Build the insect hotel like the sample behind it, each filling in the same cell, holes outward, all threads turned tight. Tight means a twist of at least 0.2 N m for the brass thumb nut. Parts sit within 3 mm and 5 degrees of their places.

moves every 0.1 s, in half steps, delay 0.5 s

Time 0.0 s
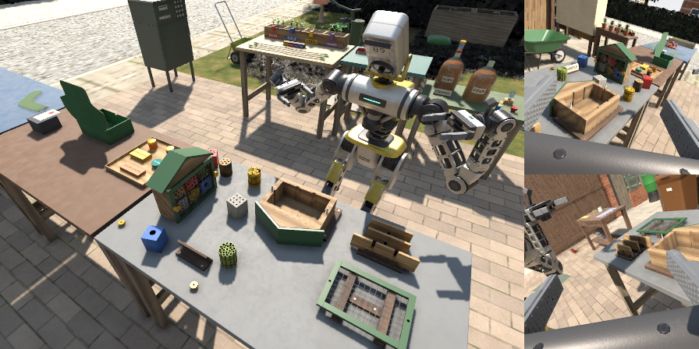C541 R542639539544507411411517457110e558685621 L636620448400507498498501600110e696688458

hold
R500496500 L500496500
R500484500e500484500 L500484500e500484500
R500468500e502466499 L500468500e498468501
R500454500e500456500 L500454500e500454500
R500446500e493452500 L500446500e505446492
R500448500e494452502 L500448500e505448492
R500454500e498456501 L500454500e502454496
R500460500e502460499 L500460500e499460503
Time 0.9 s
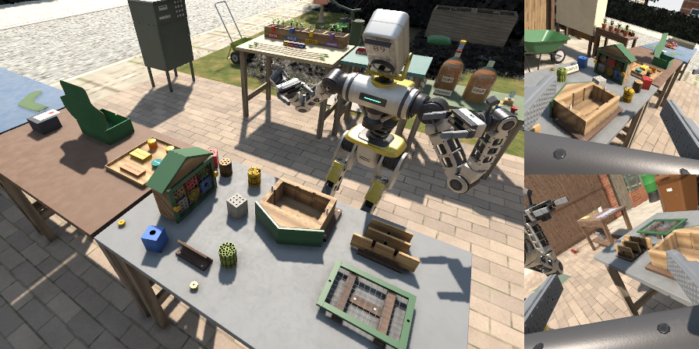C541 R542635539544507411411517457110e557681621 L636616448400507498498501600110e696684458

R500458500e500458500 L500458500e498460501
R500460500e502458499 L500460500e498460501
R500462500e503460501 L500462500e499460503
R500470500e509464499 L500470500e495470510
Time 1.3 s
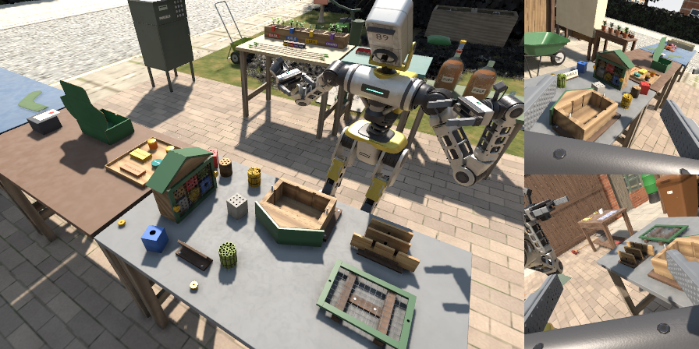C541 R542624539544507411411517458110e556671621 L636605448400507498498501600110e697673456

R500482500e509476499 L500482500e492482510
hold
hold
L500500500
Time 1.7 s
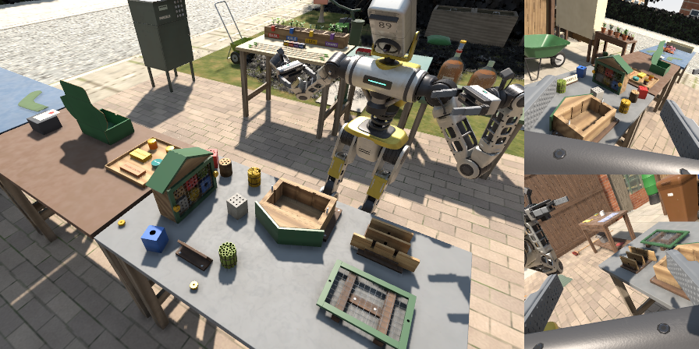C541 R542616539544507411411517457110e556664621 L636598448400507498498501600110e697666456

hold
hold
B505500504
B517500513
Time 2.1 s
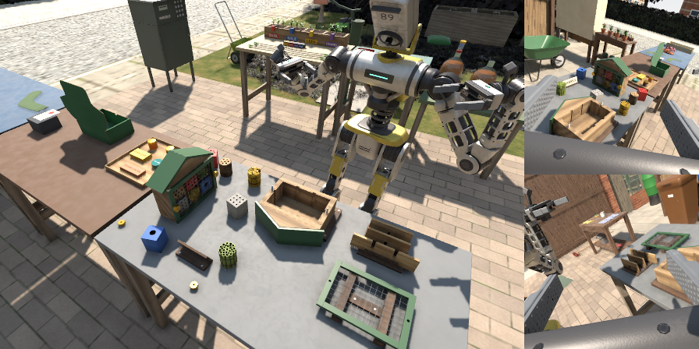C541 R542613539544507411411517458110e558659621 L636595448400507497498501600110e696662458

B533501524
R496502493 B547501533
B555502539
B558502542
L502500499 B556502541
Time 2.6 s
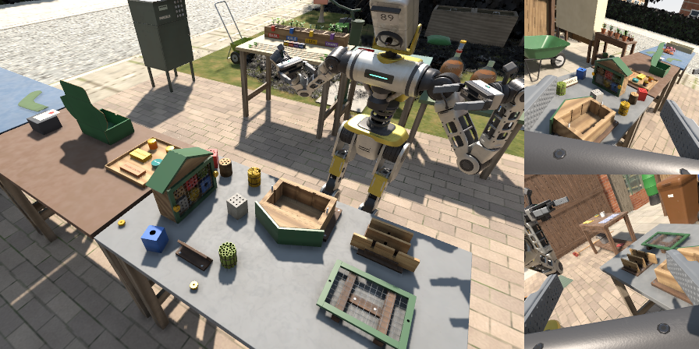C541 R542613538544507411411517457110e557659620 L636594448400507497497501600110e696662458

B550502537
B539501529
B525501518
R502498506 L500498504 B509500509
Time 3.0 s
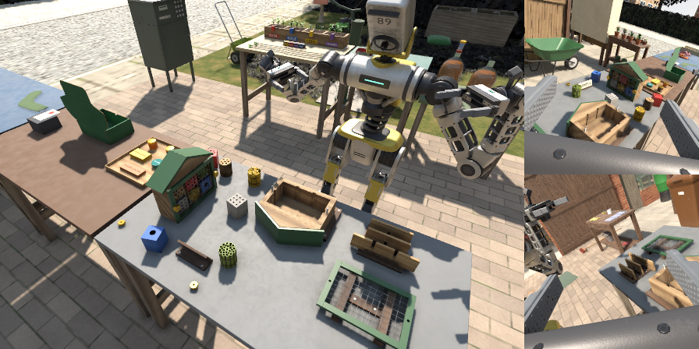C541 R531613516552507415415517449110e539659599 L633595435401507488488501599110e692662450

B500500513
B498500529
R502500499 L503500501 B499500543
B500500546
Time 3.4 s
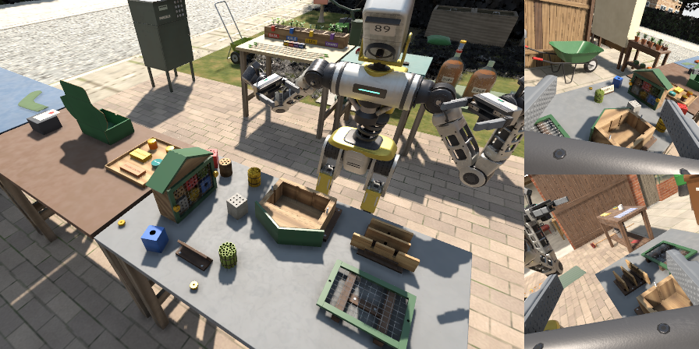C541 R520613486562507422422518440110e518659569 L632595417403507477477501597110e688662439

B501500535
B501500517
L497500499
R498500501
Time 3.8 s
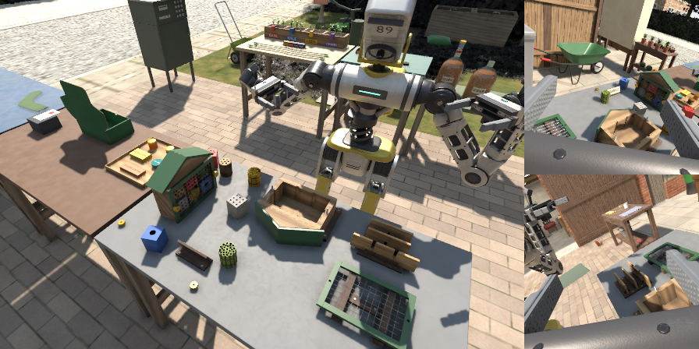C541 R522613481567507426426517435110e514659562 L637594419405507471471501596110e694662446

hold
hold
hold
R501520468505498508460
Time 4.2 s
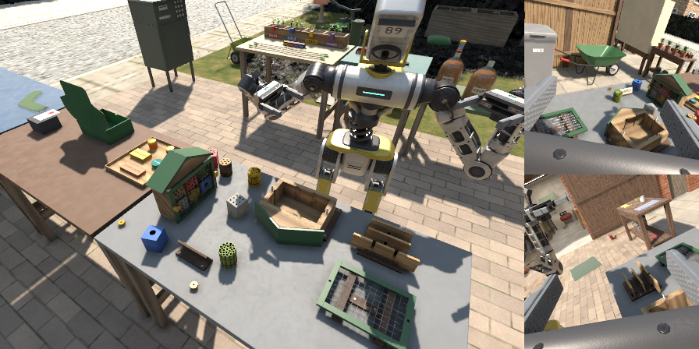C541 R525613473573507432432517429110e511659556 L645595421407507463463501593110e698662451

R504542436509494518460
R512556416511492521460
R522562412512492523460
R532564413512494523466
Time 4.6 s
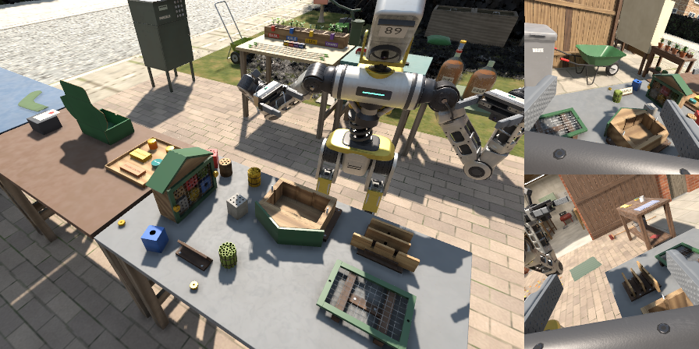C541 R525613473573507432431517429110e511659556 L645595421407507463463501593110e697662451

R541562416512494523500
R546564420512494523500e446456438
R551564424511494524500e469494415
R558560427510494522500e490520399
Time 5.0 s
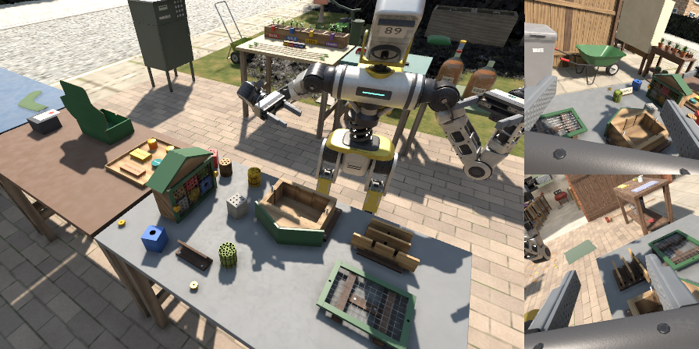C541 R527622460574520436433514427055e503654552 L645595421407507463463501593110e697662451

R563558428511494521500e500526393
R567558431511494521500e511528391
R569556434510496520500
R573554436510496520500
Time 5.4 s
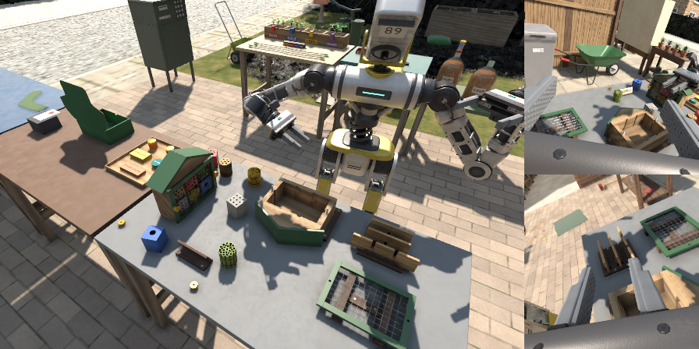C541 R536636442573538443435510424036e490644542 L645595421407507463463501593110e698662451

R575556440510494520500
R575554440509494518500
R578554440509494518500
R579552442509494518500
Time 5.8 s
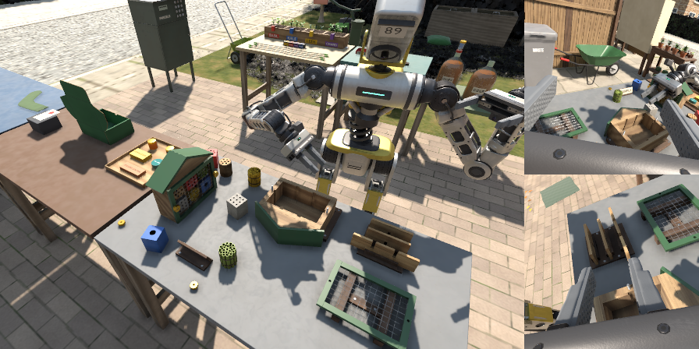C541 R549648427568553450438506422036e490649520 L645595421407507463463501593110e697662451

R577552443507494519500
R576552441507496519500
R576554441509496518500
R577554443509494518500
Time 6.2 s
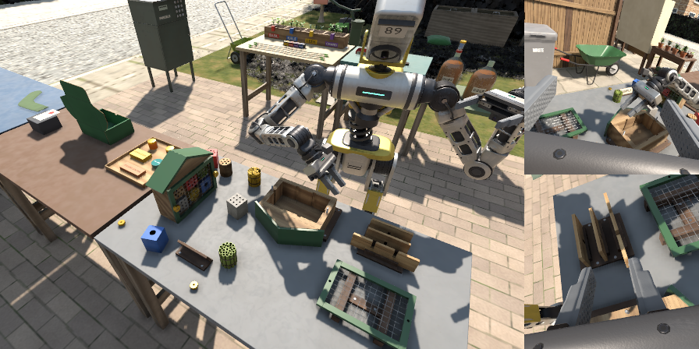C541 R565660414562565457441504420036e498654498 L645595421407507463463501593110e698662451

R576556444509494518500
R571558445508496516500
R566562451507496515500
R545560466505496511500
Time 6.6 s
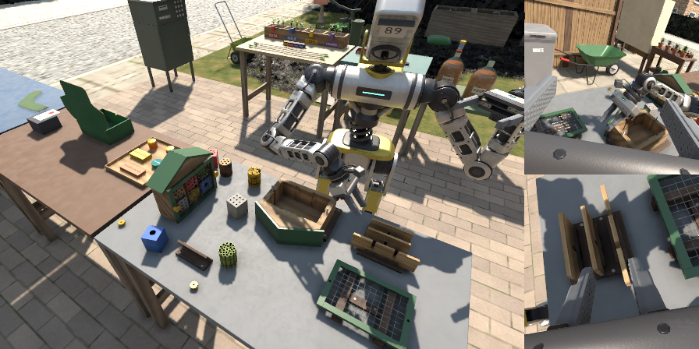C541 R581672402554576464444501417036e511654480 L645595421407507463463501593110e698662451

R522550483
R508530495
hold
R502500499
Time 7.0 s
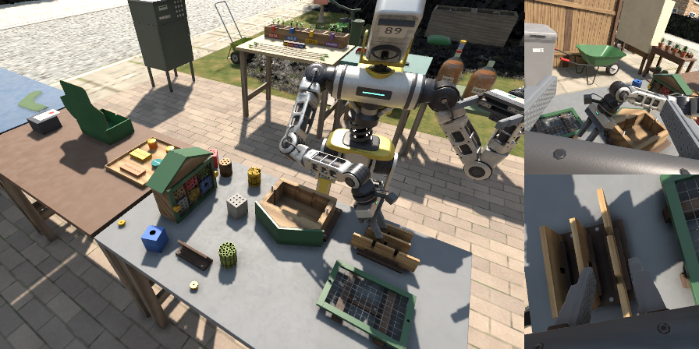C541 R596684390546584472447501415036e528651465 L645595421407507463463501593110e698662451

hold
R500502500
R501518502e509512506
R502536503
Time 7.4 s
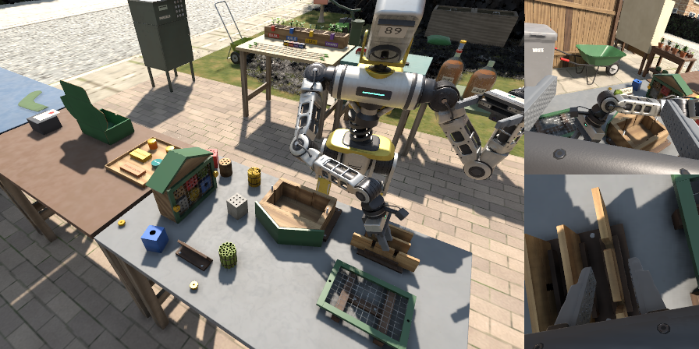C541 R601693387543587474448500414036e537650461 L645595421407507463463501593110e698662451

R501540502500502500500
R500534500
R500520500
hold
hold
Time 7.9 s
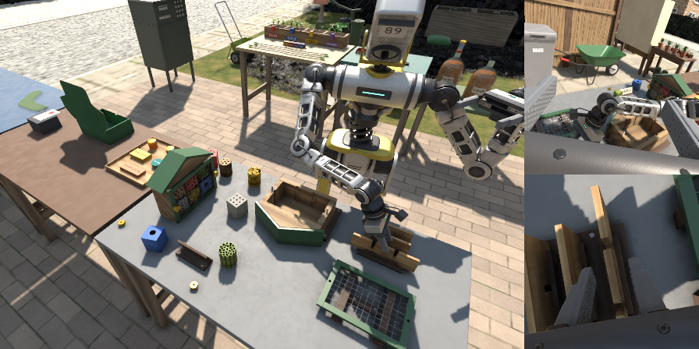C541 R601696387543586474448500415036e538651462 L645595421407507463463501593110e697662451

R498500501500500500464
hold
hold
hold
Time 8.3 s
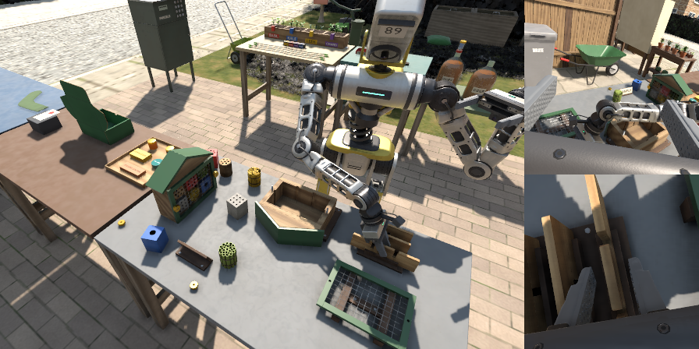C541 R601701387543586473447500415036e540653463 L645595421407507463463501593110e697662451

R500494500
R498464501
R492428503
R470412517
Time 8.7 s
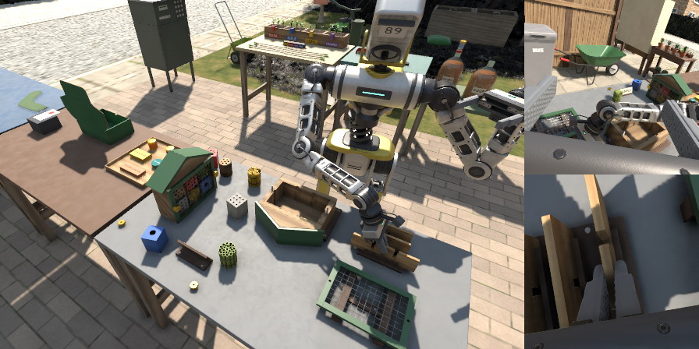C541 R601701387543586473447500415008e540653463 L645595421407507463463501593110e697662451

R448414531
R427428542
R416440547500498500500e425498534
R411452550
R409460554
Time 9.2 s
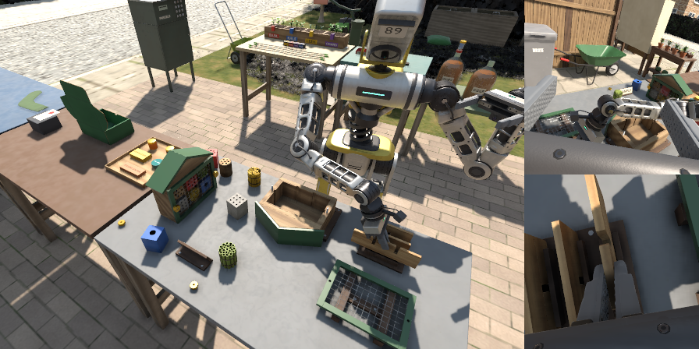C541 R600694388543586473447500415008e537651462 L645595421407507463463501593110e697662451

R408468560
R407474562
R406482565
R408488568
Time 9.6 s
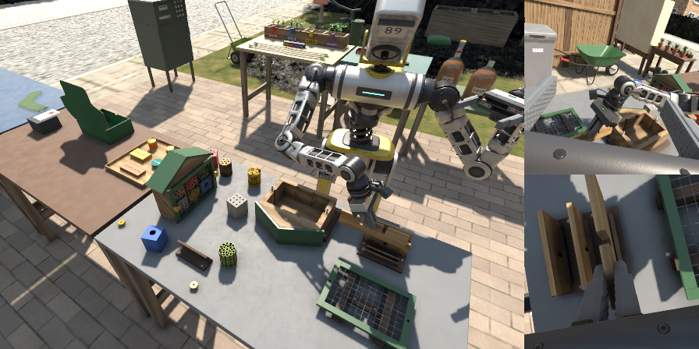C541 R584677397543586473448499415008e518649469 L645595421407507463463501593110e697662451

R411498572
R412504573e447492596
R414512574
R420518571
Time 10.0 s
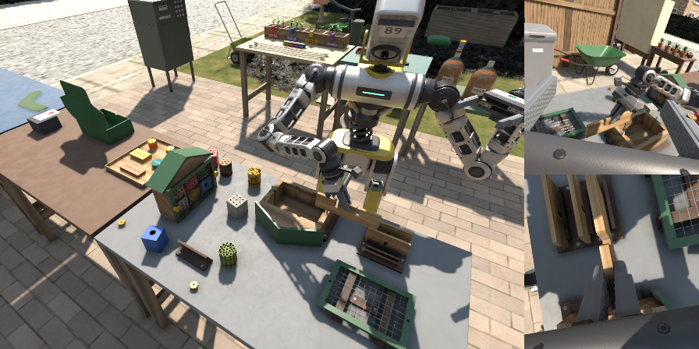C541 R564670409543586473448499415008e502648483 L645595421407507463463501593110e697662451

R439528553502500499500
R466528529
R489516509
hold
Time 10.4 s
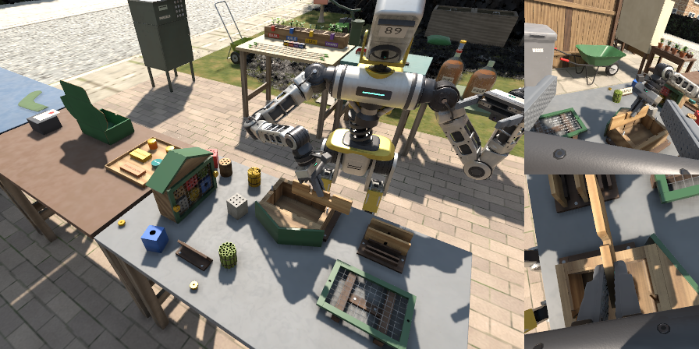C541 R545669425543586473448499415000e490645503 L645595421407507463463501593110e698662451

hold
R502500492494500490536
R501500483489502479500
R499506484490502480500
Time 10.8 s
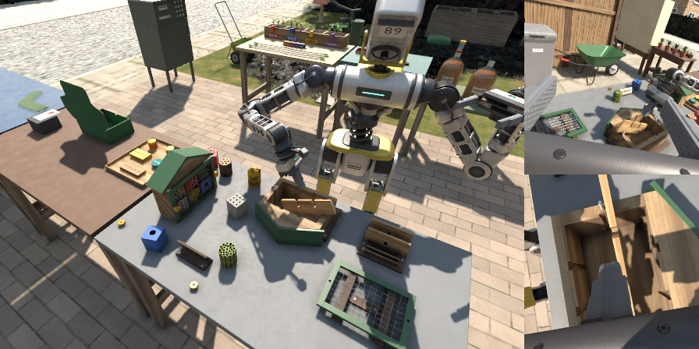C541 R535674434543586473448500415000e486643515 L645595421407507463463501593110e698662451

R499512491494502490500
R501510497
R500504500499500498500
R500502500
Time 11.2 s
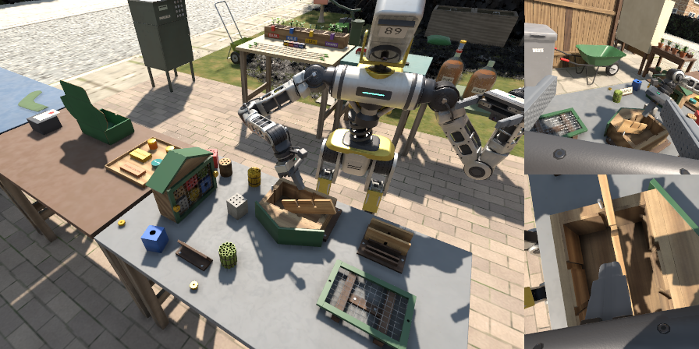C541 R535674433547583471448500415016e487644517 L645595421407507463463501593110e698662451

hold
R502504499
R511518495503498498500
R519536493508496497500
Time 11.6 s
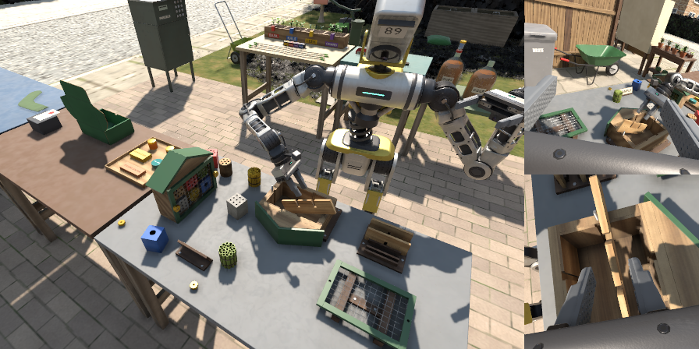C541 R535676431553578467447500415036e487645518 L645595421407507463463501593110e698662451

R520542490508496497500
R518538491
R515534490
R513530491
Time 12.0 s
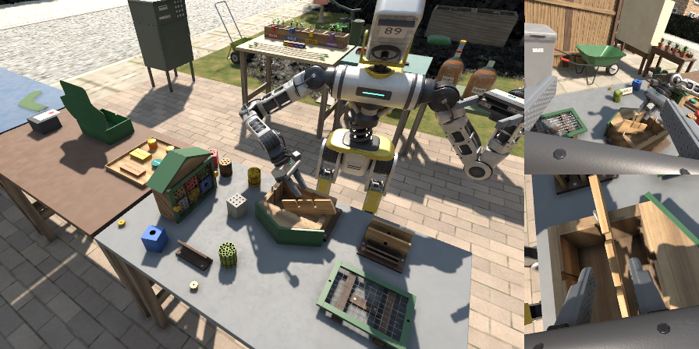C541 R535677431553578467447500415036e488646518 L645595421407507463463501593110e698662451

R508518495
hold
hold
hold
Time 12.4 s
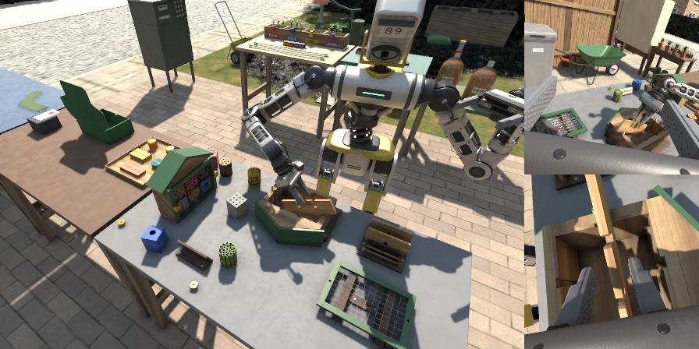C541 R539684429555578472449505414036e490649514 L645595421407507463463501593110e698662451

R500500500500500500464
hold
hold
hold
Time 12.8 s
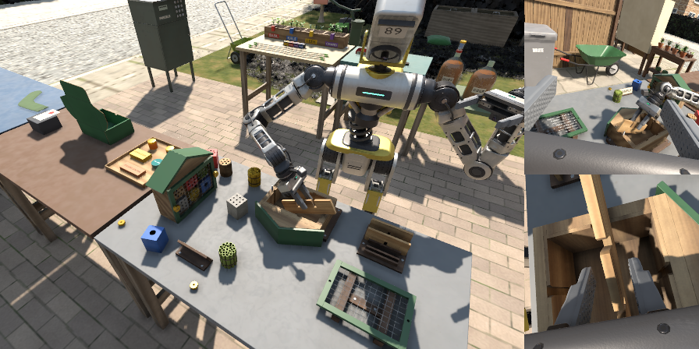C541 R541688428555578472449505414036e492651513 L645595421407507463463501593110e698662451

R500494500
R500468500
R500436500
R498418501501500502500
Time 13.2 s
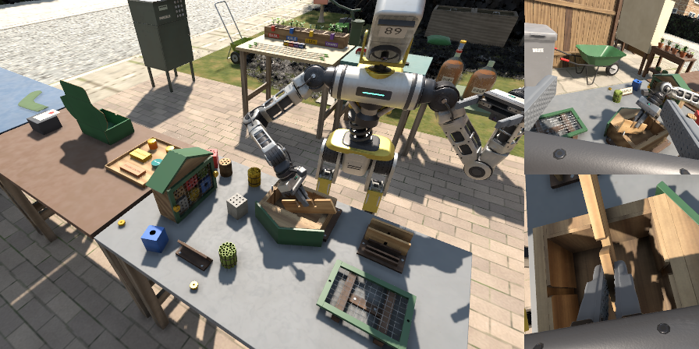C541 R541688428555578472449505414008e492651513 L645595421407507463463501593110e698662451

R497420502503500505500
R490448511511500521500
R482480521518498539500
R477504524520498546500
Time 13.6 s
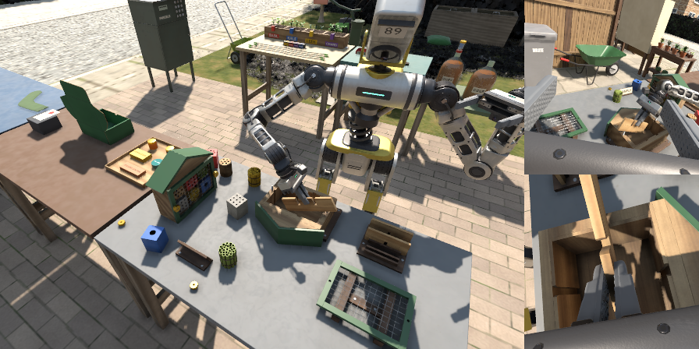C541 R541682428555579472449505414008e491649513 L645595421407507463463501593110e698662451

R476516525522500545500
R480526520518502536500
R487530513512500526500
R494522506506500513500
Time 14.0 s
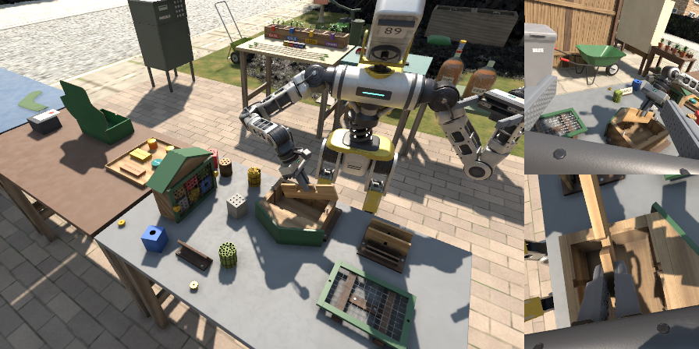C541 R538670431542588478449503414008e488643506 L645595421407507463463501593110e698662451

hold
R500500500500500500500
R500500500
R500502500
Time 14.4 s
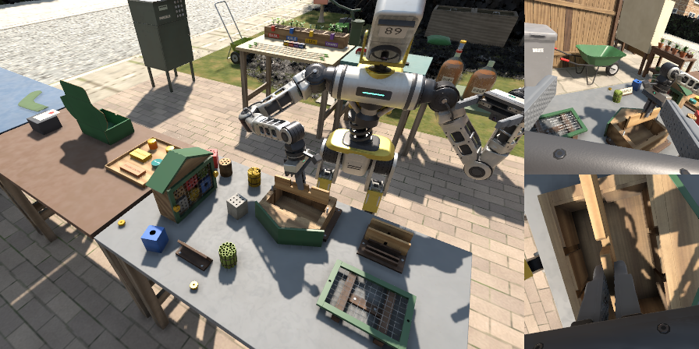C541 R534674435519598489448501415008e488641501 L645595421407507463463501593110e698662451

R500508500498500497500
R499516503495500492500
R499522503
R501522502
R500520500
R500514500
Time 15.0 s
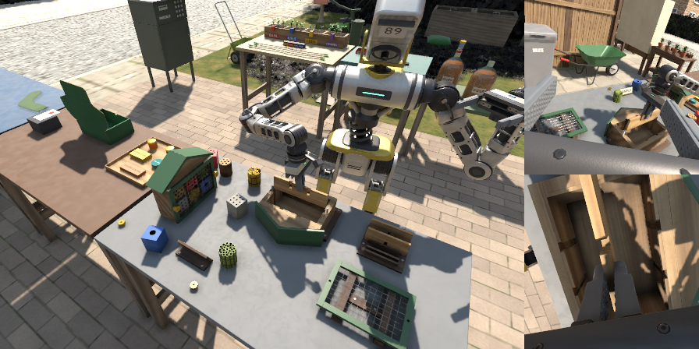C541 R534677435515598491448500415008e489641500 L645595421407507463463501593110e698662451

R498508501
R497504502
R498506501502500503500
R500510500504500507500
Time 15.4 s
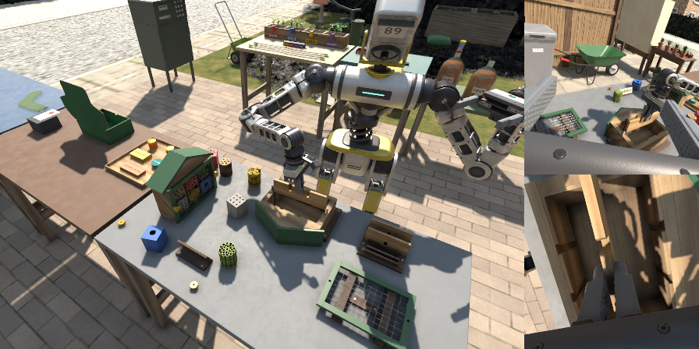C541 R534681436519598488448500415008e489643503 L645595421407507463463501593110e698662451

R503516498504500507500
R503526498503500505500
R502548499
R500566500
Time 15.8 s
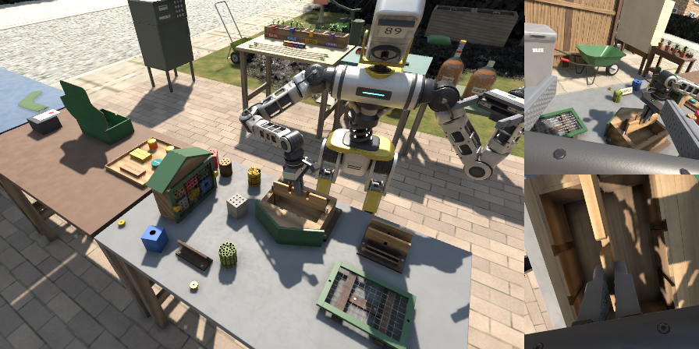C541 R534683436519598488448500415008e489643503 L645595421407507463463501593110e698662451

R500568500
R501556502
R500532500
hold
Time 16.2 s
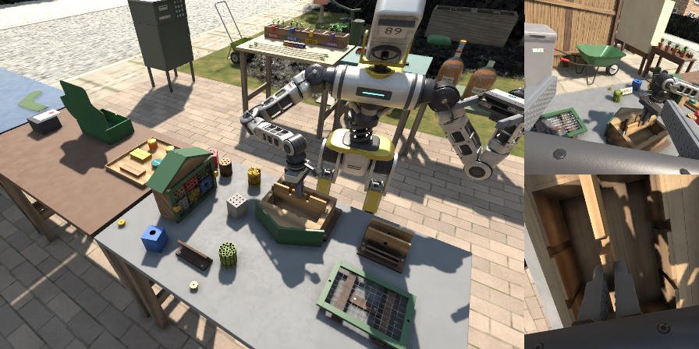C541 R534686435514599491448500415008e490644502 L645595421407507463463501593110e698662451

R500506500
hold
R500506500500500500528
hold
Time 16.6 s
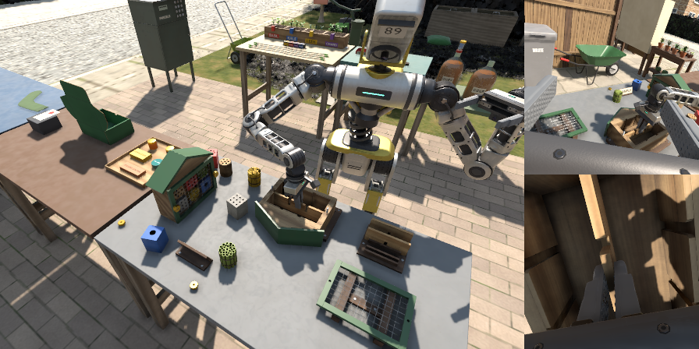C541 R534700435514599491448500415008e492649504 L645595421407507463463501593110e698662451

hold
hold
R500492500
R500466500
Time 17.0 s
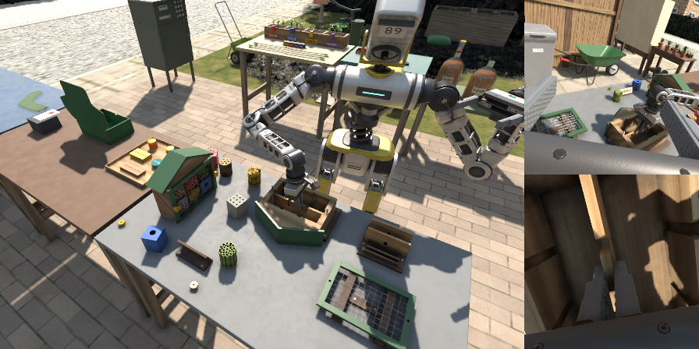C541 R534700435514599491448500415009e492649504 L645595421407507463463501593110e698662451

R503436498
R520422490499500498500
R541428478500500496500
R567448467498500494500
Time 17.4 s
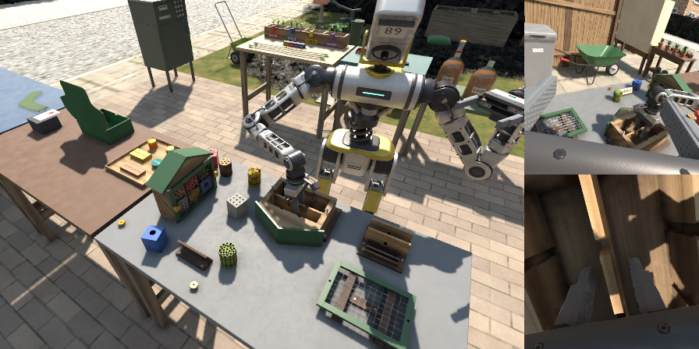C541 R534701435514599491448500415036e492649504 L645595421407507463463501593110e698662451

R584472458497500495500
R594490454496500493500
R593496452496500493500e559522436
R593498452496500493500
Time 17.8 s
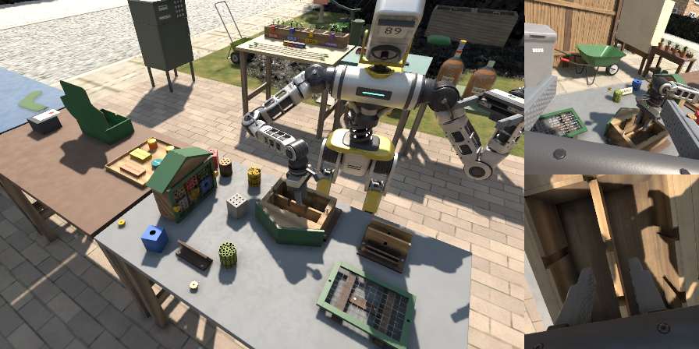C541 R538686433516598490448500415036e492646498 L645595421407507463463501593110e698662451

R594500454496500493500
R594500454496500493500
R593500452496500493500
R593498452493500493500
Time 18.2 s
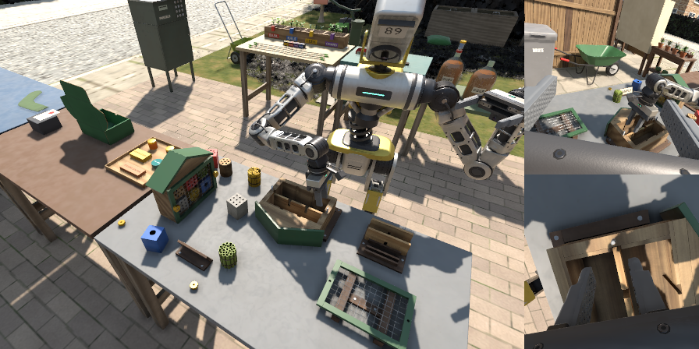C541 R557683424520597488448500415036e502649484 L645595421407507463463501593110e698662451

R593500452493500493500
R592504455496500493500
R586508456496500493500e574498467
R563520469
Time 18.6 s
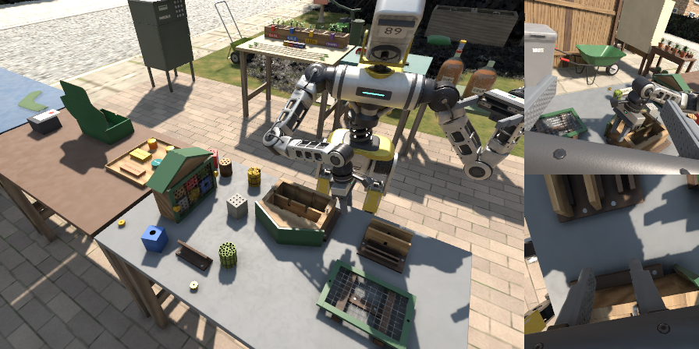C541 R578682413525596486448501415036e516650471 L645595421407507463463501593110e698662451

R534530483498500497500
R512522492
R503508498
hold
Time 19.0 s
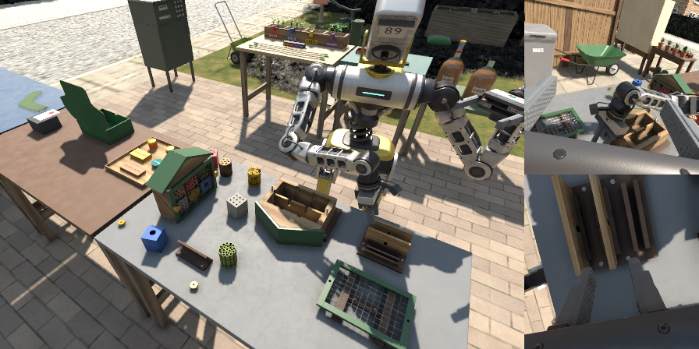C541 R595683405529594483448500415036e527650464 L645595421407507463463501593110e698662451

hold
R497530502
R493558504
R495564503
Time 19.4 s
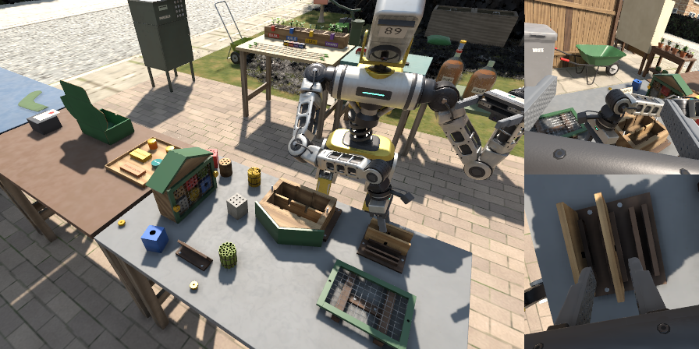C541 R602687401531593482448500414036e536650462 L645595421407507463463501593110e698662451

R498550501498500501500
R500530500
hold
R498500501
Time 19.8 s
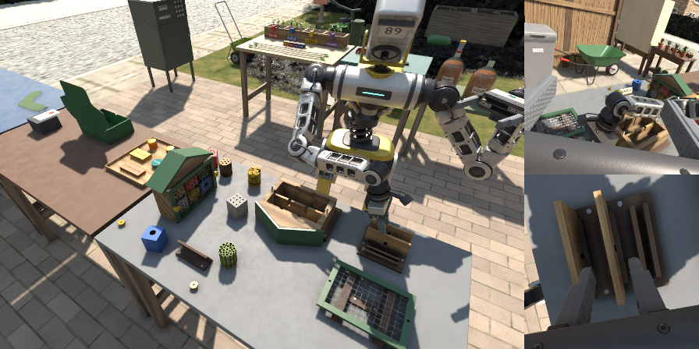C541 R602691402531593482448500414036e536651463 L645595421407507463463501593110e698662451

hold
R500500500500500500464
hold
hold
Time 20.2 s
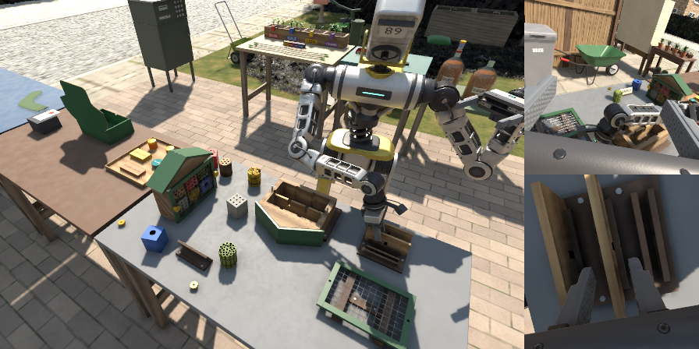C541 R601700402530593481448500414036e536655465 L645595421407507463463501593110e698662451

hold
R500492500
R500462500
R498426501500502500500
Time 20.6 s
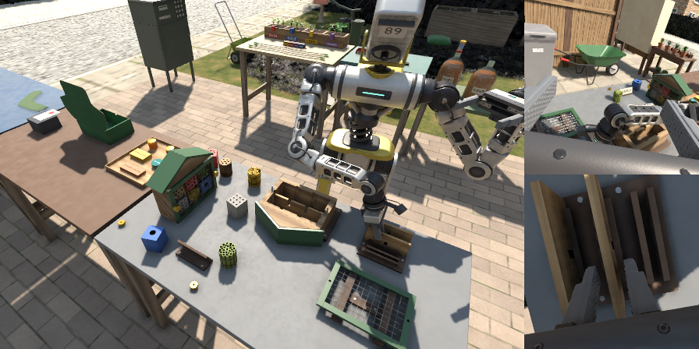C541 R601700402530593481448499414012e536655465 L645595421407507463463501593110e698662451

R498400504500506500500e491474482
R495390508502510499500e493472481
R494388513502514499500e493468481
R490388518500520500500e493466481
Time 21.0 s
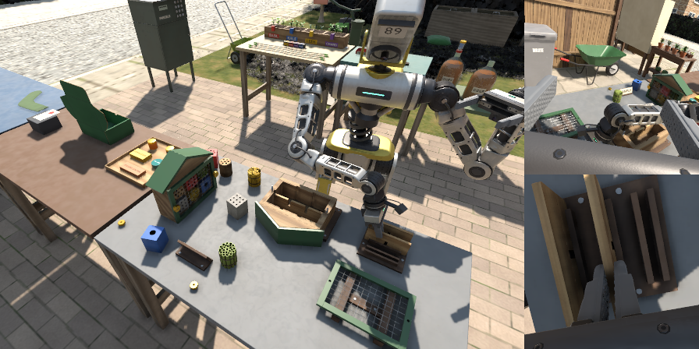C541 R601699402530593481448500414008e536655465 L645595421407507463463501593110e698662451

R488390522500524500500
R485392524502528499500e488452477
R481392526501532497500e474430474
R473396525499536498500e459412477
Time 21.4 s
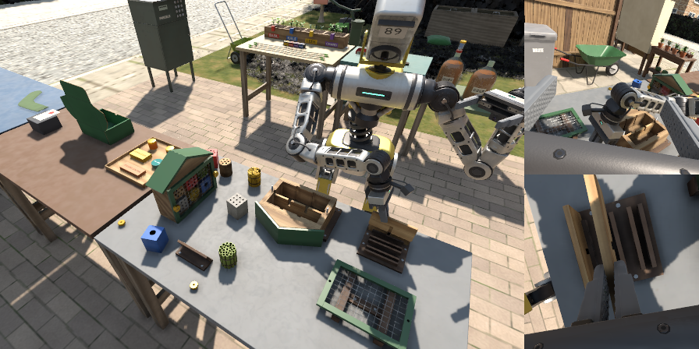C541 R600678403530593480444500417008e534649462 L645595421407507463463501593110e698662451

R454414518497540499500e441408490
R432442508497544499500e427418509
R420498497494538499500e421458529
R417550489493530500500
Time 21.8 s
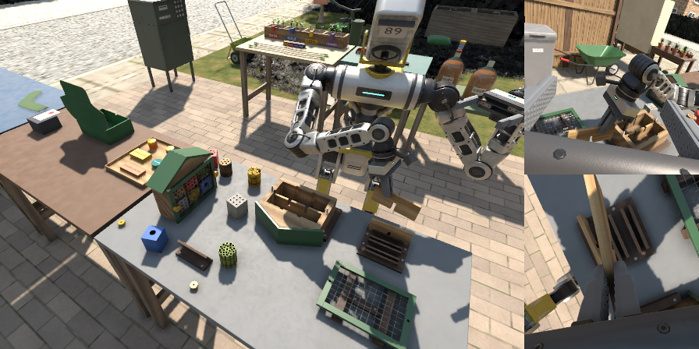C541 R597651409525593473427500432008e530637456 L645595421407507463463501593110e698662451

R416576502496536500500
R417574523500546500500
R421568544502552499500
R424562556503556498500
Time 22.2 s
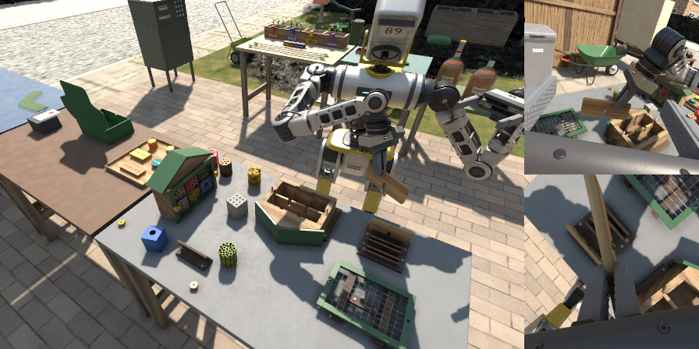C541 R586638411517592465411499454008e520623455 L645595421407507463463501593110e698662451

R429558563504560500500e460522552
R431556566506560498500e461510551
R435554568506560498500e460502552
R438556566506558498500e464502552
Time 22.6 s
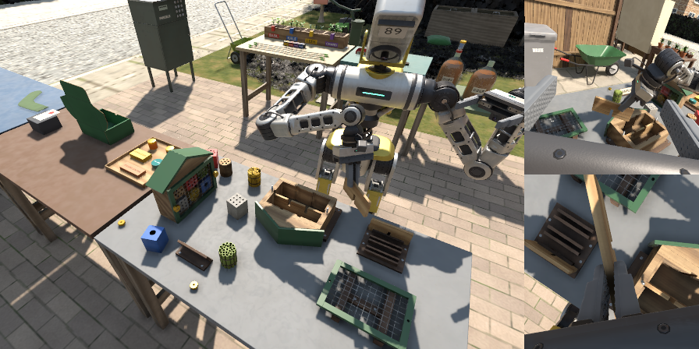C541 R566655415505591459401499487008e504630469 L645595421407507463463501593110e698662451

R453552552503544498500e476506544
R469546534502528499500
R485528514502514499500
hold
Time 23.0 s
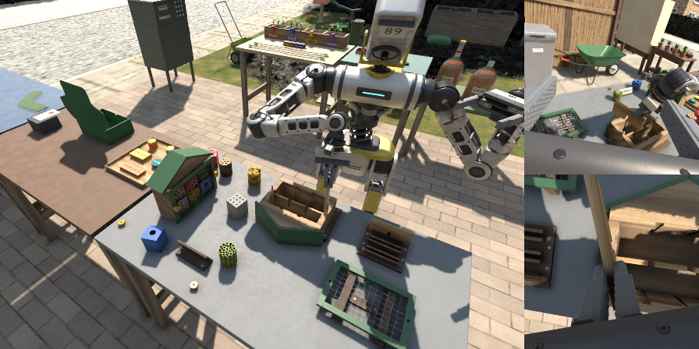C541 R551667429489593464405500530008e495633480 L645595421407507463463501593110e698662451

hold
hold
hold
R501502502492500505500
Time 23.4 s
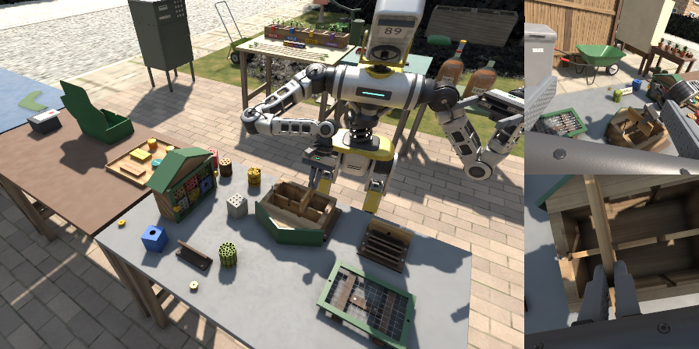C541 R544676437482593469414500551008e491635487 L645595421407507463463501593110e698662451

R501508502485500510500
R501516502488500508500
R500520500
R500518500
R500514500
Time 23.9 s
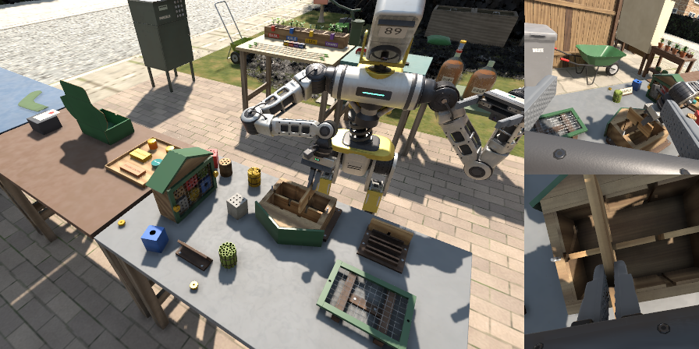C541 R544677437481593469415500552008e491636488 L645595421407507463463501593110e698662451

R502508503
R502504503502500499500
R500504500507500496500
R498506497510500494500
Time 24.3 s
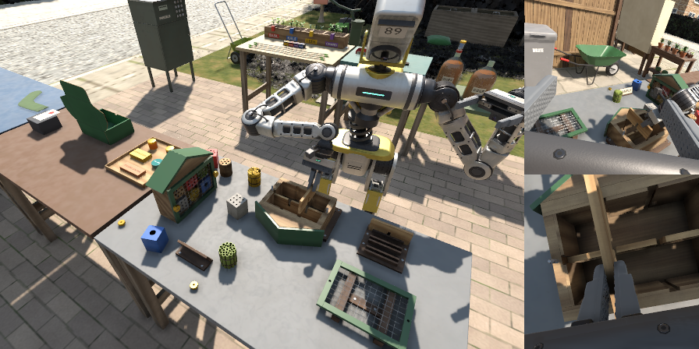C541 R544679437477590463415500552008e492638489 L645595421407507463463501593110e698662451

R497514495508500495500
R498524497505500497500
R498546497
R498566497
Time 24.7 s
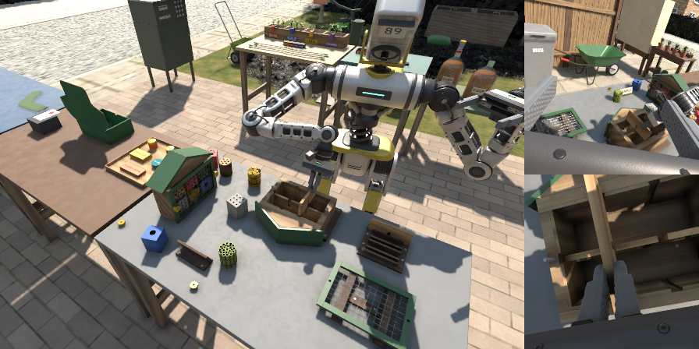C541 R544682438478591464415500552008e492638489 L645595421407507463463501593110e698662451

R499570498
R499558498
R499534498
hold
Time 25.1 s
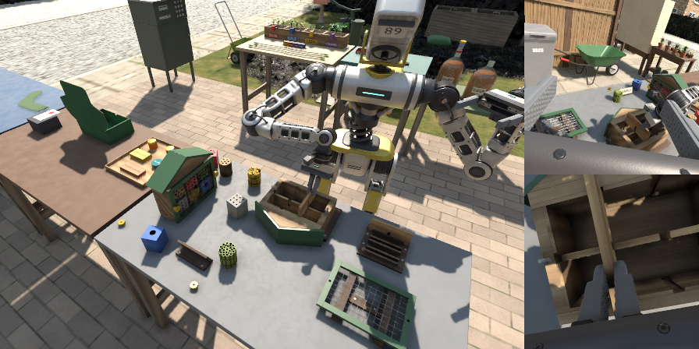C541 R544686437481593469415500552008e492640490 L645595421407507463463501593110e698662451

hold
hold
R499500498500500500528
hold
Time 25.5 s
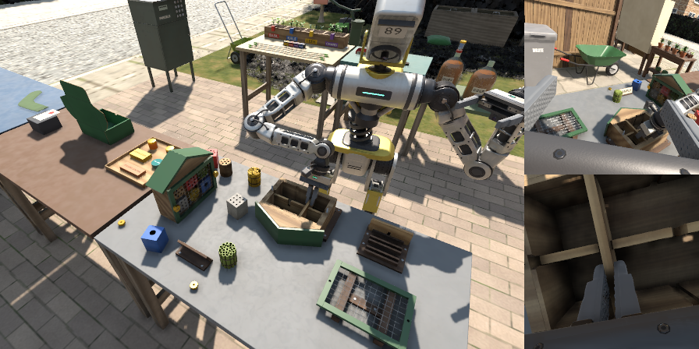C541 R544699437481593469415500552008e493645493 L645595421407507463463501593110e698662451

hold
hold
R500480500
R500446500
R517430494500488500500
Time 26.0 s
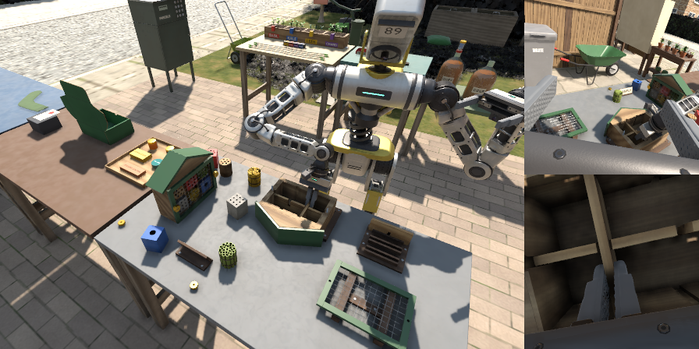C541 R544699437481593469415500552026e493645493 L645595421407507463463501593110e698662451

R546440480497466499500e507472460
R570460469497450499500
R580478465497444499500
R584490468496444498500
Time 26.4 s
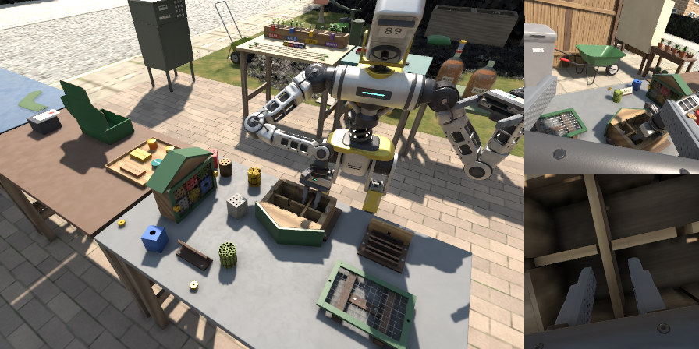C541 R544698437481593469415500552036e493644493 L645595421407507463463501593110e698662451

R584494468494442499500
R584496468494442499500
R584494468496442498500
R582494469496442498500
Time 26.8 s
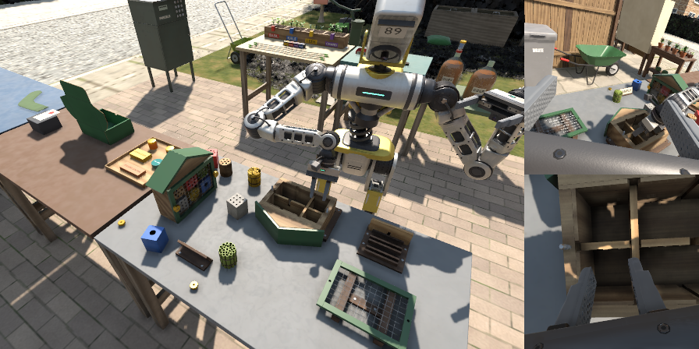C541 R554685432491593464404501528036e496639483 L645595421407507463463501593110e698662451

R582494469494442499500
R582496469494442499500
R581496471496442498500
R581498471496442498500
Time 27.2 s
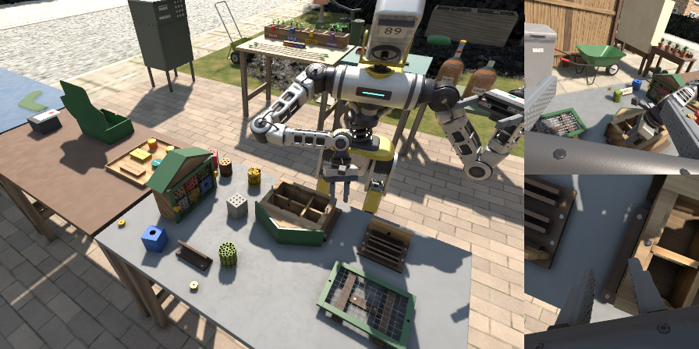C541 R572684425508592460401502485036e503638474 L645595421407507463463501593110e698662451

R581500471494442499500
R570508476494450499500
R549522483497466499500
R526526493500480500500
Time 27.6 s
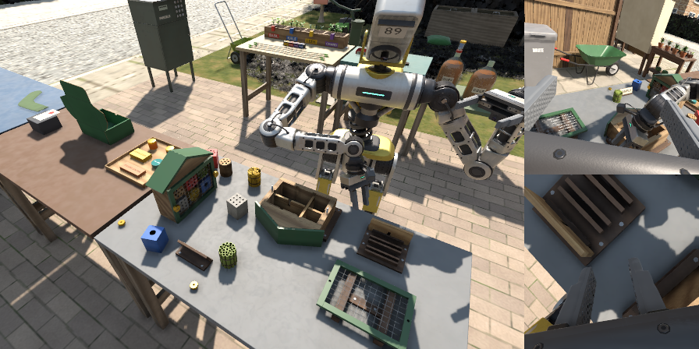C541 R590683418525590465416502445036e512636465 L645595421407507463463501593110e698662451

R511514498
hold
hold
R497530502
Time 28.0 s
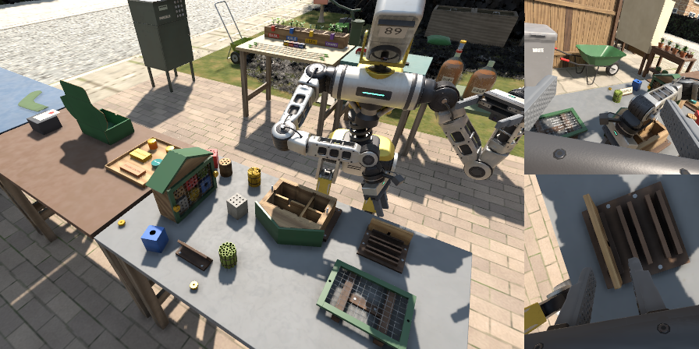C541 R606684413537589474443500418036e522635459 L645595421407507463463501593110e698662451

R495558503
R497564502
R498550501e504516507
R501528502
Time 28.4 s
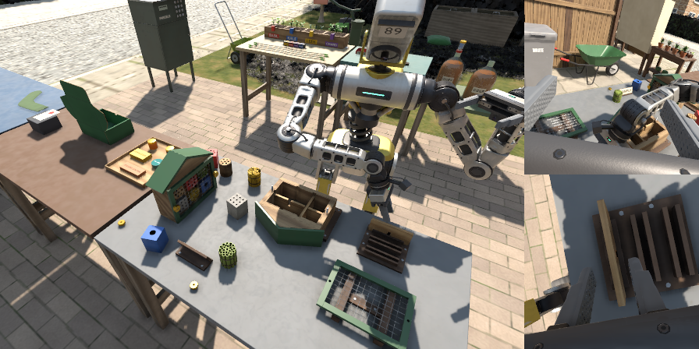C541 R608687412539589477448500414036e523636458 L645595421407507463463501593110e698662451

R500510500
hold
hold
R500500500498500501464
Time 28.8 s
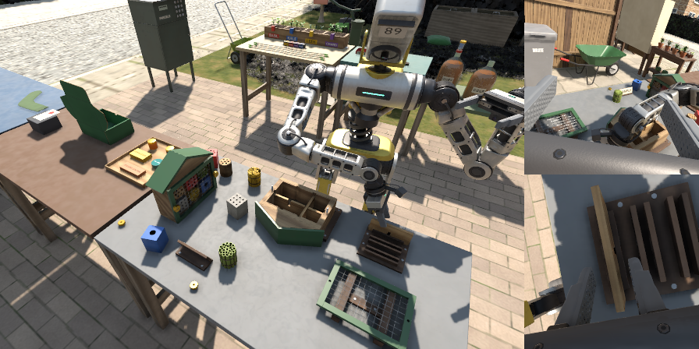C541 R608697412539589477448500415036e524641460 L645595421407507463463501593110e698662451

hold
hold
hold
R498494501500502500500
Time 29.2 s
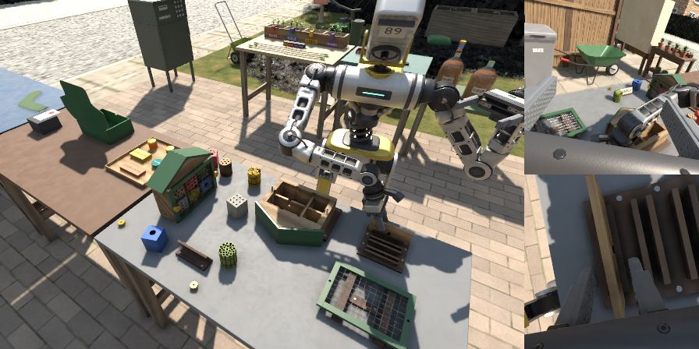C541 R608700412539589477448500415036e524641460 L645595421407507463463501593110e698662451

R492466498500506500500
R480436491499512498500
R449426480499530498500
R420434475499548498500
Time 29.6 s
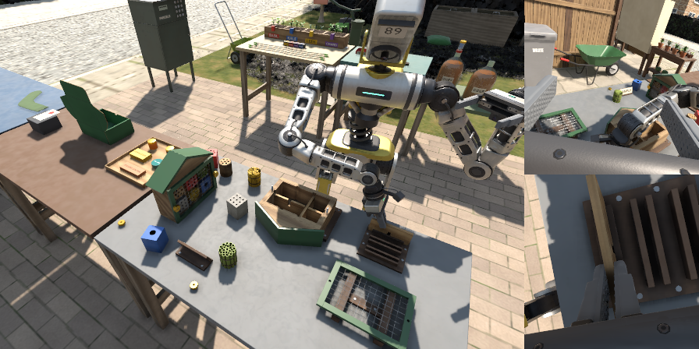C541 R608700412538589476448499415008e524641460 L645595421407507463463501593110e698662451

R402444470497556499500
R400452470497558499500
R400456470497560499500
R398456471497560499500
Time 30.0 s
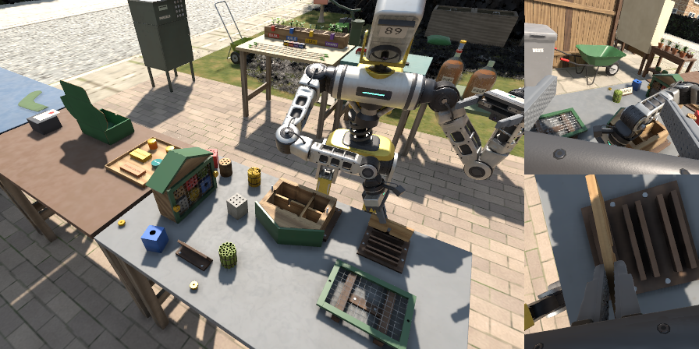C541 R605691411537589473442499418008e522639460 L645595421407507463463501593110e698662451

R399456472497560499500
R399456472497560499500
R399458472499558498500
R400458474499556498500
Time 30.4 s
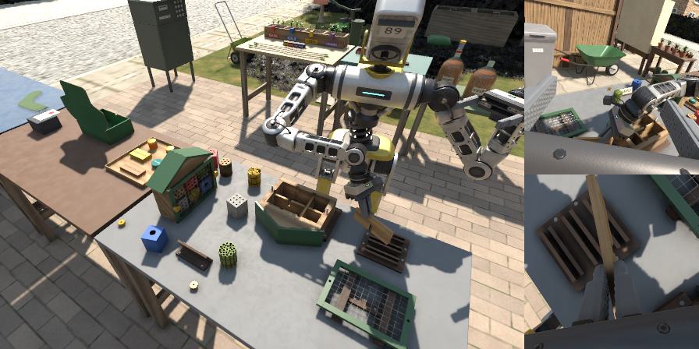C541 R584679405524588459414499449008e511634465 L645595421407507463463501593110e698662451

R418466479497548499500
R441474486498536501500
R470486493498518501500
R489494498500506500500
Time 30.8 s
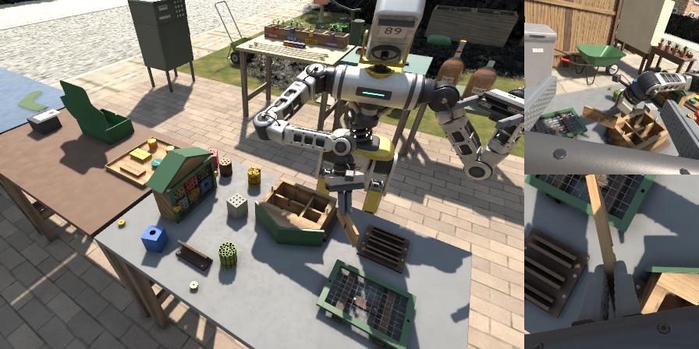C541 R562670399504587451400499491008e503630469 L645595421407507463463501593110e698662451

hold
hold
hold
hold
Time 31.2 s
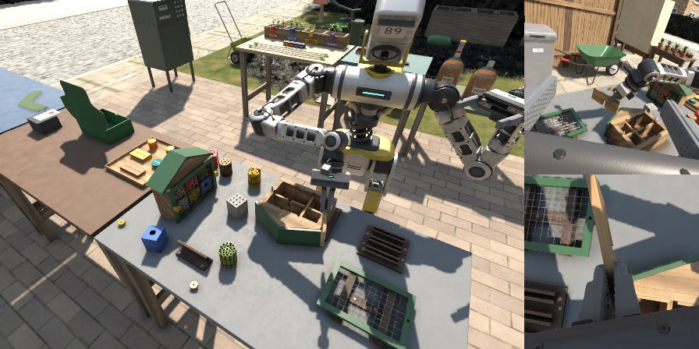C541 R546663395489587451403500523008e500626471 L645595421407507463463501593110e698662451

B497500496
B489500483
R501500502 B478501466
R499498506 B467502450
L499498503 B460502439
B457502435
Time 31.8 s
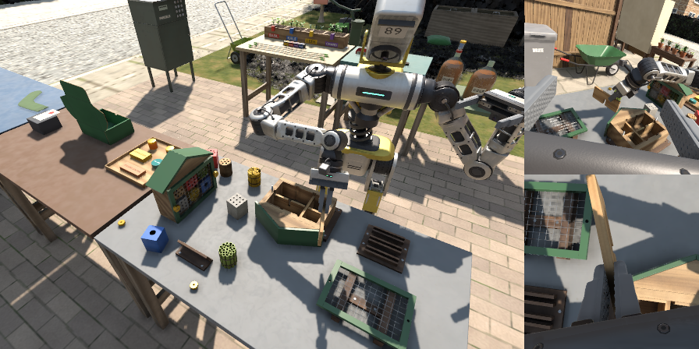C541 R546663395489587451403500523008e500626471 L645595421407507463463501593110e698662451

R498500501 L498500501 B459502437
B464502446
B473501459
R502500496 B485501476
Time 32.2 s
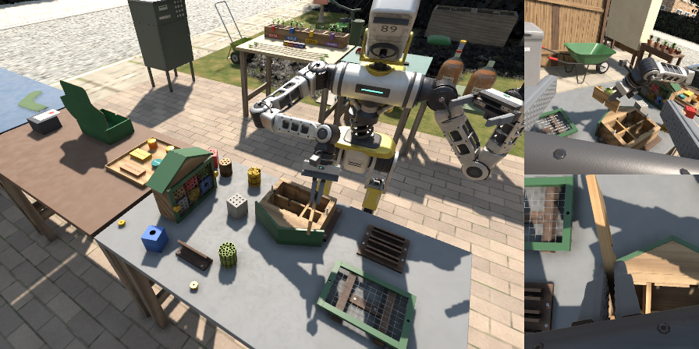C541 R538663413483587453406500534008e501626498 L639595427404507474474501596110e694662451

L501502497
R501502494 L501502494
hold
R500500500
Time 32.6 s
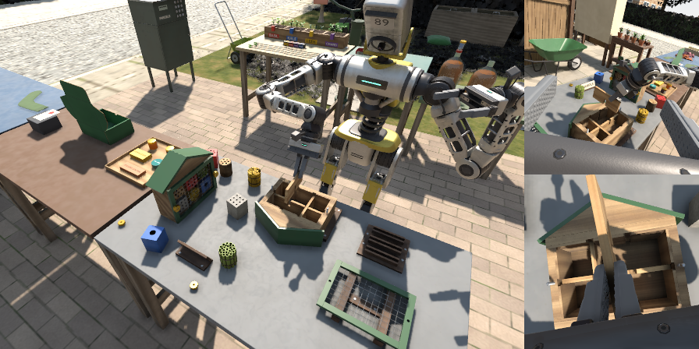C541 R529663439476587456413500548008e506626524 L631594437401507489489501599110e691662451

hold
hold
R501530502498500501500
R502560506497500502500
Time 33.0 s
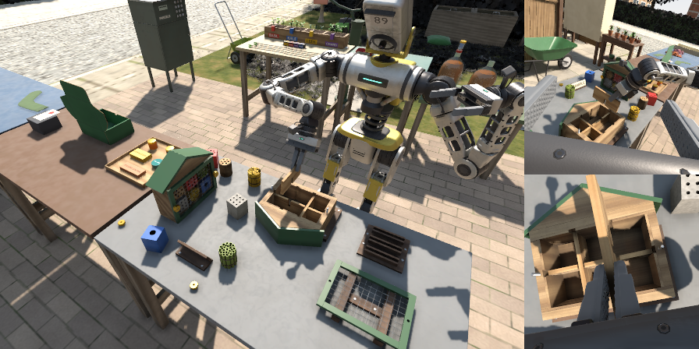C541 R529663446474587457415500552008e508626532 L630595439400507494494501600110e690662451

R502568506497500502500
R502558503497500502500
R501544502
R500530500
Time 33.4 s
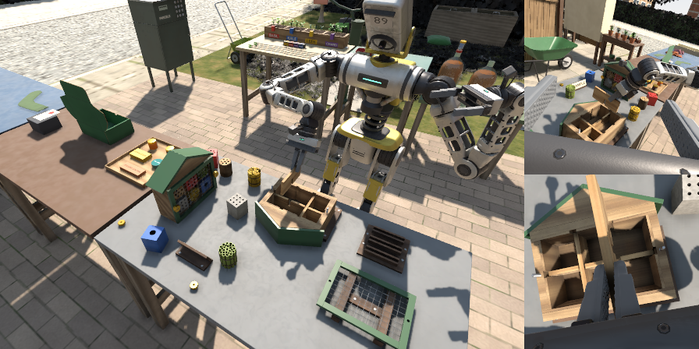C541 R528663445474587457415500552008e508626531 L630595439400507494494501600110e690662451

R500520500
R501514502
R499506503
R499502503502500499500
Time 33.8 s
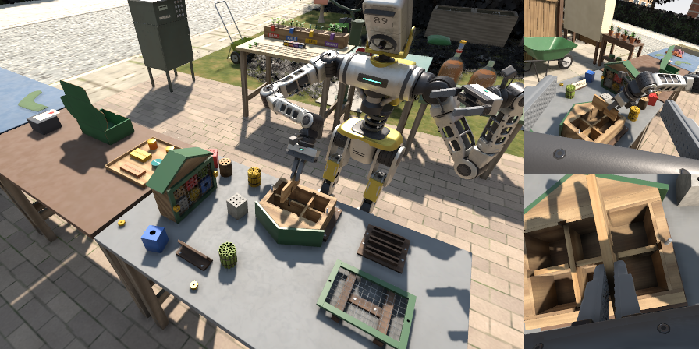C541 R529677446473585455415500552008e509634534 L630595439400507494494501600110e690662451

R500504500507500496500
R498506497510500494500
R500514496508500495500
R498524497505500497500
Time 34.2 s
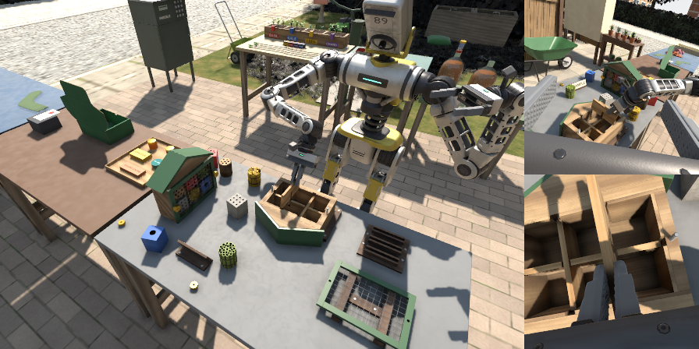C541 R529681447473585455415500552008e510635535 L630595439400507494494501600110e690662451

R499546498
R499566498
R500570500
R500558500
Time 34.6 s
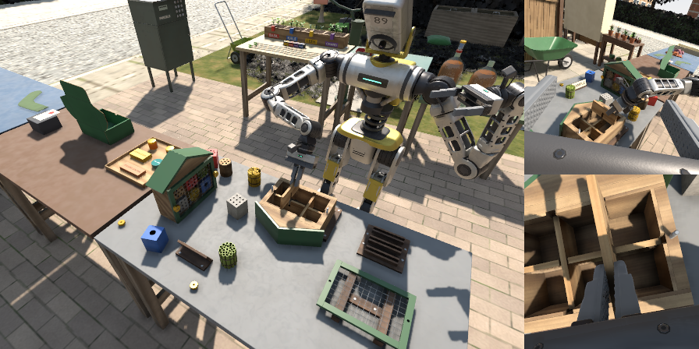C541 R529682446475588460415500552008e510635533 L630595439400507494494501600110e690662451

R500532500
hold
hold
R500502500502500499540
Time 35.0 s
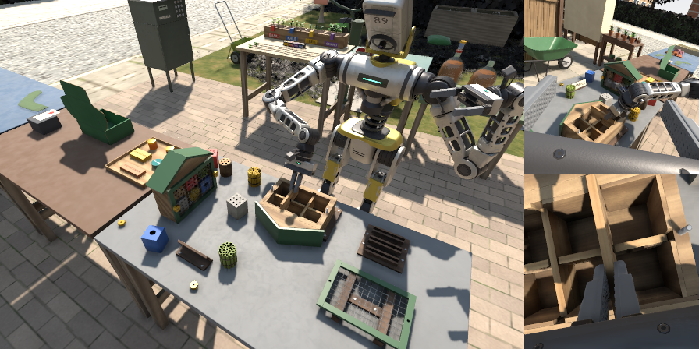C541 R529693446476589461415500552008e513640533 L630595439400507494494501600110e690662451

R500502500502500499540
R500502500500500500540
R500500500500500500539
hold
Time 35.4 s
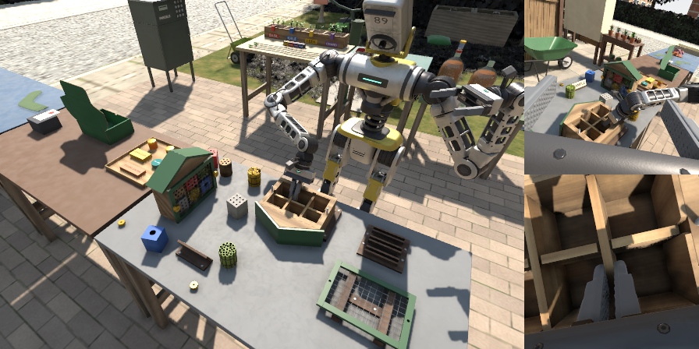C541 R529699446476589461415500552008e514642533 L630595439400507494494501600110e690662451

hold
R500482500
R500450500
R486434511
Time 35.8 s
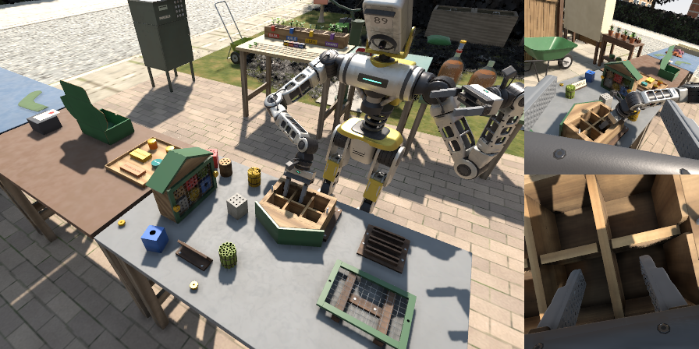C541 R529699446477589461415500552086e514642533 L630595439400507494494501600110e690662451

R464440533498496501500
R444462553498494501500e459468569
R432482565497494499500
R428496570498494501500
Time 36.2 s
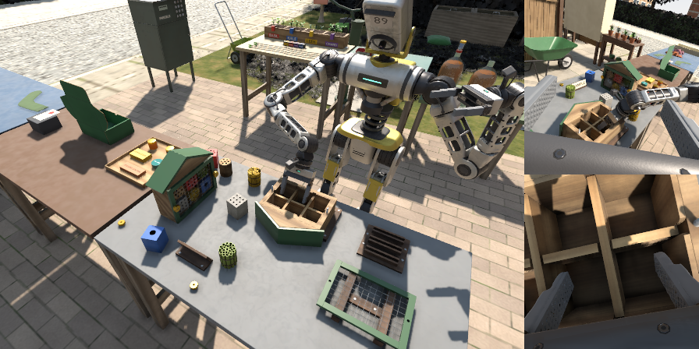C541 R529697446477589462415500552087e513641533 L630595439400507494494501600110e690662451

R427502571498494501500
R426502569498494501500
R426502569497494502500
R428506570497494502500
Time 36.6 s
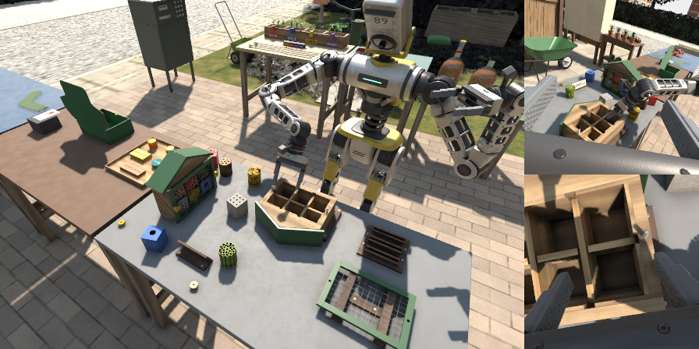C541 R520686454477589460413500550087e507635541 L630595439400507494494501600110e690662451

R428508570498494501500
R440516555498494501500
R461528535
R482528516
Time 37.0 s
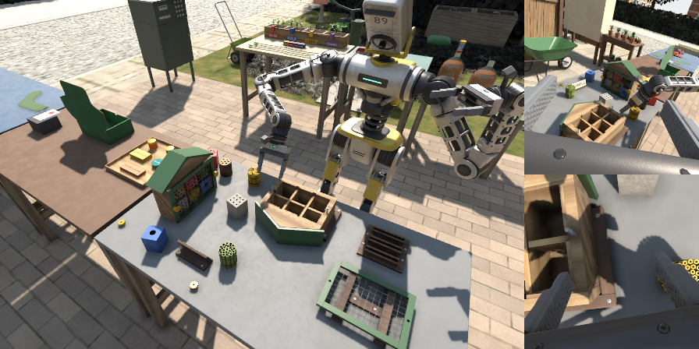C541 R504686469478588457411500546087e502631561 L630595439400507494494501600110e690662451

R493514507
hold
hold
hold
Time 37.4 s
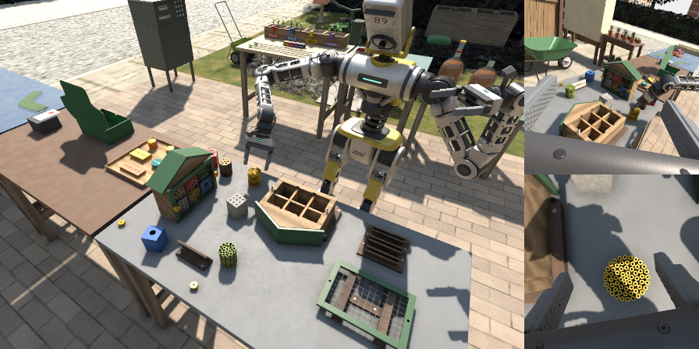C541 R490689483479587454409500541087e503627578 L630595439400507494494501600110e690662451

hold
R502500499
hold
R501500497
hold
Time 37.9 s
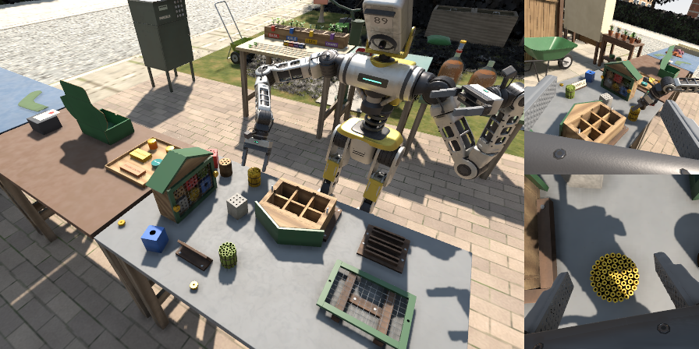C541 R489691483479587455409500542087e503627579 L630595439400507494494501600110e690662451

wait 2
R499518503e499498498
R500532504
R500524504
R501510502
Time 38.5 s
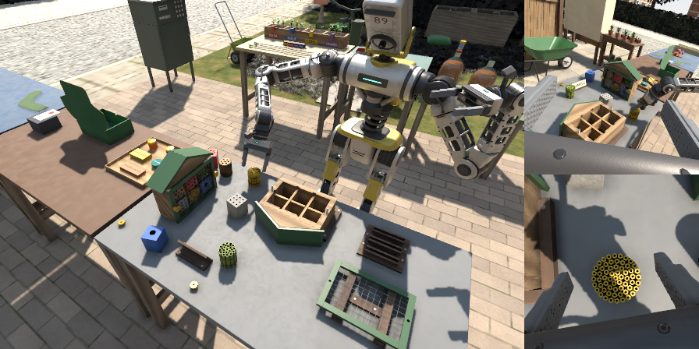C541 R489691483479587455409500542087e503627578 L630595439400507494494501600110e690662451

hold
R500500500
hold
hold
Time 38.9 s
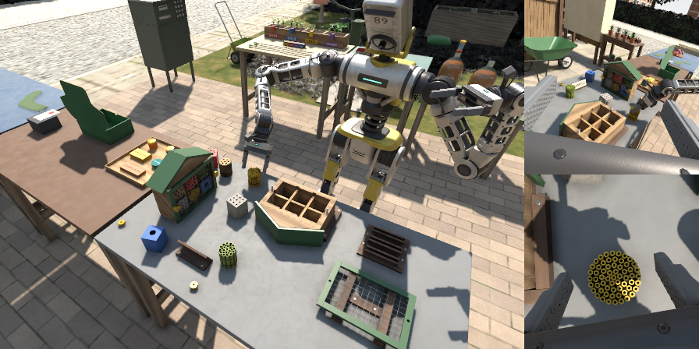C541 R489695484479587455409500542087e503628578 L630595439400507494494501600110e690662451

hold
R498500501
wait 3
R500500500500500500466
hold
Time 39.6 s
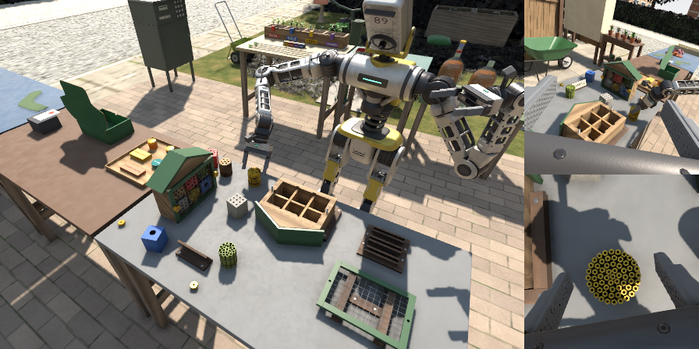C541 R489696484479587455409500542087e503628578 L630595439400507494494501600110e690662451

hold
R500500500500500500493
R502482499
R503450498500498500500
R510422489500496500500
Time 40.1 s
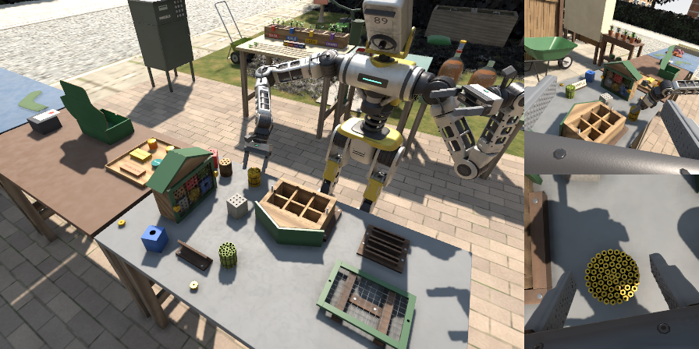C541 R489696484479587455409500542063e503628578 L630595439400507494494501600110e690662451

R524412478500494500500
R541418464500490500500
R558434450500486500500
R568452440500484500500
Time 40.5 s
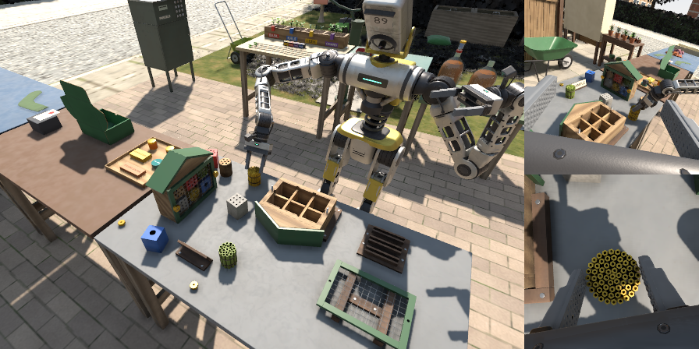C541 R489691484479587454409500541056e503626579 L630595439400507494494501600110e690662451

R574468434500482500500e493500431
R577480431500482500500e498504423
R580488432500482500500e502506422
R580492432500482500500
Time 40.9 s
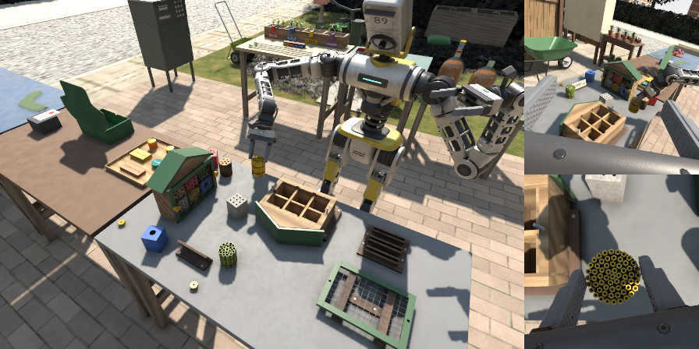C541 R496675478482587453407500536056e501623577 L630595439400507494494501600110e690662451

R579494430500480500500
R577498431499480498500
R578500433499482498500
R567506445500484500500
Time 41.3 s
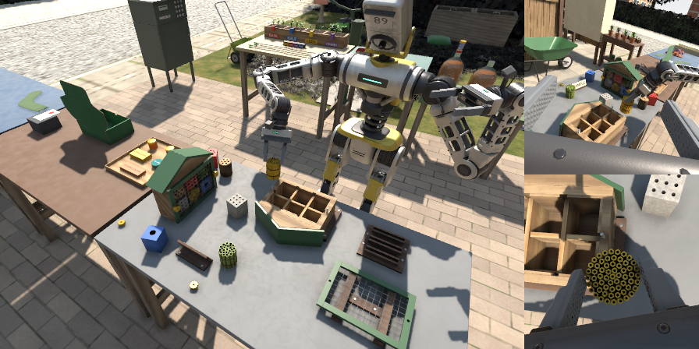C541 R512669464488587452403500524056e500624563 L630595439400507494494501600110e690662451

R546516461498490501500
R523518480498494501500
R508512495
R502502499
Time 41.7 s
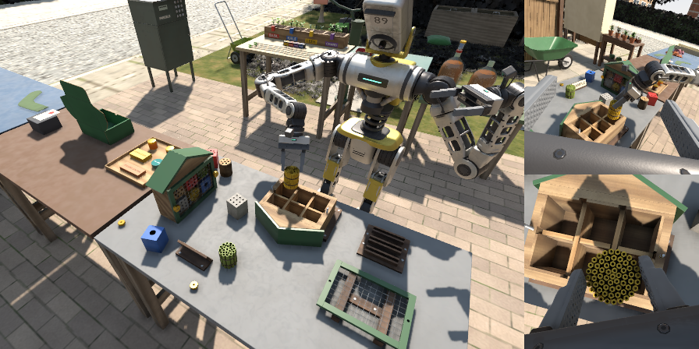C541 R529668449496587451400500510056e503625545 L630595439400507493494501600110e690662451

hold
hold
R499508498
R499516498
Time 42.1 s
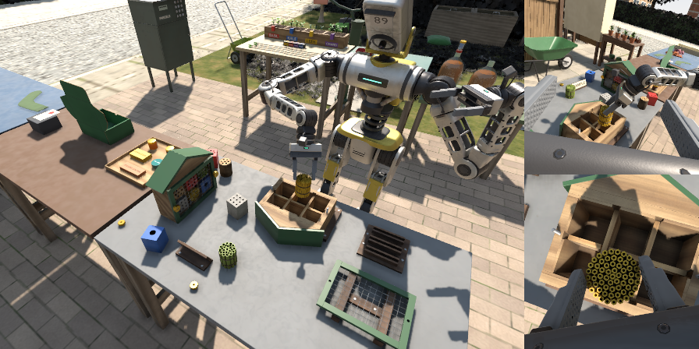C541 R537671442498587450400500503056e507628535 L630595439400507494494501600110e690662451

R500524500502500499500
R500524500
R501522502
R502518503
R501518502
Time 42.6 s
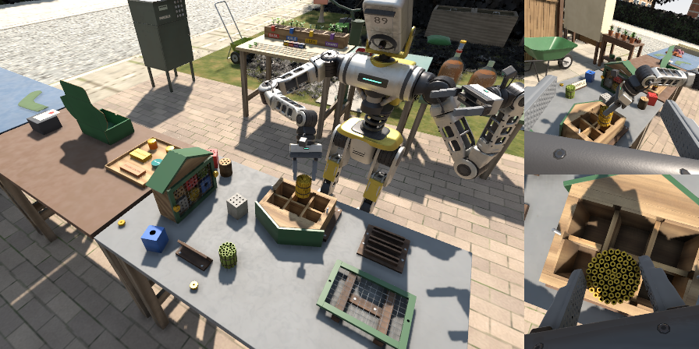C541 R537672442498587450400500503056e507628534 L630595439400507494494501600110e690662451

R500524500
R500538500
R500548500e506516501
R499546498e506514501
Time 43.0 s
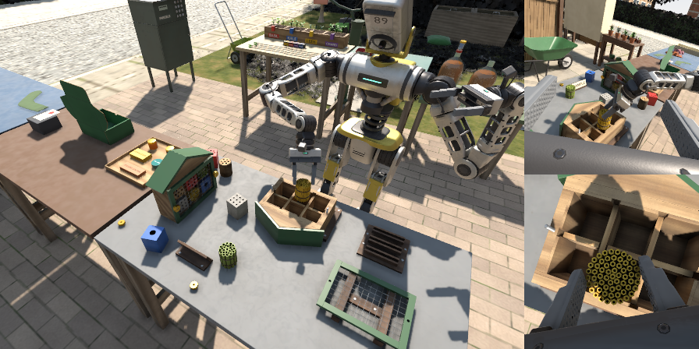C541 R537677442499587451400500503056e508631535 L630595439400507494494501600110e690662451

R500536500
R500522500
hold
hold
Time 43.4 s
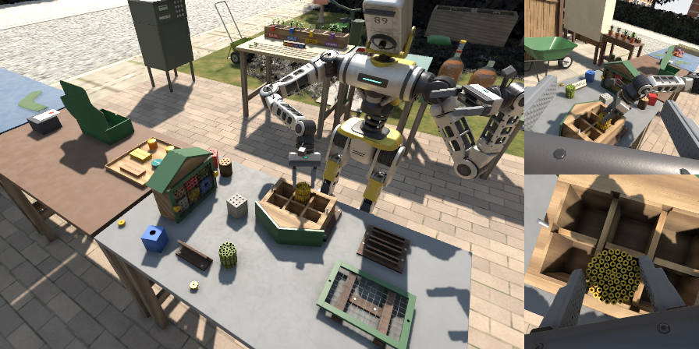C541 R538684442499587451400500503056e509634535 L630595439400507494494501600110e690662451

hold
R500498500500502500530
hold
hold
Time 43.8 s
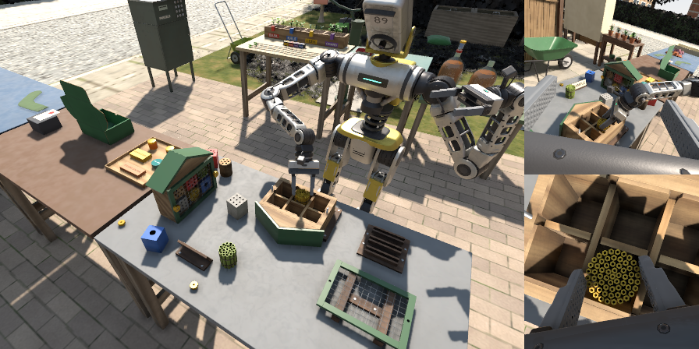C541 R537690442499587450400500503056e510636535 L630595439400507494494501600110e690662451

hold
R492488505
R481464515500504500500
R457456530500510500500
R433470548500518500500
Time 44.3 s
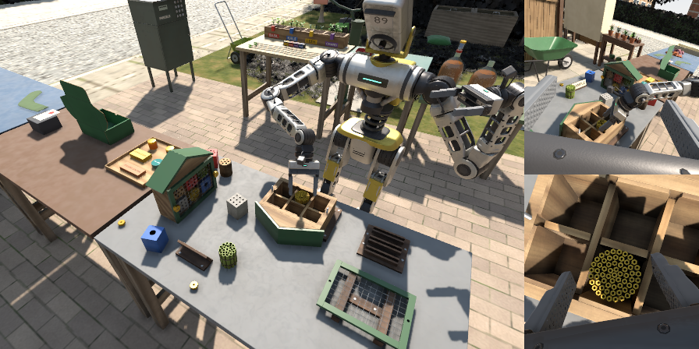C541 R538690442498587451400500503086e510636535 L630595439400507494494501600110e690662451

R415490560500522500500
R410502563500522500500
R410504563500522500500
R411504562500522500500e486482571
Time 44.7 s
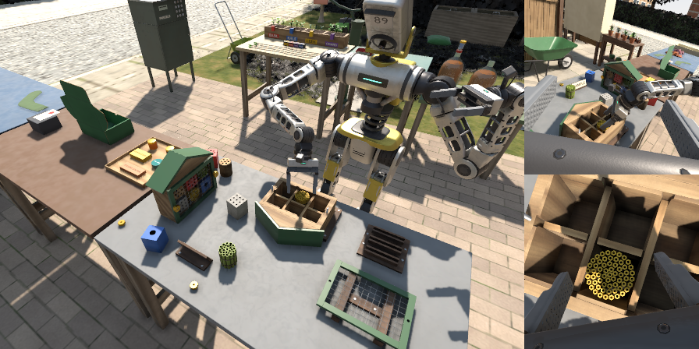C541 R536687443498587451400500505086e508634537 L630595439400507494494501600110e690662451

R411506565500522500500e489480569
R411504565500522500500
R411504565500524500500
R411504562500524500500
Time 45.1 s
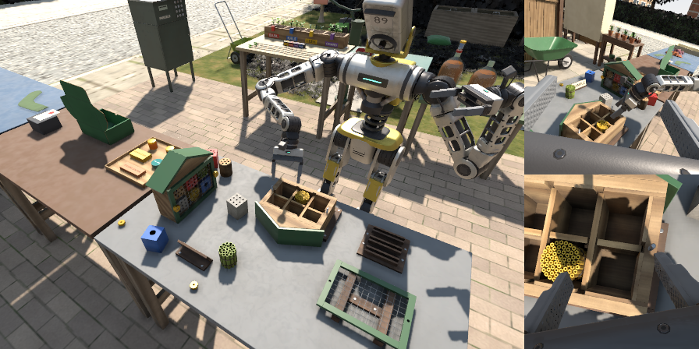C541 R519683455491587451402500519086e503631551 L630595439400507494494501600110e690662451

R410504563500522500500
R411506565500522500500
R411506565501524502500
R411504562501522502500
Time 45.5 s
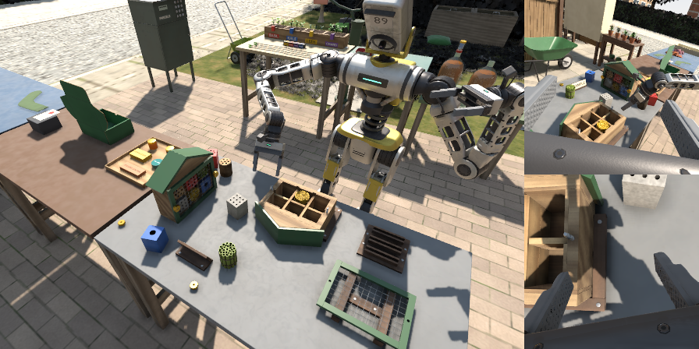C541 R498684470482587454407500537086e501627569 L630595439400507494494501600110e690662451

R412506563500522500500
R412510563500522500500e503486524
R426518552500520500500
R452528533500512500500
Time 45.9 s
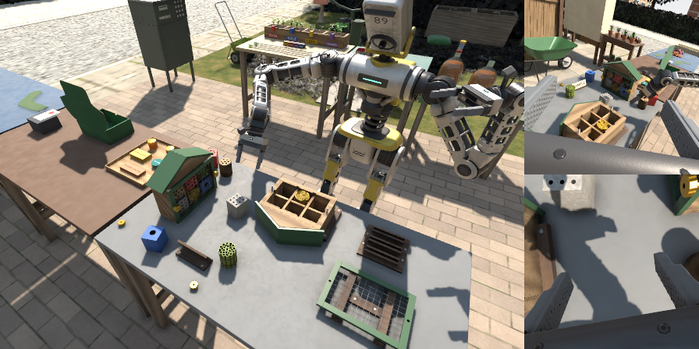C541 R481685482475587457414501550086e502625577 L630595439400507494494501600110e690662451

R477528520501506502500
R493514507
hold
hold
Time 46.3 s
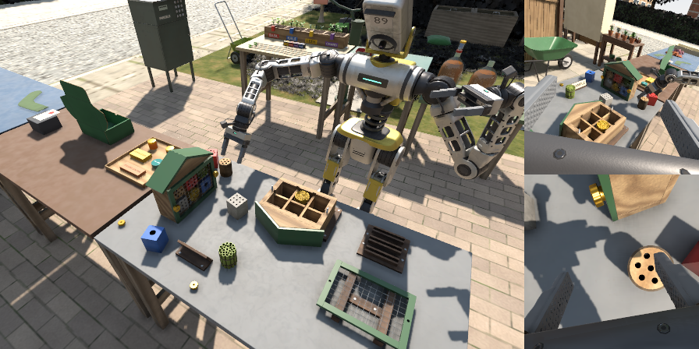C541 R462686496468587462423500564086e503623583 L630595439400507494494501600110e690662451

hold
hold
hold
R501500497
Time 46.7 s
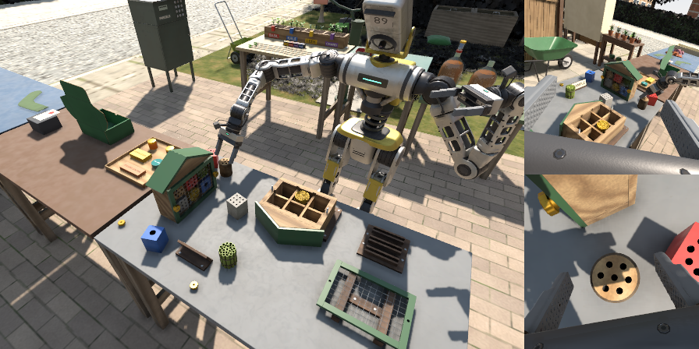C541 R455691501466587464427500569086e503623584 L630595439400507494494501600110e690662451

hold
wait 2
R499518503499500498500
R499534506
R500528504
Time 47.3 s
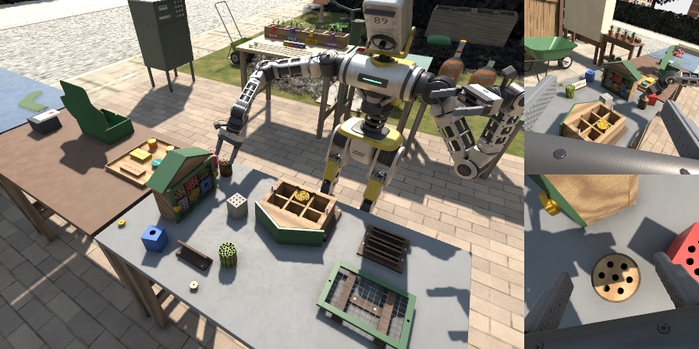C541 R455691501466587464427500568086e503623584 L630595439400507494494501600110e690662451

R501510502
hold
hold
R500500500500500500460
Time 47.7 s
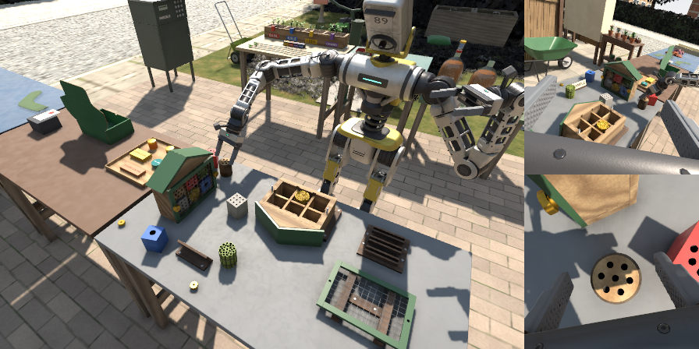C541 R455693501466587463427500568086e503624583 L630595439400507494494501600110e690662451

R500500500500500500460
R500500500500500500460
R500500500500500500490
R502496499500500500490
R511470491500498500490
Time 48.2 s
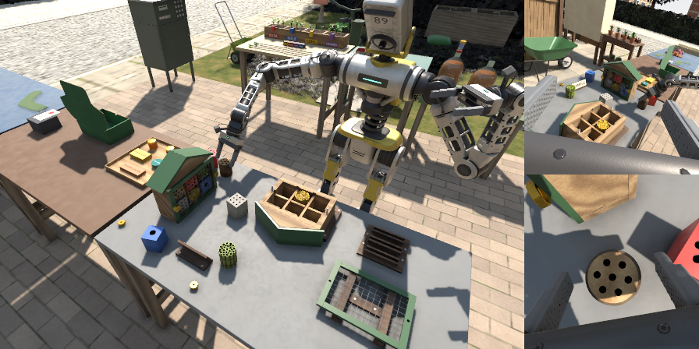C541 R455696501466587463427500568086e503625583 L630595439400507494494501600110e690662451

R523440476500496500500
R545430455500492500500
R563440438500488500500
R575450428498486501500
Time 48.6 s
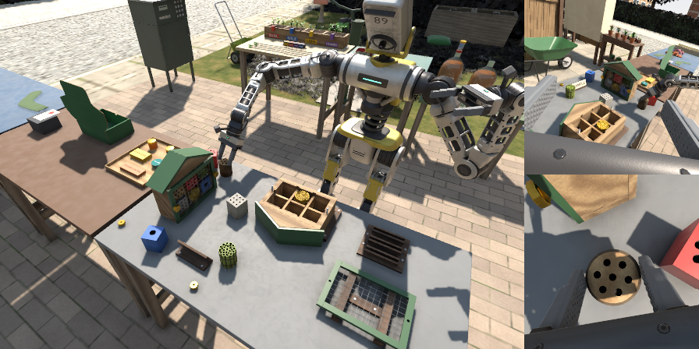C541 R456696501466587464427500568056e503625583 L630595439400507494494501600110e690662451

R578454426498486501500
R578456426500486500500e490496452
R576458425500484500500
R577460424500484500500
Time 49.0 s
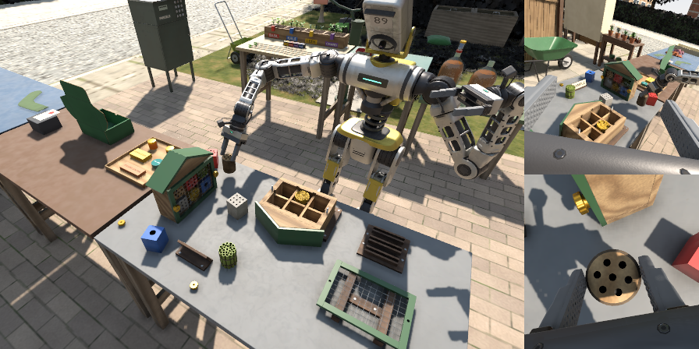C541 R464683493468587462423500564056e502623582 L630595439400507494494501600110e690662451

R578462426500486500500
R580462425500486500500
R579464423500486500500
R581468422500484500500e506492420
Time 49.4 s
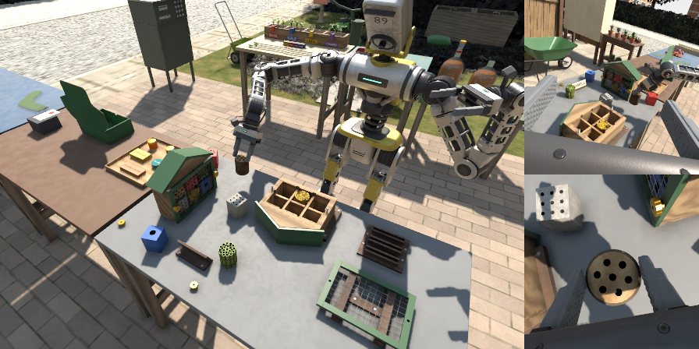C541 R481674477472586458417500556056e501622572 L630595439400507494494501600110e690662452

R581472422500484500500
R582474424499486498500
R582478424499486498500
R582484421498484501500
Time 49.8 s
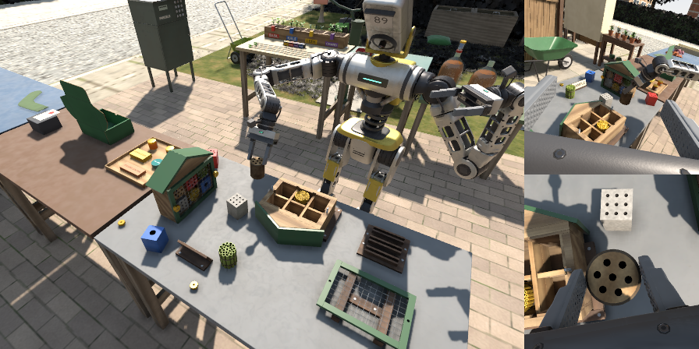C541 R496667463476587456412500548056e500623561 L630595439400507493494501600110e690662452

R582488421498484501500
R583496423500486500500
R583504423500486500500
R578524426500486500500
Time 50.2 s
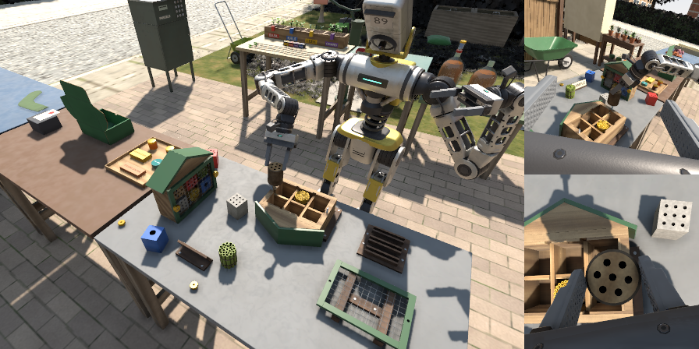C541 R515660444482587453407500536056e504621538 L630595439400507494494501600110e690662451

R568542435500488500500
R544554457500492500500
R520552483
R503534498
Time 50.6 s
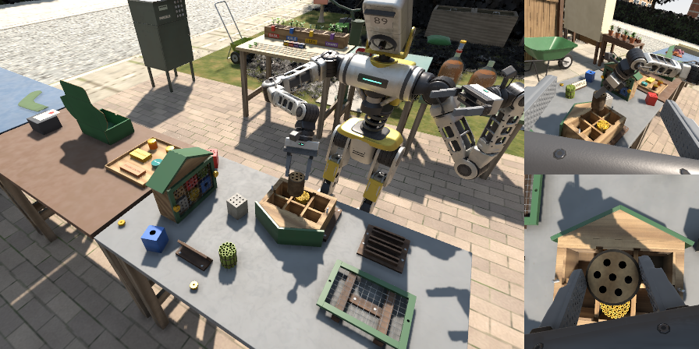C541 R531659429486587452404500527056e511621524 L630595439400507493494501600110e690662451

R498512501497500499500
hold
hold
R499506503502500499500
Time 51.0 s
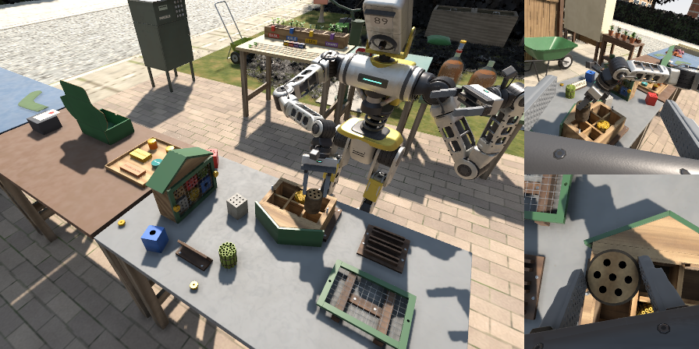C541 R543668417490587452402500520056e522624511 L630595439400507493494501600110e690662451

R499514506
R500522504
R500524500
R501520497
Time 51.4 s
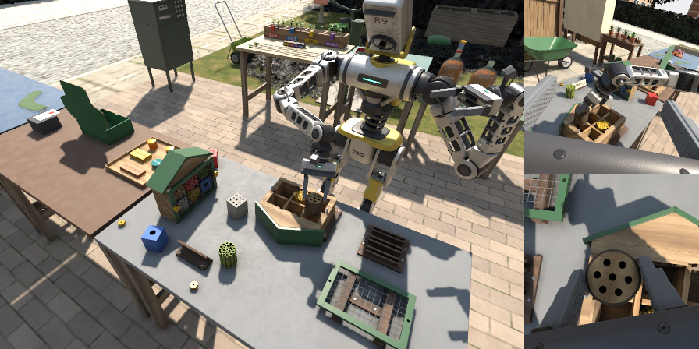C541 R543671417490586451402500520056e522626512 L630595439400507494494501600110e690662451

R502516496
R501518497
R500524500
R499538503
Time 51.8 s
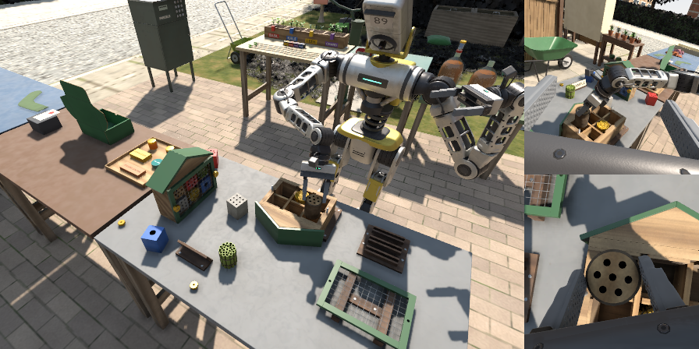C541 R543675418491587451402501520056e522628512 L630595439400507494494501600110e690662451

R501548502
R500546500
R500536500
R500520500
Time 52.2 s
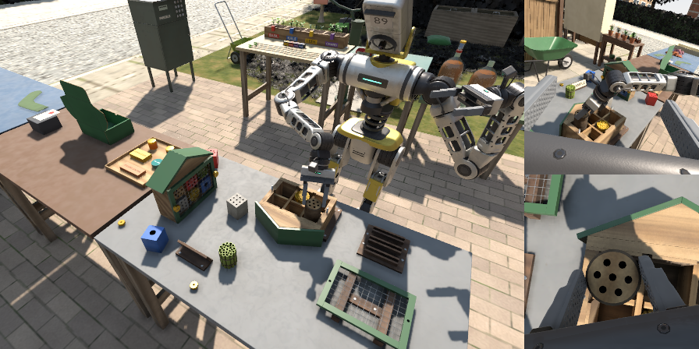C541 R543679417491587451402500520056e523629512 L630595439400507494494501600110e690662451

R501506502
hold
R498500501501500502500
hold
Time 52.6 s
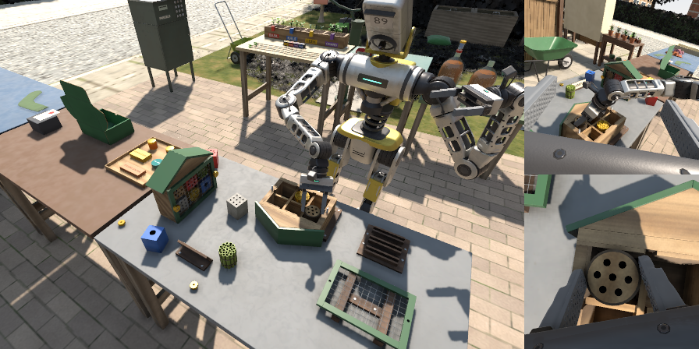C541 R543689418491587451402500520056e525634512 L630595439400507494494501600110e690662451

hold
R500500500500500500530
hold
hold
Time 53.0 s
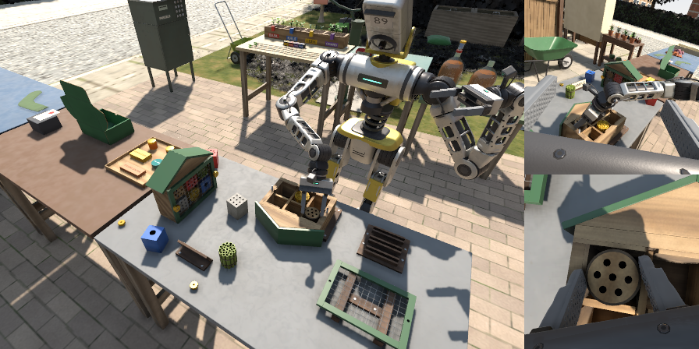C541 R543690418491587451402500520056e525635512 L630595439400507494494501600110e690662451

hold
R499496503
R486472511500506500500
R469450525500512500500
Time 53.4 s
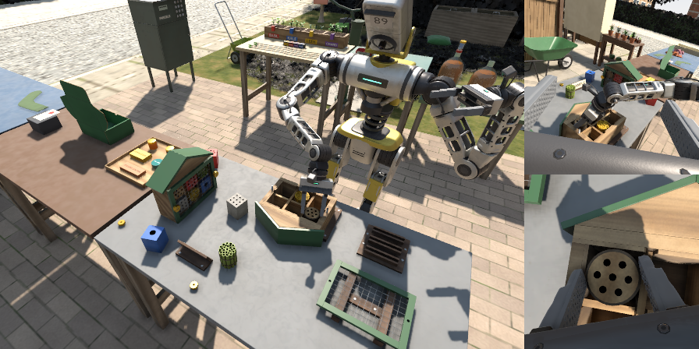C541 R543690418490587452402500520085e525635512 L630595439400507494494501600110e690662451

R443454548500522500500
R420476568500532500500
R408492576500538500500e450492566
R408498576500538500500e455492567
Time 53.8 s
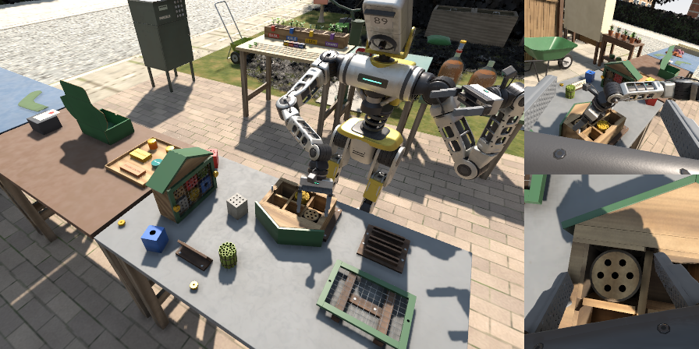C541 R542688419489587452402500521086e524634513 L630595439400507494494501600110e690662451

R409500577500536500500
R411502579500536500500
R411502579500536500500
R411500579500534500500
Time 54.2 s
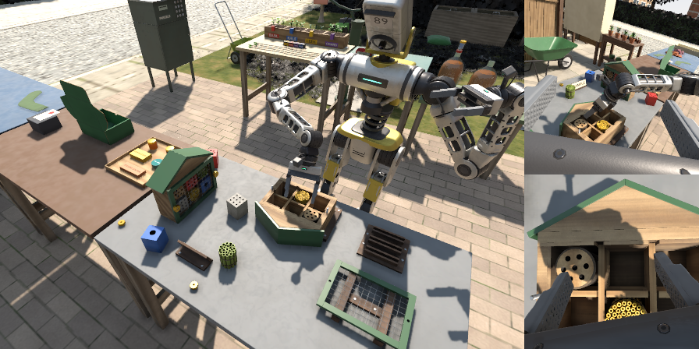C541 R529681429481587454408500538086e516632521 L630595439400507494494501600110e690662451

R412502581503532501500
R414504581503532501500
R414504581500530500500
R414502581500530500500e487486565
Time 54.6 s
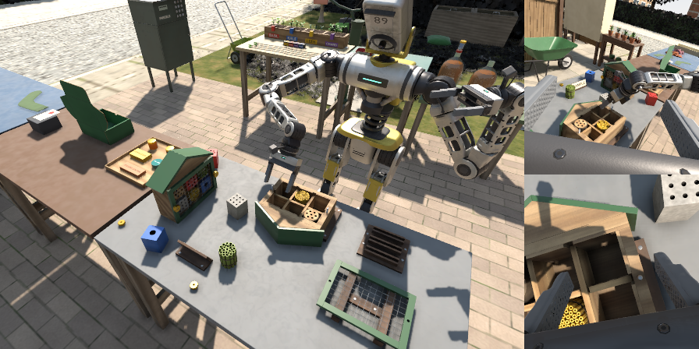C541 R510681446469587460421500562086e508631535 L630595439400507494494501600110e690662451

R415504583500528500500e490482561
R415504583500528500500
R415506583500526500500
R417506582500526500500
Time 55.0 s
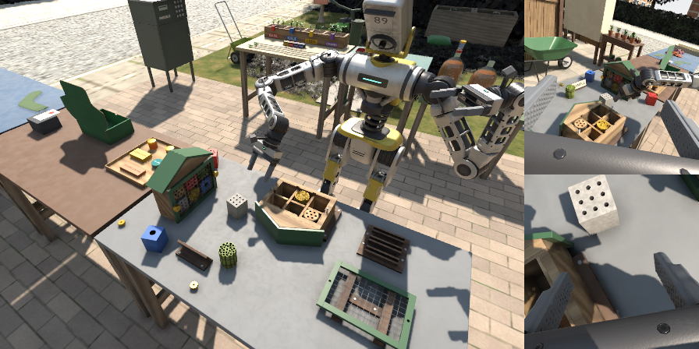C541 R491682463461587470438499579086e503630550 L630595439400507494494501600110e690662451

R417506582500526500500
R418504584500526500500
R417506585501524502500
R417508585501524502500
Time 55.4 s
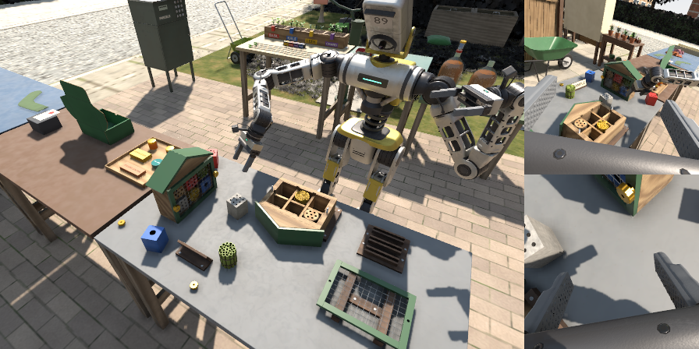C541 R471683483455587479458500591086e501626566 L630595439400507494494501600110e690662451

R417512582500526500500
R424518578500524500500
R446528556500516500500
R470534531500510500500
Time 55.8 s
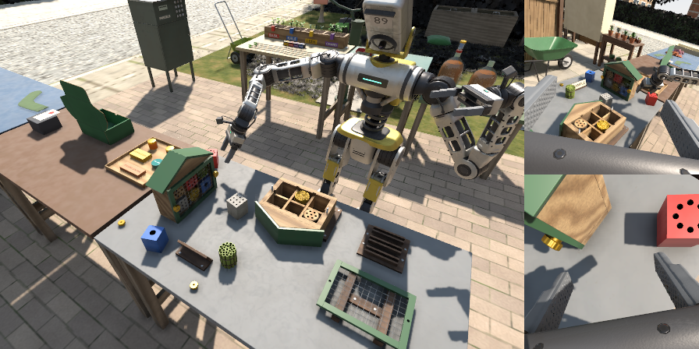C541 R455684499452587487474500597086e501625574 L630595439400507494494501600110e690662451

R489524512
hold
hold
R503518501
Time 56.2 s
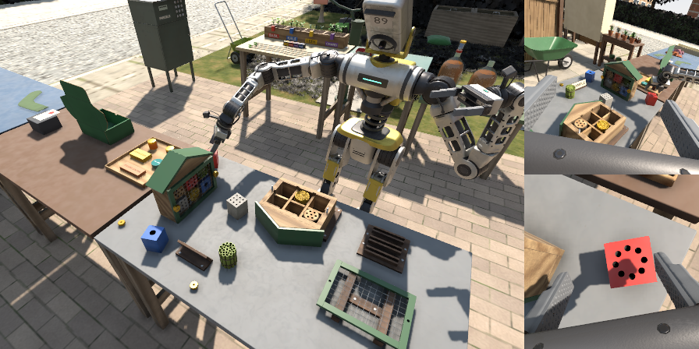C541 R438687516450587496491500600086e502624579 L630595439400507494494501600110e690662451

R502532503e500502496
R502526503
hold
hold
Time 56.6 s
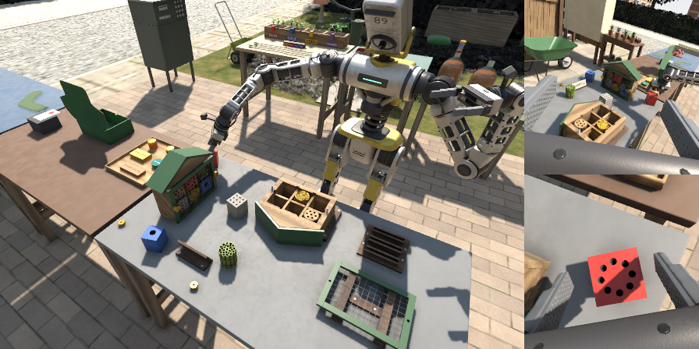C541 R436691519451587497494500600086e502626578 L630595439400507494494501600110e690662451

R500500500
R500500500500500500460
R500500500500500500460
R500500500500500500460
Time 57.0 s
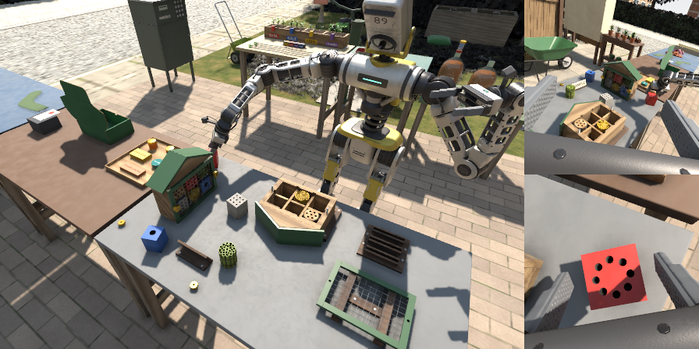C541 R436696519450587497494500600086e502626578 L630595439400507494494501600110e690662451

R500500500500500500460
R502496499500500500490
R509472492500496500490
R522444479500494500490
R545438459500488500500
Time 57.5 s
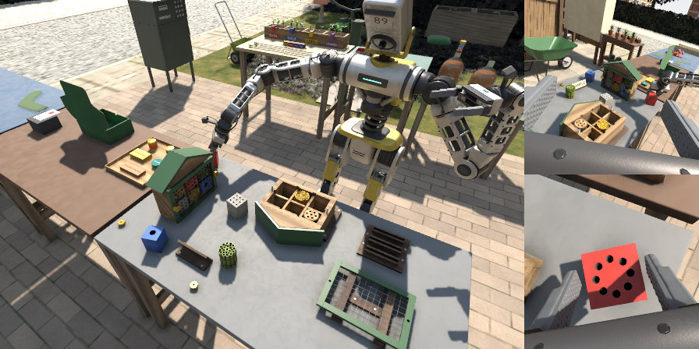C541 R436696519450587497494500600057e502626578 L630595439400507494494501600110e690662451

R566448443500482500500
R575458435500478500500
R578464433500476500500
R579466430500476500500
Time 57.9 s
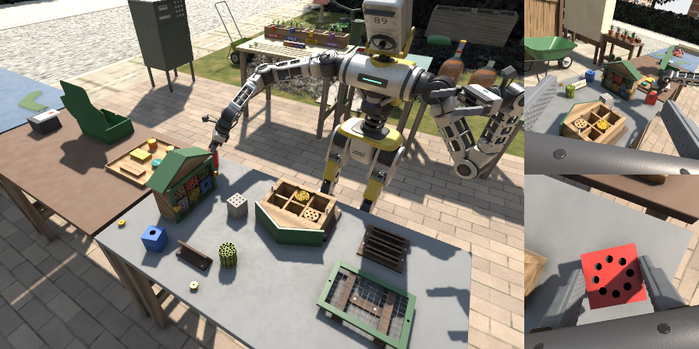C541 R439690517451587496492500600057e502624579 L630595439400507494494501600110e690662451

R579468430500476500500
R579468430500476500500
R579470427500478500500
R578472426499478498500e494498454
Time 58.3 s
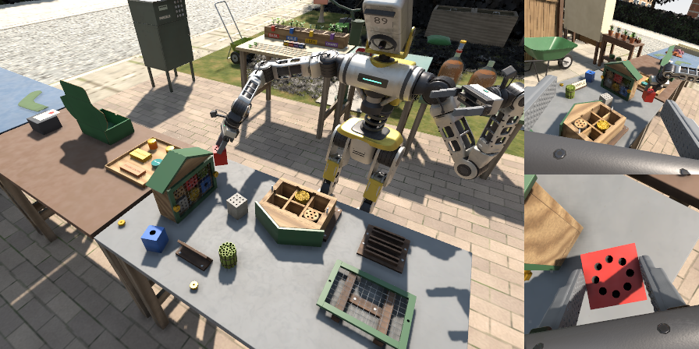C541 R454680504451587488476500597057e502622579 L630595439400507494494501600110e690662451

R576476425499476498500e495496448
R574476424500476500500
R576478422500476500500
R575478421500478500500
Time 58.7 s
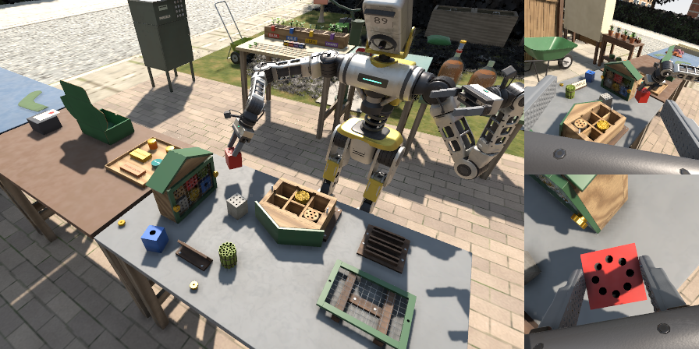C541 R469674491454587481462500592057e501623574 L630595439400507494494501600110e690662451

R574478419500478500500
R574482419500478500500
R572484420500476500500
R571484418500476500500
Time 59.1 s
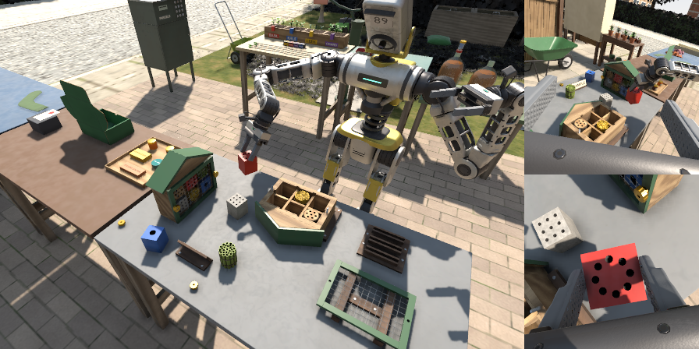C541 R487668473458587473445500583057e500623559 L630595439400507494494501600110e690662451

R573484417500478500500e525490424
R573488417497478499500
R571496418497478499500
R569512422500478500500
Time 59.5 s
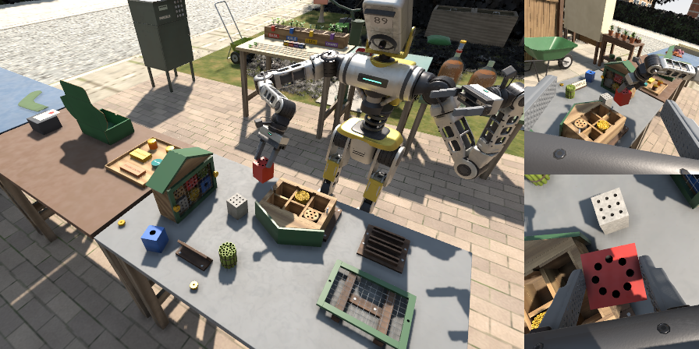C541 R501665458463587467433500575057e502623547 L630595439400507493494501600110e690662451

R564528430500480500500
R543542453498486501500
R519544478
R504530495500498500500
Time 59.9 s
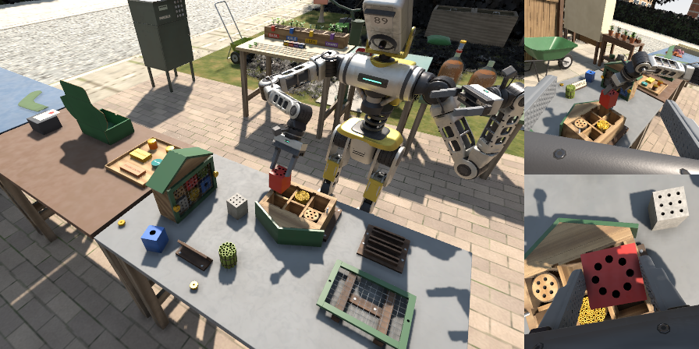C541 R516662440469587461422500562057e507622531 L630595439400507493494501600110e690662451

hold
hold
hold
hold
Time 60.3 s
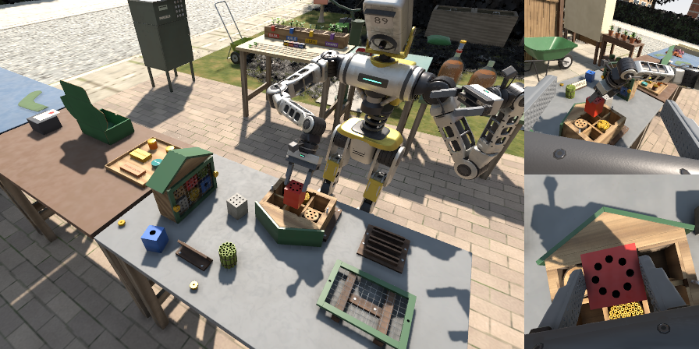C541 R528669427474587458415500552057e516624518 L630595439400507493494501600110e690662451

hold
hold
R498498501
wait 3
R502508503
R502518503
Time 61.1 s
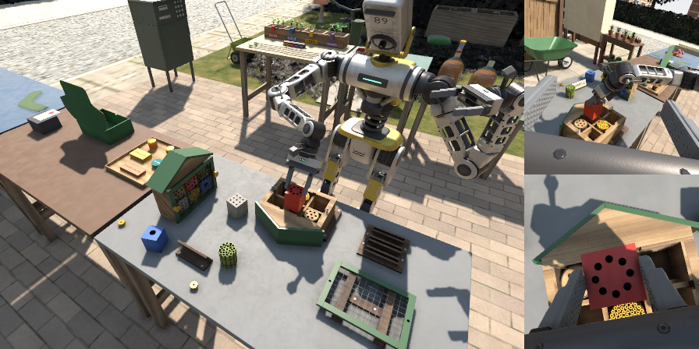C541 R528671427474587458414500552057e516626518 L630595439400507494494501600110e690662451

R502524503
R500524500499500498500
R499522498
R496516498
R499518498
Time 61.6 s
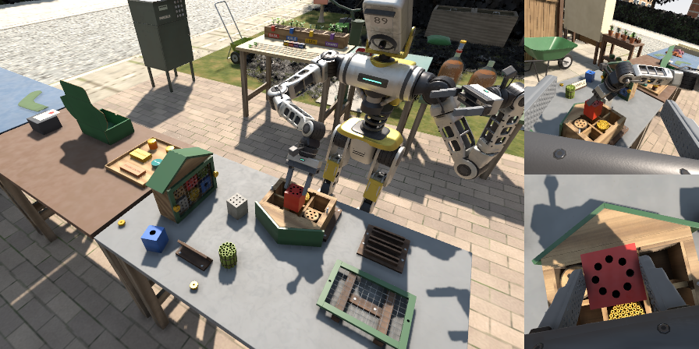C541 R528672427474587458414500552057e516626518 L630595439400507494494501600110e690662451

R500524500
R501538502
R501548502
R501550502
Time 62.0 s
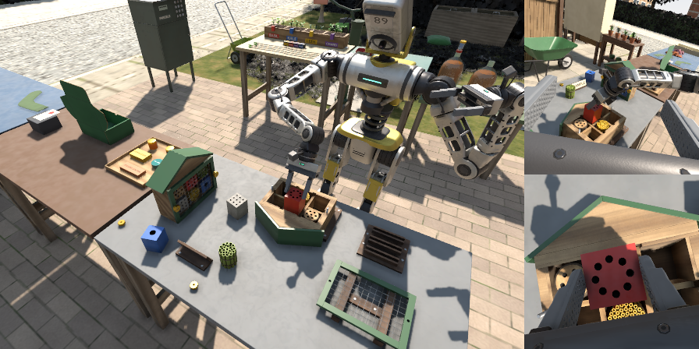C541 R528677427475587457414501552057e517629519 L630595439400507494494501600110e690662451

R502542499
R502524499
hold
hold
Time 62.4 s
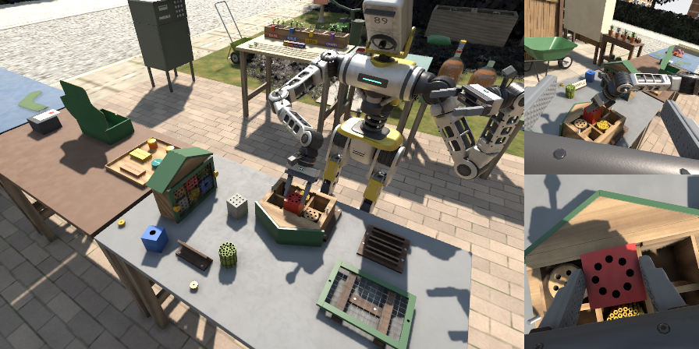C541 R528684427475587457414501552057e518633519 L630595439400507494494501600110e690662451

R499498503500500500529
hold
R500500500
hold
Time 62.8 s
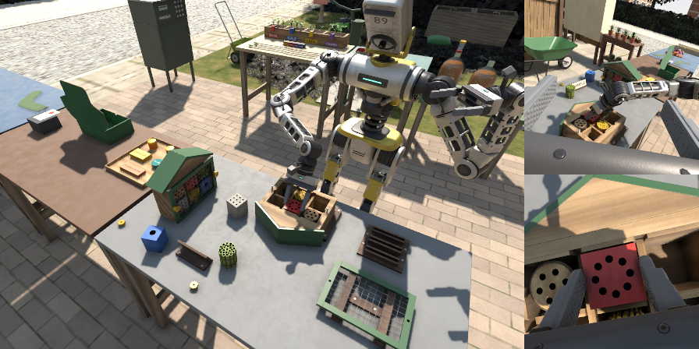C541 R528691427475587457414501552057e519636519 L630595439400507494494501600110e690662451

R497496499
R483474504500502500500
R462454508502504499500
R429464515502508499500
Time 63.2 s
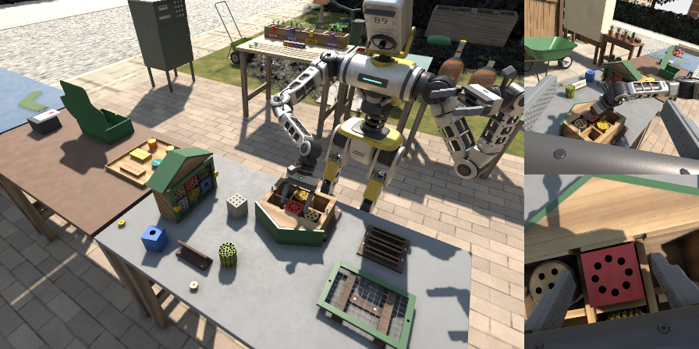C541 R528691428475587457414501552086e519635519 L630595439400507494494501600110e690662451

R404486521502510499500
R392500524503512498500
R389504524503510498500
R389506524502510499500
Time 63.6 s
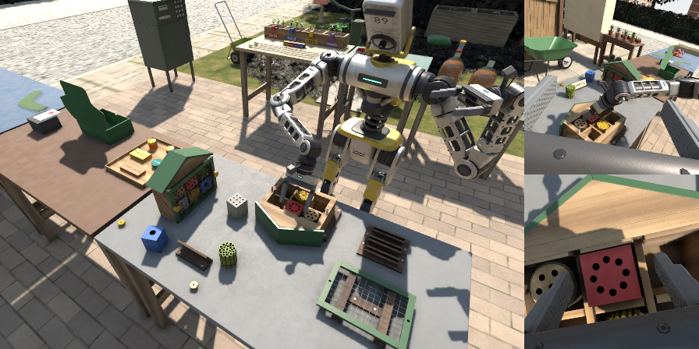C541 R526689428474587457415501552086e518634520 L630595439400507494494501600110e690662451

R389508524502512499500
R392510524502512499500
R398514523502512499500
R425524517503508501500
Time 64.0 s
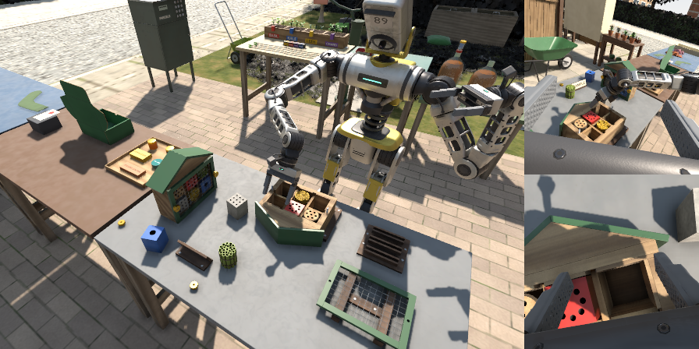C541 R508684432473588461419501558086e513631525 L630595439400507494494501600110e690662451

R456530509501504502500
R483522504500502500500
R496508500
hold
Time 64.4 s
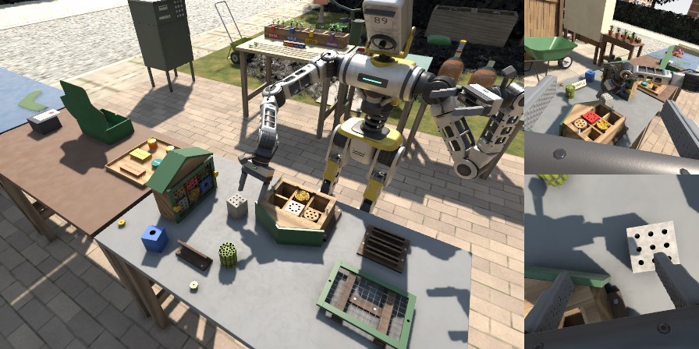C541 R484686437471589464423501564086e511630527 L630595439400507494494501600110e690662451

hold
hold
hold
R500502500
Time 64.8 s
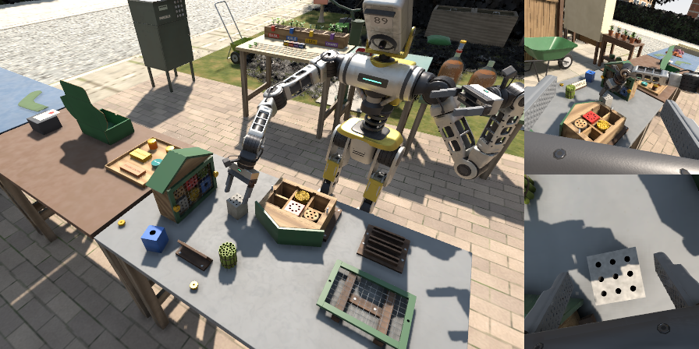C541 R473691439470589467426500568086e513631525 L630595439400507494494501600110e690662451

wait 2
R502500499
hold
R500502500
R499516503
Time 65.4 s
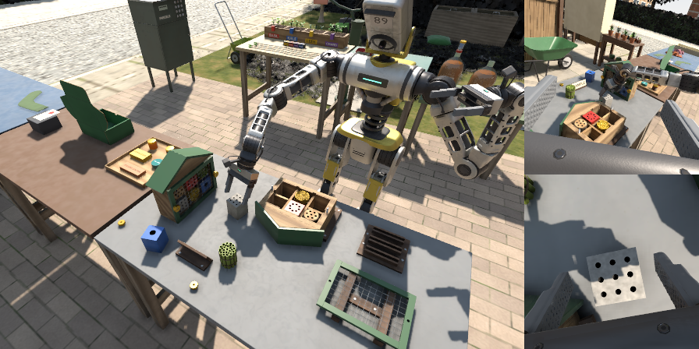C541 R473691439470589467426500568086e513631525 L630595439400507494494501600110e690662451

R500530504500502500500
R501524502
hold
hold
hold
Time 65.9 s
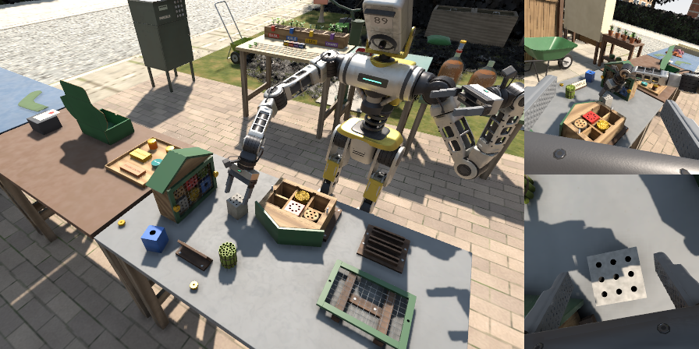C541 R473692439469589466426500568086e513631525 L630595439400507494494501600110e690662451

R500500500500500500460
R500500500500500500460
R500500500500500500460
R500500500500500500490
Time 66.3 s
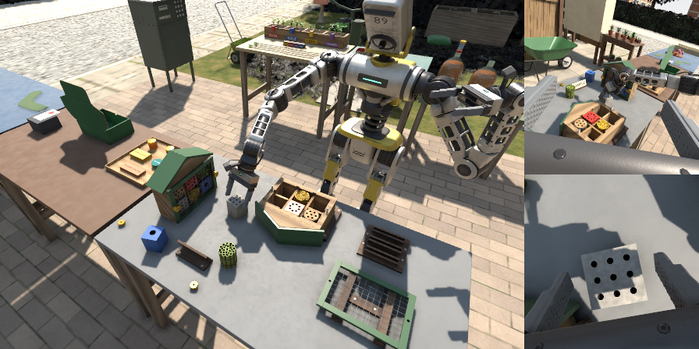C541 R473696440469589467427500568086e514633525 L630595439400507494494501600110e690662451

R500494500500500500490
R503462501500500500490
R506422498
R517394496
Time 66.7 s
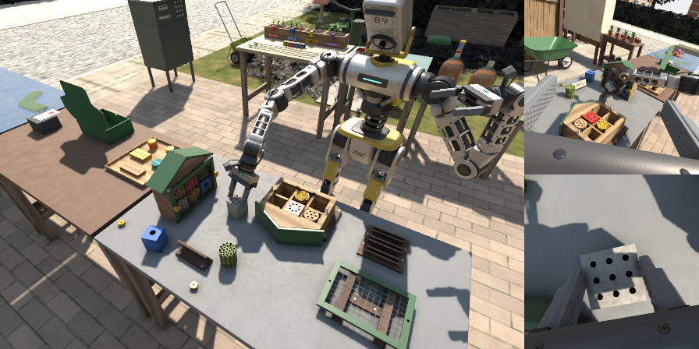C541 R473696440469589467427500568057e514632525 L630595439400507494494501600110e690662451

R534390497500498500500
R557400496500494500500
R577416493500494500500
R596442490500492500500
R608460490500492500500
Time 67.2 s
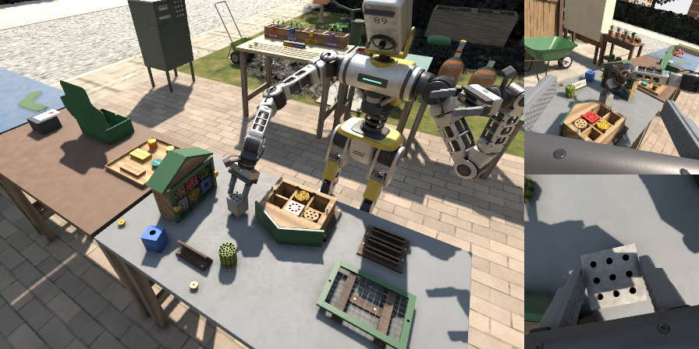C541 R474688440469589467427500568058e512629526 L630595439400507494494501600110e690662451

R613482491500492500500
R615494490500492500500e510496482
R617506489500490500500
R617508489500490500500
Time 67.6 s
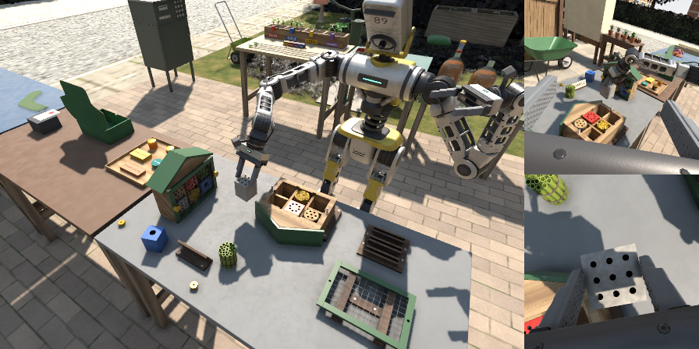C541 R488666439470589466425500566058e508621529 L630595439400507494494501600110e690662451

R616510492500492500500
R615510490500492500500
R614514489499492498500
R609518492499490498500
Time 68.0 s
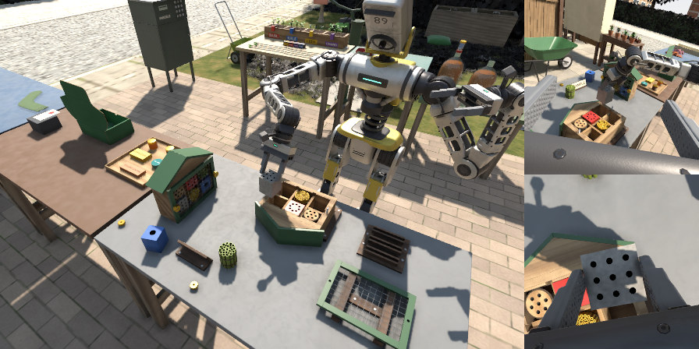C541 R512663437472589464421500561058e510620525 L630595439400507494494501600110e690662451

R582524495
R553526497500496500500
R525518498
hold
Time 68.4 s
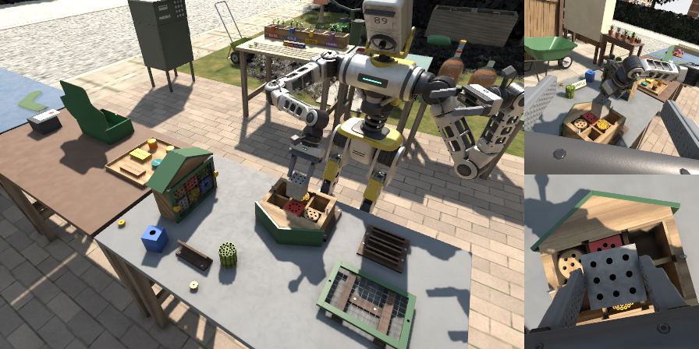C541 R533665435474589463417499556058e514622519 L630595439400507494494501600110e690662451

R500498500
hold
hold
hold
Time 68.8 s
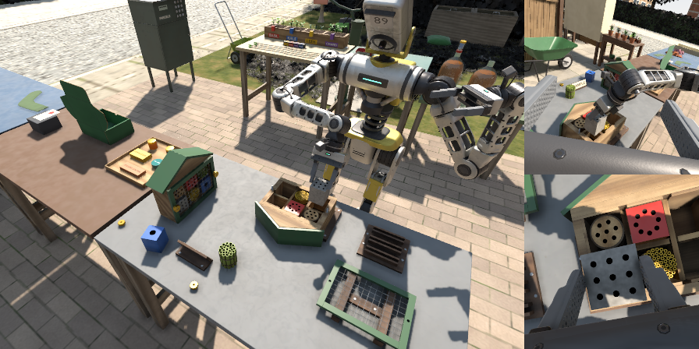C541 R551670433476589461415500552058e521626512 L630595439400507494494501600110e690662451

R497504499
R494512499
R496520498
R500522500
R506520501
R507516503
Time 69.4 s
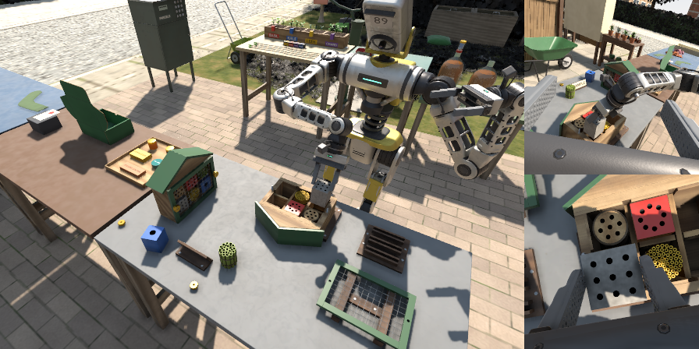C541 R552672433477589461415500552058e522626512 L630595439400507494494501600110e690662451

R504516502
R500522500
R497534499
R498546501
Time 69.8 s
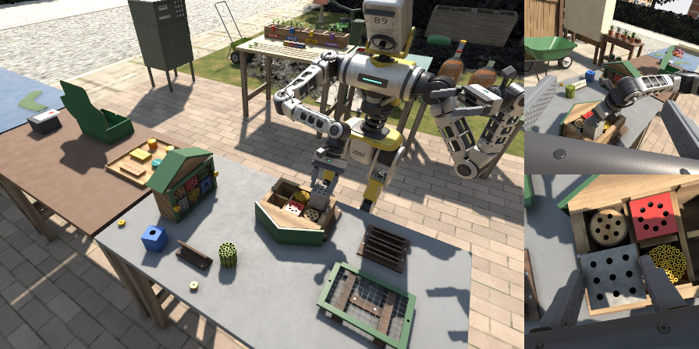C541 R552676433477589461415500552058e522628512 L630595439400507494494501600110e690662451

R498544501
R501536502
R501518502
hold
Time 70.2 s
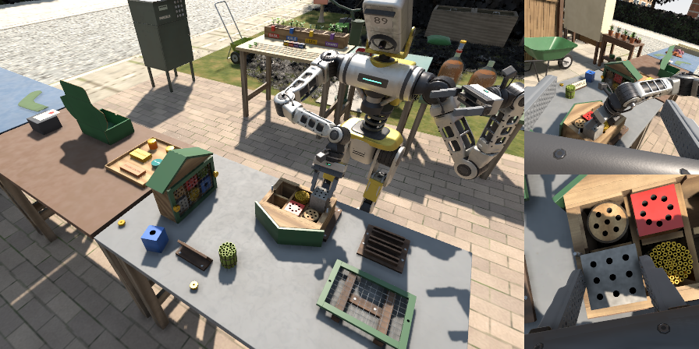C541 R552681433477589461415500552058e523630513 L630595439400507494494501600110e690662451

hold
hold
hold
R500500500500500500512
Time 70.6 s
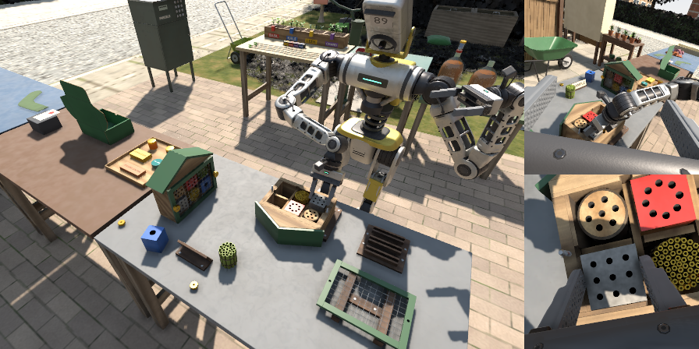C541 R552690433477589461415500552058e524635514 L630595439400507494494501600110e690662451

hold
R500500500
hold
R496488498500498500500
R490466495498496501500
R468458487498488501500
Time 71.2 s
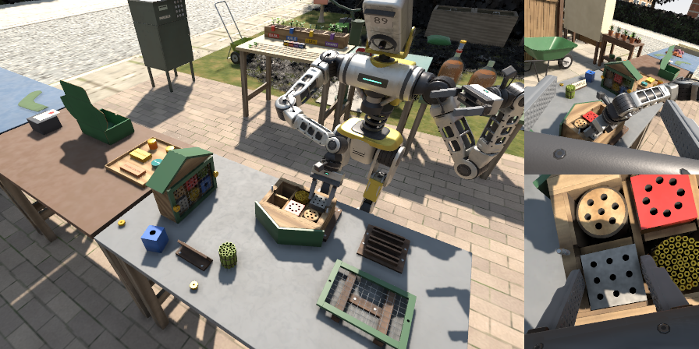C541 R552690433477589461415500552070e524635514 L630595439400507494494501600110e690662451

R442474473497474502500
R425494465497468502500
R421506465494466502500
R434512471494472502500
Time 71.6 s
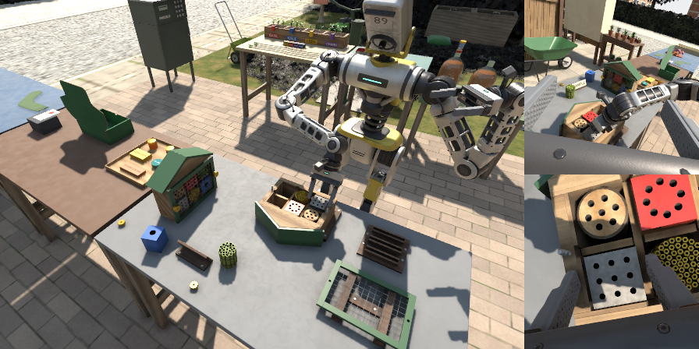C541 R551688433477589461414500551070e523634514 L630595439400507494494501600110e690662451

R455522482497480502500
R478520488498488501500
hold
R499502498
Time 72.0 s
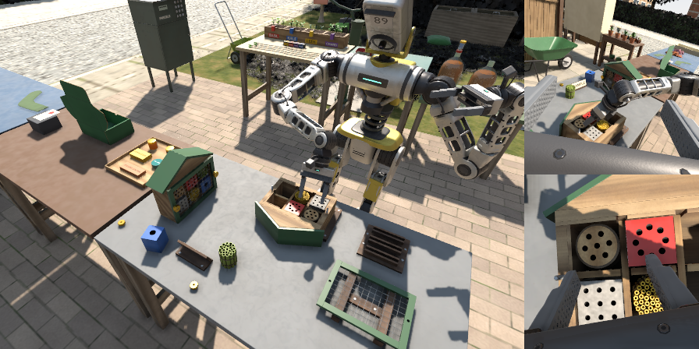C541 R539684427483588455406500535070e518630518 L630595439400507494494501600110e690662451

hold
hold
R501498502500500500460
R501500502500500500460
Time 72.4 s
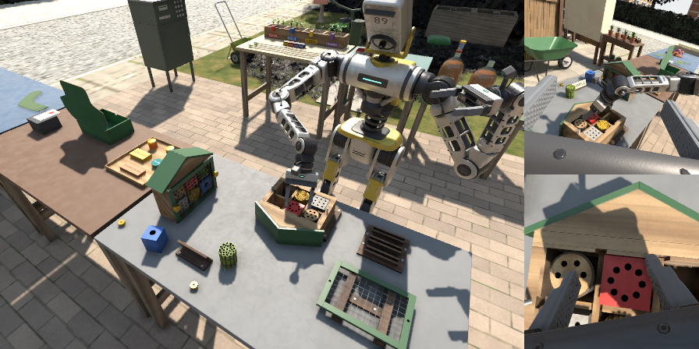C541 R530688423489587451403500522070e517631519 L630595439400507494494501600110e690662451

R498508501500500500460
R500516500500500500470
R500518500
R500514500
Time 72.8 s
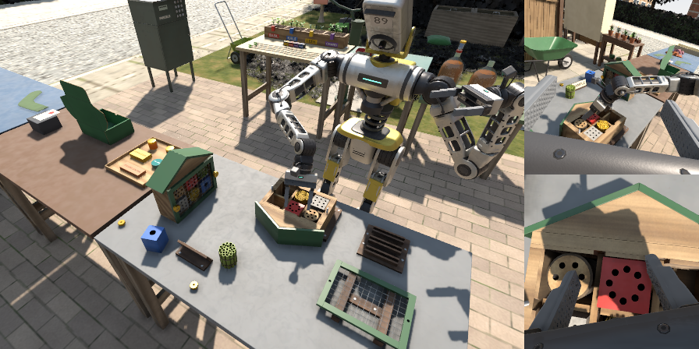C541 R530688423489587451402500522070e517631519 L630595439400507494494501600110e690662451

R500510500
R500508500
R499506503
R498506504
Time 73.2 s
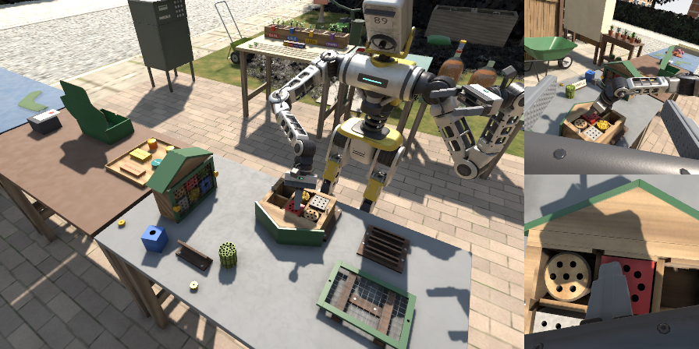C541 R530690423489587451402500522000e518632519 L630595439400507494494501600110e690662451

R496506505
R497506507
R495506508
hold
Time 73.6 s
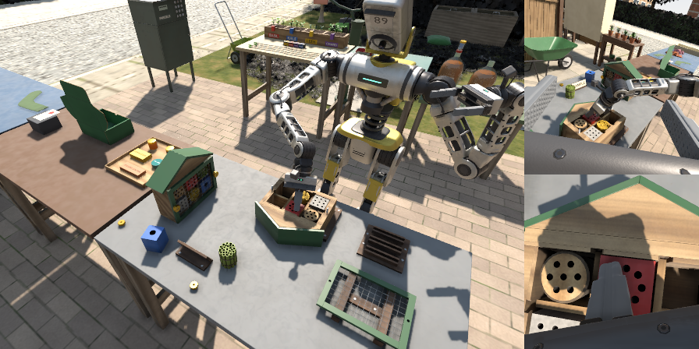C541 R530691423489586451402500522000e518633519 L630595439400507494494501600110e690662451

R494506506
hold
R496496505
R498482504
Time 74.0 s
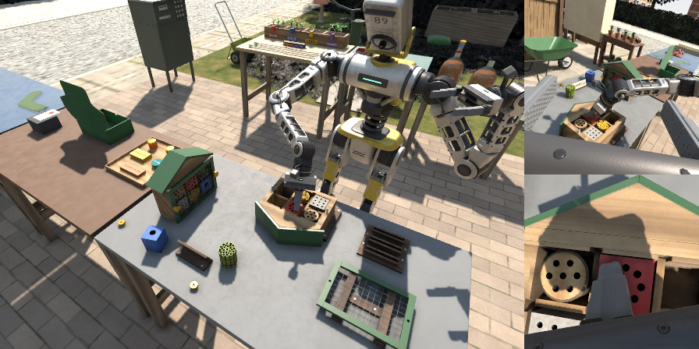C541 R530691424489586450402500522000e518633520 L630595439400507494494501600110e690662451

R503464512
R510454522
R511450531
R511448531
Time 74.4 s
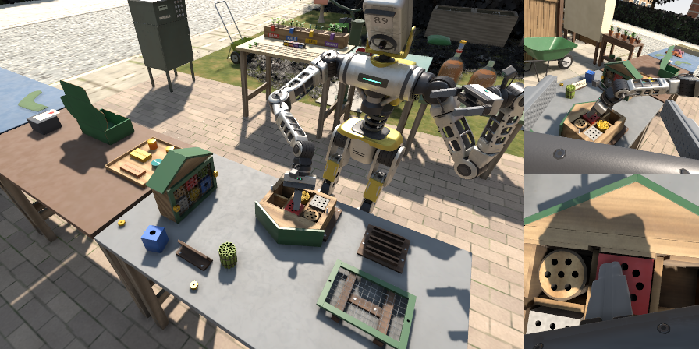C541 R530691424489586450402500522000e517633520 L630595439400507494494501600110e690662451

R510456527
R507468519
hold
R499496503
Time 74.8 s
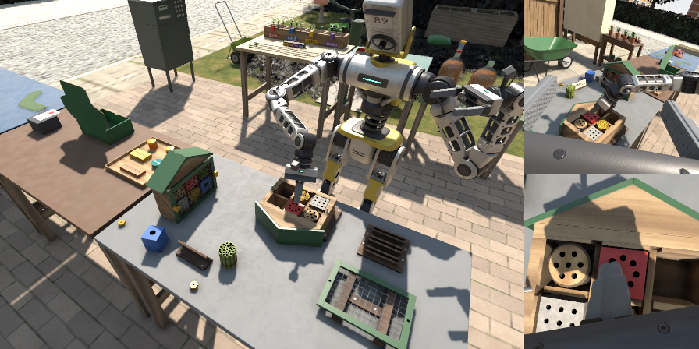C541 R531683428489586451402500522000e515630522 L630595439400507494494501600110e690662451

R500500500
hold
hold
B496500494
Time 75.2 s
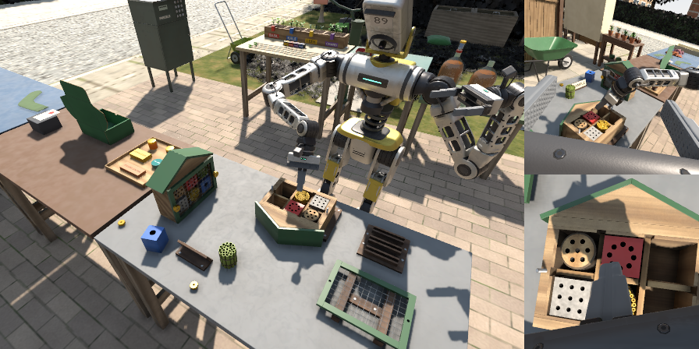C541 R533675433489586451402500522000e511627526 L630595439400507494494501600110e690662451

B489500483
B481501469
R499498503 B473501457
R499500503 B466501447
R499500503 L498500501 B461502439
B456503432
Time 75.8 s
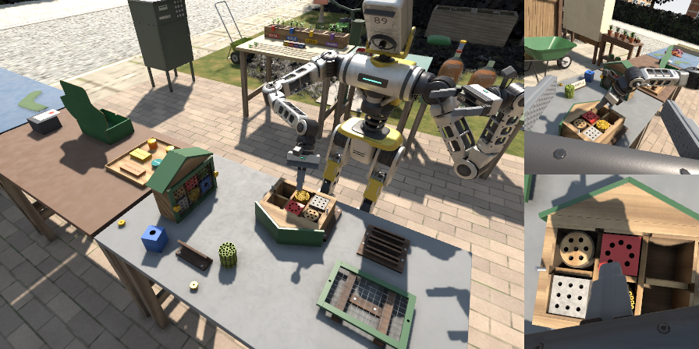C541 R531675436488587451403500524000e512626530 L629595440400507496496501600110e689662451

B453503426
R501498502500502500500 B451503423
B451504422
B452504424
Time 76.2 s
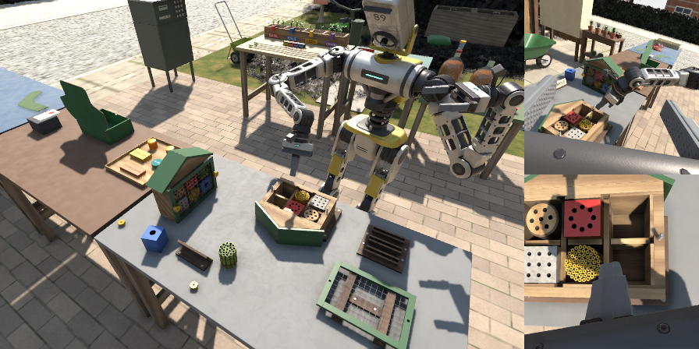C541 R527675457482587453407500536000e518626549 L625595449401507508508501600110e686662452

L502500499 B454503427
B458503433
B463502441
B469502451
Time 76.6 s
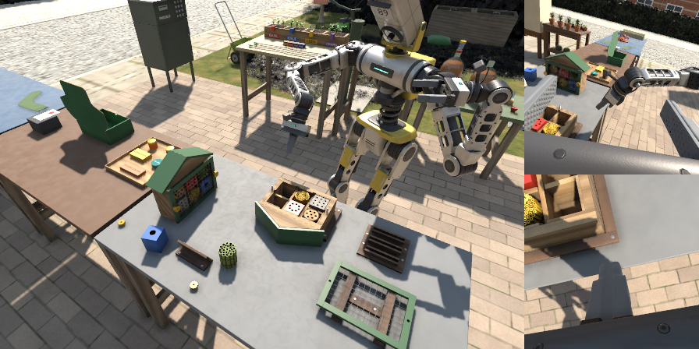C541 R527675500471586459419500559000e544626594 L620595467406507533533501594110e680662455

R500502496 B475501461
Re498492497 L501500497 B483501473
B491500485
R498500497500498500500 B499500495
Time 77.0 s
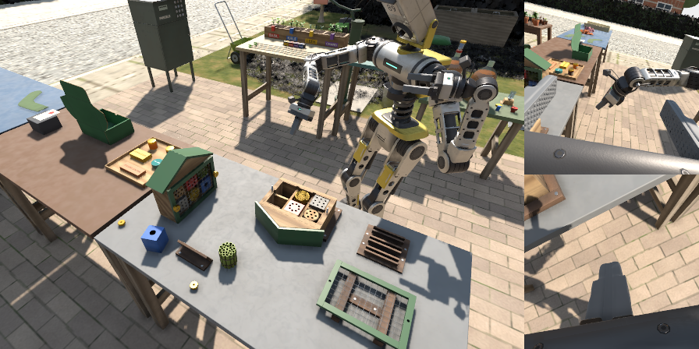C541 R534675529464586465431500572000e564626616 L619595480413507549550501587110e676662457

B507500500
B514500500
B521500499
R498502501 B528499498
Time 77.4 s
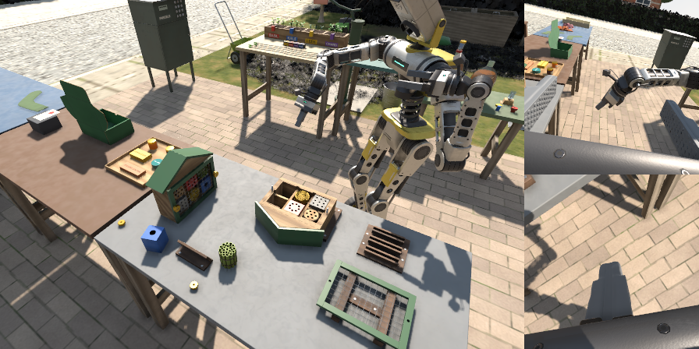C541 R541675545460586469439500579000e583625631 L620594488419507558559501581110e674662459

B535499497
B541500496
B547500496
B553500496
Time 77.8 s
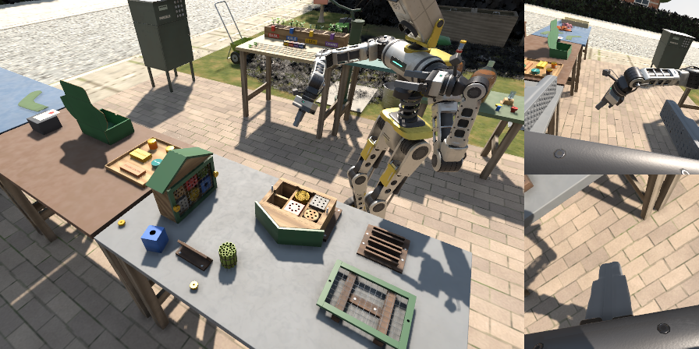C541 R537675544460586469439500579000e581625631 L616595487419507558559501581110e671662459

B557500496
B561500495
B565500495
B569500495
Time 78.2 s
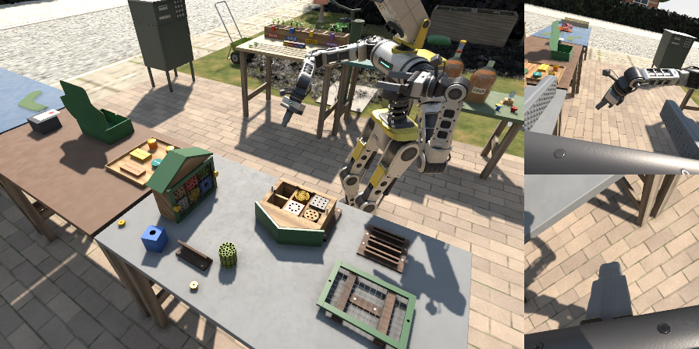C541 R521675543460586469439500580000e567625629 L600594485420507559559501580110e656662456

B571499495
B572499494
B573500494
B573500495
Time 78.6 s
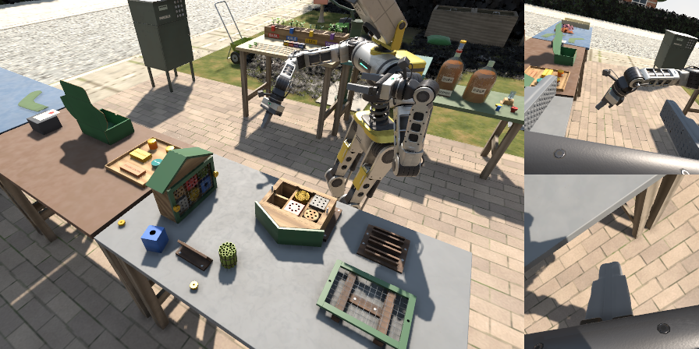C541 R496675541460586470440500580000e544625626 L574595482420507560560501580110e631662452

B573500495
B571499495
B569499494
B566500495
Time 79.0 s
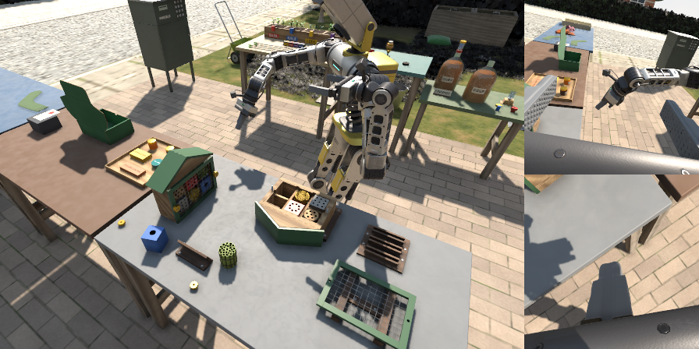C541 R462675539459586471442500581000e508625623 L538594478422507562562501578110e591662447

B563500495
B559500496
B554500496
B548500496
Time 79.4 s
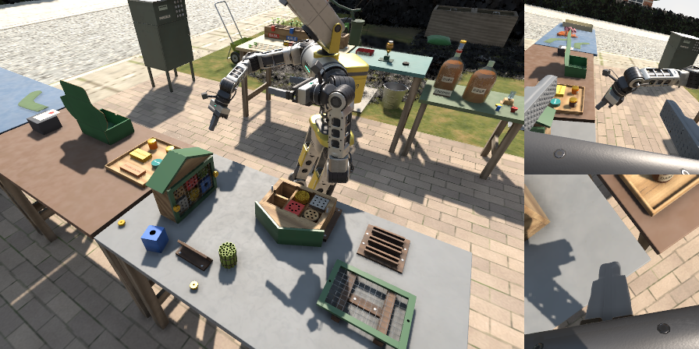C541 R431675537459586471443500582000e478625620 L507595475423507563563501578110e559662443

B543500496
B537500497
B530500498
B523500499
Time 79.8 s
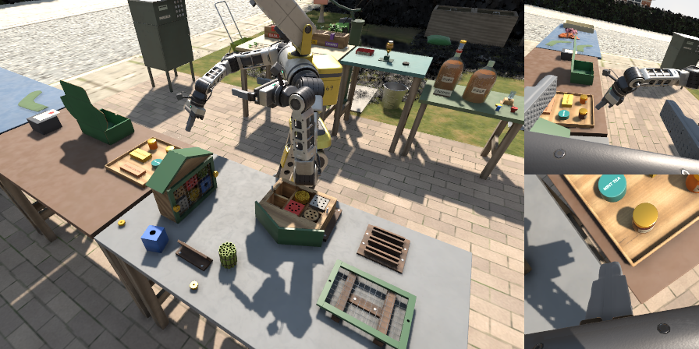C541 R408675536458586472444500583000e459625619 L483595473423507564564501577110e538662441

B516500499
B509500499
hold
hold
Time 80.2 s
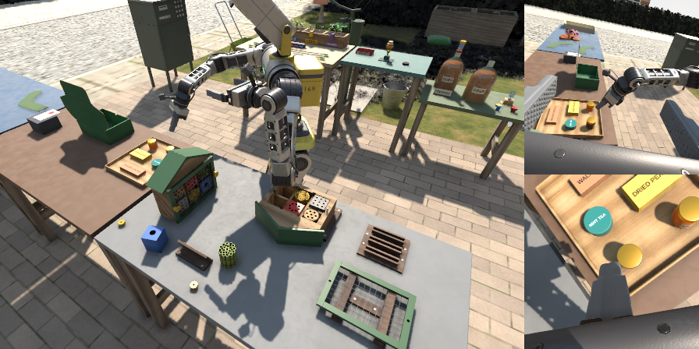C541 R389675535458587472445500584000e438625618 L463595472424507565565501576110e515662439

hold
hold
hold
L484522475497498495476
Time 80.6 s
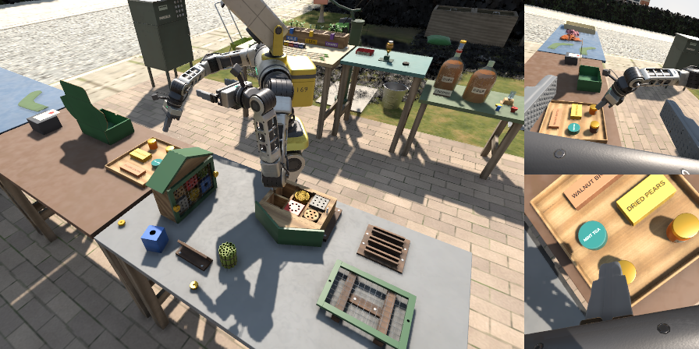C541 R384675535458586472445500584000e434625617 L458595471424507565565501576110e510662438

L468546450496496491500
L455562434494494487500
L451568427493492485500
L450570425493492485500
L450570423493492485500
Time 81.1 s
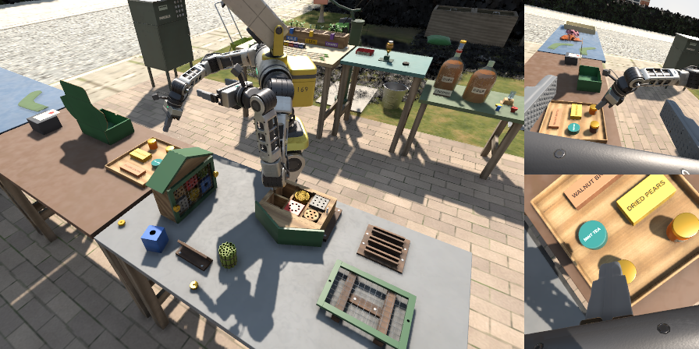C541 R384675535458586472445500584000e434625617 L459595471424507565565501576110e510662439

L450570423492492484500
L450568425492492484500
L450568425490492485500
L450570425490492485500
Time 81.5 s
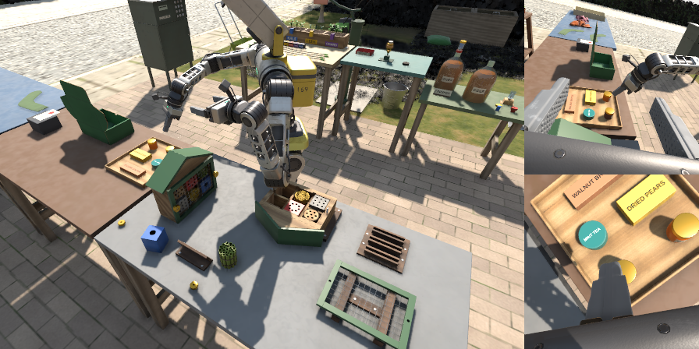C541 R384675535458586472445500584000e434625617 L450606459423516561562499578086e512665441

L450570425492490484500
L450570425491490482500
L450572425491490482500
L449572428491490482500
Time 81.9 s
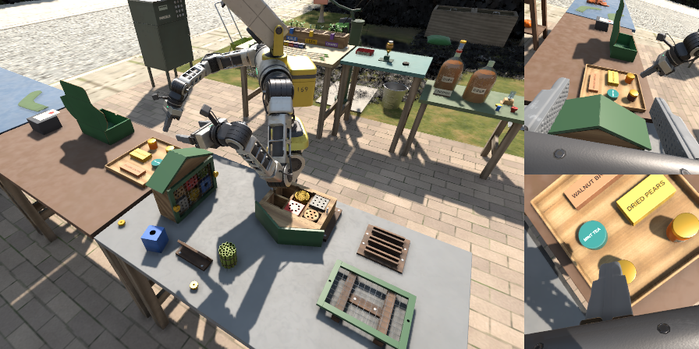C541 R384675535458586472445500584000e434625617 L438623440422529556557496582086e514663439

L449574428490488480500
L449574428489488479500e465470479
L449578433488488477500
L448580438487486475500
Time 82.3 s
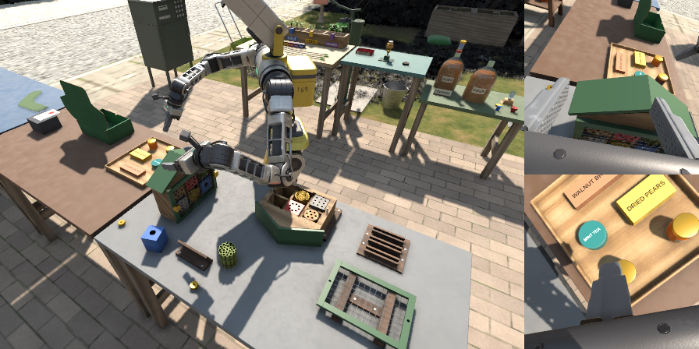C541 R384675535458586472445500584000e434625617 L428637427424541550553495585086e513660436

L450586449482482469500
L453588464481478463500
L460590485478476459500e450492508
L469586503478476459500e453502516
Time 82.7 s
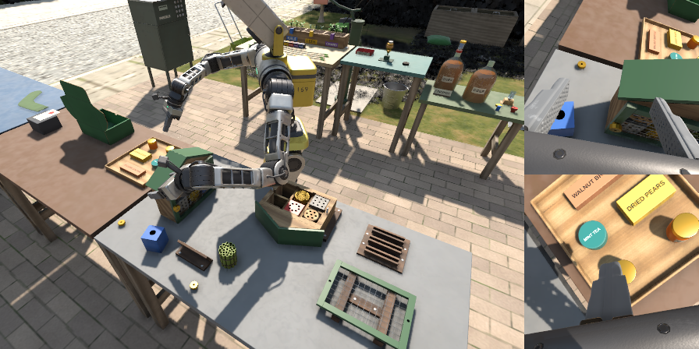C541 R384675535458586473445500584000e434625617 L417656410428557541545493589086e505652430

L479574509483482470500
L489556505489490483500
L497532502
L498508501499498498500
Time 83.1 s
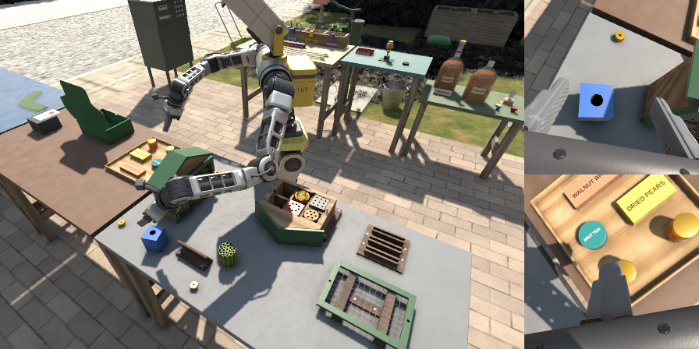C541 R384675535458586473445500584000e434625617 L408672401439574527534494594086e498647428

hold
hold
L498522501
L497542502
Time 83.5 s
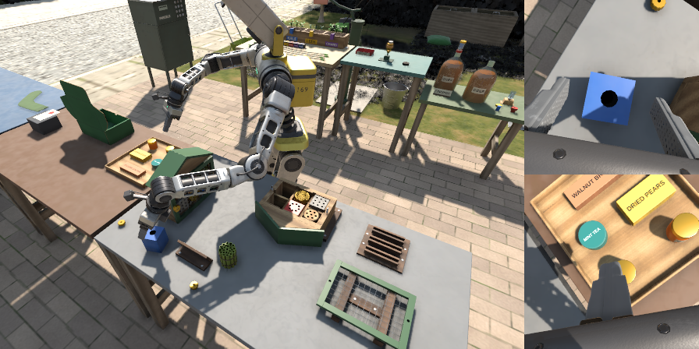C541 R384675535458586472445500584000e434625617 L403690402456589510521500598086e490648432

L499536503
hold
L500500500498500501500
hold
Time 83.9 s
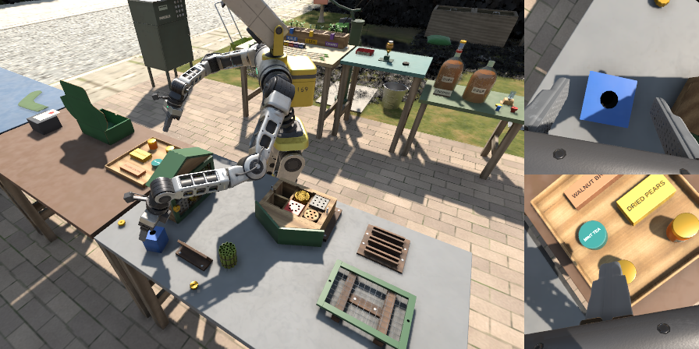C541 R384675535458586472445500584000e434625617 L403690402456589510521500598086e490648432

hold
L500500500500500500460
L500500500500500500460
L500500500500500500460
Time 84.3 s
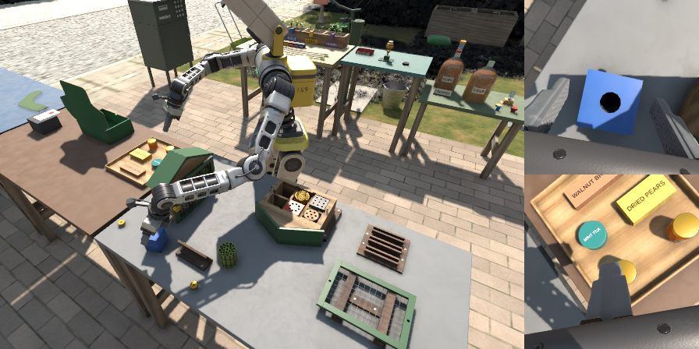C541 R384675535458586472445500584000e434625617 L403696402456589510521500598086e490650433

L500500500500500500460
R499500506500502500500 L500496500500500500490
R496496538500508500500 L500472500500500500490
R495490577500518500500 L500444500500500500490
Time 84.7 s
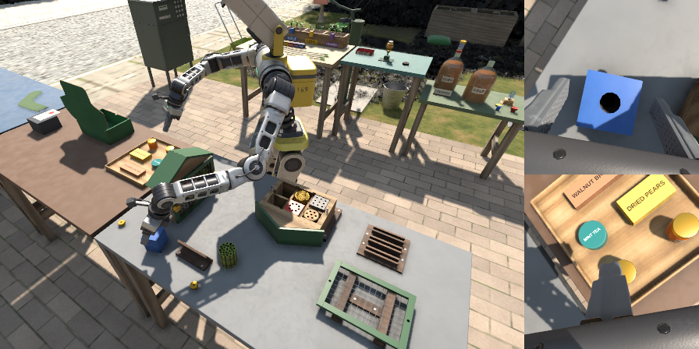C541 R384675535458586472445500584000e434625617 L403696402456589509521500598068e490650433

R493486604500524500500 L501422502e500482488
R492486612500526500500 L500412500e495478489
R491486615500528500500 L500412500
R492486617500528500500 L500418500
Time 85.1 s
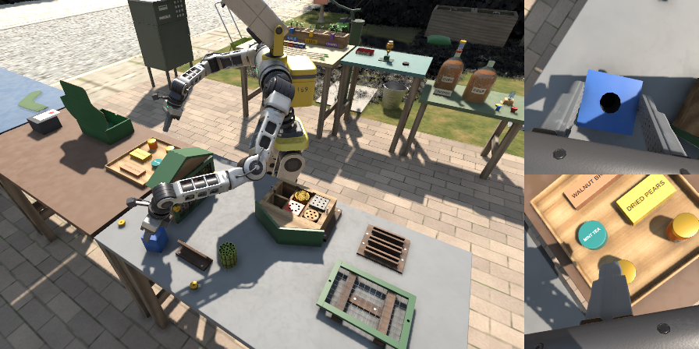C541 R384675535458586473446500584000e434625618 L403696402456589509521500598057e490650433

R493486619500528500500 L500434500
R492486617500528500500 L500454500
R492488617502526499500 L500476500
R492486617502526499500e544476553 L500492500
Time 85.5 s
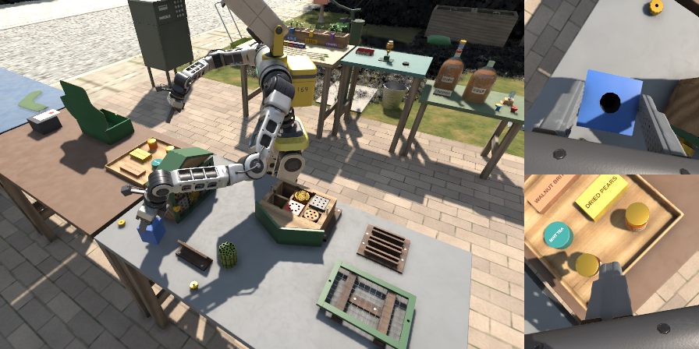C541 R383672558453586481462500592000e441623636 L403679402456589509521500598057e490644429

R494486616499528498500
R494486616500528500500
R493488619500528500500
R493486619500528500500
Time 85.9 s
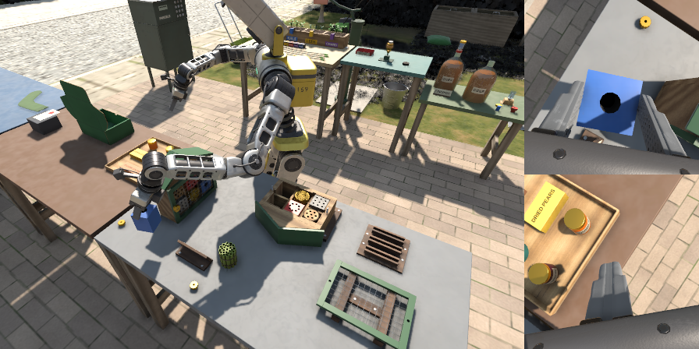C541 R381669583450586491482500598000e450621650 L403666402456589509521500598057e488640428

R492486617500528500500
R494486616502526499500
R495486618502526499500
R495484618500528500500
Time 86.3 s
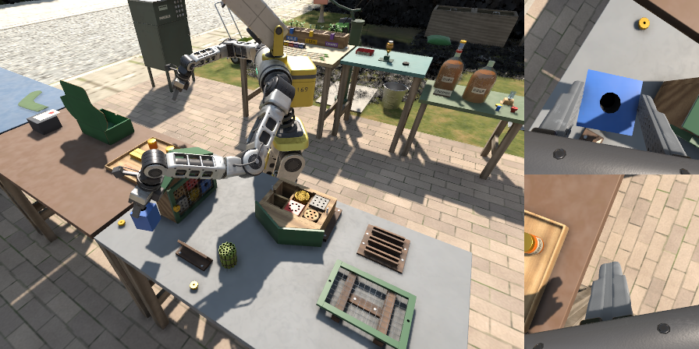C541 R380666609450586501502500600000e460617659 L403666402456589509521500598057e488640427

R494484616500528500500
R493486611500526500500
R496488593501522502500
R498492568501516502500
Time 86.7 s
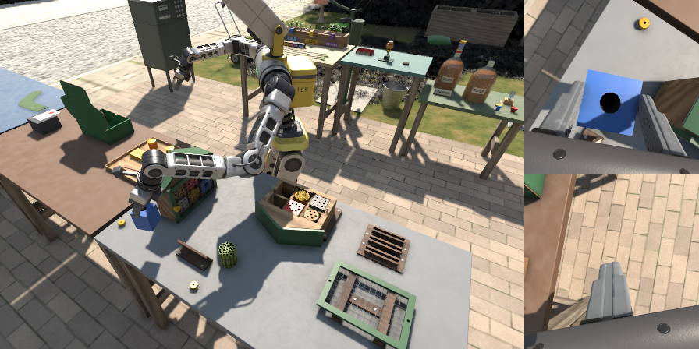C541 R378664631451587510519500598000e466615664 L403666402456589509521500598057e488640427

R499496536502508499500e501490502
hold
hold
hold
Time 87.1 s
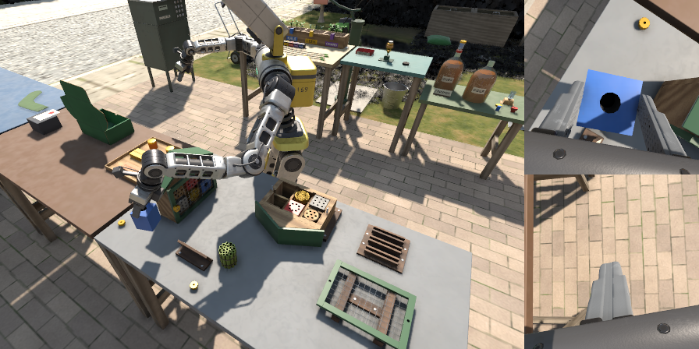C541 R377660658454587520541500591000e472613667 L403666402456589509521500598057e488641427

hold
hold
B500500503
B499500512
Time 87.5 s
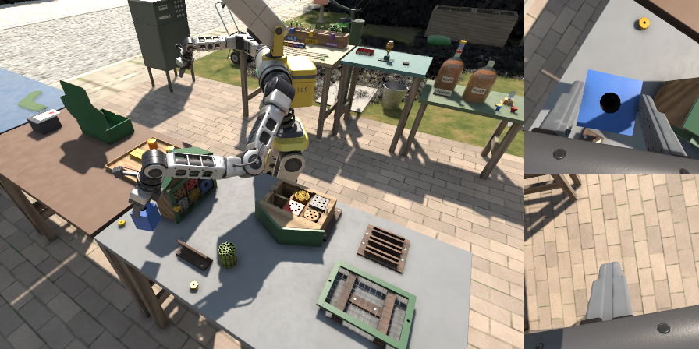C541 R377659665456587523545500589000e472612667 L403666402456589509521500598057e488641427

B499500525
R499500498 L503500498 B499500538
R498500497 B499500550
R498500497 B498500560
L502498499 B498500568
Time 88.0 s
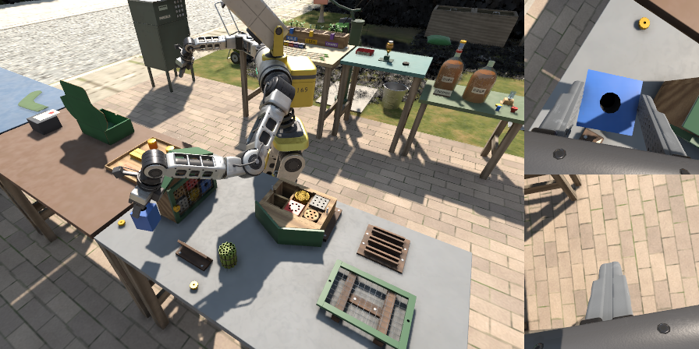C541 R377659664456587523545500589000e472612667 L403666402456589509521500598057e489641427

L503498498500498500500 B498500573
B498500576
R499500498 B498500576
B498500575
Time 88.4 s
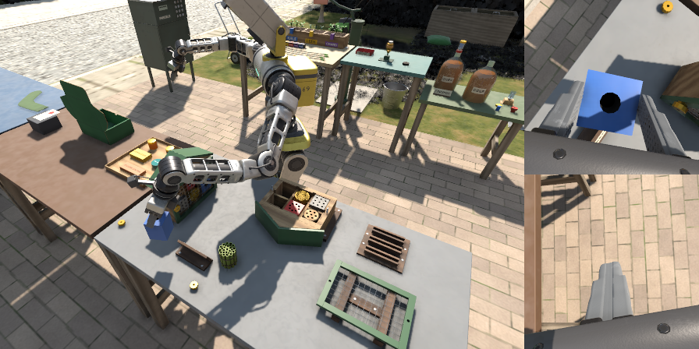C541 R365660648454587518535500594000e459612661 L420666390455589504510500599057e502641425

B498500570
R501500502 B498499564
B499499555
L498498501 B499500545
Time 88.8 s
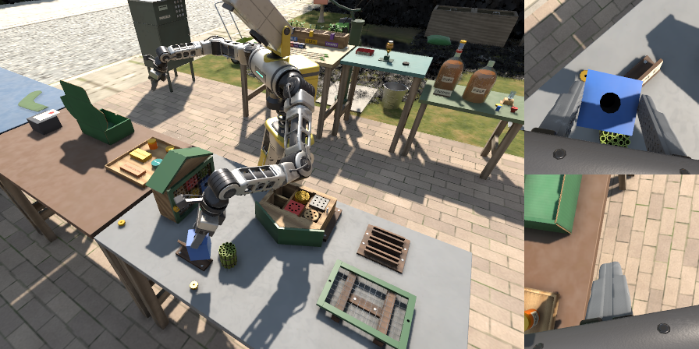C541 R348659612451587508515500599000e437612645 L456666372455589494488500599057e529641423

R499500503 B499500532
L497500499 B499500519
R500500504 B499500509
R499502506 L496500500500502500500 B496500511
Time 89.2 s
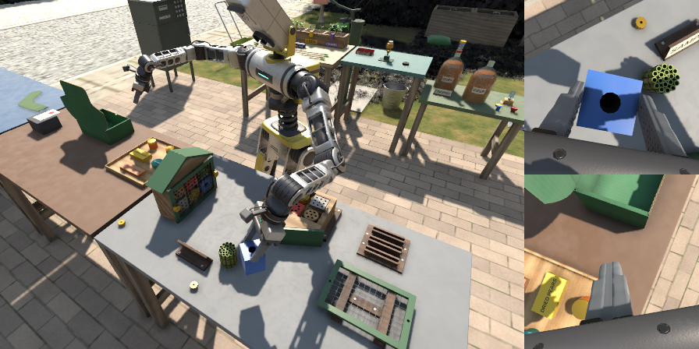C541 R338659574450587497494499600000e419612625 L495666362457589485468500595057e556641428

L498500501 B490500524
R502498499 B483500541
R504496495 L507498500 B477499555
B473498564
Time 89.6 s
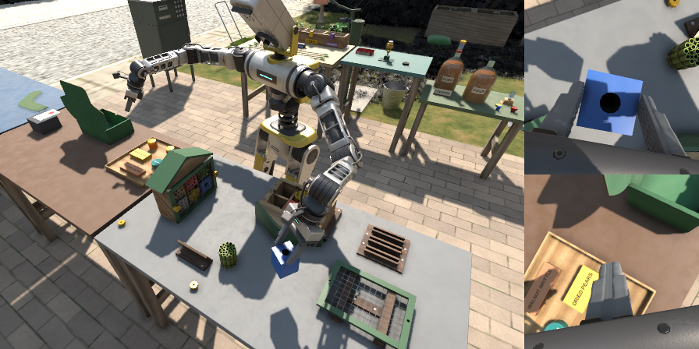C541 R337659555451587492483499599000e411612614 L515666361459589481458500591057e568641432

L503500501500498500500 B470498570
R500500500 L501498502 B469498572
B471498570
B474498564
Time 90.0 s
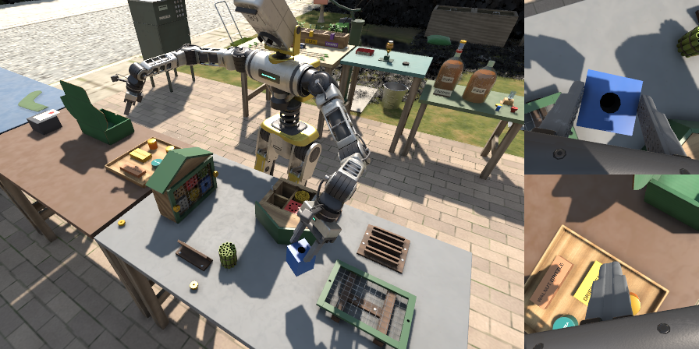C541 R340660543452587488475500597000e410612606 L534666364461589478451500587057e585641442

B478499554
R498502501 L497500499 B482499542
R497500502 L497500499 B489500527
R497502502 B495500511
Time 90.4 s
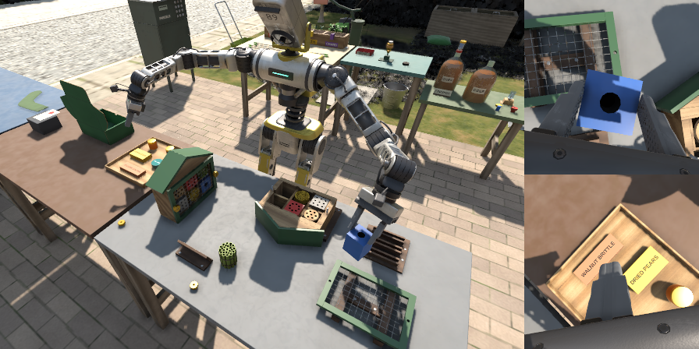C541 R354659514455587478455500589000e408612590 L581666380466589470433500574057e614641467

R497502502 L493500497
hold
hold
L501500502500502500500
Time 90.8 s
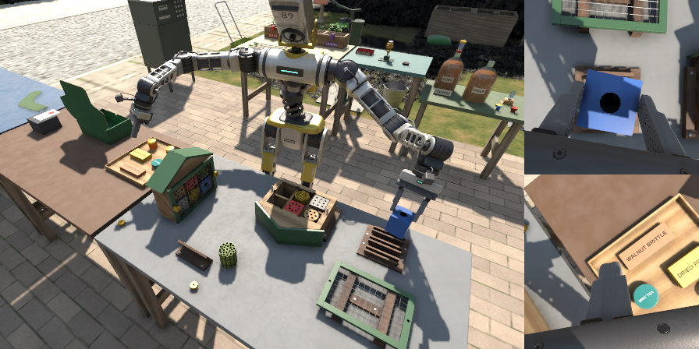C541 R366659496459587472443500582000e409612581 L609666395471589465423500564057e628641482

R500500500
L500500500500500500500
hold
hold
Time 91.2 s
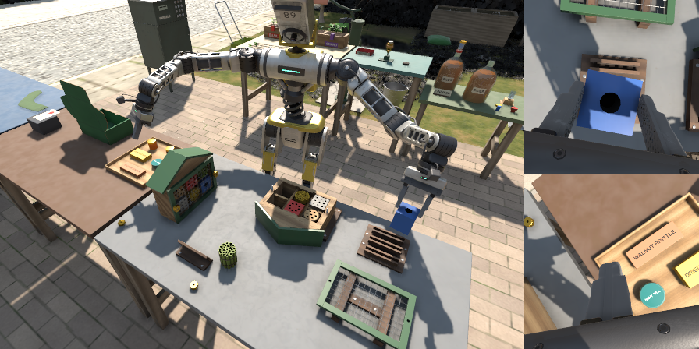C541 R367659495459587471442500581000e409612580 L612666397472589465422500563057e629641485

L466496514500498500500
L432494527
L411492539500496500500
L404492540e484530508
L402494544500496500500e476532503
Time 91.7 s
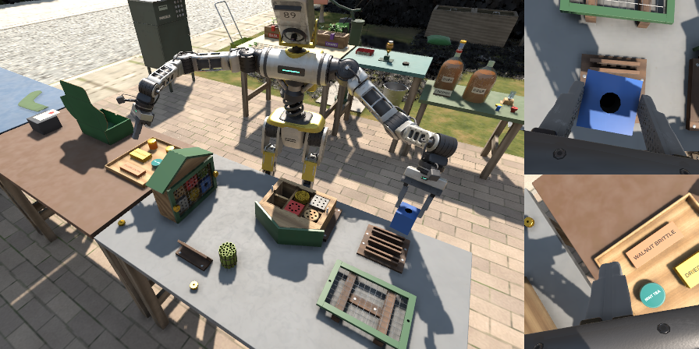C541 R368659495459587471442500581000e409612580 L612666398471589465423500563057e629641485

L401496545501496502500
L402496547501496502500
L403496548500496500500
L405496552500496500500e461524494
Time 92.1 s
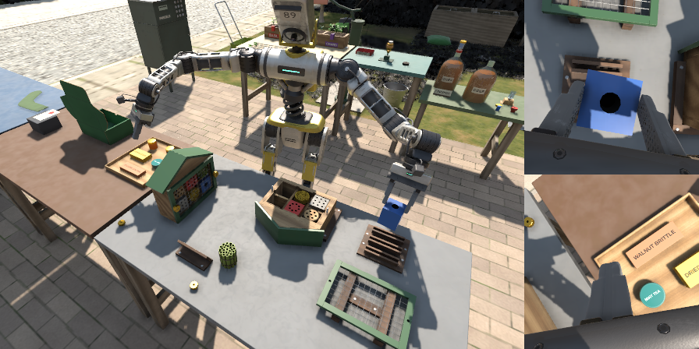C541 R368659495459587471442500581000e409612580 L598665404473589464421501561057e628646488

L406498553e467516493
L407500555501496502500e475506490
L408502557e477500486
L410506560500496500500e481492481
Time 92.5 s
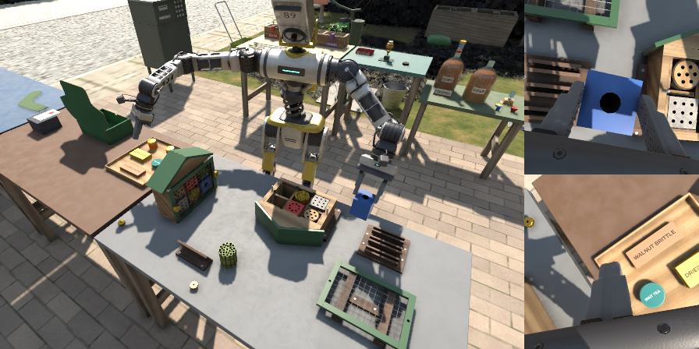C541 R368659495459587471442500581000e409612580 L577664413474589463419500559057e622651487

L412508563e479490478
L415508567501496502500e475486476
L415510567e467484474
L416512566500496500500e457486473
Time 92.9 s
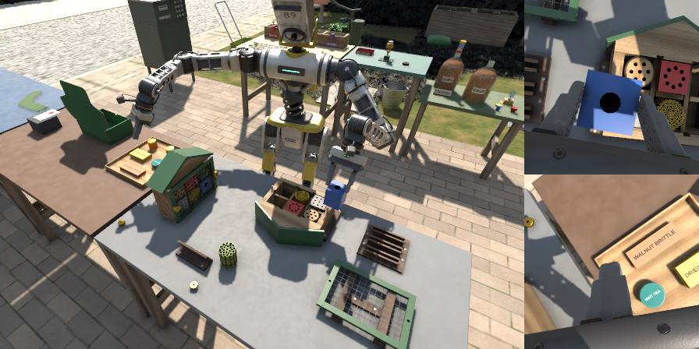C541 R368659495459587471442500581000e409612580 L557664425475589462417500556057e616653485

L421516563e454486473
L440522548e466488481
L463526531501498502500e480500494
L483518514
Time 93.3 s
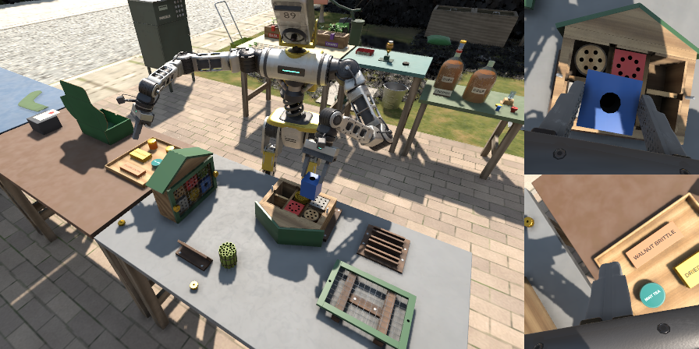C541 R368659495459587471442500581000e409612580 L540665437476589462416500554057e612651481

hold
hold
hold
L501508497
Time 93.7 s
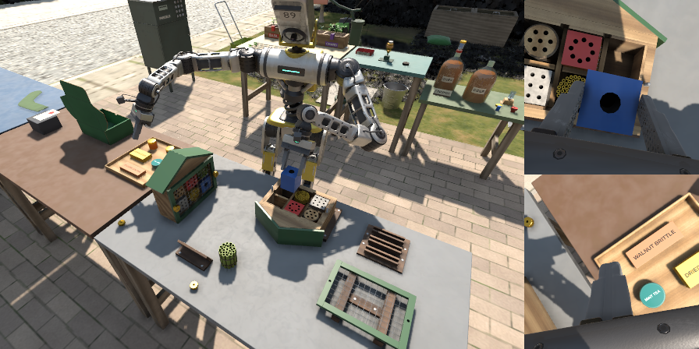C541 R367659495459587471442500581000e409612580 L523670451476589461415501553057e602649476

L501518497
L499524498
L498524501
L499520506
L499516506
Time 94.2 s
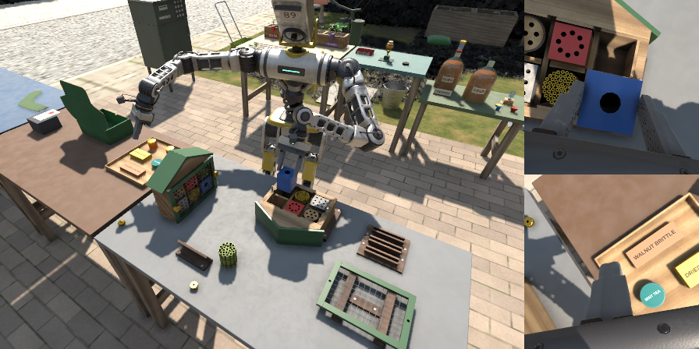C541 R368659495459587471442500581000e409612580 L522671451476589461415500552057e602649476

L499518503500502500500
L500526500
L502538499
L502548499
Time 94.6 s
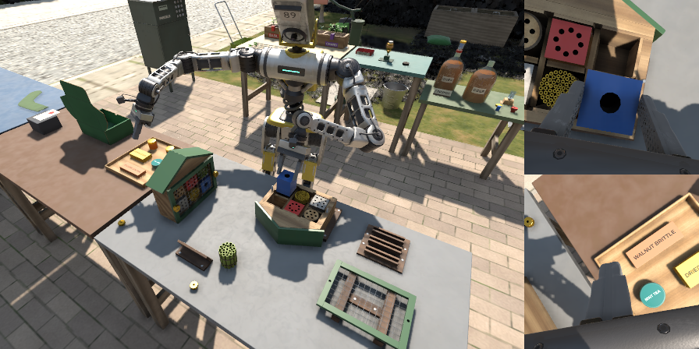C541 R368659495459587471442500581000e409612580 L522676451476589461415500552057e603651478

L502546499
L499536498
L500520500
hold
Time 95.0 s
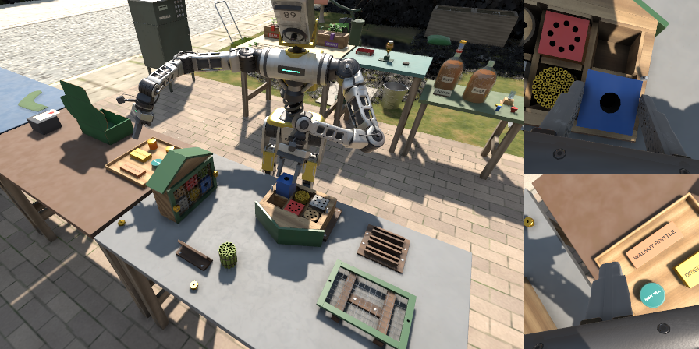C541 R368659495459587471442500581000e409612580 L521681452476589462415500553057e604653480

hold
hold
L500500500500500500529
hold
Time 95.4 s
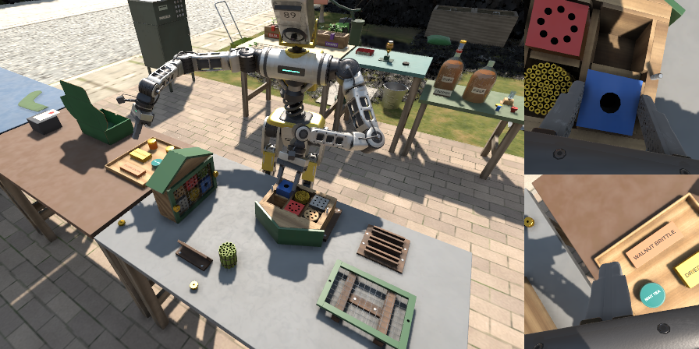C541 R368659495459587471442500581000e409612580 L522690452476589462415500553057e605655482

hold
hold
L500486493
L499460479498500501500
L500448455497500502500
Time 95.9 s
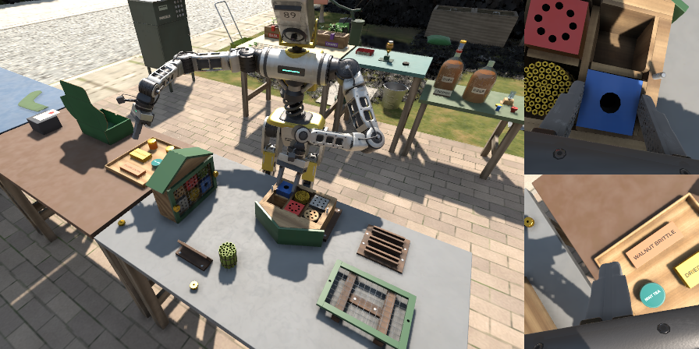C541 R368659495459587471442500581000e409612580 L522690452476589462415500553059e605655482

L501458428495500503500
L502472418495500503500
L501484431497500502500
L499492458497500502500
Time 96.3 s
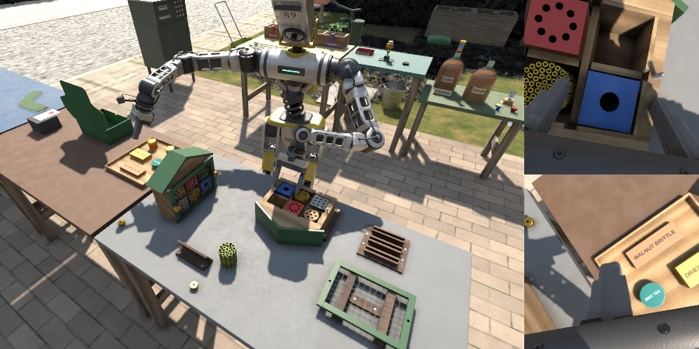C541 R368659495459587471442500581000e409612580 L522689451476589462415500553086e605655482

L498496482
hold
L500500500
hold
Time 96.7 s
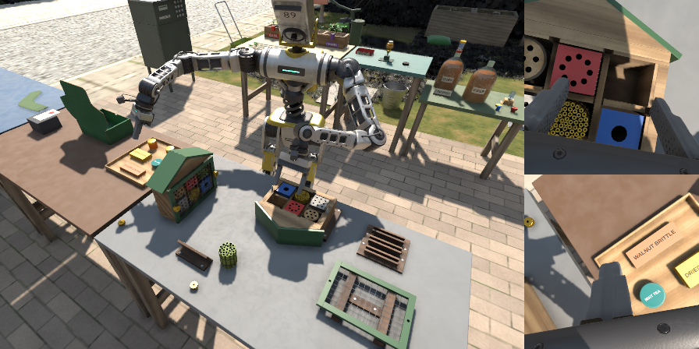C541 R368659495459587471442500581000e409612580 L522680436474587459415500553086e603649477

hold
B501500499
B510500490
B525499475
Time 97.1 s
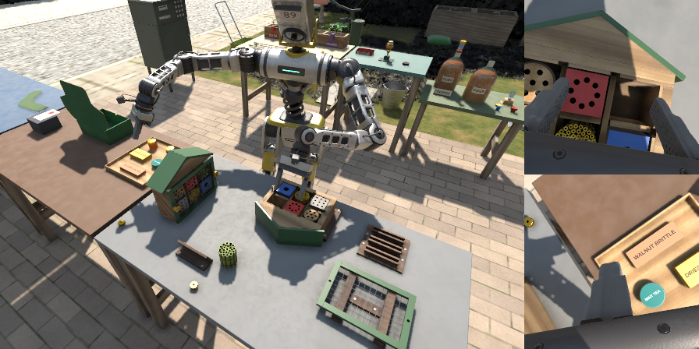C541 R368659495459587471442500581000e409612580 L522679432473587458415500553086e603649476

R497504499 B539499461
L495504496 B546498454
R498502501 B545498456
B534499466
R500498500 B517500483
R503496498
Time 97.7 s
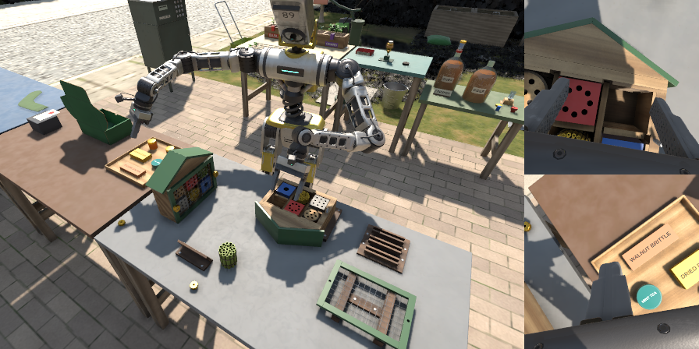C541 R362659497458587473446500584000e406612581 L513679427471586459418500557086e593649464

L505496504
R501498502 L503498501
hold
hold
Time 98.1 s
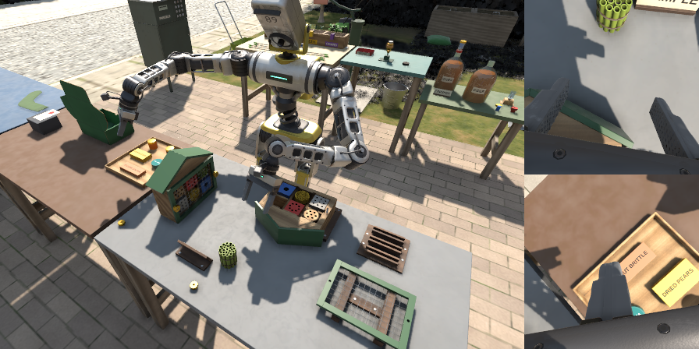C541 R347660503456587478456500590000e402612581 L488680416467587463425500566086e576649446

hold
L485504476
L469510448500498500500
L458514432500496500500
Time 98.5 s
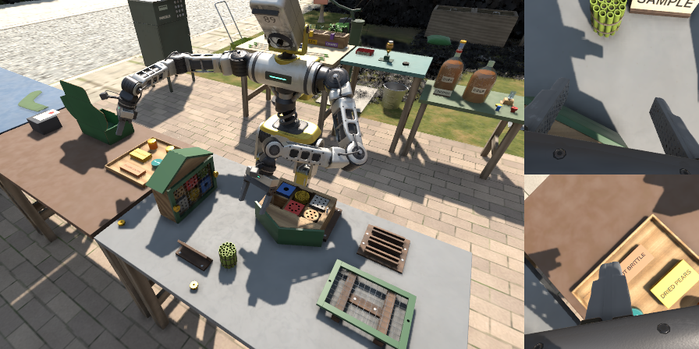C541 R347659503455587478455500590000e402612580 L489679416467587462425500566086e577649446

L454516425
L450516423500498500500
L450518423500496500500
L453520423
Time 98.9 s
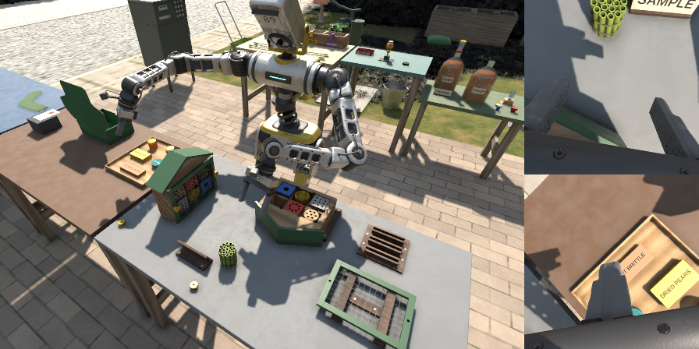C541 R347659503455587478455500590000e402612581 L488680414467586462425500566086e576648446

L457524430498498501500
L471528452498498501500
L484532475
L494522490
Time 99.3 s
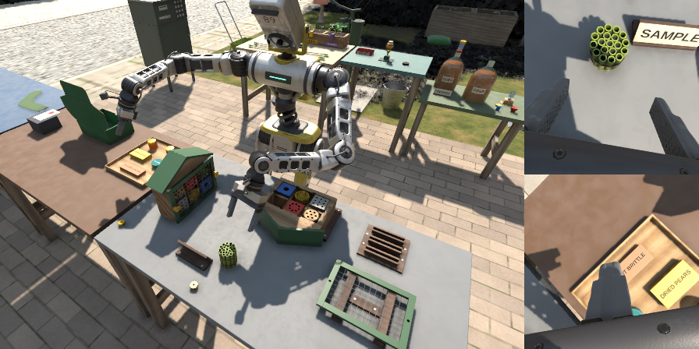C541 R347659503455587478456500590000e402612581 L477684397468587462423499564086e559644444

hold
hold
hold
L500518500
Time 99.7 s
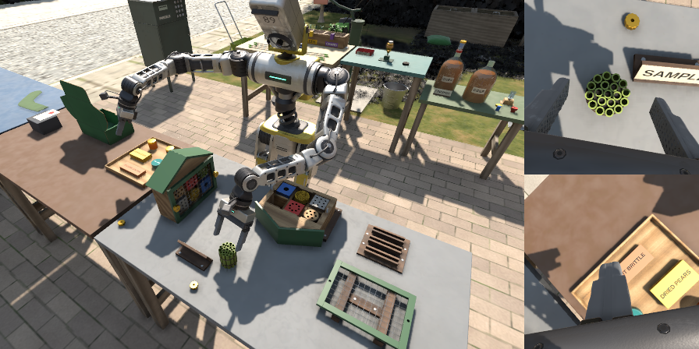C541 R347659503455587478456500590000e402612581 L470689384469587462422500563086e546640446

L500534500499500498500
L501528502
hold
hold
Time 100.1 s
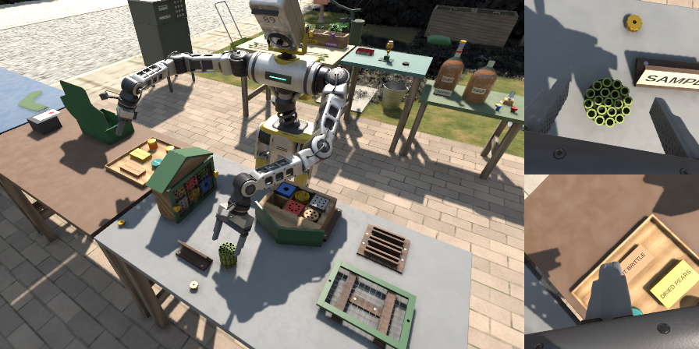C541 R347659503455587478456500590000e402612581 L469691384469587461422500562086e546641446

hold
L500500500500500500466
hold
hold
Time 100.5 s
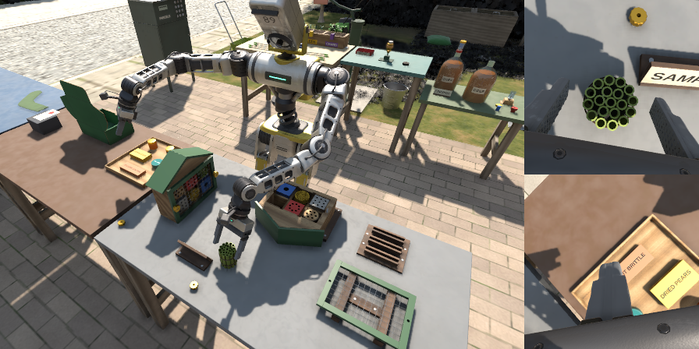C541 R347659503455587478456500590000e402612581 L469696384469587461422501562086e545642447

hold
L500494500
L501466502500500500493
L504432507500504500504
L518412524500512500500
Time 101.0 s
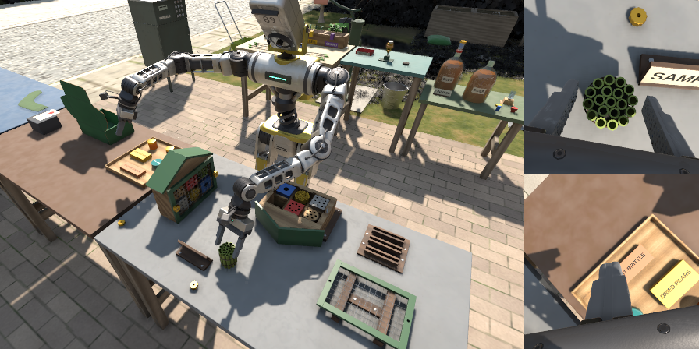C541 R347659503455587478456500590000e402612581 L469696384469587461422501563056e545642447

L532414542500520500500
L547430558501528502500
L555446571503536501500
L562464581502540499500
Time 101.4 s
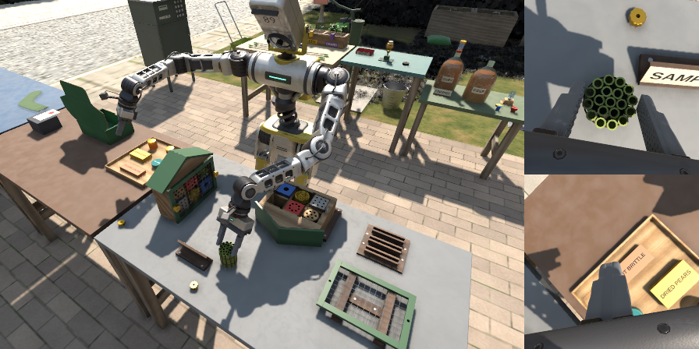C541 R347659503455587478455500590000e402612581 L470691384469587461422501563056e547640445

L564476585502542499500e593512507
L566486588502544499500
L566492588502544499500
L569496589502544499500
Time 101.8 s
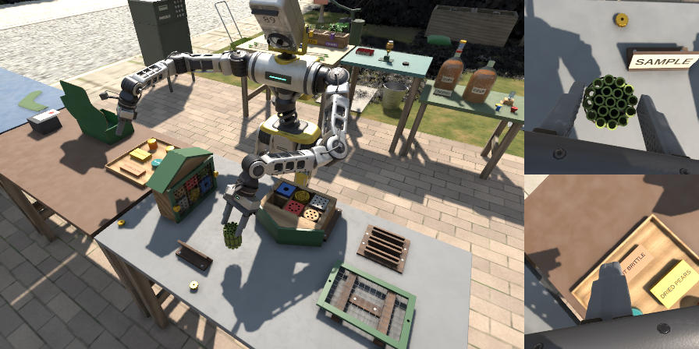C541 R347659503455587478455500590000e402612581 L477674394462586466434500575056e565640441

L569496589502544499500
L569498589503544501500
L564502585503542501500
L548512564501532502500
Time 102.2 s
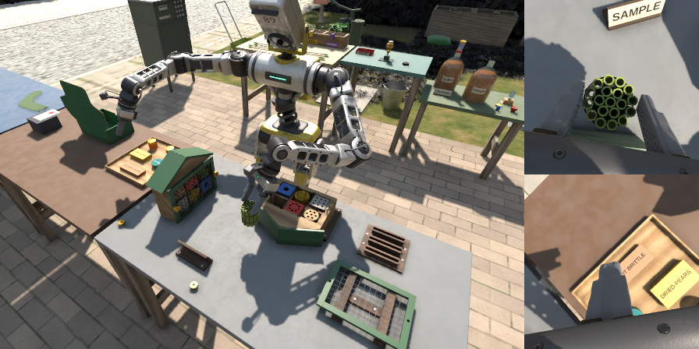C541 R347659503455587478455500590000e402612581 L491669412455587479459501591056e585641443

L532520542500522500500
L515516519
hold
L500500500
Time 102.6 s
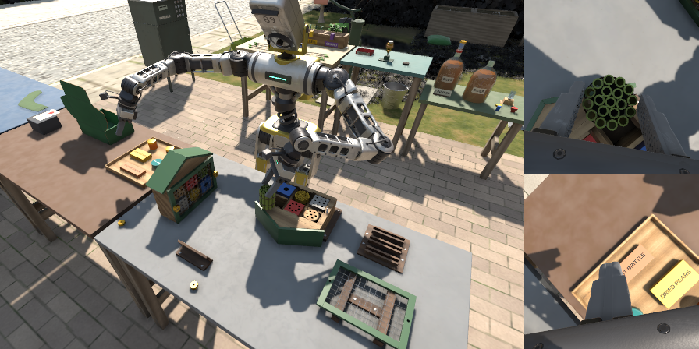C541 R347659503455587478455500590000e402612581 L504668428451587493486500599056e599639447

hold
L500500500
L503508501
L506518501
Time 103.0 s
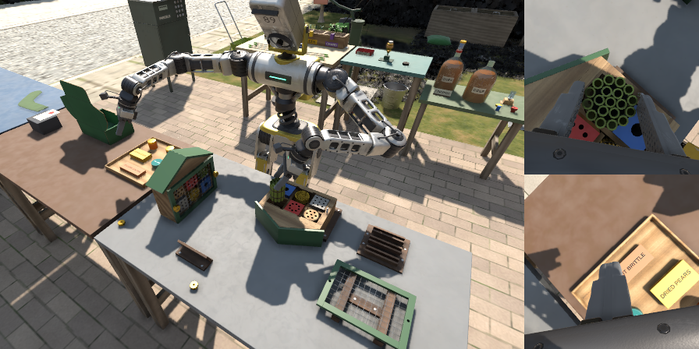C541 R347659503455587478456500590000e402612581 L511671438450587501503500600056e608637451

L504524500
L501524497
L496520498
L496516500
L497518499
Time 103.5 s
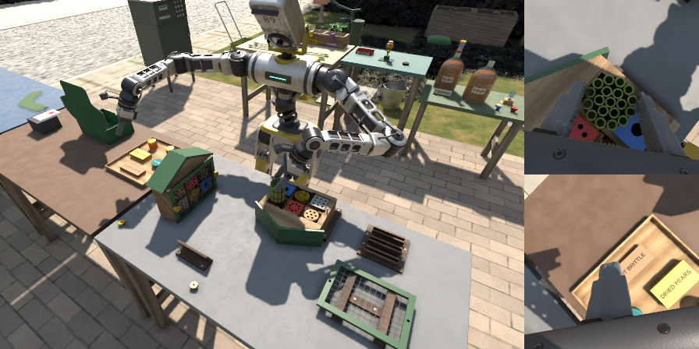C541 R347659503455587478456500590000e402612581 L512672438450587501503500600056e609637451

L500524500
L501538502
L503548501
L502546499
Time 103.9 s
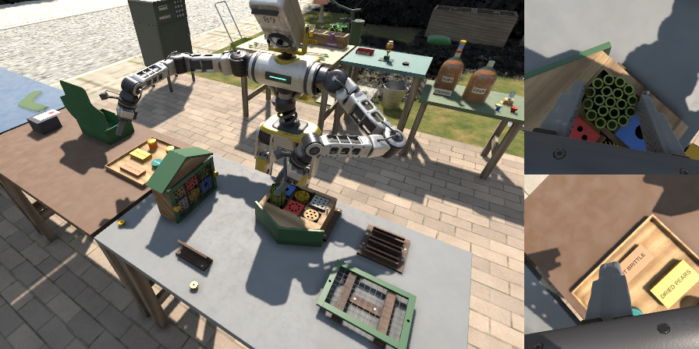C541 R347659503455587478456500590000e402612581 L512677438450587501503500600056e609639453

L500538500
L500522500
hold
hold
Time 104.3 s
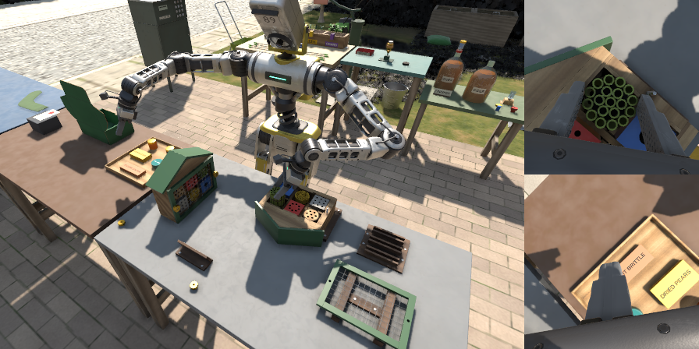C541 R347659503455587478456500590000e402612581 L512684438450587501503500600056e609640454

hold
L500498500501500502514
hold
hold
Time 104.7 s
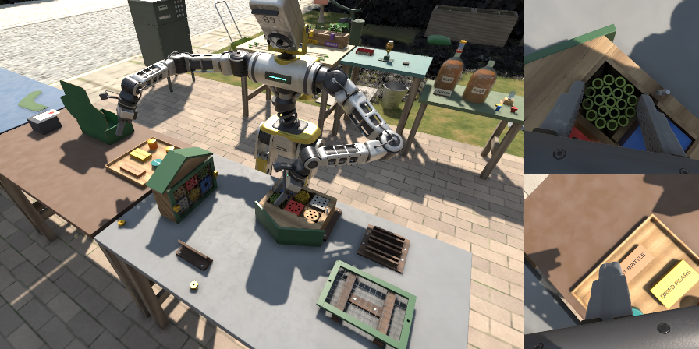C541 R347659503455587478456500590000e402612581 L512690438450587501503500600056e609643455

hold
L505488492502498499500
L510464479502492499500
L522458453499482498500
L535476425499472498500
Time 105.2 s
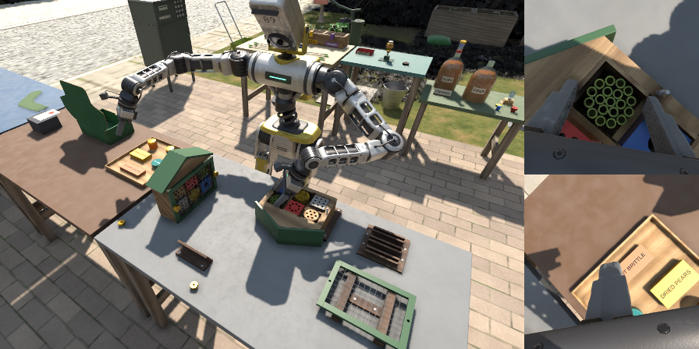C541 R347659503455587478456500590000e402612581 L512690438450586502503500600070e609643455

L544496405500464500500
L549506399500460500500
L549508399498460501500
L548510400498462501500
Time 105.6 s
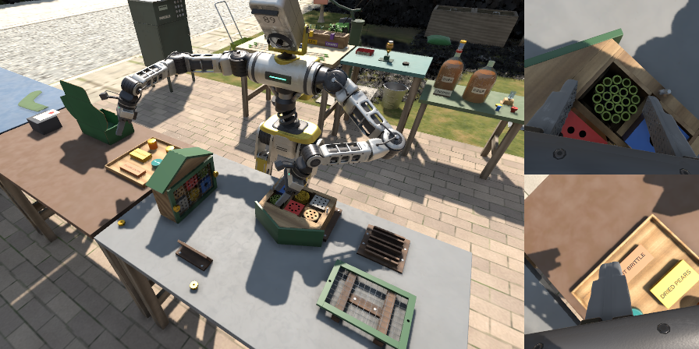C541 R347659503455587478456500590000e402612581 L513685435450587500499499600070e610641455

L548510400500462500500
L548510400500462500500
L549510402499462498500
L550510401499460498500
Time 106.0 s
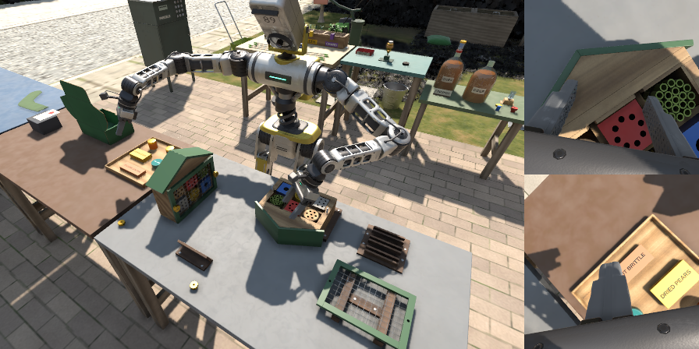C541 R347659503455587478455500590000e402612581 L524685412453587485469500595070e614636455

L550510401498460501500
L550514404498462501500
L548524405499464498500
L544536410499464498500
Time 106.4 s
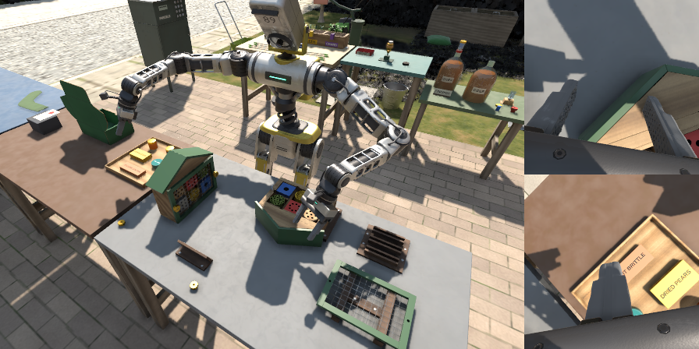C541 R347659503455587478455500590000e402612581 L533687394457587474447499585070e612637454

L535546432499472498500
L520550461497484499500
L507540486
L501520497
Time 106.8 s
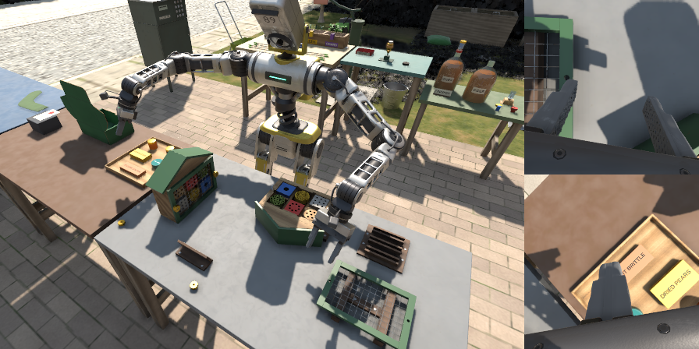C541 R347659503455587478456500590000e402612581 L544690373466587463425499566070e607639451

L500504500500500500500
hold
hold
L500516500500498500500
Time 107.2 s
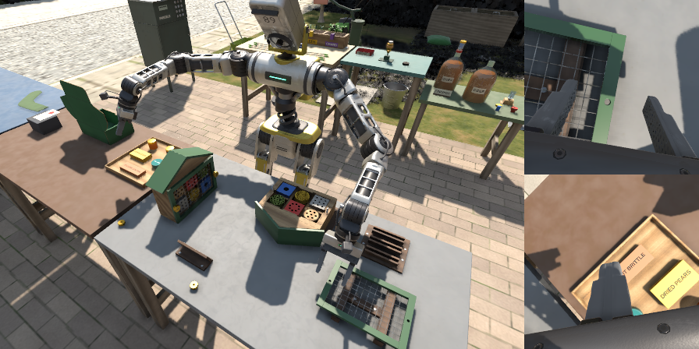C541 R347659503455587478456500590000e402612581 L550699360474587458415500553070e597642448

L501530502
L500526504
L501508502
hold
hold
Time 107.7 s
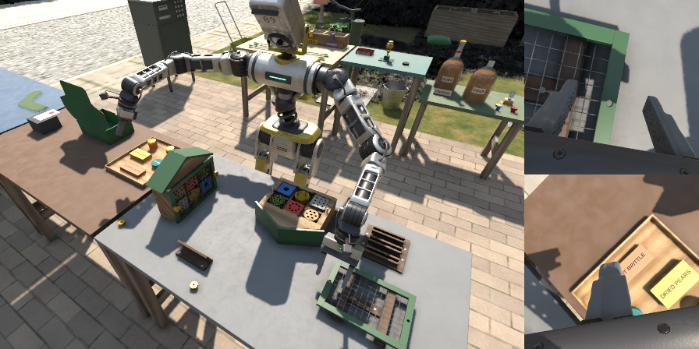C541 R347659503455587478456500590000e402612581 L550701360474586457415500552070e596643448

L500500500500500500460
L500500500500500500460
L500500500500500500460
L500500500500500500470
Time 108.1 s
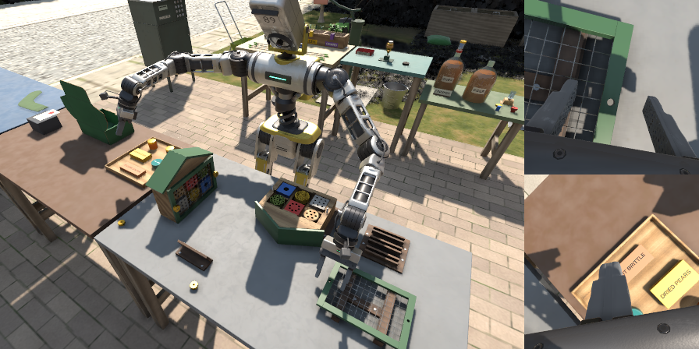C541 R347659503455587478456500590000e402612581 L550705361474587457414500552070e595644448

hold
hold
L500494500
L498462504
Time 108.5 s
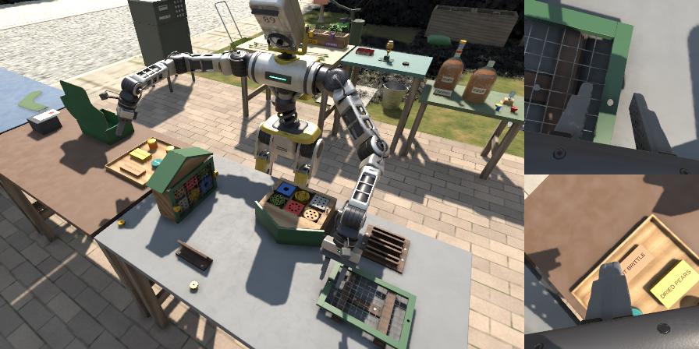C541 R347659503455587478456500590000e402612581 L550705361474587457414500552030e595644448

L493426512500502500500
L480410532500506500500
L466414555500510500500
L453434575500512500500
L445452588500514500500
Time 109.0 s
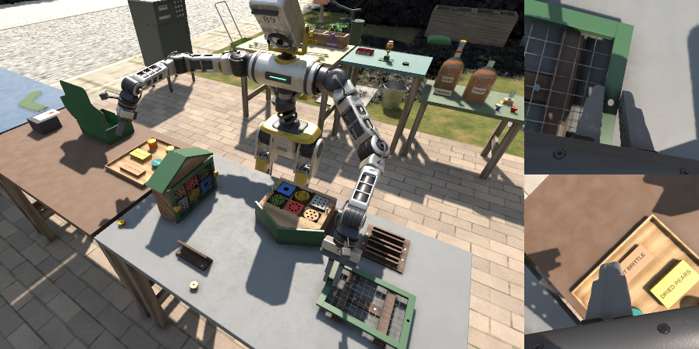C541 R347659503455587478456500590000e402612581 L550704361474587457414500552017e597643448

L440470596500516500500
L440482598502518499500
L438492599502518499500
L438496599500518500500
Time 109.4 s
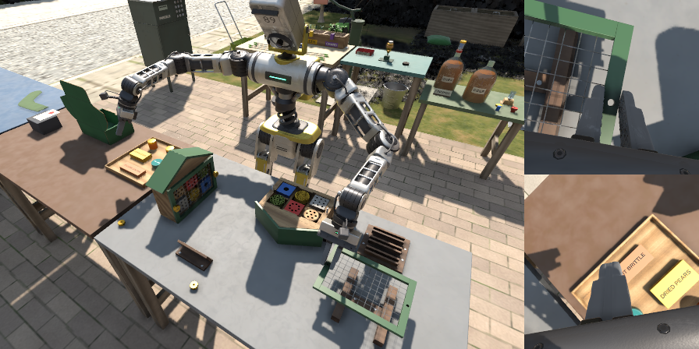C541 R347659503455587478456500590000e402612581 L546688367472586458416500555017e603638449

L436498600500518500500
L438496599500518500500
L438496599500518500500
L438496599500516500500
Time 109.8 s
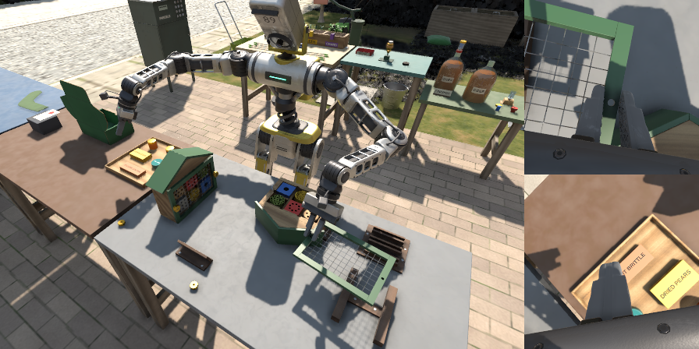C541 R347659503455587478456500590000e402612581 L534680387468586461423500564017e609636452

L437496598500516500500
L437496598500518500500
L440496598500518500500
L440496598500518500500
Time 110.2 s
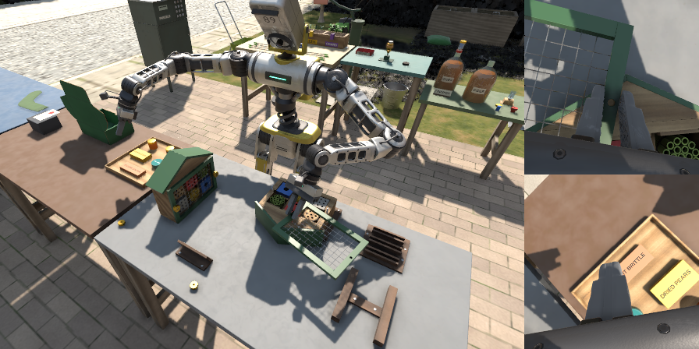C541 R347659503455587478456500590000e402612581 L521679408463586466432500573017e608639452

L438496599500518500500
L438494599500516500500
L440494598500516500500
L442496594500516500500
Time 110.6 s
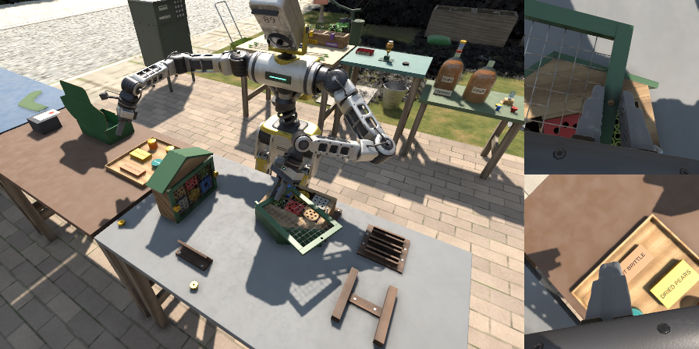C541 R347659503455587478456500590000e402612581 L506678432459586471443500582017e597647451

L453496578500514500500
L465496556500512500500
L483500530
L495500510
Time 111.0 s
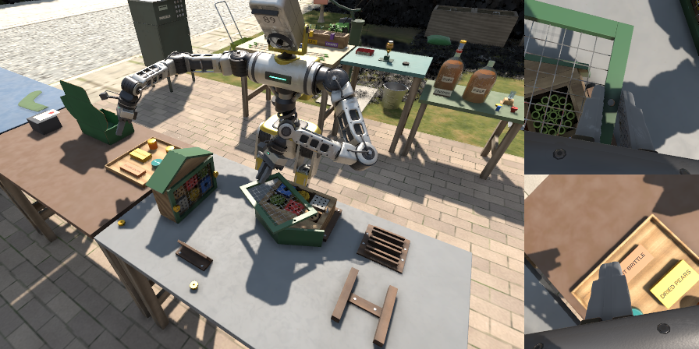C541 R347659503455587478456500590000e402612581 L493677453456586476453500588017e581654451

hold
hold
B500500501
B500500507
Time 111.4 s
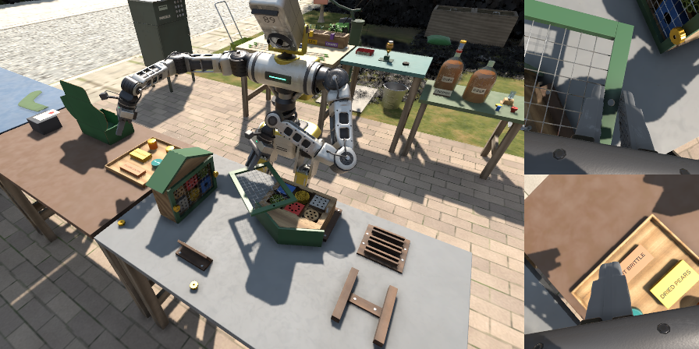C541 R347659503455587478456500590000e402612581 L484676467454586480461500592017e571657453

B500500519
R501500497 B500500533
R502500496 B500500545
R502500496 L503500498 B500500556
B500500565
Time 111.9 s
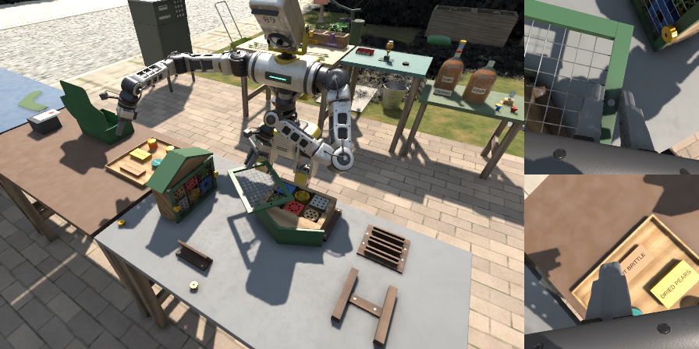C541 R347659502455587478455500589000e402612580 L484676469454586481461500592017e570658453

B500500572
B500500575
R502498499 L500500500499498498500 B500500576
B500500575
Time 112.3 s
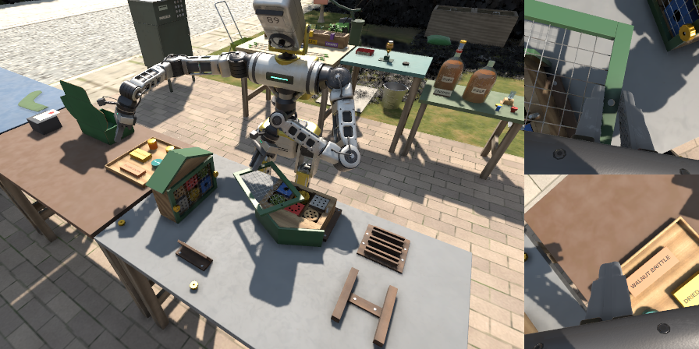C541 R352659487458587474448500585000e400612569 L491676465455586477454500589017e578658457

R500500500 B500500571
B500500564
B500500555
R498500501 B500500545
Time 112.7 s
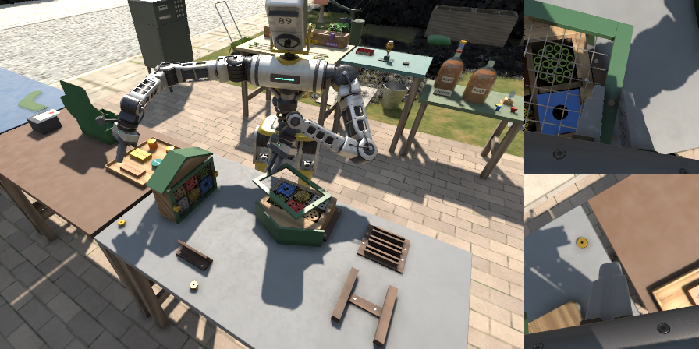C541 R369659451464587466431500573000e398612541 L509676459461586468436500577017e596658469

B500500532
R497500502 B500500518
L497498499
R497500502 L497498499500502500500
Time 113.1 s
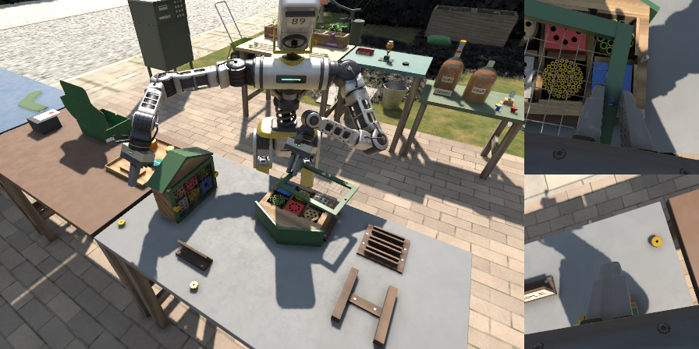C541 R396659417472587459416500555000e404612509 L530676457470587460420500560017e613658488

hold
hold
hold
L470496486
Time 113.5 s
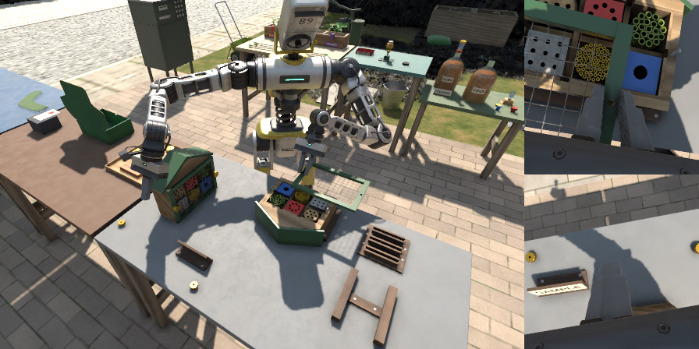C541 R407659406476587457412499548000e407612501 L538676457474587457415500553017e617658493

L438494471
L419494462499498498500e428478444
L419498462e431474449
L437508469498498501500e446486471
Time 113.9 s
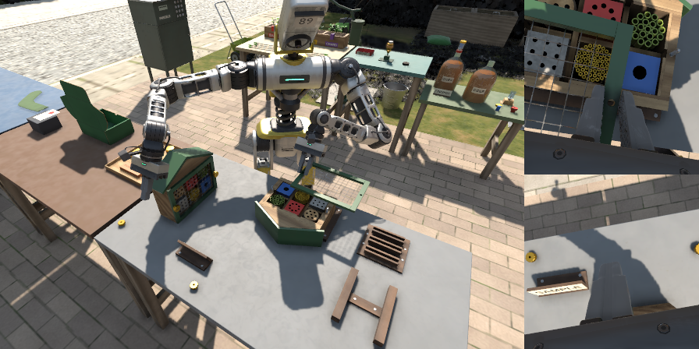C541 R406659407476587456412500548000e407612502 L538676457473587458416500554017e617658493

L462518482
L483512492
hold
L500500500
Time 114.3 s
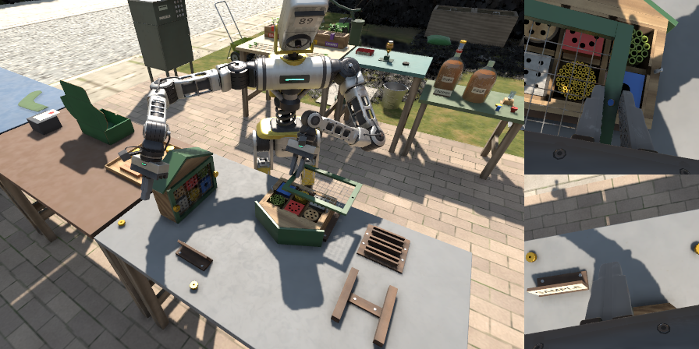C541 R406659407476587456412500548000e407612502 L527676452474587458415500553017e607656486

hold
L498500501
L482504505499498498500
L465508508498498497500e468492487
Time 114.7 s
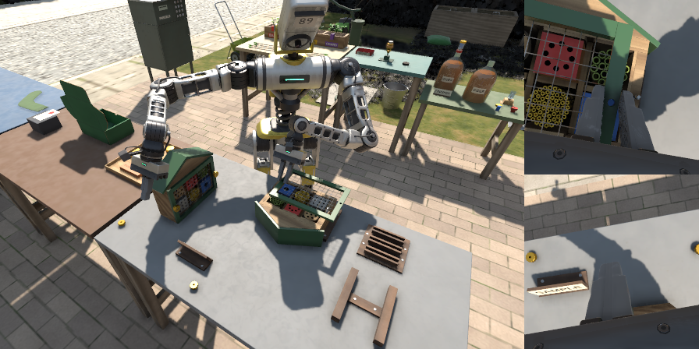C541 R406659407476587456412500548000e407612502 L517678447474586457415500552017e599655483

L459510510497500495500e465482479
L463510509e469486485
L475516506
L488520503
L498514501
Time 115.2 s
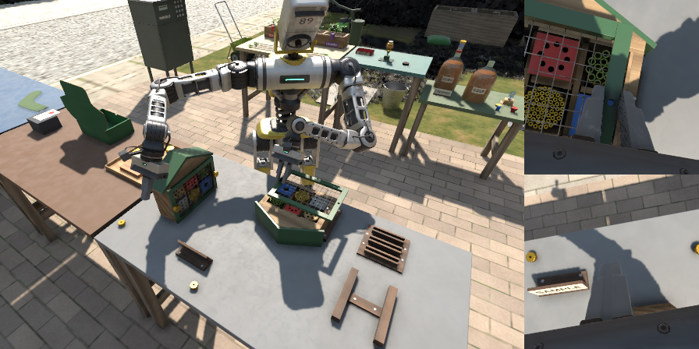C541 R406659407476587456412500548000e407612502 L513679448475586457414501552017e595654482

L500504500499500498500
hold
hold
L500504500
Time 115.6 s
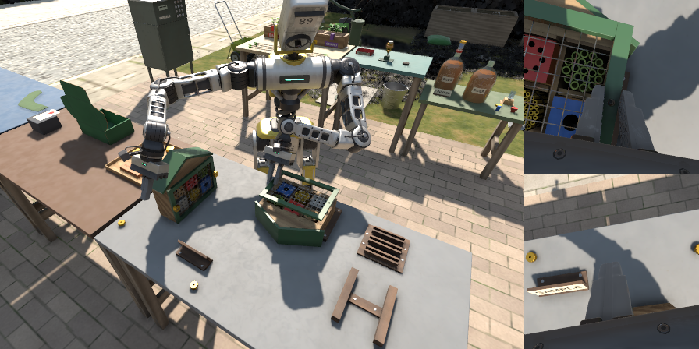C541 R406659407476587456412500548000e407612502 L508682449476586456415503552017e591653480

L500508500
L500512500
L500510500
L500508500502500499500
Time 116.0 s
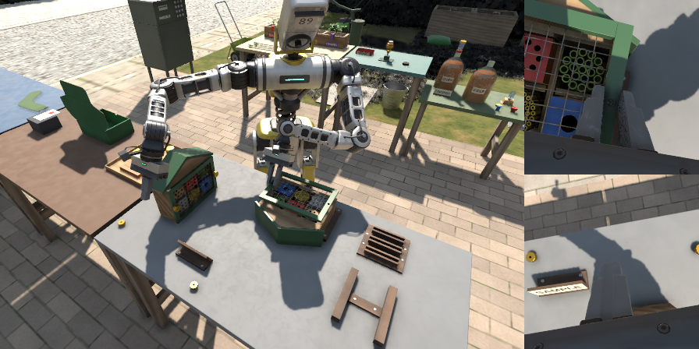C541 R406659407476587456412500548000e407612502 L508683449476586455415503552017e590653480

L500506500501502502500
L500504500
L500506500501500502500
L500510500
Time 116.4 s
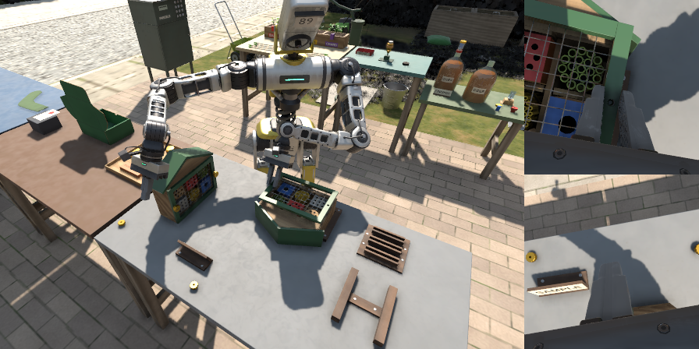C541 R406659407476587456412500548000e407612502 L508685449476586455415503552017e591654481

L500512500501500502500
L501512502501500502500
L500512500
hold
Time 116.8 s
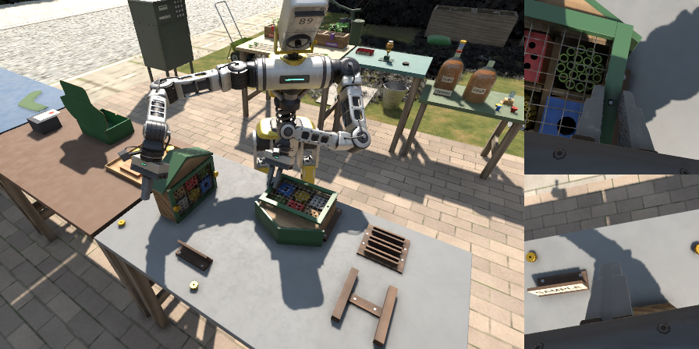C541 R406659407476587456412500548000e407612502 L508686449475586456415502552017e591655481

L500502500500500500500
hold
hold
hold
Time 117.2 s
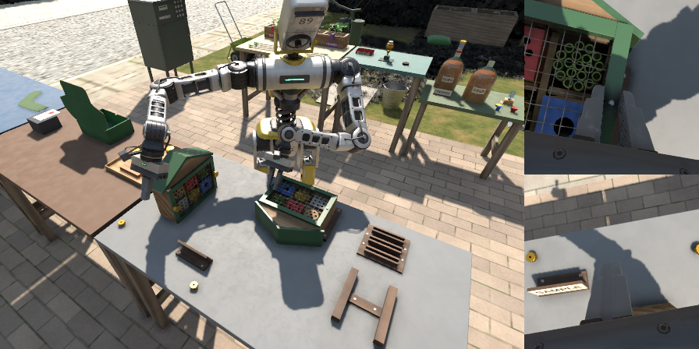C541 R406659407476587456412500548000e407612502 L508689450474587457415500552017e592655482

Re502512499
Re503526498
Re503528501
Re503524501
Re505528497
Re507530496
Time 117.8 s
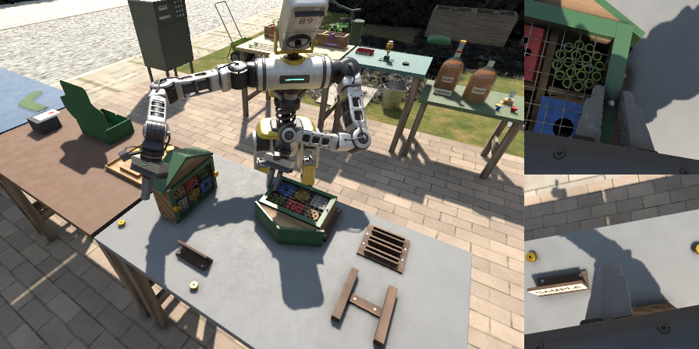C541 R406659407476587456412500548000e407612502 L508689449474587457415500552017e592656482

Re508532497
Re509534496
Re512534492
R502500499e515538493
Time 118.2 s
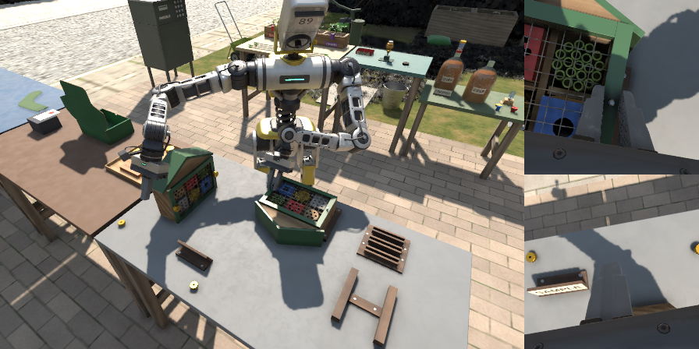C541 R406659407476587456412500548000e408619501 L508689450474587457415500552017e592656482

Re518540491
Re520542490
Re525544487
Re527544487
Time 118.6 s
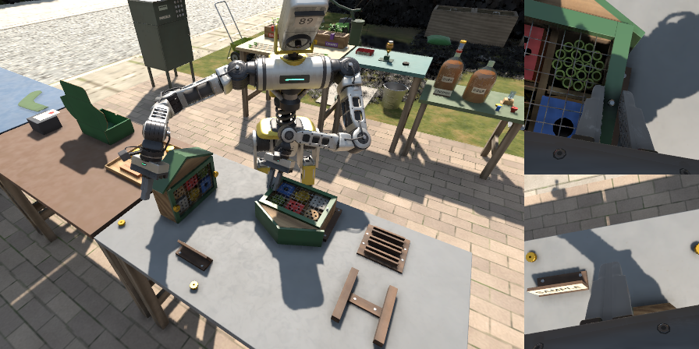C541 R406659407476587456412500548000e410626500 L508689450474587457415500552017e592656482

Re529540486
hold
hold
R500500500500500500540 L500500500500500500521
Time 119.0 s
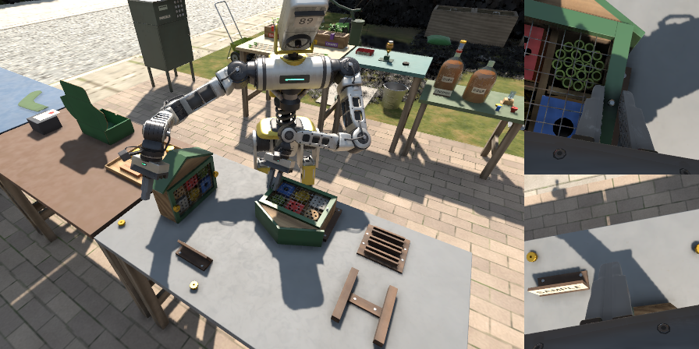C541 R406659407476587456412500548000e412633499 L508689450474587457415500552017e592656482

R500500500500500500540 L500502500
R500500500500500500540
R500500500500500500513
hold
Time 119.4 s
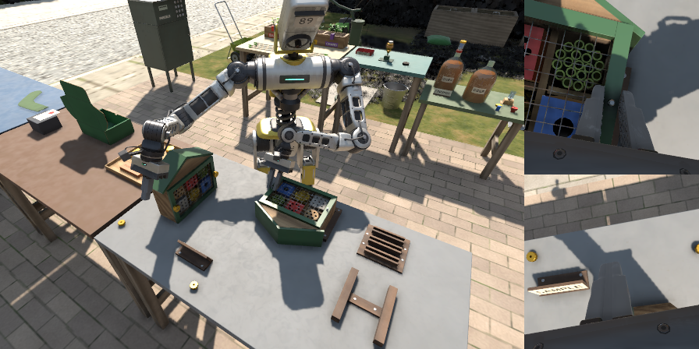C541 R406659407476587457412500548000e417640497 L508689450474587457415500552017e592656482

R477500501 L508480497500498500500
R441500505498502501500e491494508 L518448495500496500500
R413502509498504501500 L546442487500488500500
R399506513498504501500 L582462476503480501500
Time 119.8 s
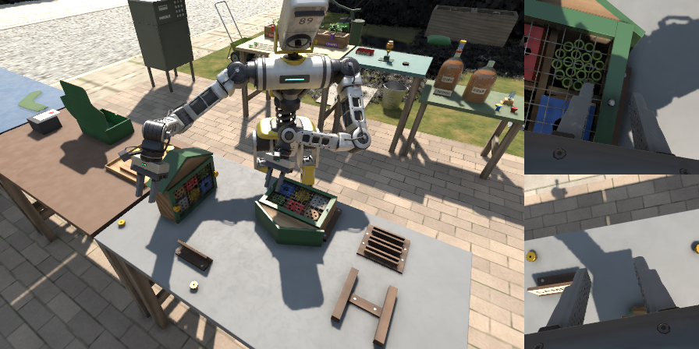C541 R406659407476587456412500548050e417640497 L508689450474587457415500552038e592656482

R393508514497504502500 L607484467503476501500
R392516517497504502500 L614494467502474499500
R394528520497506502500 L613498468503474498500
R398538523497506502500 L613500468504474500500
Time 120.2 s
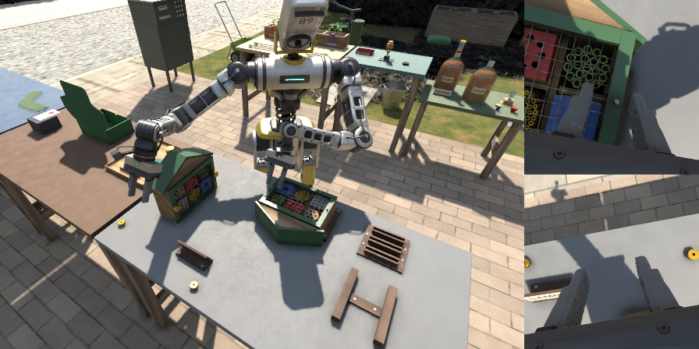C541 R398659407475586456413500549050e416639497 L511682449475587457414500550038e593654481

R417556527 L614500467503472501500
R442576532498504501500e500518519 L614500467502472499500
R471594536498504501500e503536531 L613500468502474499500
R497602535498504501500e504544543 L614500470502474499500
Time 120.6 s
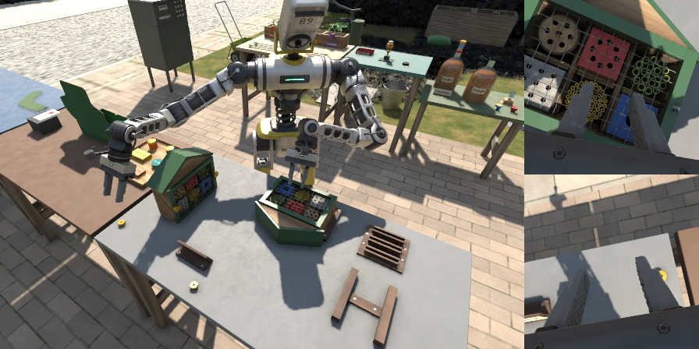C541 R375662411474586456414500551050e413636500 L533679442483587454406499534038e607652483

R512602533e507544543 L615500469502474499500
R518604531498502501500e511544536 L615500469503472498500
R512592523 L613498468504472500500
R507572515 L613498468503474501500
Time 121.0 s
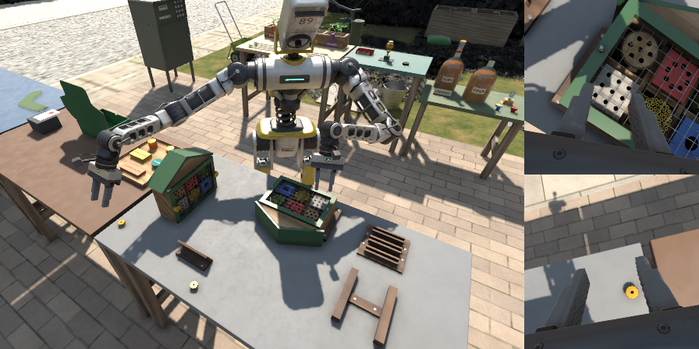C541 R360676417472585455416500554050e412636502 L557679435492588454401499514038e623649490

R503542505 L614500470502474499500
R501518502 L614500470502474499500
L613498468502474499500
L611498469502474499500
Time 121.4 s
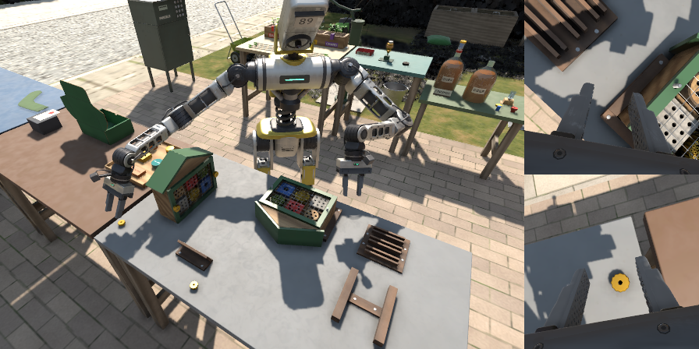C541 R362698424470584455417501555050e413645511 L582679428502589455400499494038e635645497

L598498475502476499500
L575498480500482500500
L546500487500490500500
L518500495
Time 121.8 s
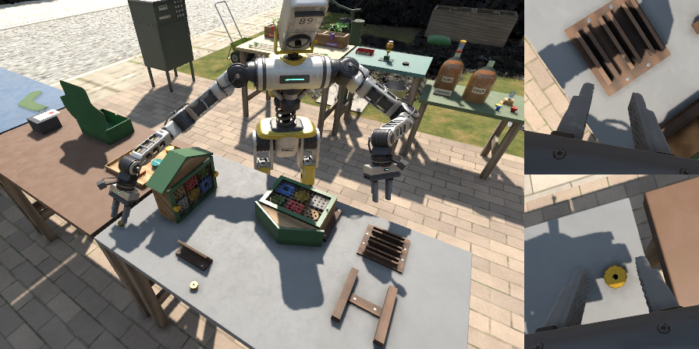C541 R362706425470584455417500556050e416648511 L609679421511590458404499473038e643639503

hold
hold
L500500500
hold
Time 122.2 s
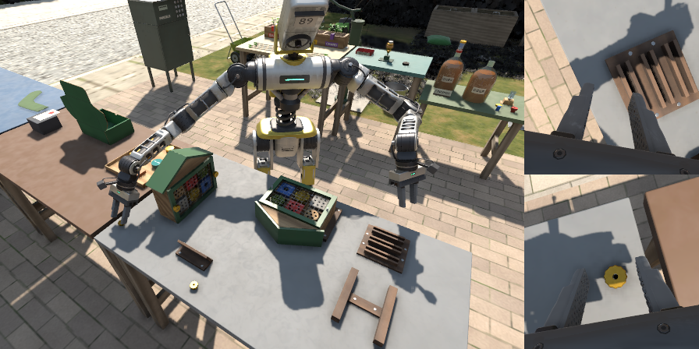C541 R362706425470584455417500556050e416648511 L625678417516591461408500461038e644637504

hold
R498500501
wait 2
R501504502
R502522503
R502540503501500502500
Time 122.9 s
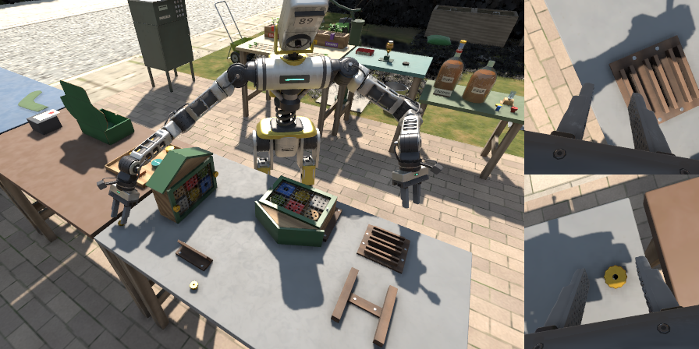C541 R362706425470584455417500556050e416648511 L626678416517591461408500460038e645637504

R503532501
hold
R500500500
hold
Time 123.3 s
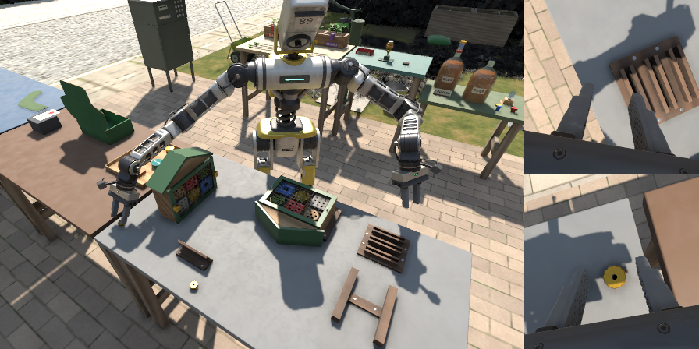C541 R362706425470584455417500556050e415648511 L626678416517591461408500460038e645637504

R500500500500500500460
R500500500500500500460
R500500500500500500465
hold
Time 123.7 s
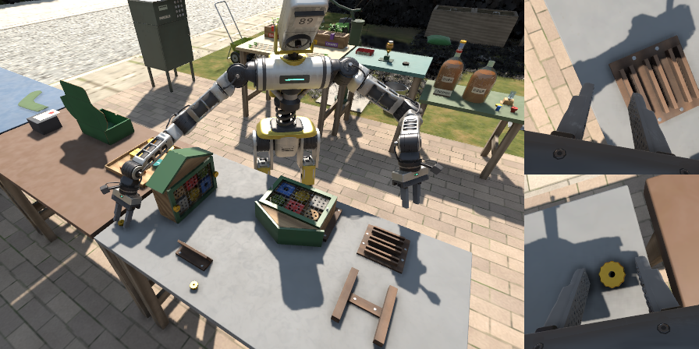C541 R363711426469584455417500556050e417650510 L626678416517590461408500460038e645637504

R499494498
R501464490499502498500
R503430479500504496500
R508410461499504491500
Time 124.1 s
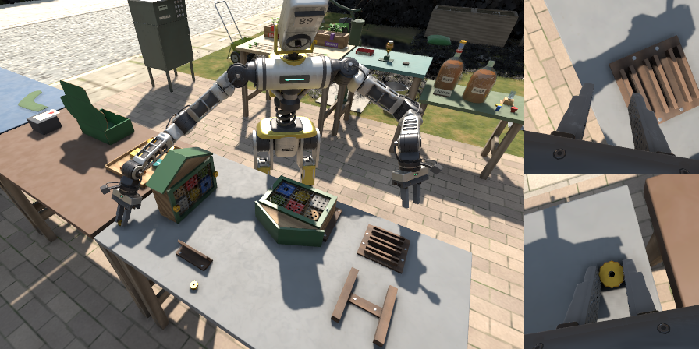C541 R363711426469584455417500556025e417650510 L626678416517591461408500460038e645637504

R512408445500504488500
R513410435500506486500
R515410431500508486500
R520412428500508488500
R524412427497510492500
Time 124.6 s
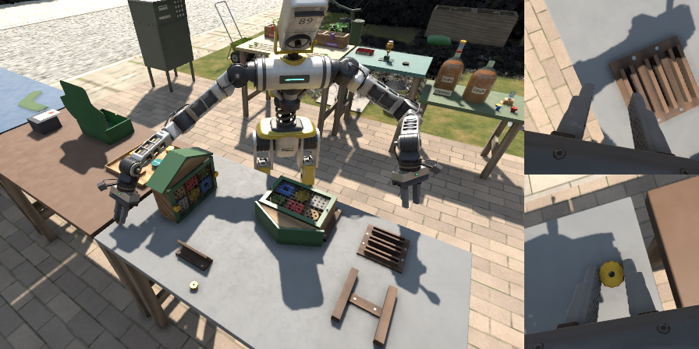C541 R363704423470584455418501557025e416648510 L626678416517590461408500460038e645637504

R532410432498516497500
R540412436497520502500e525446450
R554418444497524509500e516466473
R565424453496528517500e510484486
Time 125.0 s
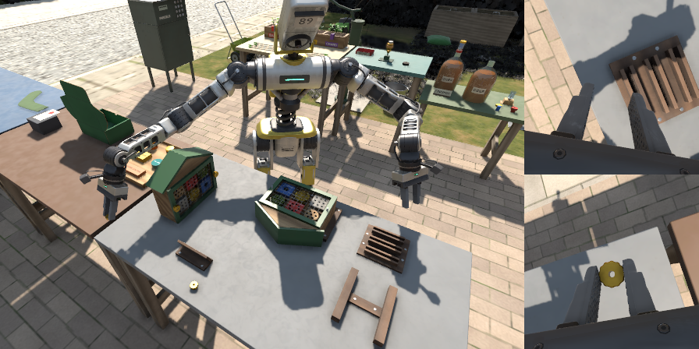C541 R366685411477587456421509560025e417638495 L626678416517590461408500460038e645637504

R577430472497522521500e500496496
R581430493499512520500e488496510
R578432521501492513500e469494529
R572434546504472507500
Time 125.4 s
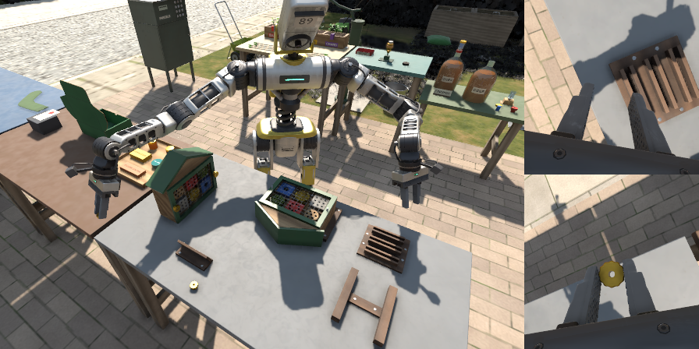C541 R373664395473587458430512570025e424624480 L626678416517590461408500460038e645637504

R567442567509456499500
R559456574510448494500
R544492557508456495500
R525524536505472497500
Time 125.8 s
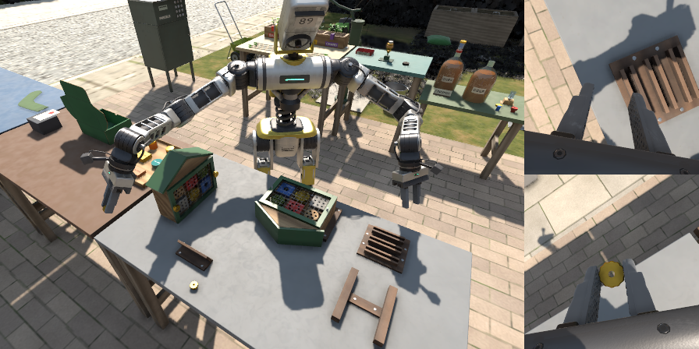C541 R388651390456581461438504578025e423623480 L626678416517591461408500460038e645637504

R511526517
R503510505501496497500
hold
hold
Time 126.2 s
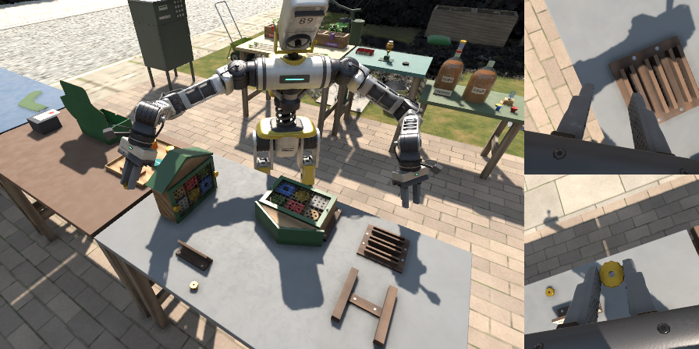C541 R404638403469583453417500555025e411621496 L626678416517591461408500460038e645637504

B500500501
B500500509
B500500525
R502498499 L503500501500498500500 B500500543
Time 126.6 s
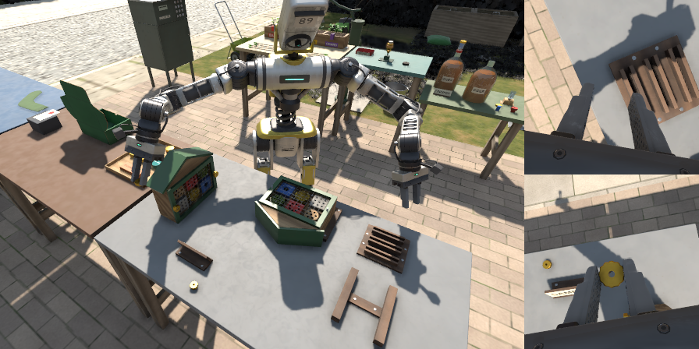C541 R406642407474584452412500548025e409622499 L626678416517591461408500460038e645637504

R504498500 B500500556
B500500564
R502500499 L501500502 B500500565
B500500561
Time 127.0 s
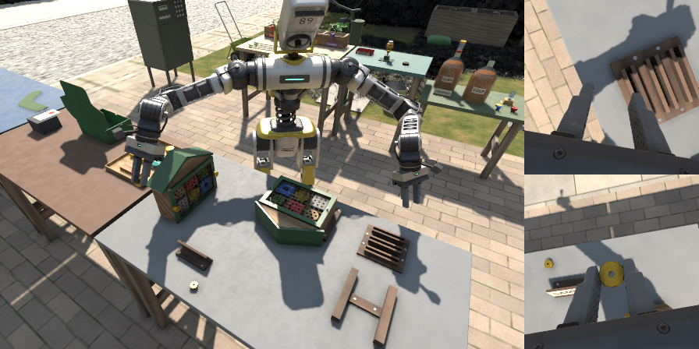C541 R408642404475584452411500546025e411622495 L629678418518590461409500459038e646637508

B500500551
B500500536
R497500502 L497500499 B500500518
L496500498
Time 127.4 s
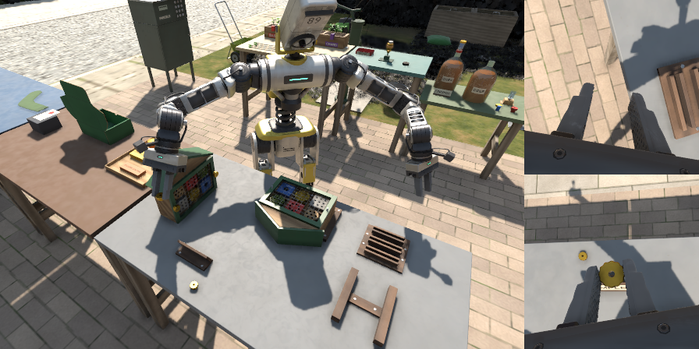C541 R431642388482584449406500533025e419622480 L647678434523590464416500445038e650637523

R496500500
hold
L502500499
hold
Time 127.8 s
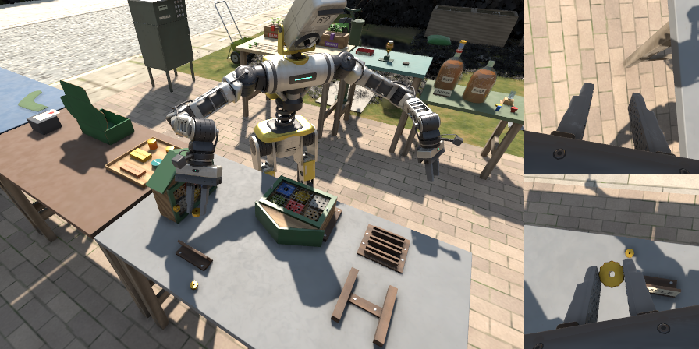C541 R458642374491584447402500517025e431622463 L664678455528590468426500433038e653637544

hold
R536510512501490502500
R574518526504478502500
R598526534504472502500
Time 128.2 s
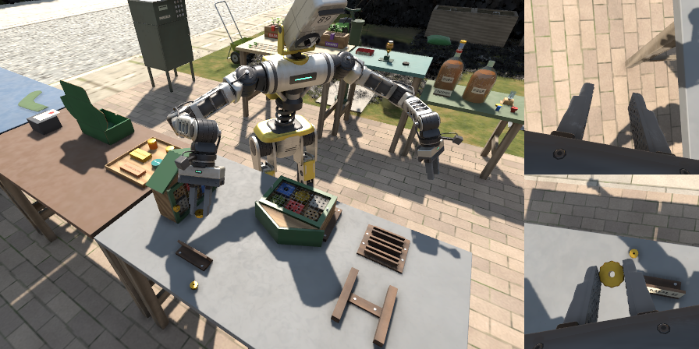C541 R458642375491584446402500517025e431622463 L663678454529590469426500432038e653637543

R605528537506468501500
R609530539507468503500
R609528539505468504500
R607528541504468502500
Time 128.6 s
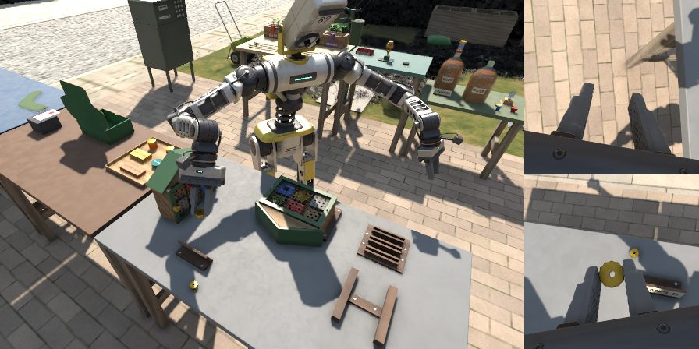C541 R460643375492584446401500515025e431622463 L663678454529590469426500432038e652637543

R605530542503468501500
R605532544503468501500
R606530546504468502500
R605530549503468501500
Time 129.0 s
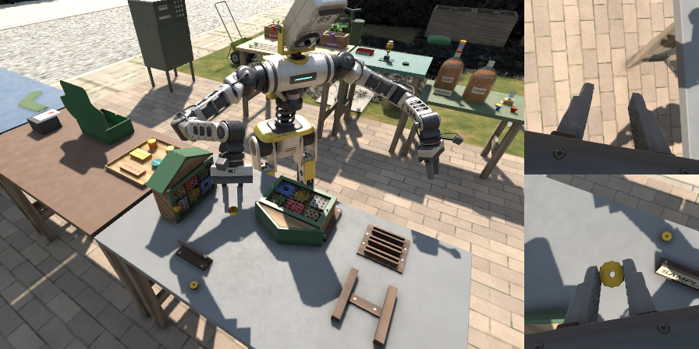C541 R482648383502586449400498492025e435626461 L663678454529590469426500432038e653637543

R603532550502468499500
R598534553502468499500
R596536557501470497500
R592538565500470496500
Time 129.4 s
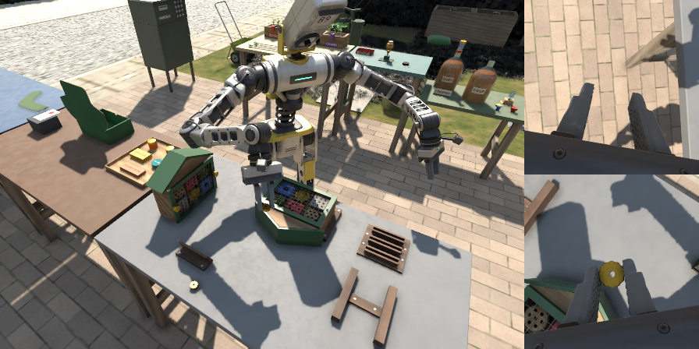C541 R508656393513587453406496466025e445632456 L663678454529590469426500432038e653637543

R583542570498472494500
R578546573495474492500
R570550572495476492500
R551552553497482492500
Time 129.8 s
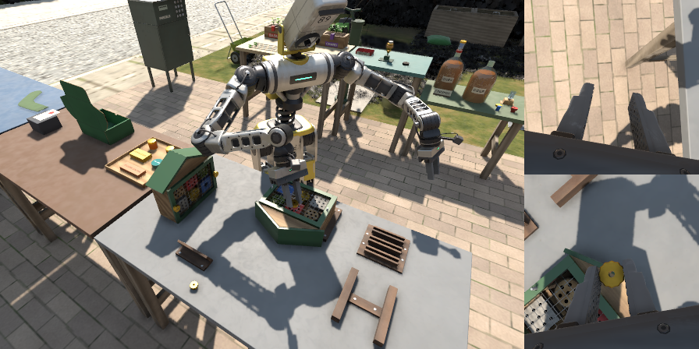C541 R530663404524588459416497445025e454638453 L663678454529590469426500432038e653637543

R528548529500490496500
R510530512499496498500
hold
R500500500
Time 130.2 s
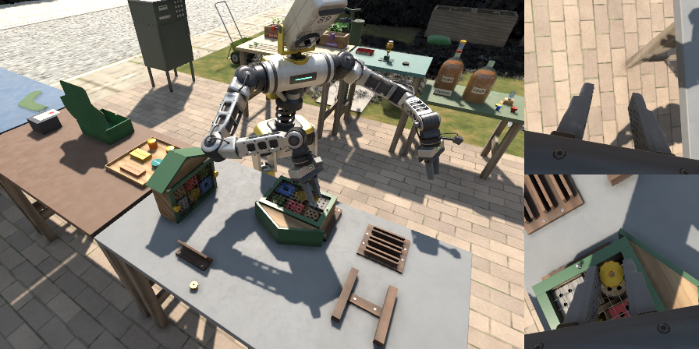C541 R546671417534586462427499431025e459644454 L663678454529590469426500432038e653637543

hold
R502500496
R513502487
R524506475
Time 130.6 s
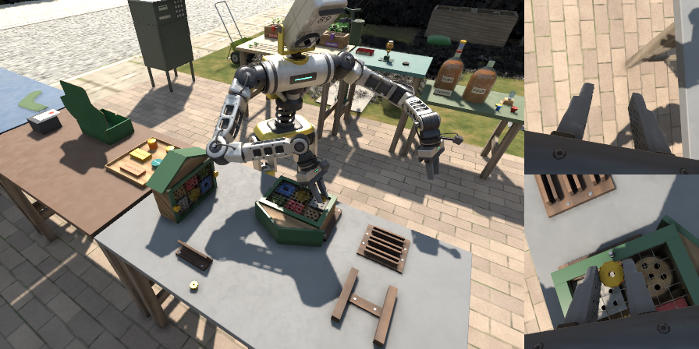C541 R553680425541584464434500425025e461649457 L663678454529591469426500432038e653637543

R524510475
R516514485501500497500
R506512494
hold
R500500500
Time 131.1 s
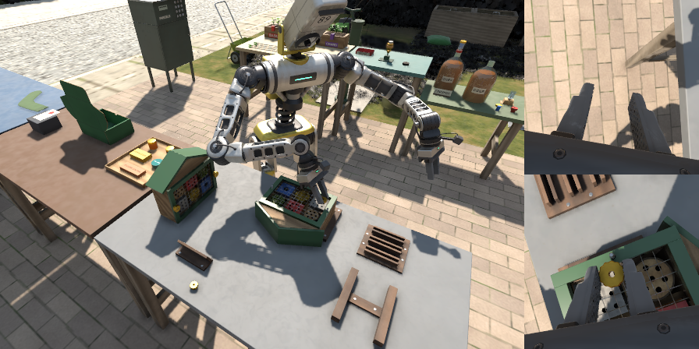C541 R554680424540584464434500425025e463649457 L663678454529590469426500432038e652637543

hold
hold
R503502501
R503504501498500501500
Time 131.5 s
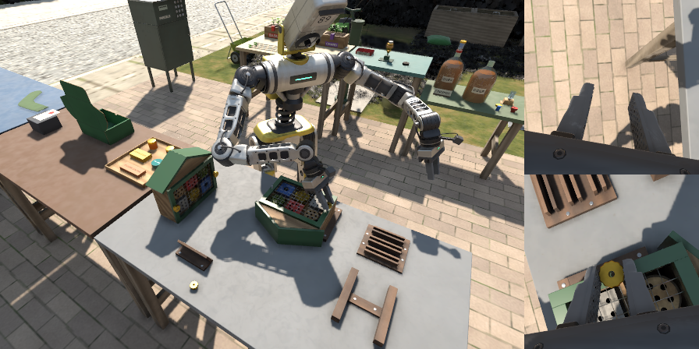C541 R558683421541584464434501425025e466650456 L663678454529590469426500432038e653637543

R501508502
R498510501
R500510500
R500512500
hold
R500502500
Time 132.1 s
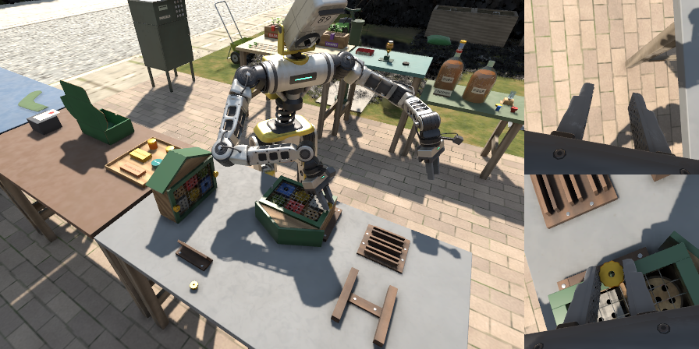C541 R558684421541584464434500425025e466650456 L663678454529590469426500432038e652637543

hold
hold
hold
hold
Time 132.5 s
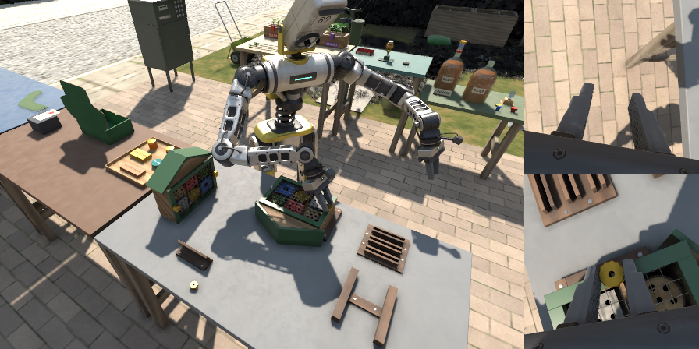C541 R558686421541584464434500425025e466651457 L663678454529590469426500432038e652637543

R502498499
hold
R502498499500500500500
hold
hold
R502498499500500500525
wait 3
R497482495500502500500
R491450487500504500500
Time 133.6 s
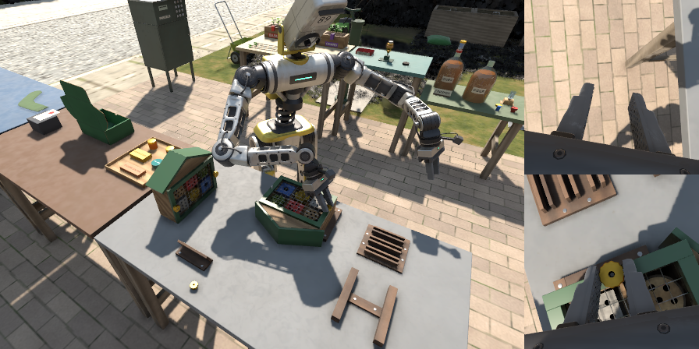C541 R558686421540584464434500425025e466651457 L663678454529590469426500432038e653637543

R476440463498510501500
R456458431497520502500
R442482409497528502500
R437498402495530503500
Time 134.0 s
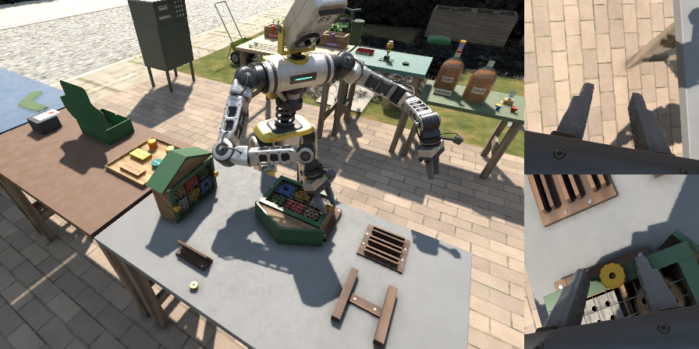C541 R558686421541584464434500425050e467651457 L663678454529590469426500432038e653637543

R437508402495528503500
R436512401494528502500
R436514401494530502500
R437514402494530502500
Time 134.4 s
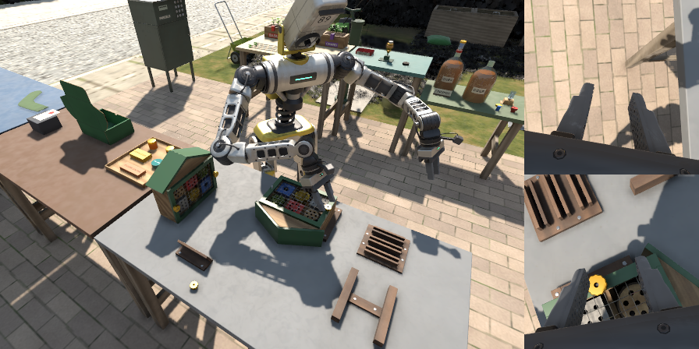C541 R551676410536584458426498433050e464645454 L663678454529590469426500432038e652637543

R436514404495530503500
R432514406495530503500
R430514410494530502500
R425516413494530502500
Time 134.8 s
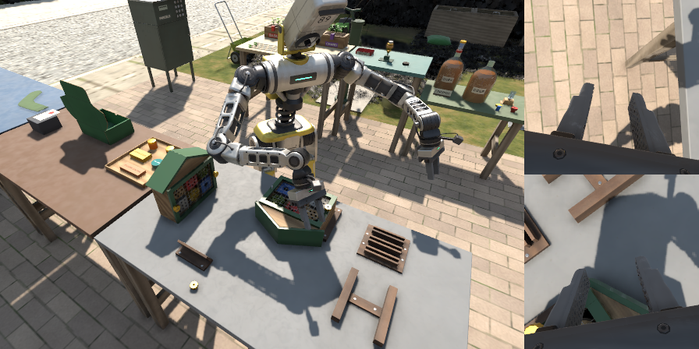C541 R538677389524583449414495450050e463643453 L663678454529590469426500432038e652637543

R419518419494532502500
R415520427496532500500
R408522438498534501500
R401522450499534498500e521470484
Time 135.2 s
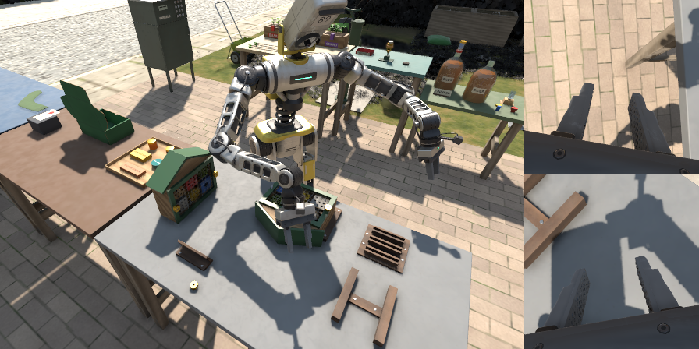C541 R525680371512581443406492468050e466642451 L663678454529590469426500432038e652637543

R396524467501532497500
R386524485502532496500
R390528507504530495500
R392528524505526492500
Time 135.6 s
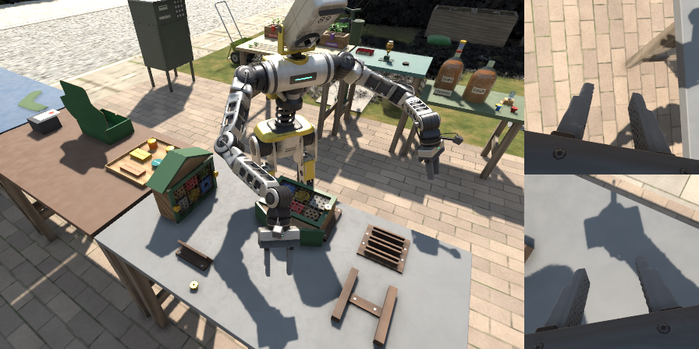C541 R508684353498580440401491491050e472639448 L663678454529590469426500432038e652637543

R395528537506524491500
R397526543506524491500
R399528543506522494500
R399534543506522494500
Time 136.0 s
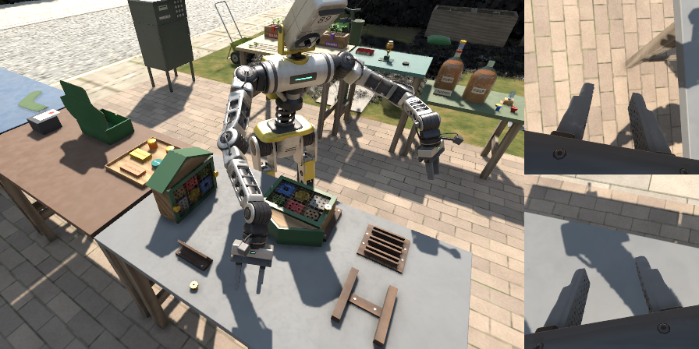C541 R482690346484581443402493518050e472634446 L663678454529590469426500432038e653637543

R417538537506518494500
R446542523504512495500
R474536512
R492520505
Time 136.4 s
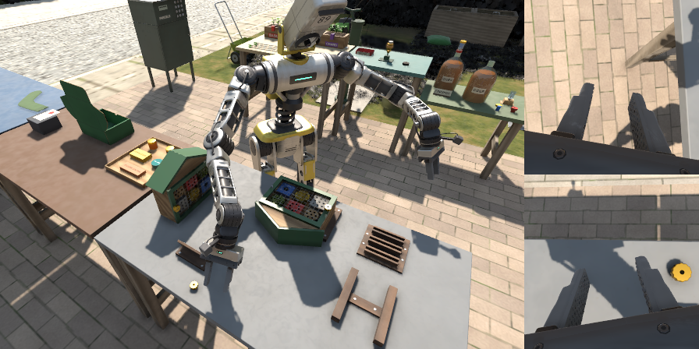C541 R463695353480584449406497533050e460637450 L663678454529590469426500432038e652637543

R498504501500500500500
hold
hold
R501522502
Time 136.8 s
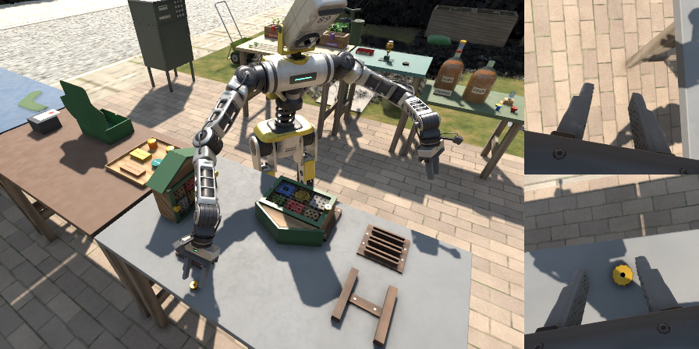C541 R445703360477586455411500545050e452639455 L663678454529590469426500432038e652637543

R502540503
R502534503
hold
hold
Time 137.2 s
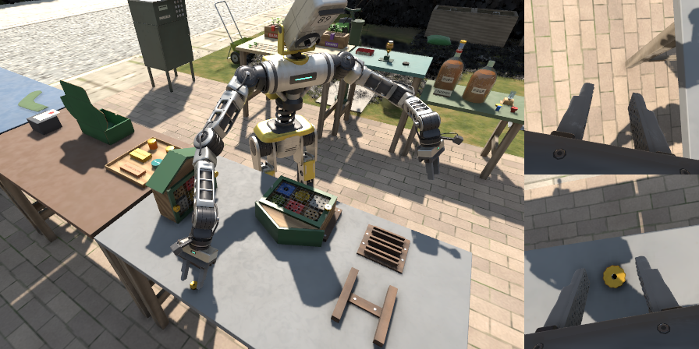C541 R444706361477587455411500546050e452639455 L663678454529590469426500432038e652637543

hold
R500500500500500500460
R500500500500500500460
R500500500500500500462
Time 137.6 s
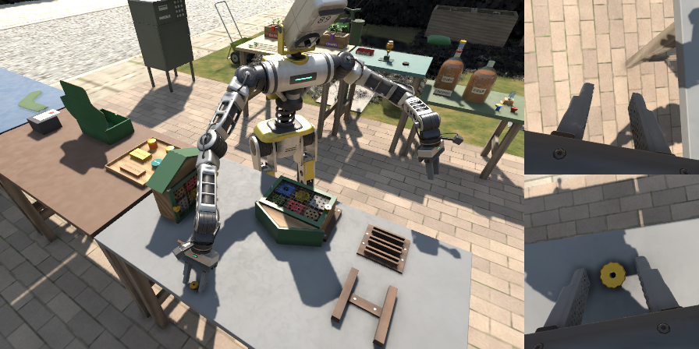C541 R445711361477587456411500546050e456641454 L663678454529591469426500432038e653637543

hold
R506486498
R517460494
R527438490
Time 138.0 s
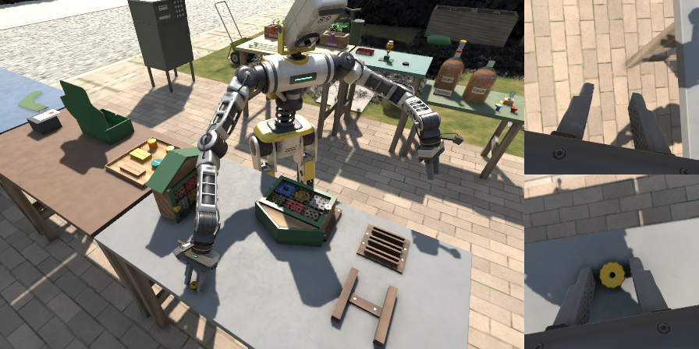C541 R445711361477587455411500546025e456641454 L663678454529590469426500432038e653637543

R533426488
R522418490
R499408498
R483402506
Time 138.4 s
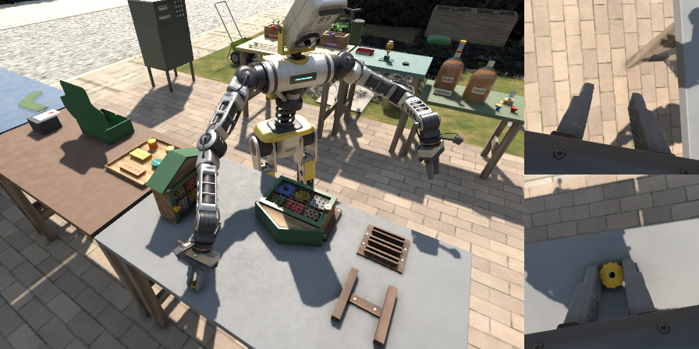C541 R446709361477587455411500546024e455641455 L663678454529591469426500432038e653637543

R475400509
R477410508
R481428507
R487456506
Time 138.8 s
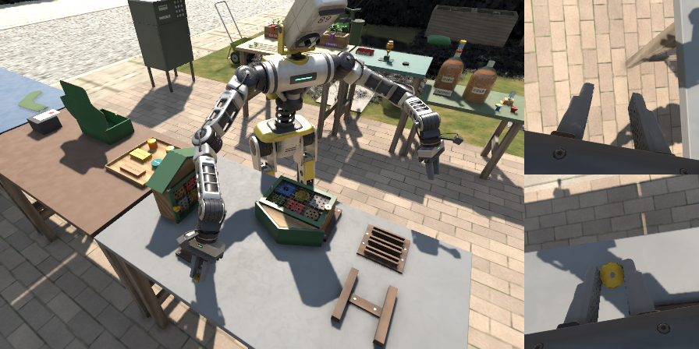C541 R450690359477586455411500546024e450635454 L664678454529591469426500432038e653637543

R494480502
hold
hold
hold
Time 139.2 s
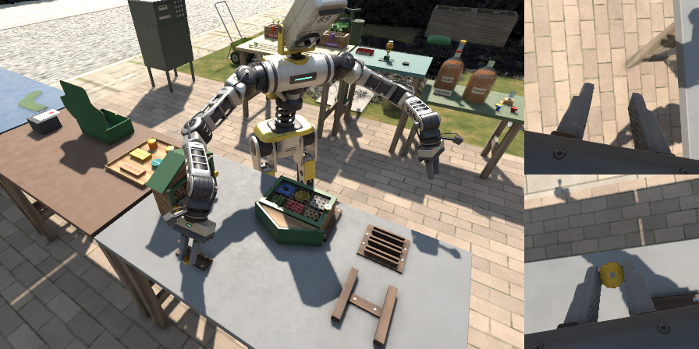C541 R446673361477586455411500546024e443629456 L663678454529590469426500432038e653637543

hold
hold
R500502500
hold
hold
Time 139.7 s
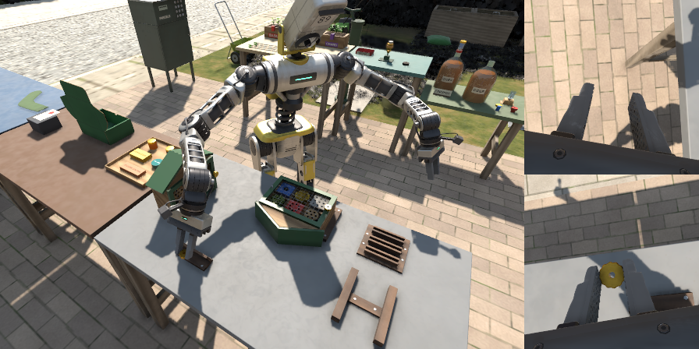C541 R445669361477586455411500546024e442627456 L663678454529590469426500432038e653637543

hold
B499500497
B496500488
B493500475
R494500502 L497498499 B489500461
R494500502 B485501449
L497500499 B482501440
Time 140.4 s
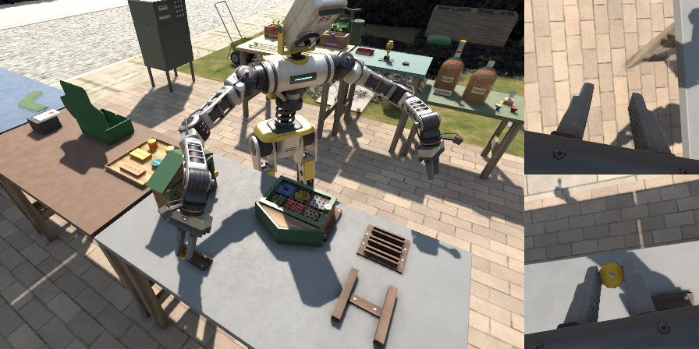C541 R445669361477586455411500546024e442627456 L663678454529591469426500432038e653637543

R499498503 B480501432
L499500498 B479501427
R498500501500502500500 B478502424
B478502424
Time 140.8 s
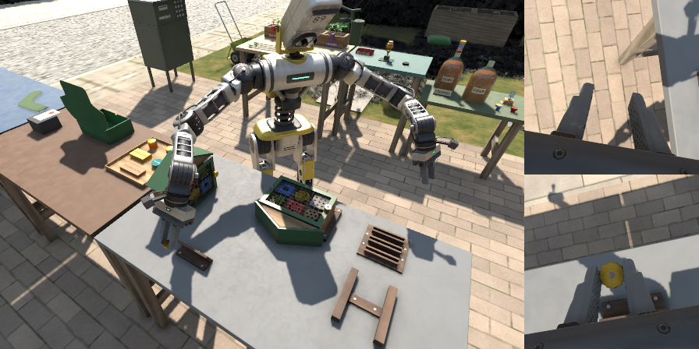C541 R427669373473586458415500553024e435627465 L653678446526591466421500439038e651637537

B479502426
R500500500 B480501431
B482501439
B485501448
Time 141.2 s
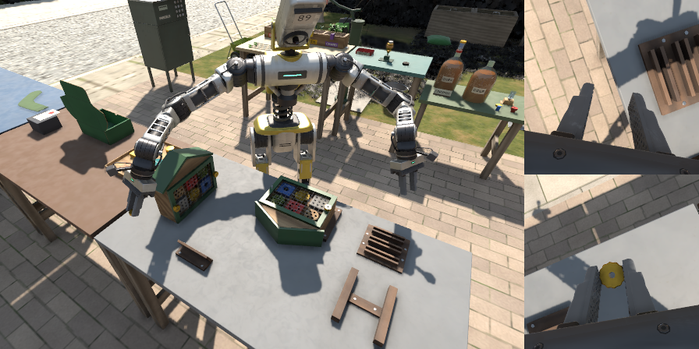C541 R391669406465586464428500569024e417627493 L627678431518591462410500457038e644637521

R503498498 L503500501 B488501458
B492500471
R502500496 L503500501 B496500485
R502500496 L503502501
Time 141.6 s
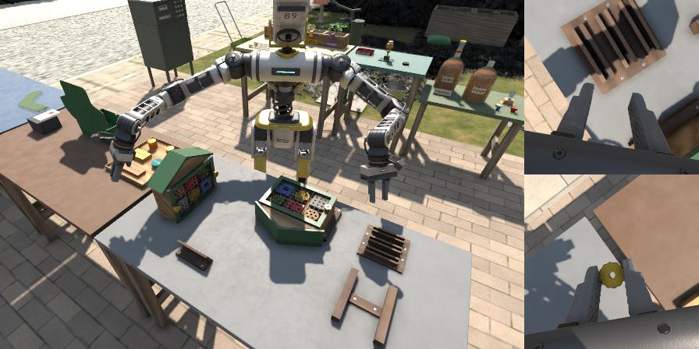C541 R361669448458586472445500584024e406627528 L597678421510591459403500477038e632637505

R502500496
hold
L500498500
hold
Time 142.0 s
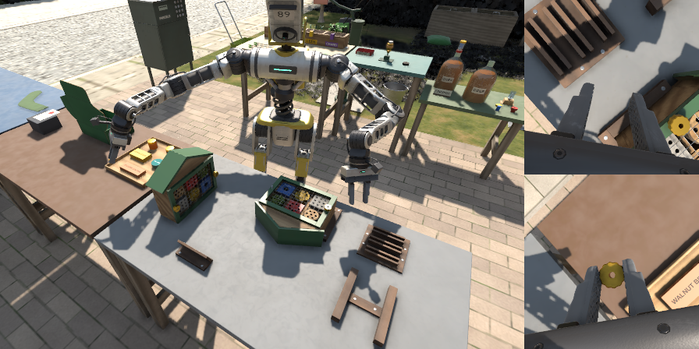C541 R349669471455586477455500589024e402627549 L581678419505590458401500488038e624637498

hold
hold
R530480502500492500500
R562460508500484500500
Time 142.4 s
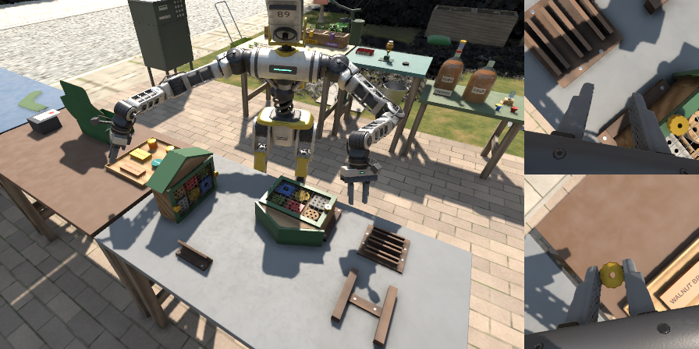C541 R350669471455586478455500589024e403627549 L582678419505590458401500488038e624637497

R585448510500478500500
R594446509501476497500
R598450508501474497500
R601452509502474499500
R604456507500472500500
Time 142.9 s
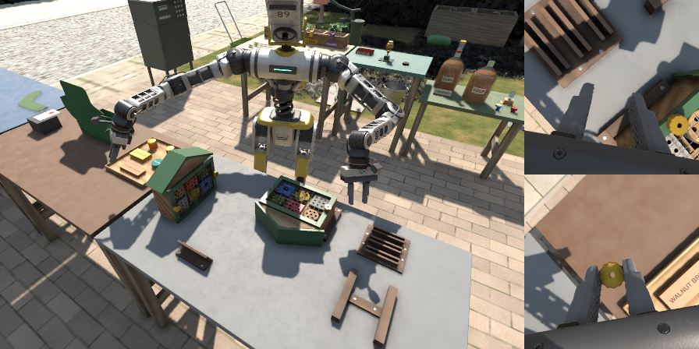C541 R352668471455586476453500588024e402627551 L581678419505591458401500488038e624637497

R606458503499470498500
R610466501501470497500
R612470500502470499500
R614478496502468499500
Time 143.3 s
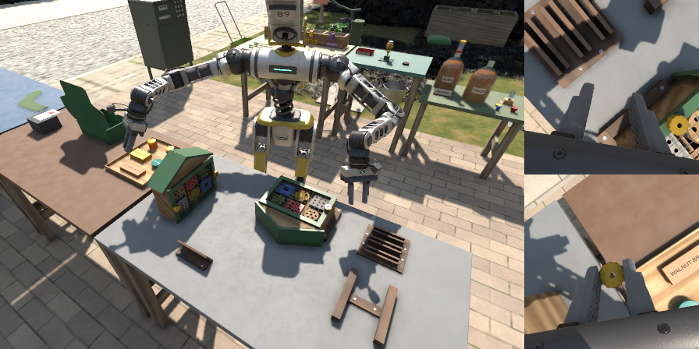C541 R371656473460586469439500579024e399624560 L582678419505591458401500488038e624637497

R614484493499466498500
R614492493499466498500
R613498491500466500500
R613506487502466499500
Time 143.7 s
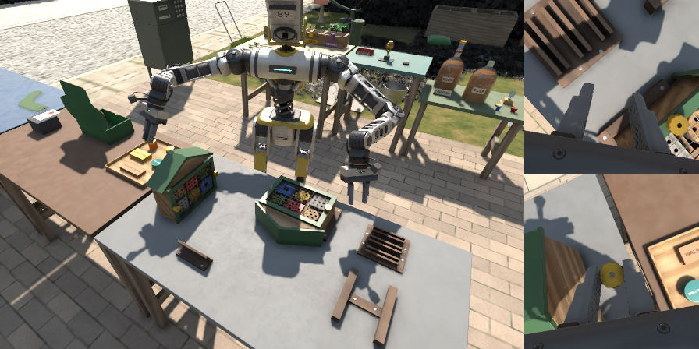C541 R393648474468586461424500564024e398622563 L582678419505590458401500488038e624637497

R613514484502466499500
R611524483500468500500
R610530482500468500500
R606536480500466500500
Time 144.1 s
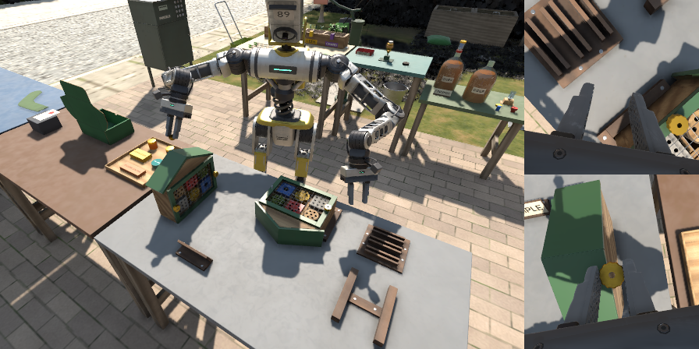C541 R417644473478586454410500544024e399623558 L582678419505590458401500488038e624637497

R602542477499466498500
R600546478499468498500
R602548477500468500500
R601548476500468500500
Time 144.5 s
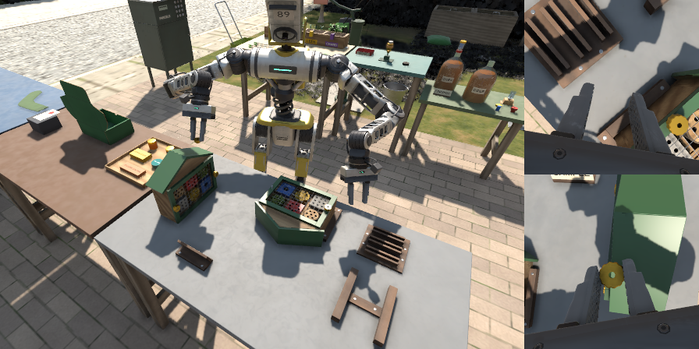C541 R444648469491587451402500518024e406630544 L582678419505590458401500488038e624637497

R599548477500468500500
R599548479500470500500
R599548479500470500500
R597548478499468498500
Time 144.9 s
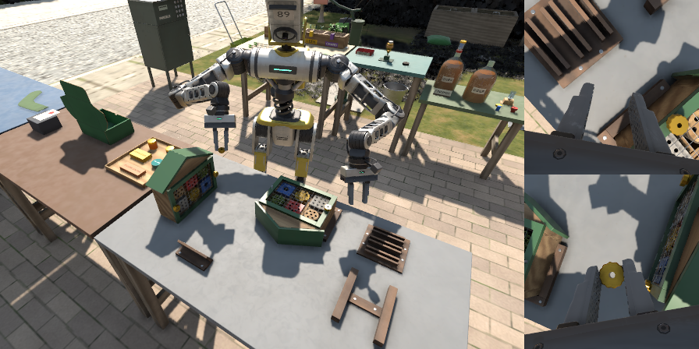C541 R463656465502587450400500497024e412635537 L582678419505590458401500488038e624637497

R591550479499470498500
R568548487500478500500
R541542493500486500500
R517524496
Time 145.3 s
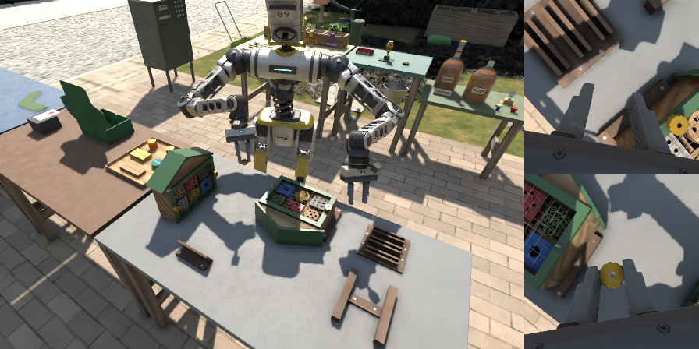C541 R485666460513587452404500474024e423641527 L582678419505590458401500488038e624637497

R506508498
R500500500
hold
R499500498
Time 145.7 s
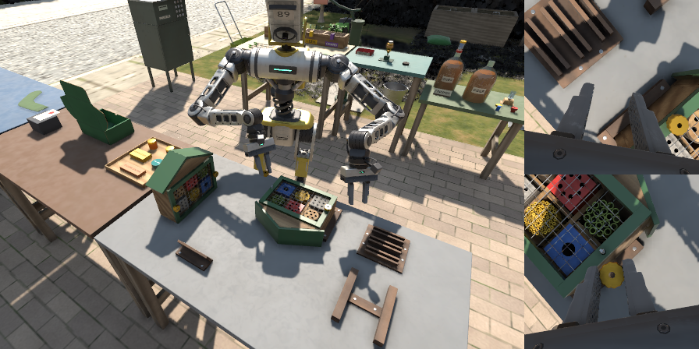C541 R505678456523587456412500453024e435646521 L582678419505591458401500488038e624637497

R506502484
R517504470
R516510473
R510516482497500499500
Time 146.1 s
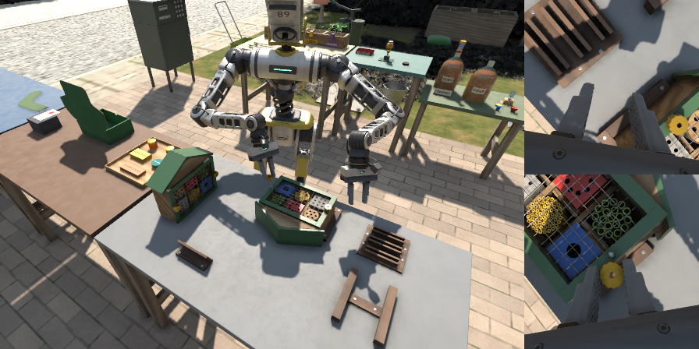C541 R506680456524587456412500452024e435646521 L582678419505590458401500488038e624637497

hold
R501504497
hold
hold
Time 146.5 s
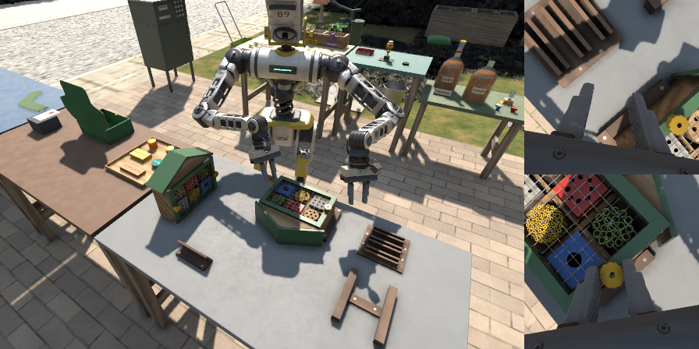C541 R508681452524587457412500452024e438646519 L582678419505591458401500488038e624637497

R501504502501500502500
R501506502
R501508502
R500510500
R500510500
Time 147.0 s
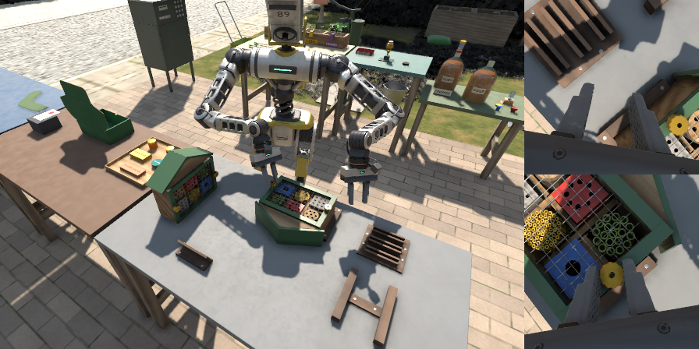C541 R509683450524586456412500452024e440647518 L582678419505590458401500488038e624637497

R500510500
hold
hold
hold
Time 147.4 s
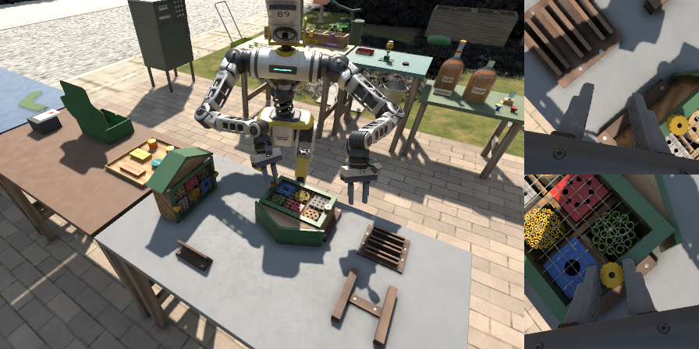C541 R509684450524587456412500452024e440647518 L582678419505590458401500488038e624637497

R500502500500498500516 L500500500500500500503
hold
R500500500
hold
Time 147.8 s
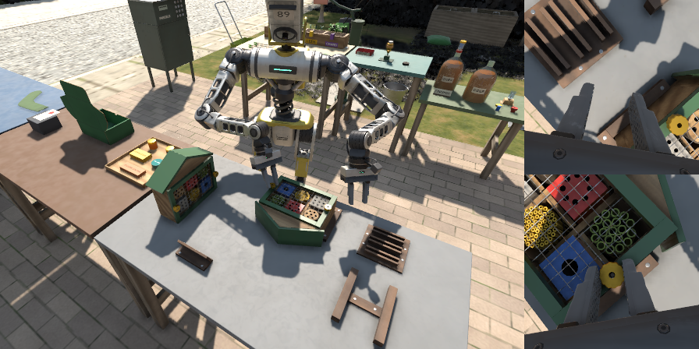C541 R509686450524587456412500452024e440648519 L582678419505590458401500488038e624637497

R500496500 L496502500503500501500
R500476500502494503500 L469506503516500502500
R500458500505484508500 L439510506531500504500
R502464499510468515500 L422514505541500505500
R501484502513456520500 L419516507543500503500
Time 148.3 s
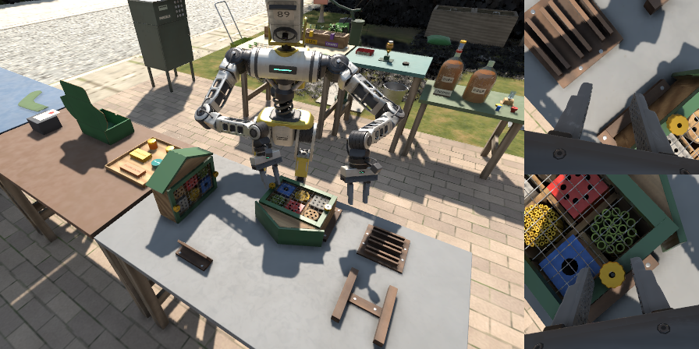C541 R509686450524587456413500451040e440648519 L582678419505590458401500488041e624637497

R501498502514452522500 L424518508538500504500
R501502502514452522500 L437522510531500504500
R501504502514450522500 L463528505520500501500
R499506503514450522500 L486532500508500502500
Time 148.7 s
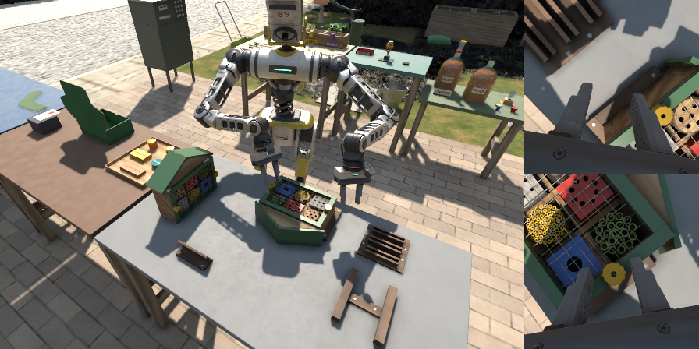C541 R509680450524589460417497444040e440645517 L573680420503596472401500488041e618638493

R498508501514450522500 L497524499
R498508501512452523500 L500510500500500500500
R496512500512452523500 L500500500
R496518500514454522500
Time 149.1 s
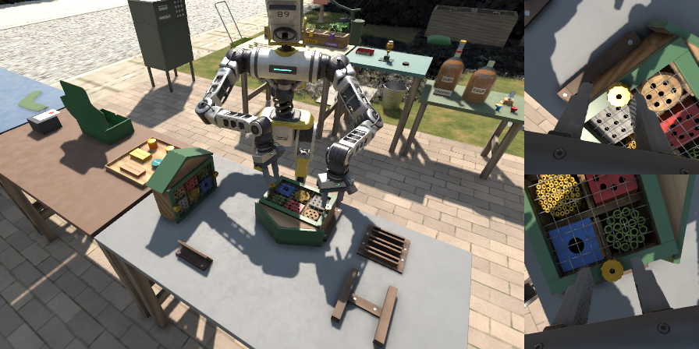C541 R509680451519596480447493416040e446635509 L558685421501600499401500488041e597637482

R497528499510466515500
R500536500504482507500
R500526500499494503500
hold
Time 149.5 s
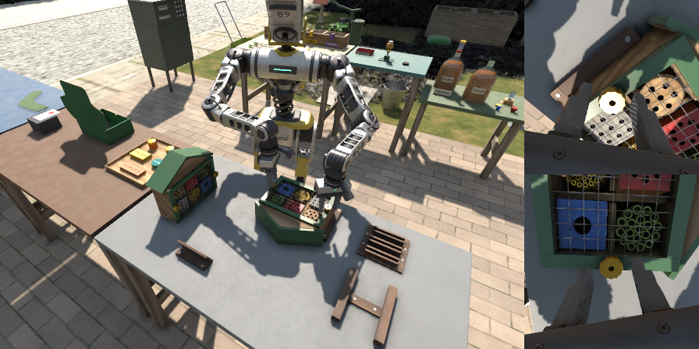C541 R509681451509599493477495403040e452631506 L557688421500600500401500488041e596637482

R500500500500500500500
hold
hold
hold
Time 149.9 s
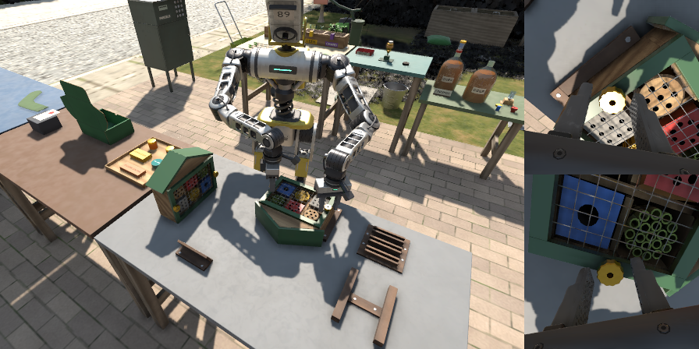C541 R509688451500600500498500400040e460630504 L557688421500600500401500488041e596637482

hold
hold
R502498499
hold
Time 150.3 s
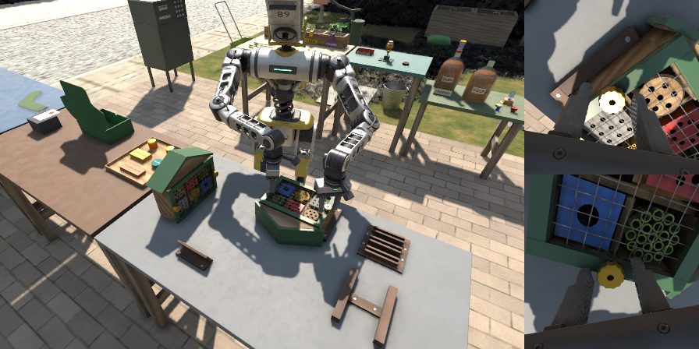C541 R509688451500600500498500400040e460630504 L557688421500600500401500488041e596637482

hold
hold
R500502500 L499500498
R499504503 L500500496
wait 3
R500500500500500500460 L500500500498500501460
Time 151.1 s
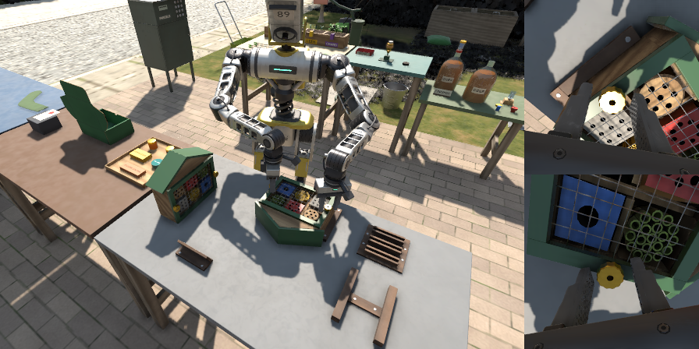C541 R509688451500600500498500400040e460630504 L557688421500600500401500488041e595637482

hold
hold
hold
R500500500500508500500 L500500500500508500500
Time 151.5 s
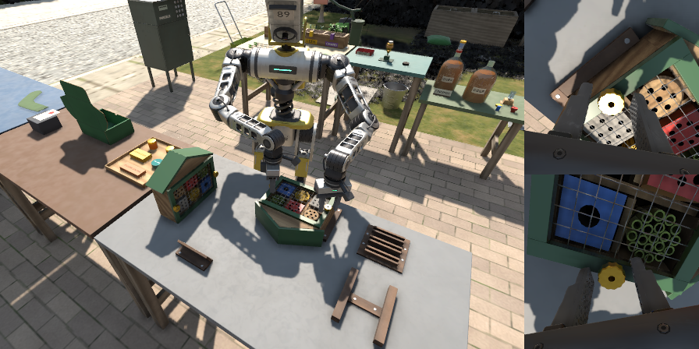C541 R509688451500600500498500400040e460630504 L557688421500600500401500488041e595637482

R500500500500544500500 L500500500500544500500
R502500499500584500500 L500500500500584500500
R500500500500604500500 L501500502500606500500
R500500500500608500500 L501500502500610500500
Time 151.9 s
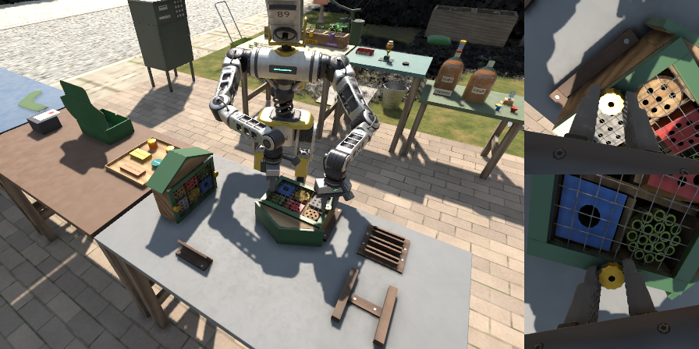C541 R509688451500600500498500400024e460630504 L557688421500600499401500488024e596637482

R500500500500608500500 L503500501502608499500
R501500502500608500500 L503500501499608498500
R501500502500606500500e508518505 L504500500499610498500
R501500502500606500500 L504500500499610498500
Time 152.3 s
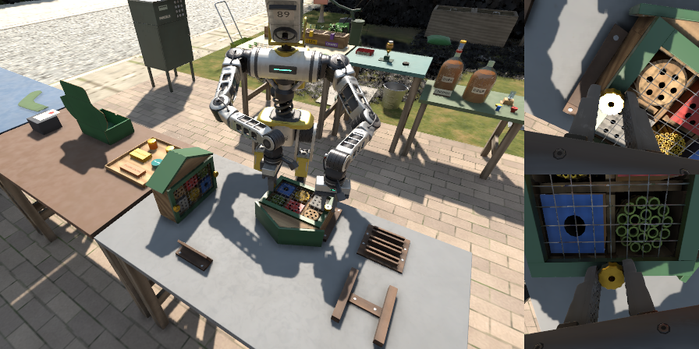C541 R509688451500600500449500414024e460631504 L557688421499600499408500539024e596636482

R503498501500608500500 L505500497499608498500
R503498501500608500500 L505500497499608498500
R503498501500608500500 L505500497499608498500e502496499
R503498501500608500500 L505500497499610498500
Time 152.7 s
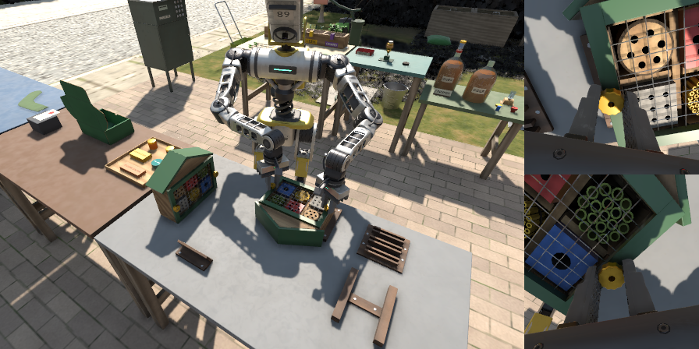C541 R509688451500600500406500466024e460633505 L557688421499600500455500589024e597634481

R503498501500608500500 L504500495497610499500
R503498501500606500500 L504500495497608499500
R502498499500606500500 L504500495499608498500
R502498499500608500500e514518507 L501500494498610501500
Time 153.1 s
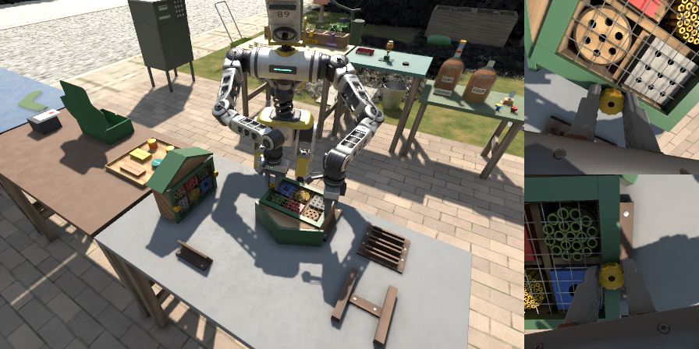C541 R509688451500600500410500543024e462636506 L557688421499600500533500595024e598632481

R502498499500608500500 L501500494498610501500
R502498499500600500500 L501500494497602499500
R502498499500564500500 L500500496498564501500
R500498500500524500500 L500500496498524501500
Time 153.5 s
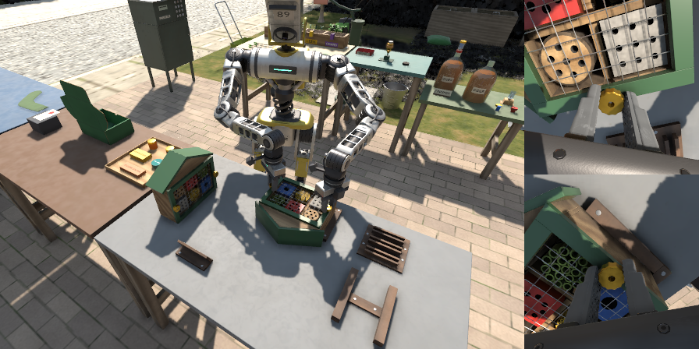C541 R509688451500600500467500594024e463639507 L557688422500600500591500542024e599630480

hold
R500498500500500500500
hold
R502498499500500500510 L500500496498500501510
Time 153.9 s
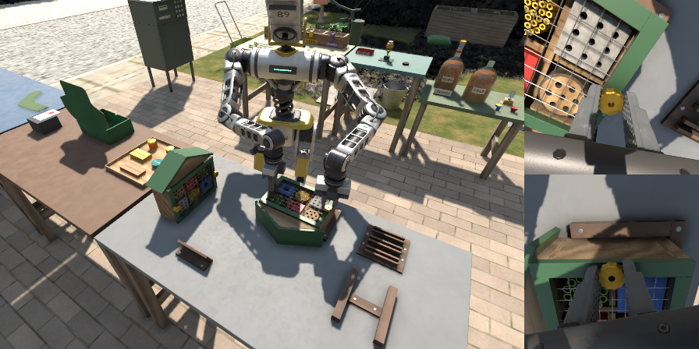C541 R509688451500600500542500591024e466643508 L558688421500600501594500467024e599628480

hold
hold
L497500499
R498502501500492500500 L497500499500492500500
R498502501500456500500 L498500501500454500500
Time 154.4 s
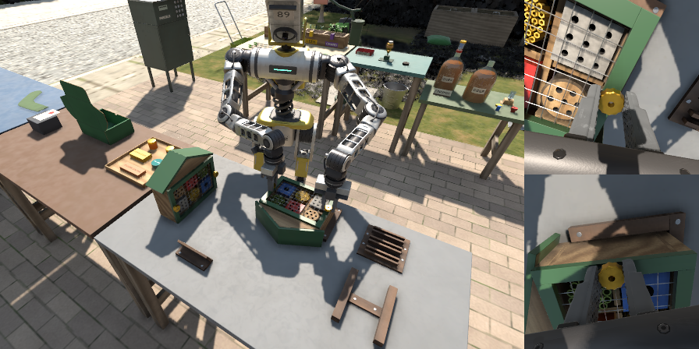C541 R509688451500600500543500590024e466643508 L558688421500600501593500464024e599628480

R500500500500416500500 L500500500500414500500
R499498498500394500500 L500500500500394500500
R499500498500390500500 L500500500500390500500
R498500501500390500500 L500500500500390500500e495514503
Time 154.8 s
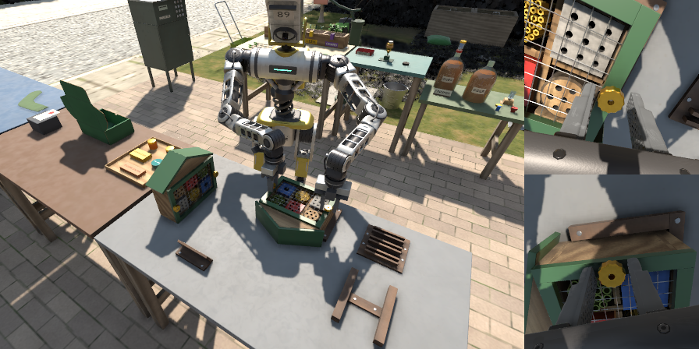C541 R509688451500600500541500591034e466643508 L557688421499600500594501466034e599628480

R500500500500390500500 L500500500500392500500
R500500500500390500500 L500500500500390500500
R500500500500392500500e495492496 L500500500500390500500
R500500500500392500500 L500500500500390500500
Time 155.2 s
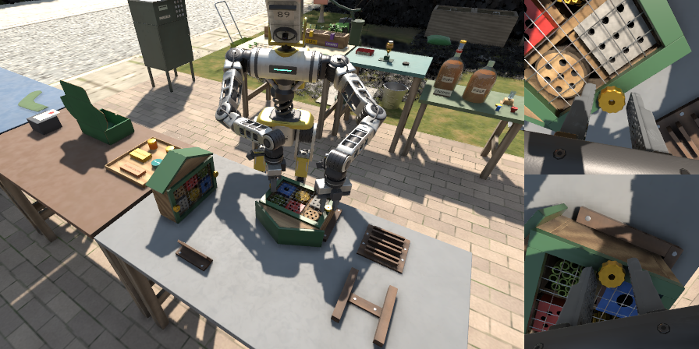C541 R509688451500600500483500599034e464640507 L557688421500600500597500526034e599629480

R500500500500390500500 L500500500500390500500
R499500498500390500500 L500500500500390500500
R500500500500390500500 L500500500500392500500
R500500500500390500500 L500500500500392500500
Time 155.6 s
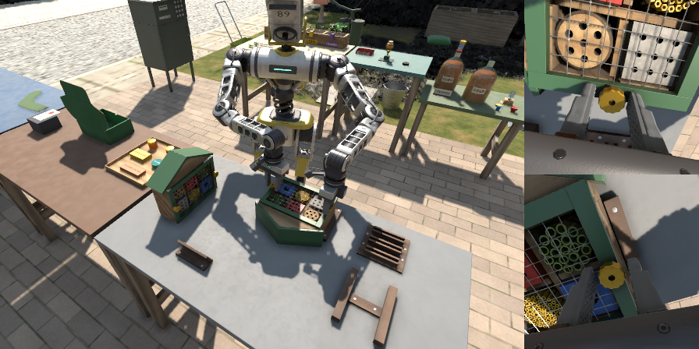C541 R509688451500600500412500547034e462637506 L557688421500600500539500592034e598632481

R500500500500390500500 L500500500500390500500
R500500500500390500500 L500500500500390500500
R500500500500390500500 L500500500500390500500e494516506
R500500500500392500500 L500500500500390500500
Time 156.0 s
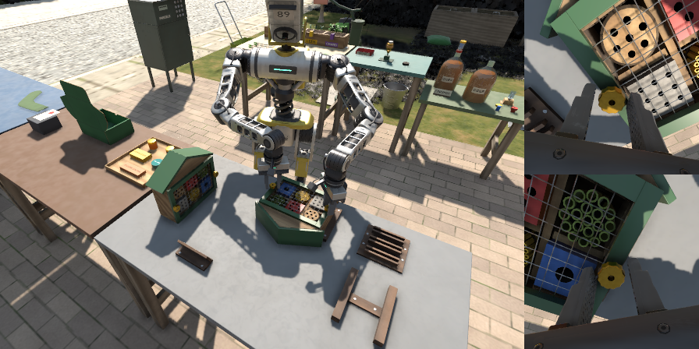C541 R509688451500600500402500479034e461634505 L557688421500600500470500595034e597633481

R500498500500392500500 L500500500500390500500
R500498500500390500500 L500498500500390500500
R500500500501390502500e502496499 L500500500500390500500
R500500500501390502500 L500502500500390500500
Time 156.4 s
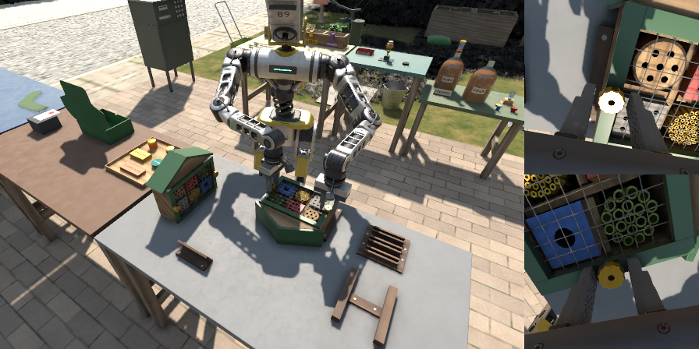C541 R509688451500600500457500410034e460631504 L557688421500600500406500535034e596636482

R500502500500390500500 L500500500500390500500
R499500498500390500500 L500500500500392500500
R500500500500390500500 L498500501500392500500
R501500502500390500500 L500500500500390500500e487516506
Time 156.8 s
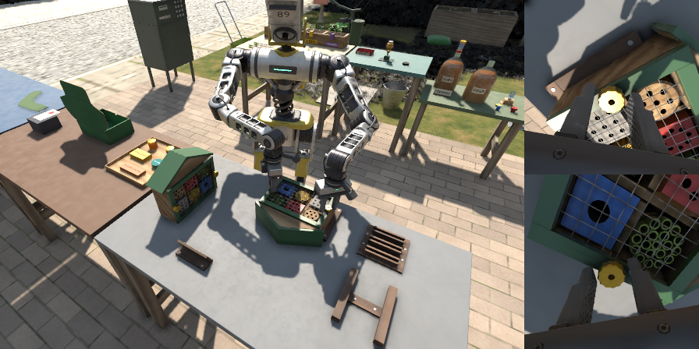C541 R509688451500600500535500406034e459629503 L557688421500600500410500456034e595638482

R500500500501390502500 L500500500500390500500
R500500500501390502500 L500502500500390500500
R502500499502398499500 L500500500500398500500
R500500500500436500500 L500500500500436500500
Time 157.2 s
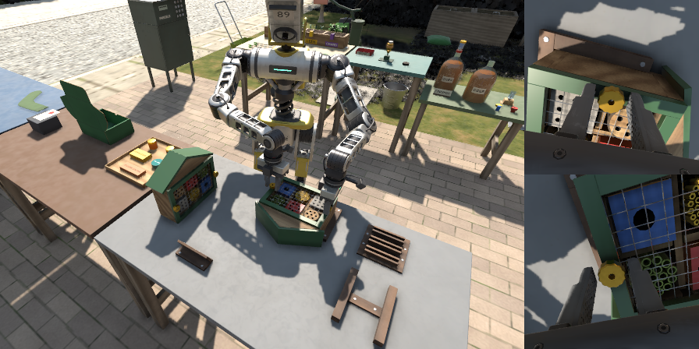C541 R509688451500600500588500452034e459627503 L557688421500600500460500409034e594640483

R500498500500476500500 L500500500500476500500
hold
hold
R500500500500502500466 L500500500500500500466
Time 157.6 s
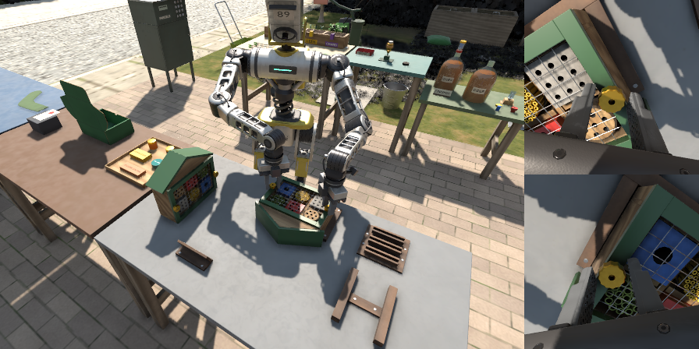C541 R509688451500600500595500530034e459625503 L557688421500600499538500408034e591643484

hold
R500500500500500500500
hold
R498500501500506500500 L500500500500508500500
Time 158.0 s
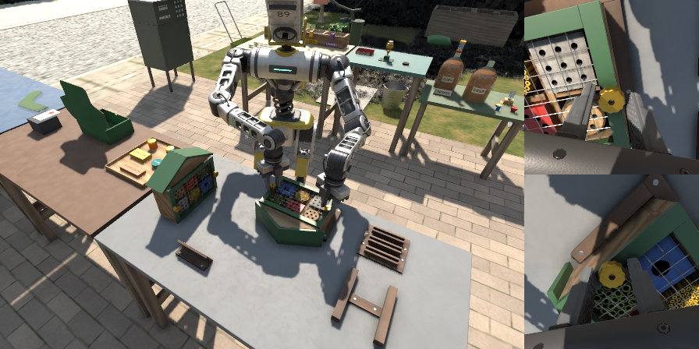C541 R509688451500600500588500548034e459625502 L557688421500600500555500417034e591644484

R498500501500544500500 L500500500500546500500
R498500501500586500500 L500500500500586500500
R500500500500606500500e502514503 L500500500500606500500
R500500500500610500500 L500500500500608500500
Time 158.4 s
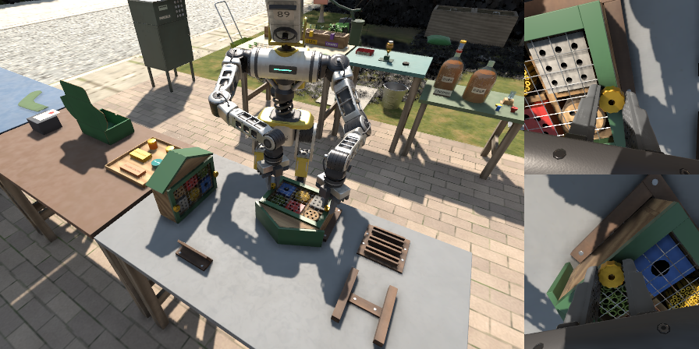C541 R509688451500600500588500547025e459625502 L557688421500600500555500417025e591644484

R500500500500610500500 L500500500499610498500
R500500500500610500500 L500500500499610498500
R500500500500610500500 L500500500500610500500e505492497
R500500500500610500500 L500500500500610500500
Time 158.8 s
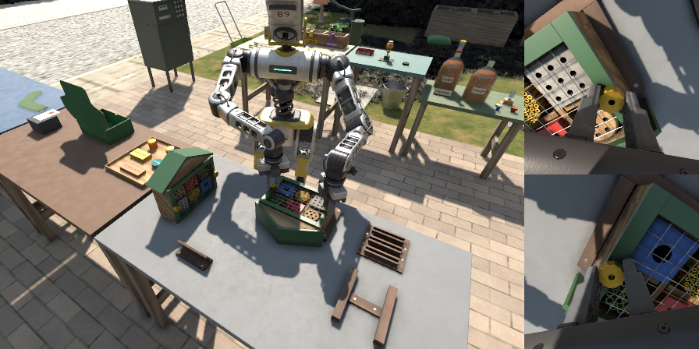C541 R509688451500600500600500508025e459625502 L557688421500600500516500401025e592643484

R500500500500610500500 L500500500500610500500
R500500500500610500500 L500500500500610500500
R500500500500610500500 L500500500500610500500
R500500500500610500500 L500500500500610500500
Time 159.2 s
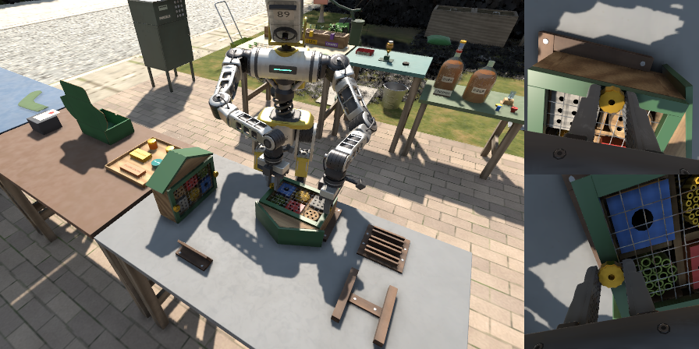C541 R509688451500600500568500426025e459628503 L557688421500600500432500426025e594639483

R500500500498610501500e503516505 L500500500499610498500
R500500500498610501500 L500500500500610500500
R500500500500610500500 L500500500500610500500
R500500500500610500500 L500498500500608500500
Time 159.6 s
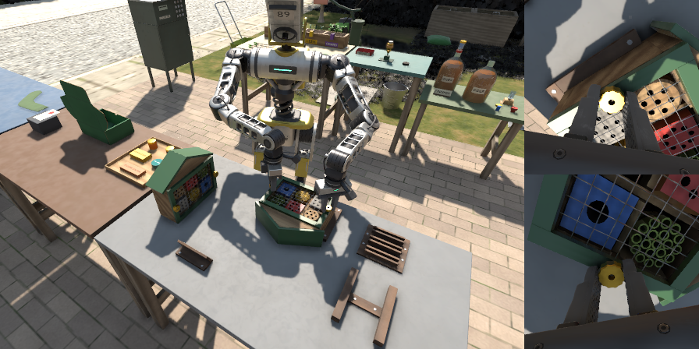C541 R509688451500600500503500400025e460629503 L557688421500600500401500488025e596637482

R500500500498610501500 L500498500500608500500
R500500500498610501500 L500498500498610501500
R499500498500610500500 L500498500500610500500e502496499
R499500498500610500500 L500498500500610500500
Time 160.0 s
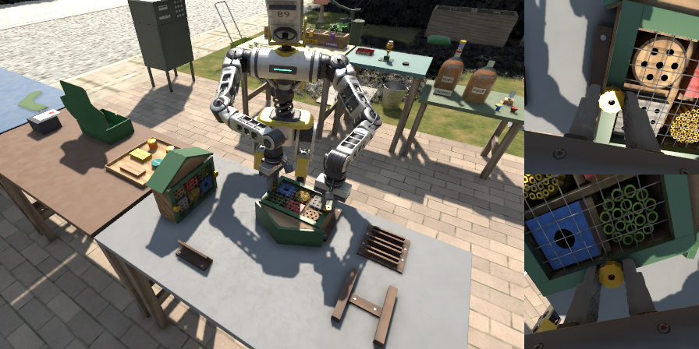C541 R509688451500600500423500436025e460632504 L557688421500600500430500571025e597634481

R499500498498610501500e509518506 L500498500500610500500
R499500498498610501500 L500498500500610500500
R500500500500610500500 L500498500498610501500
R500500500500610500500 L500498500500610500500
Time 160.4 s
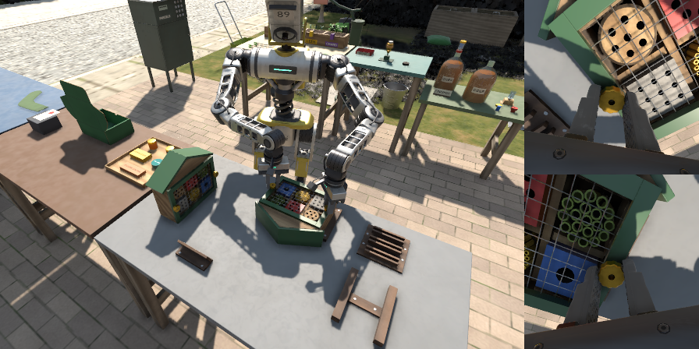C541 R509688451500600500400500501025e461634505 L557688421500600500492500600025e598632481

R500500500500610500500 L500498500500610500500
R500500500500610500500 L500498500498610501500
R500500500500610500500 L500498500500610500500
R500500500500602500500 L500498500500602500500
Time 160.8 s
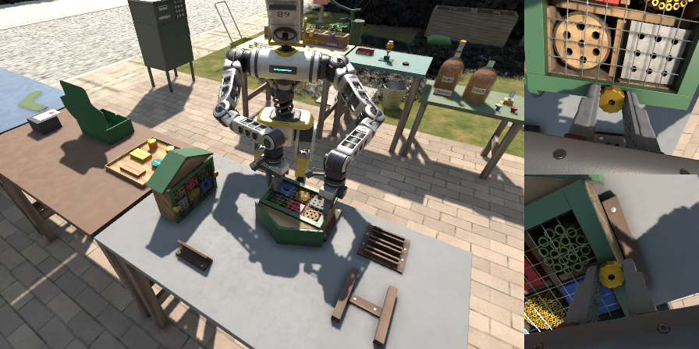C541 R509688451500600500440500580025e463638506 L557688421500600500574500567025e598631480

R500500500500564500500e510514508 L500498500500564500500
R500500500500524500500 L500498500500524500500
hold
hold
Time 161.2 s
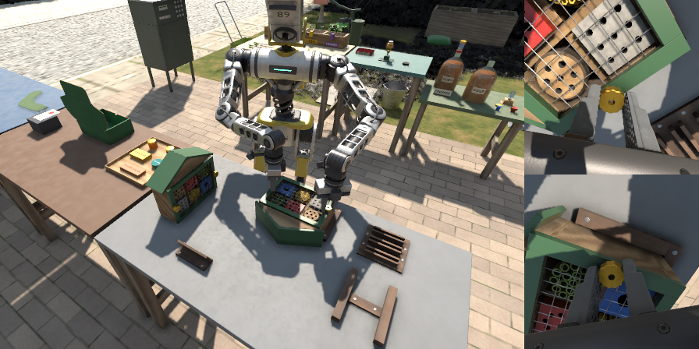C541 R509688451500600500506500600025e464640507 L557688421500600500600500503025e599629480

hold
hold
hold
L500496500
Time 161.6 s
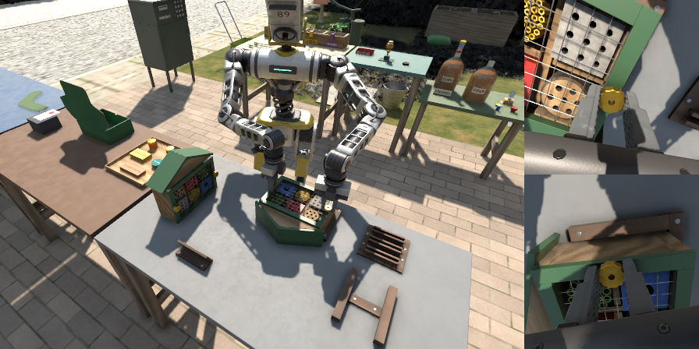C541 R509688451500600500543500590025e466643508 L557688421500600500594500465025e599628480

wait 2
R500500500498500501510 L500496500500500500510
hold
R500500500500500500500
hold
R500500500500476500500 L500502500500476500500
R500500500500432500500 L500502500500434500500
R500500500500402500500 L500500500500402500500
R500498500500392500500 L500500500500392500500e498514504
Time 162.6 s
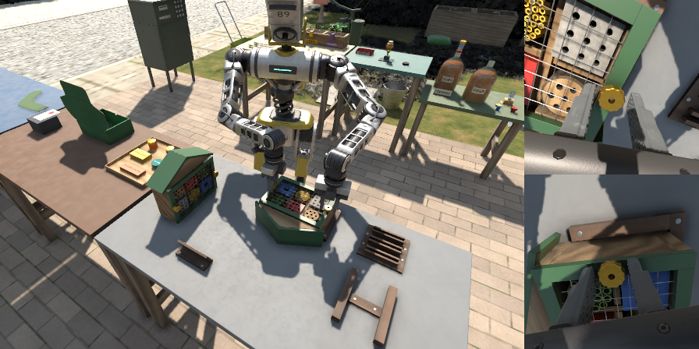C541 R509688451500600500543501590035e466643508 L557688421500600500594500465035e599628480

R498500501500390500500 L501500502500390500500
R500500500500390500500 L500500500500390500500
R500500500501390502500 L500500500500390500500
R500498500501392502500 L500502500500390500500
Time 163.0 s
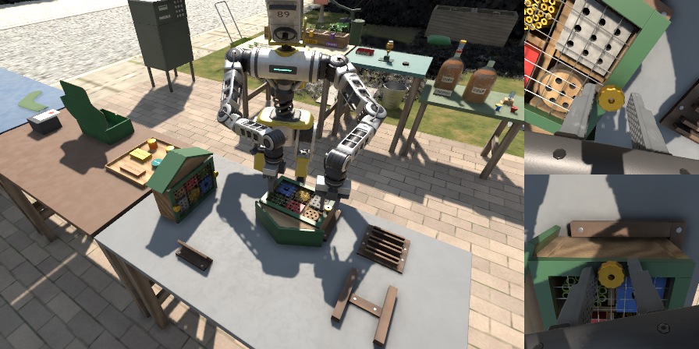C541 R509688451500600500522500597035e465642508 L557688421500600500599500486035e599628480

R500500500502392499500 L500500500500392500500
R499500498502390499500 L500500500500392500500
R499500498500390500500 L500500500500390500500
R500500500500390500500e496492498 L500500500500390500500
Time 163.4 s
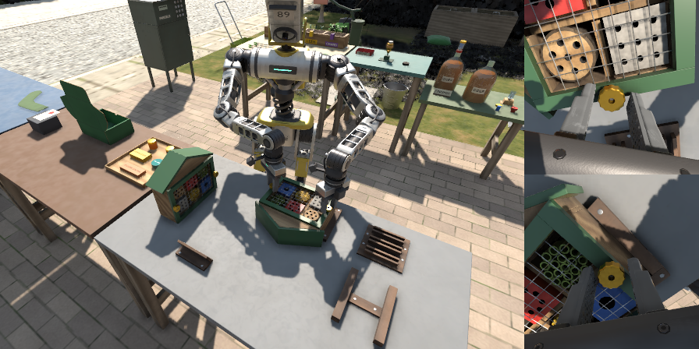C541 R509688451500600500437500578035e462637506 L557688421500600500572500569035e598631480

R501500502500390500500 L500500500500390500500
R500500500500390500500 L498500501500390500500
R500500500500390500500 L500500500500390500500e494516506
R500500500500392500500 L500500500500390500500
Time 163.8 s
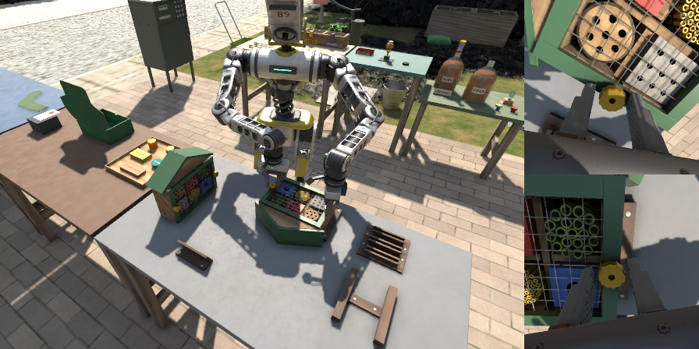C541 R509688451500600500400500509035e461634505 L557688421500600500500500600035e598632481

R500500500500392500500 L500500500500390500500
R499498498500390500500 L500500500500390500500
R500500500500390500500 L500500500500392500500
R500500500503390501500 L500500500500392500500
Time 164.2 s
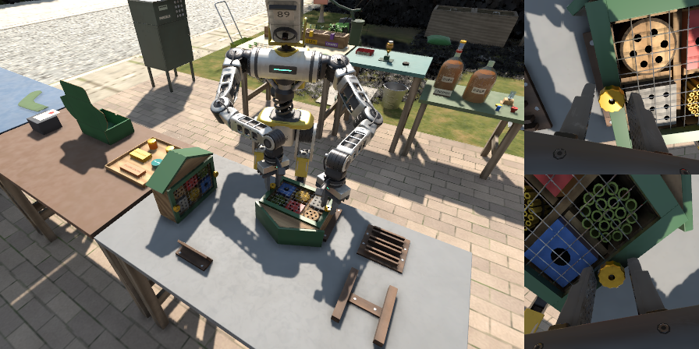C541 R509688451500600500419500442035e460632504 L557688421500600500435500576035e597634481

R500500500501390502500 L500500500500390500500
R500500500500390500500 L500500500500390500500
R500500500500390500500e499496498 L500500500500390500500
R500498500502390499500 L500500500500390500500
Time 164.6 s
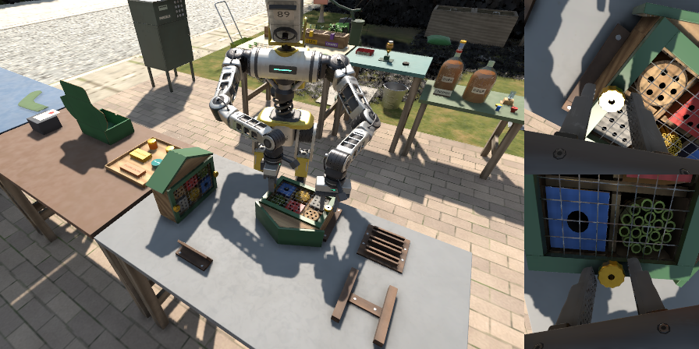C541 R509688451500600499496499400035e459629504 L557688421500600500400500495035e596637482

R500500500502390499500 L500500500500390500500e486518504
R500500500500390500500 L500500500500390500500
R500500500500392500500 L500500500500390500500
R500500500500392500500 L500500500500392500500
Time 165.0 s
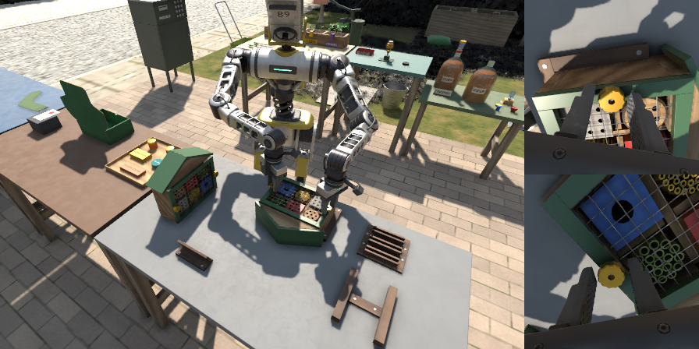C541 R509688451500600500562500421035e459627503 L557688421500600500427500432035e595638482

R500500500500414500500 L500500500500416500500
R500500500500456500500 L500500500500458500500
L500500500500488500500
hold
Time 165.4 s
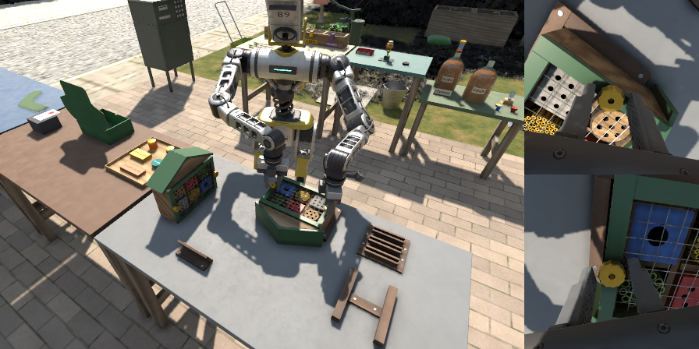C541 R509688451500600500600500500035e459626503 L557688421500600500509500400035e592642484

hold
hold
hold
L500502500
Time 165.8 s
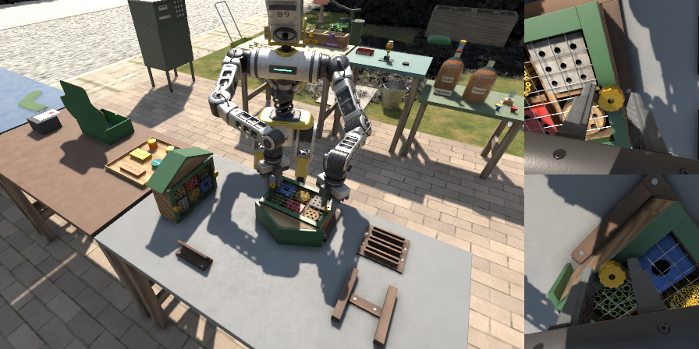C541 R509688451500600500588500547035e459625502 L557688421500600500555500416035e591644484

hold
L500502500
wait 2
R500500500500500500466 L500500500500500500465
hold
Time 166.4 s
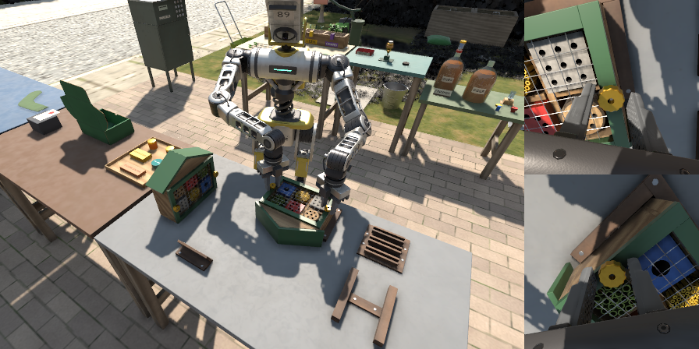C541 R509688451500600500588500547035e459625502 L557688421500600500555500417035e591644484

hold
hold
R498500501500508500500 L500500500500508500500
R498500501500544500500 L500500500500544500500
R498500501500584500500 L500500500500584500500
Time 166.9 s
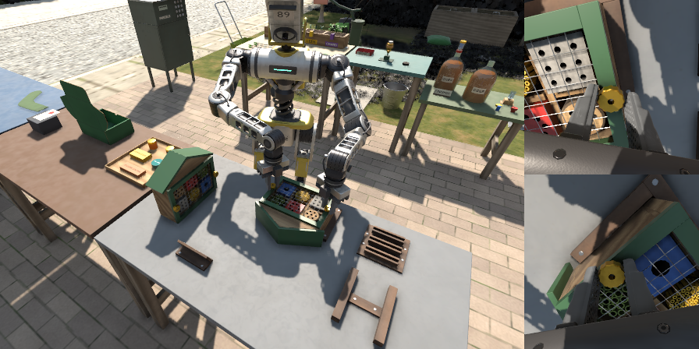C541 R509688451500600500588500547025e459625502 L557688421500600500555500416025e591644484

R500500500500606500500 L500500500500606500500
R500500500500610500500e502512503 L500500500500610500500
R500500500500610500500 L500500500500610500500
R500500500500610500500 L500500500500610500500
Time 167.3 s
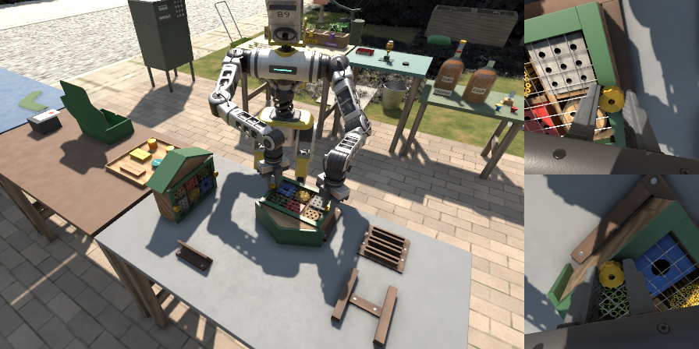C541 R509688451500600500593500536025e459625502 L557688421500600500543500410025e591643484

R500500500500610500500 L500500500500610500500e505492497
R500500500500610500500 L500500500499610498500
R500500500500610500500 L500500500499610498500
R500500500500610500500 L500500500500610500500
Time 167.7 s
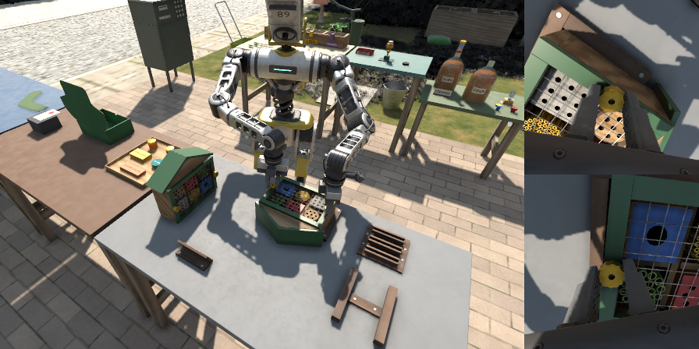C541 R509688451500600500591500459025e459627503 L557688421500600500467500406025e594640483

R500500500500610500500 L500500500500608500500
R500500500500610500500e503516505 L500500500500608500500
R500500500500610500500 L500500500500610500500
R500500500500610500500 L500500500500610500500
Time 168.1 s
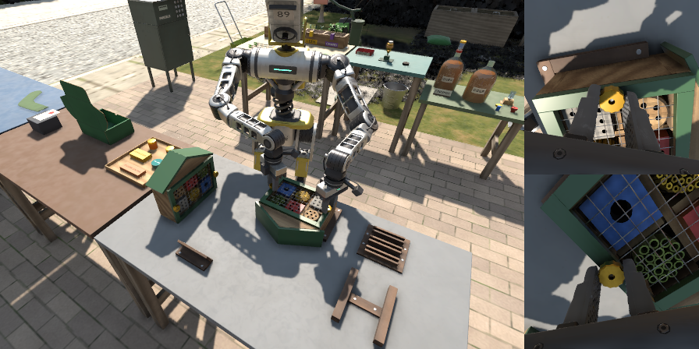C541 R509688451500600500533500406025e459628503 L557688421500600500409500459025e595638482

R500500500500610500500 L500500500500610500500
R500500500500610500500 L500500500500610500500
R500498500500610500500 L500500500500610500500
R500498500500610500500 L500500500500610500500
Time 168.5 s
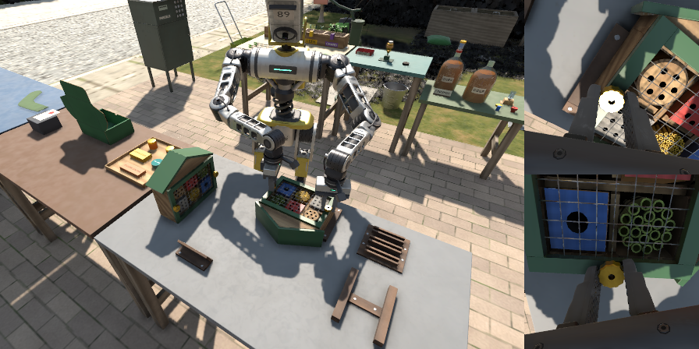C541 R509688451500600500464500407025e460630504 L557688421500600500404500528025e596636482

R500498500500610500500 L500500500500610500500e499498498
R500498500500610500500 L500500500498610501500
R500498500500610500500e509518506 L500500500498610501500
R500498500500610500500 L500500500499610498500
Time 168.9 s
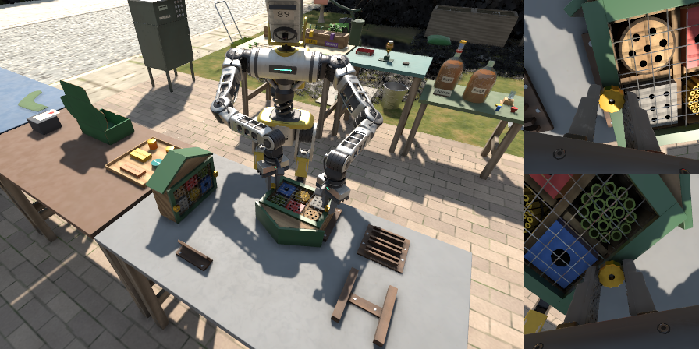C541 R509688451500600500408500462025e461633505 L557688421500600500454500589025e597633481

R500498500500610500500 L500500500499610498500
R500498500500610500500 L500500500500610500500
R500498500500608500500 L500498500500610500500
R500498500500608500500 L500498500500610500500
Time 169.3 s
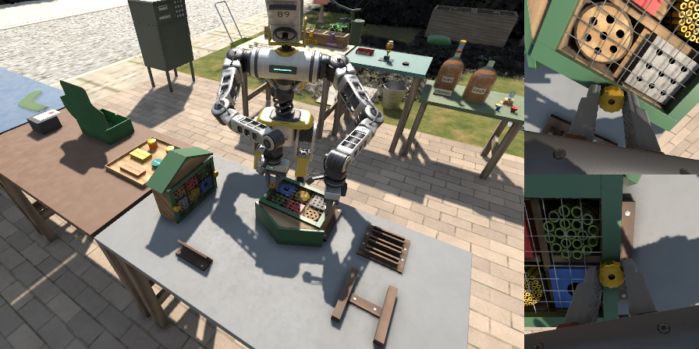C541 R509688451500600500409500541025e461635505 L557688421499600500532500595025e598632481

R500498500500610500500 L500498500500610500500
R500498500500604500500 L500498500500602500500
R500498500500566500500 L500498500500564500500
L500498500500524500500
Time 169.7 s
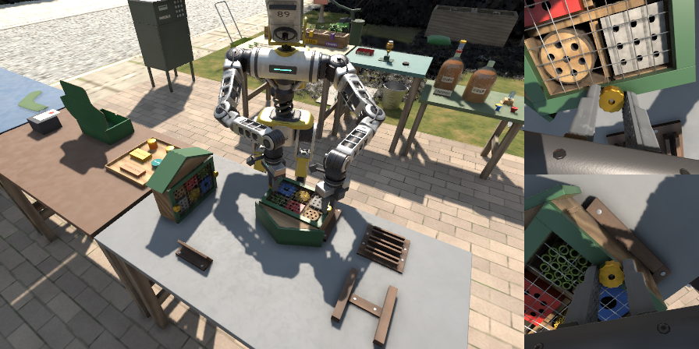C541 R509688451500600500466500594025e463639507 L557688421500600500591500542025e598630480

hold
hold
hold
hold
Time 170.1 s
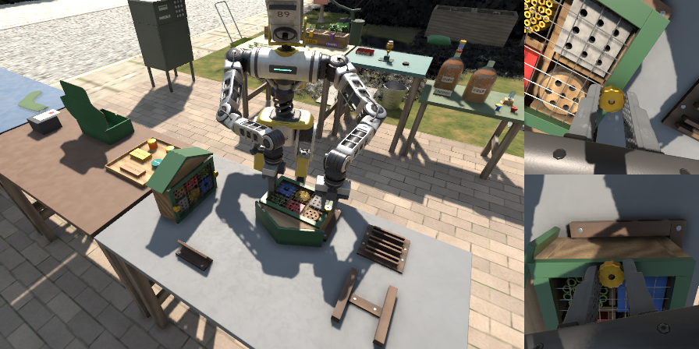C541 R509688451500600500540500592025e465641508 L557688421500600500595500469025e599628480

hold
R500496500
Re504504502 L500496500
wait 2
R500496500500500500510 L500496500500500500510
R500496500500500500509 L500496500500500500509
hold
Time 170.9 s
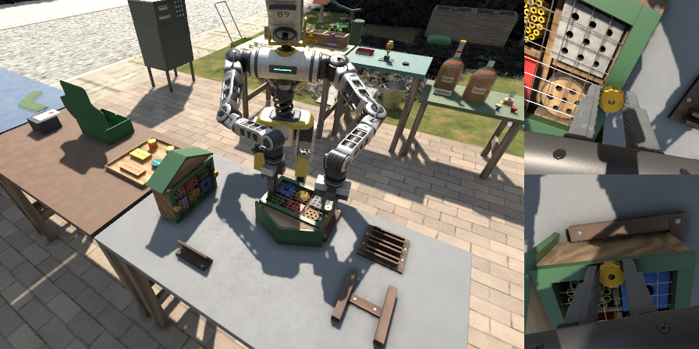C541 R509688451500600500543500590025e466642508 L557688421500600500594500465025e599628480

hold
R498502501501494502500 L500502500500494500500
R498502501500456500500 L500502500500456500500
R500500500500414500500 L500500500500414500500
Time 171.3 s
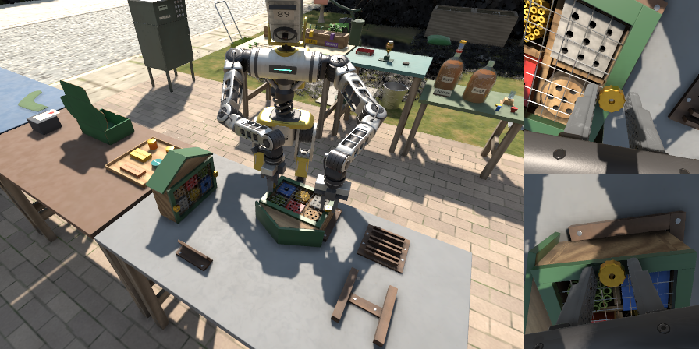C541 R509688451500600500543500590035e466642508 L557688421500600500594500465034e599628480

R500500500500394500500 L500500500500394500500
R500500500500392500500 L501500502500390500500
R500500500500390500500 L501502502500390500500e498514504
R500500500500390500500 L500500500500390500500
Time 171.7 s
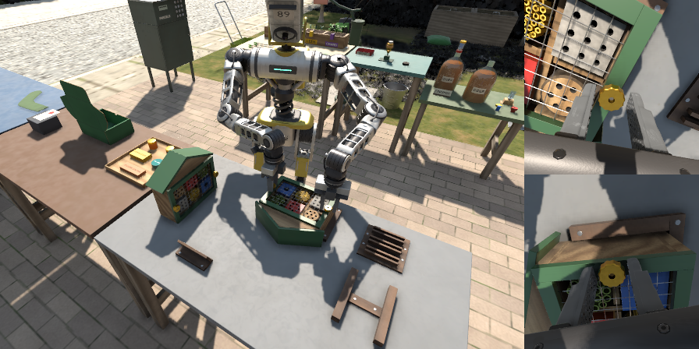C541 R509688451500600500538500592034e466642508 L557688421500600500595500470034e599628480

R500500500500390500500 L500500500501390502500
R500500500500390500500 L500500500500390500500
R500500500500390500500 L500500500500392500500
R500500500500392500500 L500500500500392500500
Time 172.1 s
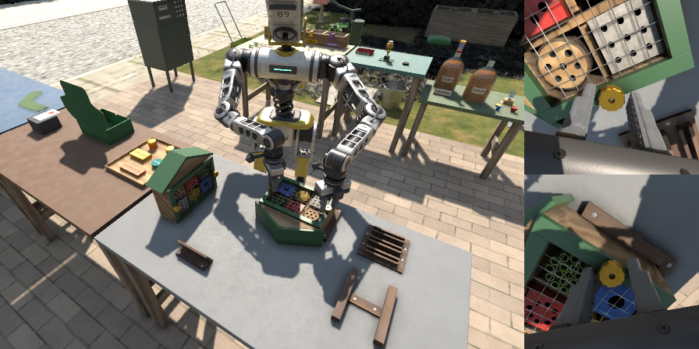C541 R509688451500600500454500589034e463638506 L558688421500600500585500553034e599630480

R500500500500392500500e498492497 L500500500500390500500
R500498500500390500500 L498500501500390500500
R500500500500390500500 L500500500500390500500
R500500500500390500500 L500500500500390500500e495516503
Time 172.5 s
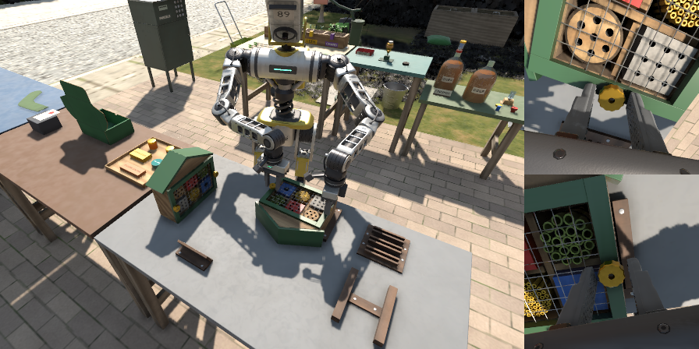C541 R509688451500600500407500538034e462636505 L557688421500600500530500596034e598631480

R500500500501390502500 L500500500500390500500
R500500500501390502500 L500500500500390500500
R500498500500390500500 L500498500500390500500
R498500501502390499500 L500500500500390500500
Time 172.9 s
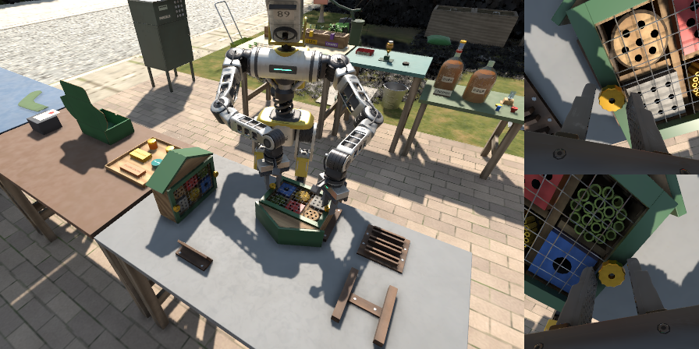C541 R509688451500600500409500459034e461633505 L557688421500600500452500587034e597633481

R500500500502392499500 L500500500500392500500
R501500497500392500500 L500500500500392500500
R500500500500390500500 L500500500500390500500
R500500500500390500500 L500500500500390500500e487518506
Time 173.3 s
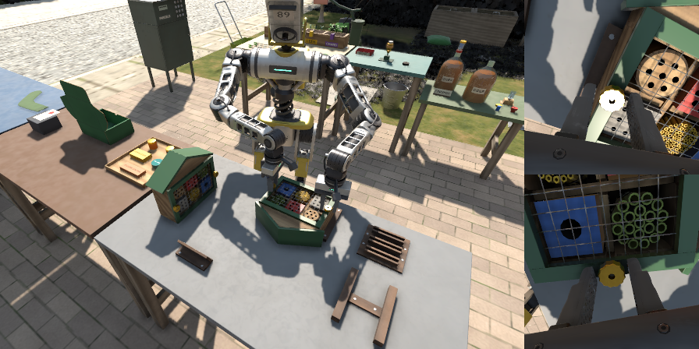C541 R509688451499600500466500406034e460630504 L558688421500600500403500525034e597635481

R500500500500390500500 L500500500500390500500
R500500500500390500500 L500502500500390500500
R500500500500390500500e498502501 L499500498500390500500
R500500500500390500500 L500500500500390500500
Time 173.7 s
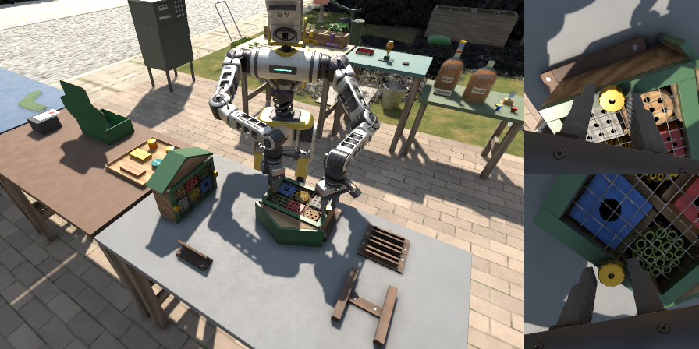C541 R509688451500600500553500415034e459627503 L557688421499600500420499439034e595638482

R500500500501390502500 L500500500500390500500
R500500500501398502500 L500500500500398500500
R500500500500436500500 L500500500501436502500
R500500500500476500500 L500502500501476502500
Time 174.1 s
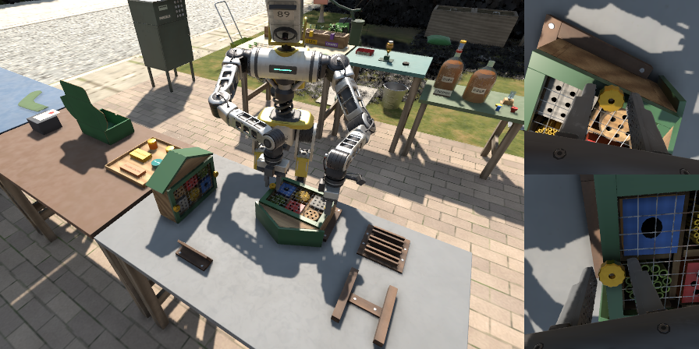C541 R509688451500600500596500470034e459626503 L557688421500600499479499402034e593641483

L500500500
hold
hold
hold
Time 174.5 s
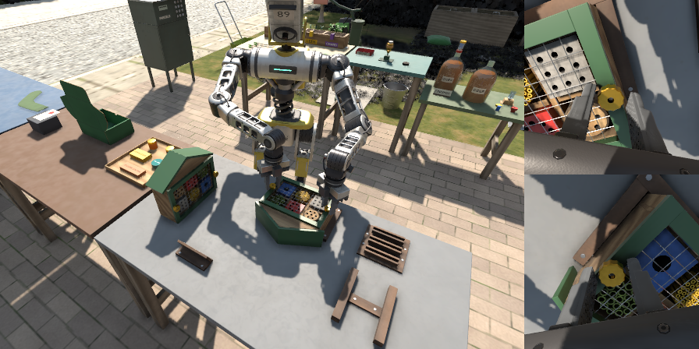C541 R509688451500600500589500546034e459625503 L557688421500600500554500416034e591643484

L500502500
R500502500
hold
hold
hold
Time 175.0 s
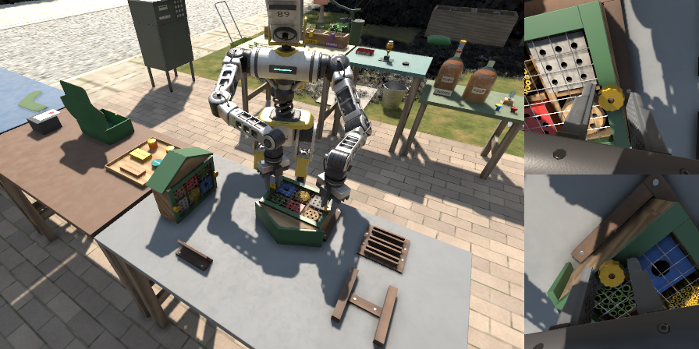C541 R509688451500600500588500547034e459625502 L557688421499600500555500417034e591643484

R500500500500500500466 L500500500500500500466
hold
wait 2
R498500501500524500500 L500500500499524498500
R498500501500566500500 L500500500499568498500
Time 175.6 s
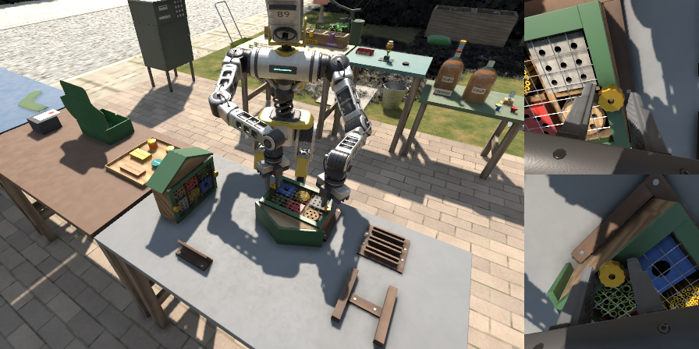C541 R509688451500600500588500547034e459625502 L557688421499600500555500417034e591643484

R498500501500598500500 L500500500500598500500
R500500500500608500500 L500500500500608500500
R500500500500610500500 L500500500499610498500
R498500501500610500500 L500500500499610498500
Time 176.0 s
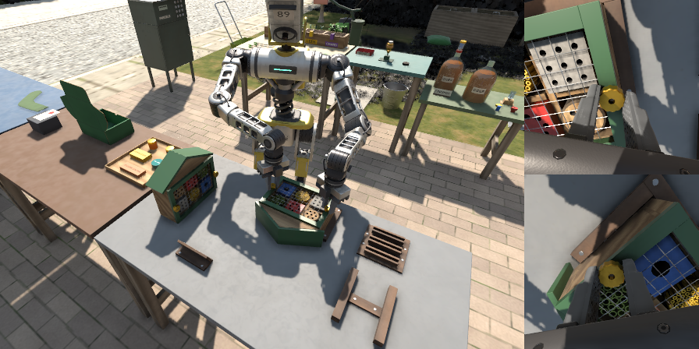C541 R509688451500600500588500547025e459625502 L557688421499600500555500417025e591643484

R498500501500610500500 L500500500500610500500
R498500501500610500500 L500500500500610500500
R498500501500610500500e500514504 L500500500500608500500e503494498
R498500501498610501500 L500500500500608500500
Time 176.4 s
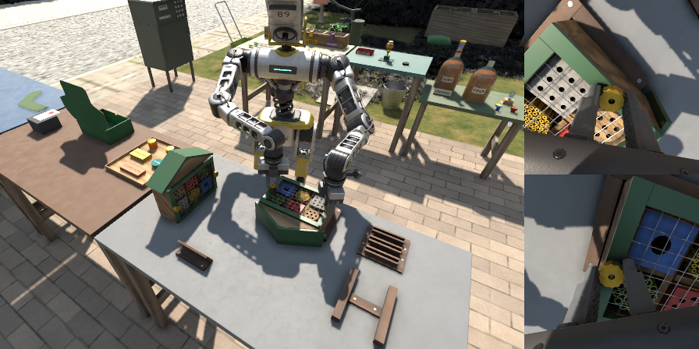C541 R509688451500600500598500478025e459626503 L557688421500600500486500401025e593640483

R498498501498610501500 L500500500500610500500
R498498501500610500500 L500500500500610500500
R500498500500610500500 L500500500500610500500
R498498501498610501500 L500500500498610501500
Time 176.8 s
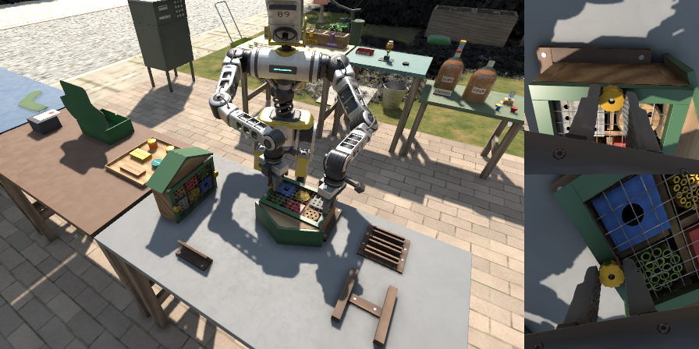C541 R509688451500600500551500414025e460628503 L557688421500600500419500442025e595638482

R498498501498610501500 L500500500498610501500
R498498501500610500500e503516505 L500500500500610500500
R498498501500610500500 L500500500500610500500
R498498501498610501500 L500500500500610500500
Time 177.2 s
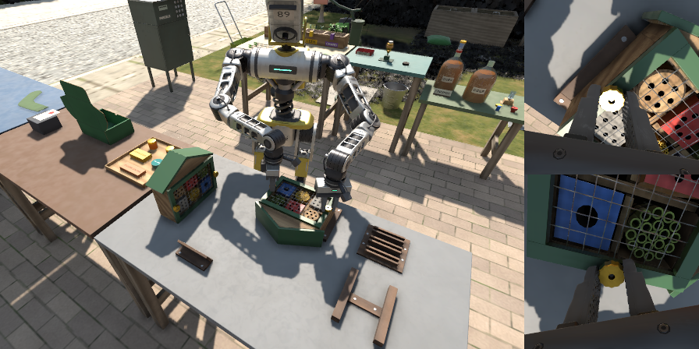C541 R509688451500600500473500404025e460630504 L557688421500600500402500518025e596635482

R500498500498610501500 L500500500500610500500
R498498501500610500500 L500500500500610500500
R498498501500610500500 L500500500500610500500
R498498501500610500500 L500498500500610500500
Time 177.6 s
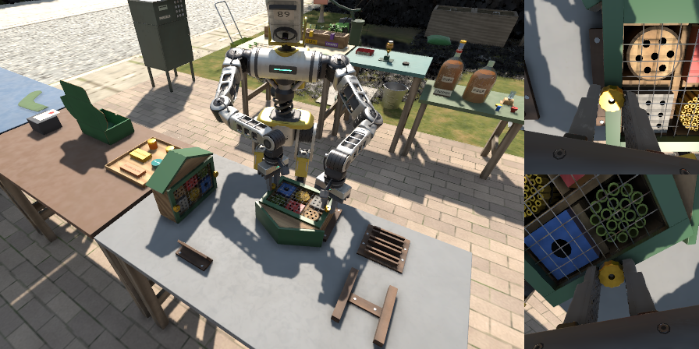C541 R509688451500600500412500453025e461633505 L557688421500600500445500584025e597633481

R500498500500610500500 L500498500498610501500e504498500
R500498500500610500500 L500498500498610501500
R500498500500610500500e510520508 L500498500500610500500
R498498501500610500500 L500498500500610500500
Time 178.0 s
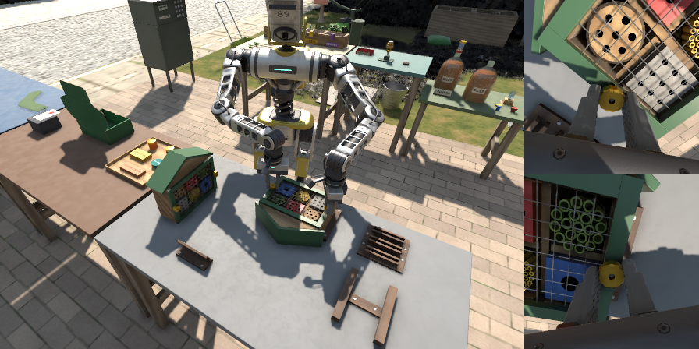C541 R509688451500600500405500531025e462635505 L557688421500600500523500597025e598631480

R498498501500610500500 L500498500500610500500
R500498500500610500500 L500498500498610501500
R500498500500586500500 L500498500498584501500
R500498500500542500500 L500498500500542500500
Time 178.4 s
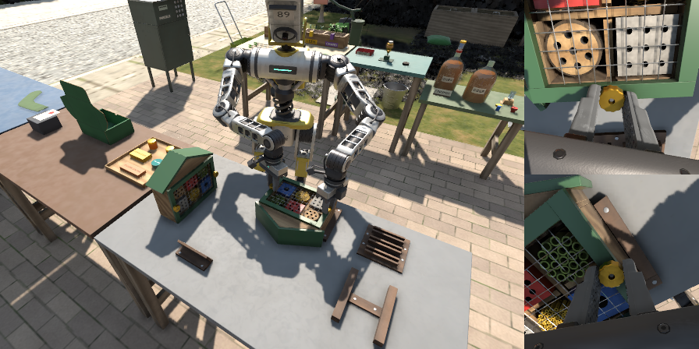C541 R509688451500600500457500590025e463639507 L557688421500600500586500551025e598630480

L500498500500512500500
hold
hold
hold
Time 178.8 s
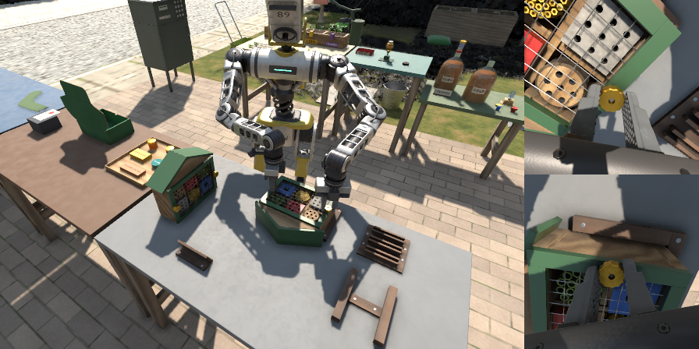C541 R509688451500600500534500594025e465642508 L557688421500600500597500475025e599628480

hold
R500496500
hold
hold
R500496500500500500510 L500496500500500500510
R500496500500500500509 L500496500500500500509
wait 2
R500502500500476500500 L500502500500476500500
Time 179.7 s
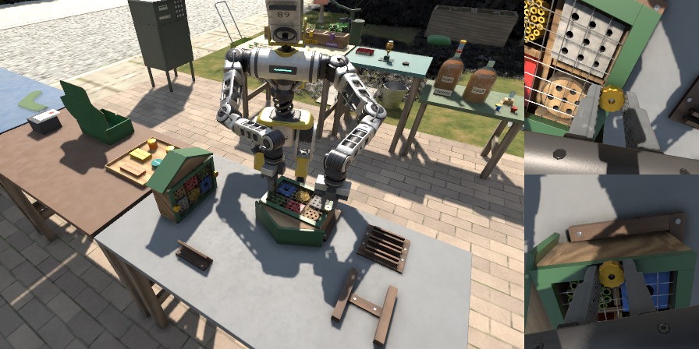C541 R509688451500600500543500590025e465642508 L557688421500600500594500465025e599628480

R501502502500434500500 L500502500500434500500
R498500501500402500500 L500500500500402500500
R498500501500392500500 L500500500500392500500
R500500500500390500500 L499500503500392500500
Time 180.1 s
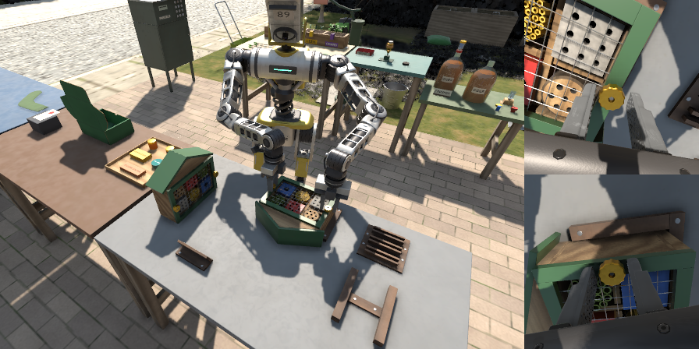C541 R509688451500600500543500590034e465642508 L557688421500600500594500465034e599628480

R500500500500390500500 L501500502500392500500
R500498500500390500500 L502500499500392500500
R500500500500390500500e496490498 L500500500500392500500e495514503
R500500500500390500500 L498500501500390500500
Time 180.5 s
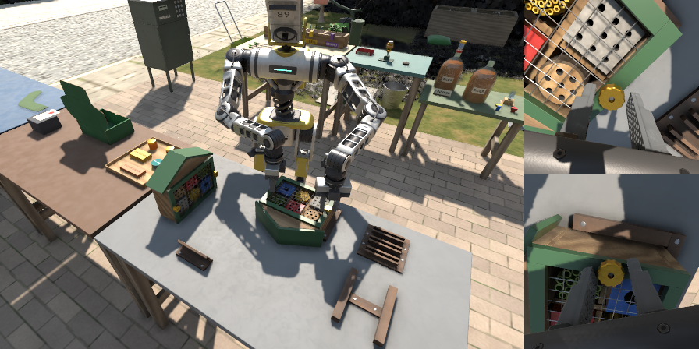C541 R509688451500600500493500600034e463639507 L557688421500600500599500516034e599629480

R500500500500392500500 L500502500500390500500
R500500500500392500500 L502500499500392500500
R500500500500390500500 L500500500500392500500
R500500500500390500500 L500500500498392501500
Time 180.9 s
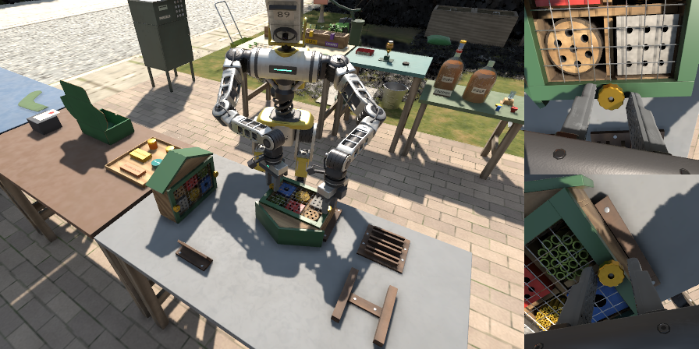C541 R509688451500600500430500571034e462636506 L558688421500600500566500575034e599630480

R500500500500390500500 L498500501500392500500
R499500498500390500500 L500500500500392500500
R500500500500390500500 L500500500500390500500
R500498500500392500500 L500500500500390500500
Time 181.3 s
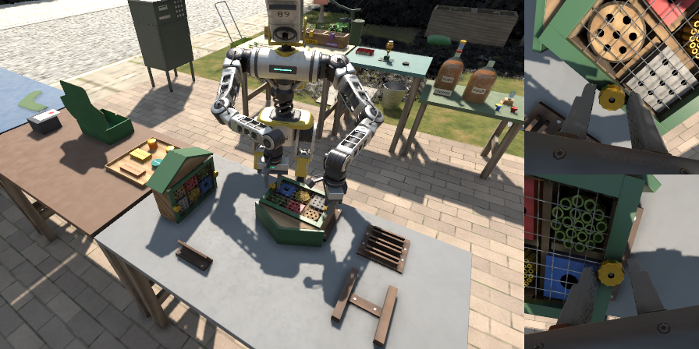C541 R509688451500600500400500499034e461634505 L558688421500600500492500600034e598632481

R500498500500390500500e499496498 L500500500500392500500e493516504
R500500500500390500500 L500500500500392500500
R500500500500390500500 L500500500500392500500
R500500500500390500500 L499498498500392500500
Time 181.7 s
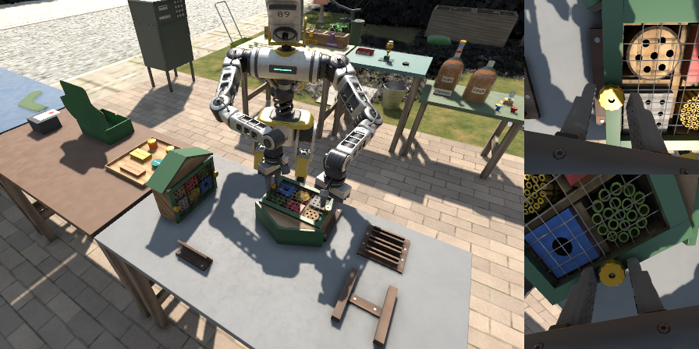C541 R509688451500600500432500427034e460631504 L557688421500600500423500564034e597634481

R500500500501390502500 L500500500500392500500
R500500500501390502500 L500502500500392500500
R500500500500390500500 L500500500500390500500
R500500500500392500500 L500500500500390500500
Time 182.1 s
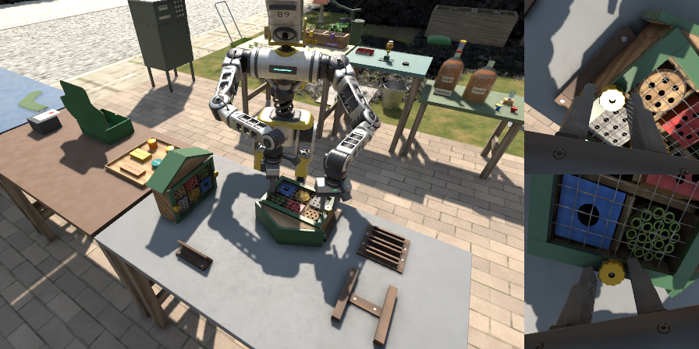C541 R509688451500600500506500400034e459629504 L557688421500600500401500489034e596637482

R500500500500392500500 L500500500500392500500e487518506
R502500499500390500500 L500500500500392500500
R500500500501390502500 L500500500500392500500
R500500500501414502500 L498500501500416500500
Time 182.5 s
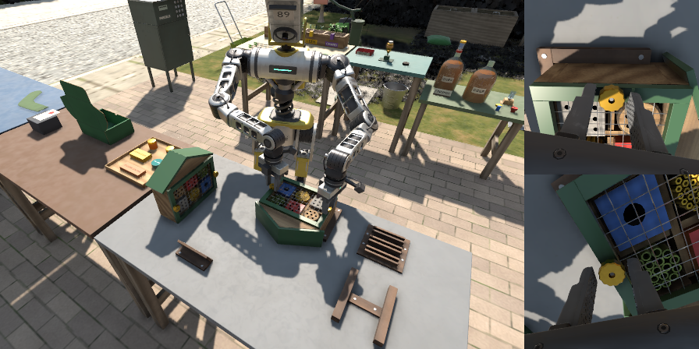C541 R509688451500600500583500444034e459626503 L557688421500600500447500415034e594639483

R500500500500458500500 L500500500500458500500
R500500500500488500500 L500500500500488500500
L500500500
R500500500
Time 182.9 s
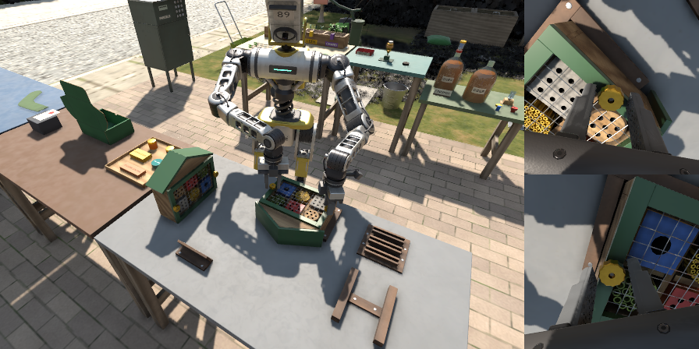C541 R509688451500600499599500510034e459625502 L558688421500600500514500401034e592642483

hold
hold
R498502501 L500502500
hold
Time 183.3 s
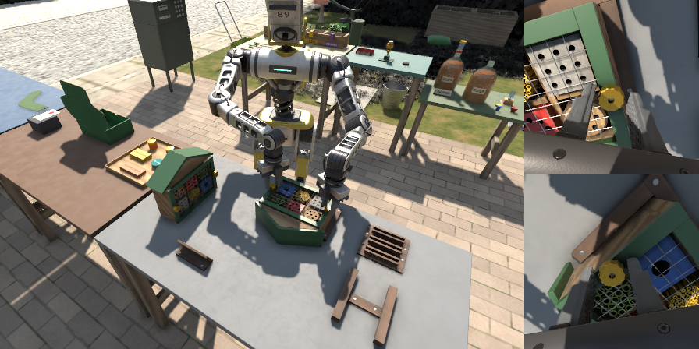C541 R509688451500600500588500548034e459624502 L557688421500600500551500414034e591643484

hold
L500500500
hold
R500500500500500500466 L500500500500500500466
hold
R499500498
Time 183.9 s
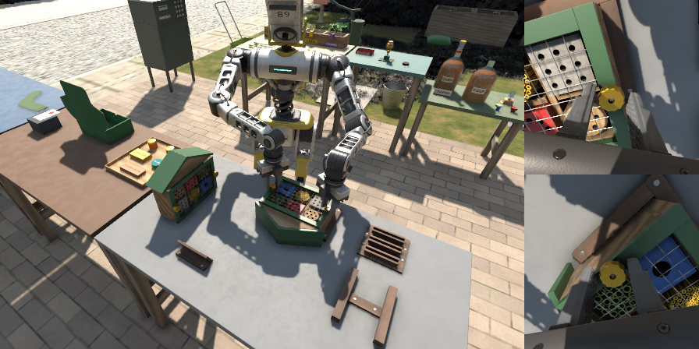C541 R509688451500600500588500548034e459624502 L557688421500600500551500414034e591643484

hold
R499500498500508500500 L500500500500508500500
R499500498500546500500 L500500500500544500500
R499500498500586500500 L500500500500584500500
R499500498500606500500e502512503 L500500500500604500500
R499500498500610500500 L500500500500608500500
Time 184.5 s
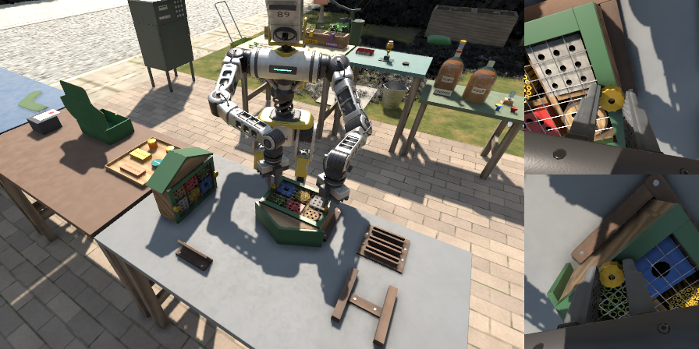C541 R509688451500600500588500548025e459624502 L557688421500600500550500414024e591643484

R499500498500612500500 L500500500500610500500
R499500498500612500500 L500500500500610500500
R497500499500610500500 L500500500500608500500
R497500499498610501500 L500500500500608500500
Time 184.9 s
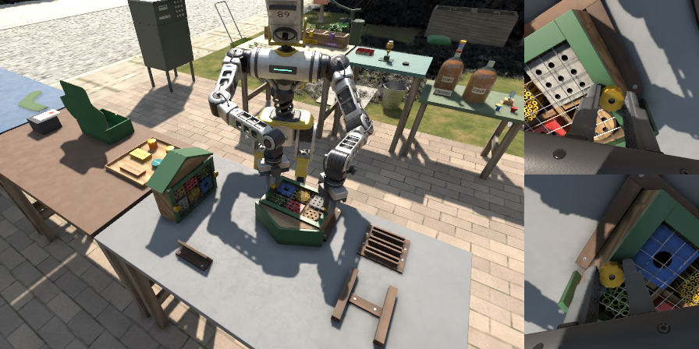C541 R509688451500600500598500518025e459625502 L557688421500600500521500402024e592642483

R497500499498610501500 L500500500500608500500
R497500499500610500500 L500500500500608500500e504494500
R497500499500610500500 L500500500498608501500
R497500499500610500500e500514504 L500500500498610501500
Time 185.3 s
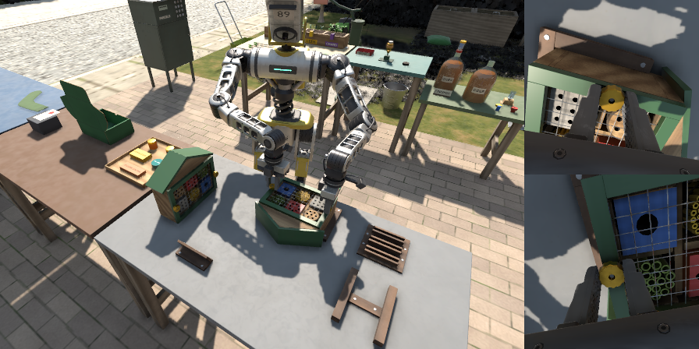C541 R509688451500600500581500441025e459627503 L557688421500600500445500417024e594639482

R496500500498610501500 L500500500500610500500
R496500500498610501500 L500500500500608500500
R497500502500610500500 L500500500500608500500
R497500502500610500500 L502500499500608500500
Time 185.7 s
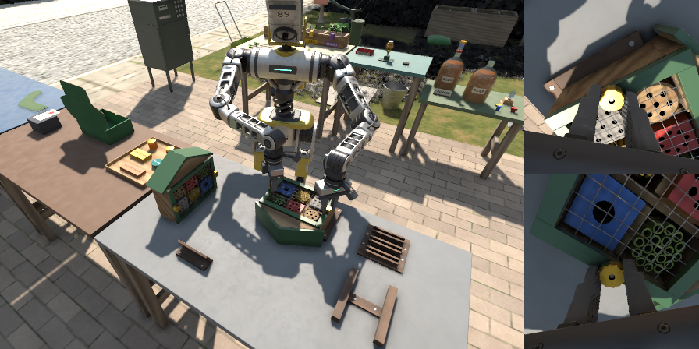C541 R509688451500600500514500401025e460628503 L557688421500600500402500481024e596636482

R497500502500610500500e505518504 L502500499500610500500
R498500501501610502500 L502500499500610500500
R498500501501610502500 L502500499498608501500
R499500503500610500500 L500498500498608501500
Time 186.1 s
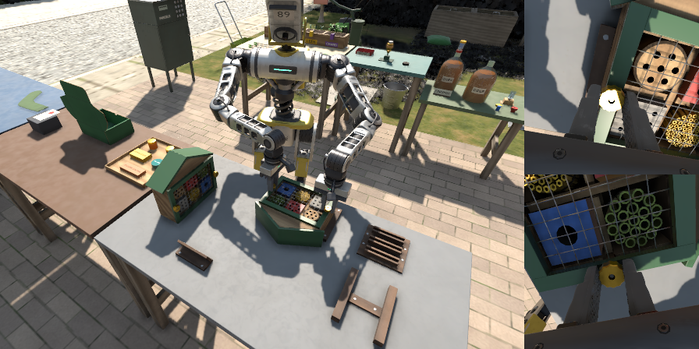C541 R509688451500600500430500428025e460631504 L557688421500600500424500565024e597634481

R499500503500610500500 L500498500500608500500
R499500503500610500500 L500498500499608498500
R499500503500610500500 L502498499499608498500
R499500503500610500500 L502498499500610500500
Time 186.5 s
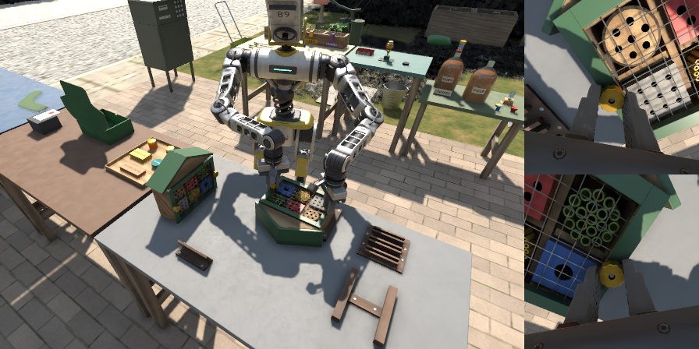C541 R509688451500600500400500491025e461634505 L557688421500600500485500599024e598632481

R501500502500610500500 L502498499500610500500
R500498500500610500500e513520509 L500498500497610499500
R500498500499612498500 L500498500500612500500
R501500502499606498500 L501500502500604500500
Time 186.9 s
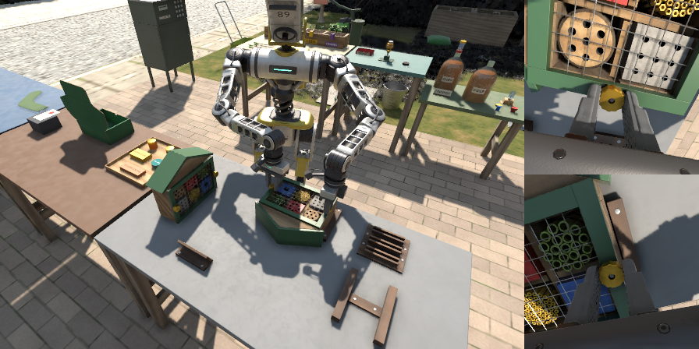C541 R509688451500600500425500566025e462636506 L557688421500600500560500580024e598630480

R500500500500566500500 L501500502500566500500
R500500500500526500500 L501500502
R500500500
hold
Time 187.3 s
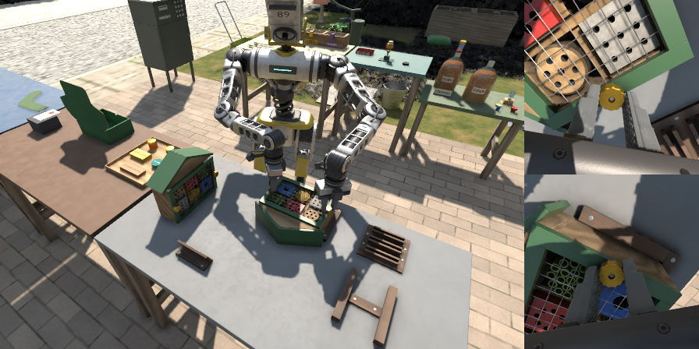C541 R509688451499600500494500600026e464640507 L557688421500600499599500514026e599628480

R500500500500502500520 L502500499500502500520
hold
L500500500
hold
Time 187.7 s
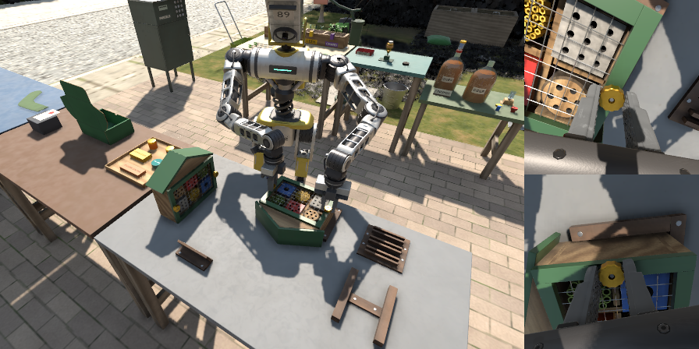C541 R509688451500600500543500590025e465642508 L557688421499600500594501466025e599627480

R500496500 L498494501
R500474500 L500470504
R500450500 L501444509e514484500
R501434502 L505430526e529482505
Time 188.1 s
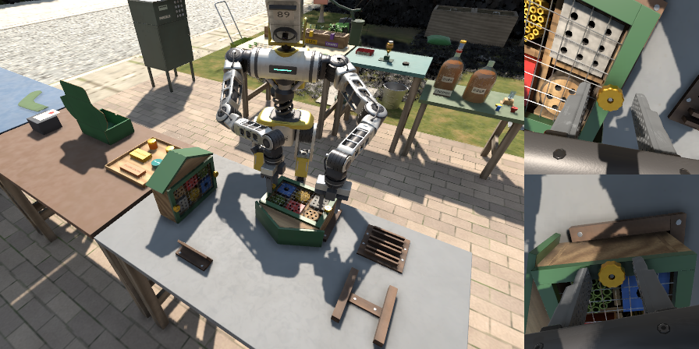C541 R509688451500600500543500590045e465642508 L558688421499600500594501465045e599627480

R500430500 L508432542
R502440499 L509444544
R502456499 L506462534
R500478500 L503482519502500499500
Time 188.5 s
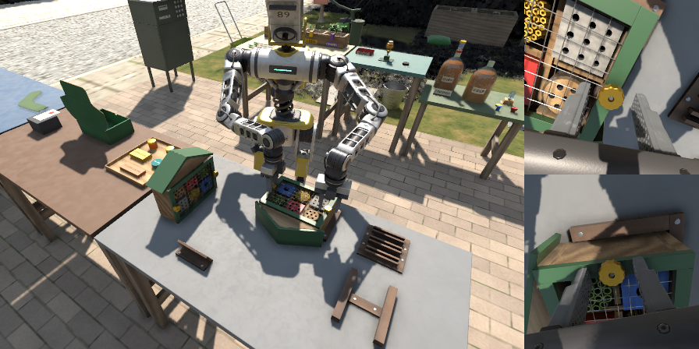C541 R509686451500600500544500590045e465641508 L557686421499600500594501465045e600626480

hold
R500500500 L500500500
hold
hold
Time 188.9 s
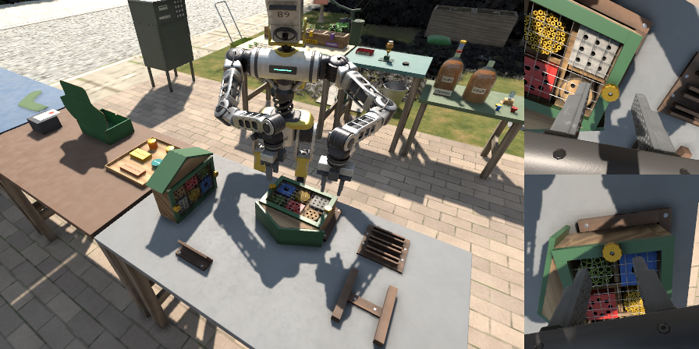C541 R509672451500600500544500590045e464636505 L559672428499600499594500465045e608623482

hold
hold
hold
hold
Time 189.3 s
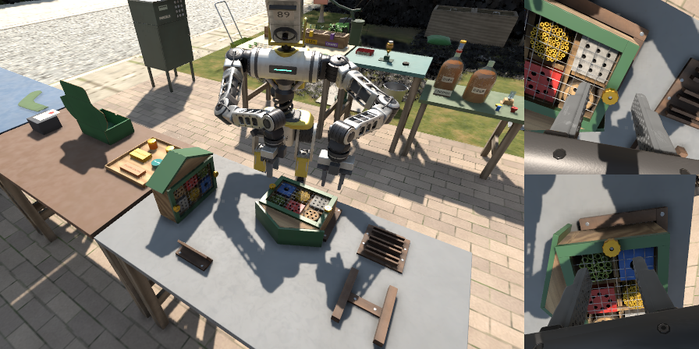C541 R509669451500600500543500590045e464634505 L559669431500600500594500465045e609622482

hold
hold
hold
hold
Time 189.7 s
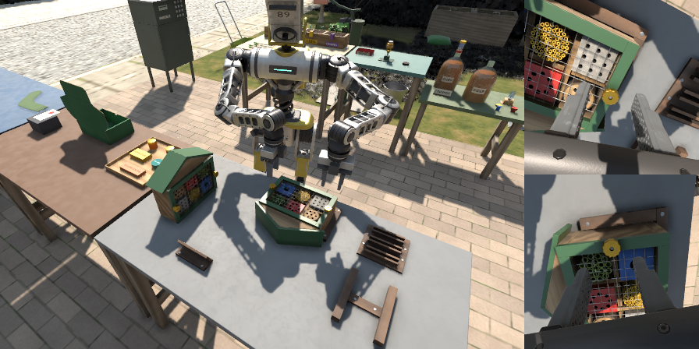C541 R509669451500600500543500590045e464634505 L559669431500600500594500465045e609622482

hold
hold
hold
hold
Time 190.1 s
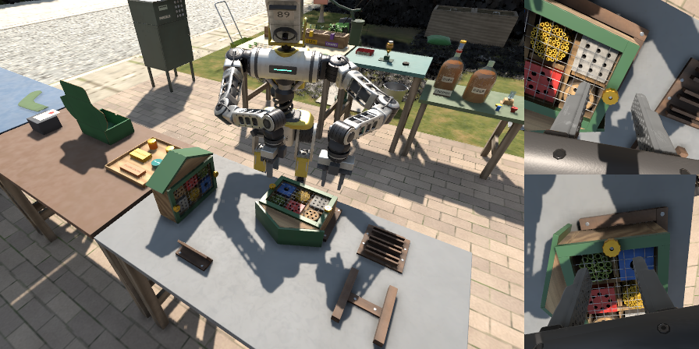C541 R509669451500600500543500590045e464634505 L559669431500600500594500465045e609622482

done
